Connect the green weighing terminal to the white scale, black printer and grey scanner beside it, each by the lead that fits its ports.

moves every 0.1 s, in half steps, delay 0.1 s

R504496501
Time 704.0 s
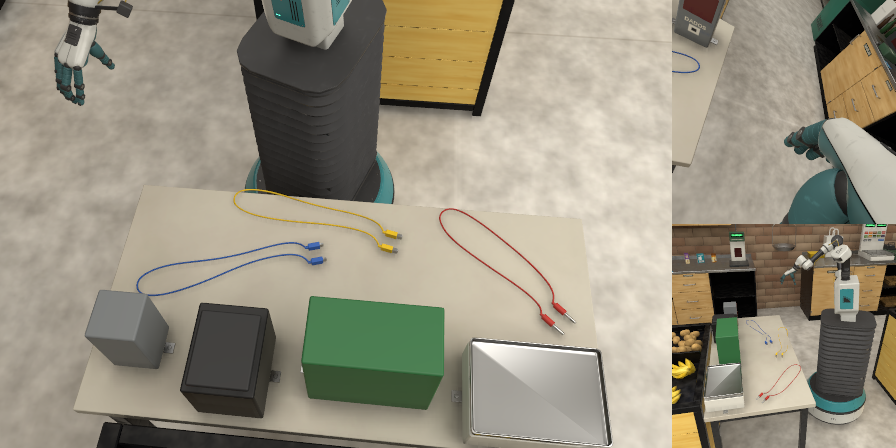C559 R359752497500600500455500411096t515488623i521606624m504606625r487607622l472604602e384668591

Rm500498500
Ri498500500m500481499r500489501l500498501
Ri496500500m500456485r500458494l502476507
Ri495500500m502446462r502437467l506446496
Rm502461457r503452448l507440467
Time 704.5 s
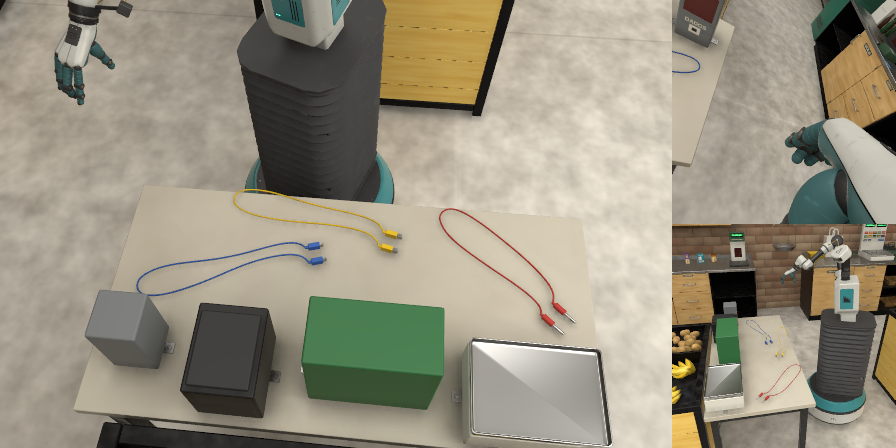C559 R359752497500600500455500411091t515488623i519605624m504582622r487588622l472596606e384668591

Ri498500500m502484471l505464455
Rl501491467
Rm500499494l500501486
Rm500500495r500500498l500501496
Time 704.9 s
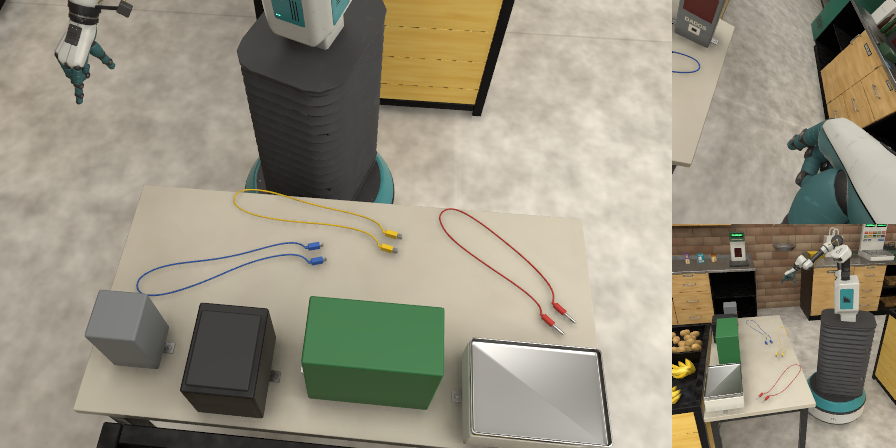C559 R359752497500600500455500411072t515488623i515605624m506543579r490540571l479538565e384668591

Rr500500496l500501497
R500498500r500500498
R497498501498502499500r500500498
R492496504497502497500
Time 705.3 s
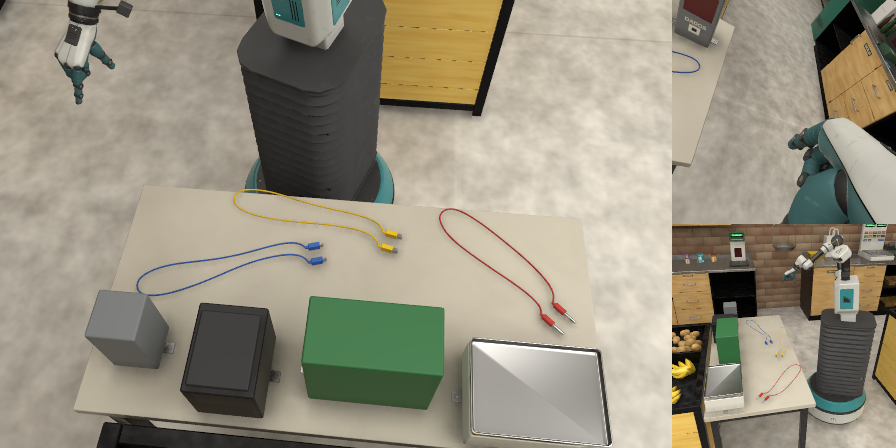C559 R359752497500600500455500411072t515488623i515606624m506543574r490540567l478539560e384668591

R489496507495502496500
R485498508496504494500
R483500507494504494500
R479502508494504492500
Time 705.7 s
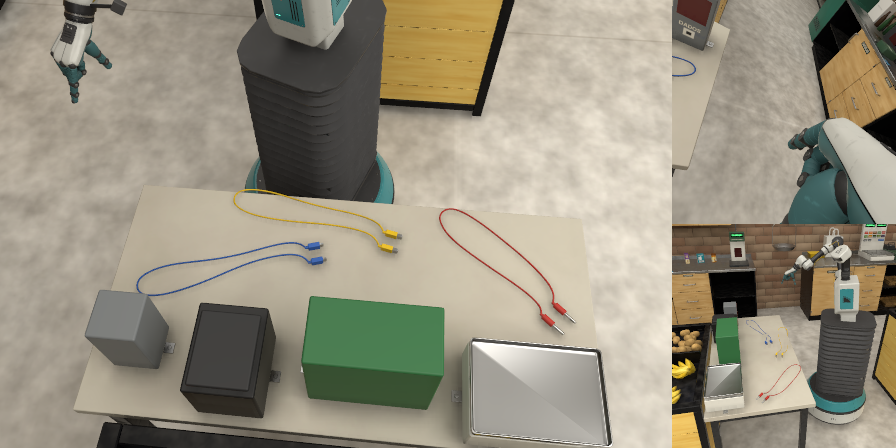C559 R356752498503600497453499412072t515488623i515606624m506543574r490540567l478539560e379672595

R476506509492506491500
R475508511493506489500
R475512513491506489500
R475516513492506487500
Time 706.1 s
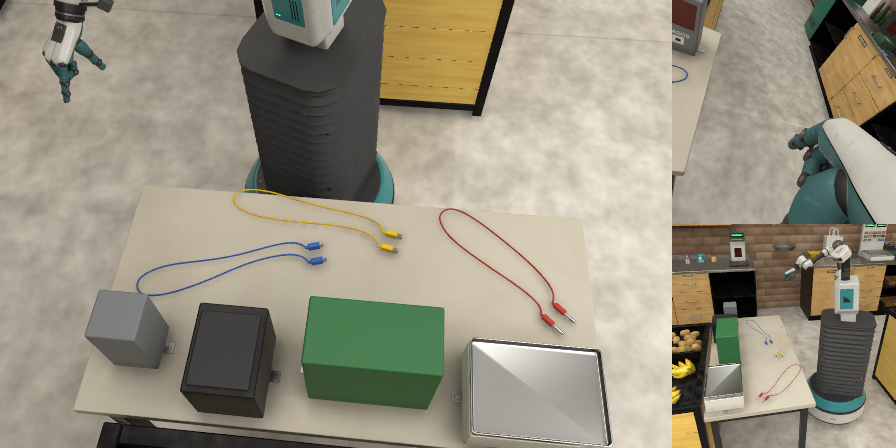C559 R351754499510599492450498414072t515488623i515606624m506543574r490540567l478539560e371681601

R477520514492506487500
R477524512492506485500
R480530510492506485500
R482536511493506483500
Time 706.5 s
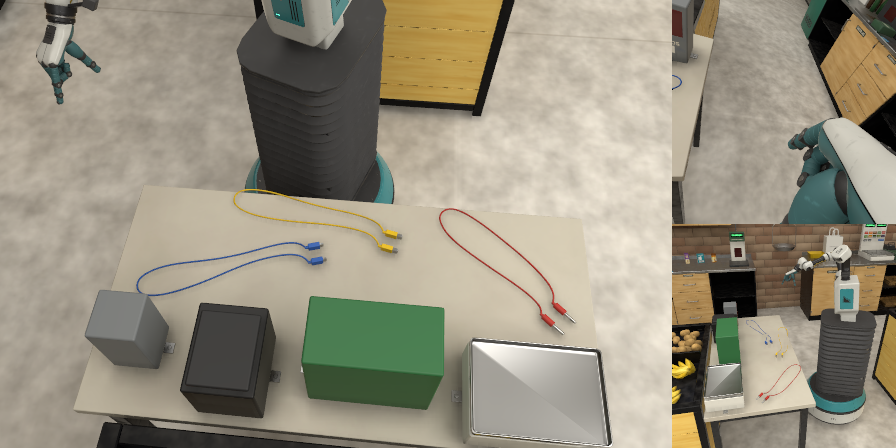C559 R346759502520597485446498416072t515488623i515606624m506543574r490540567l478539560e363698609

R486540510493506483500
R489542507493506481500
R495544503493504481500
R499546502495502482500
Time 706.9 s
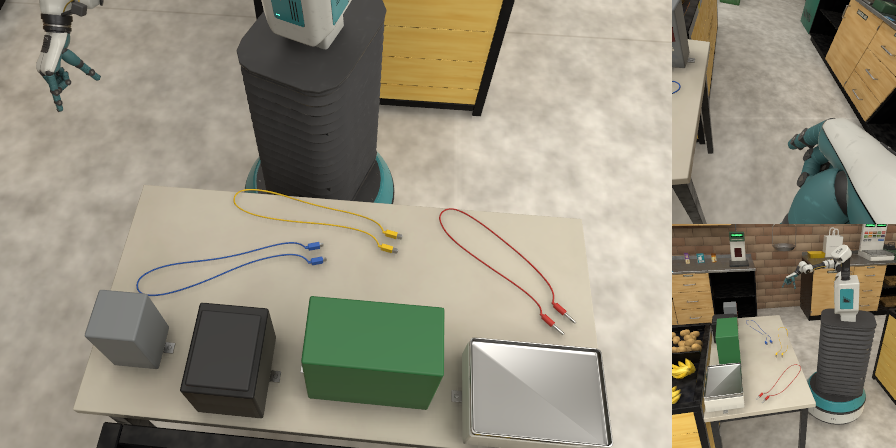C559 R342768503532592478442501419072t515488623i515606624m506543574r490540567l478539560e357719614

R506546500495502484500e493602502
R509546499495502484500e498610499
R512544495495500484500e501596496
R514542494497500484500e506578494
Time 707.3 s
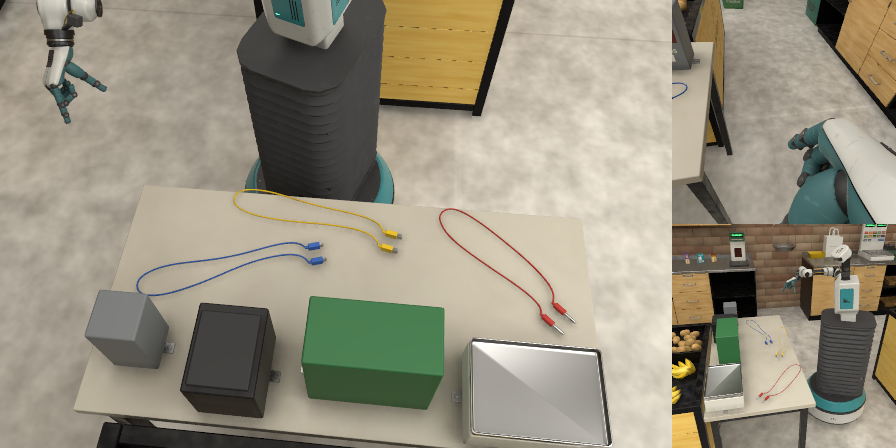C559 R343778503544586474441506419072t515488623i515606624m506543574r490540567l478539560e356739615

R518540491497500484500
R518532491496498486500
R520528492497498489500
R517524493497498491500
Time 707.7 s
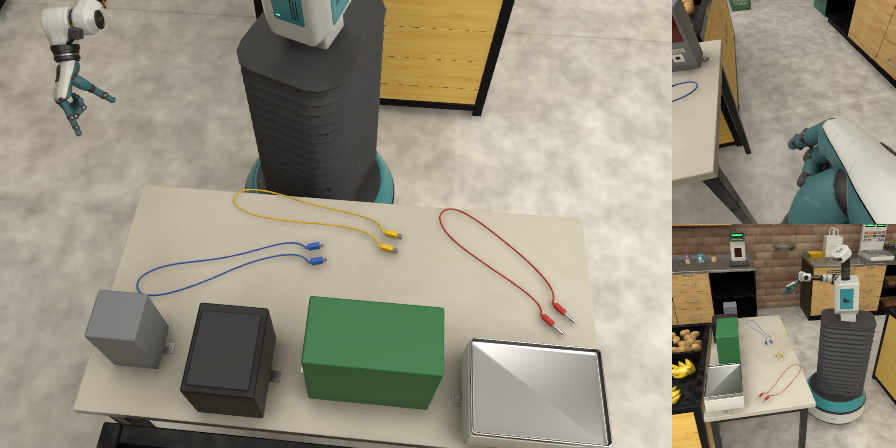C559 R346787501554580472443510419072t515488623i515606624m506543574r490540567l478539560e358755613

R514520494497500491500
R512514495498500493500
R511508497499498496500
R507502498
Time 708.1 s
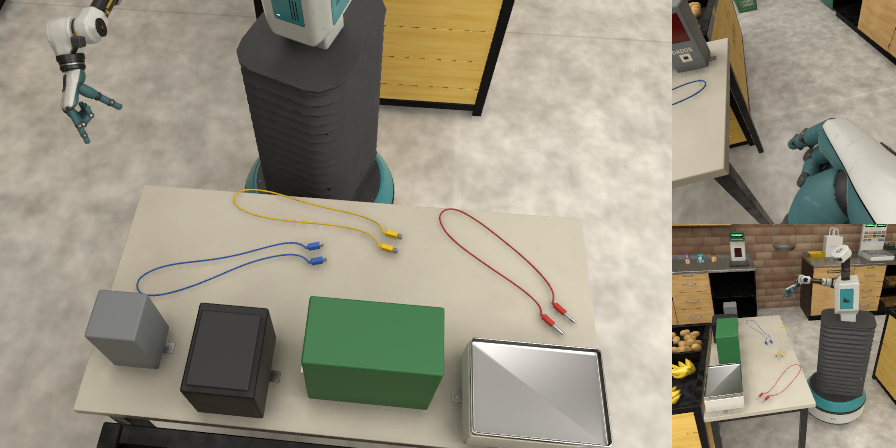C559 R349792500559575471444513418072t515488623i515606624m506543574r490540567l478539560e360763612

R504498499
hold
hold
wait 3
R504492499
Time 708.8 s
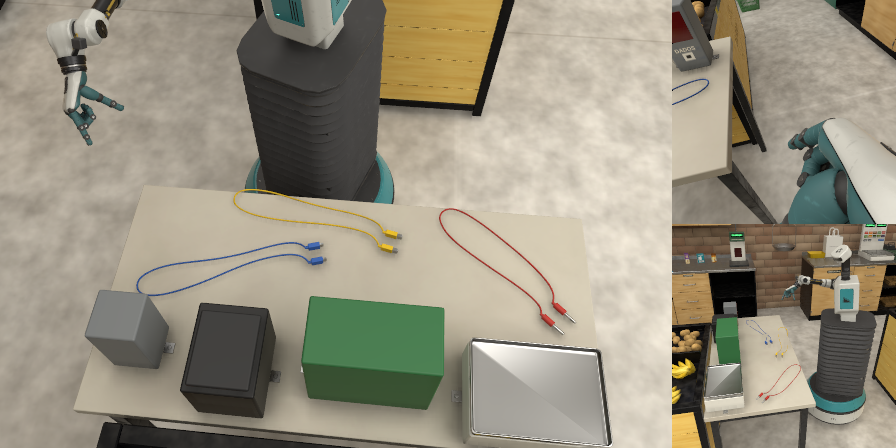C559 R350792500560575472445513418072t515488623i515606624m506543574r490540567l478539560e360764611

hold
hold
hold
B500501501
B500505508
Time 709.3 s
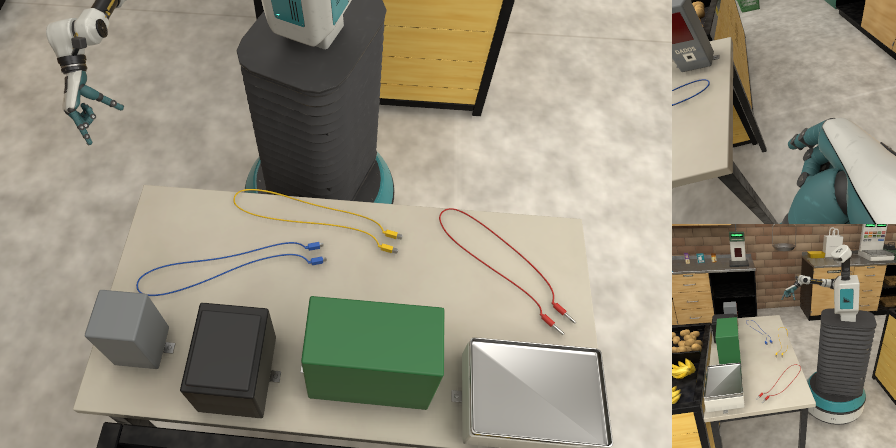C559 R350792500560575472445513418072t515488623i515606624m506543574r490540567l478539560e360764611

B500512521
B500520535
B501528547
B500534557
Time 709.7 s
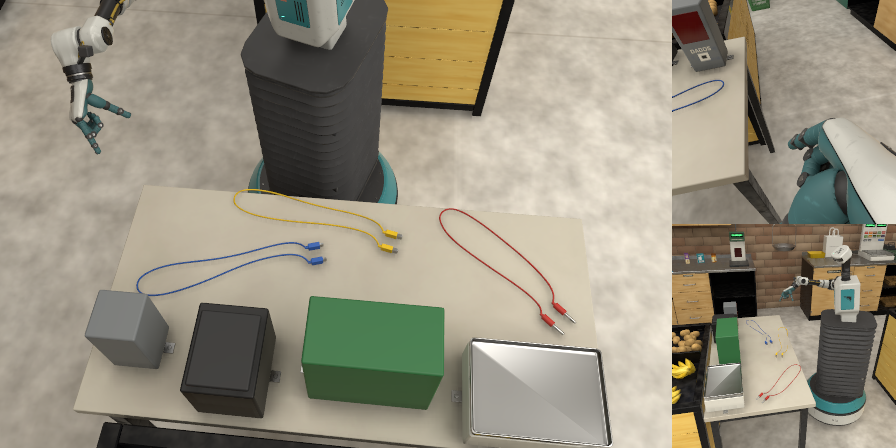C559 R359792490562574475450513414072t515488623i515606624m506543574r490540567l478539560e362764601

B500539566
B499542571
B499543572
B499542572
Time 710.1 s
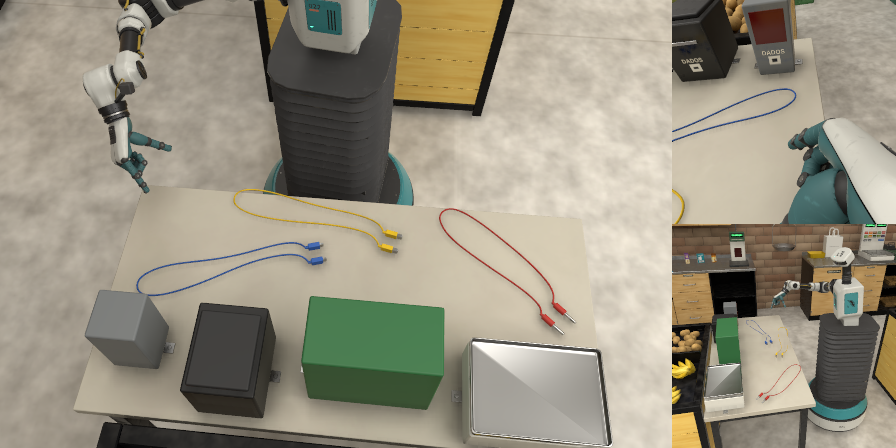C559 R393792461565575488467513406072t515488623i515606624m506543574r490540567l478539560e374764572

B499540568
B500537563
B500532554
B500525543
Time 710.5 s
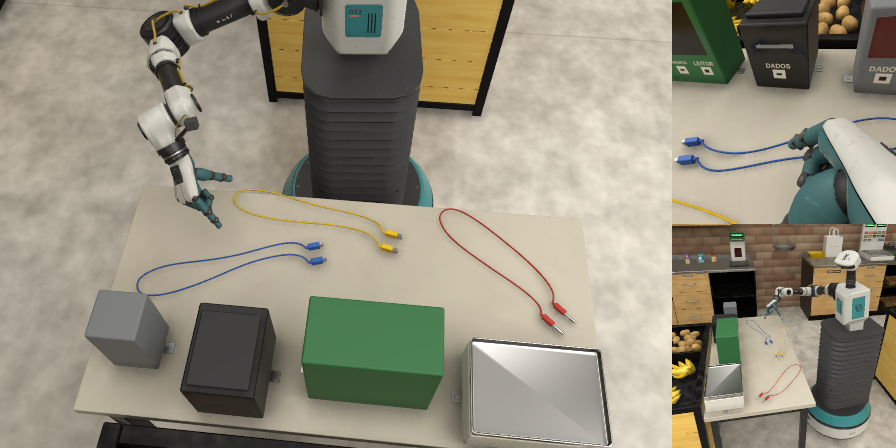C559 R434792439566575502488513402072t515488623i515606624m506543574r490540567l478539560e393764543

B500518531
B500509516
hold
hold
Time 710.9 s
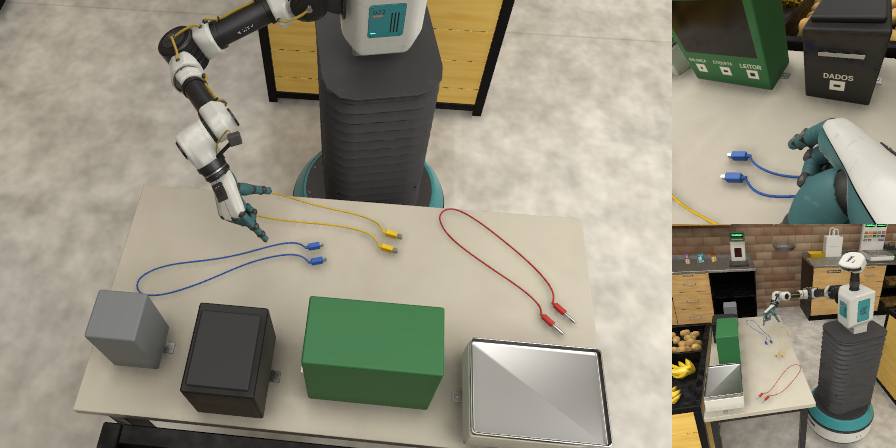C559 R455792432566575508497513401072t515488623i515606624m506543574r490540567l478539560e403763531

hold
hold
hold
R513502492496494499500t500511502i500489502
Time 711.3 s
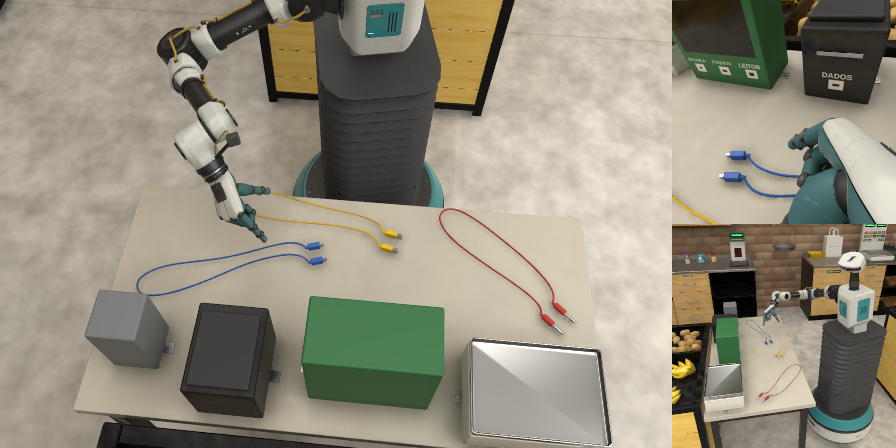C559 R454792432566575508497513401072t515488623i515606624m506543574r490540567l478539560e403764531

R521510480493486496500
R536518467489478494500t500513501i500486501
R547524458487472494500t500510500i500489500
R551532458488472492500t500509499i500490499
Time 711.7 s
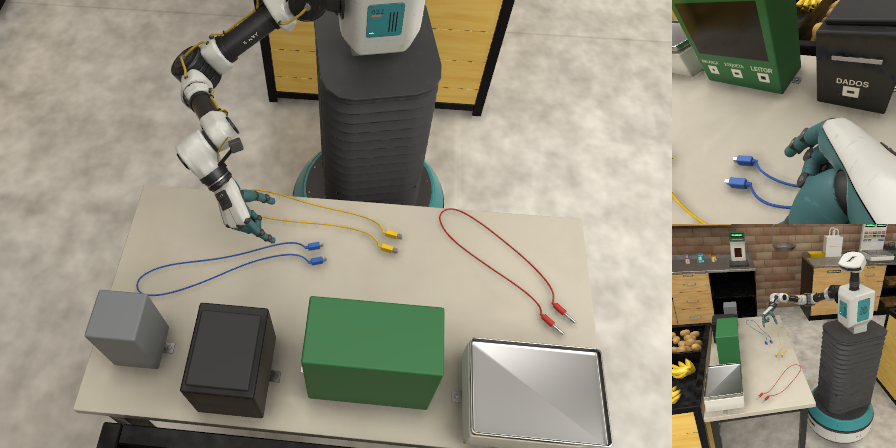C559 R458794428567573511506508401054t515500625i515593626m506543574r490540567l478539560e412777525

R543536465487476494500t500509499i500490499
R525536481490486497500t500510500i500488500
R509532497t500511500i500488500
R501518503500500500500t500510500i500488500
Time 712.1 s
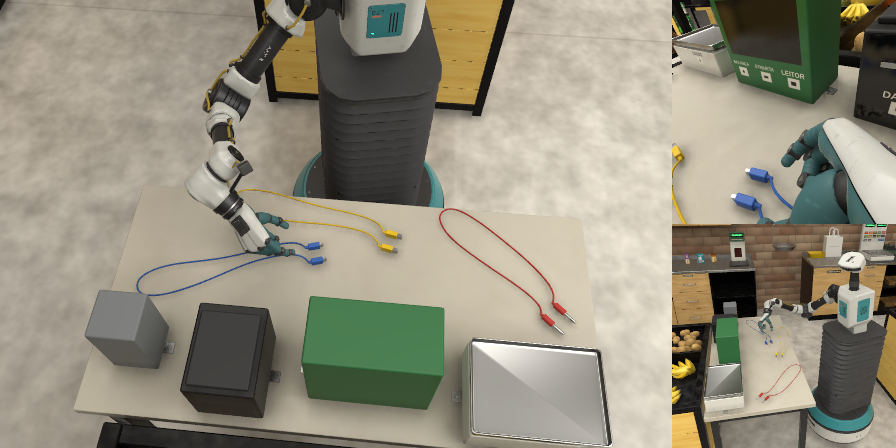C559 R467802421568571517524500403034t515512624i515578625m506543574r490540567l478539560e427790514

Rt500509500i500495500
Rt500509500i500496500
Rt500501499i500497499r500500499
Rt501511497i502484496m500500498r500500498l501500498
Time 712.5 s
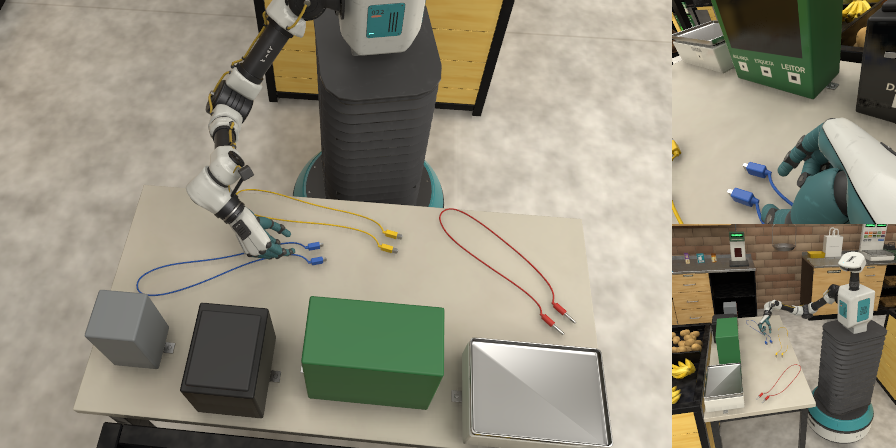C559 R467805421568571517524500403017t515524625i515568625m506543574r490540567l478539560e428791515

R501496503t500504499i500496499m500501500r500500499l501500500
Rt501516496i501489496m500500499r500501498l500500499
Rt499498502i498506503m500500502r500500501l500500501
R505498504t500503500i500497500m500500499r500501500l500500499
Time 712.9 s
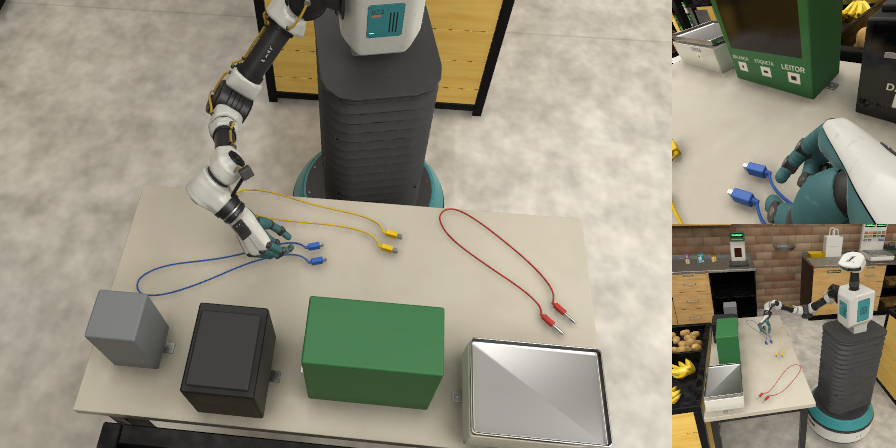C559 R467805421568571517524500403003t516533622i516558623m506544573r490540565l479539559e428791515

R521504507500502500500t500498501i500502501m500500501r500500501l500500501
R540514513500504500500t500496501i500505501
R553528517500506500500i499507502
R555538518500506500500
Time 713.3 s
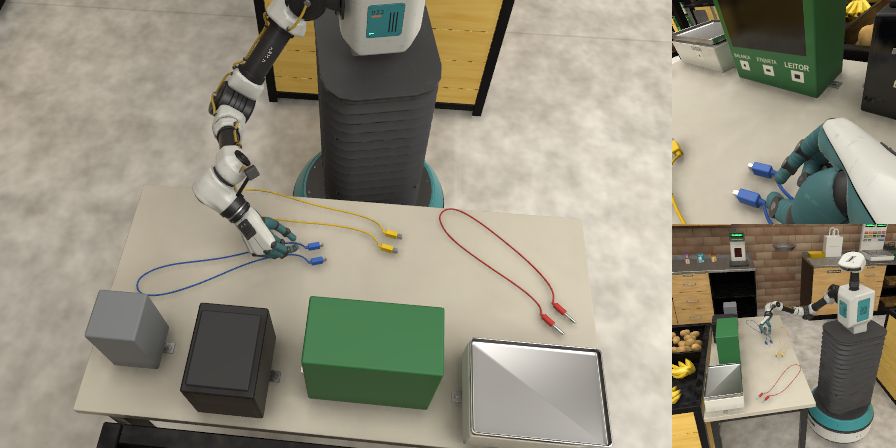C559 R471807422569571516522500403004t516533623i516560624m506543574r490540566l479539559e430794516

R540538513
R517530507
R503516503
hold
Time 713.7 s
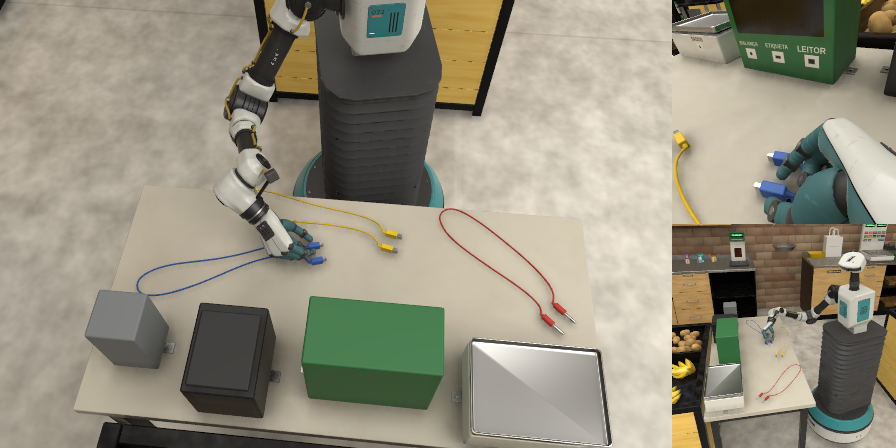C559 R478815424569571514520500402010t515529624i515564626m506543574r490540566l479539560e437800520

hold
hold
R504496501500502500500t500505500i500494500
R504496501
R503496503498502499500t500505500i501494500
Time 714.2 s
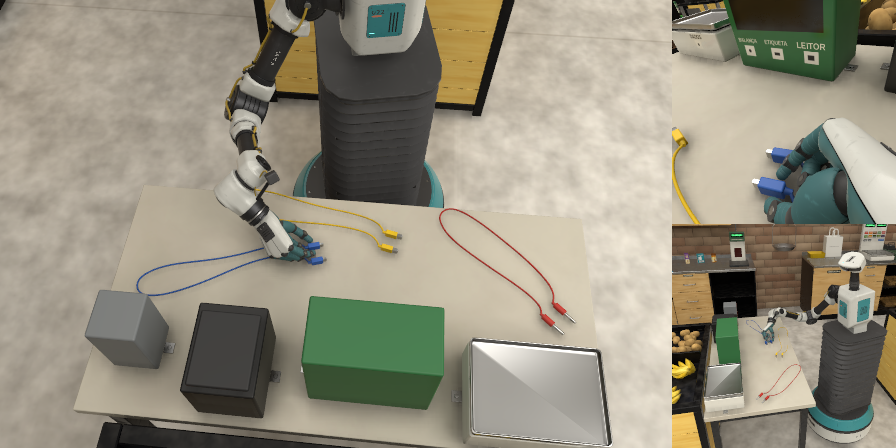C559 R478815424569571514519500402008t515530624i515563626m506543574r490540566l479539560e437801520

Rt500504500i501494500
Rt500501500i501497499
Rt500508498i501490497m500500499r500500499l500500499
Rt501515495i502484494m500500497r500500497l501500497
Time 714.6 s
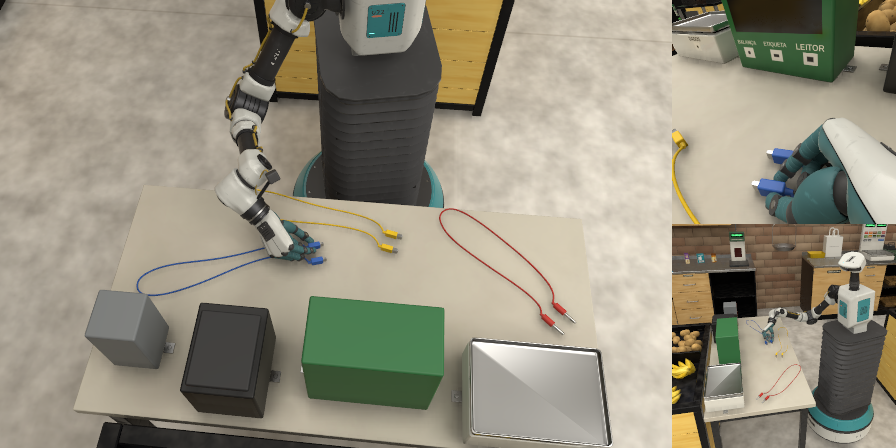C559 R479815424569571512518499402002t515534625i516558626m506543574r490540566l479539560e437801521

Rt502518494i503482493
R502494501m500500497r500500497l501501497
R500476500503504499500m500500497r500500497
R497460495508508496500m500500497l500500498
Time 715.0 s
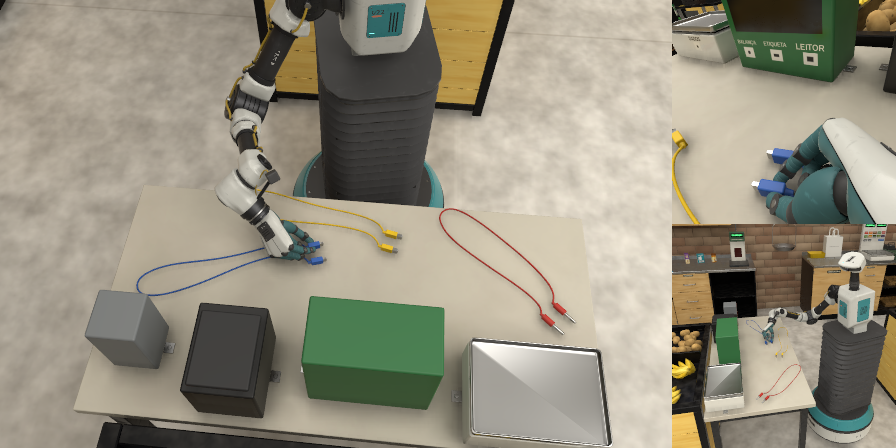C559 R479815424569571512518499402000t515535624i516556626m506544571r490540563l479540556e437801521

R492462487516518488500m500500497r500500497l500500498
R486474479527528481500
R481484473533534477500m500500497r500501497l500501498
R479486472533536475500
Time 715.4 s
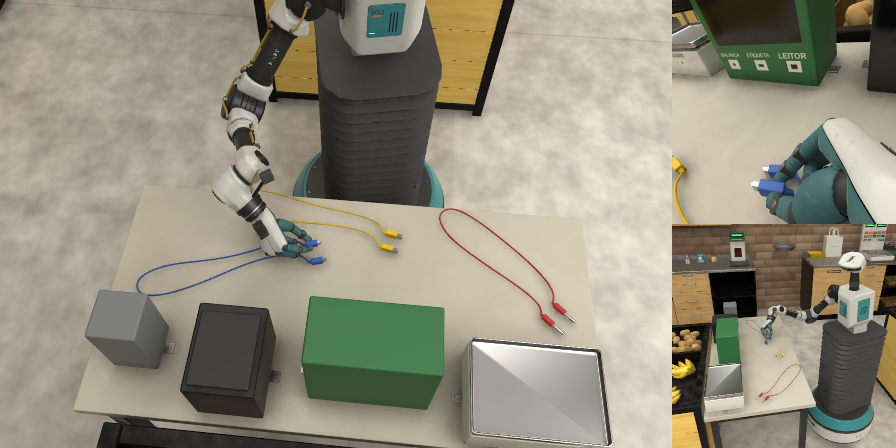C559 R477809421576564511506510401000t515535624i516556626m506544567r491540559l479540554e435799518

R479486472533538475500m500500497l500501498
R479486472533538475500r499501499
R478488472533538475500
R476488471533538475500m500501499r499501499
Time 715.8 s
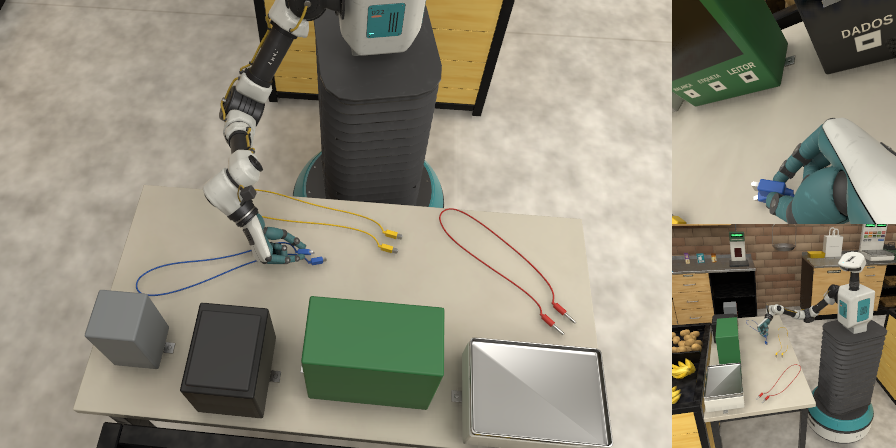C559 R473806415589546503484535408000t515535624i516556626m506544564r490541557l478541552e435797516

R475488473531536474500
R475490473532538472500
R473490472532538472500
R471492474532538472500
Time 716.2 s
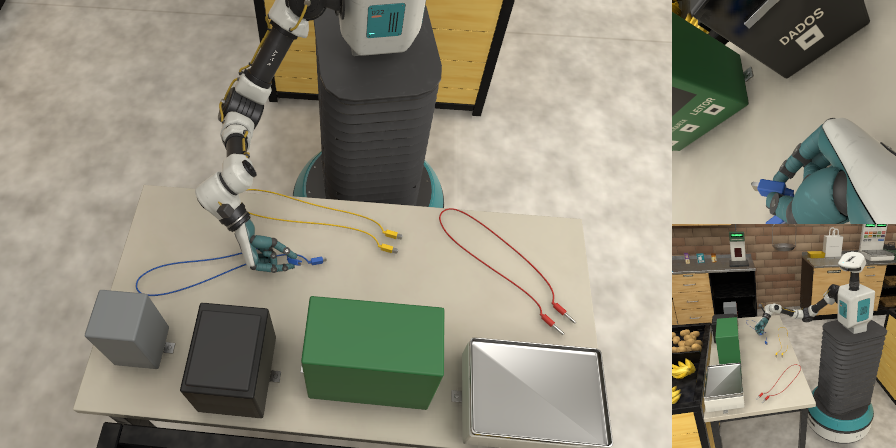C559 R467804408595529486471560426001t515535624i516556626m506545563r490542556l478541551e435795513

R471492474530538472500
R470490476529538474500
R470492476530538472500
R467492477528538471500
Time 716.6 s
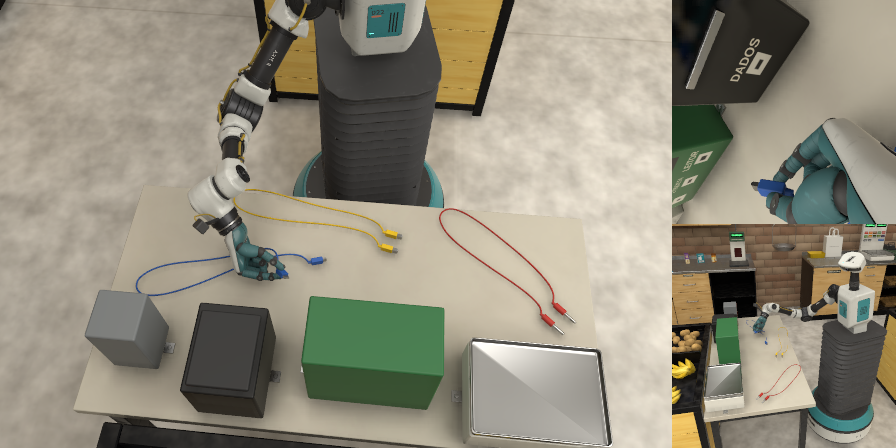C559 R461802401592516465468581451001t515535624i516556626m506545563r490542556l478541551e435794510

R467496477528540471500
R467496479528540471500
R468496481529540469500
R466496481529538469500
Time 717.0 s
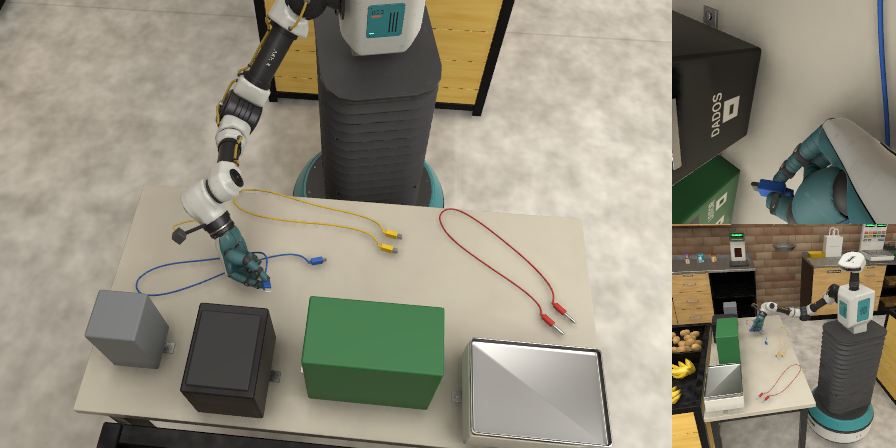C559 R453801394581507442477595478001t515535624i516556626m506545563r490542556l478541551e435792508

R467502479528538471500
R469508473523534474500
R479518468516522484500
R490522467506510494500
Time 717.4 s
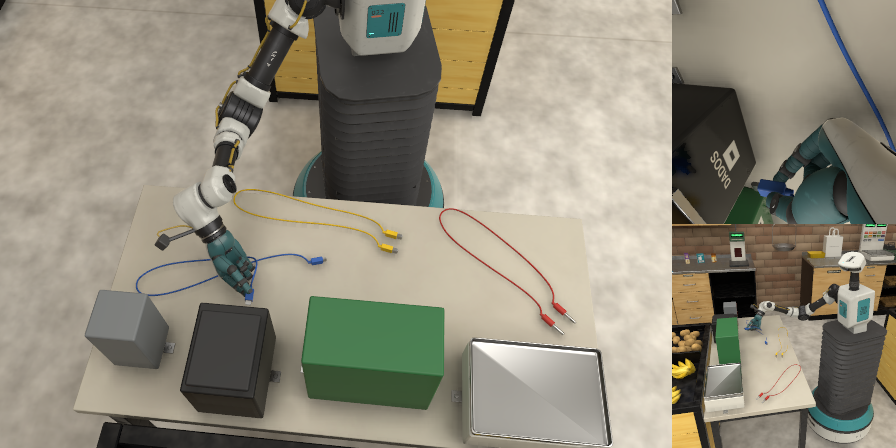C559 R445803388564505423495600502001t515535624i516556626m506545563r490542556l478541551e436790504

R499516479
hold
hold
hold
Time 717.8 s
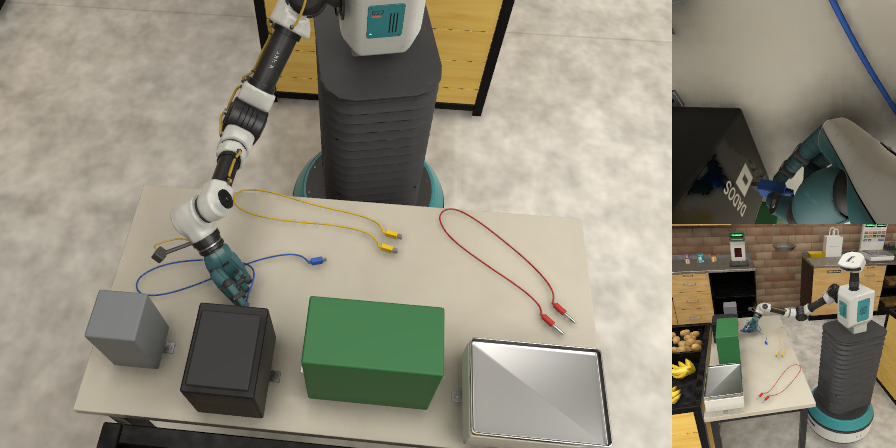C559 R443807383561505421499600505001t515535624i516556626m506545563r490542556l478541551e439788499

hold
hold
R503502497501500496500t502520493i503480492r500501499
R502508492501500492500t502521492i503479491
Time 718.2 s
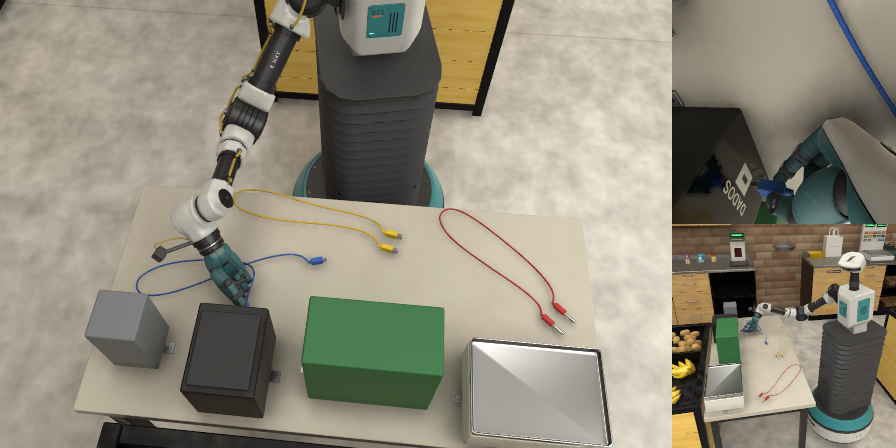C559 R443807383561505421499600505001t515535624i517556626m506545563r490542556l478541551e439788499

R503506490
R501500492
R500494494t505520493i499479490
R500494494t507519493
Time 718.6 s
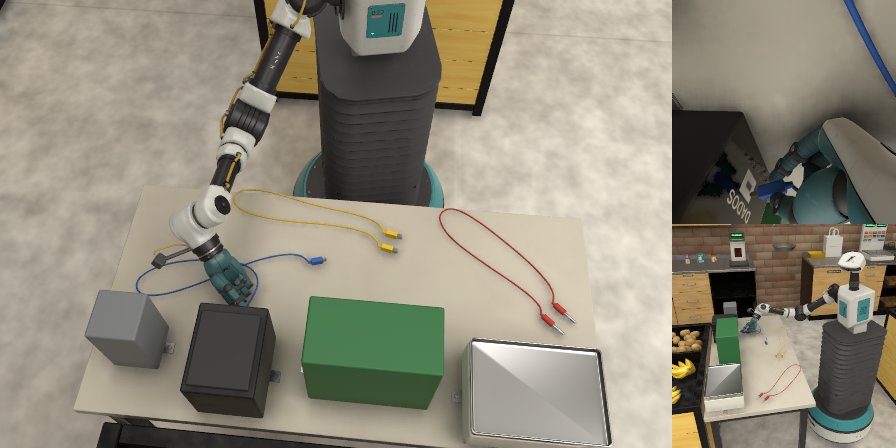C559 R443808381561503421502600505000t512537624i521556626m506545563r490543556l478541551e441787496

R500496494502500501500
R500494494t509520493i502479491
R502492494504500499500
R502492492504500499500
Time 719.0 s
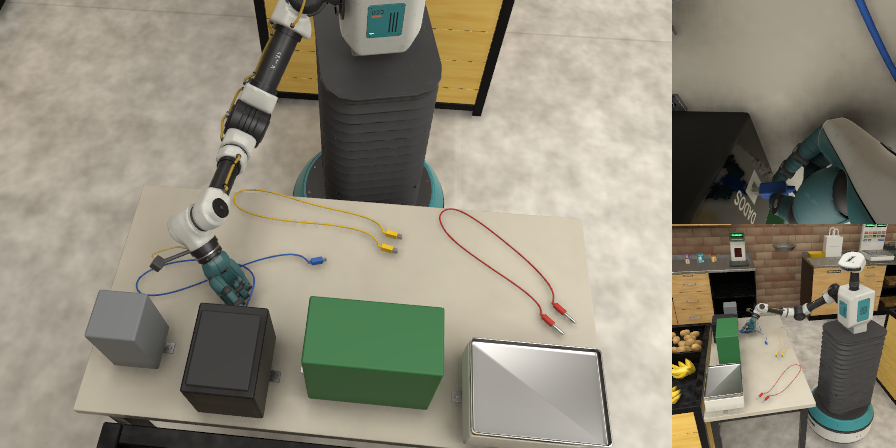C559 R443808380561504421502600507000t513536624i518556626m506545563r490543556l478541551e442785494

R502490492
hold
hold
R504492499t510518494i502479491
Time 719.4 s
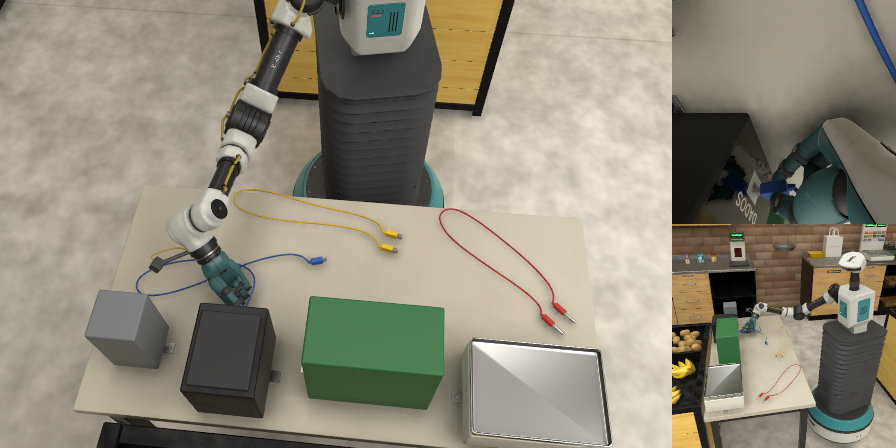C559 R443808380561506421502600509000t512537624i518557626m506545563r490543556l478541551e442784492

R504494506t510517494i501480492
R505496510496500501500t511517494i503482493
R504498514t508517494i503483493
R503498516t504516494
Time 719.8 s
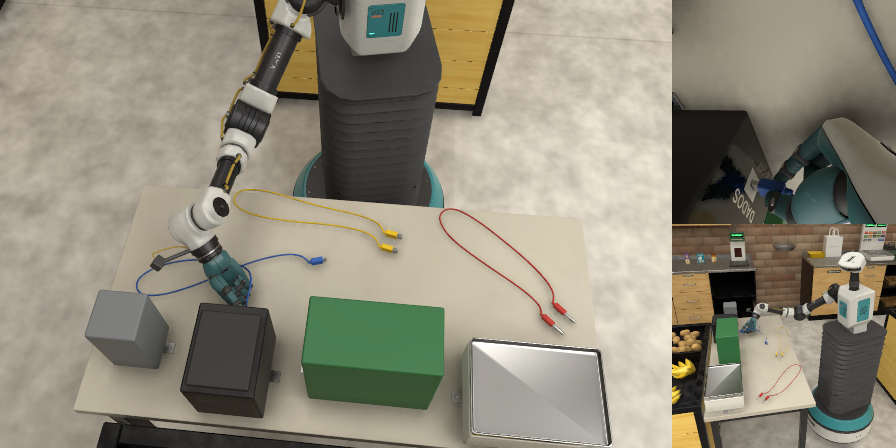C559 R443808381561504421502600507000t519535625i516556626m506545563r490543556l478541551e441786495

R501498515497500501500t501516495i503484494
Rt499516495
R503496505498500499500t499515495
Rt499515495
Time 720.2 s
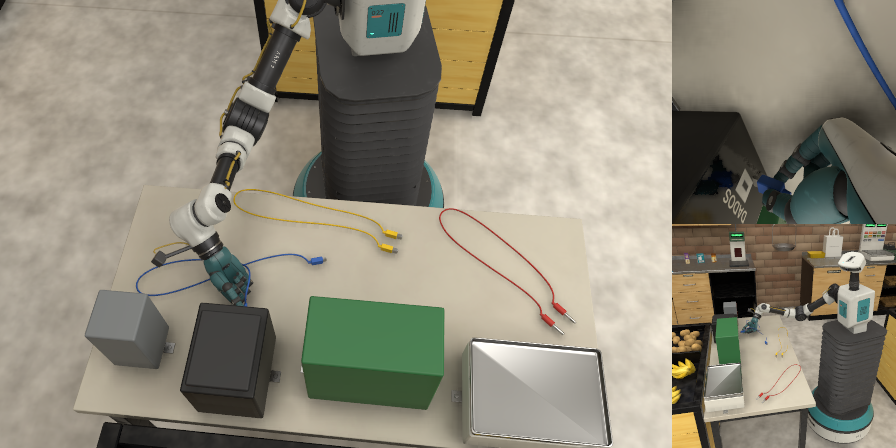C559 R443808382561504421502600506000t520535625i516557626m506545563r490543556l478541551e440787497

hold
hold
hold
R501494503496500505500t499517494i503481492
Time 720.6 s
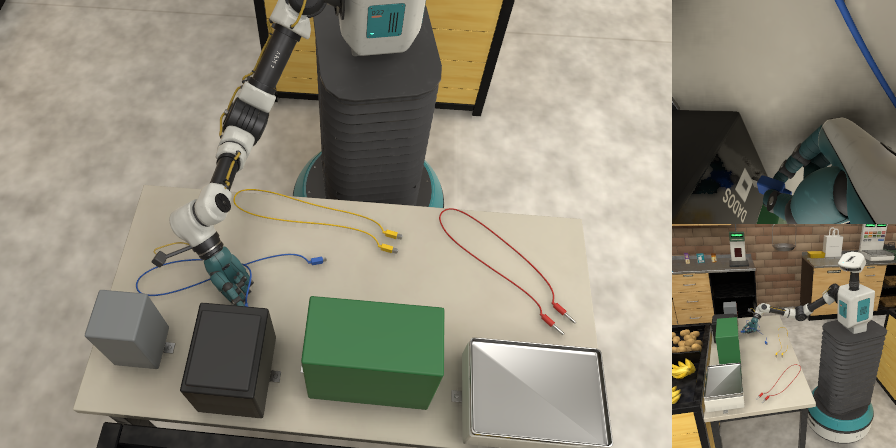C559 R443808382561503421502600506000t519535625i517557626m506545563r490543556l478541551e440788497

R501494503492498512500t499519493i503478491
R502494501488496519500t499520492i503478490
R500494500484496522500
R500494500485496520500t503520493i501478490
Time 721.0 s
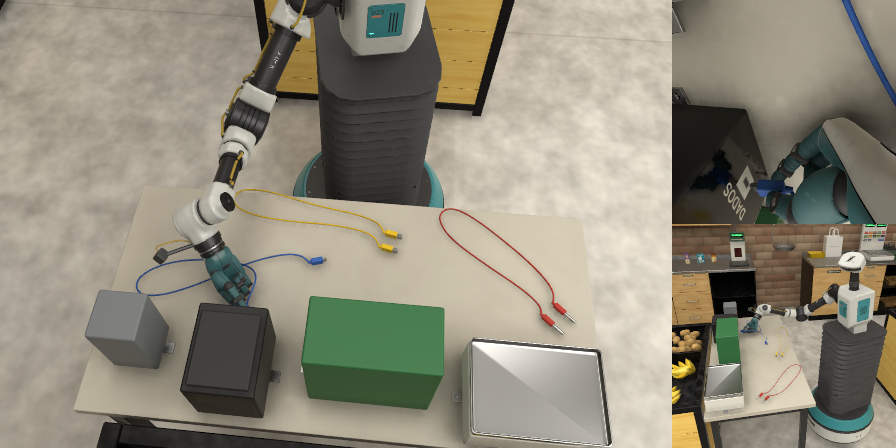C559 R443808382562504422492600499000t515536624i518556626m506545563r490543556l478541551e440789498

R499496502488498517500
R501496498
R501496496
R502494494500500500500
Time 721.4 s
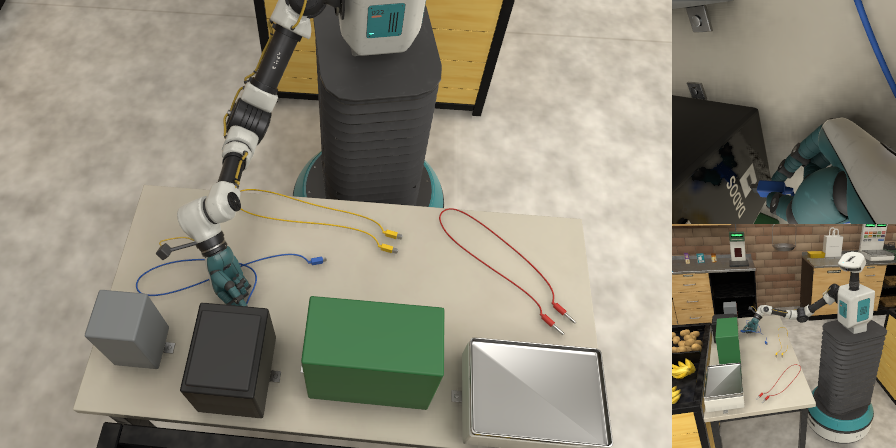C559 R443808382563505422483598492000t515535625i518556626m506545563r490543556l478541551e441791500

R502494494
R502496494
R502496494502500501500t505521492
R502492494504500499500
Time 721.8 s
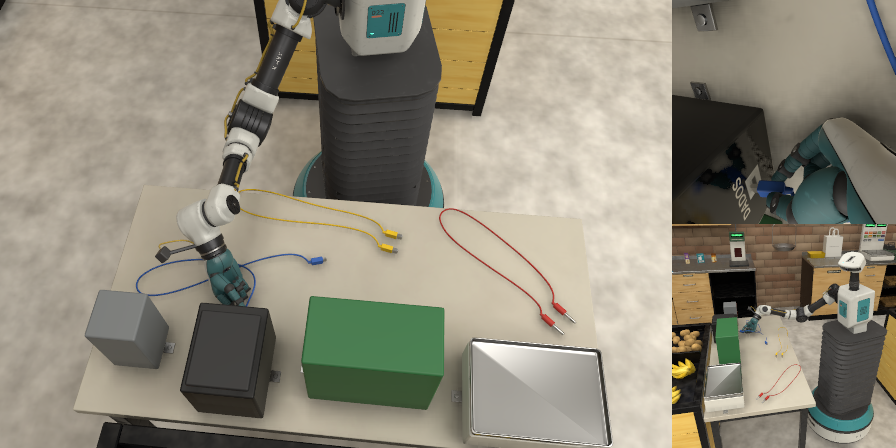C559 R443808380563505423483598492000t515535625i518556626m506545563r490543556l478541551e442790498

R502490494504502499500
R502492494
R502492494
R502492494500500500500
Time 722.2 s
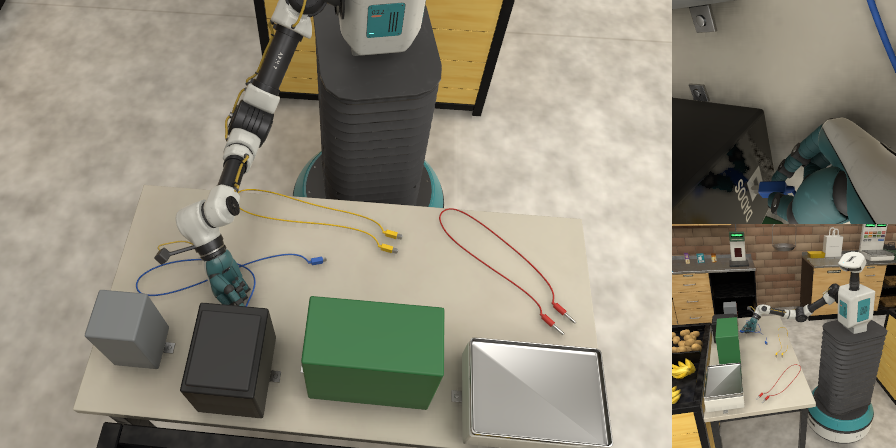C559 R443808380563507422483598495000t514536624i518556626m506545563r490543556l478541551e443789496

Rt508520493
hold
R503490497
R504492501t509518494i501481492
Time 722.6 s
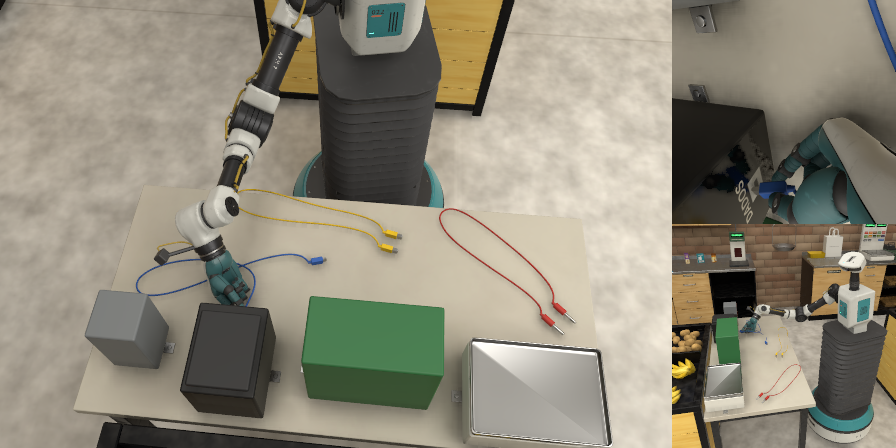C559 R442808380563507423483598496000t513536624i518556626m506545563r490543556l478541551e443788496

R504492508496500501500
R505496512t509517494i503483493
R502498513496500501500t506517494i503484494
R502496513t501517494
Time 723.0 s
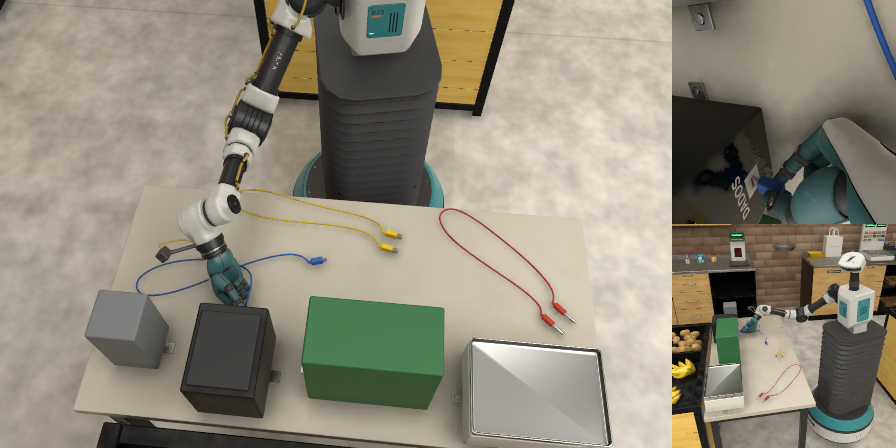C559 R443808381563506422483598494001t520535625i516556626m506545563r490543556l478541551e442790498

R502496513t499516495
R503496509
Rt499515495
hold
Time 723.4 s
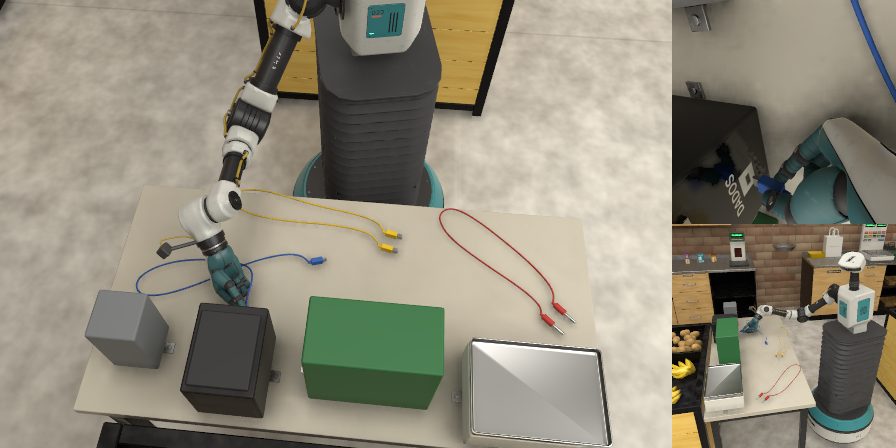C559 R443808382563505422483598493001t520535625i516556626m506545563r490543556l478541551e441791500

Rt499515495
R501496503498498499500
R499496502495496503500t499516494i503483493
R498498499491496503500
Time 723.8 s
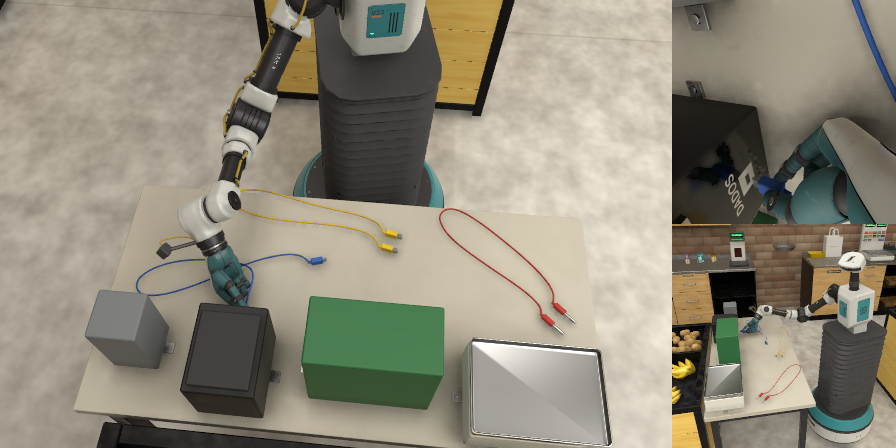C559 R443808382564505423483598491001t519535625i516556626m506545563r490543556l478541551e441791500

R499498497
R499498496
R502494494
R502494494
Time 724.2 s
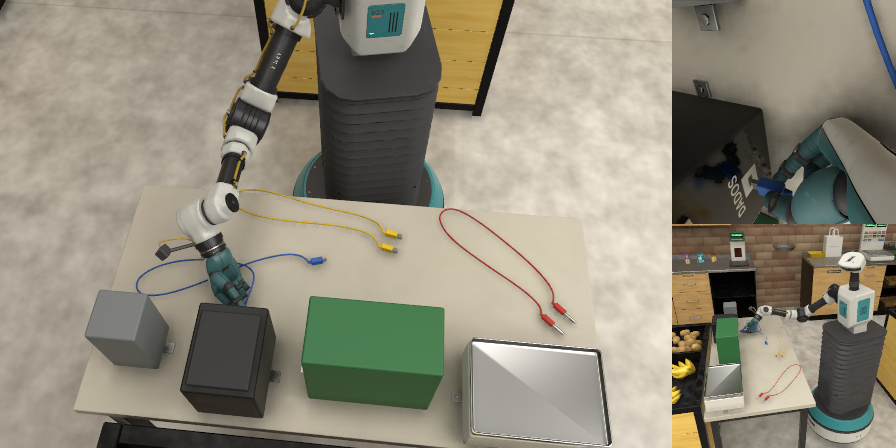C559 R442808381565503424482598488001t517535625i517556626m506545563r490543556l478541551e441791500

R502494494
R502494494502500501500
R502494494504500499500
R502492492504500499500
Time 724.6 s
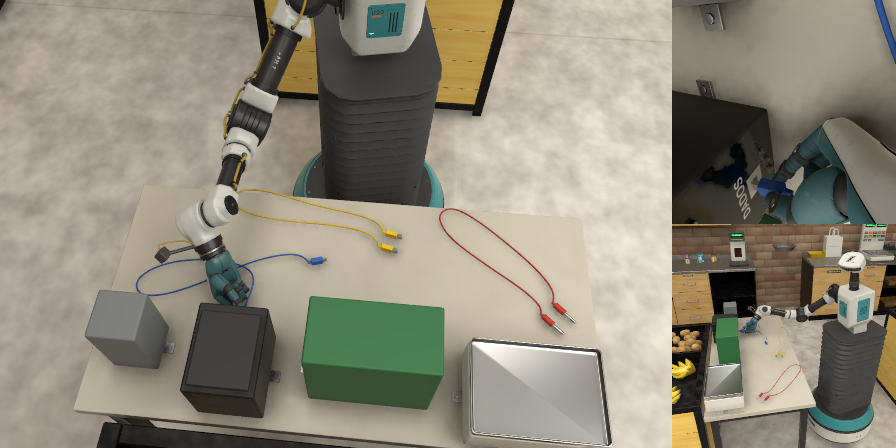C559 R442808380565503424482598489001t516535625i517556626m506545563r490543556l478541551e442790498

hold
hold
hold
R506492502
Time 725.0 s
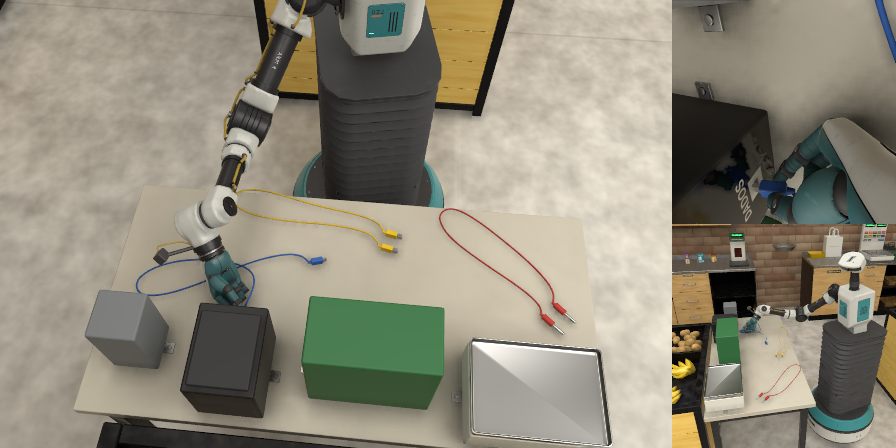C559 R442808380565505424482598491000t514535624i517556626m506545563r490543556l478541551e442789497

R506494508497500501500
R505496512496500501500
R504498514
R502496513
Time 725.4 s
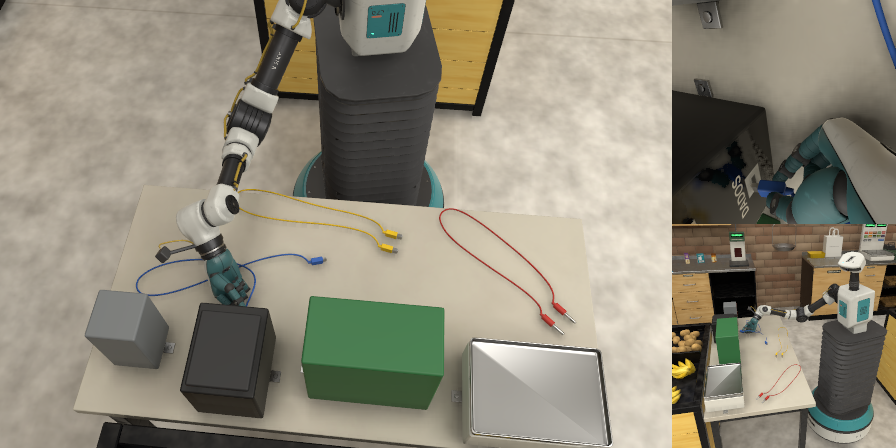C559 R443808381565504424482598489001t515535624i517556626m506545563r490543556l478541551e442790498

R500498513497500501500
R501496509
hold
Rt503515495
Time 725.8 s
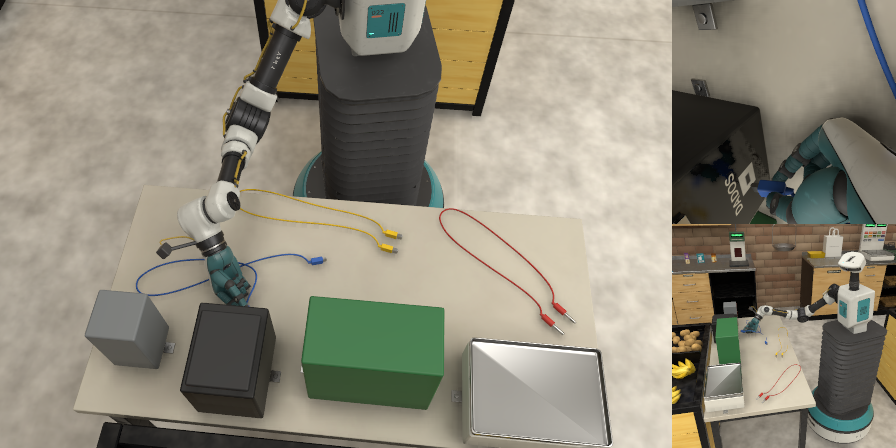C559 R443808383565503424481597488001t515535624i517556626m506545563r490543556l478541551e440791501

hold
R501496503501500498500t503517494i502481492
R501494503507500492500t504520493i503479491
R502494501515502486500t504521493
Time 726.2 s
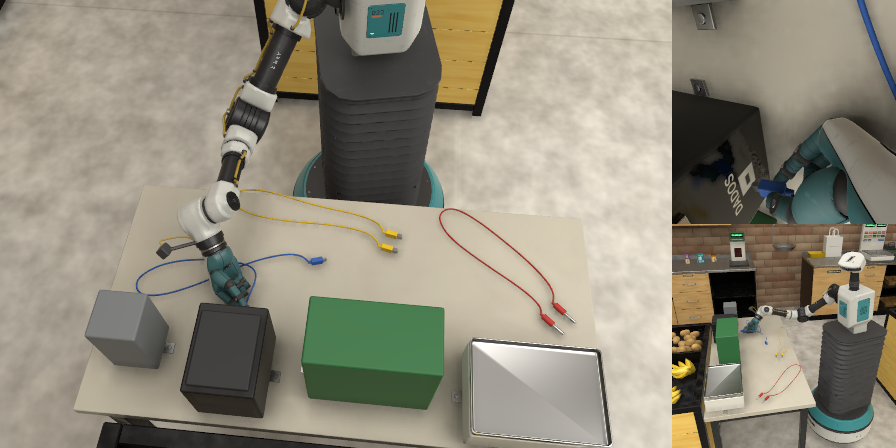C559 R443808383565503424482598489001t515535624i516556626m506545563r490543556l478541551e440791501

R502494501521504480500
R504494501527506475500
R503494503524504476500
R502494501518502483500
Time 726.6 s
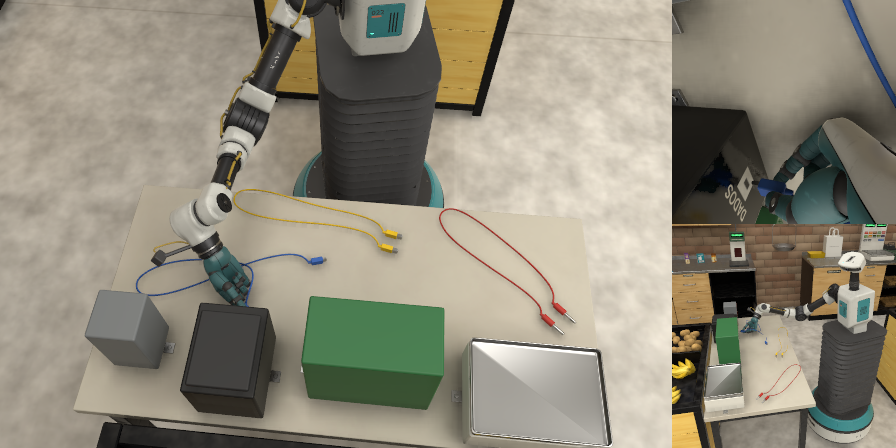C559 R443808382563505422498600505000t516535625i516556626m506545563r490543556l478541551e440788497

R501496498511502491500
R502496494
R502496494
R502494494
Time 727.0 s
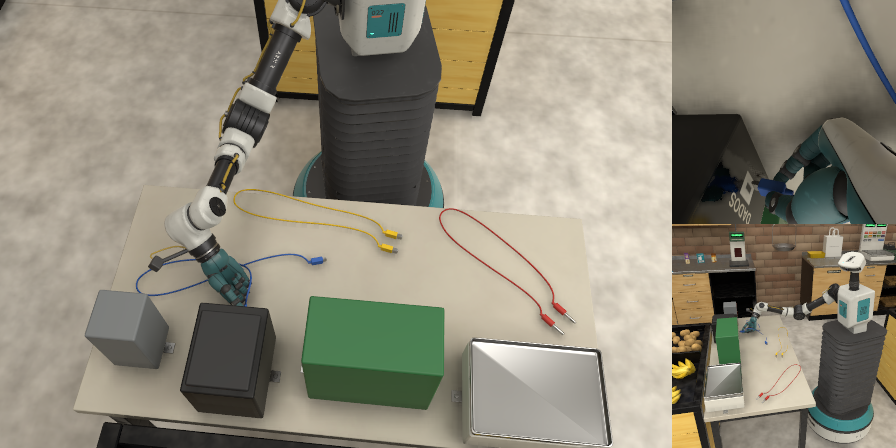C559 R443808381562507422504599512000t516535625i516556626m506545563r490543556l478541551e441784493

R502494494500500500500t502520492
R500494494
R500492494504500499500
R501492492
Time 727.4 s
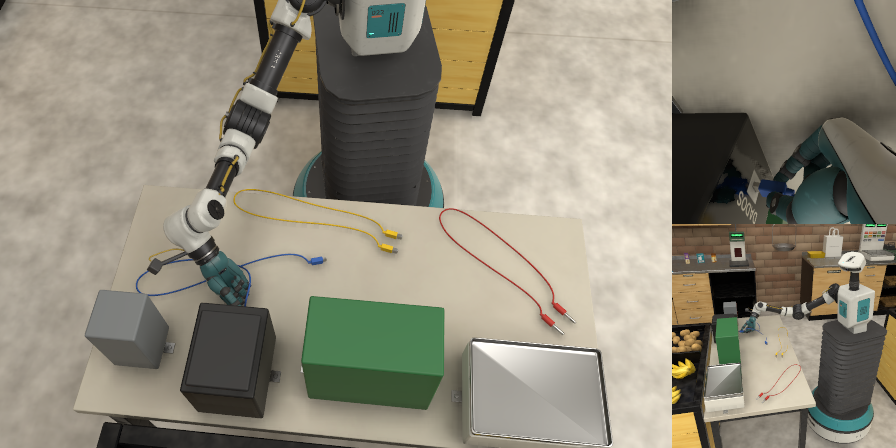C559 R442808380562507422504599513000t515535624i516556626m506545563r490543556l478541551e442783491

hold
R503494497502500501500
hold
hold
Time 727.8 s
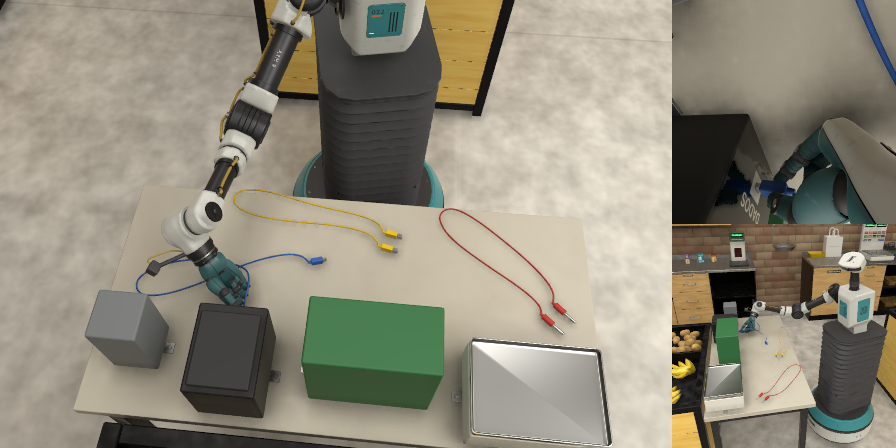C559 R442807379563509423504599516000t514535624i516556626m506545563r490543556l478541551e443780489

R503494497t505523491i505475488
Rt505529488i506469484
R502492494500500500500t506530487i507469483
R502492492503500499500
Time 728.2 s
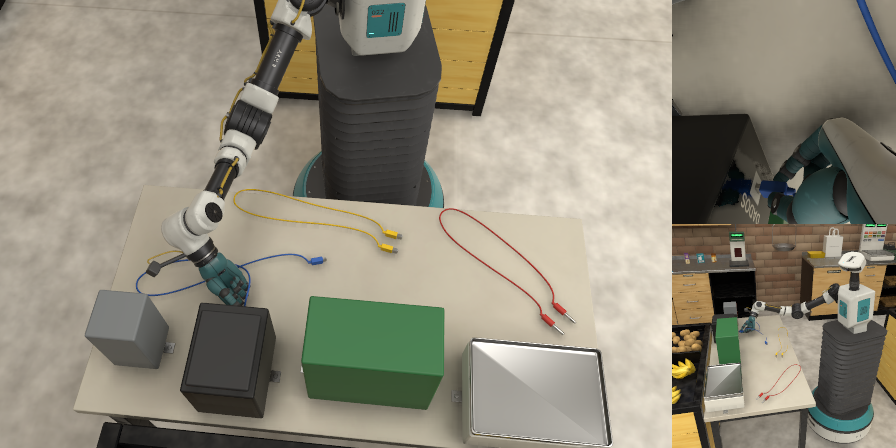C559 R442808379563510423504599516000t514536624i516556626m506545563r490543556l478541551e443780488

R503490490503502499500i507468483
R504490489504502501500
R502488486504500501500
R503486484503500499500
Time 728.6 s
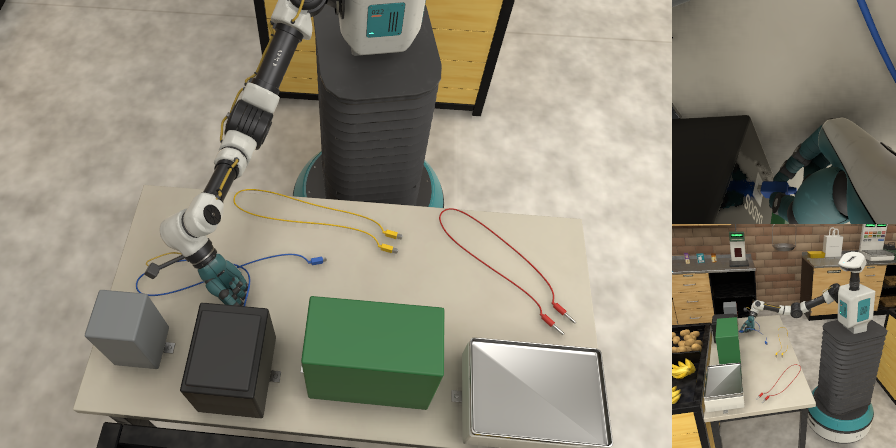C559 R442808378563512423505598520000t512536624i516556626m506545563r490543556l478541551e444778486

R504486482503502499500
R504486480502502501500t507529486i507468483
R504484480502502501500
R506482483502502501500
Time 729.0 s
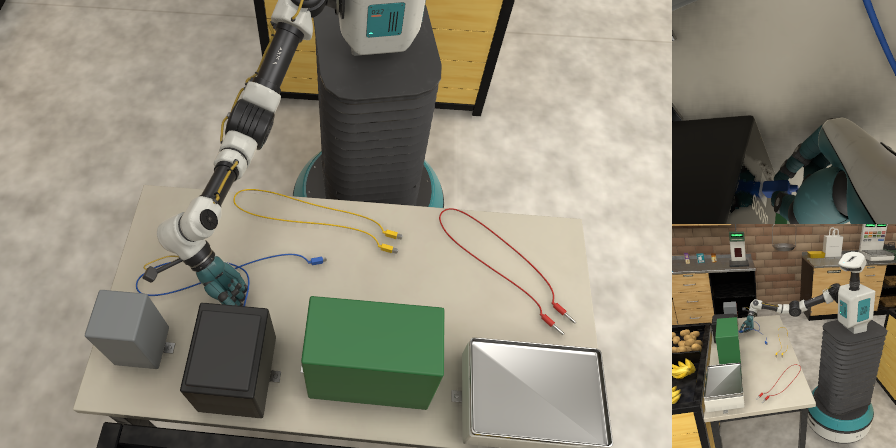C559 R442807377563515424505597523000t510539623i516558626m506545563r490543556l478541551e446773482

hold
hold
Rt509525489
hold
Rt509524490i507467484
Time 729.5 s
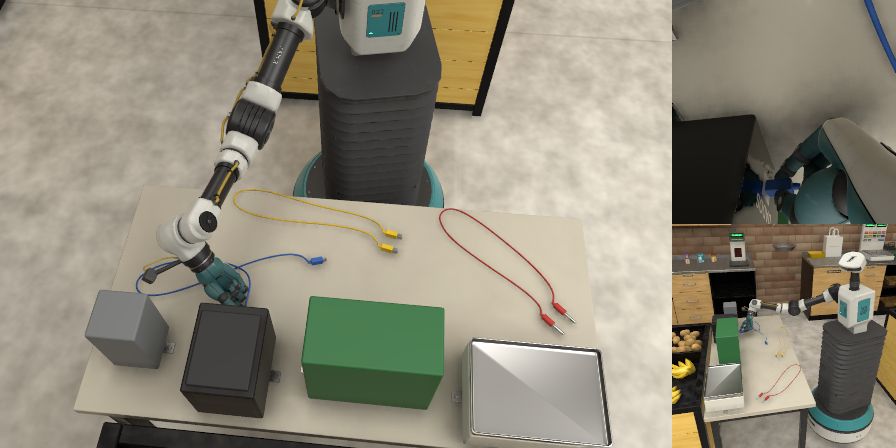C559 R442807376563517424505596526000t509540622i515559626m506545563r490543556l478541551e447771480

R504492493489502501500t508521491i506469486
R504496499485502501500t508520492i506471487
R505498504483500501500t508519493i505472488
R506500508485500501500t507519493i505474489
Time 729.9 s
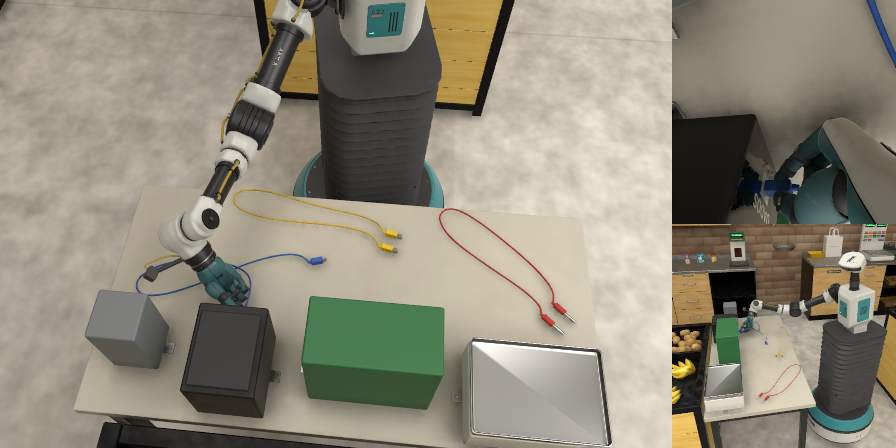C559 R442807377562513423505598520000t510539623i516559626m506545563r490543556l478541551e446774483

R506500508487500500500t506519493i504475490
R505500510489500501500i504477490
Rt504520492i503478491
Rt503520492i502479491
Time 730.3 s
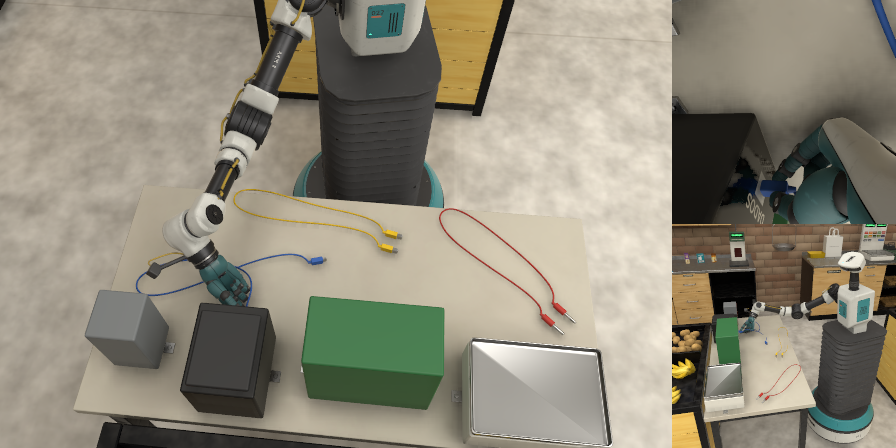C559 R442808378562507422504599512000t513537624i517557626m506545563r490543556l478541551e443780488

hold
hold
R501496504t501510497i501489497
R498496506t499500500i499500500
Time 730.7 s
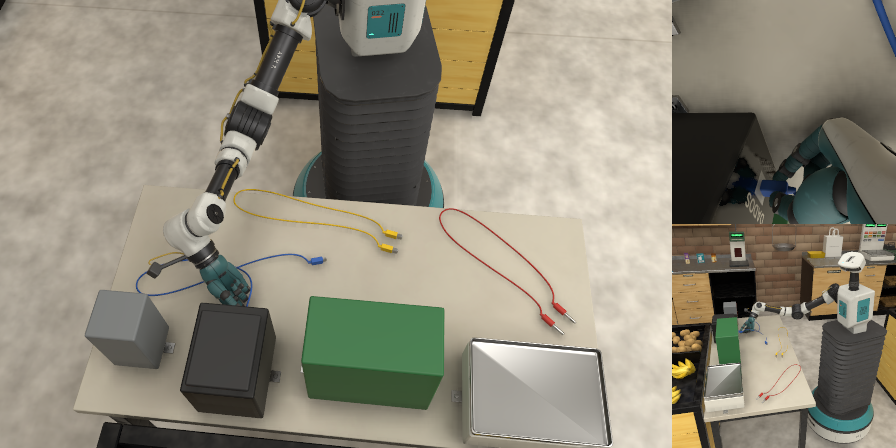C559 R442808377562507422504599512000t512537624i517558627m506545563r490543556l478541551e443781489

R488492519t500498500i499502500
R480486536497498501500t500496500i499503499
R484470556489490509500t501492500i499507499m500500502r500499502l500499502
R497454568478478516500t502494500i499507498m500499505r500497503l500499504
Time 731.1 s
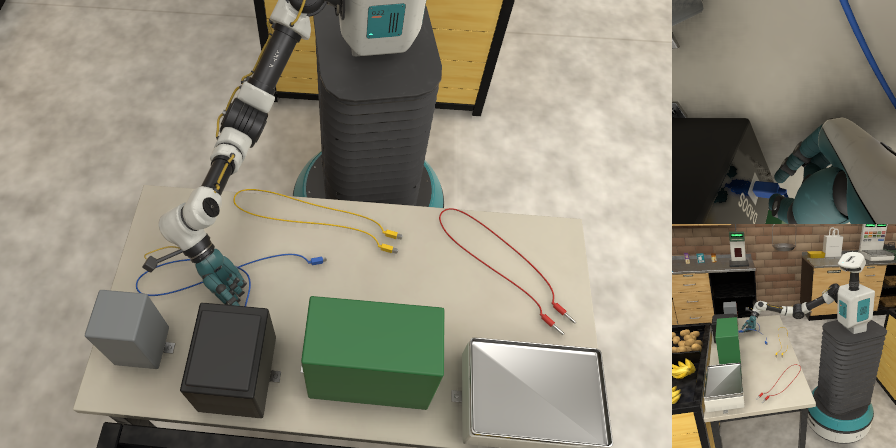C559 R439806382563506423503599510005t512533624i516561626m506545563r490543556l478541551e440782492

R513448571472468522500t502497500i499504499m500499503r500498506l500499503
R524446569469464526500i499500500m500499506r500499504l501499505
R529450560467464525500t501500500m500500505
R530456556464464526500i500498500m500500505r500500502l501499504
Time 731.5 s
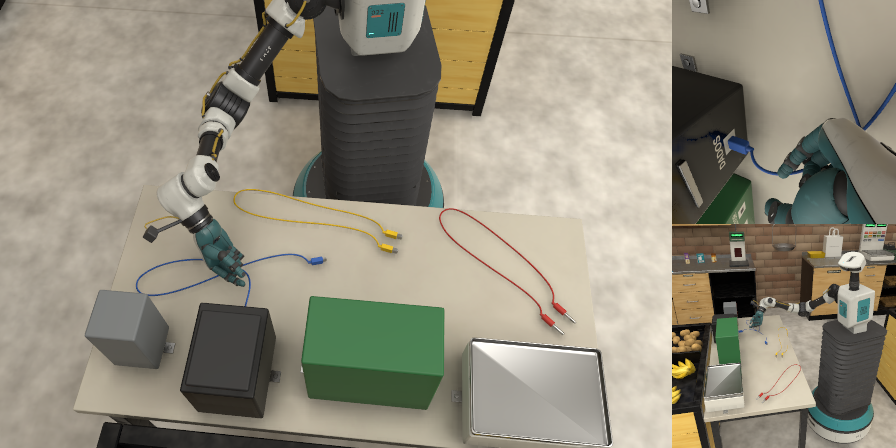C559 R443796397578504437486598489011t514529624i515566625m507543569r490540562l478540557e427786508

R528460549464464526500r500500502l500500502
R526466544467464525500m500500502r500500502
R526470538467462525500r500500502
R527474534467464525500r500500502
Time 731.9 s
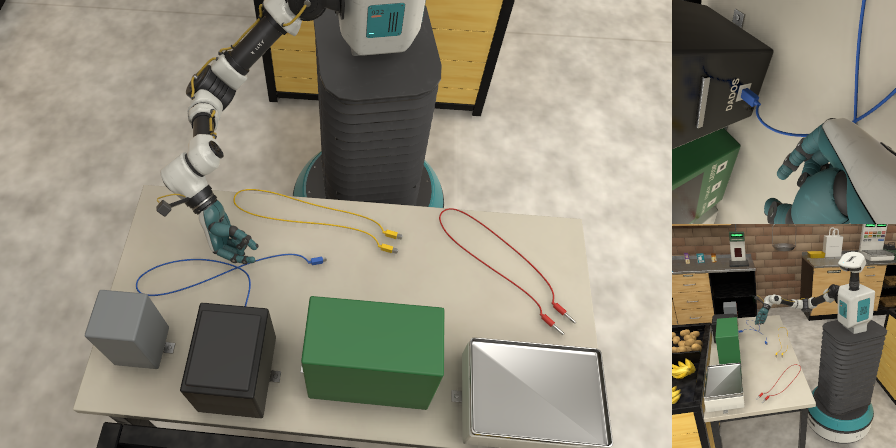C559 R449789408591507459475588460011t515529624i515565625m507543573r490540564l478539559e418782518

R526478529466464527500
R526482525466464527500
R527486521466464527500
R528490517467464525500
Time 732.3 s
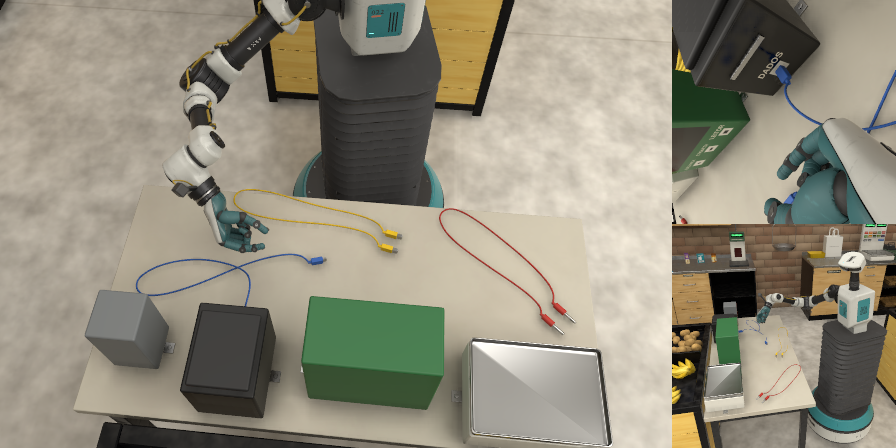C559 R454786414597518481474570433011t515529624i515565625m507543574r490540566l478539559e414779521

R527494515466464527500
R524496510466466527500
R525502506466466527500
R527506502469466526500
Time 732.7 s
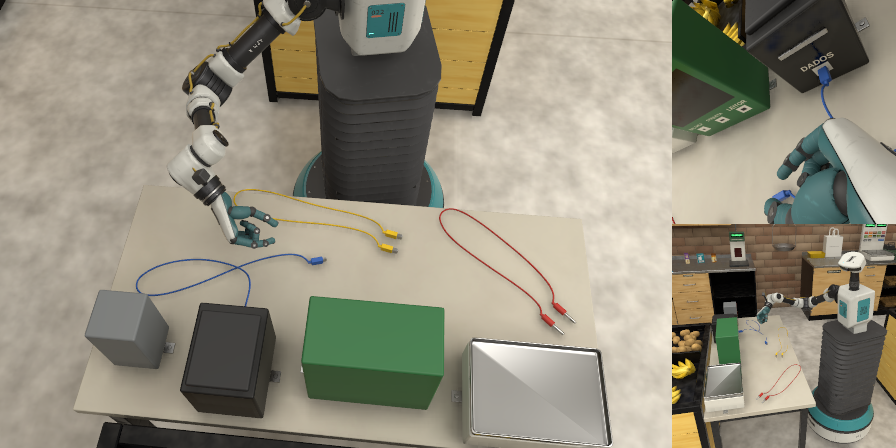C559 R459786417594534499483546413011t515529624i515565625m507543574r490540566l478539559e416780519

R527510496469464526500
R526516492466464527500
R526524485466464527500
R524530483466466527500
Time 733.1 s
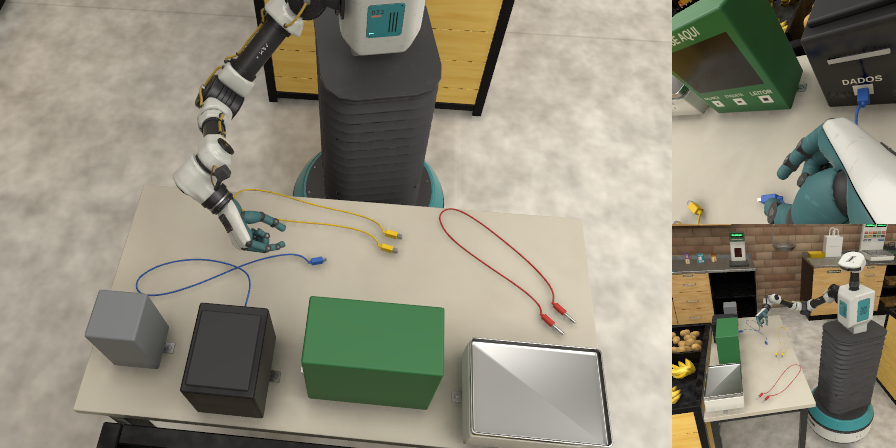C559 R464791416583555513503519402011t515529624i515565625m507543574r490540566l478539559e426786511

R526536479467466525500
R523540480469468524500
R516542488480480517500
R508542496491492508500
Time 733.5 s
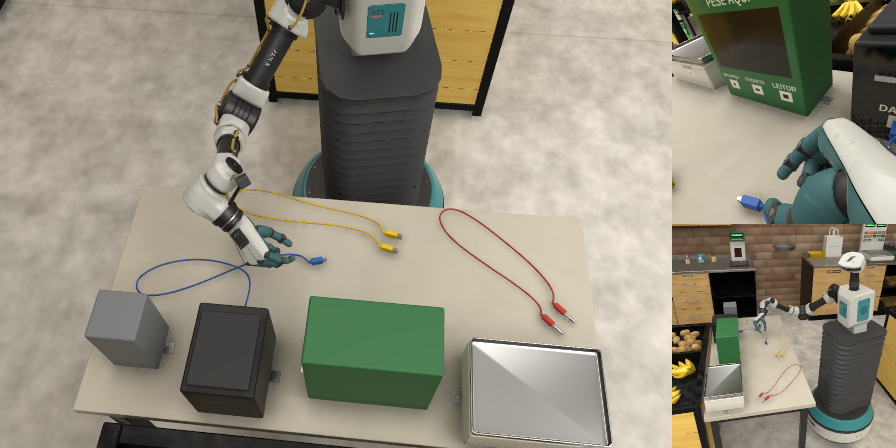C559 R468800412570569517522502402011t515529624i515565625m507543574r490540566l478539559e434790505

R502528501497498503500
hold
hold
hold
R521502507500504500500
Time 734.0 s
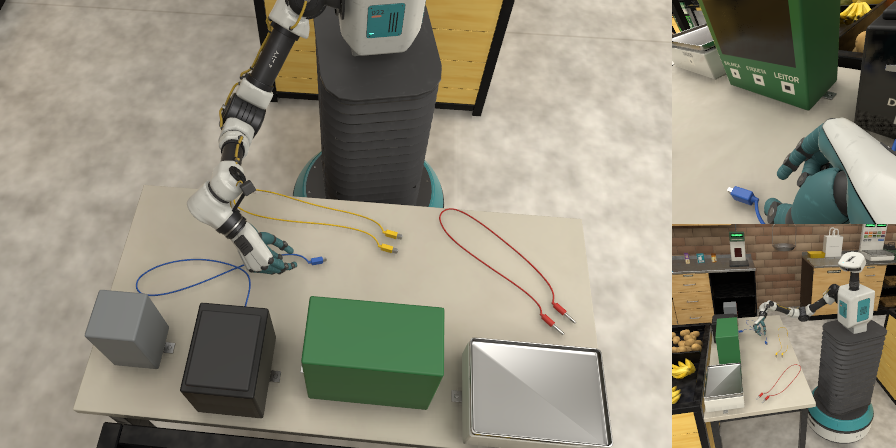C559 R468805411568571517524500403011t515529624i515565625m507543574r490540566l478539559e437791504

R542512513500506500500
R555528518500508500500
R558536516500508500500
R541536511
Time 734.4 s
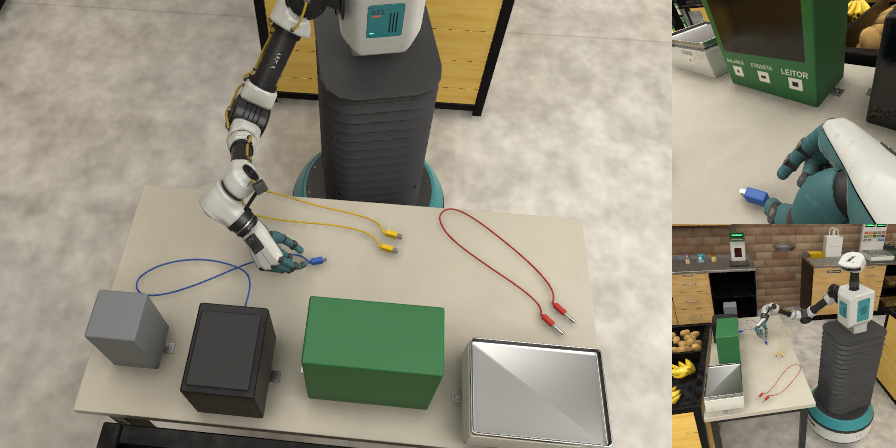C559 R475808413569571514520500402011t515529624i515565625m507543574r490540566l478539559e441796508

R517528506
R503516503
R501504503
hold
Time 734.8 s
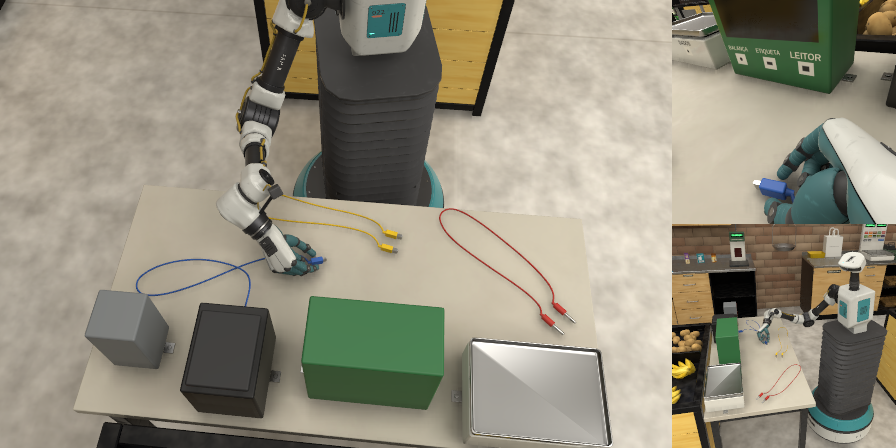C559 R480815415569571513518500402011t515529624i515565625m507543574r490540566l478539559e445801511

hold
Rt500504500i500495500
R502498501497502501500
Rt500504500i500495500
Rt500504500i500495500
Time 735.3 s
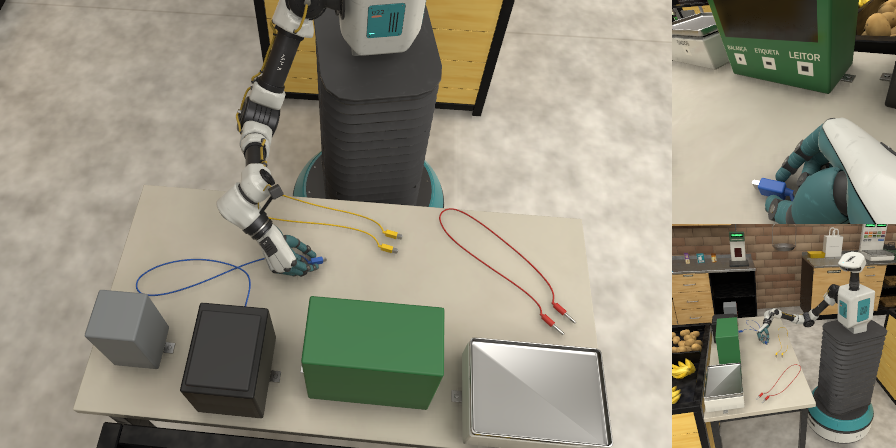C559 R480815414569571512517499402005t515532624i515561625m507543574r490540566l478539559e445801511

Rt500504500i501495500
Rt500502500
Rt501504499i501495498
Rt501510497i501490496m500500497r500500497l501500498
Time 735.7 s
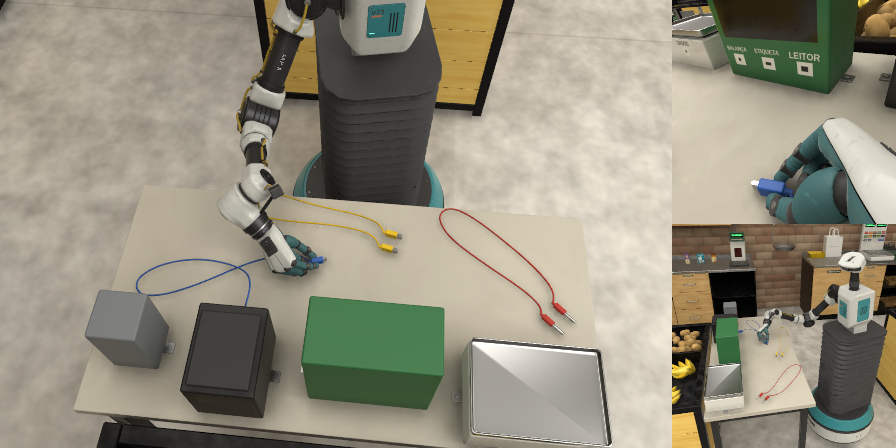C559 R480815414569571512517499402002t515534625i516558626m507543574r490540566l478539559e446801511

R501492503t501514495i502486495
R504476501503502499500i502487495m500500497r500500497l501500497
R507460498506506494500t501514495i502486495m500500497r500500497
R513458487515518486500m500500497l501500498
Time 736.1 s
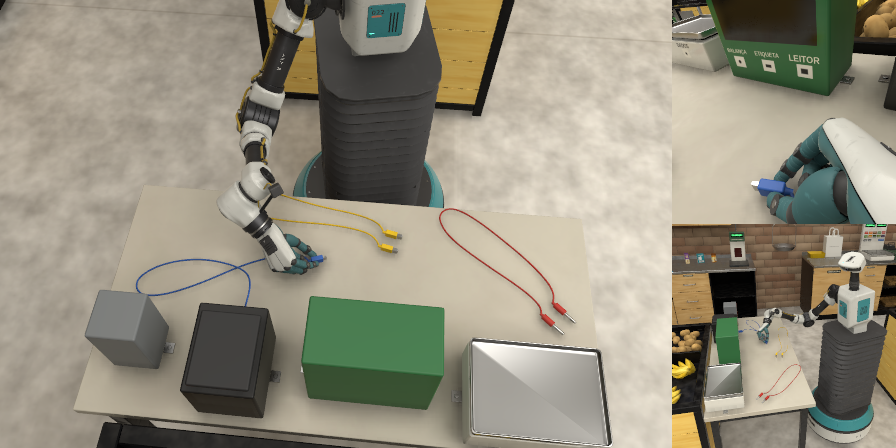C559 R481813414570571512516501401000t515535624i516557625m507544570r490540563l479540557e445801511

R519468481524528478500t502514496m500500497r500500497l500500498
R526476477530534472500
R527480475531536470500m500500497r500501497l500500498
R527482475533536471500
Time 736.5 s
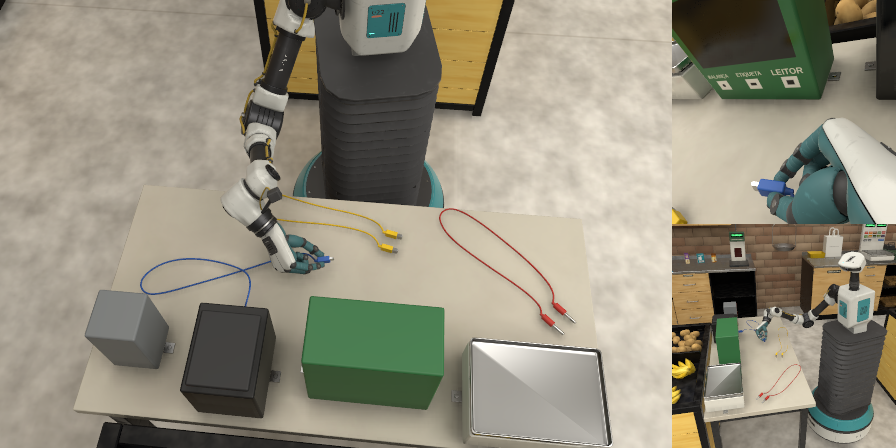C559 R485806410583556508497517402000t515535624i516557625m507544567r490540559l479540554e448801508

R526484477532536472500m500500497r500501498l500501498
R528486478533536471500
R528486478531536470500
R529488476531536470500m500501499r500501499l500501499
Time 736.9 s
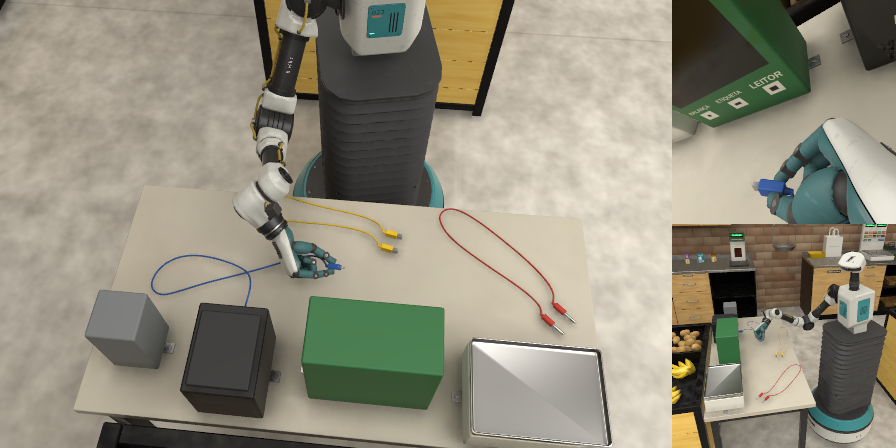C559 R491803404593536495479543412000t515535624i516557626m507544564r490541557l478541552e455802506

R529490476532536472500
R530490478533538471500
R530492480532536472500r499502499
R532494479533536471500
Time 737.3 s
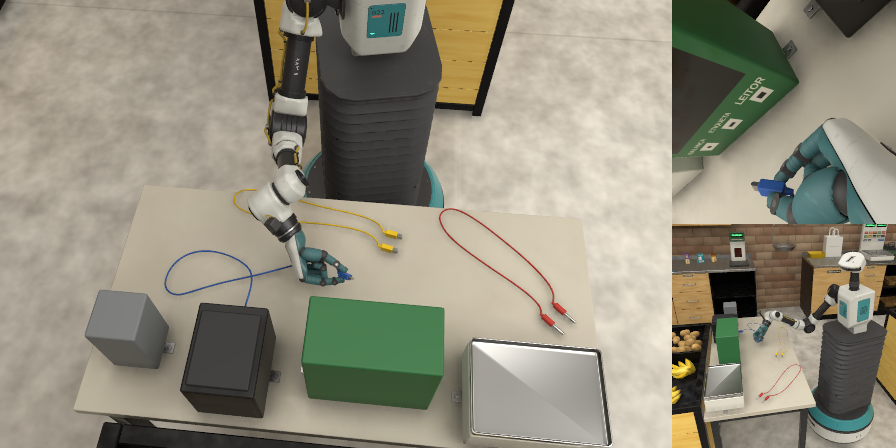C559 R497801398595519476470567432001t515535624i516557626m507545563r490542556l478541551e464803504

R530494478531536470500i503485494
R532494479531536470500
R532496479532536472500
R532498479532536472500
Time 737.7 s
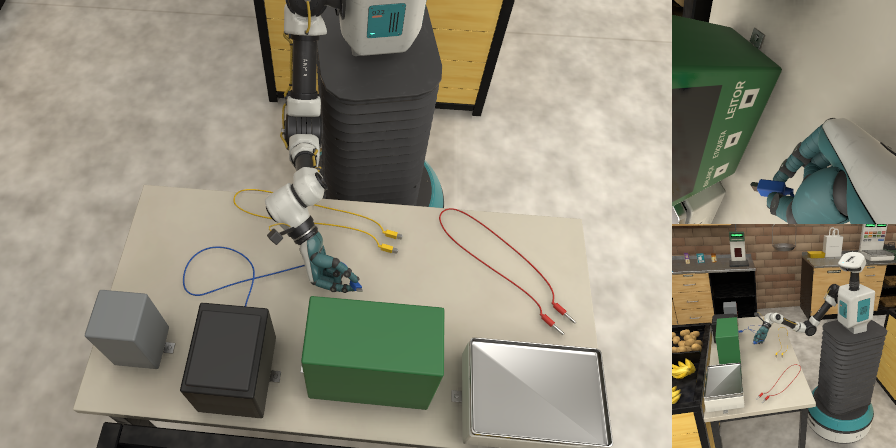C559 R503800392589507455472586458001t515535624i517556625m507545563r490543556l478542551e474803502

R532498479533536471500
R532500479533536471500
R535500477533536471500
R534508473530536472500
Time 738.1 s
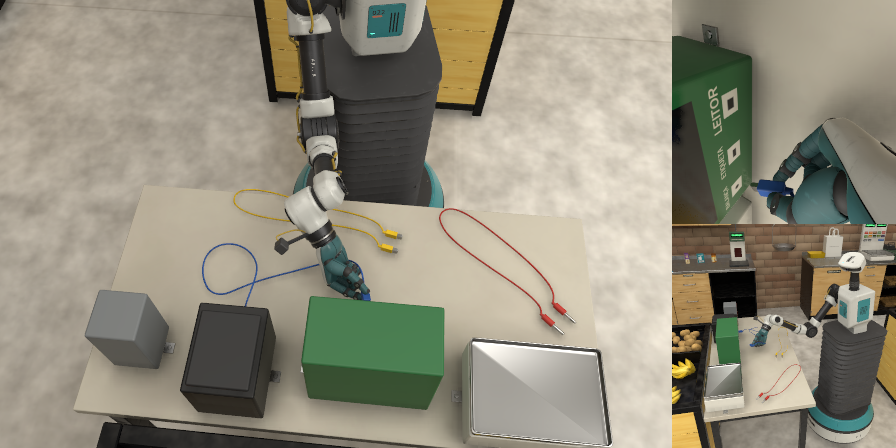C559 R509800386575503434485598486001t515535624i517556625m507545563r490543556l478542551e485801499

R529514467528532473500
R516522463518520483500
R505524466509510492500
R498516480
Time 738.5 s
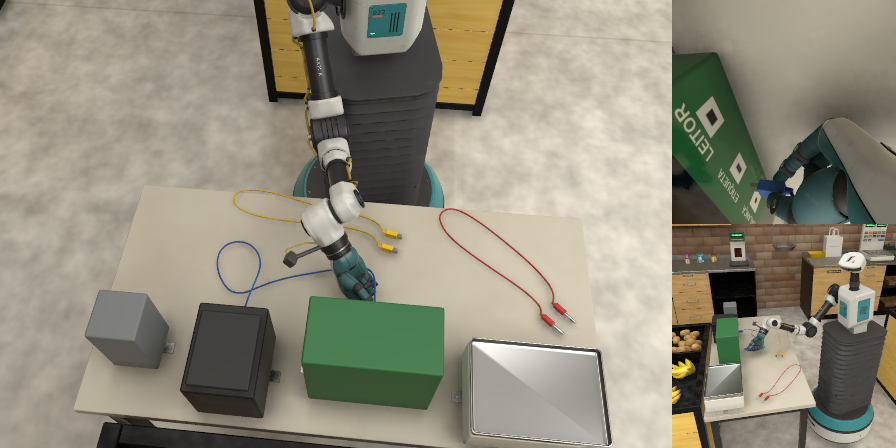C559 R513805378562504422499600505001t515535624i517556625m507545563r490543556l478542551e491797494

R499504496
hold
hold
hold
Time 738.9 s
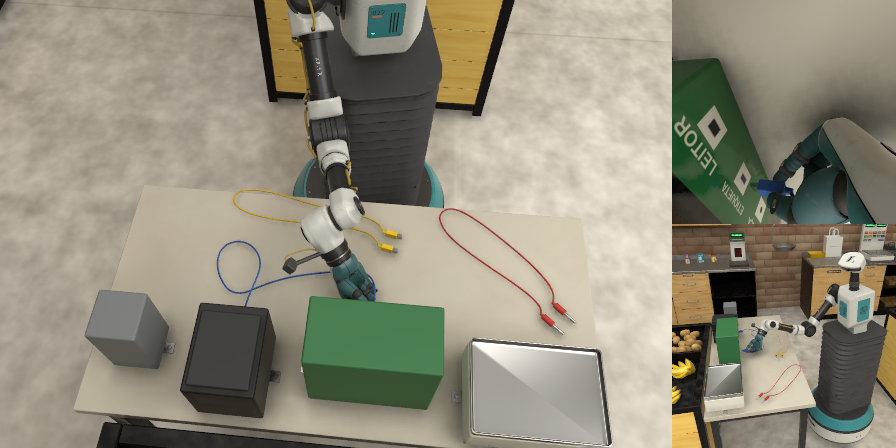C559 R513806376561504421500600505001t515535624i517556625m507545563r490543556l478542551e491795492

R501504496506500496500t502516494i502483493
R501508490509500490500t502518494i502482493
R499504489507500492500
R501500492
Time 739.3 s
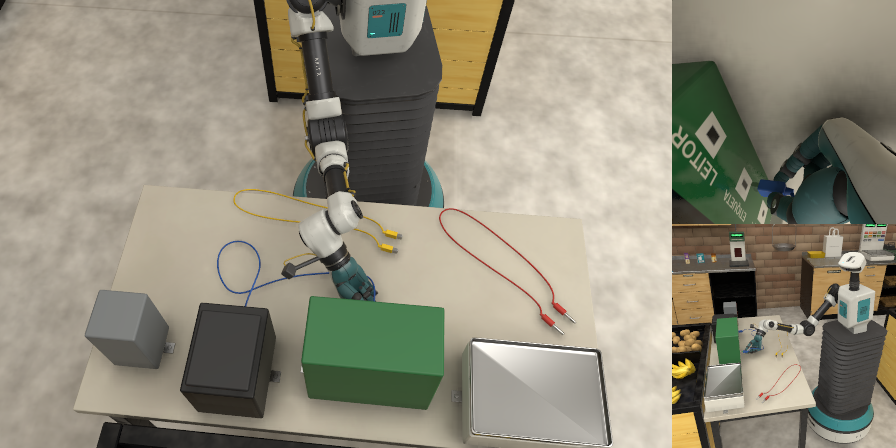C559 R513808374561505421504599510000t514535624i516557626m507545563r490543556l478542551e490793490

R500496494
R500496494
R500496494
R500494494
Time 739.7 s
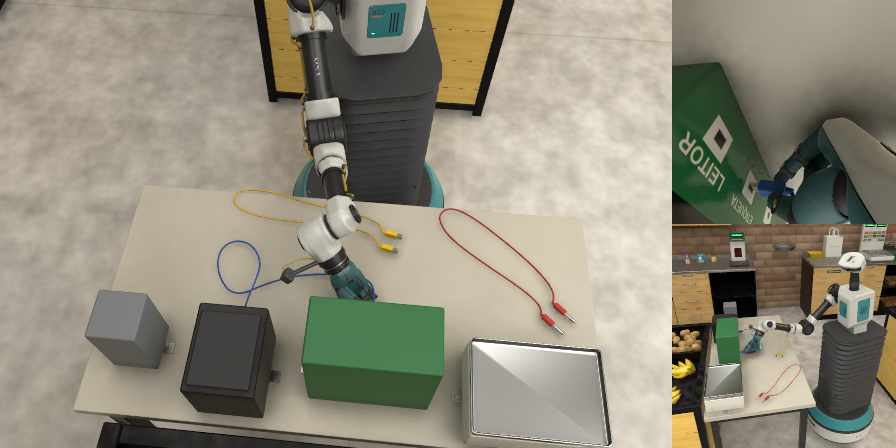C559 R513808373562505421505599510000t514535624i516557626m507545563r490543556l478542551e489792489

R500492494504500499500
R501490492
R502492494504500499500
hold
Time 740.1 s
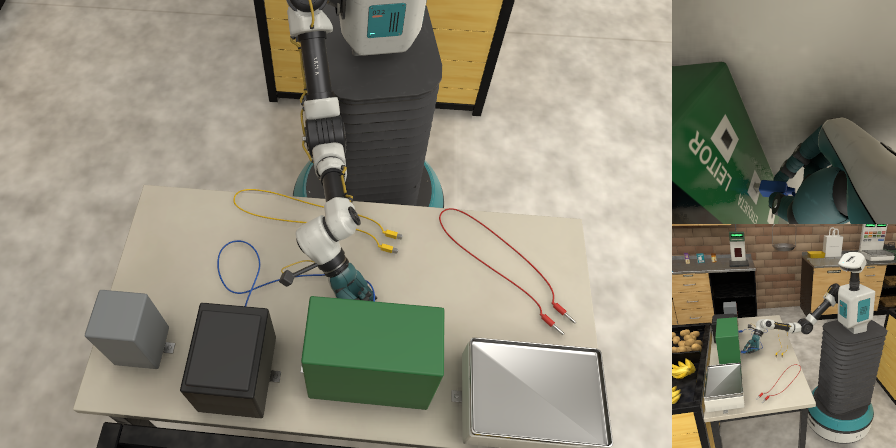C559 R512808372562507422505599512000t513536624i516557626m507545563r490543556l478542551e489790487

hold
R502492494t505520492i504477490
Rt506528488i506470485
R502492492500500500500t507529487i506469484
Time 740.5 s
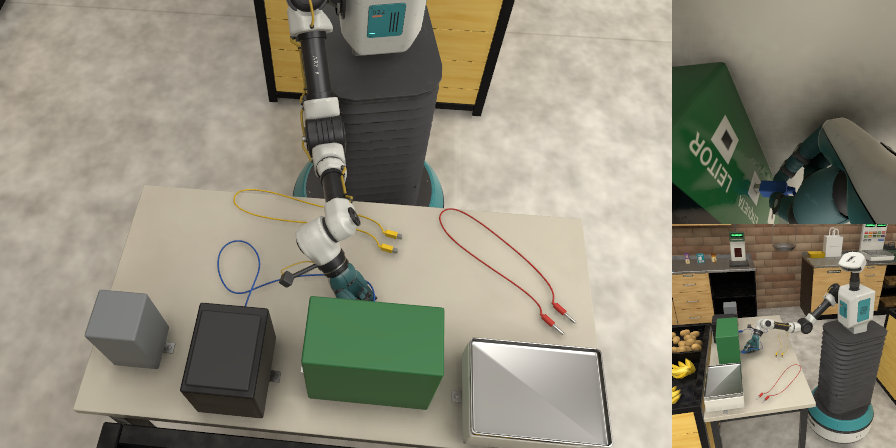C559 R512808372562508422505599514000t513537624i517557626m507545563r490543556l478542551e489789486

R501490490502500501500t506529487
R502488488503500499500
R502486486503500499500
R501486484503500499500
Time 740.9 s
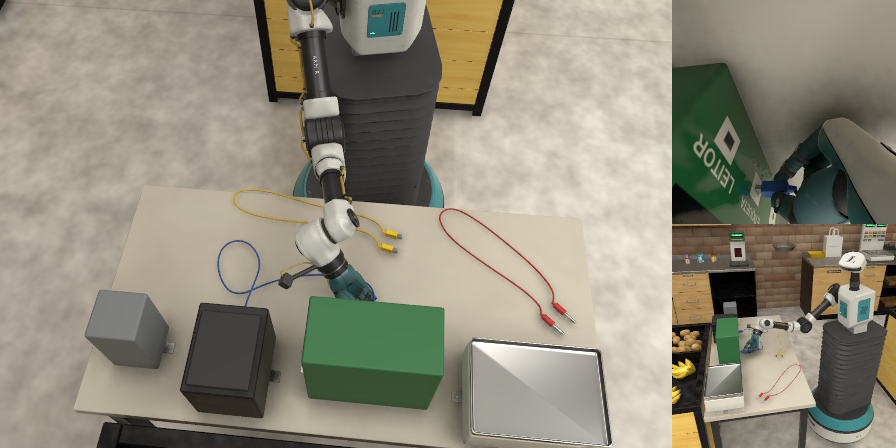C559 R512808371562509422506598516000t511538623i516557626m507545563r490543556l478542551e488788485

R503486484504502501500
R504484482504502501500
R504482480503502499500
R502482480501500498500
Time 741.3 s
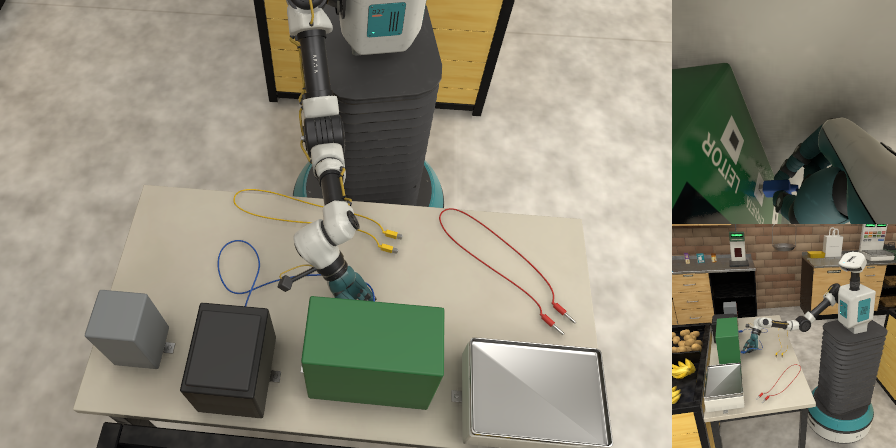C559 R512807370562513423505598521000t510539623i516558626m507545563r490543556l478542551e488785482

R503484478500500500500
R504484482500500500500
hold
R504486487
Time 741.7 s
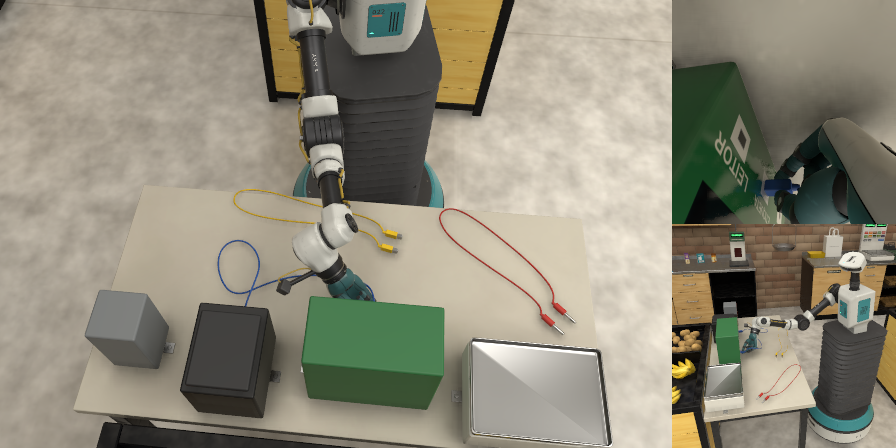C559 R512807369563515424506597524000t509540622i516559626m507545563r490543556l478542551e488782480

hold
R504486487496502501500
hold
hold
R506492494489502501500t509524489
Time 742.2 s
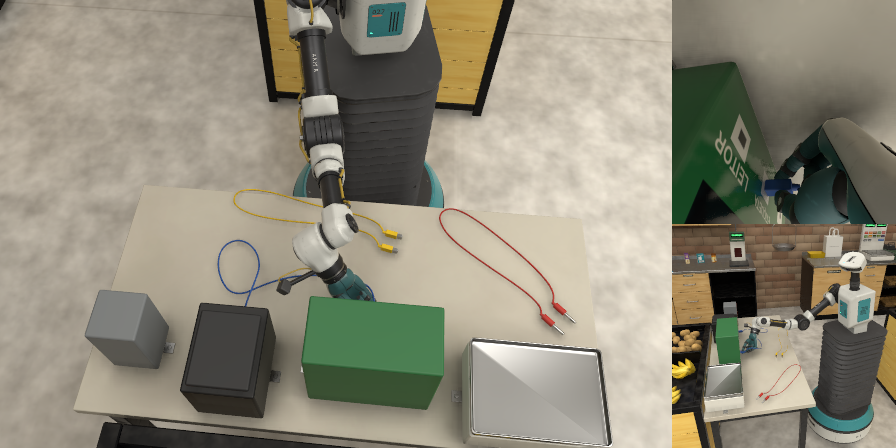C559 R512807369563515424506597524000t509540622i516559626m507545563r490543556l478542551e488782480

R506496500485502501500t509522491i506469486
R505500504483502501500t508521492i505471487
R506500508485500501500t507520492i505473488
R505500510487500502500
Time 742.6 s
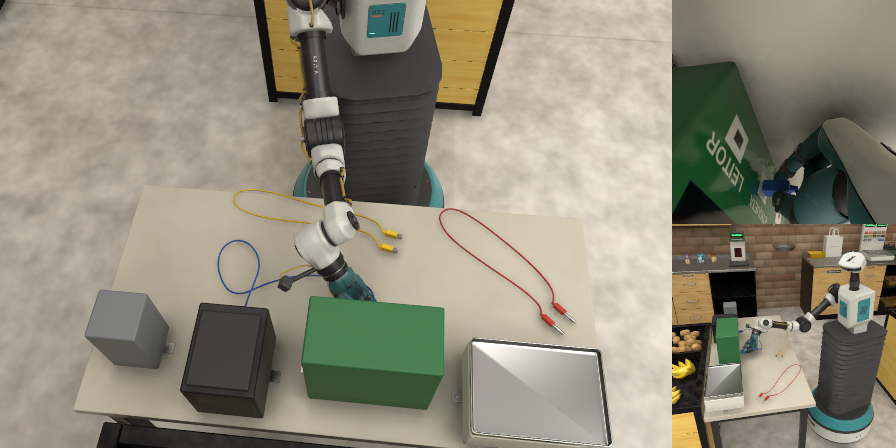C559 R512808370562509422505599515000t511538623i517558626m507545563r490543556l478542551e488786483

R505500510491500501500t506521492i504475489
R503500509t505520492
R504500508498500499500i504476490
R504498508t505521492
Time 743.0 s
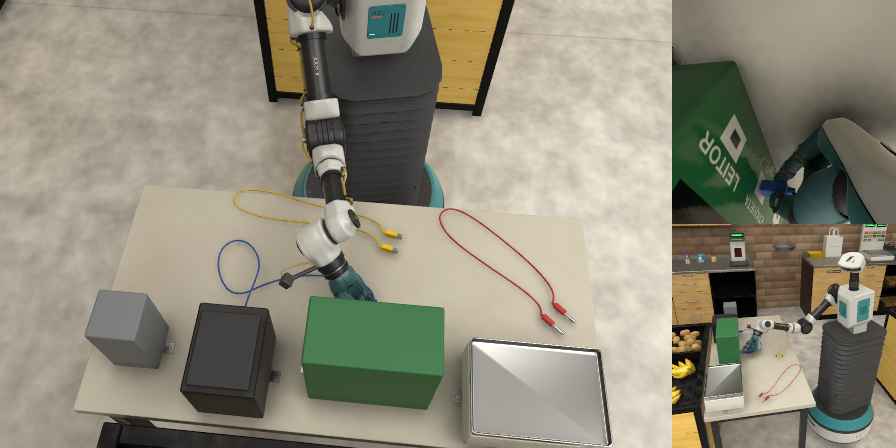C559 R512808370562505421505599510000t512536624i516557626m507545563r490543556l478542551e489790486

Ri504477490
Rt504521492i503478490
R503498505t503514495i502485493m500500502r500499502l500499501
R499496504t502502499i498496497m499499507r500498506l501497503
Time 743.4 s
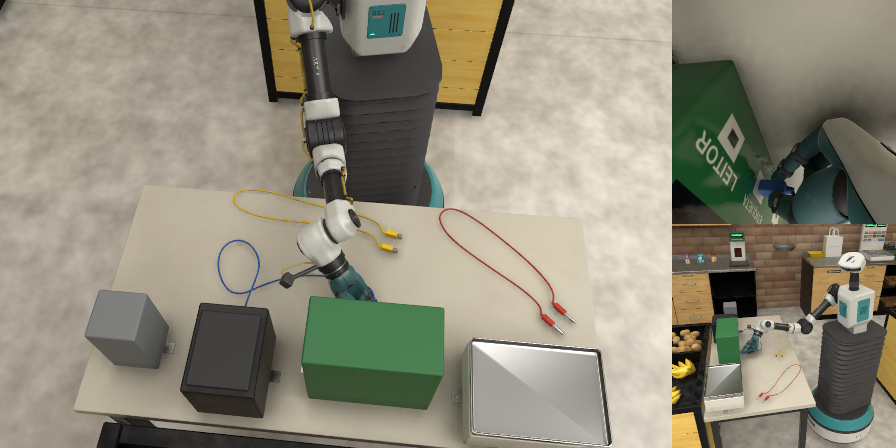C559 R512808370562504421505599510000t514536624i520556626m507545563r490543556l478541551e489790487

R488492517t501494500i496506499m499500508r500499506l501498507
R480488538499498504500t502493501i498508500m500500506r500499507
R479474558495494515500t501493500i498508500m500500502
R488460570492488531500t500497500i499504500m500500502r500499503l500500502
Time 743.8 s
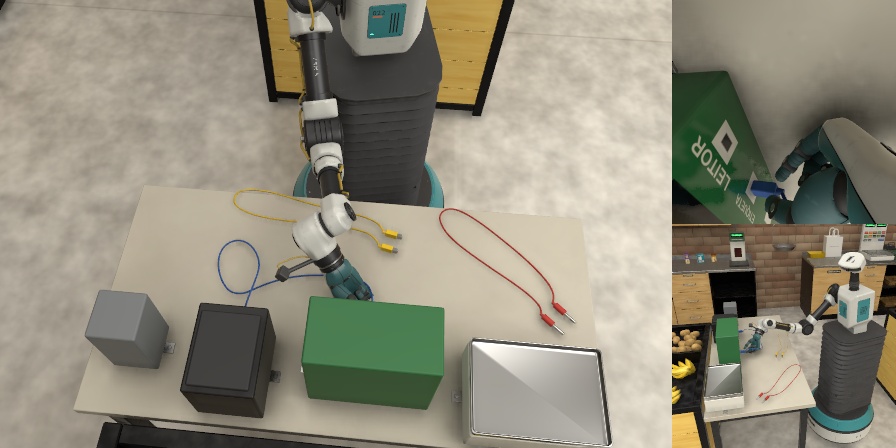C559 R509807375562505422503600509009t515530624i516563625m506544572r490541564l479539558e487793489

R500454573490484543500i500501500m500500502
R508452572489484547500i500499500
R511450571487482548500t500501500l501500501
R510452566487482546500m500499501
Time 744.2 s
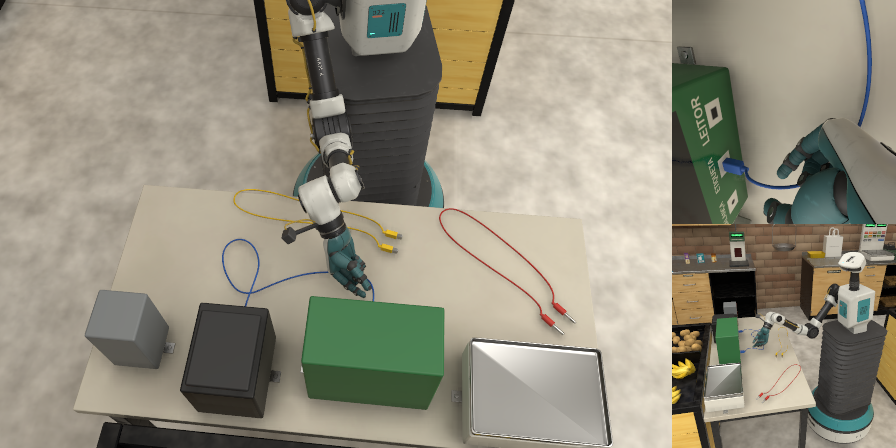C559 R509798391567519428472596500012t515528624i515565625m506544573r490540566l478539559e493799497

R509460556492486537500
R507470542495490530500
R505482525
R503492509498498506500
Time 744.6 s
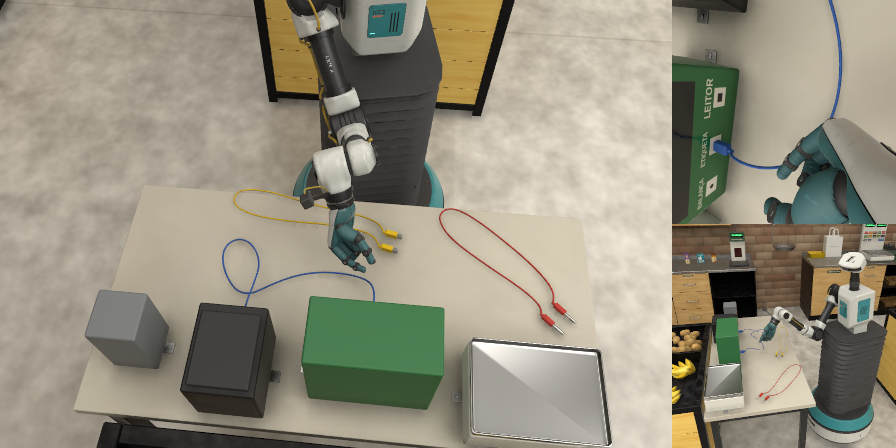C559 R510792401567532433450586491010t515529624i515565625m506543574r490540566l479539560e504799502

hold
hold
hold
B501504501
B504512503
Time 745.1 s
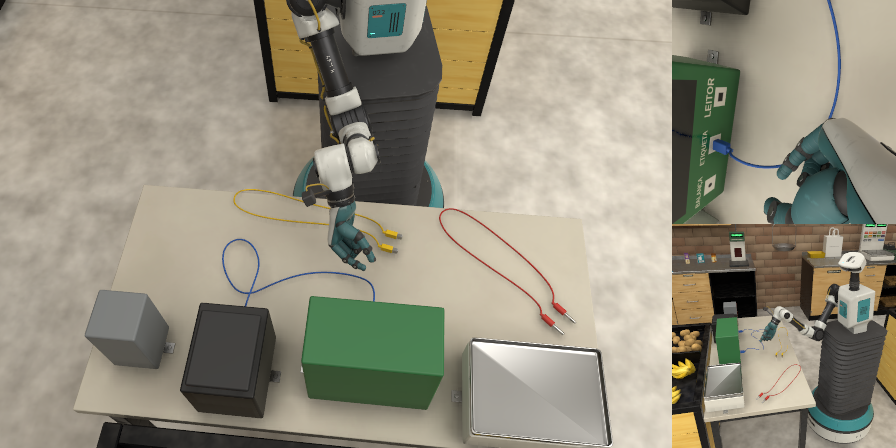C559 R510791401567532433449586490010t515529624i515565625m506543574r490540566l479539560e505799502

B506520506
B509528508
B511536509
B513544511
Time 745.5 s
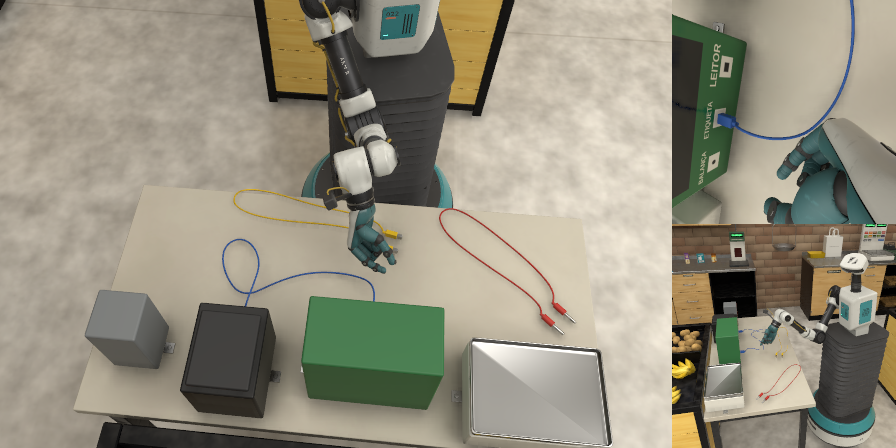C559 R526791398568532435449586489010t515529624i515565625m506543574r490540566l479539560e520799499

B515549513
B516553515
B517558516
B518562516
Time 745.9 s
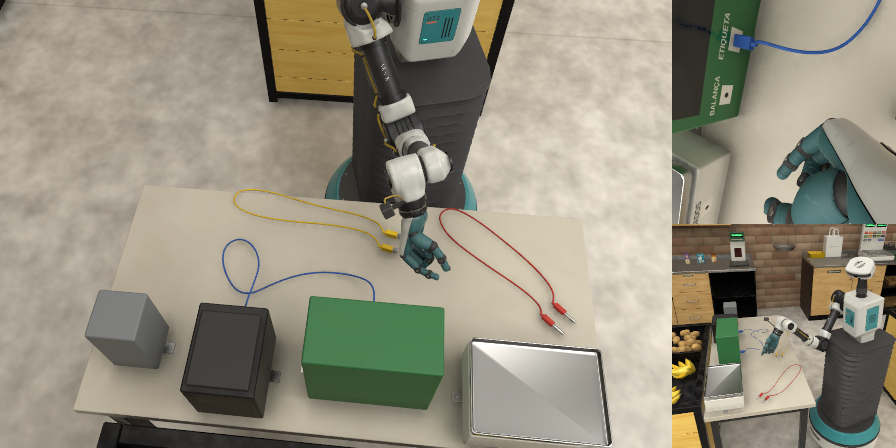C559 R553791395571532437450586487010t515529624i515565625m506543574r490540566l479539560e539799496

B519564517
B520566518
B520567518
B519565517
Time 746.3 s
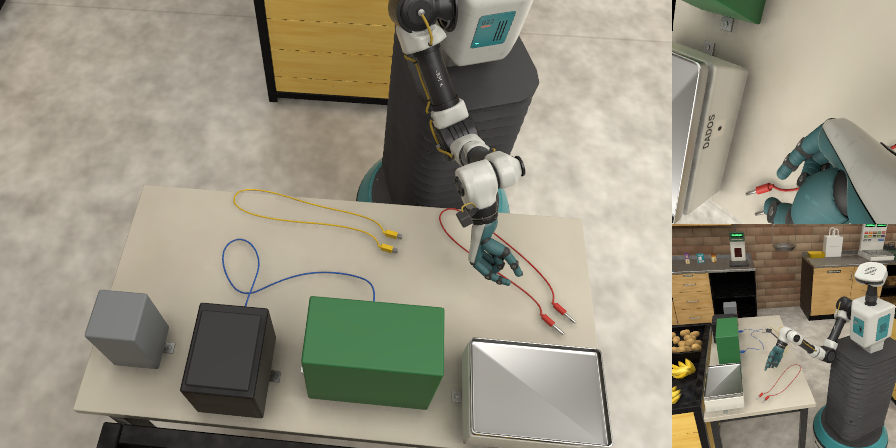C559 R592791391574532441450585485010t515529624i515565625m506543574r490540566l479539560e571799491

B519563517
B518561516
B517556515
B516553514
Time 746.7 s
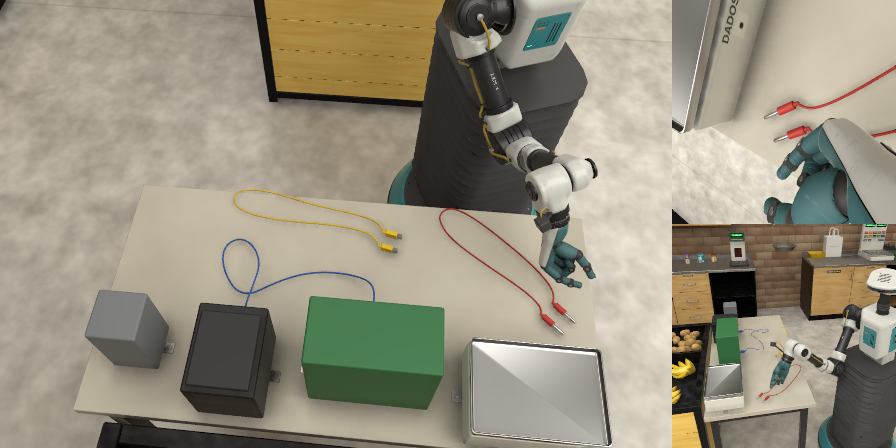C559 R628791390577532445451585482010t515529624i515565625m506543574r490540566l479539560e603799488

B514546512
B512540511
B510533509
B507524506
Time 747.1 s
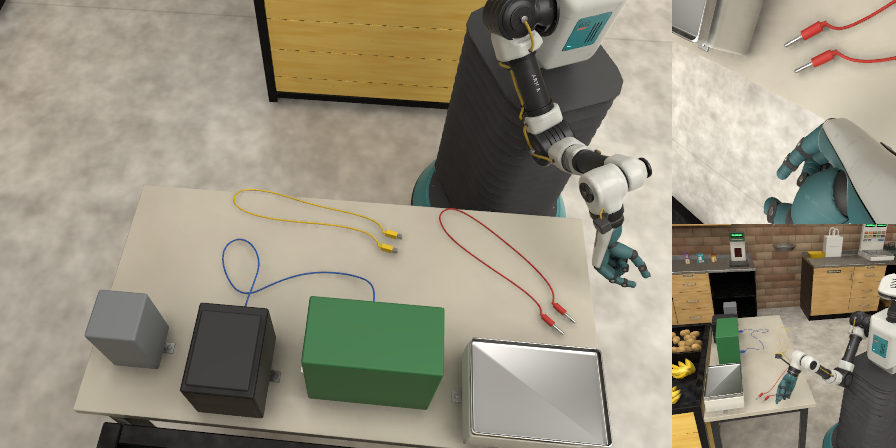C559 R655791390579533448452585480010t515529624i515565625m506543574r490540566l479539560e628799487

B505517504
B502508503
hold
hold
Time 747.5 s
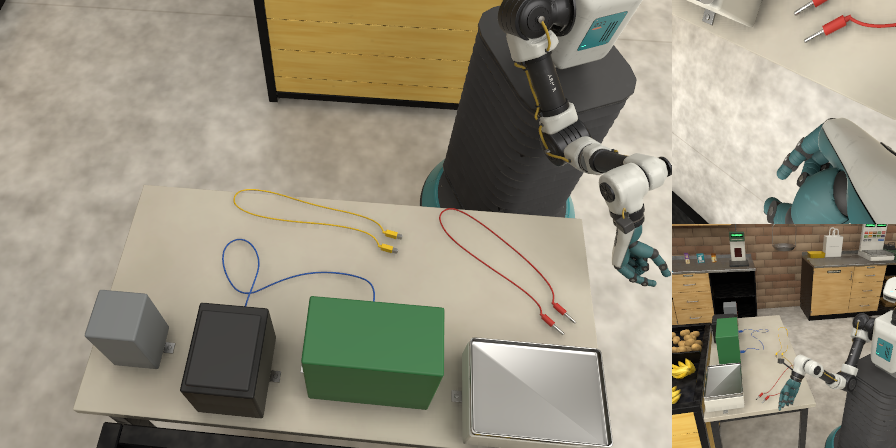C559 R664791390579533449452585480010t515529624i515565625m506543574r490540566l479539560e637799487

hold
hold
hold
hold
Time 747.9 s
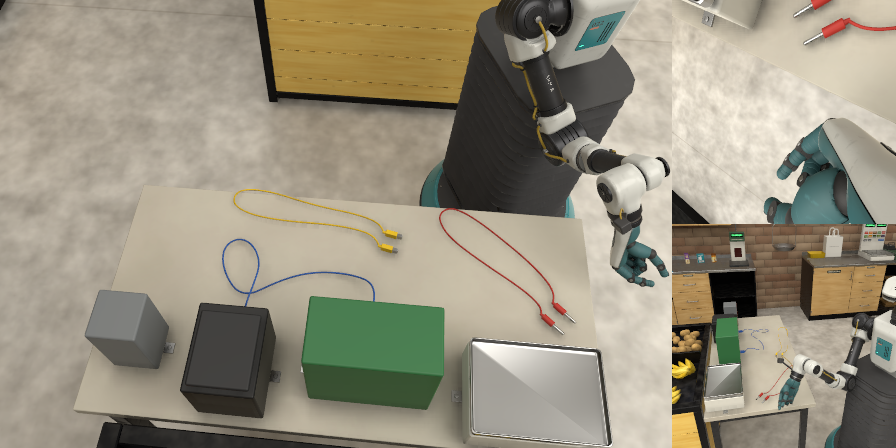C559 R663791390579532449452586480010t515529624i515565625m506543574r490540566l479539560e636799487

hold
R497496503499500502500
R484498503495496509500
R465502504490492518500
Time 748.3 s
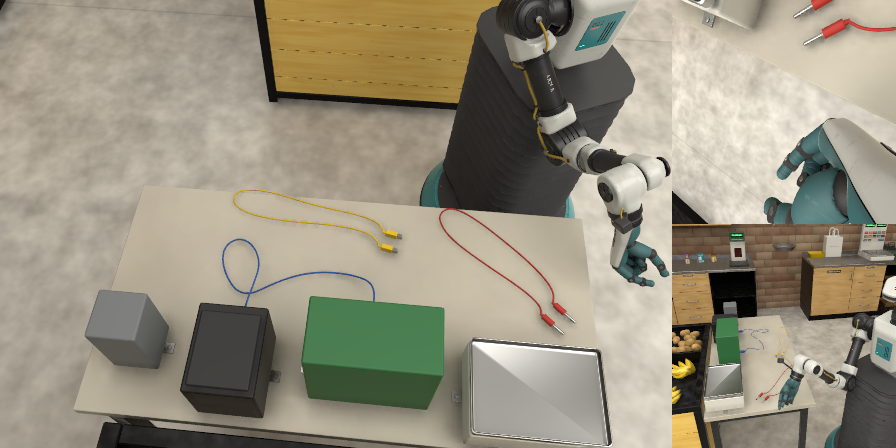C559 R662791390579533449451585479010t515529624i515565625m506543574r490540566l479539560e637799487

R441504506486488531500
R426504508481486540500
R418506507477484545500
R413508508476484547500
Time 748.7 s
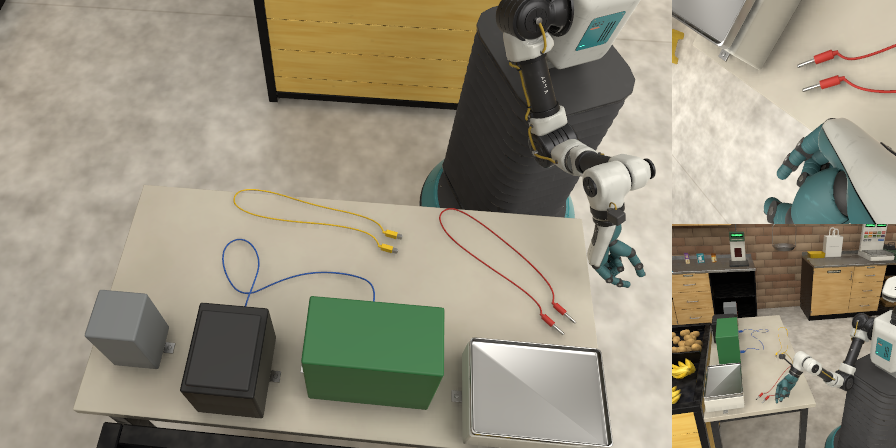C559 R649793391575546451436568465010t515529624i515565625m506543574r490540566l479539560e631802488

R412506507476482547500
R413506508476482547500
R415508508476484547500
R415508510477484545500
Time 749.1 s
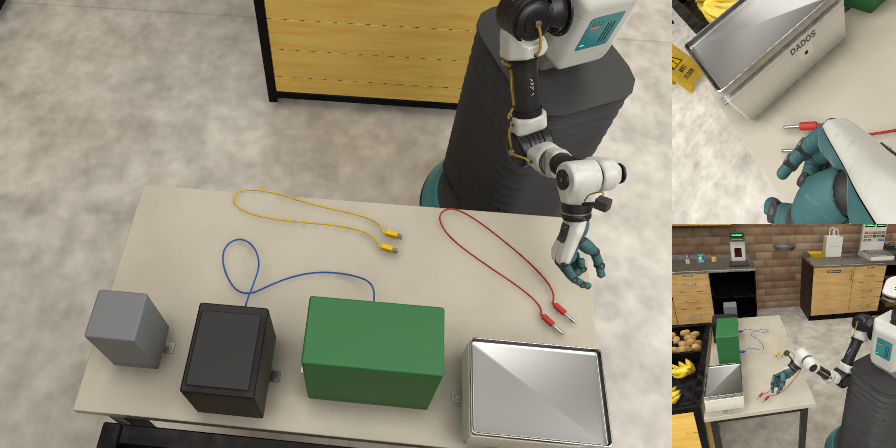C559 R629796392562561451423535446010t515529624i515565625m506543574r490540566l479539560e619808492

R417512509477484545500
R424518509480486542500
R451530507487490527500
R482536505494496511500
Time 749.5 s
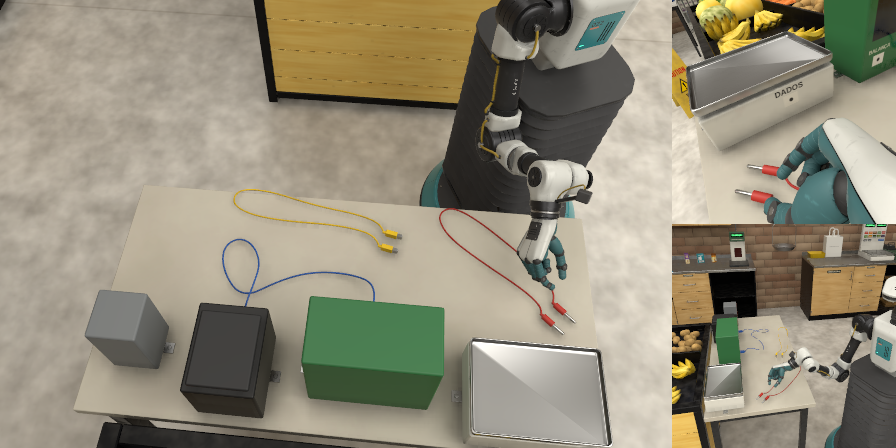C559 R612801393547571448424502435010t515529624i515565625m506543574r490540566l479539560e601813499

R499526502
hold
R501498503
hold
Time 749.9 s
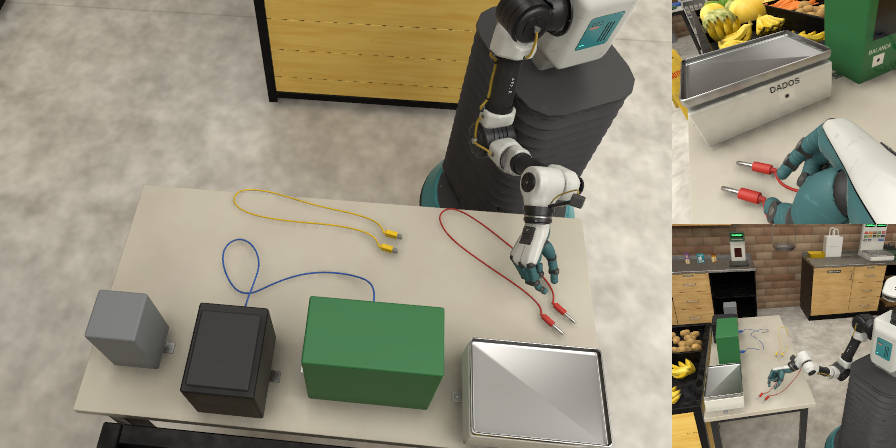C559 R611805393546571447425500434010t515529624i515565625m506543574r490540566l479539560e597814503

hold
hold
R513504487
R524514472
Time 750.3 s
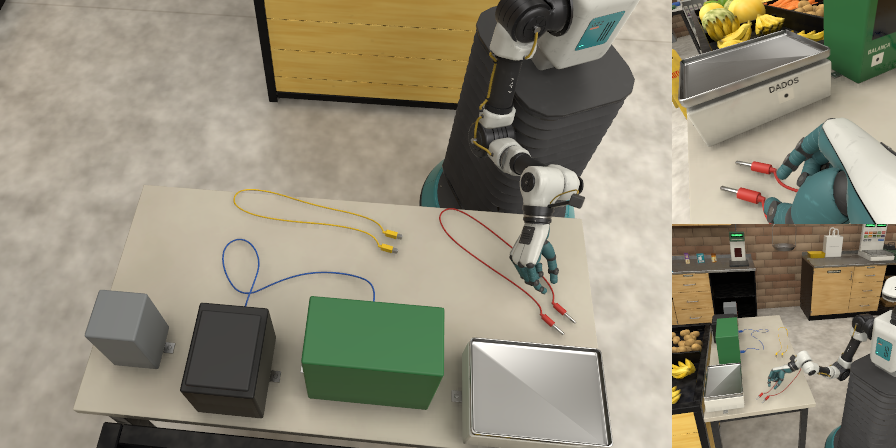C559 R611806393546571447425500434010t515529624i515565625m506543574r490540566l479539560e597814503

R533528462
R533538462497502501500
R523538476
R509526490
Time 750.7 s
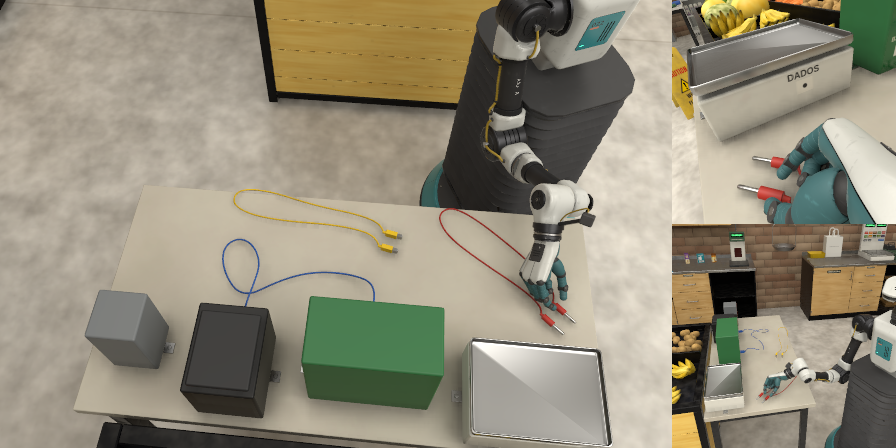C559 R617813385546571447424500434010t515529624i515565625m506543574r490540566l479539560e605813500

R502512501500500500500
hold
hold
R501498503t499504500i500496500
hold
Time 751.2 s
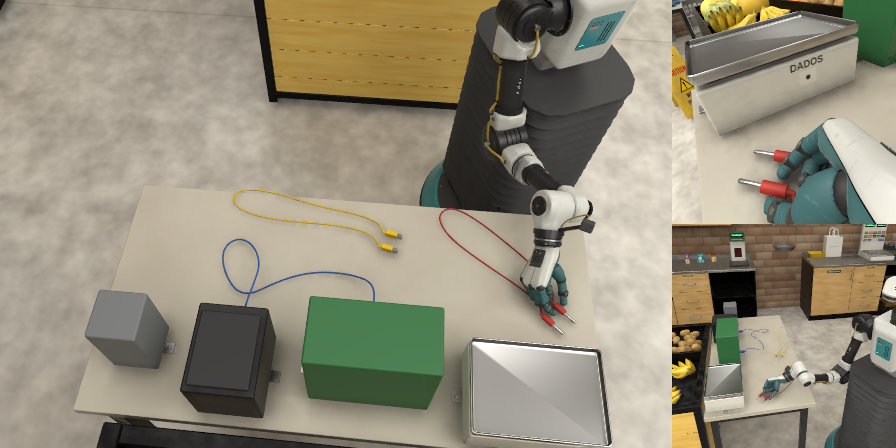C559 R617816385546571447424500435010t515529624i515565625m506543574r490540566l479539560e606813501

R501498503t499504500i500495500
Rt499504500i500495500
Rt499504500i500495500
Rt499501500i500499500
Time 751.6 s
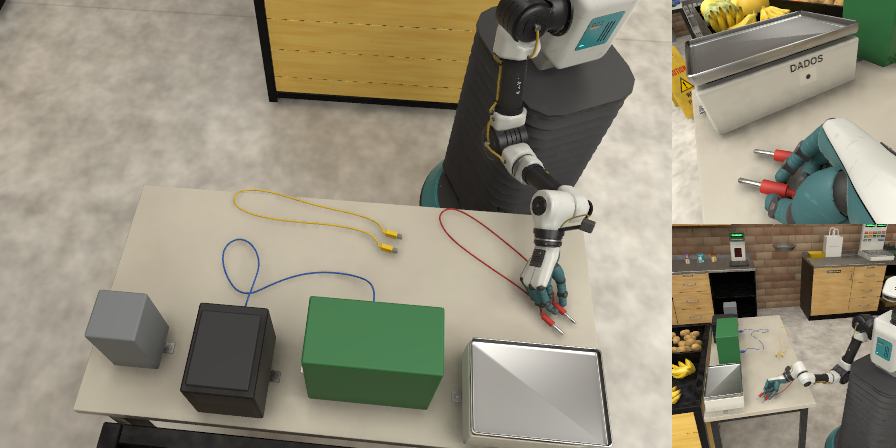C559 R617816385546571447424500435004t516533625i516560626m506543574r490540566l479539560e606813501

Rt500506498i501494498m500500499l500500499
Rt500511496i502489496m500500497r500500497l500500497
R501496503t500515495i502486495
R499478502501502498500t500514495m500500497r500500497l501500497
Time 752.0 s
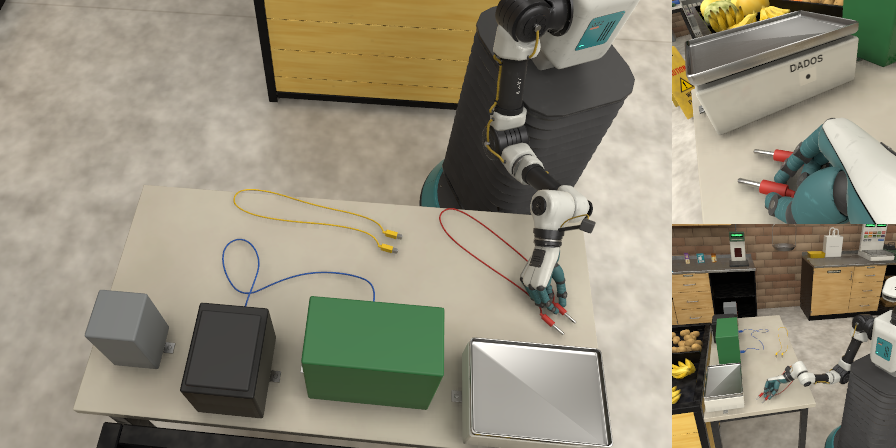C559 R617816385546571447424500435002t516534624i516558625m506543573r490540565l479539559e606813501

R494462500501508496500t500509497i502491497m500500497r500500497l501501497
R478458497503522490500t501505498i501495498m500500497
R461466496506534483500m500500497r500500497l500500498
R450472492507542477500m500500497r500501498l500501498
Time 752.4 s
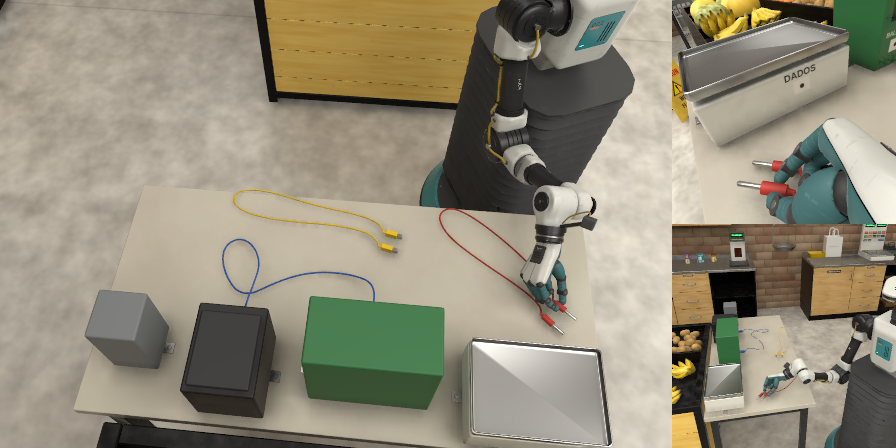C559 R614810384544570443418505443002t515534624i516558625m507544569r490540561l479540555e605812496

R446476491510546476500t501506499m500500497r500501498
R446478491509548478500i501494498m500501498r500501499
R448478492507548477500t501508498i501493498m500501498r500501498l500501499
R448478492507548477500t501507498i501494498m500501498
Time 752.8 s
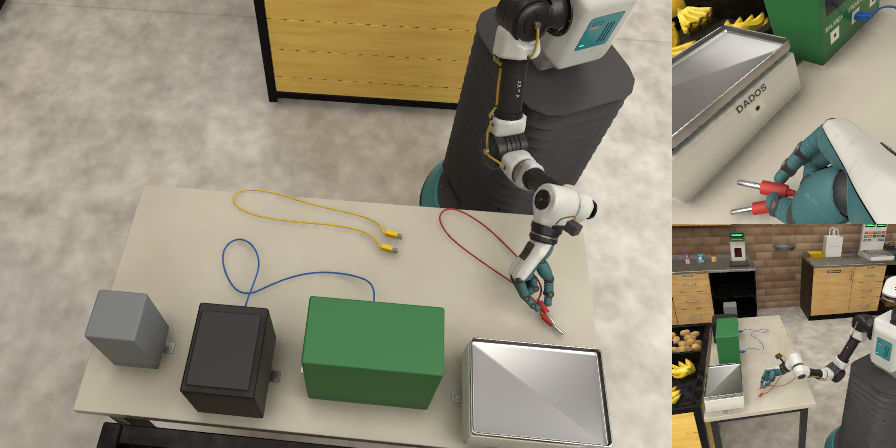C559 R603806382536567435407521470002t515534624i516558625m507544566r490541559l479541553e603809490

R449476490510546476500t501508498i501493498
R452484485509544478500t501506498i500494498r500501499
R454492479509540480500r500501500
R469508473506526487500m500500501
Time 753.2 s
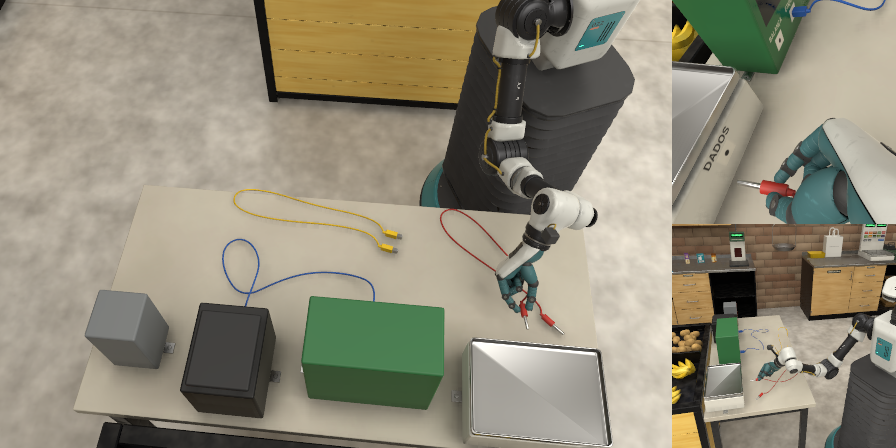C559 R592802378525566429408538504002t515534624i516558625m507545564r490542557l478542552e599803480

R486518470
R497514482
Ri501494498
hold
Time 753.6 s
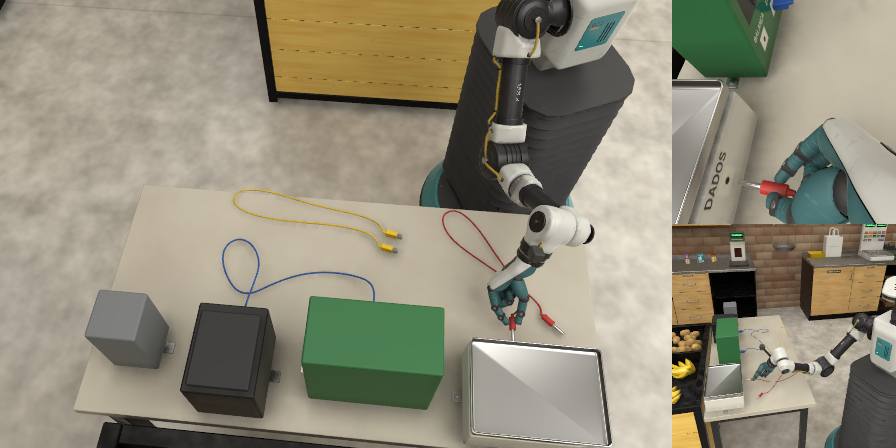C559 R587806373520566428411544515003t515534624i516558625m507545565r490542557l478542552e598800475

hold
R501500496498498499500t502507498i501493498
R499504489t502508498
R497502489500498500500i501492498m500500499r499500499l500500499
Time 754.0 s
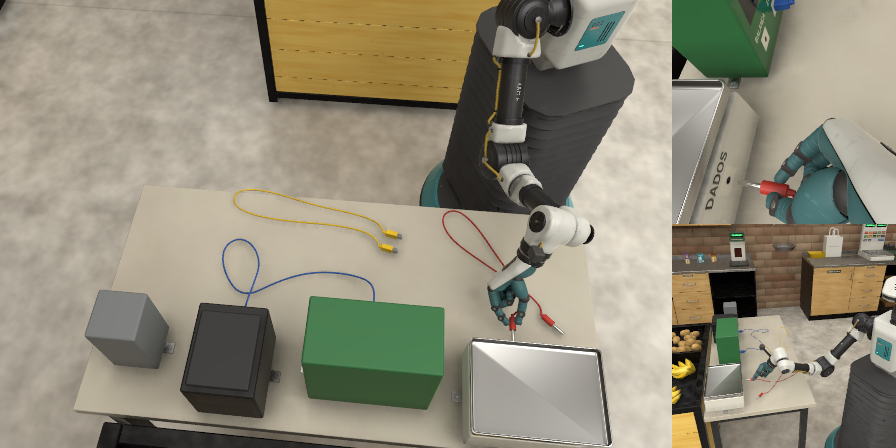C559 R587806372521566428411544515003t516534624i516558625m507545565r490542557l478542552e598800475

R499496491
R500496494t501507498m500500498r500501499
R502496494
R502494494
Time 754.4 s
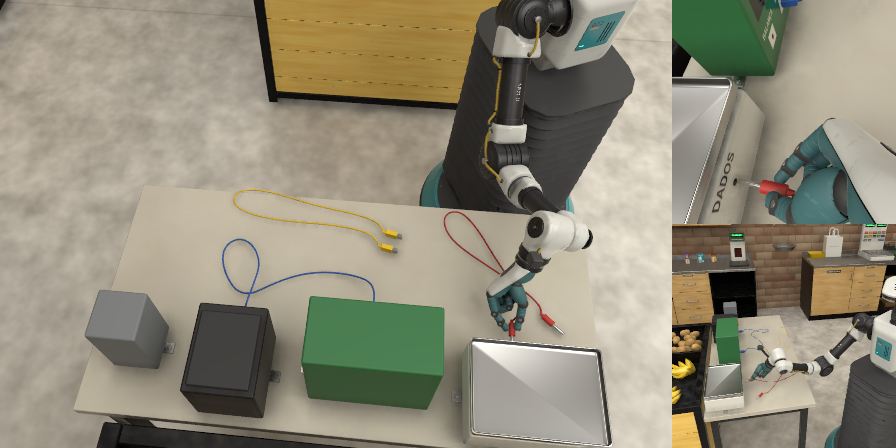C559 R587807370521566428411544514002t516535624i516558626m507545563r490543556l478542551e598798473

R501494492
R501496492
R500496494
R500496494
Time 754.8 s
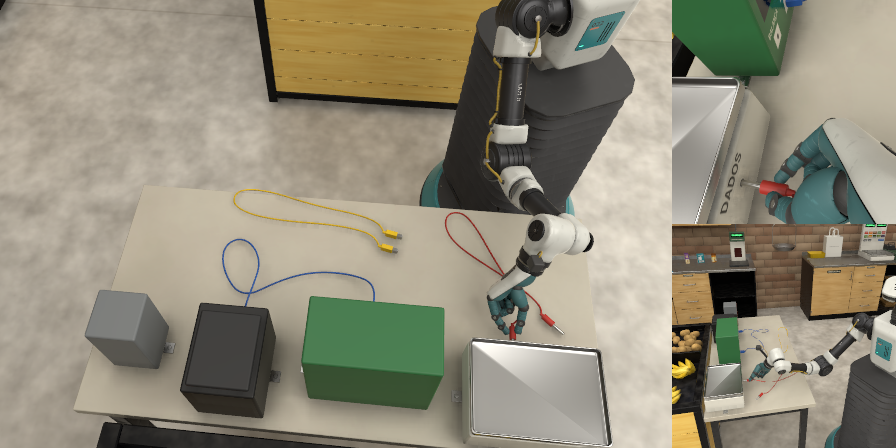C559 R587806368521566428411544514002t516535624i516558626m507545563r490543556l478542551e598797472

R502494492500502500500
hold
Rt501508498i501491497
Rt502510497i502489496
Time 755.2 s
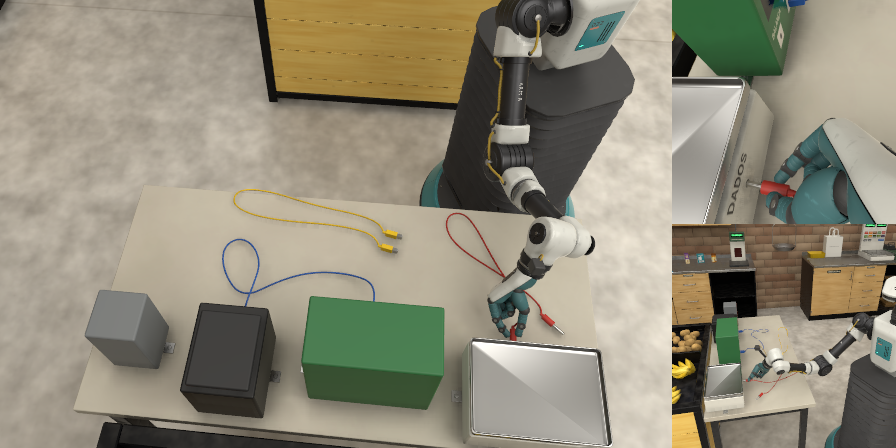C559 R587806366521566428411544515002t516535624i516558626m507545563r490543556l478542551e599796471

Rt502512496i502487495
Rt502516494i503483493
R501496496t503520493i504480492
R502496494500502500500t503521492i504479491
R502494492i502478490
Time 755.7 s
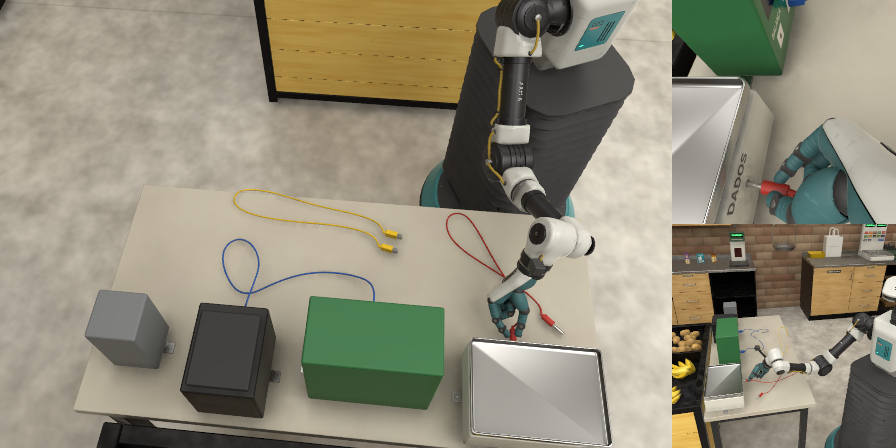C559 R587806366521566428411544515000t516536624i518557625m507545563r490543556l478542551e599796471

R502496492500502500500t505520492
R504498493502502501500
R505498491
Rt509520492i504480491
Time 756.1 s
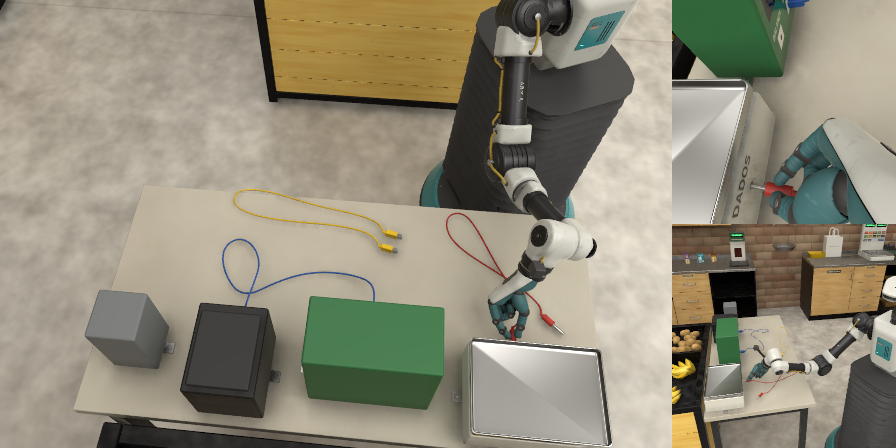C559 R587806365519567428411543517000t512537623i516556625m507545563r490543556l478542551e600795469

hold
hold
Rt505518493
Rt499512495i503485493
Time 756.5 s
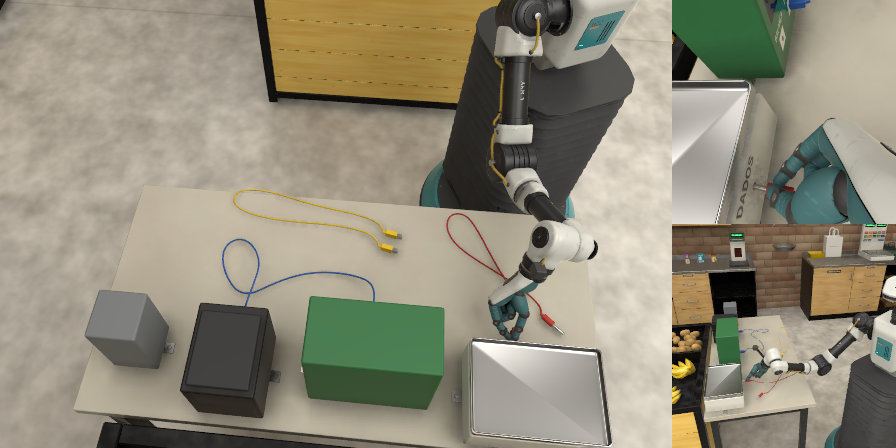C559 R586805364519567428411543517000t519541622i516554624m507545562r490543556l478542551e600794469

Rt499513495i503484493
R504502499t499511496i503486494
R504502501498498499500t499509497i502488495
R503502503498496499500t498508497i501489496
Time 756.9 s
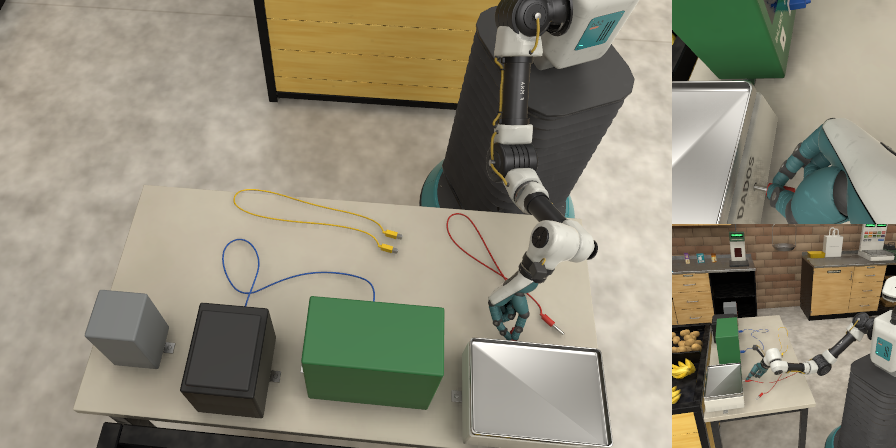C559 R586805364519567428411543517000t518541622i517554624m507545562r490543556l478542551e600794469

R503504505498496499500t498507497i500490496
R504504508500496500500t499506497i501491496
R504504508500496500500t498506498
Rt498506498i501492497
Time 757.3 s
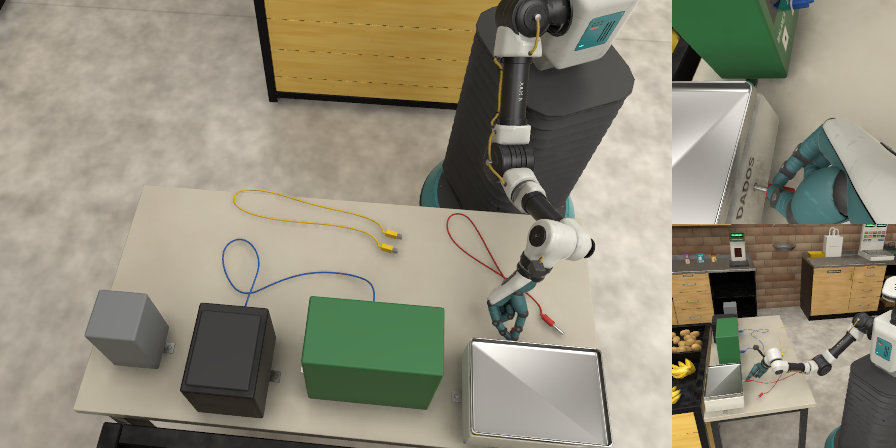C559 R586805364520566427411543514000t518541622i517553624m507545562r490543556l478542551e599795470

hold
hold
R501496503500500500500t497501500i500497499m500500501
Rm500500503r500499501l501499501
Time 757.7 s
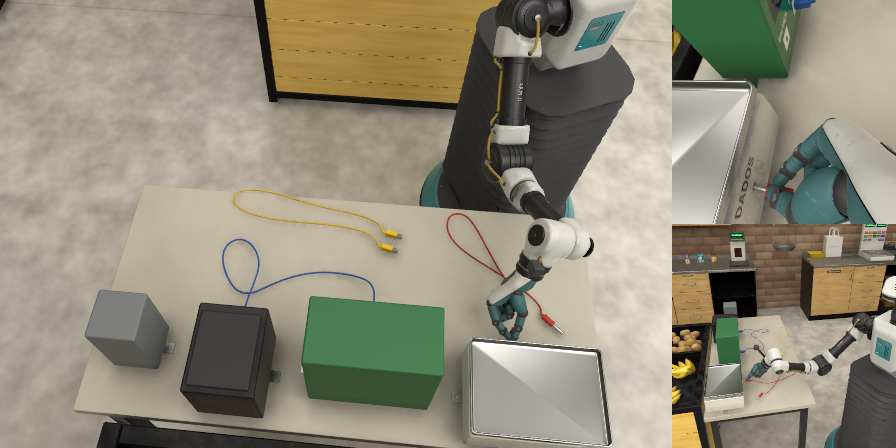C559 R586805365521565427411543513000t518540623i517553624m507545563r490543556l478542551e598796470

Rm500499503r500499502l501499502
Rt499502499m500499503r500499503
R501496503l500500502
hold
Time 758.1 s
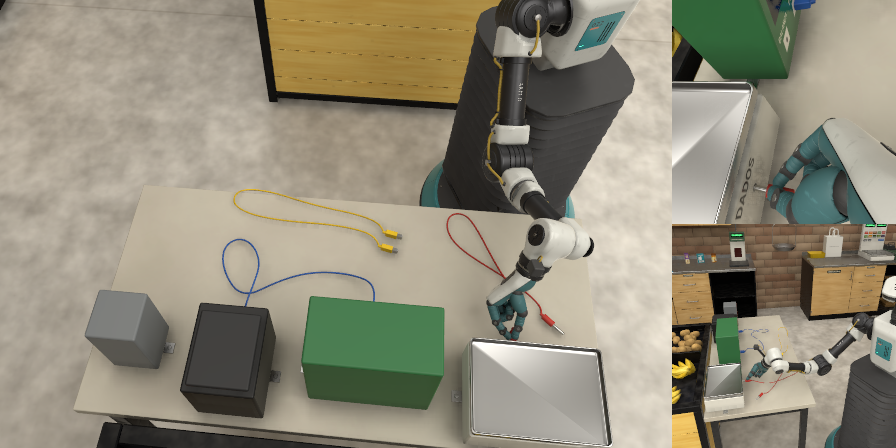C559 R586805365521565427411543513000t517540623i517553624m507544566r490542559l478541554e598795470

hold
hold
Rm500500501
R501496503
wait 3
Rt499501500
Rt499496501i500503501m500500502r500500502l500500502
Rt498490501i499511501r500499505l500500503
Rt498487501i498514501m499500502r500500504l501499505
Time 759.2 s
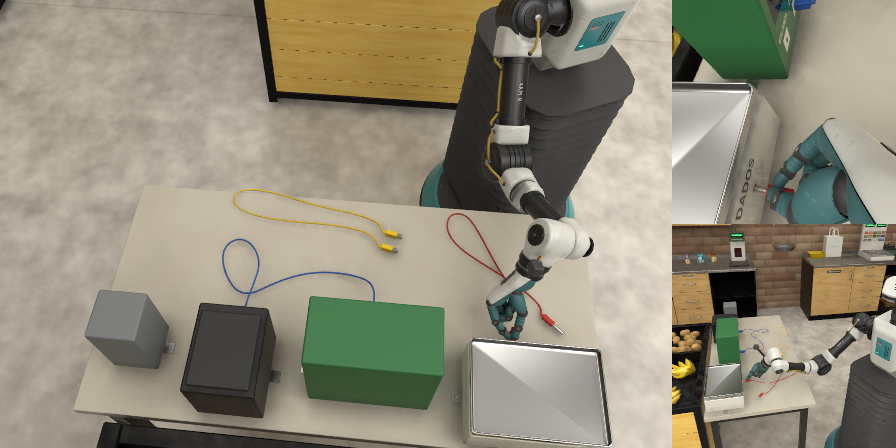C559 R586805365521565427411544513000t517538623i517555625m507544569r490542561l478541555e598795470

Rt499490501m499500502r500500502l501498503
Rm500500502r500500502l500499502
Rm500500502
Rm500500502r500499501
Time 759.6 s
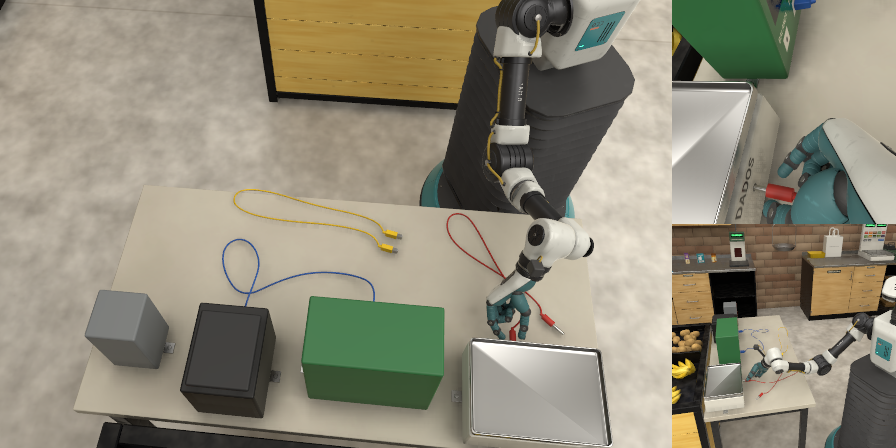C559 R586805365521565427411544513014t515526624i515567625m506544571r490541565l478539559e598795470

R503498505m500500502r500499501
R505504510500498500500m500500502
R508508515497496501500
R507506517496496501500
R505502516496496501500
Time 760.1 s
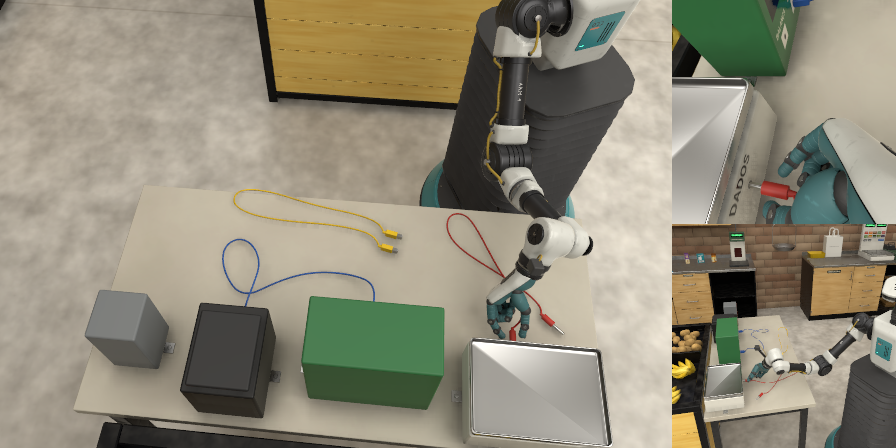C559 R587807366522565427411543512015t515526624i515568625m506543574r490540566l478539560e598797472

hold
hold
hold
Rt500503500i500497500
Rt500505499i501496499r500500499
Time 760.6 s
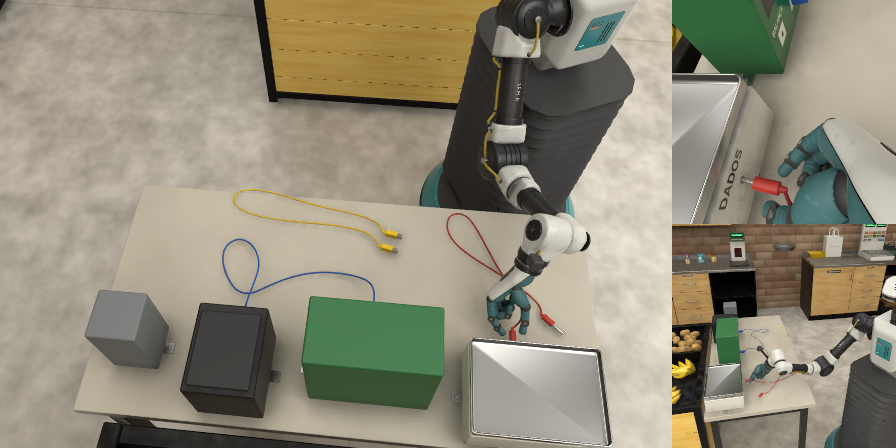C559 R587807368523564426410543510015t515526624i515568625m506543574r490540566l478539560e597799474

Rt500502500i500498500r499500500
Rt500503499i500498499
Rt500499500i500500501
R501496504t500502500i500498500
R501496509t500506499i501494499m500500498r501500498l501500498
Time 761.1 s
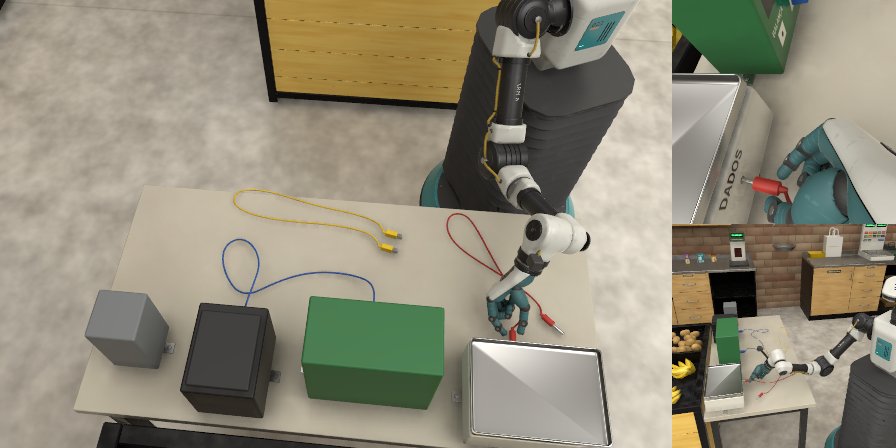C559 R587807368523564426410543510009t515530624i515565625m506544574r489540566l478539560e597799474

R501496515t500499500i499500500m500500501r501500500l501500500
R503494518m500500501
R504494514i499503501r500500501l500500501
Rt499498501i500501500
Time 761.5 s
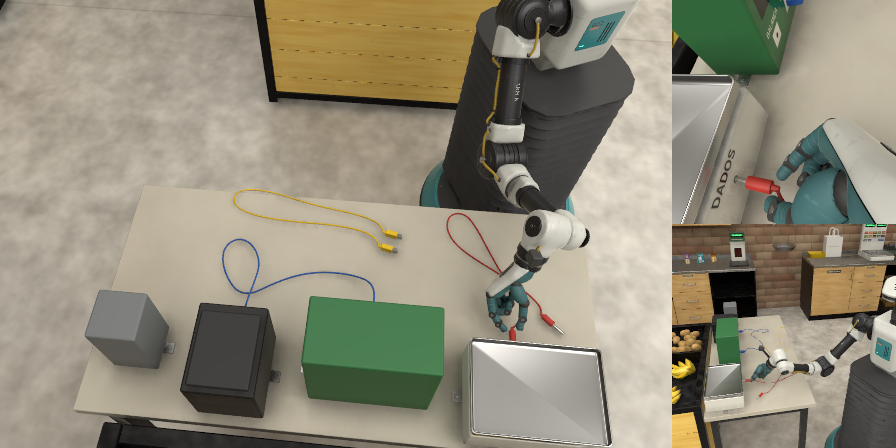C559 R587807370523564426410543510009t516530624i515564625m506543574r490540566l479539559e597800476

Rt499498501
hold
Rt499500500
Rt500506499i500497500
Rt500507499i500496500
R499496504t500506500i500495500
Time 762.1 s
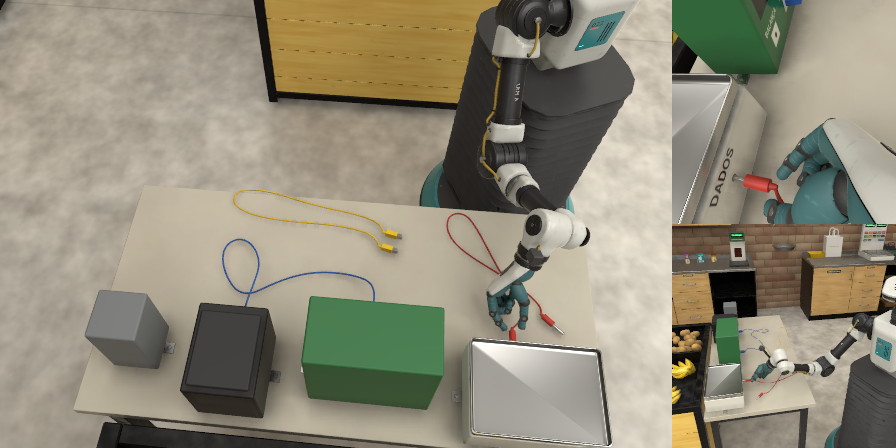C559 R588807371523564427410543510010t515529625i515564625m506544574r490540566l479539560e597800476

Rt500505500i500495500
Rt501505500i501495500
Rt501506499i501495500
Rt501507500i500499500
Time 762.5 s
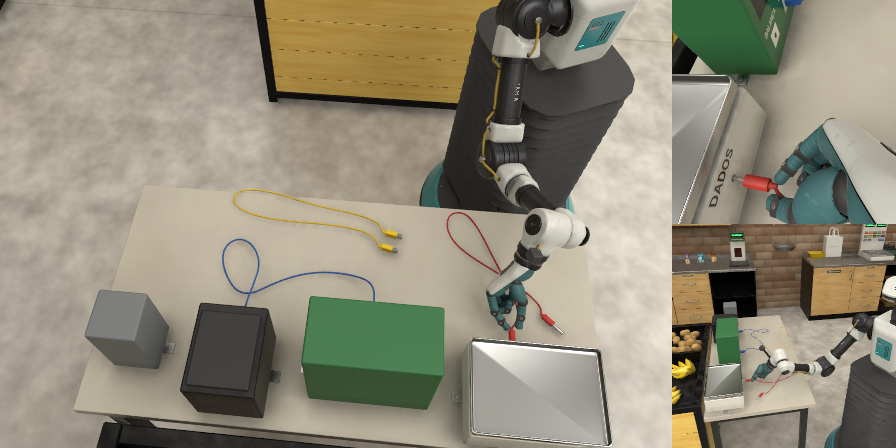C559 R587807371523564426410543510003t514533625i516558626m506544574r490540566l479539560e596801476

Rt501505499i500500499
Rt501509497i501491497m500500499
R501496496t502517494i503482494m500500497r500500497l500500497
R500496494t503522491i504477491l501500497
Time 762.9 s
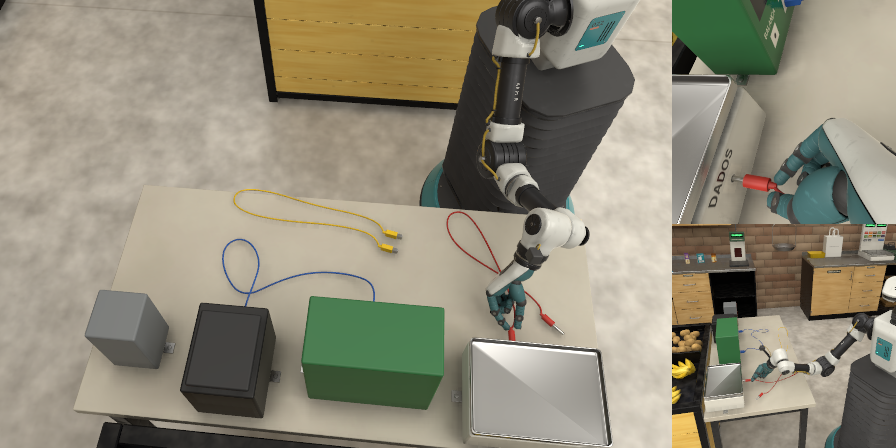C559 R587807371523564427410543510000t514536625i516557625m506544574r490540566l479539560e596801476

R501496492m500500497r500500497
R501494490m500500497r500500497l501501498
R502494488t503518493m500500497l501500498
R502494486m500500497r500500497l500500498
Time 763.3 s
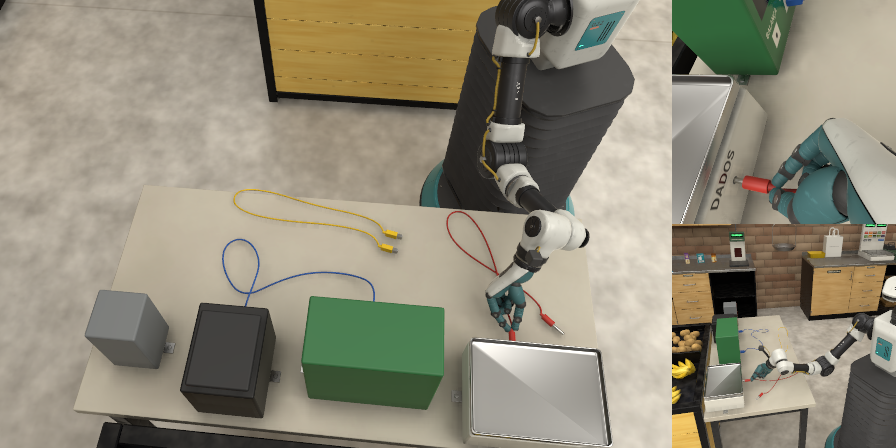C559 R587807370523564427410543510000t514540624i517554625m506544570r490540562l479539556e597800475

R501496484m500500497r500500497l500500498
R502496482498500499500m500500497l500500498
R502494482m500500497r500501498l500501498
R502494480
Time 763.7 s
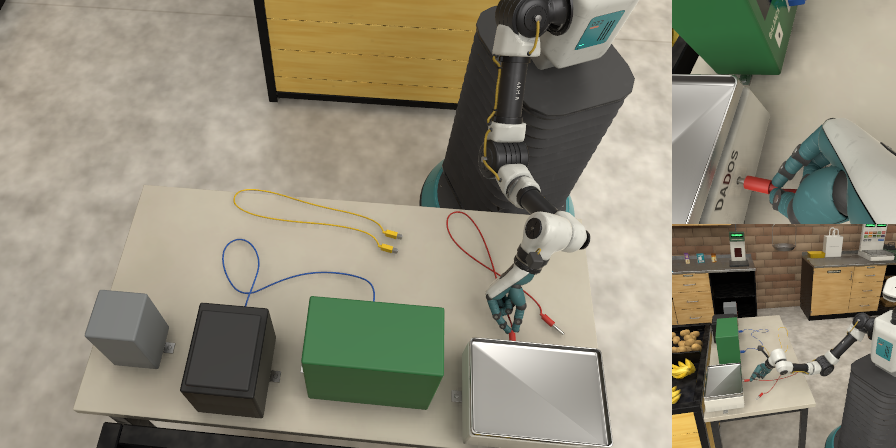C559 R587807369523564427410543510000t514539624i517554625m507544566r491540559l479540553e597799474

R502496480m500501498r499501498l500501499
R504494482
R503494484
R502494482r500502499l500501499
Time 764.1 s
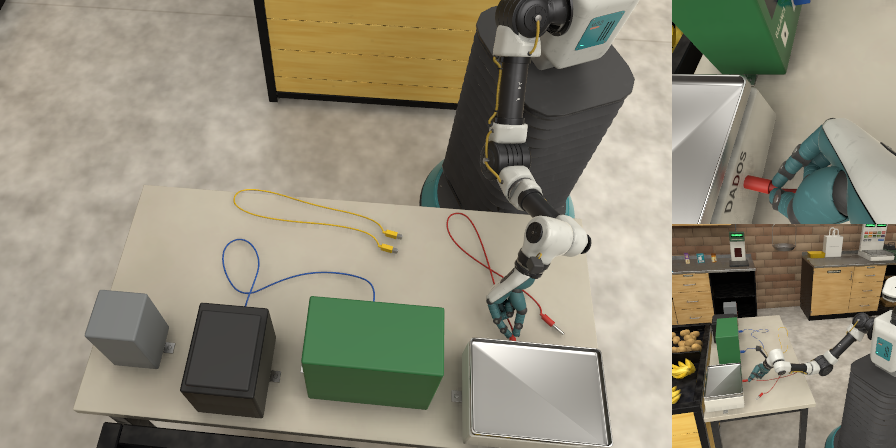C559 R587807366523565427411543511000t514539624i517554625m507545563r490541557l479541552e598797472

R503494478
R504494476
hold
R503496478
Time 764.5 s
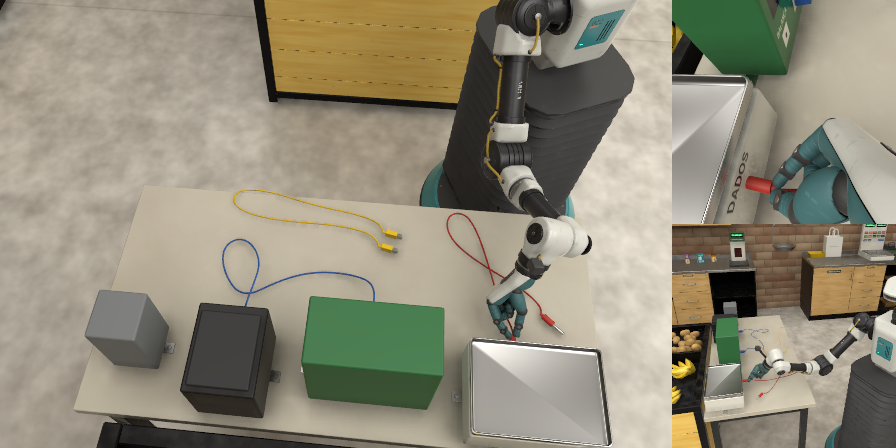C559 R587807366523565427411543511000t513539624i517554625m507545563r490543556l478542551e598797471

hold
hold
R502496486
R502498492
R503498499
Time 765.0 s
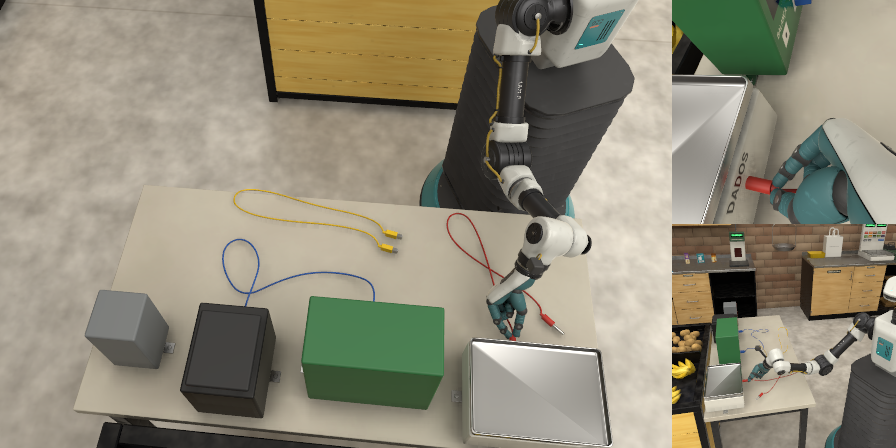C559 R587807366523565427411543511000t513539624i517554625m507545563r490543556l478542551e598797472

R503498503
R503498503
R503496505
R503496505
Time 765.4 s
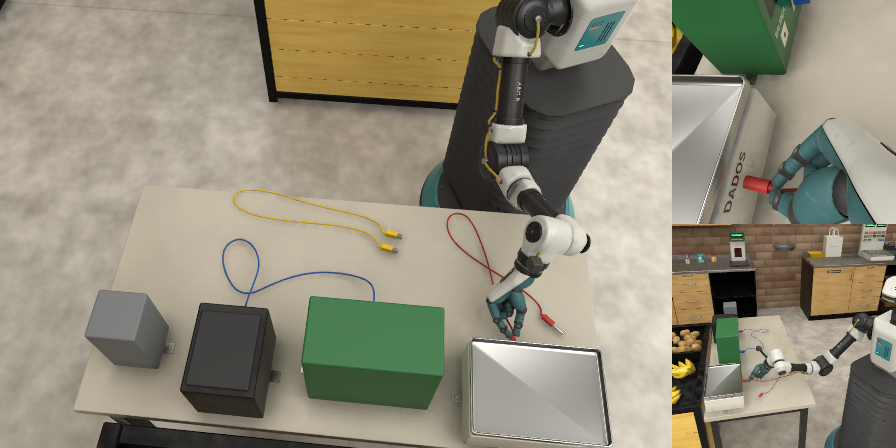C559 R587807367523564427410543510000t514539624i517554625m507545563r490543556l478542551e597798473

Rm500500499
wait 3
R502496501
R501494503t502512496i501488495m500500503r500499502l500499501
R498482514t501500499i499501499m500499506r500498506l501499503
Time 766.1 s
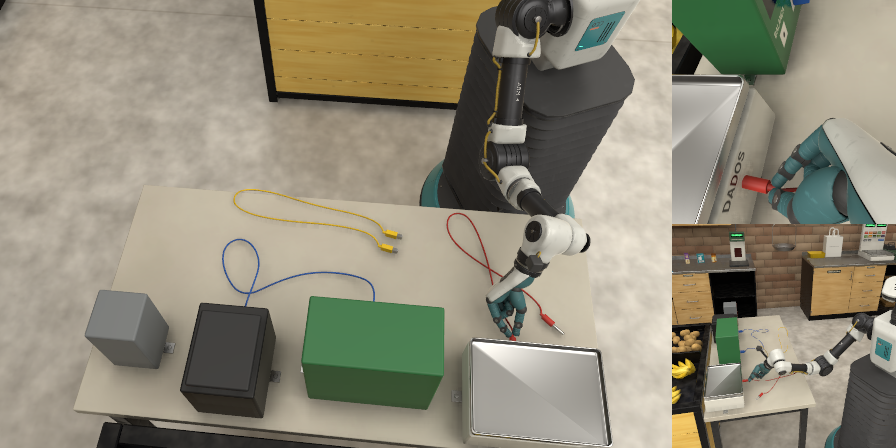C559 R587807367523564427411544510000t515539624i517554625m507545563r490543556l478542551e597798473

R495470528499498502500t501491500i498510500m500499509l501497506
R502462540498486508500t500490500i498512500m500499504l501498507
R513464546495470515500m500500502r500500502
R523478539493460521500t500497500m500500502r500500502
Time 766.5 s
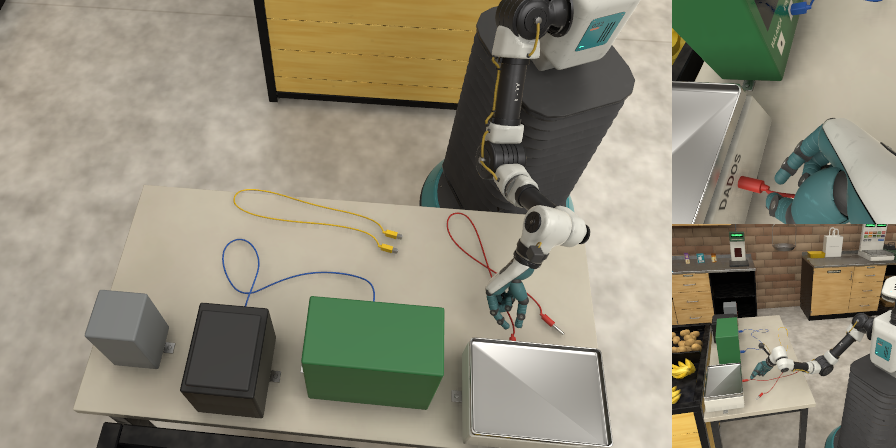C559 R587803371525564427409542506006t515532624i516561625m507544571r490541562l479539557e595800476

R532488531492456525500r500500502
R536494526491454527500i500500501m500500502r500500502
R536494526492454525500m499500502r500500502
R535494528492454525500i500499500
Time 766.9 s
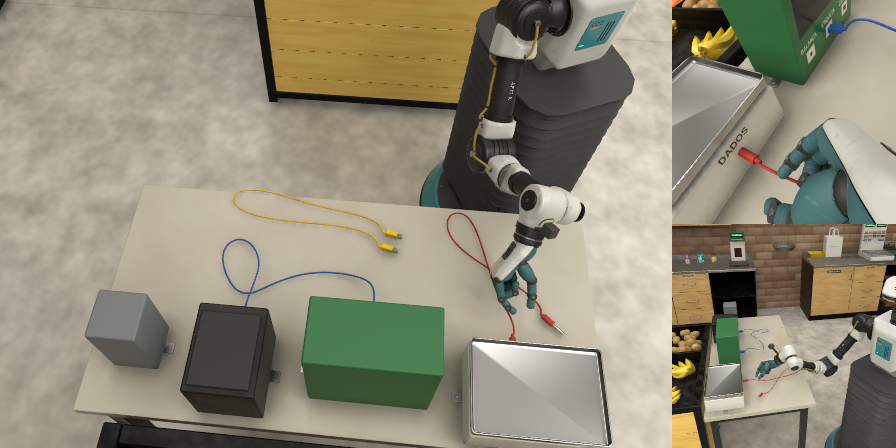C559 R593800379535565433406525475011t515529624i515566625m507543573r490541564l479539559e592806485

R534494530492452525500m500500501
R533498527492454525500
R530504524491460520500
R522520517494474513500
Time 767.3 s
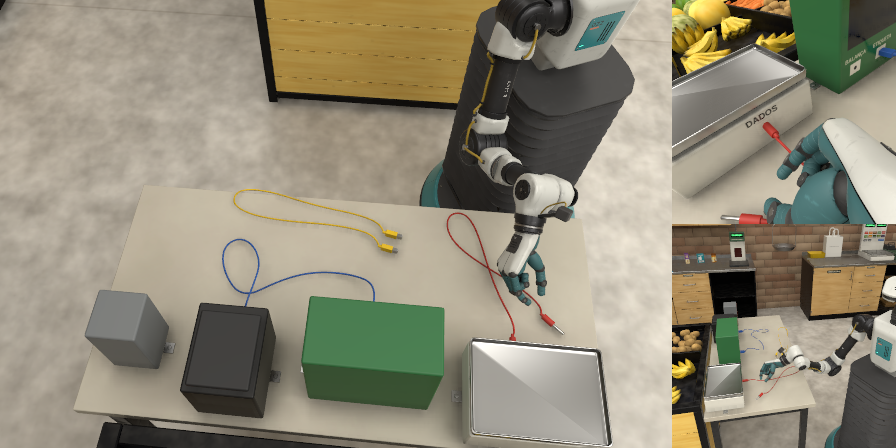C559 R600800385544569443417506444011t515529624i515565625m506543574r490541565l479539559e589809493

R510532509498488506500
R503524503
hold
hold
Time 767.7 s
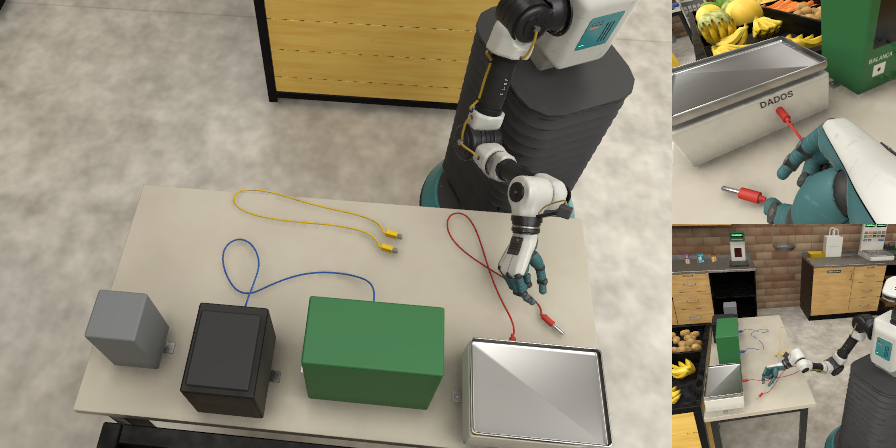C559 R603805387546571447425500434011t515529624i515565625m507543574r490541565l479539559e587811498

hold
R513504487
R524514472
R531526462
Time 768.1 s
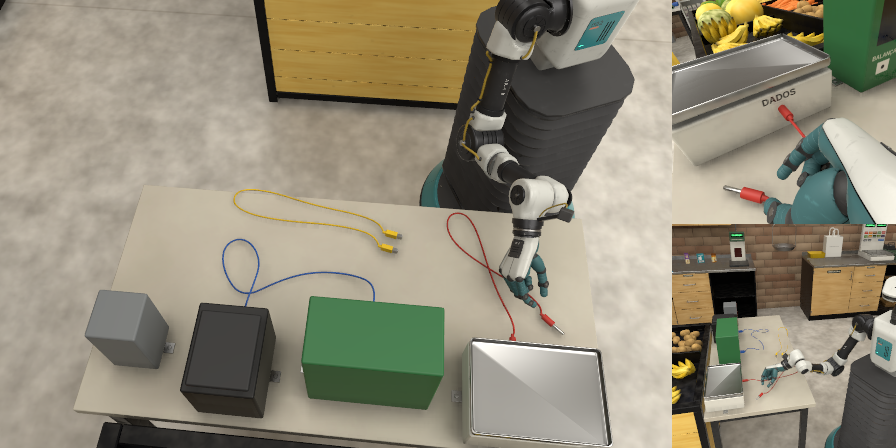C559 R605807385547571447425500434011t515529624i515565625m507543574r490541565l479539559e588811498

R531536462499502502500
R523536476
R511526493
R501512503498500499500
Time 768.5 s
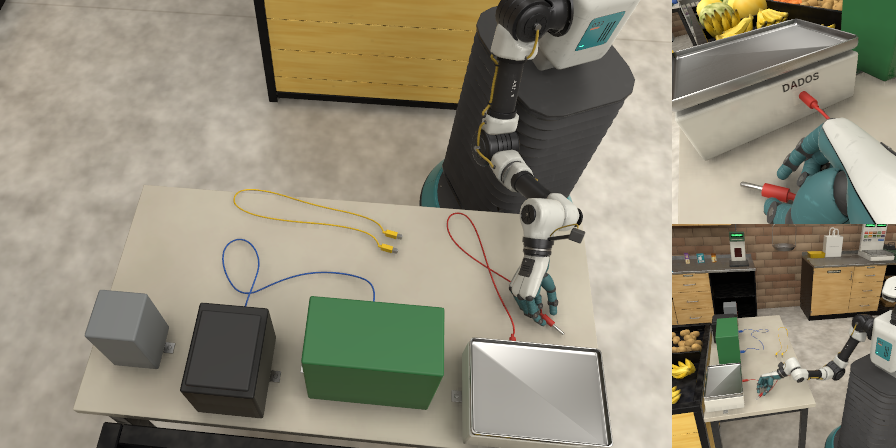C559 R610814378546571447424500435011t515529624i515565625m507543574r490541565l479539559e597811494

hold
hold
hold
R502498501t500504500i501495500
hold
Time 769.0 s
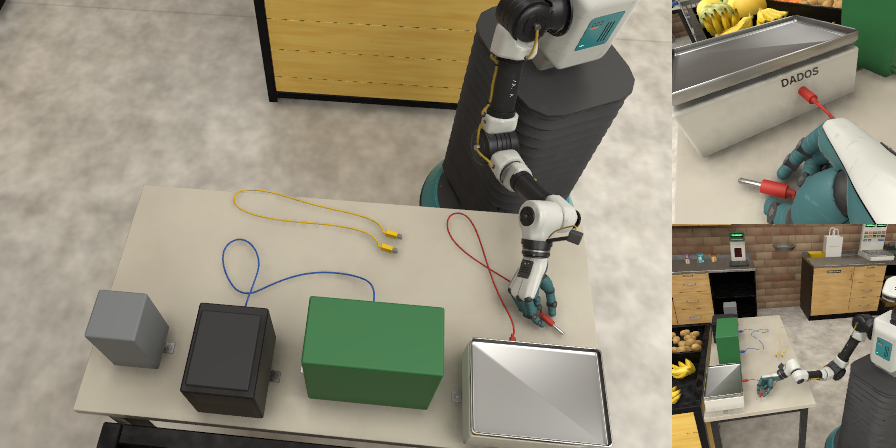C559 R610816378546571446424500435010t515529624i515565625m507543574r490541565l479539559e597811495

Ri500495500
Rt499503500i500495500
Rt499503500i500495500
Rt499501500i500499500
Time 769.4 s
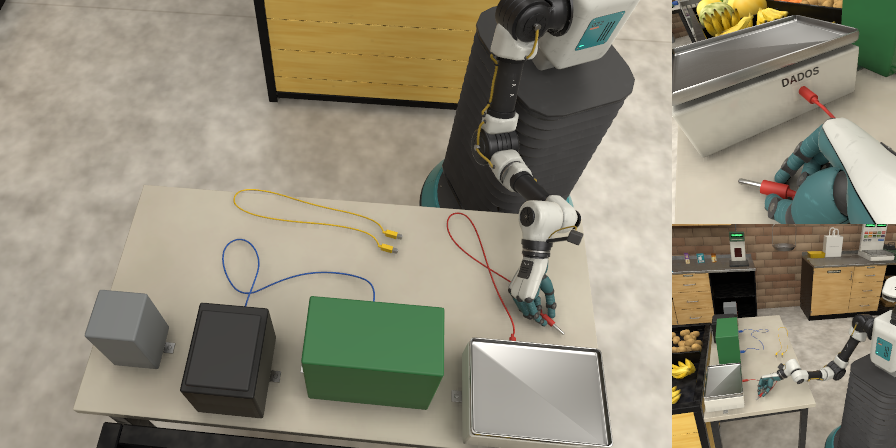C559 R610816378546571446424500435004t516532624i516559626m506543574r490541565l479539559e598811495

Rt500505499i501494498
Rt500510497i502489496m500500497r500500497l500500498
R499494502l501500497
R497478501t500508498i501493498m500500497r500500497
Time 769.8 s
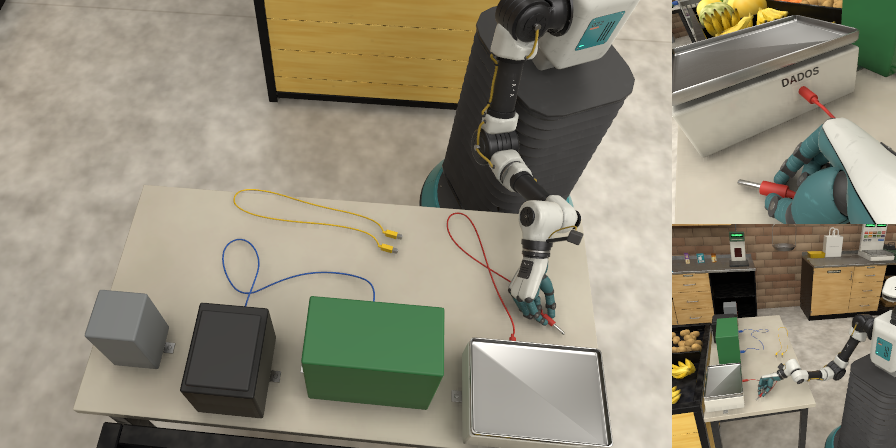C559 R610816378546571447424500435002t516533624i516557625m507544572r490541564l479539558e598811495

R491462503494500498500t500507498m500500497r500500497l501500497
R458464507482500492500m500500497
R423476511467500485500m500500497r500500497l500500498
R403482515464502482500t501508498m500500497l500501498
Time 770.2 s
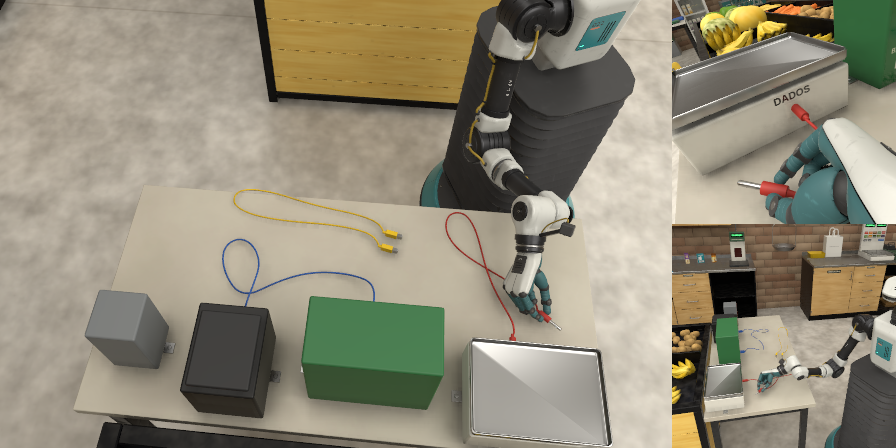C559 R604810378548564441424497435002t515533624i516557626m507544569r490540560l479539555e592811496

R398484516470504482500m500500497r500501498
R399484514480508483500t501507498m500500497
R401484512492514485500t500507498i501492497m500501498r499501499l500501499
R400482512500520485500r499501499
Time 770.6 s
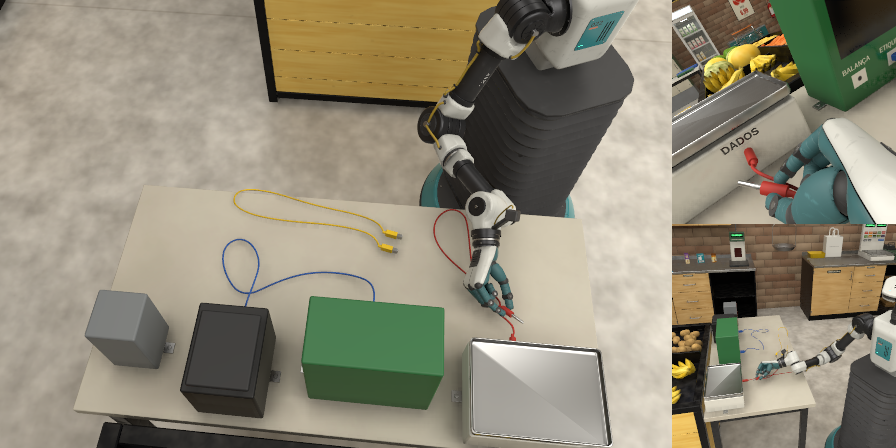C559 R582807380552546428421495439002t516533624i516557626m507544565r491541558l479540553e564806506

R400482512509526486500l500501499
R402482511516534488500
R405480509520540490500t500508498i501492498
R415480508523544493500t501510497i502490497m500500499r500501499
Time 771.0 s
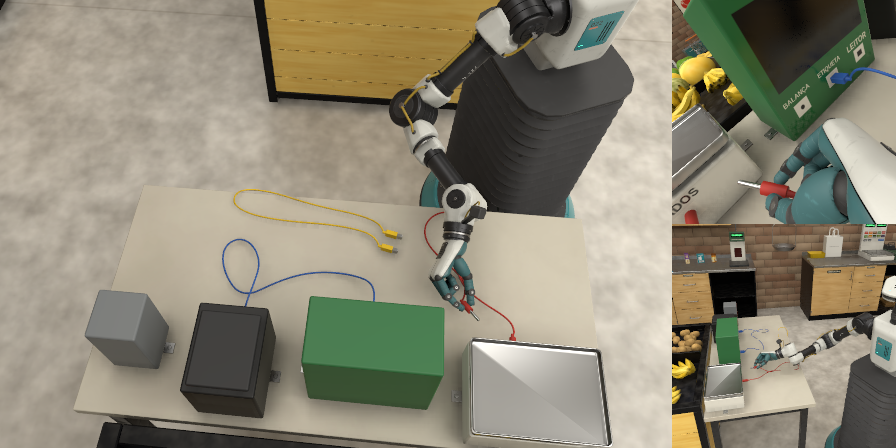C559 R557803382539548421409509461003t515533624i516557625m507545564r490542557l478541552e542789507

R424482507527546496500t501511497i502488496
R437482507528546498500t501513496i502487495r500501499l500501499
R444486505528546498500t501515495i502486494m500500499
R450494499527544500500t502516495i503484494
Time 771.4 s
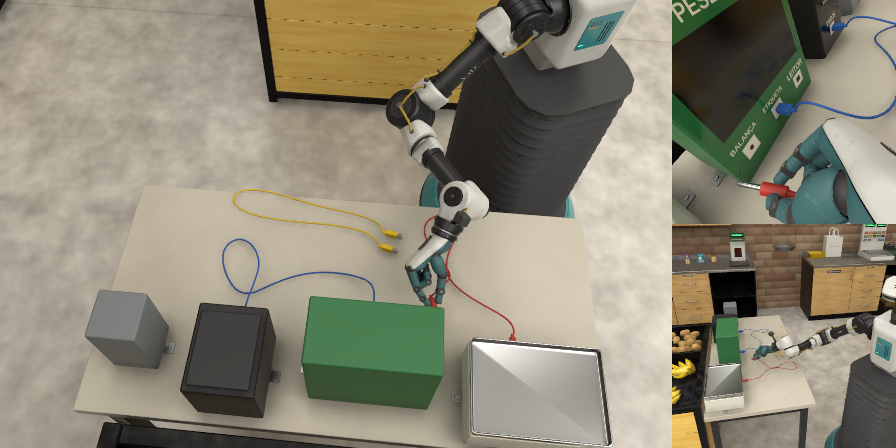C559 R543801383517561422402515490003t515533624i516556625m507545564r490543557l478542551e542786501

R457502490525540500500i503485494
R475514479517526499500
R492522474r500500499
R499516483
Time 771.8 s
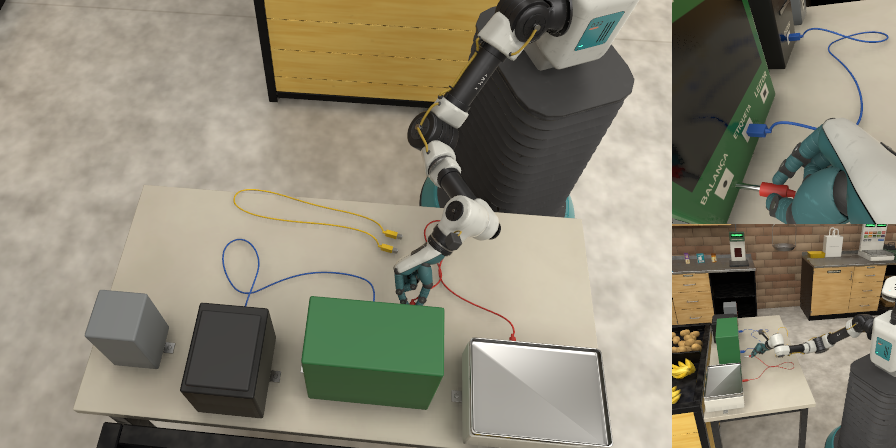C559 R534803380500571430402515515002t515533624i517556625m507545563r490543556l478542551e555791488

Rt502514495i501488495
Rt502509497i500492497
Rt502507498i500494498
Rm500500501r500500501l500499501
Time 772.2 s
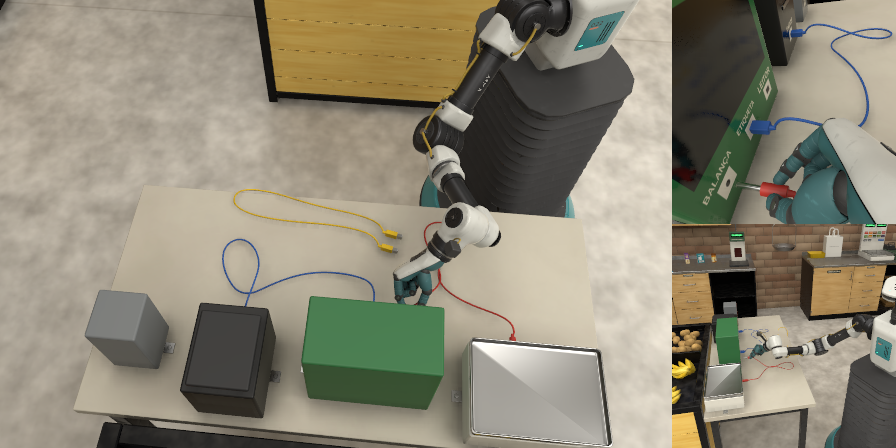C559 R534805379500571430402515516003t515533624i516556625m507545563r490543556l478542551e558792485

hold
hold
R499500496502498501500t501509498i501492498l501500500
R499502491t501510497i501491497
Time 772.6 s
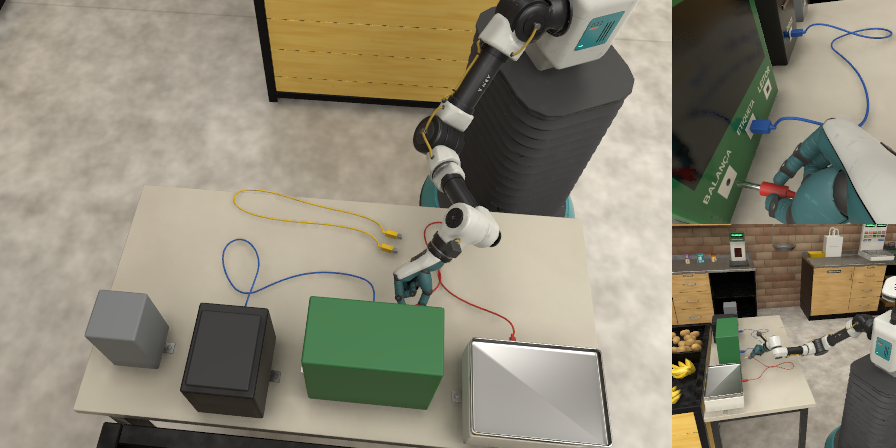C559 R534805378500572430402515515003t515533624i516557625m507545564r490543557l478541552e558792485

R499502489502498501500i502490496m500500499r500500499
R499498491
R500496494t502510497l500500499
R500494494
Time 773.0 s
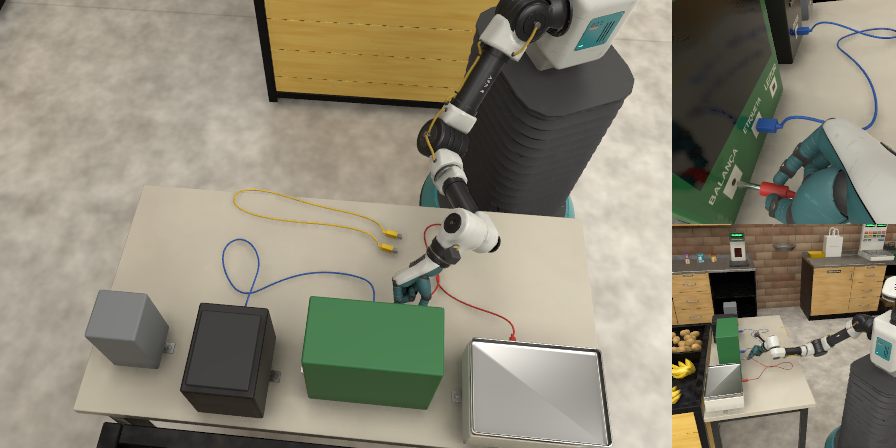C559 R534806376501573431402514514003t515533624i517556625m507545563r490543556l478541551e560792483

R500496494
R501496492
R501496492
R500494494
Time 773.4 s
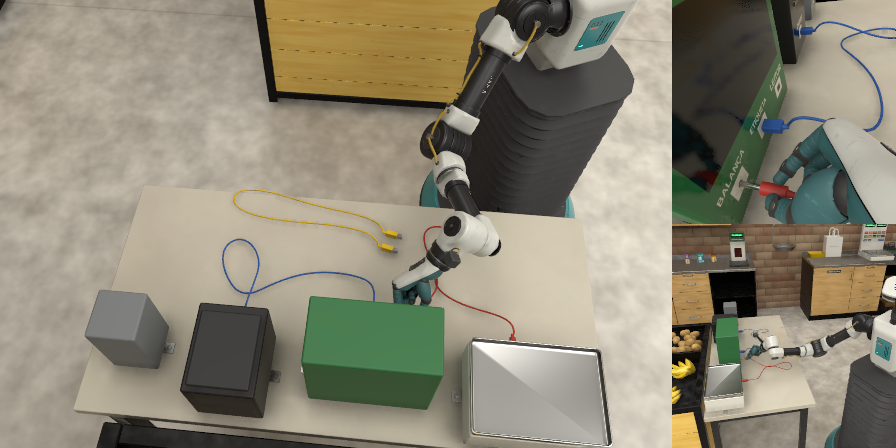C559 R533806374501573431402515514003t516533624i517556625m507545563r490543556l478541551e562792481

R502494494
R502496494500502500500
R501496496
Rt502512497i501490497
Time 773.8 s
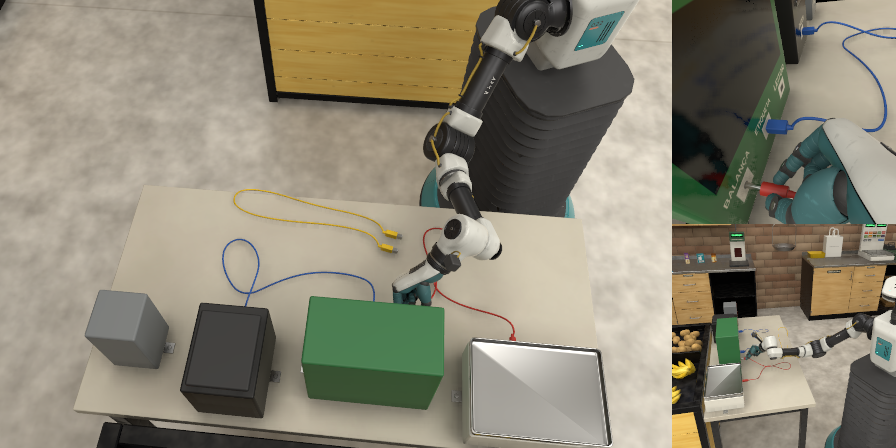C559 R533806372500573431402514515003t515533624i517556625m507545563r490543556l478541551e564791479

Rt503514496i502488496
Rt503516495i502485494
R503496499t504519493i503481492
R503496497t504521492i504478490
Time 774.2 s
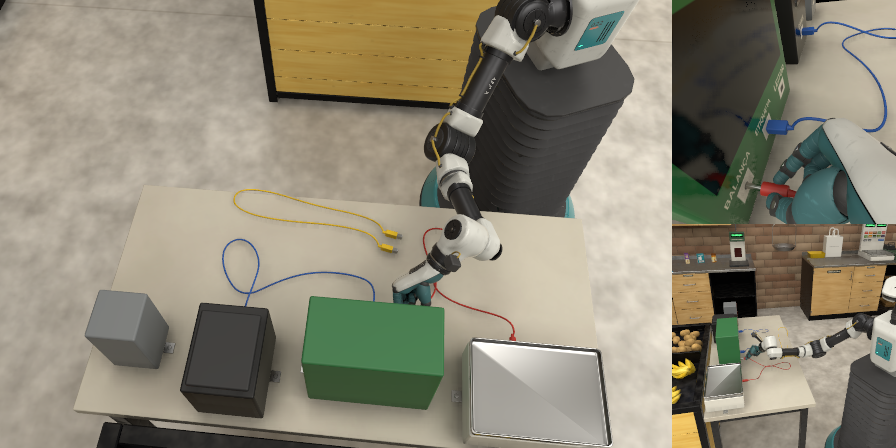C559 R533806372500573431402514515002t515534624i516556625m507545563r490543556l478541551e564791479

R504496495498502499500t504522491i504478490
R502496492t504522492
R503496490500502500500
R503496490500502500500
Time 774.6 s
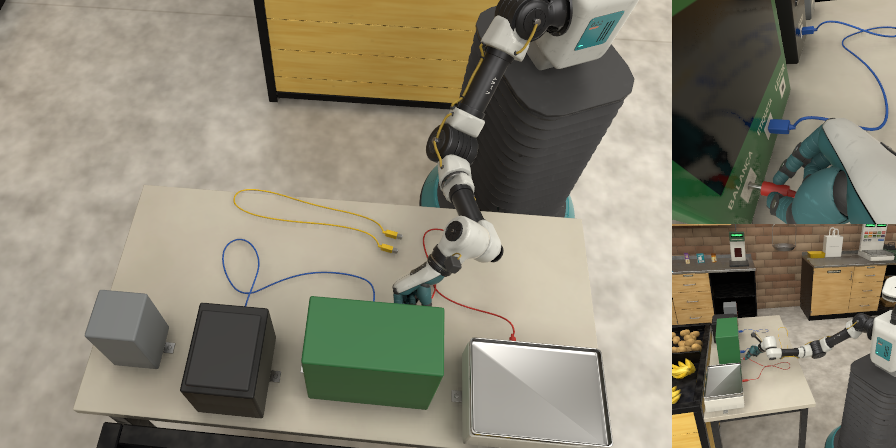C559 R533806371499572431402515516001t515535624i517556625m507545563r490543556l478541551e565791478

R502496492500502500500
hold
hold
hold
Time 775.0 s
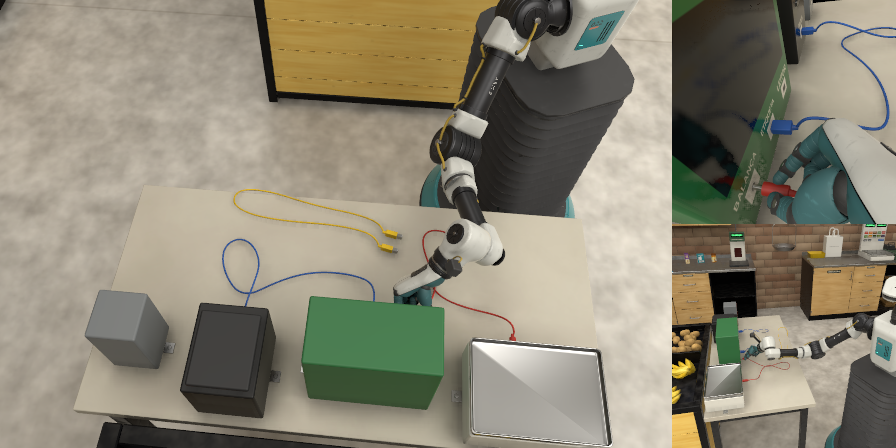C559 R533806370498573432403515518000t514535624i517556625m507545563r490543556l478541551e567790476

R504498499t503511497i501488496
R503498503t501500500i500499500
R503498505t500498500i500502500
R504498508t500496500i500503500
R505498512498498499500t500495500i500507500m500500502r500499502l500499501
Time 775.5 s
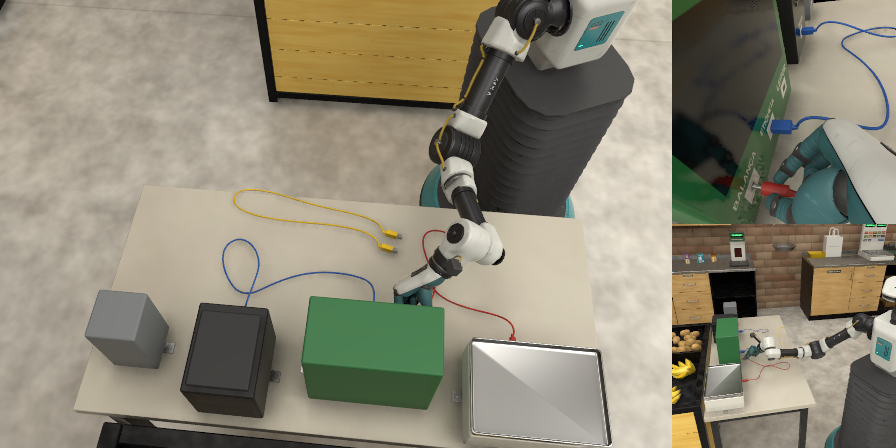C559 R534806370498573431403515518004t515533624i517558626m507545563r490543556l478541551e567791476

R503498518496494501500i499507499m500497504r500497503l501498505
R500498525496492501500t500498500m500499507r500498506l500499504
R501498530496492501500i499501500m499500506r500499504
R501498521497494501500m499501506l500500503
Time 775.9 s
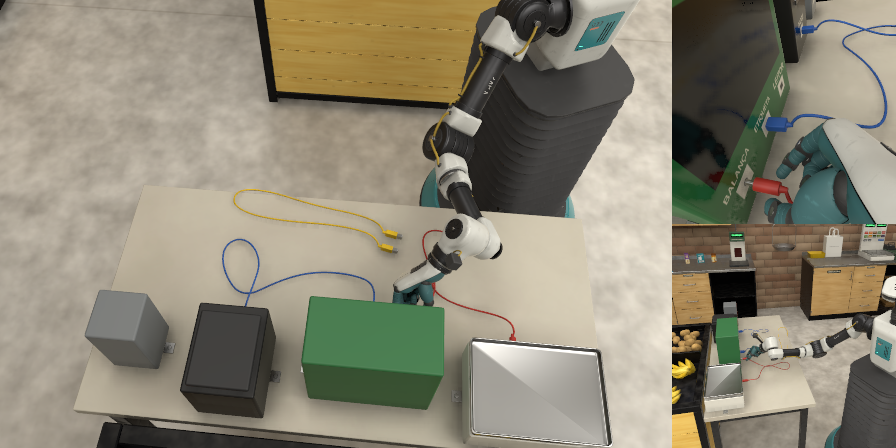C559 R534807373501571430402515514011t515529624i516566625m507543567r490540560l478540555e562792481

Rm500500504r500500502l500500503
Rr500500502l501500502
Rm500500502r500500502l501500502
Rt500505500i500495500r500500503l501499502
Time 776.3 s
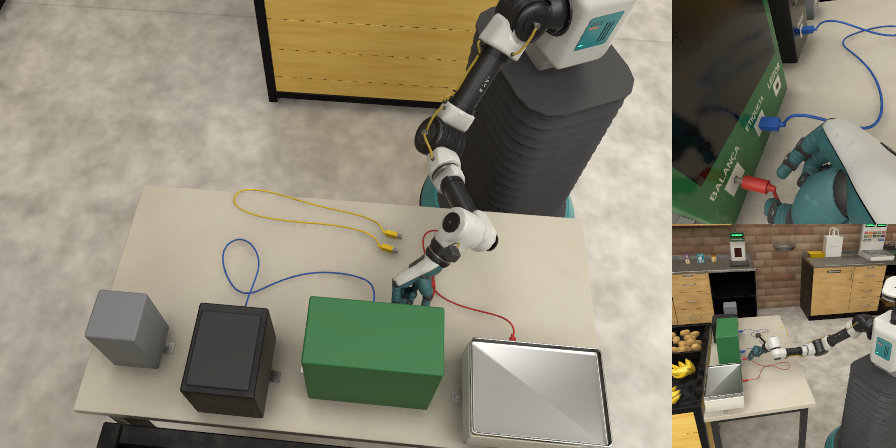C559 R534807376502570429402514511011t515528624i516565626m506543573r490540563l478540558e559792485

R501496503498498499500
R502494501i500494500
Rt500505500i500494500
Ri501494500
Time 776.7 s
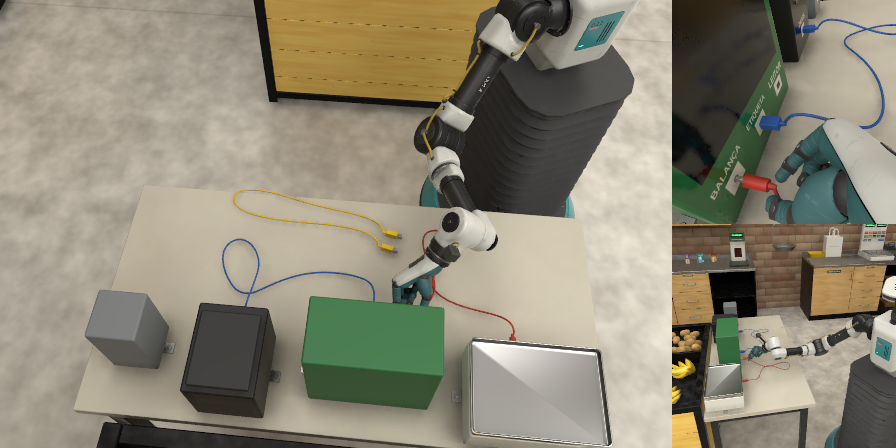C559 R534807375503570429402515510005t514532624i516560626m506543574r490540566l479539560e559792485

Rt501505500i501494500
Rt501506500i500498500
R500496500t501507499i500499499
Rt501508499
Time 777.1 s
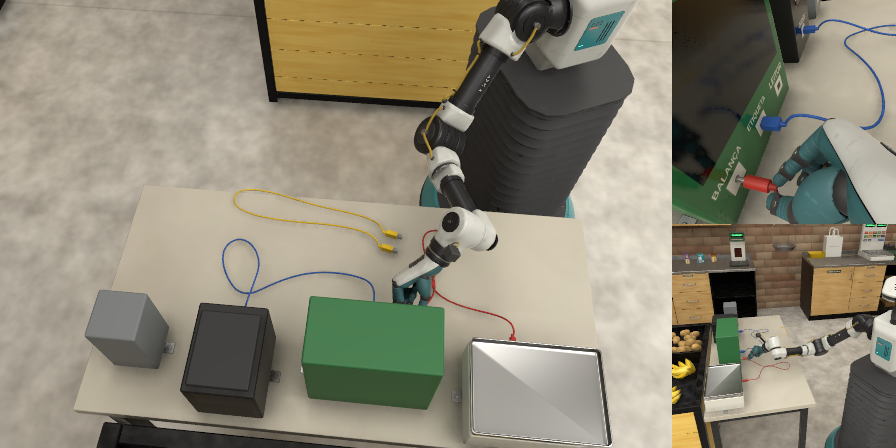C559 R534807375503570429402515510000t514535625i516556627m506543574r490540566l479539560e559792485

R501496496t501506499i501497499
R502496494t502511497i502489497m500500499r500500499l500500499
R501496492t503517493i503481493m500500497r500500497l500500498
R501496490t504523490i504476490l501500497
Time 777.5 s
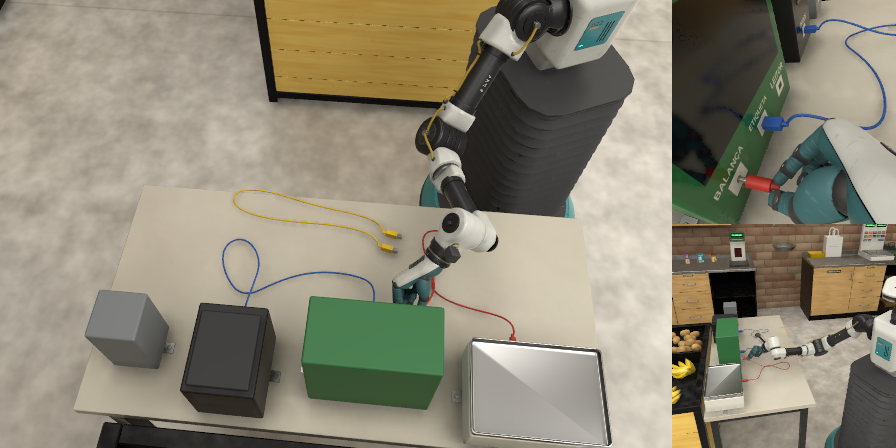C559 R534807375503570429402515511000t513538625i516557626m506543574r490540566l479539559e559792484

R502496488m500500497r500500497
R502496486t505523491m500500497r500500497l501501497
R504496482m500500497r500500497
R504496480m500500497r500500497l500500498
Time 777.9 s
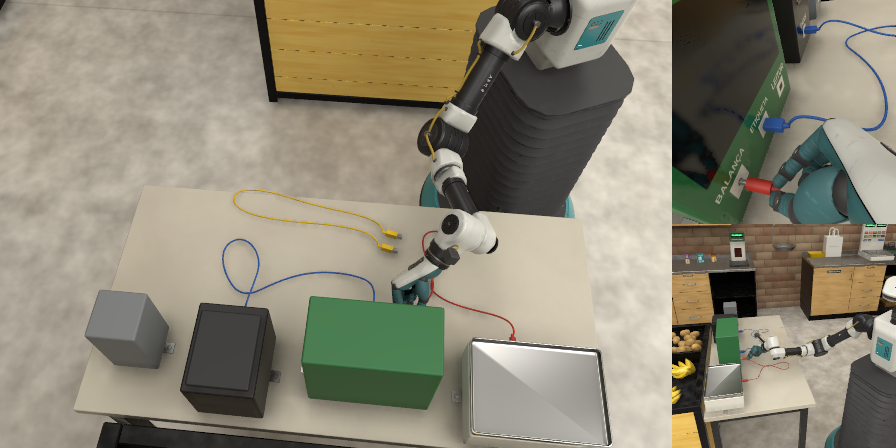C559 R534807374503571429402515511000t512537625i517554626m506543570r490540562l479539556e561792483

R506498483m500500497r500500497l500500498
R505496485m500500497l500500498
R505496485m500500497r500501498l500501498
R506496483m500500497
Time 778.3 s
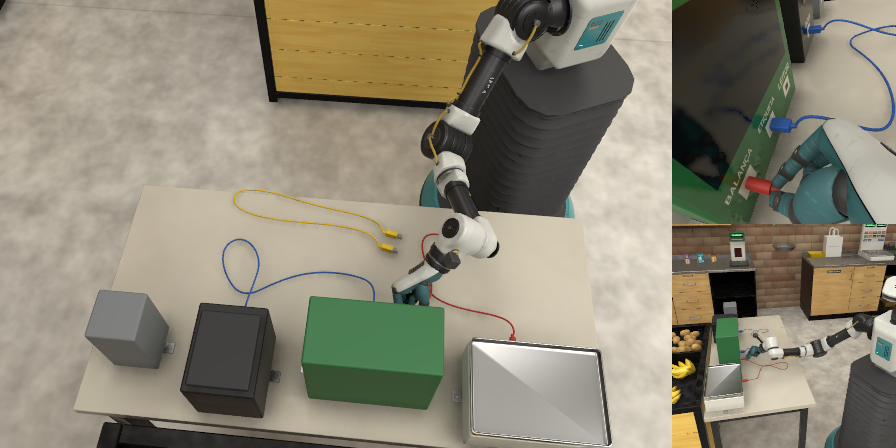C559 R534807372503570429402515511000t513537625i517553625m506544566r491540558l479540553e562792481

R506496481m500501498r499501499l500501499
R507496479r499501499l500501499
Rm500501499
R507498479r500502499l500501499
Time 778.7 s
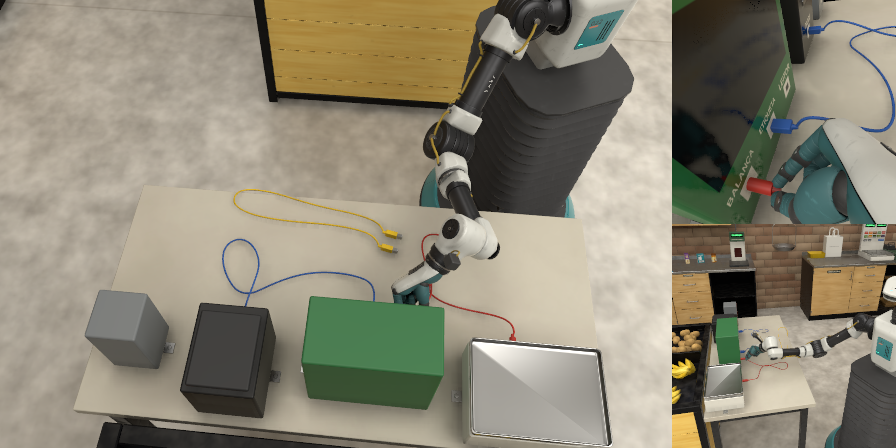C559 R533806371502571429402514512000t511538624i516553625m506544563r490541557l478541552e564791479

hold
hold
R506498487
R506498496
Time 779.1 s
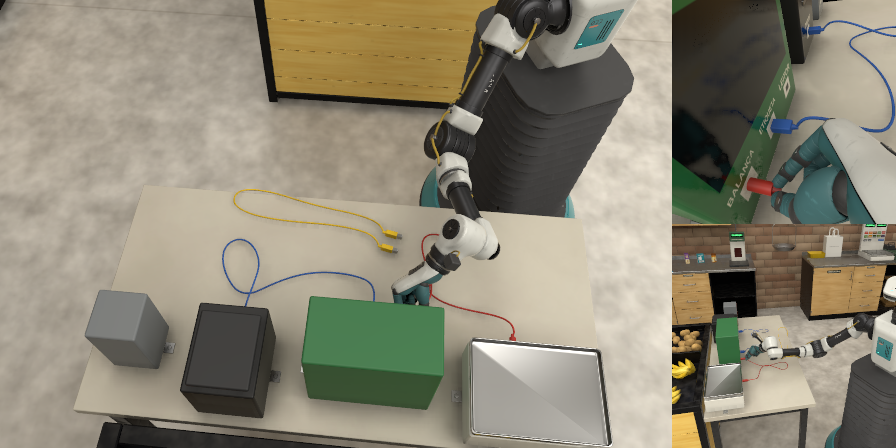C559 R533806371502571430402514512000t511538624i516553625m506545563r490543556l478542551e564791479

R506498500
R507498504
R506498506
R504498508
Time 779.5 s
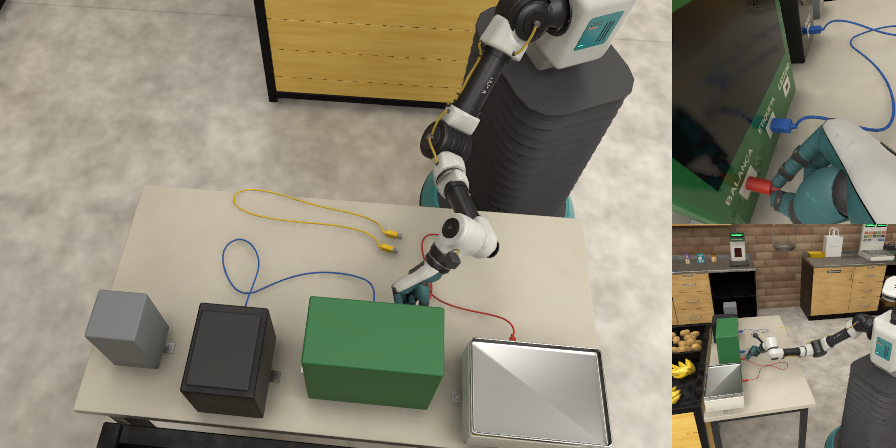C559 R534806372503570429402515511000t512538624i517553626m506545563r490543556l478542551e562792481

hold
hold
R503496503i503480491
R503494503t504515494i501487494m500499502r500499502l500499501
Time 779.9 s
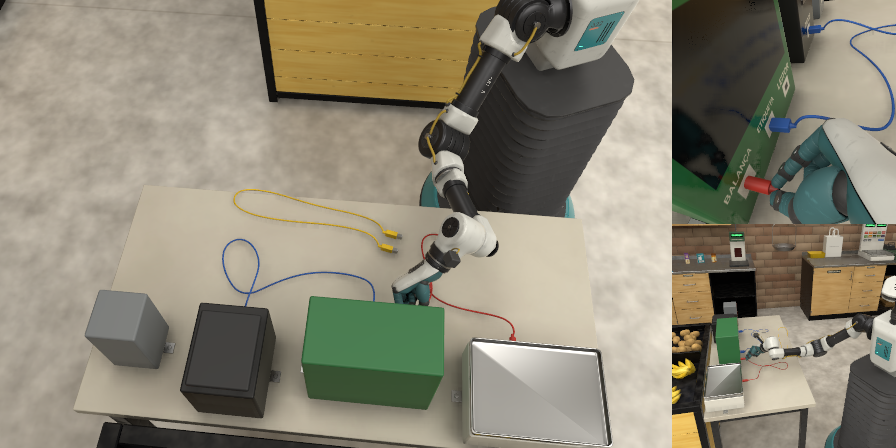C559 R534807372503570428402515511000t512538625i517553625m506545563r490543556l478542551e561792482

R504484514t503502498i499501498m500500504r500498507l501498505
R502470528501498498500t503492500i499510500m500498508r500498505l501497506
R499462548500490500500t502489501i499511500m500499508r500499503l501498506
R498464558499482502500r500500502
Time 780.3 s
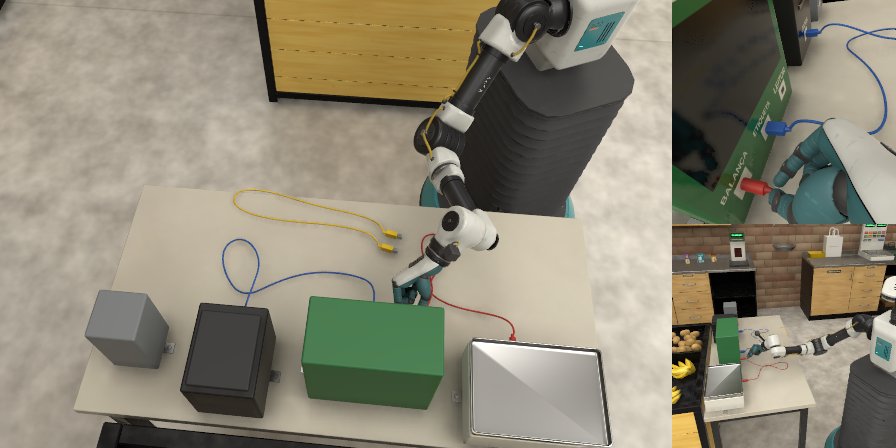C559 R534803375504570429402515509001t515535624i516558625m506543569r490540561l479539556e558791484

R500478552499478502500t500496500r500500502l500500503
R504490539499478502500m500500502r500500502
R505498523500486500500r500500502
Rr500500502
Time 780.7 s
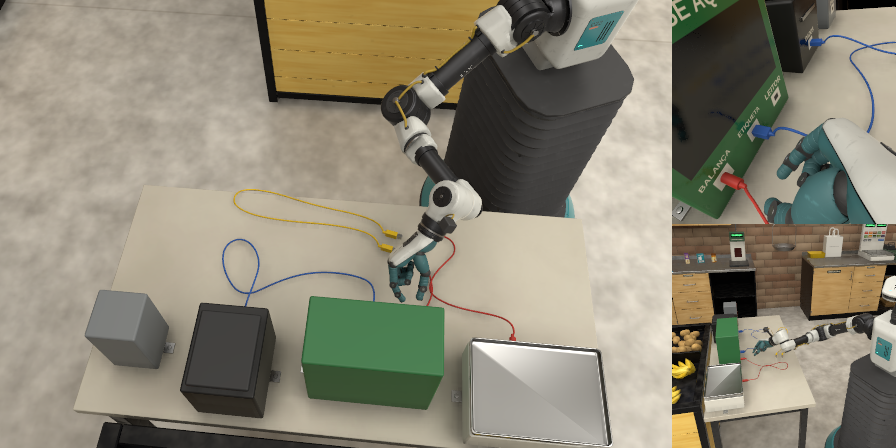C559 R534800385513569429401513495010t515529624i515565625m506543574r490540564l479539559e538780498

R504496501r500500502
hold
hold
B499497499
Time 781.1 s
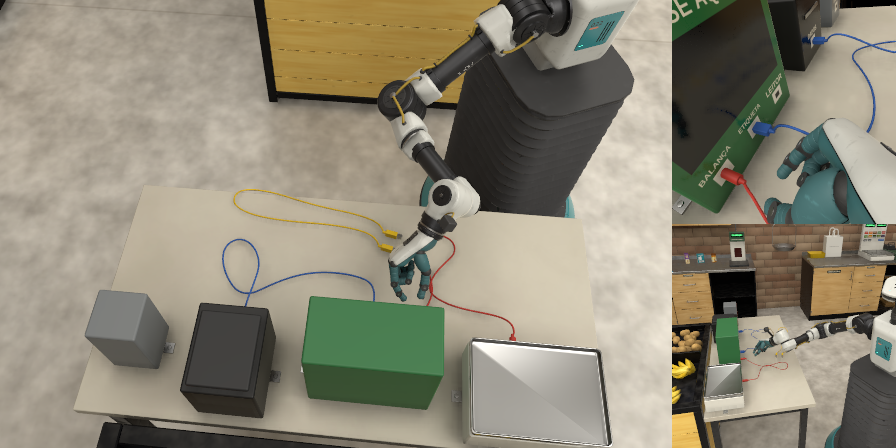C559 R535800385514570429401514494011t515529624i515565625m506543574r490540566l479539560e536777499

B497492497
B496487494
B494481492
B492476490
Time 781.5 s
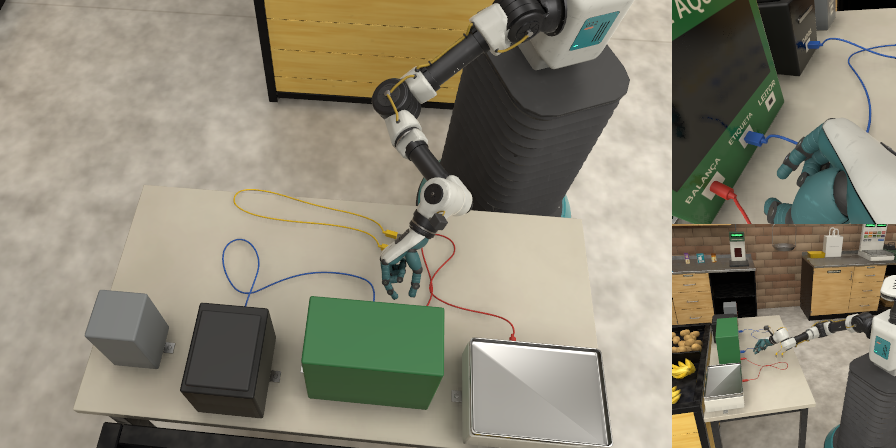C559 R528800387513570429401514496011t515529624i515565625m506543574r490540566l479539560e532776500

B491471488
B490468487
B488465485
B487461484
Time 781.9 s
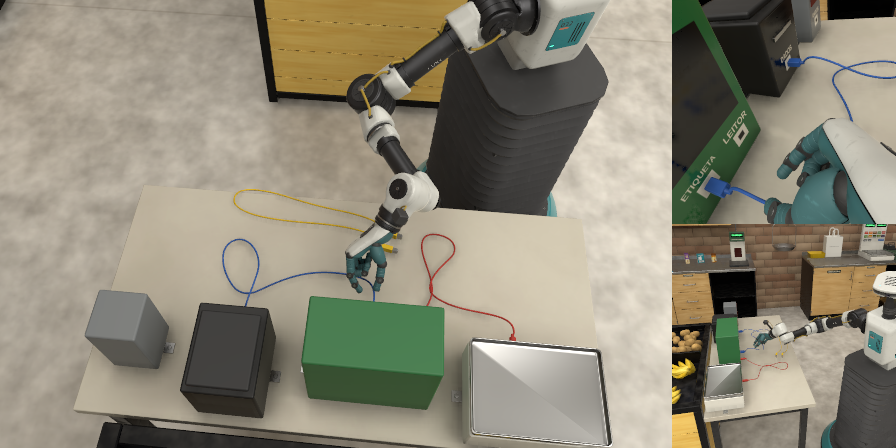C559 R508800391510570429401514499011t515529624i515565625m506543574r490540566l479539560e517776504

B487459483
B486457482
B485456482
B485457482
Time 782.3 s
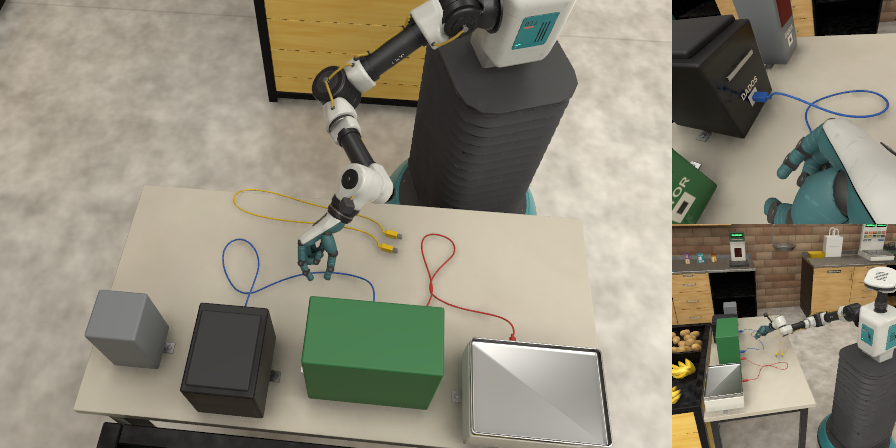C559 R481800399507570428401514505011t515529624i515565625m506543574r490540566l479539560e496776511

B486458482
B487459483
B487461484
B488465485
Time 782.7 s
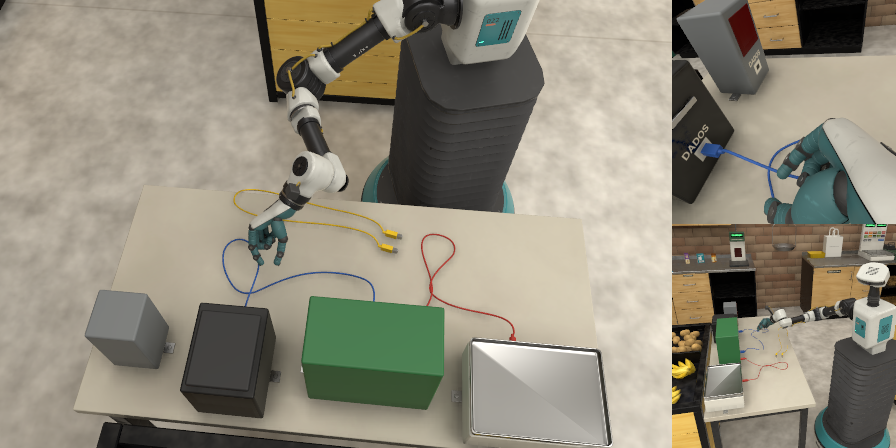C559 R454800408503570428401514510011t515529624i515565625m506543574r490540566l479539560e475777519

B490468486
B491472488
B492476491
B494481493
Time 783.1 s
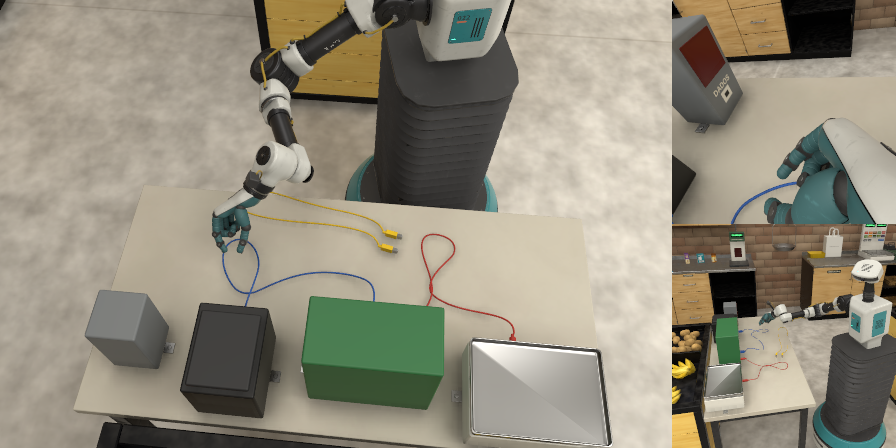C559 R434800416500570428402514514011t515529624i515565625m506543574r490540566l479539560e459777527

B496487494
B498492496
hold
hold
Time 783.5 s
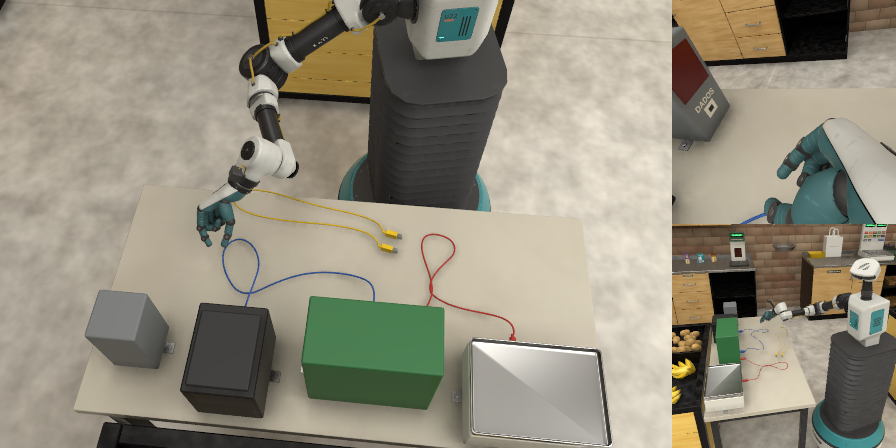C559 R426800419499569428402514515011t515529624i515565625m506543574r490540566l479539560e451777530

R502496501
hold
hold
R519500500502492501500
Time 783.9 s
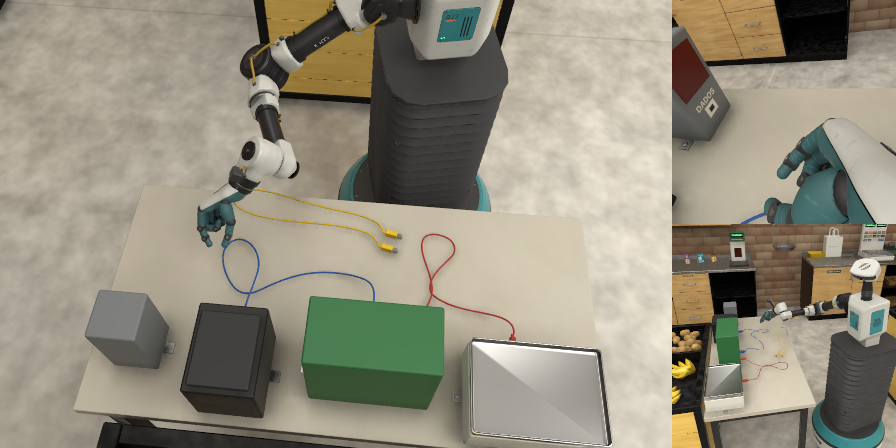C559 R427800419499570428402514515011t515529624i515565625m506543574r490540566l479539560e451777530

R543504497502480501500
R566508496504470499500
R582510495506462500500
R594510496506456500500
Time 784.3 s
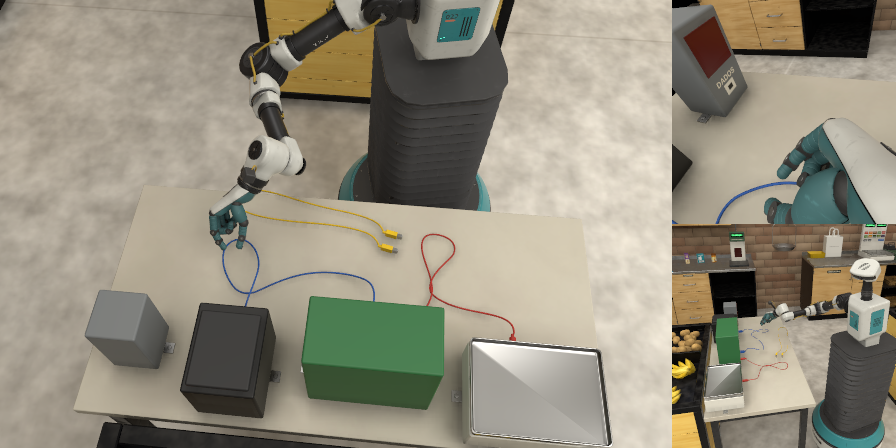C559 R437802418510571431401514500011t515529624i515565625m506543574r490540566l479539560e451776532

R599510500506454500500
R602506503504454501500
R603504506502454501500
R601500512501454503500
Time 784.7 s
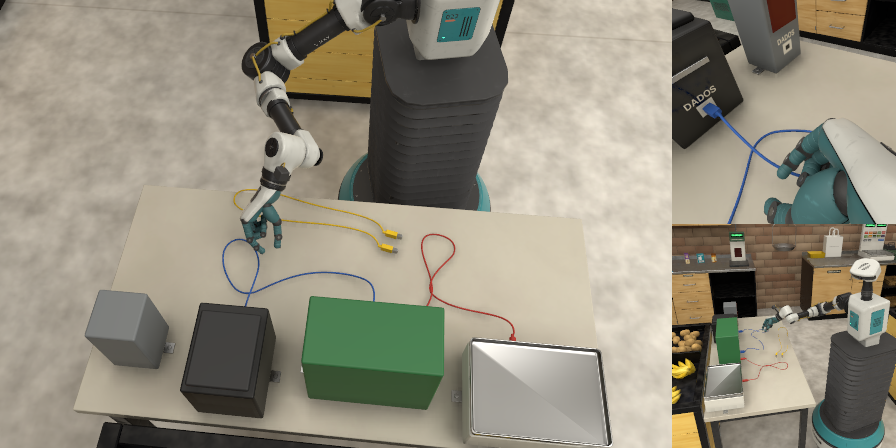C559 R459804419531574440406513468011t515529624i515565625m506543574r490540566l479539560e452779534

R599498517499454502500
R602496522497454501500
R600492524495454503500
R600490528493454502500
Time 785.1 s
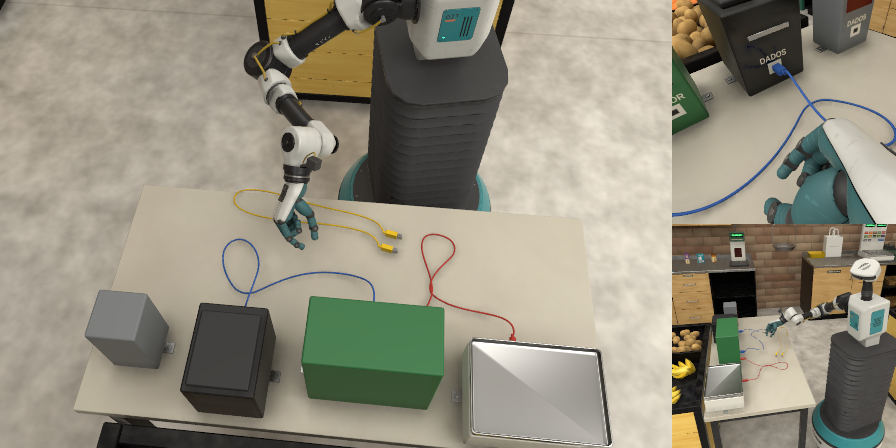C559 R480804423548574453422512439011t515529624i515565625m506543574r490540566l479539560e453780537

R597486531493456502500
R596484535491456501500
R595482539489458501500
R590484541489460501500
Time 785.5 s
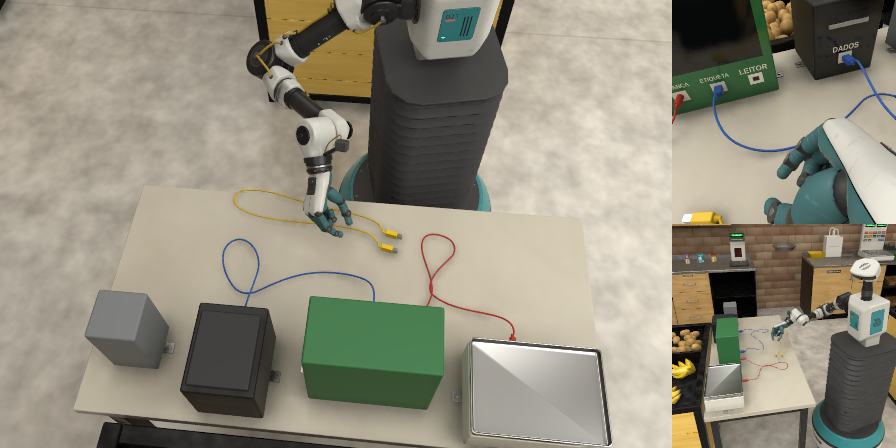C559 R501802431560573466445506416011t515529624i515565625m506543574r490540566l479539560e454782541

R579490536489464501500
R551512523492476499500
R524528510
R508524502
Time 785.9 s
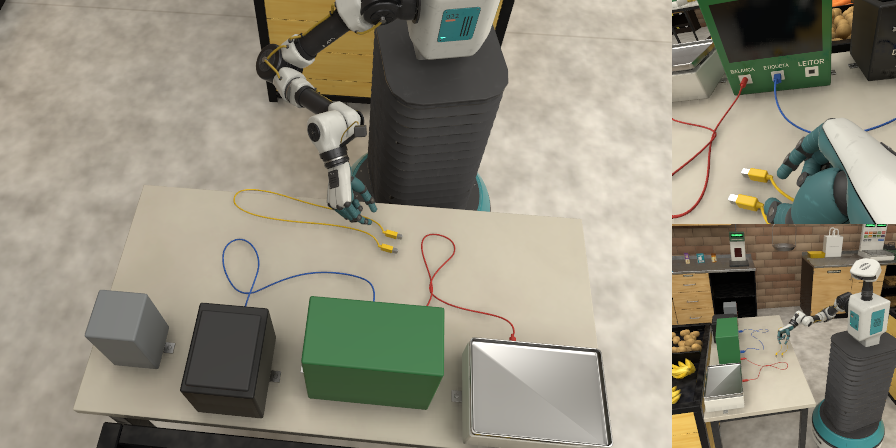C559 R514803437566571475464500407011t515529624i515565625m506543574r490540566l479539560e459789544

hold
hold
R502498501
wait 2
R503498499
hold
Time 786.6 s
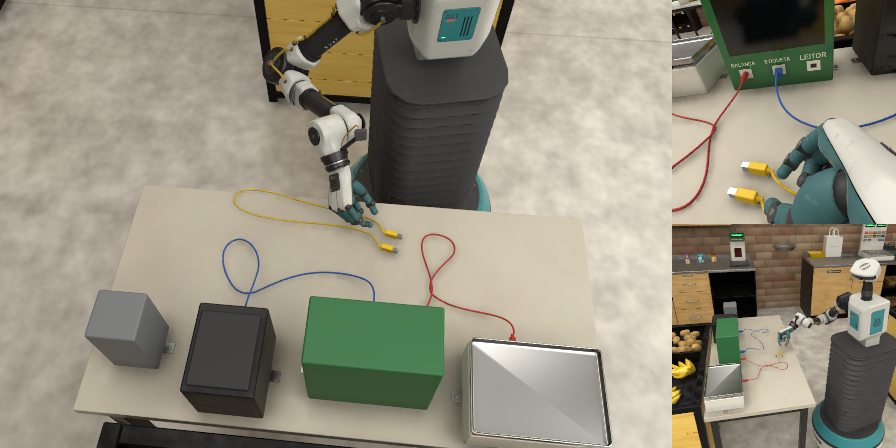C559 R515805437566571475464500407011t515529624i515565625m506543574r490540566l479539560e463793546

R502498501
R502498501
R502498501
hold
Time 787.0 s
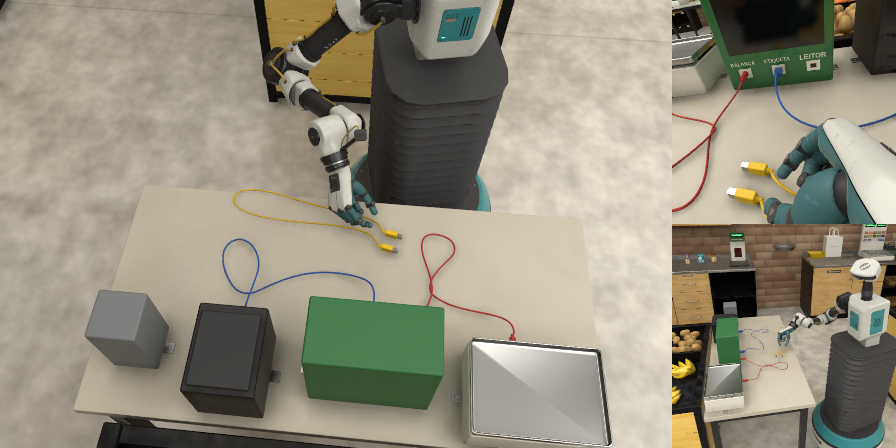C559 R514805437566571475464500407011t515529624i515565625m506543574r490540566l479539560e463793546

R509502497499498502500
R526510490499496502500
R543522482500496500500
R555534480500494500500
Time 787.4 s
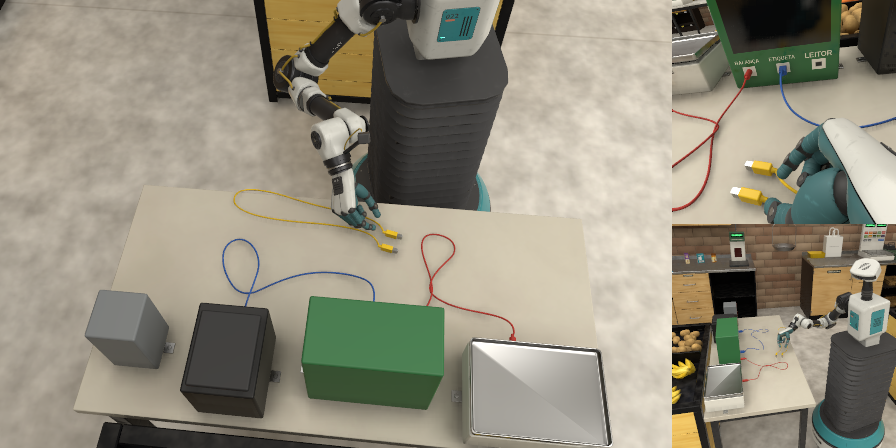C559 R518807436566571476466499406011t515529624i515565625m506543574r490540566l479539560e469799545

R545538483
R526532492
R509522499
hold
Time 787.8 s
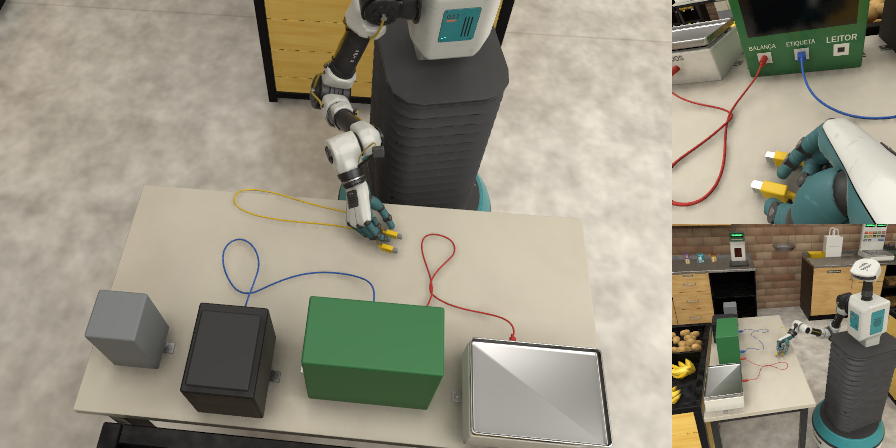C559 R525815433567571477468500405011t515529624i515565625m506543574r490540566l479539560e491812542

hold
hold
hold
hold
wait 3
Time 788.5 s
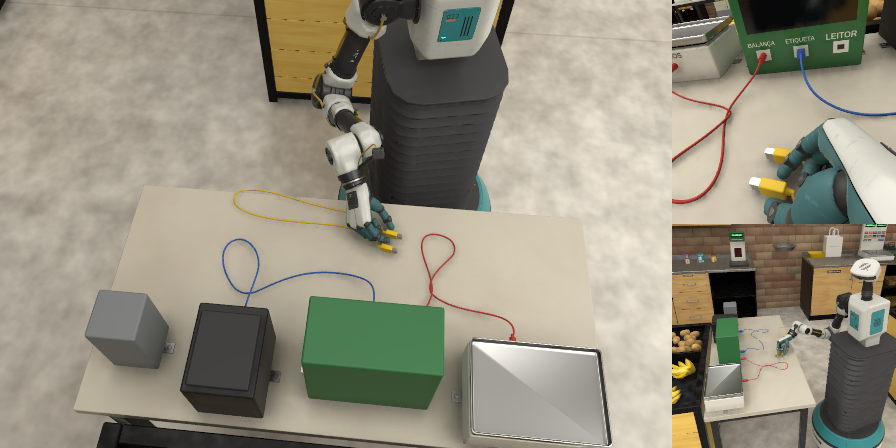C559 R525816433567571477468499405011t515529624i515565625m506543574r490540566l479539560e492812542

R501494503502500501500t500504500i500496500
hold
Rt500504500i500496500
Rt500504500i500496500
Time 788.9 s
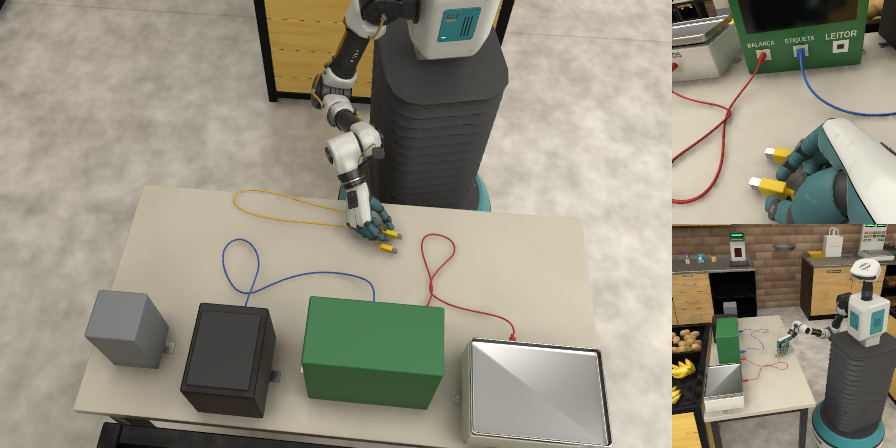C559 R525815433566571478468500405006t515532624i515562625m506543574r490540566l479539560e492812542

Ri501496500
Rt500504500i501495500
Rt500502499i500497499
Rt500508497i501491497m500500498r500500498l500501498
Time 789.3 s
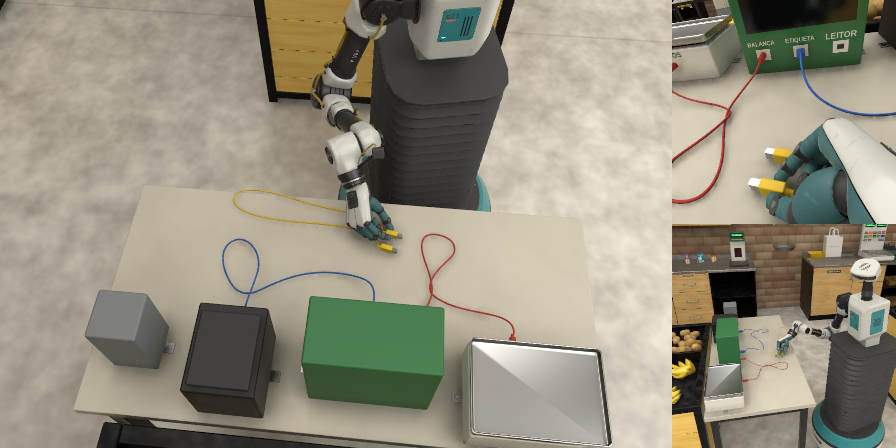C559 R525815433566571478468500405002t515535625i516559626m506543574r490540566l479539560e492812542

R502494501t501514496i502486495m500500497r500500497l501500497
R501478498501500498500t501515495i502485495m500500497r500500497l501500497
R497462495504504495500m500500497r500500497l501501497
R485466481512512483500m500500497r500500497l501500497
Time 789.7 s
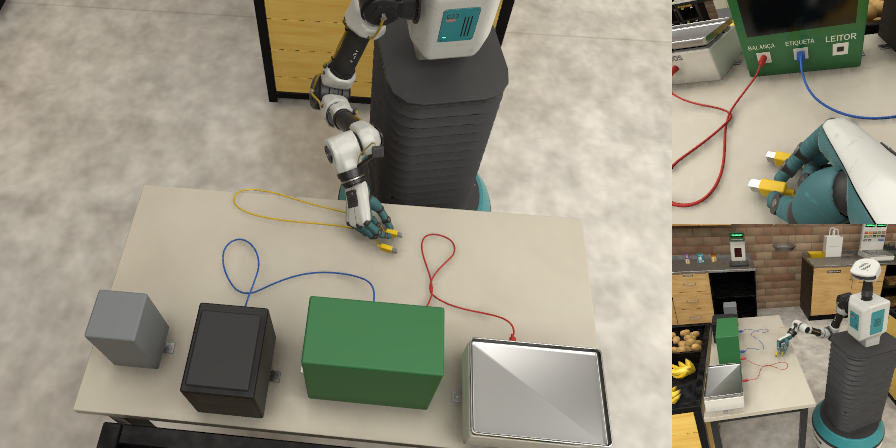C559 R525813433567571478468501405000t515536624i516557625m507543571r490540563l479539557e491812541

R476478465520520471500m500500497r500500497l500500498
R469488454526524464500m500500497r500500497l500500498
R469490452527526462500
R469492454526528464500m500500497r500501497l500501498
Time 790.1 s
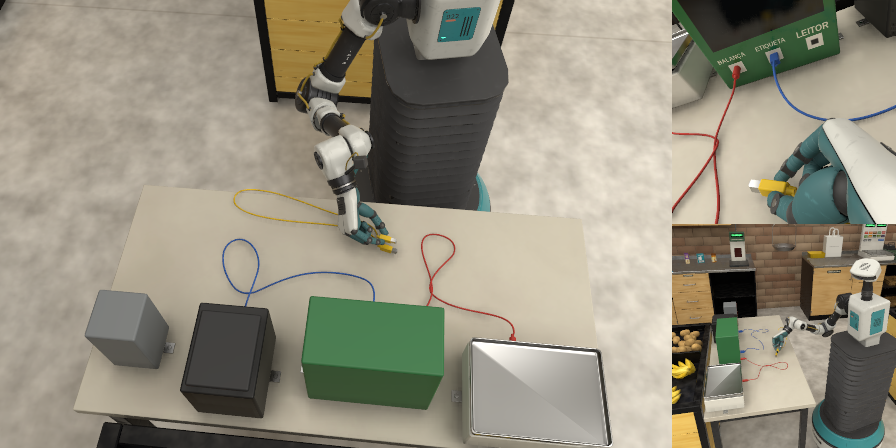C559 R520808425578559478457523413000t515536624i516557626m507544568r490540559l479540554e483807533

R468490456526530464500
R470490457526530464500m500500497
R469492459526528464500r499501499l500501499
R471492459526528464500
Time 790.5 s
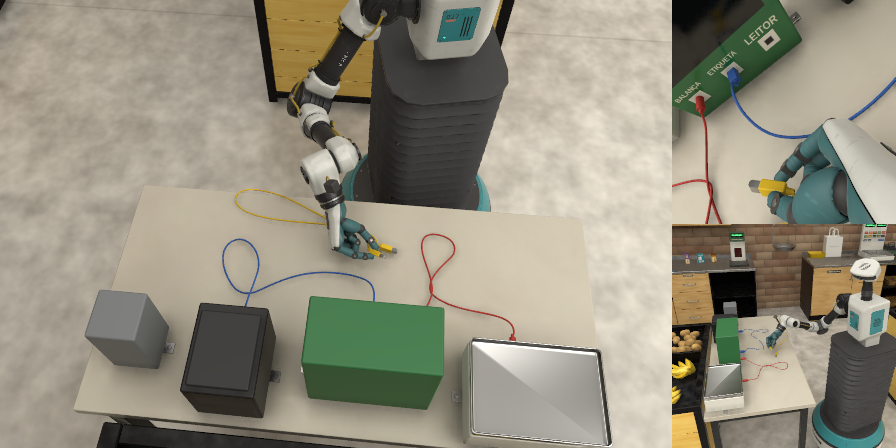C559 R513807415586542470450552430000t515536624i516557626m507544564r490541557l479541552e478803525

R471492459526530464500m500501498r499501499l500501499
R473492460526530464500
R473490460526530464500
R473490460526530466500
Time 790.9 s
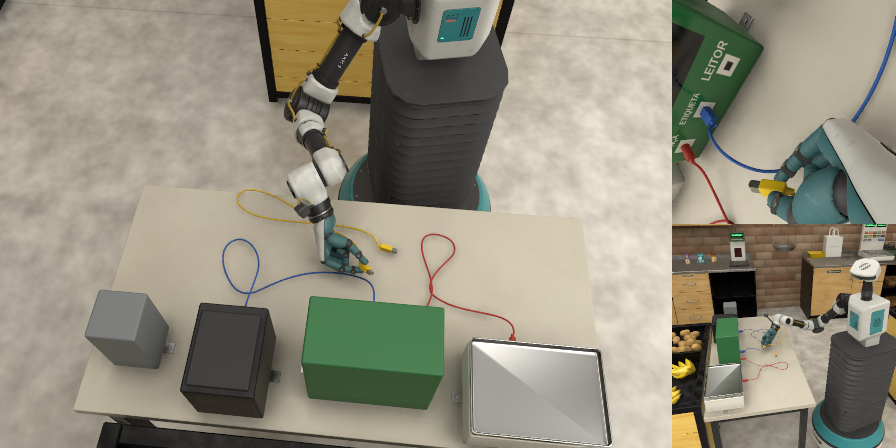C559 R507805405587525458455577453000t515536624i516557626m507545562r490542556l478542551e477799517

R472490462526530466500
R474490462526532464500
R474490462526530464500
R477490461526530464500
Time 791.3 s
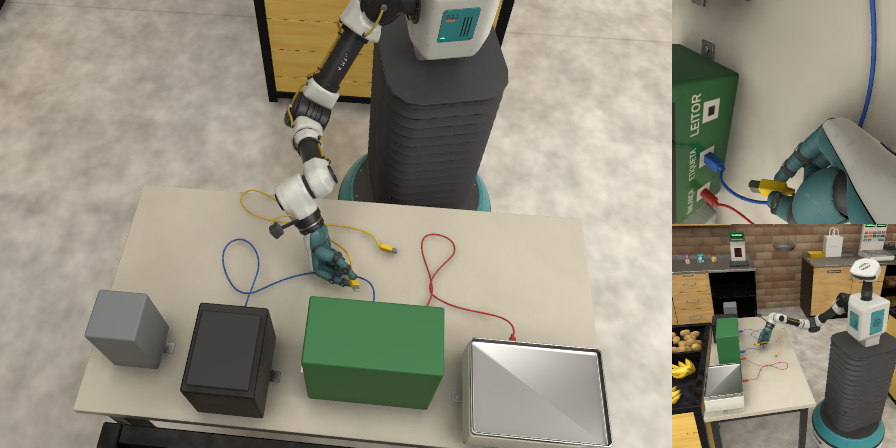C559 R501803396581513442470593479000t515536624i516558626m507545562r490542556l478542551e477796509

R475492460524530466500
R478498457523528467500
R479504453522526469500
R487512456514516482500
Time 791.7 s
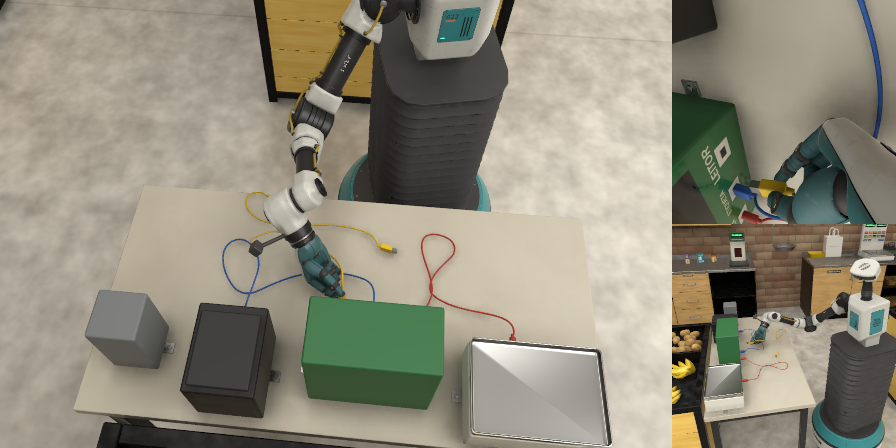C559 R495803386569505428493600500000t514536624i516558626m507545562r490542556l478542551e480792501

R493520464504508493500
R498514480
R499502496500500500500
hold
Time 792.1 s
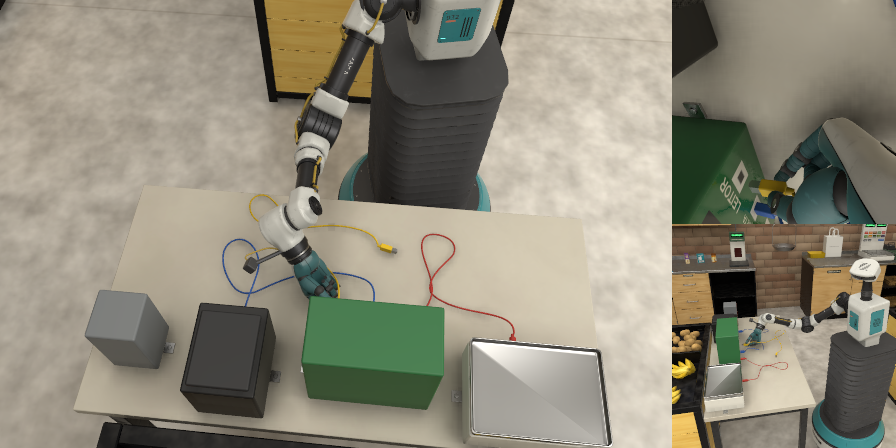C559 R493807379565504425499600505000t514536624i516558626m507545562r490542556l478542551e484789493

hold
hold
hold
R503502499503506499500
R500508494508510496500
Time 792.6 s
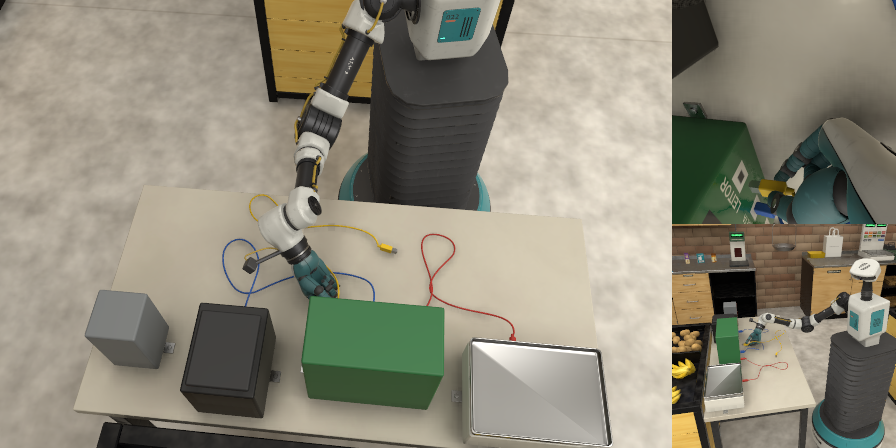C559 R493806379566504425499600505000t514536624i516558626m507545562r490542556l478542551e484789493

R501506492
R501498492
R500496494500502500500
R500494494
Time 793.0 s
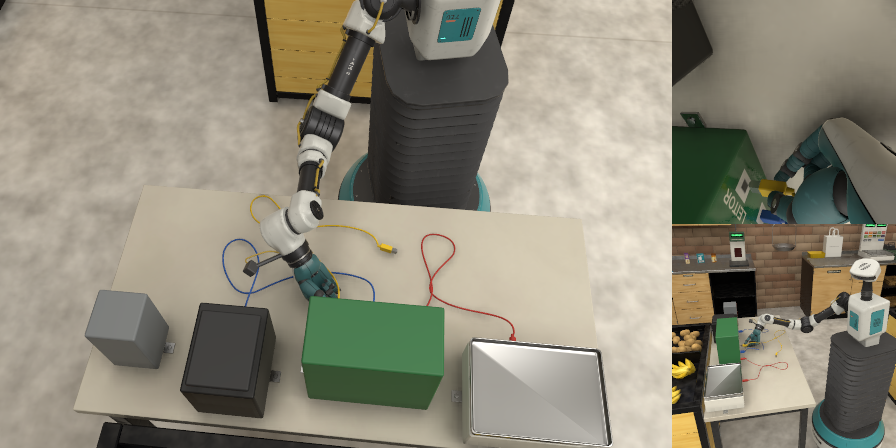C559 R493808377563506422501600508000t514536624i516558626m507545562r490542556l478542551e486789491

R500496494500500500500
R501496492
R502494492502500501500
R502492494504500499500
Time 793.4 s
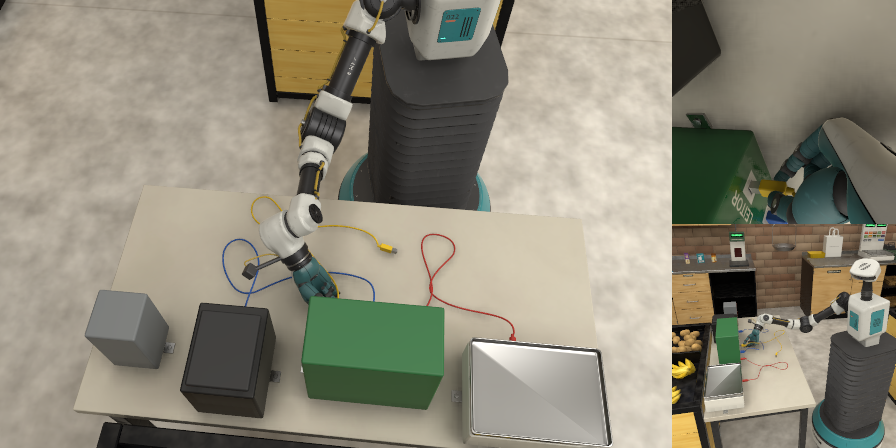C559 R492808375562506422502600509000t514536624i516558626m507545562r490542556l478542551e487787489

R501492496
Rt504513496r500501500
hold
hold
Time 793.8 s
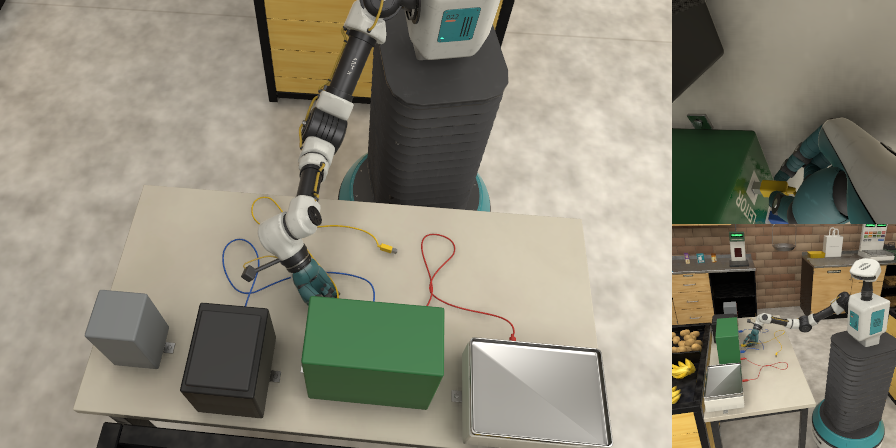C559 R492808374562507422502599511000t513537624i516558626m507545562r490542556l478542551e488786487

R503494497t504521492i504478490m500500501
Rt505529487i506471485
R502492494502500501500t505529487i506470485
R501490492
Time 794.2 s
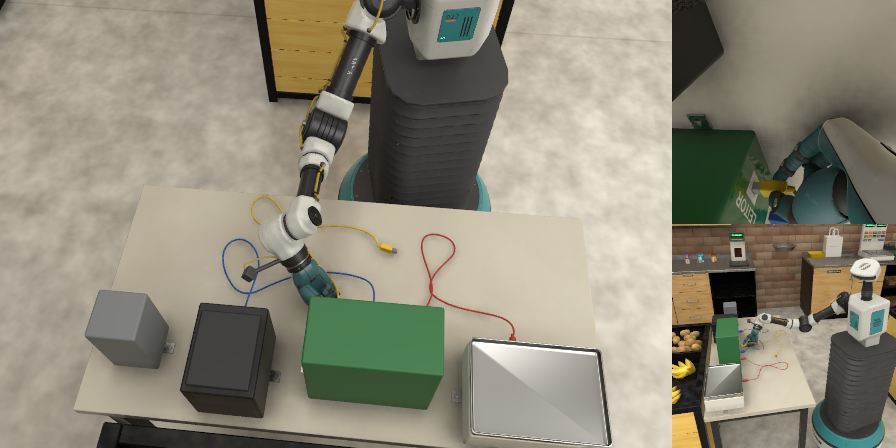C559 R492808374562507422502599511000t514537624i517557626m507545563r490543556l478542551e488786487

R501488490504502499500
R503488490504502499500
R504488489504500499500
R504486487504500499500
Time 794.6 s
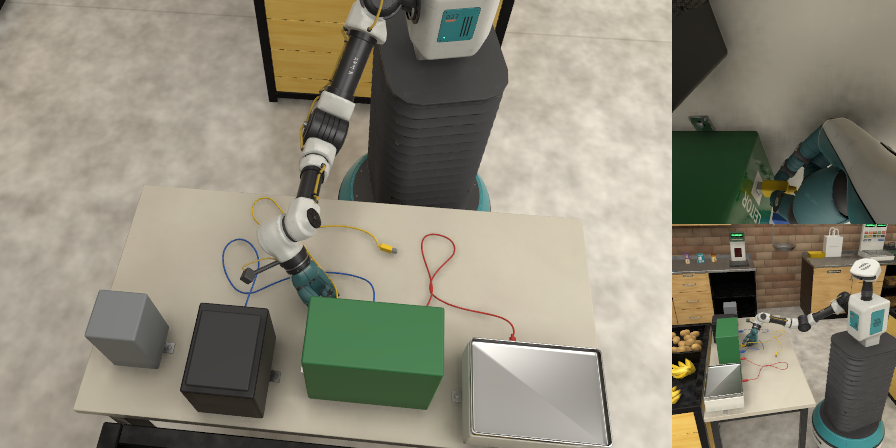C559 R492808373562510422502599515000t512538623i516558626m507545563r490543556l478542551e489784484

R503486484504500499500
R504486482504500501500
R504484480502502501500
R505484478503502499500
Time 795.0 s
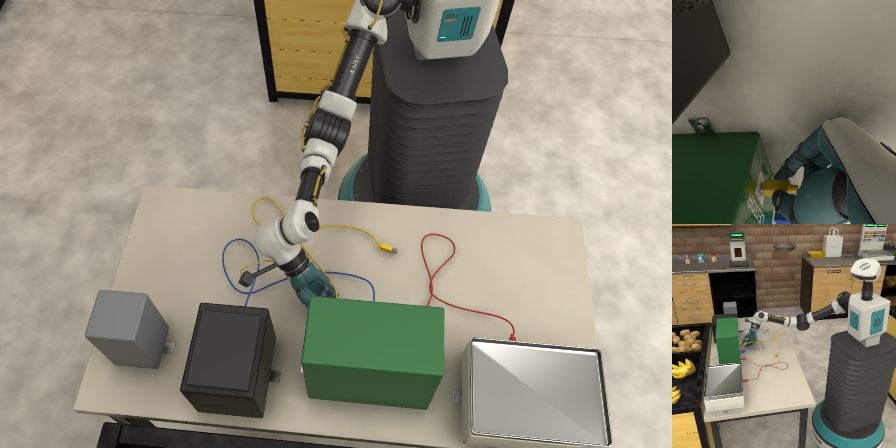C559 R491807372563514423502598520000t511539623i516559626m507545563r490543556l478542551e491780481

R505484478
R504486482
R505486485497502501500
R505486485t509526488i507467483m500500499
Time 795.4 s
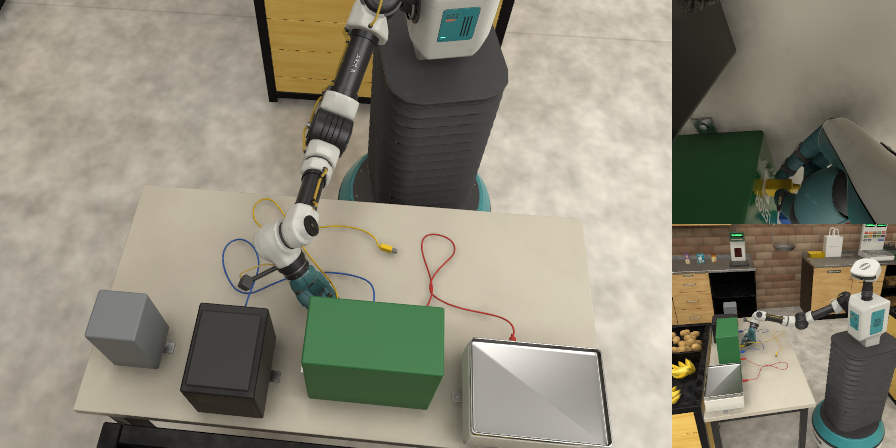C559 R491807371563516424503597522000t509541622i515560626m507545563r490543556l478542551e492777478

hold
hold
R505494491489502501500t509523490i506468485
R504498499483502501500t509521491i506470486
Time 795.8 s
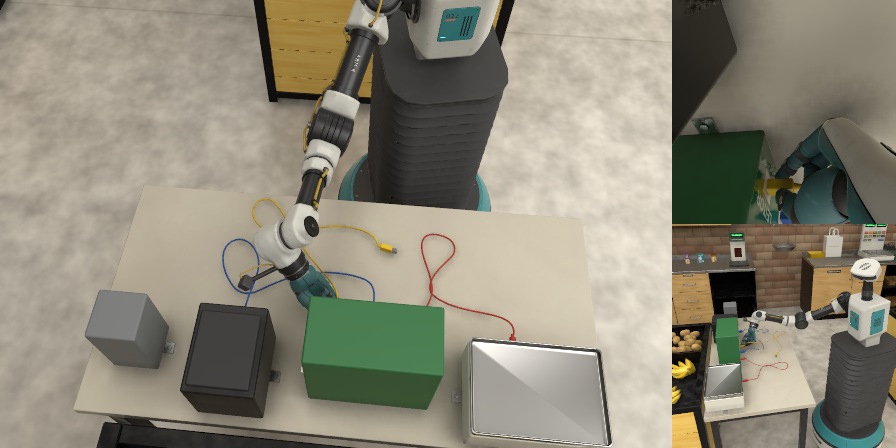C559 R491807371563516424503597523000t509542622i515561626m507545562r490543556l478542551e492776478

R505502504482500503500t508519492i505471487
R506502506485500501500t508519493i505473489
R506504508487500500500t507519493i504475490
R506502508489500501500
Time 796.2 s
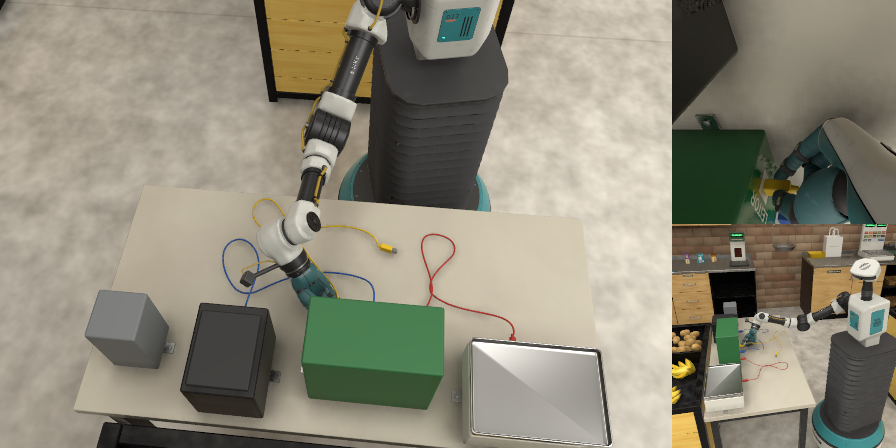C559 R492807372562509422502599513000t511539623i517559626m507545562r490543556l478542551e490783483

R504500508t505520492i503478490
hold
R503498505
Rt502520492
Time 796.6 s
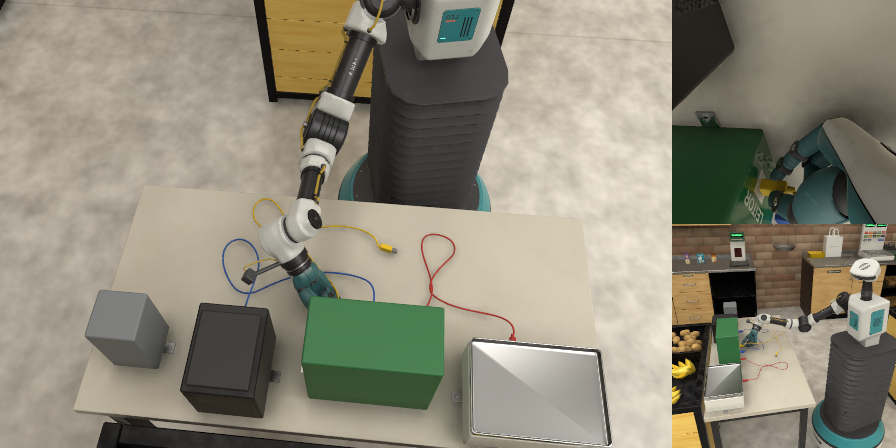C559 R492808372562505422502600509000t515537624i522557626m507545562r490543556l478542551e489785486

hold
R499498504t502520492i497480491
hold
hold
R499496504
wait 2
Rt501518493i494482492m500500501l500500501
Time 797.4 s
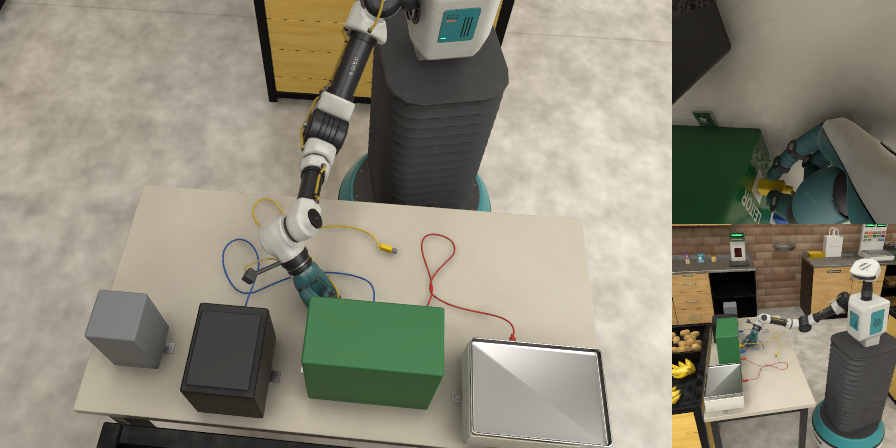C559 R493808373562505422502600509000t516537624i525556626m507545562r490543556l478542551e489785486

R497496503t500508497i493493496m500499505r500499502
R488494517t500496500i495503499m500498508r500498507l501498504
R480488538499498504500t502493500i499508500m499499506r500498505l501497507
R483484553491488516500t501493500i499508500
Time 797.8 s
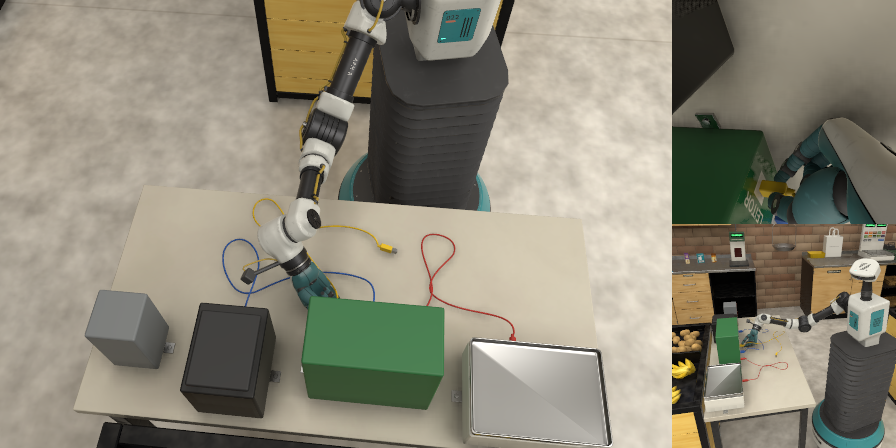C559 R491808373562505422502600509002t514534624i516558625m507543567r490541559l478541553e488786487

R496482558481478527500t500496500i499505500m500500502r500500502
R512486554476472534500i500501500m500500502l500500502
R522488549476470536500m500500502r500500502
R525488546473470538500m500500502r500500502
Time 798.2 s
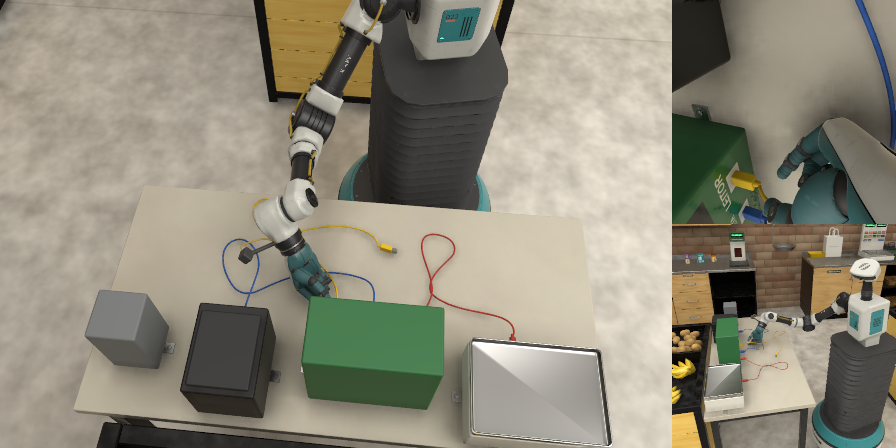C559 R490805385571509430484599497011t515529624i515565625m506543571r490540563l478539559e480791498

R523488545473470538500m500500502r500500502
R521486545475470538500r500500502
R523486545475470538500
R526488544473470538500
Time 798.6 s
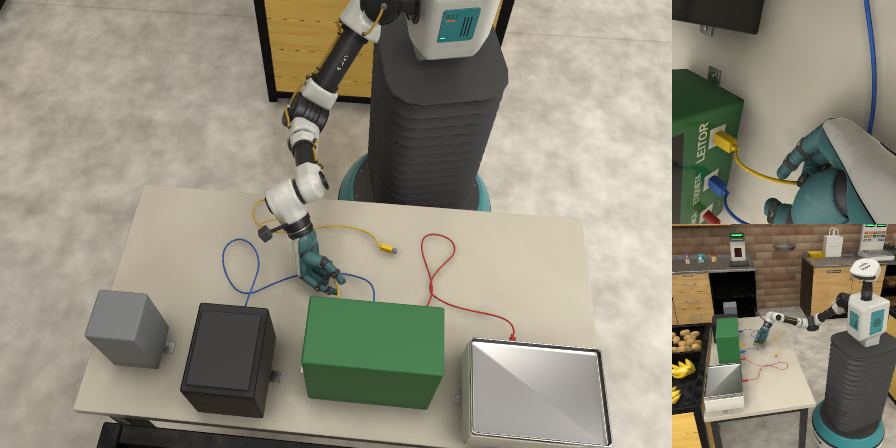C559 R495804395581519444461588473011t515529624i515565625m506543573r490540566l478539559e476794508

R525488546473470538500
R525486546475470538500
R525486546475470538500
R525486546475470538500i499499500
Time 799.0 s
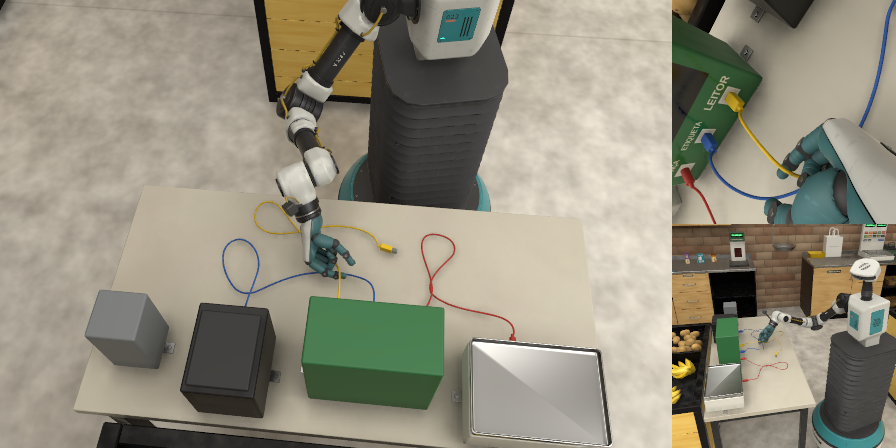C559 R500803404584533457448567448011t515529624i515565625m506543574r490540566l478539559e472796517

R527486547475470538500
R527486547475470538500
R527486547473470538500
R527488547473470538500
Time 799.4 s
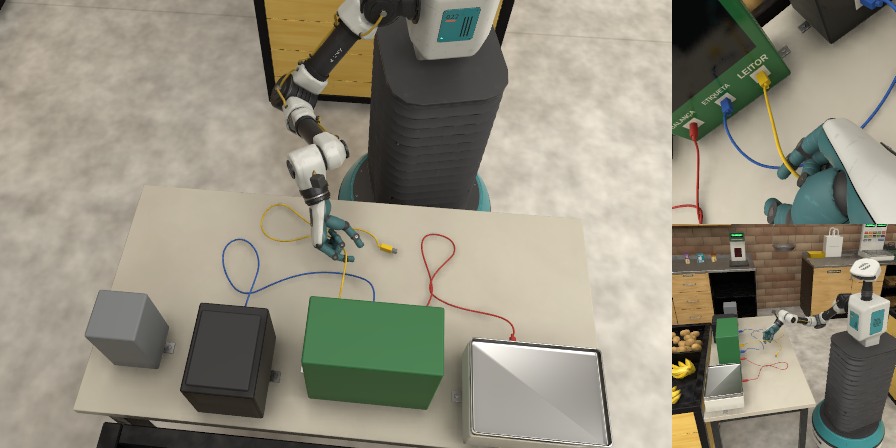C559 R505801414581550468446540426011t515529624i515565625m506543574r490540566l478539559e468795525

R528488545475470538500
R528490545476470536500
R526498542479472533500i500498500
R518518529485482520500
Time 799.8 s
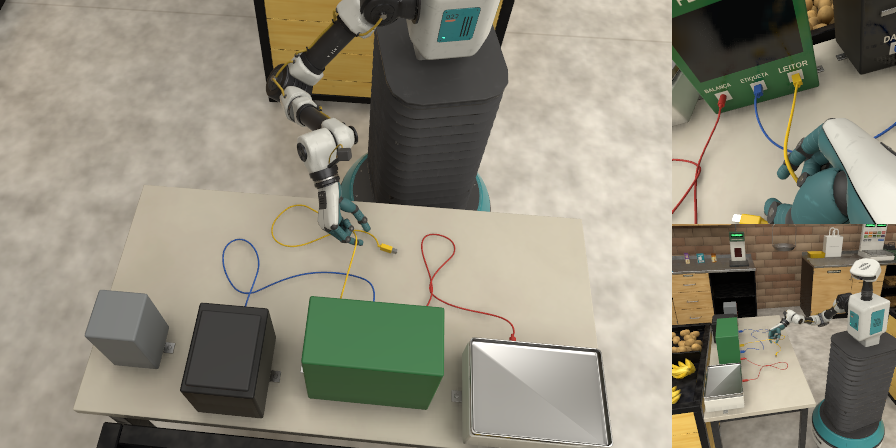C559 R509800424571566474457510410011t515529624i515565625m506543574r490540566l478539559e465794533

R510532514493492510500
R505524504
R504508501
hold
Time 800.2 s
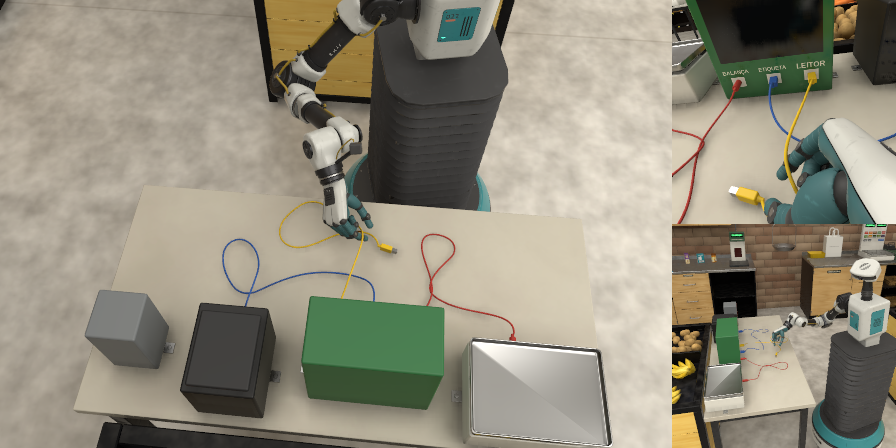C559 R512805428565571475465500406010t515529624i515564626m506543574r490540566l478539559e468797538

hold
R502490501504500508500t500489500i500513499
R504484501507500519500t500477500i499528498
R507478498509500530500t500472500i499531499
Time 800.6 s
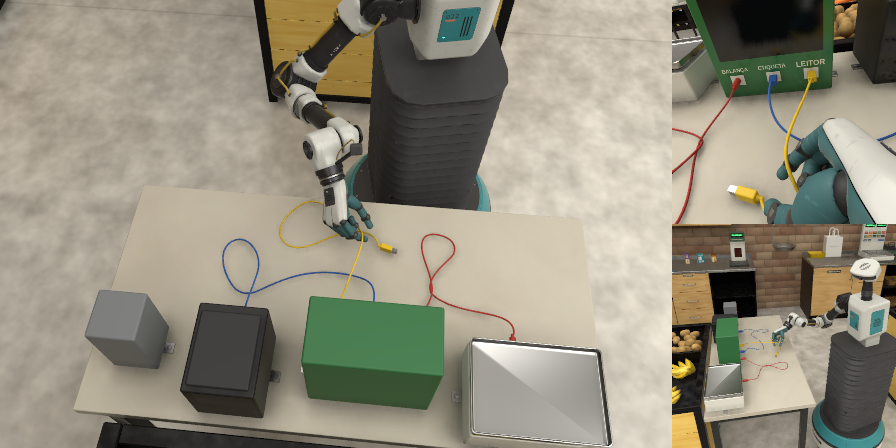C559 R511805428564573476465500406014t515526624i515567625m506543574r490540566l478539559e468798537

R507476498513500538500i500519500
R507474498516500541500i501506501
R509474499516500541500
R509476499514500534500
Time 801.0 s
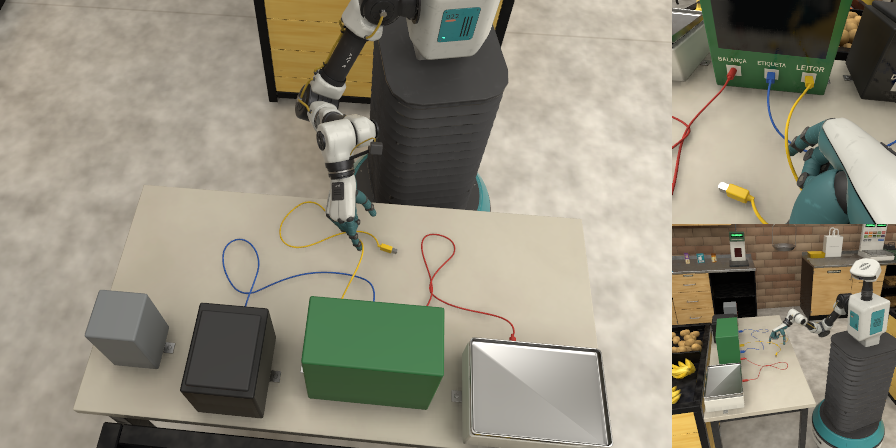C559 R511801428544588483465499406056t515499624i515597625m506543574r490540566l478539559e486807524

R508482501511500525500
R503488503506500514500
hold
hold
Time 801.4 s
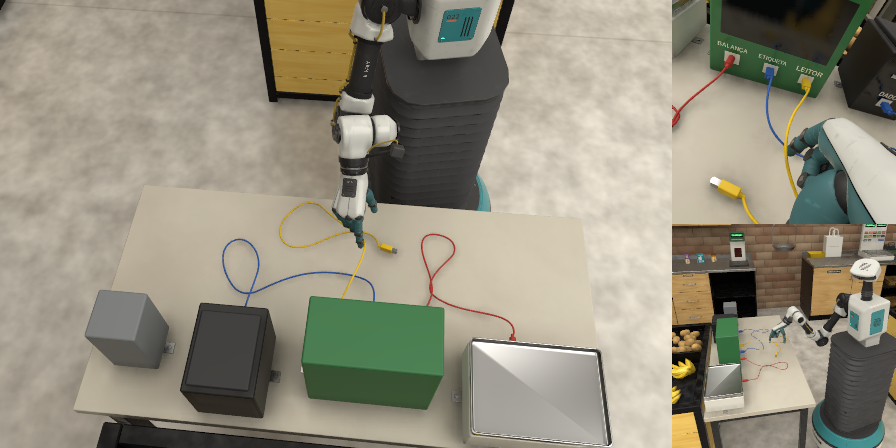C559 R512798428527596490465500406057t515498624i515596626m506543574r490540566l478539559e506810512

hold
hold
R502498501497500491500t500507500i500495500
R497498501492500480500t500513500i500489500
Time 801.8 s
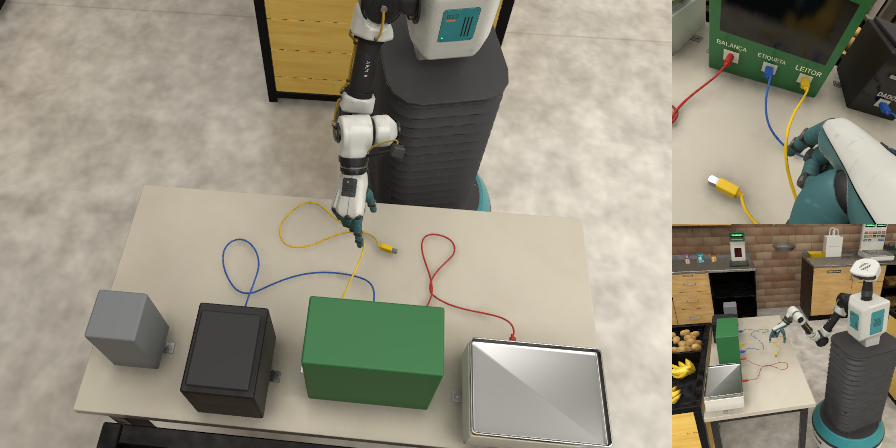C559 R512798428527596490465500406057t515498624i515596626m506543574r490540566l478539559e506810511

R492500504486500466500t500513500
R494502504482500457500t500512500i500490500
R498506508482500450500t500511500i500490500
R500508506482500452500t500510500i500489500
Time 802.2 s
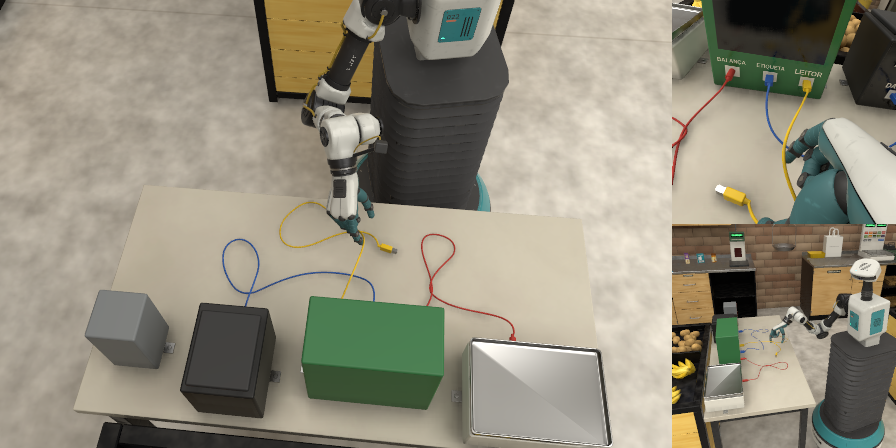C559 R511799427546587482464499407037t515512624i515585626m506543574r490540566l478539559e482805524

R503524505488498467500t500509500i500488500
R504536501t500508500i500487500
R504526499497500495500t501500500i500496499
R504508501t501507498i501490497m500500499r500500498l501500499
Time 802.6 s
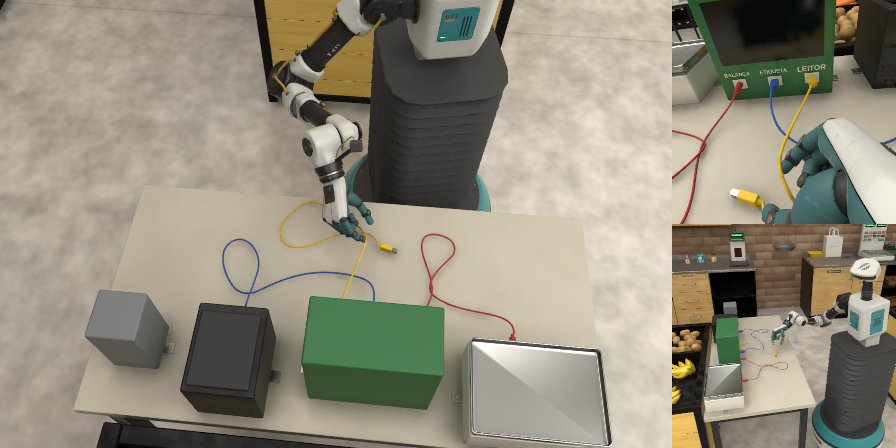C559 R511804428565572476465500406018t515524624i515571626m506543574r490540566l478539559e467796537

Rt500503500i500496500m500500501r501500500l501500500
Rr500500501
Rt500498501i500502501r500500501
Rt500508498i501491497m500501499r500500499l500500499
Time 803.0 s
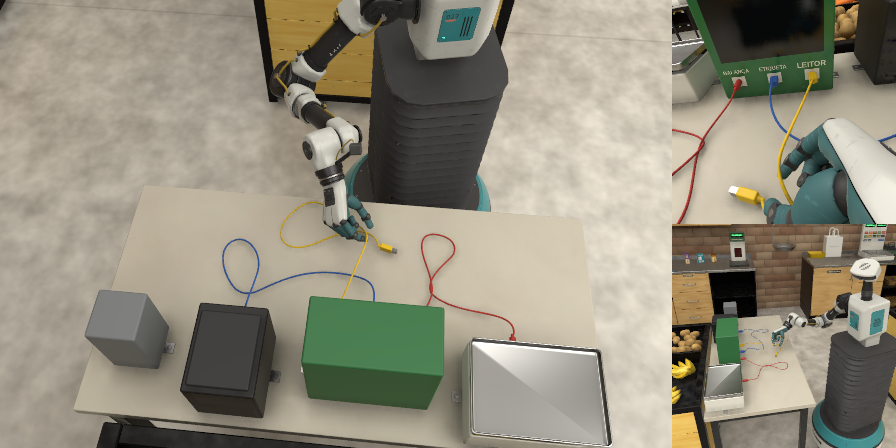C559 R511805428566571475465500406012t515528624i515566626m506543574r490540566l479539559e467797538

R504498499t500501500i500499499m500501500r500500499l500501500
R519506493500502500500r499500500l500500501
R534514486i499503501r500500501l500500501
R548528482500502500500i500501501
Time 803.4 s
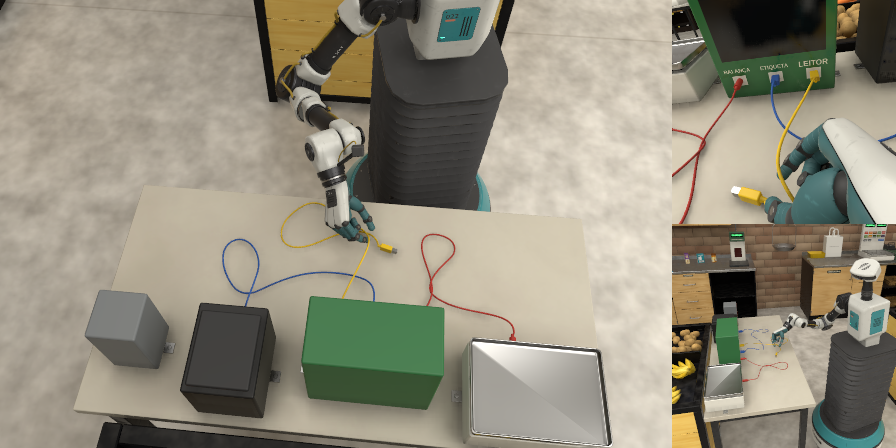C559 R514806427566571475464500407010t515529624i515564625m506544574r490540566l479539560e471800537

R550538482500502500500
R533538490
R516528497
R504514501
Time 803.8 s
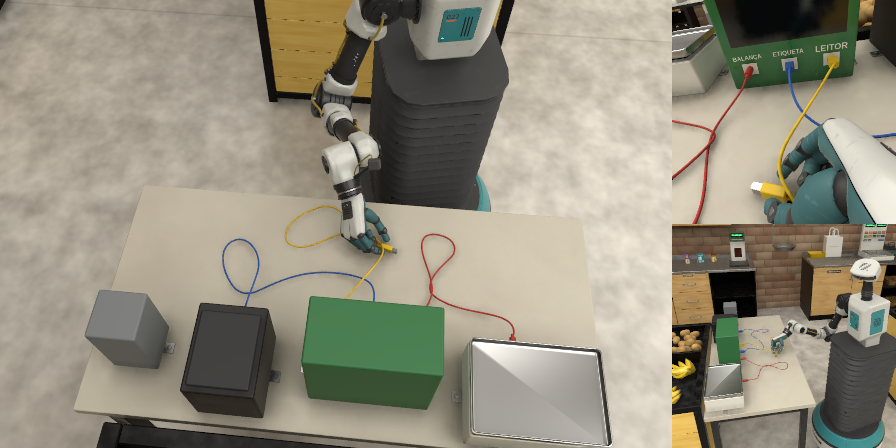C559 R522814423566571474464500407011t515529624i515565626m506544574r490540566l479539560e492812534

hold
R501498503
hold
Rt500505500i500494500
hold
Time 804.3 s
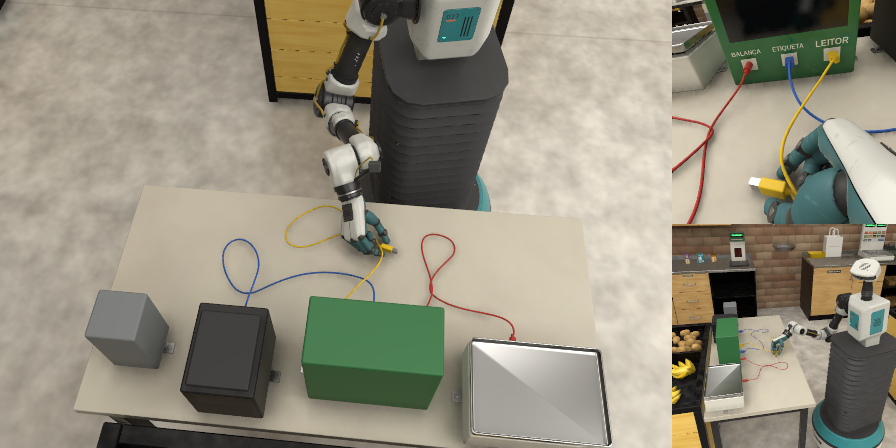C559 R522816424566571474463500407011t515529624i515565626m506544574r490540566l479539560e494812534

Rt500505500i501494500
R502496501500498500500t500504500i501494500
Rt500504500i501494500
Rt500503499i500494498
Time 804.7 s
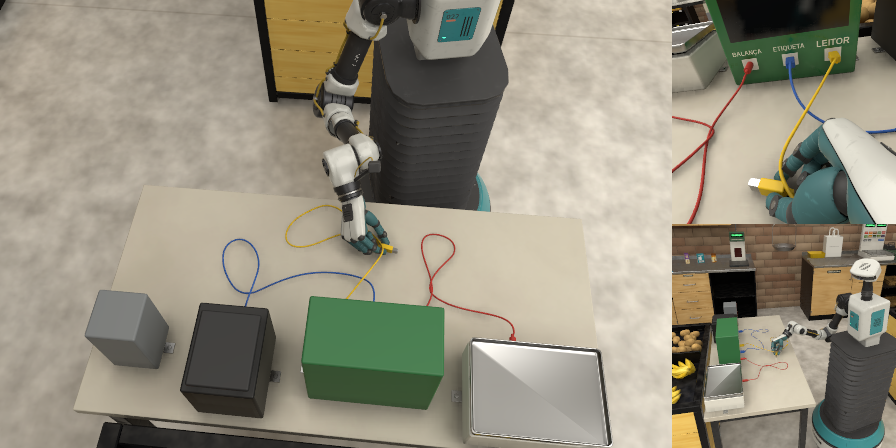C559 R522815423566571475464500407003t515534625i516559627m506544574r490540566l479539560e494812534

Rt501510497i502488496m500500498r500500498l500500498
Rt501516495i503483494m500500497r500500497l501500497
Rt501517495i503483494m500500497r500500497
Rm500500497r500500497l501501497
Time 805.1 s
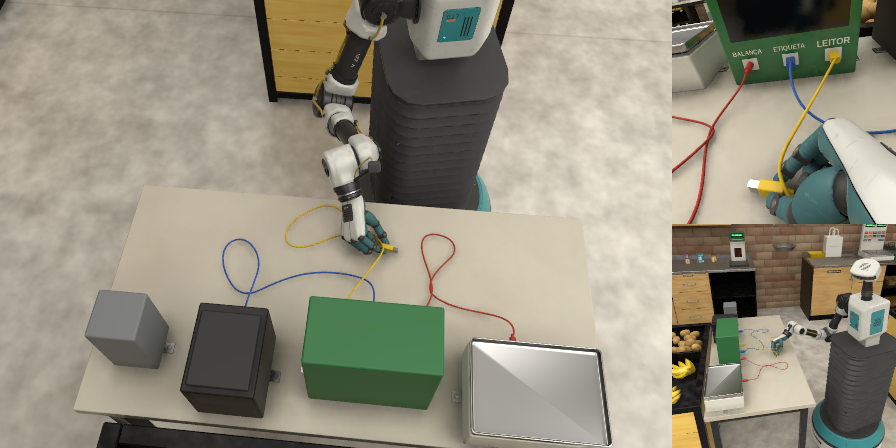C559 R522815423566571475464500407000t515535625i516556626m506544572r490540564l479539558e493812534

R501492503m500500497r500500497
R502476501m500500497r500500497l500500498
R501454496503504497500m500500497r500500497l500500498
R499434485514512483500
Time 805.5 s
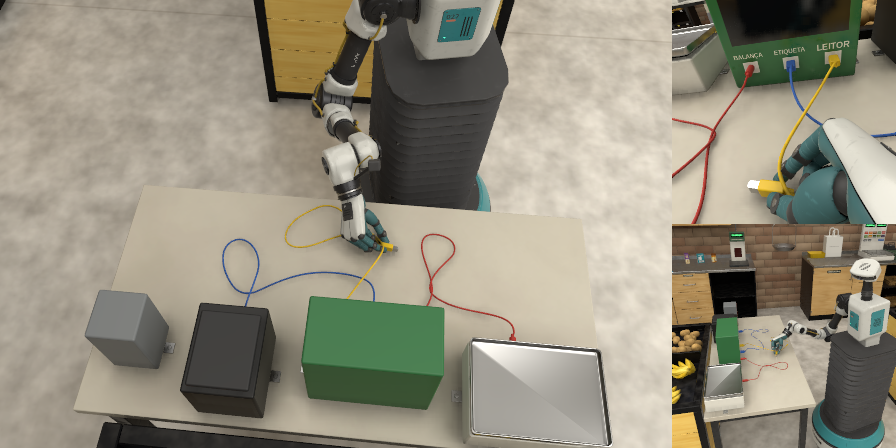C559 R522813423566571475464500407000t514535625i516556626m507544568r490540560l479540555e493812533

R497424472524520472500m500500497r500501497l500501498
R495420463528524465500
R494422460531526462500m500500497l500501498
R494420460531528462500r499501499
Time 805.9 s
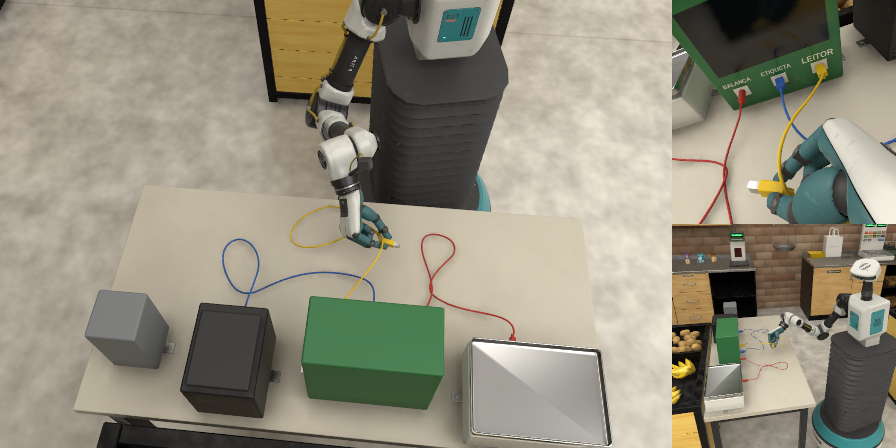C559 R521797417576560476453525415000t514535625i516556626m507544565r491541557l479541552e489808521

R496420461531528462500
R497424463531526464500
R496426465528524465500m500501499r500501499l500501500
R497436472524520470500
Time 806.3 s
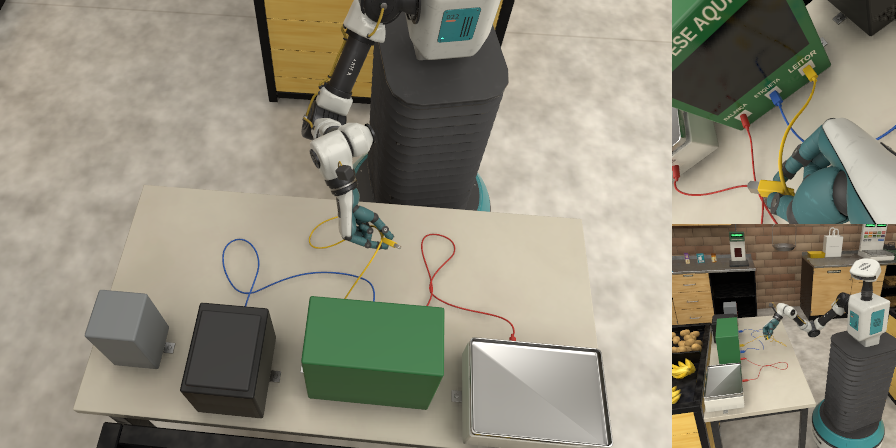C559 R520779407586541470450559437000t514535625i516556626m507545563r490542556l478541551e488797500

R498452480517516478500
R501470490510510489500
hold
hold
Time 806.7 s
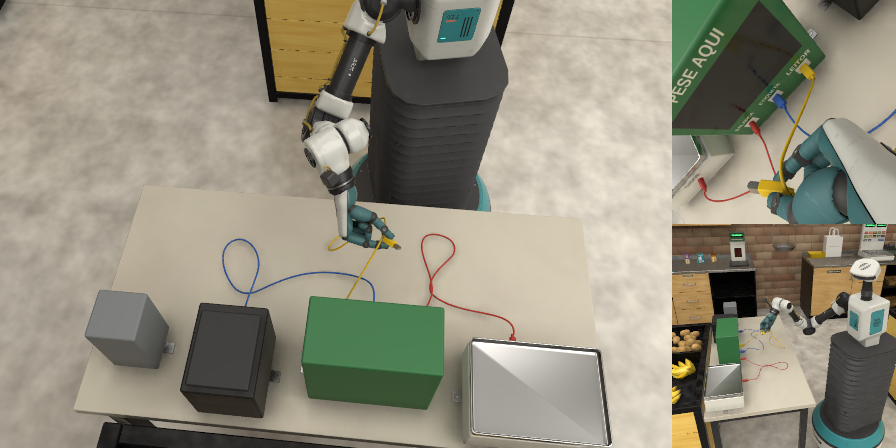C559 R520772404588535467452570447001t514535625i516557626m507545563r490542556l478542551e488793495

hold
hold
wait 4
B500499499
B502493497
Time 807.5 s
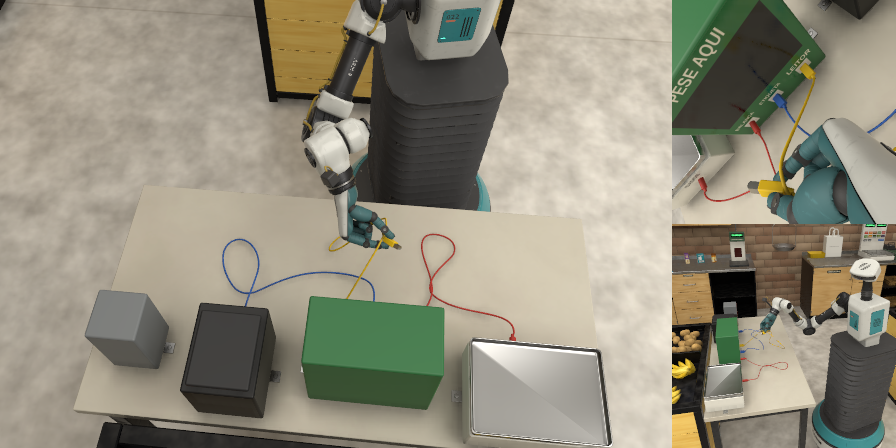C559 R520773404588535467452570446001t514535625i516557626m507545563r490542556l478542551e488793495

B506482492
B510470486
R490502497501500498500 B514460481
B516451477
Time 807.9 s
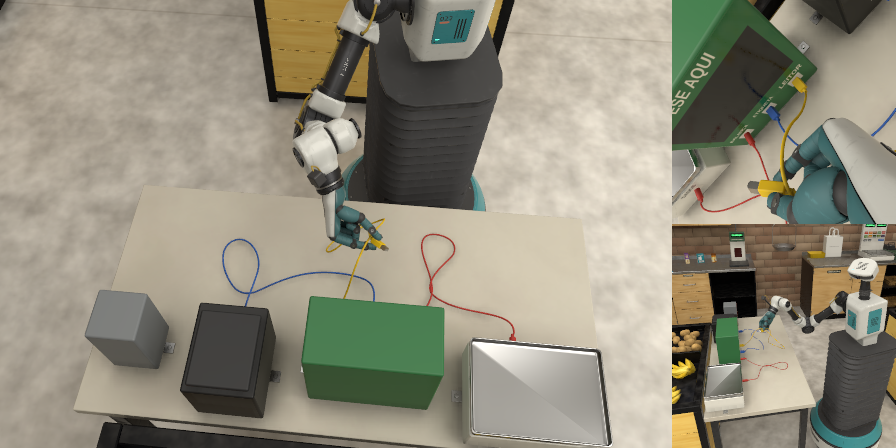C559 R510772402587536465450569448001t514535625i516557626m507545563r490542556l478542551e479793494

B518445474
B519441472
B519440471
B519441471
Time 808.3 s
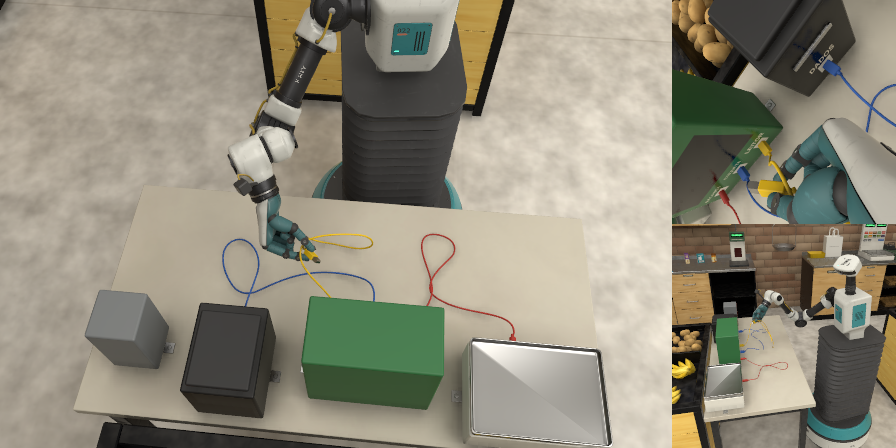C559 R474773397584535458447570452001t514535625i516557626m507545563r490542556l478542551e451793491

B518446473
B516452477
B513459480
R503494503 B510469485
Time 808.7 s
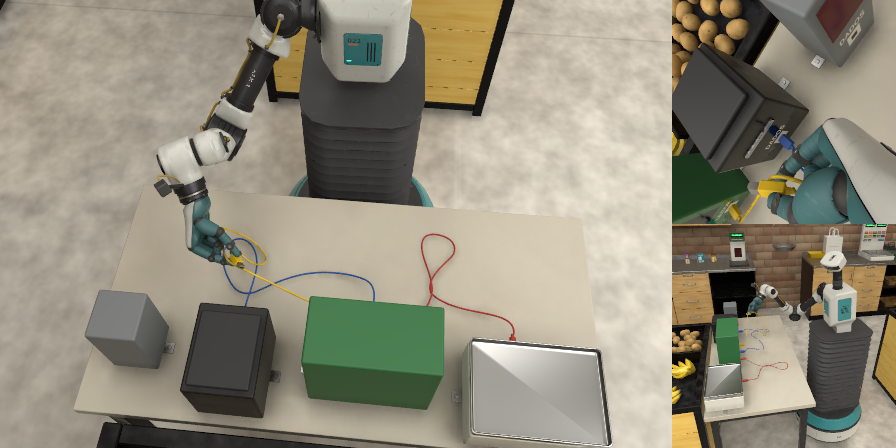C559 R438773395581535452444570456001t514535625i516557626m507545563r490542556l478542551e424793490

B507480491
B503492496
hold
hold
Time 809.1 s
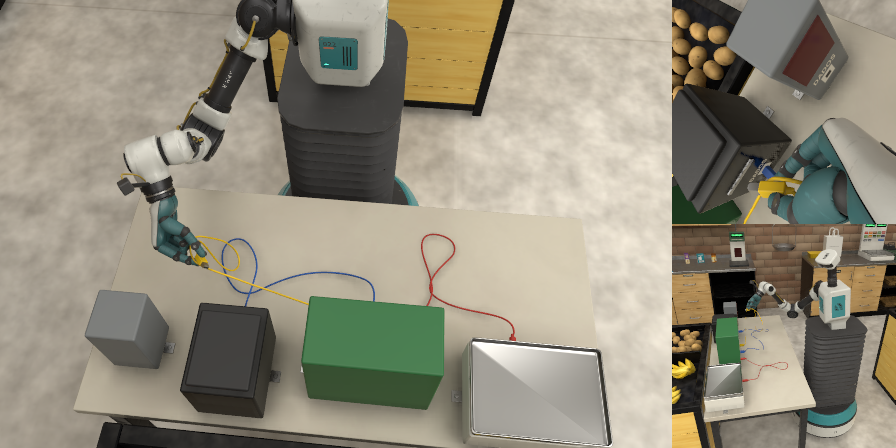C559 R423773395579535449442570458001t513535625i516557626m507545563r490542556l478542551e413793491

hold
hold
hold
hold
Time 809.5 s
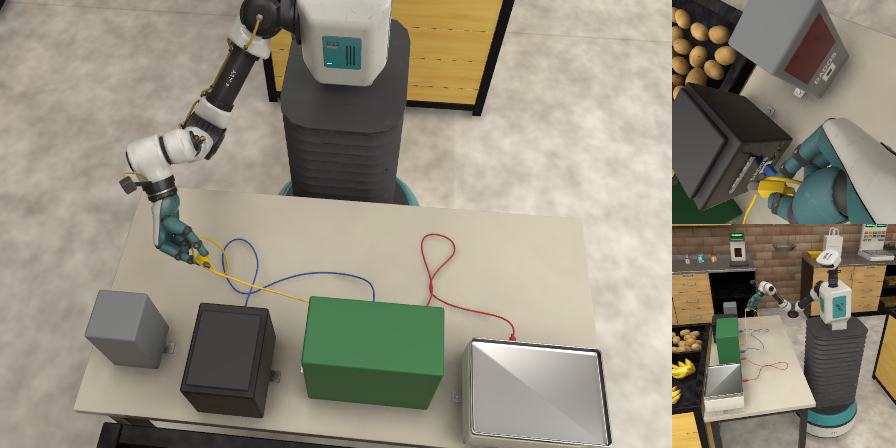C559 R424772396579535449442570458001t513535625i516557626m507545563r490542556l478542551e413793491

hold
hold
hold
hold
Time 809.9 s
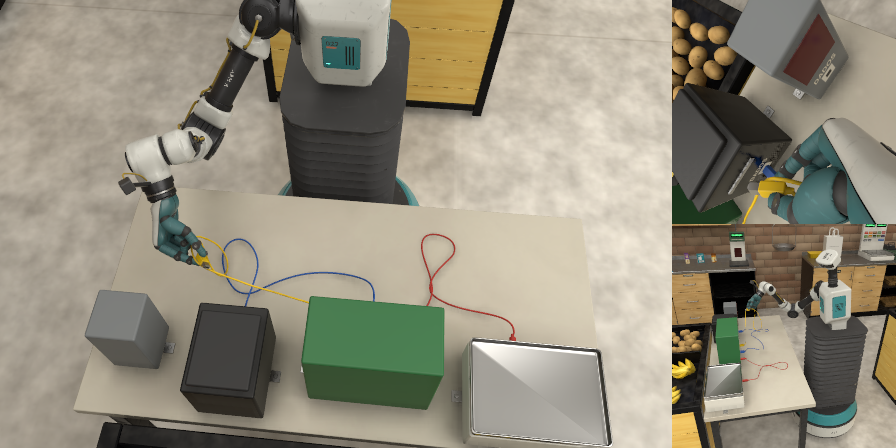C559 R424773396579535449442570458001t513535625i516557626m507545563r490542556l478542551e413793491

R487510502505506491500
R470524503510512482500
R450542505514518471500
R436552504519522462500
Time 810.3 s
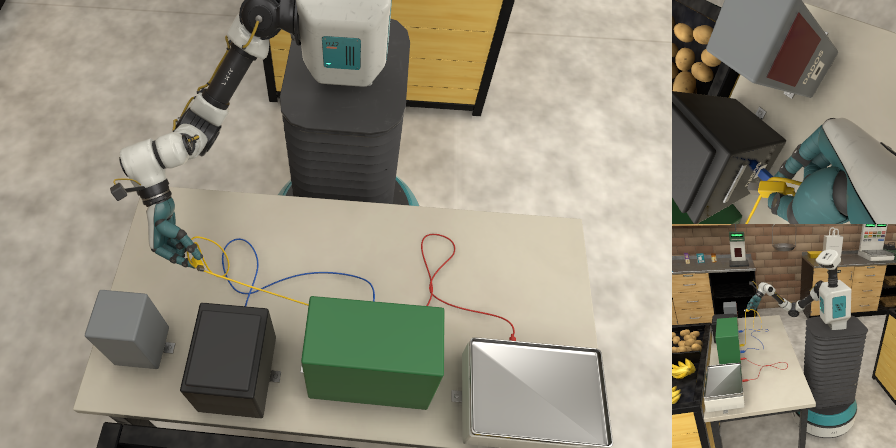C559 R420776395579530446446577464001t513535625i516557626m507545563r490542556l478542551e409792494

R427560506522526457500
R425562505523528455500
R425562505523528455500
R425564505523528455500
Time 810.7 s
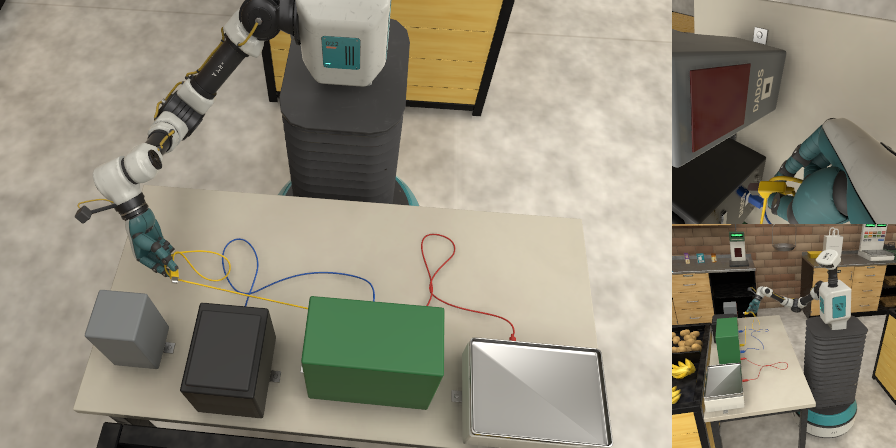C559 R405789396575515436469594486001t513535625i516557626m507545563r490542556l478542551e399788503

R429564500522528457500
R437562494519524462500
R458550480512516476500
R481538473
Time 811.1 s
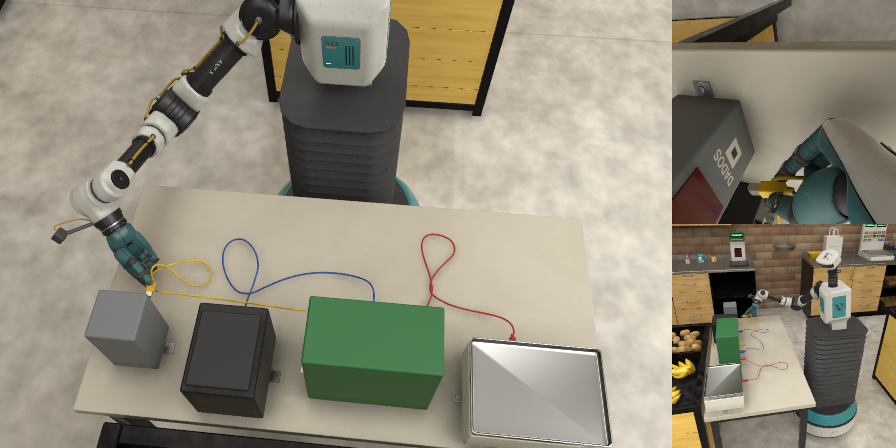C559 R390803394566504425498600504001t513535624i516557626m507545563r490542556l478542551e396785504

R496520480
hold
hold
hold
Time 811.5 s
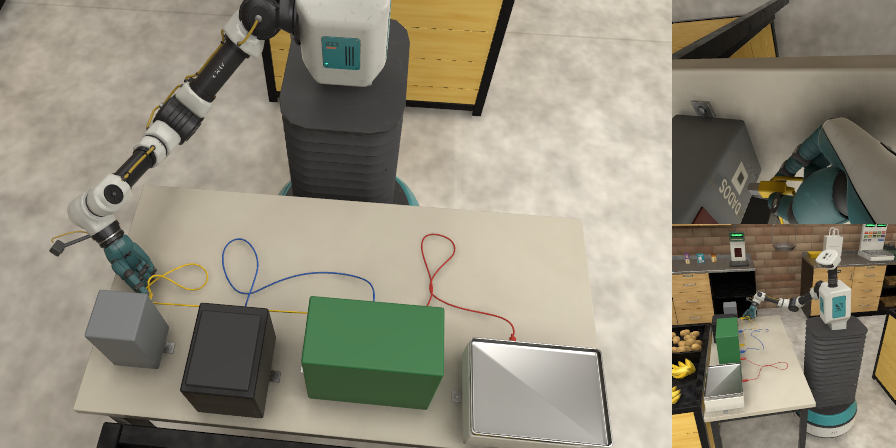C559 R389807390565504424499600505001t513535624i516557626m507545563r490542556l478542551e399785498

hold
R503498499506504494500
R501500496512506489500
R501502496514508488500
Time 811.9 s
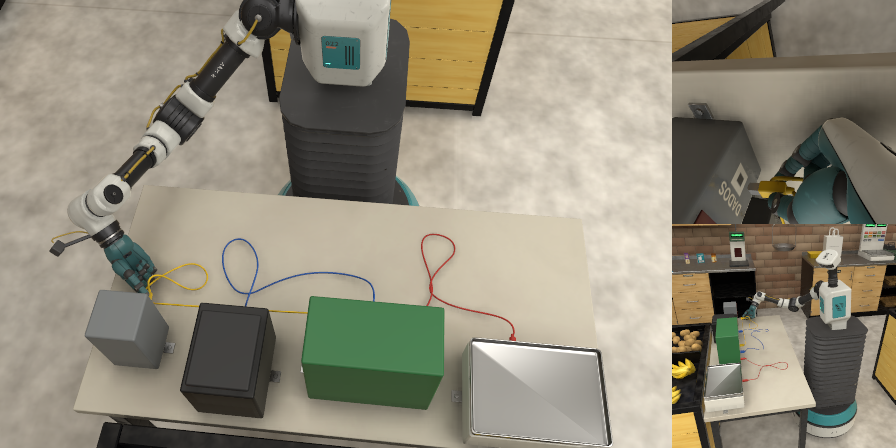C559 R389807390563505423502600508001t513535624i516557626m507545563r490542556l478542551e400785497

R501502496514508488500
R501500496
R500496494503502497500
R500496494
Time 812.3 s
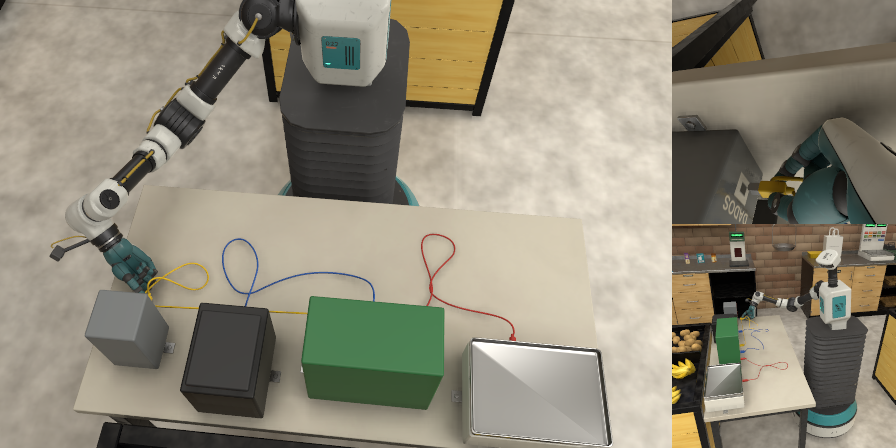C559 R388808388560507421509598515001t513535624i516557626m507545563r490542556l478542551e401784494

R501496492
R501496492
R500494494
R500494494502500501500
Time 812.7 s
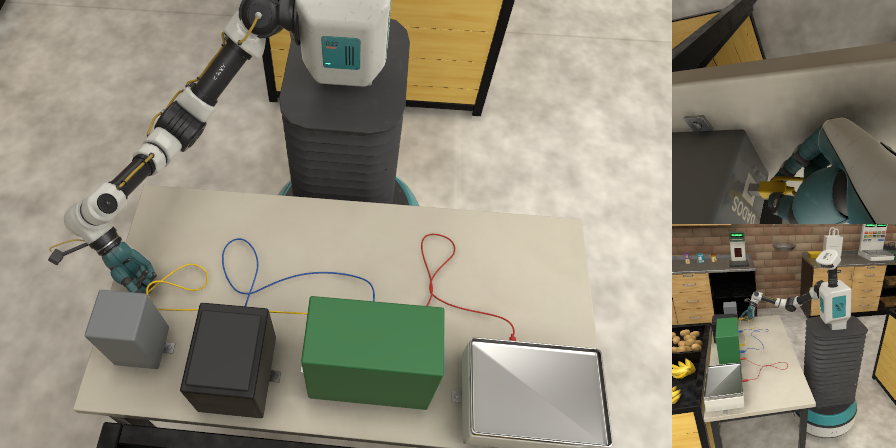C559 R388808386560507421510598516001t513536624i516557626m507545563r490542556l478542551e402783491

R501492492
R502494494502500501500
hold
hold
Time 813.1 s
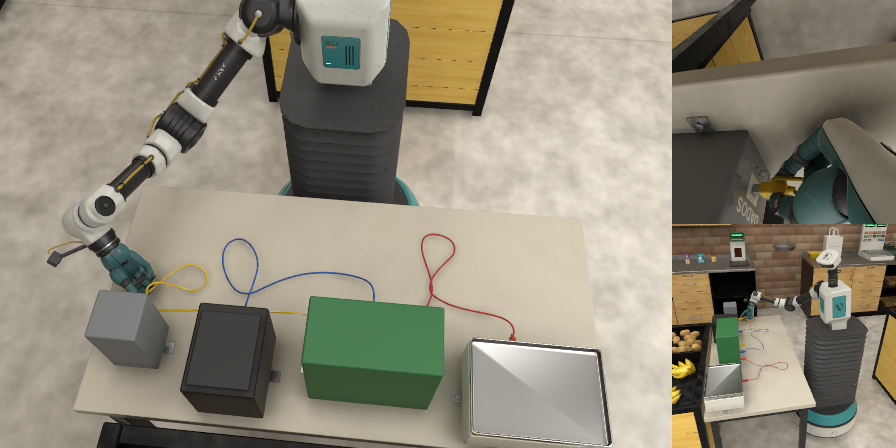C559 R388808386561508421510598517000t512536624i516557626m507545563r490542556l478542551e403782488

Rt505519494i504479492
R501492496500500500500t506528488i506470485m500500501
R502492494502500501500t507531486i507467483
R502490492504500501500i507466483
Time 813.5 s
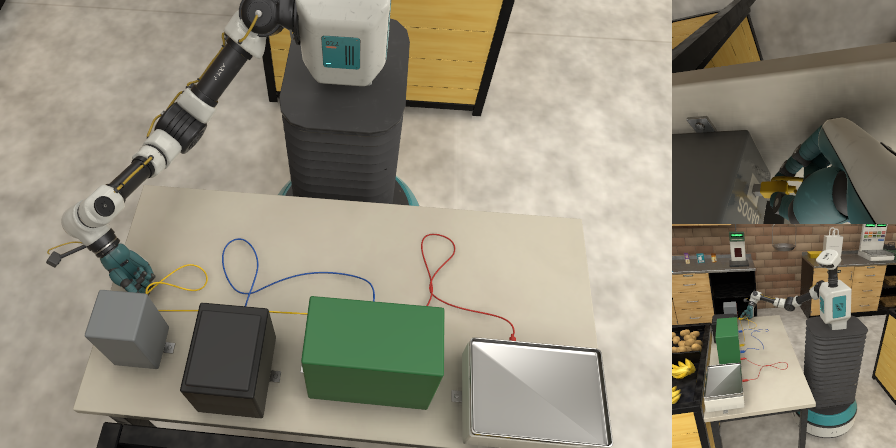C559 R388808385561509421510598518000t512537624i516557626m507545563r490542556l478542551e403781487

R501490490504500499500m500500499r500501500
R502488488504500499500i507466482
R502488488504500499500
R502486486504502499500
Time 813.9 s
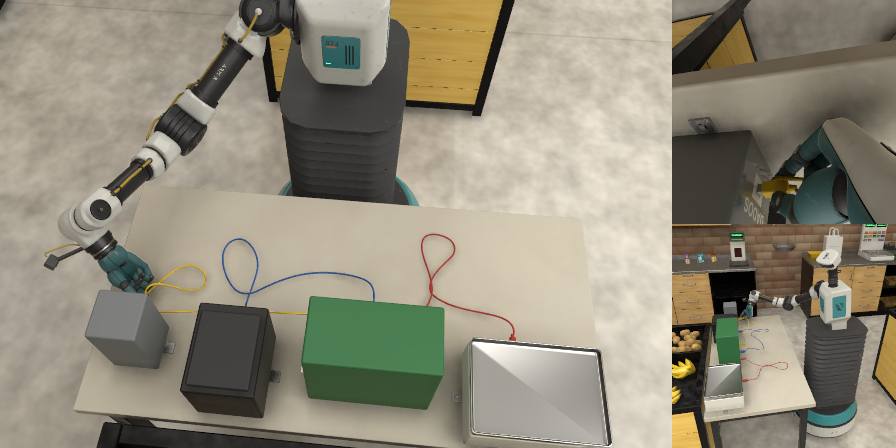C559 R387808384561512422510597522000t511538624i516558627m507545563r490543556l478542551e404779484

R503486484504502501500
R504486482504500501500
R502486480502500501500
R503484478502500501500
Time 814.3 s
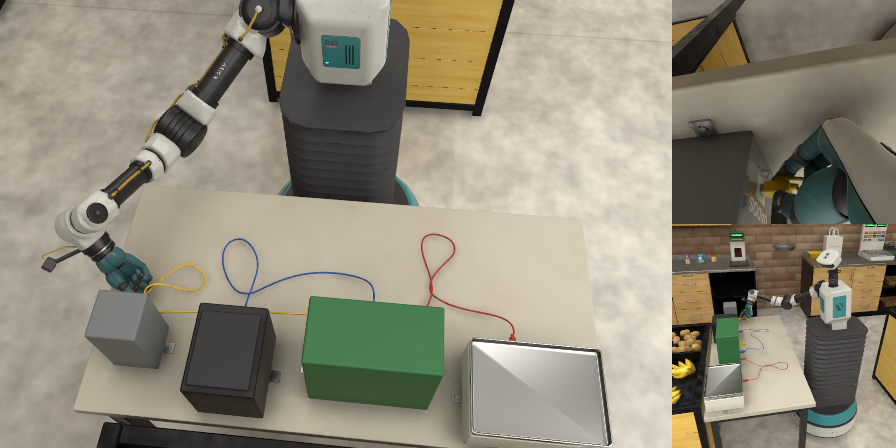C559 R387807383562515423510596527000t510540623i515559627m507545563r490543556l478542551e405776480

R504486480
R504484482500502500500
R504486482
hold
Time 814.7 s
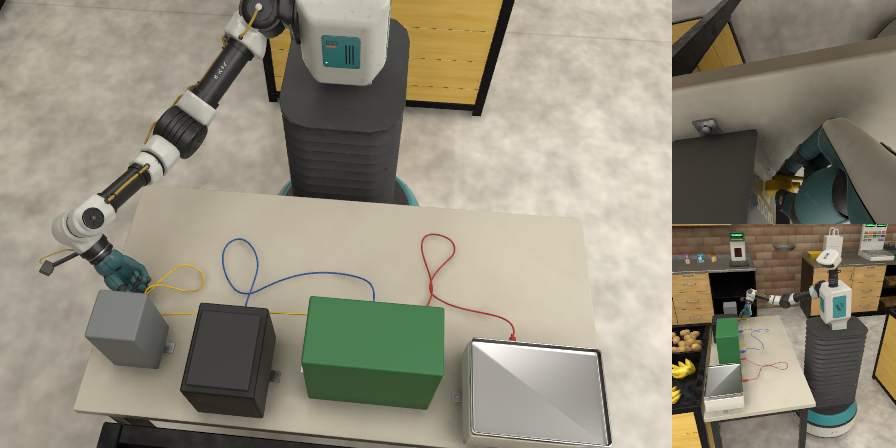C559 R387807382562517423510595530000t508541622i515560627m507545563r490543556l478542551e406772476

hold
hold
R505492491489502503500t510523490i507465484
R506498500482502503500t510521491i506467485
R505500504480502502500t510520492i506469486
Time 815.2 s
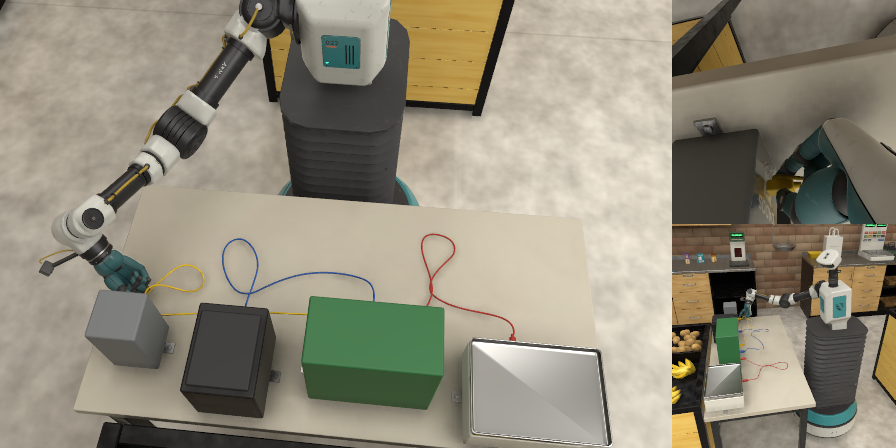C559 R387807382562516423510595528000t508542622i515560627m507545563r490543556l478542551e406773477

R506502506483502501500t509520492i506470487
R506502508487502500500t508520492i505472488
R506502508491502501500
R506500508496500501500t507521492i505474489
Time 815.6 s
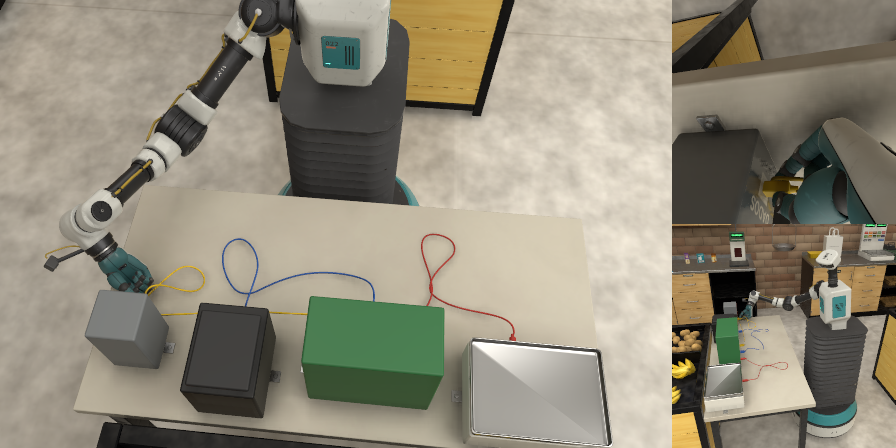C559 R387808383560508421510598518000t510538624i516558627m507545562r490543556l478542551e404780485

hold
hold
R503498503t506522492i504476490
R504498501t505514495i503485494m500500502r500499502l501499501
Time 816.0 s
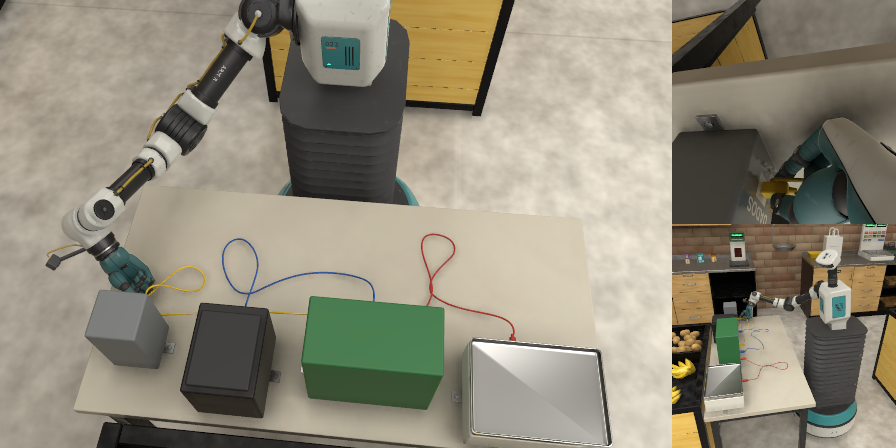C559 R388808383560507420509598516000t511536624i516556626m507545562r490543556l478542551e404781486

Rt505499499i500501498m500499506r500496504l501499503
R499496504t504489500i498513499m500497509r500498508l501498504
R491494516t504488500i498513499m500499508r500499507l501498506
R480490529t502490500i498513499m500499504
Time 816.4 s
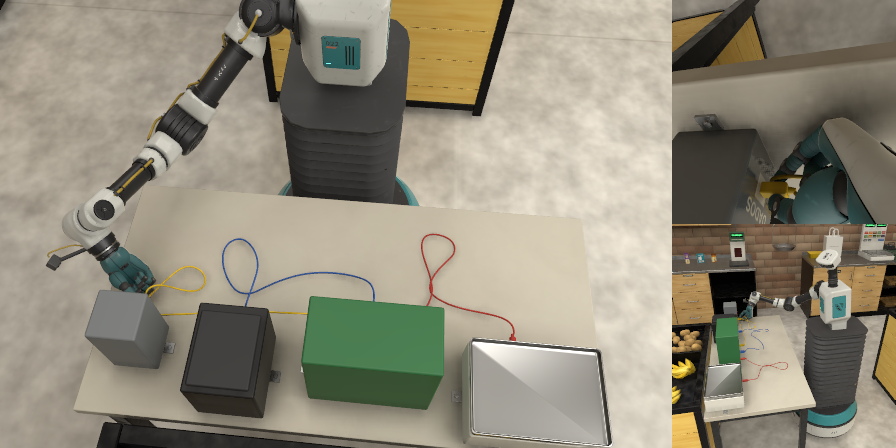C559 R388808383560507421509598516005t514532624i516560625m507544569r490540561l479541554e404781486

R471484545t500496500i499507499m500500502r500500502l500499503
R464482554t499500500i499502500m499500502l500500502
R468484548i500498501
R476486536m500501501
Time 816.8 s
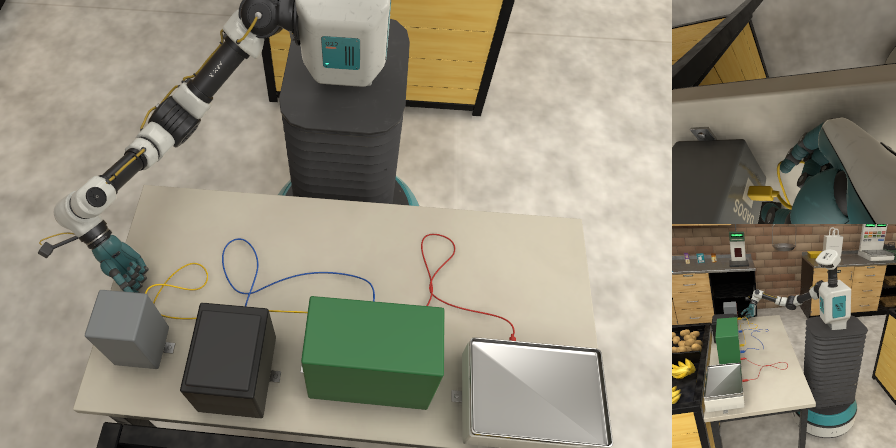C559 R381806391560507420509598516020t515523624i515573625m506543573r490540566l479539559e398781494

R489490520i500497500
Ri500498500
hold
hold
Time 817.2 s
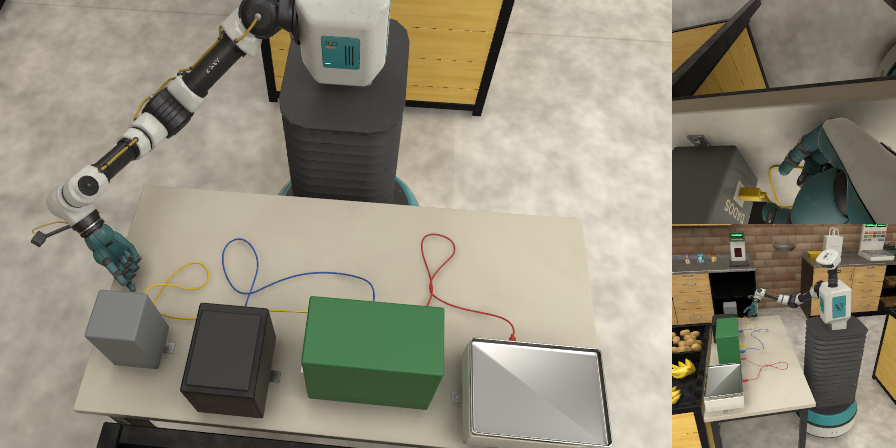C559 R378805396560507421509598516018t515524624i515570625m507544574r490540566l479539560e394780498

R503480516t500487500i500512500
R503464528t500475500i500524500
R504444545t500476500i500523500
R508430555
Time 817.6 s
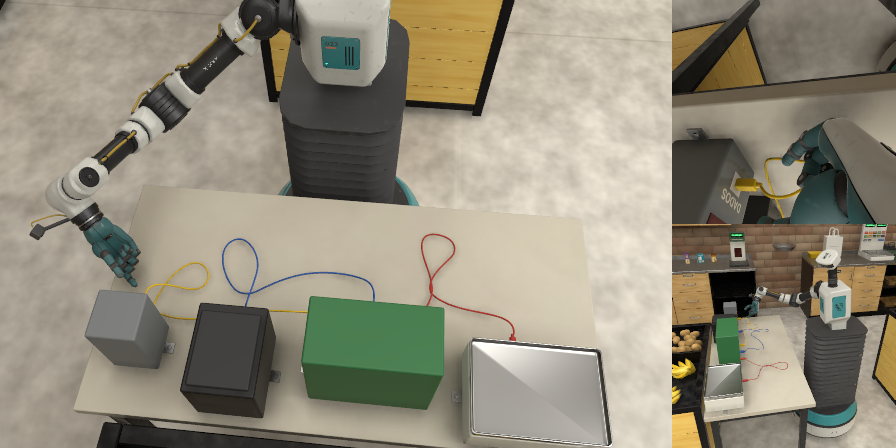C559 R378801400560507420509598516045t515507625i515588626m506544574r490540566l479539560e392779502

R510422562498500499500
R510424560
R509436549
R508454534500498500500
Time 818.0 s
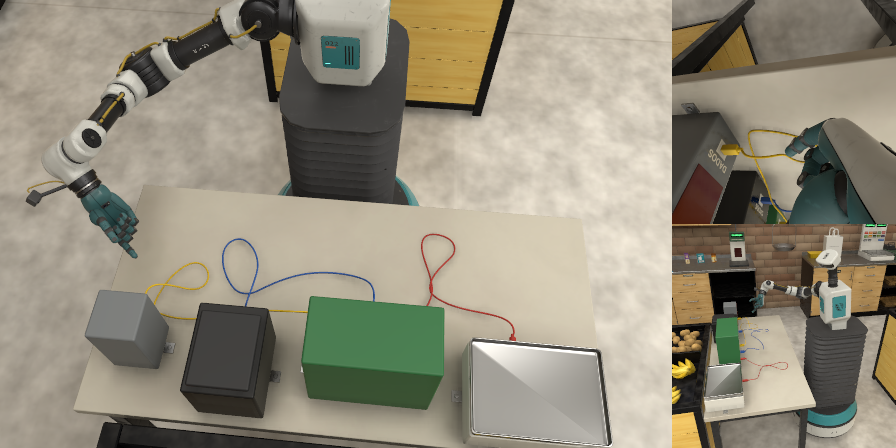C559 R380784413560507420509598515058t515497624i515596626m506544574r490540566l479539560e379764524

R505476518
R502488507
hold
hold
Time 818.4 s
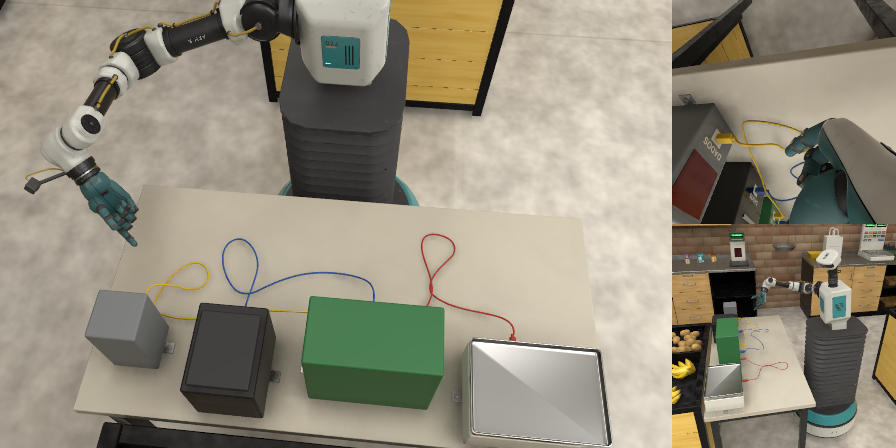C559 R380782415560507420509598515058t515497624i515596626m506544574r490540566l479539560e377759526

hold
hold
hold
hold
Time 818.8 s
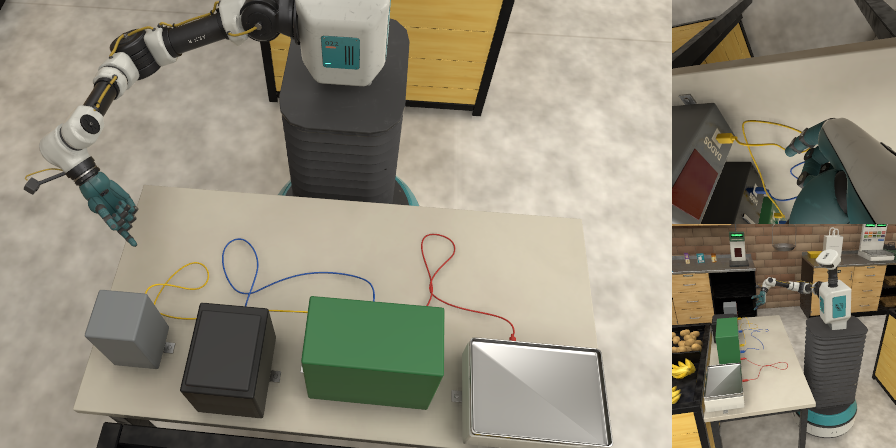C559 R380782415560507421509598515058t515497624i515596626m506544574r490540566l479539560e377759526

hold
hold
hold
hold
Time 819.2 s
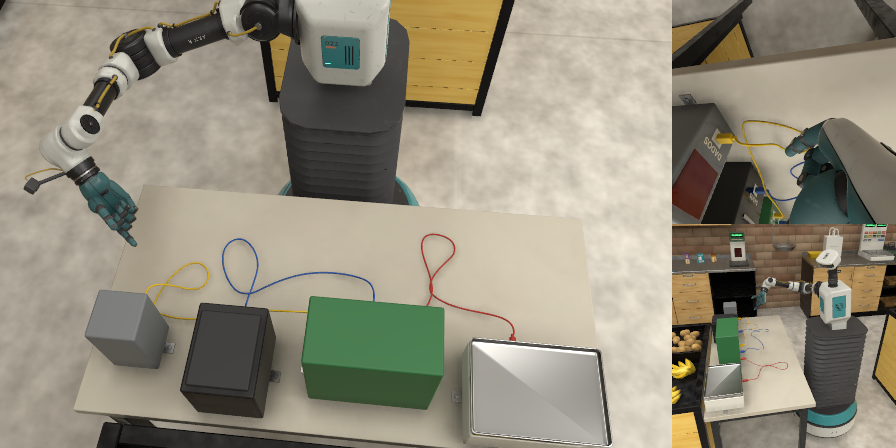C559 R380782415560507421509598515058t515497624i515596626m506544574r490540566l479539560e377759526

done
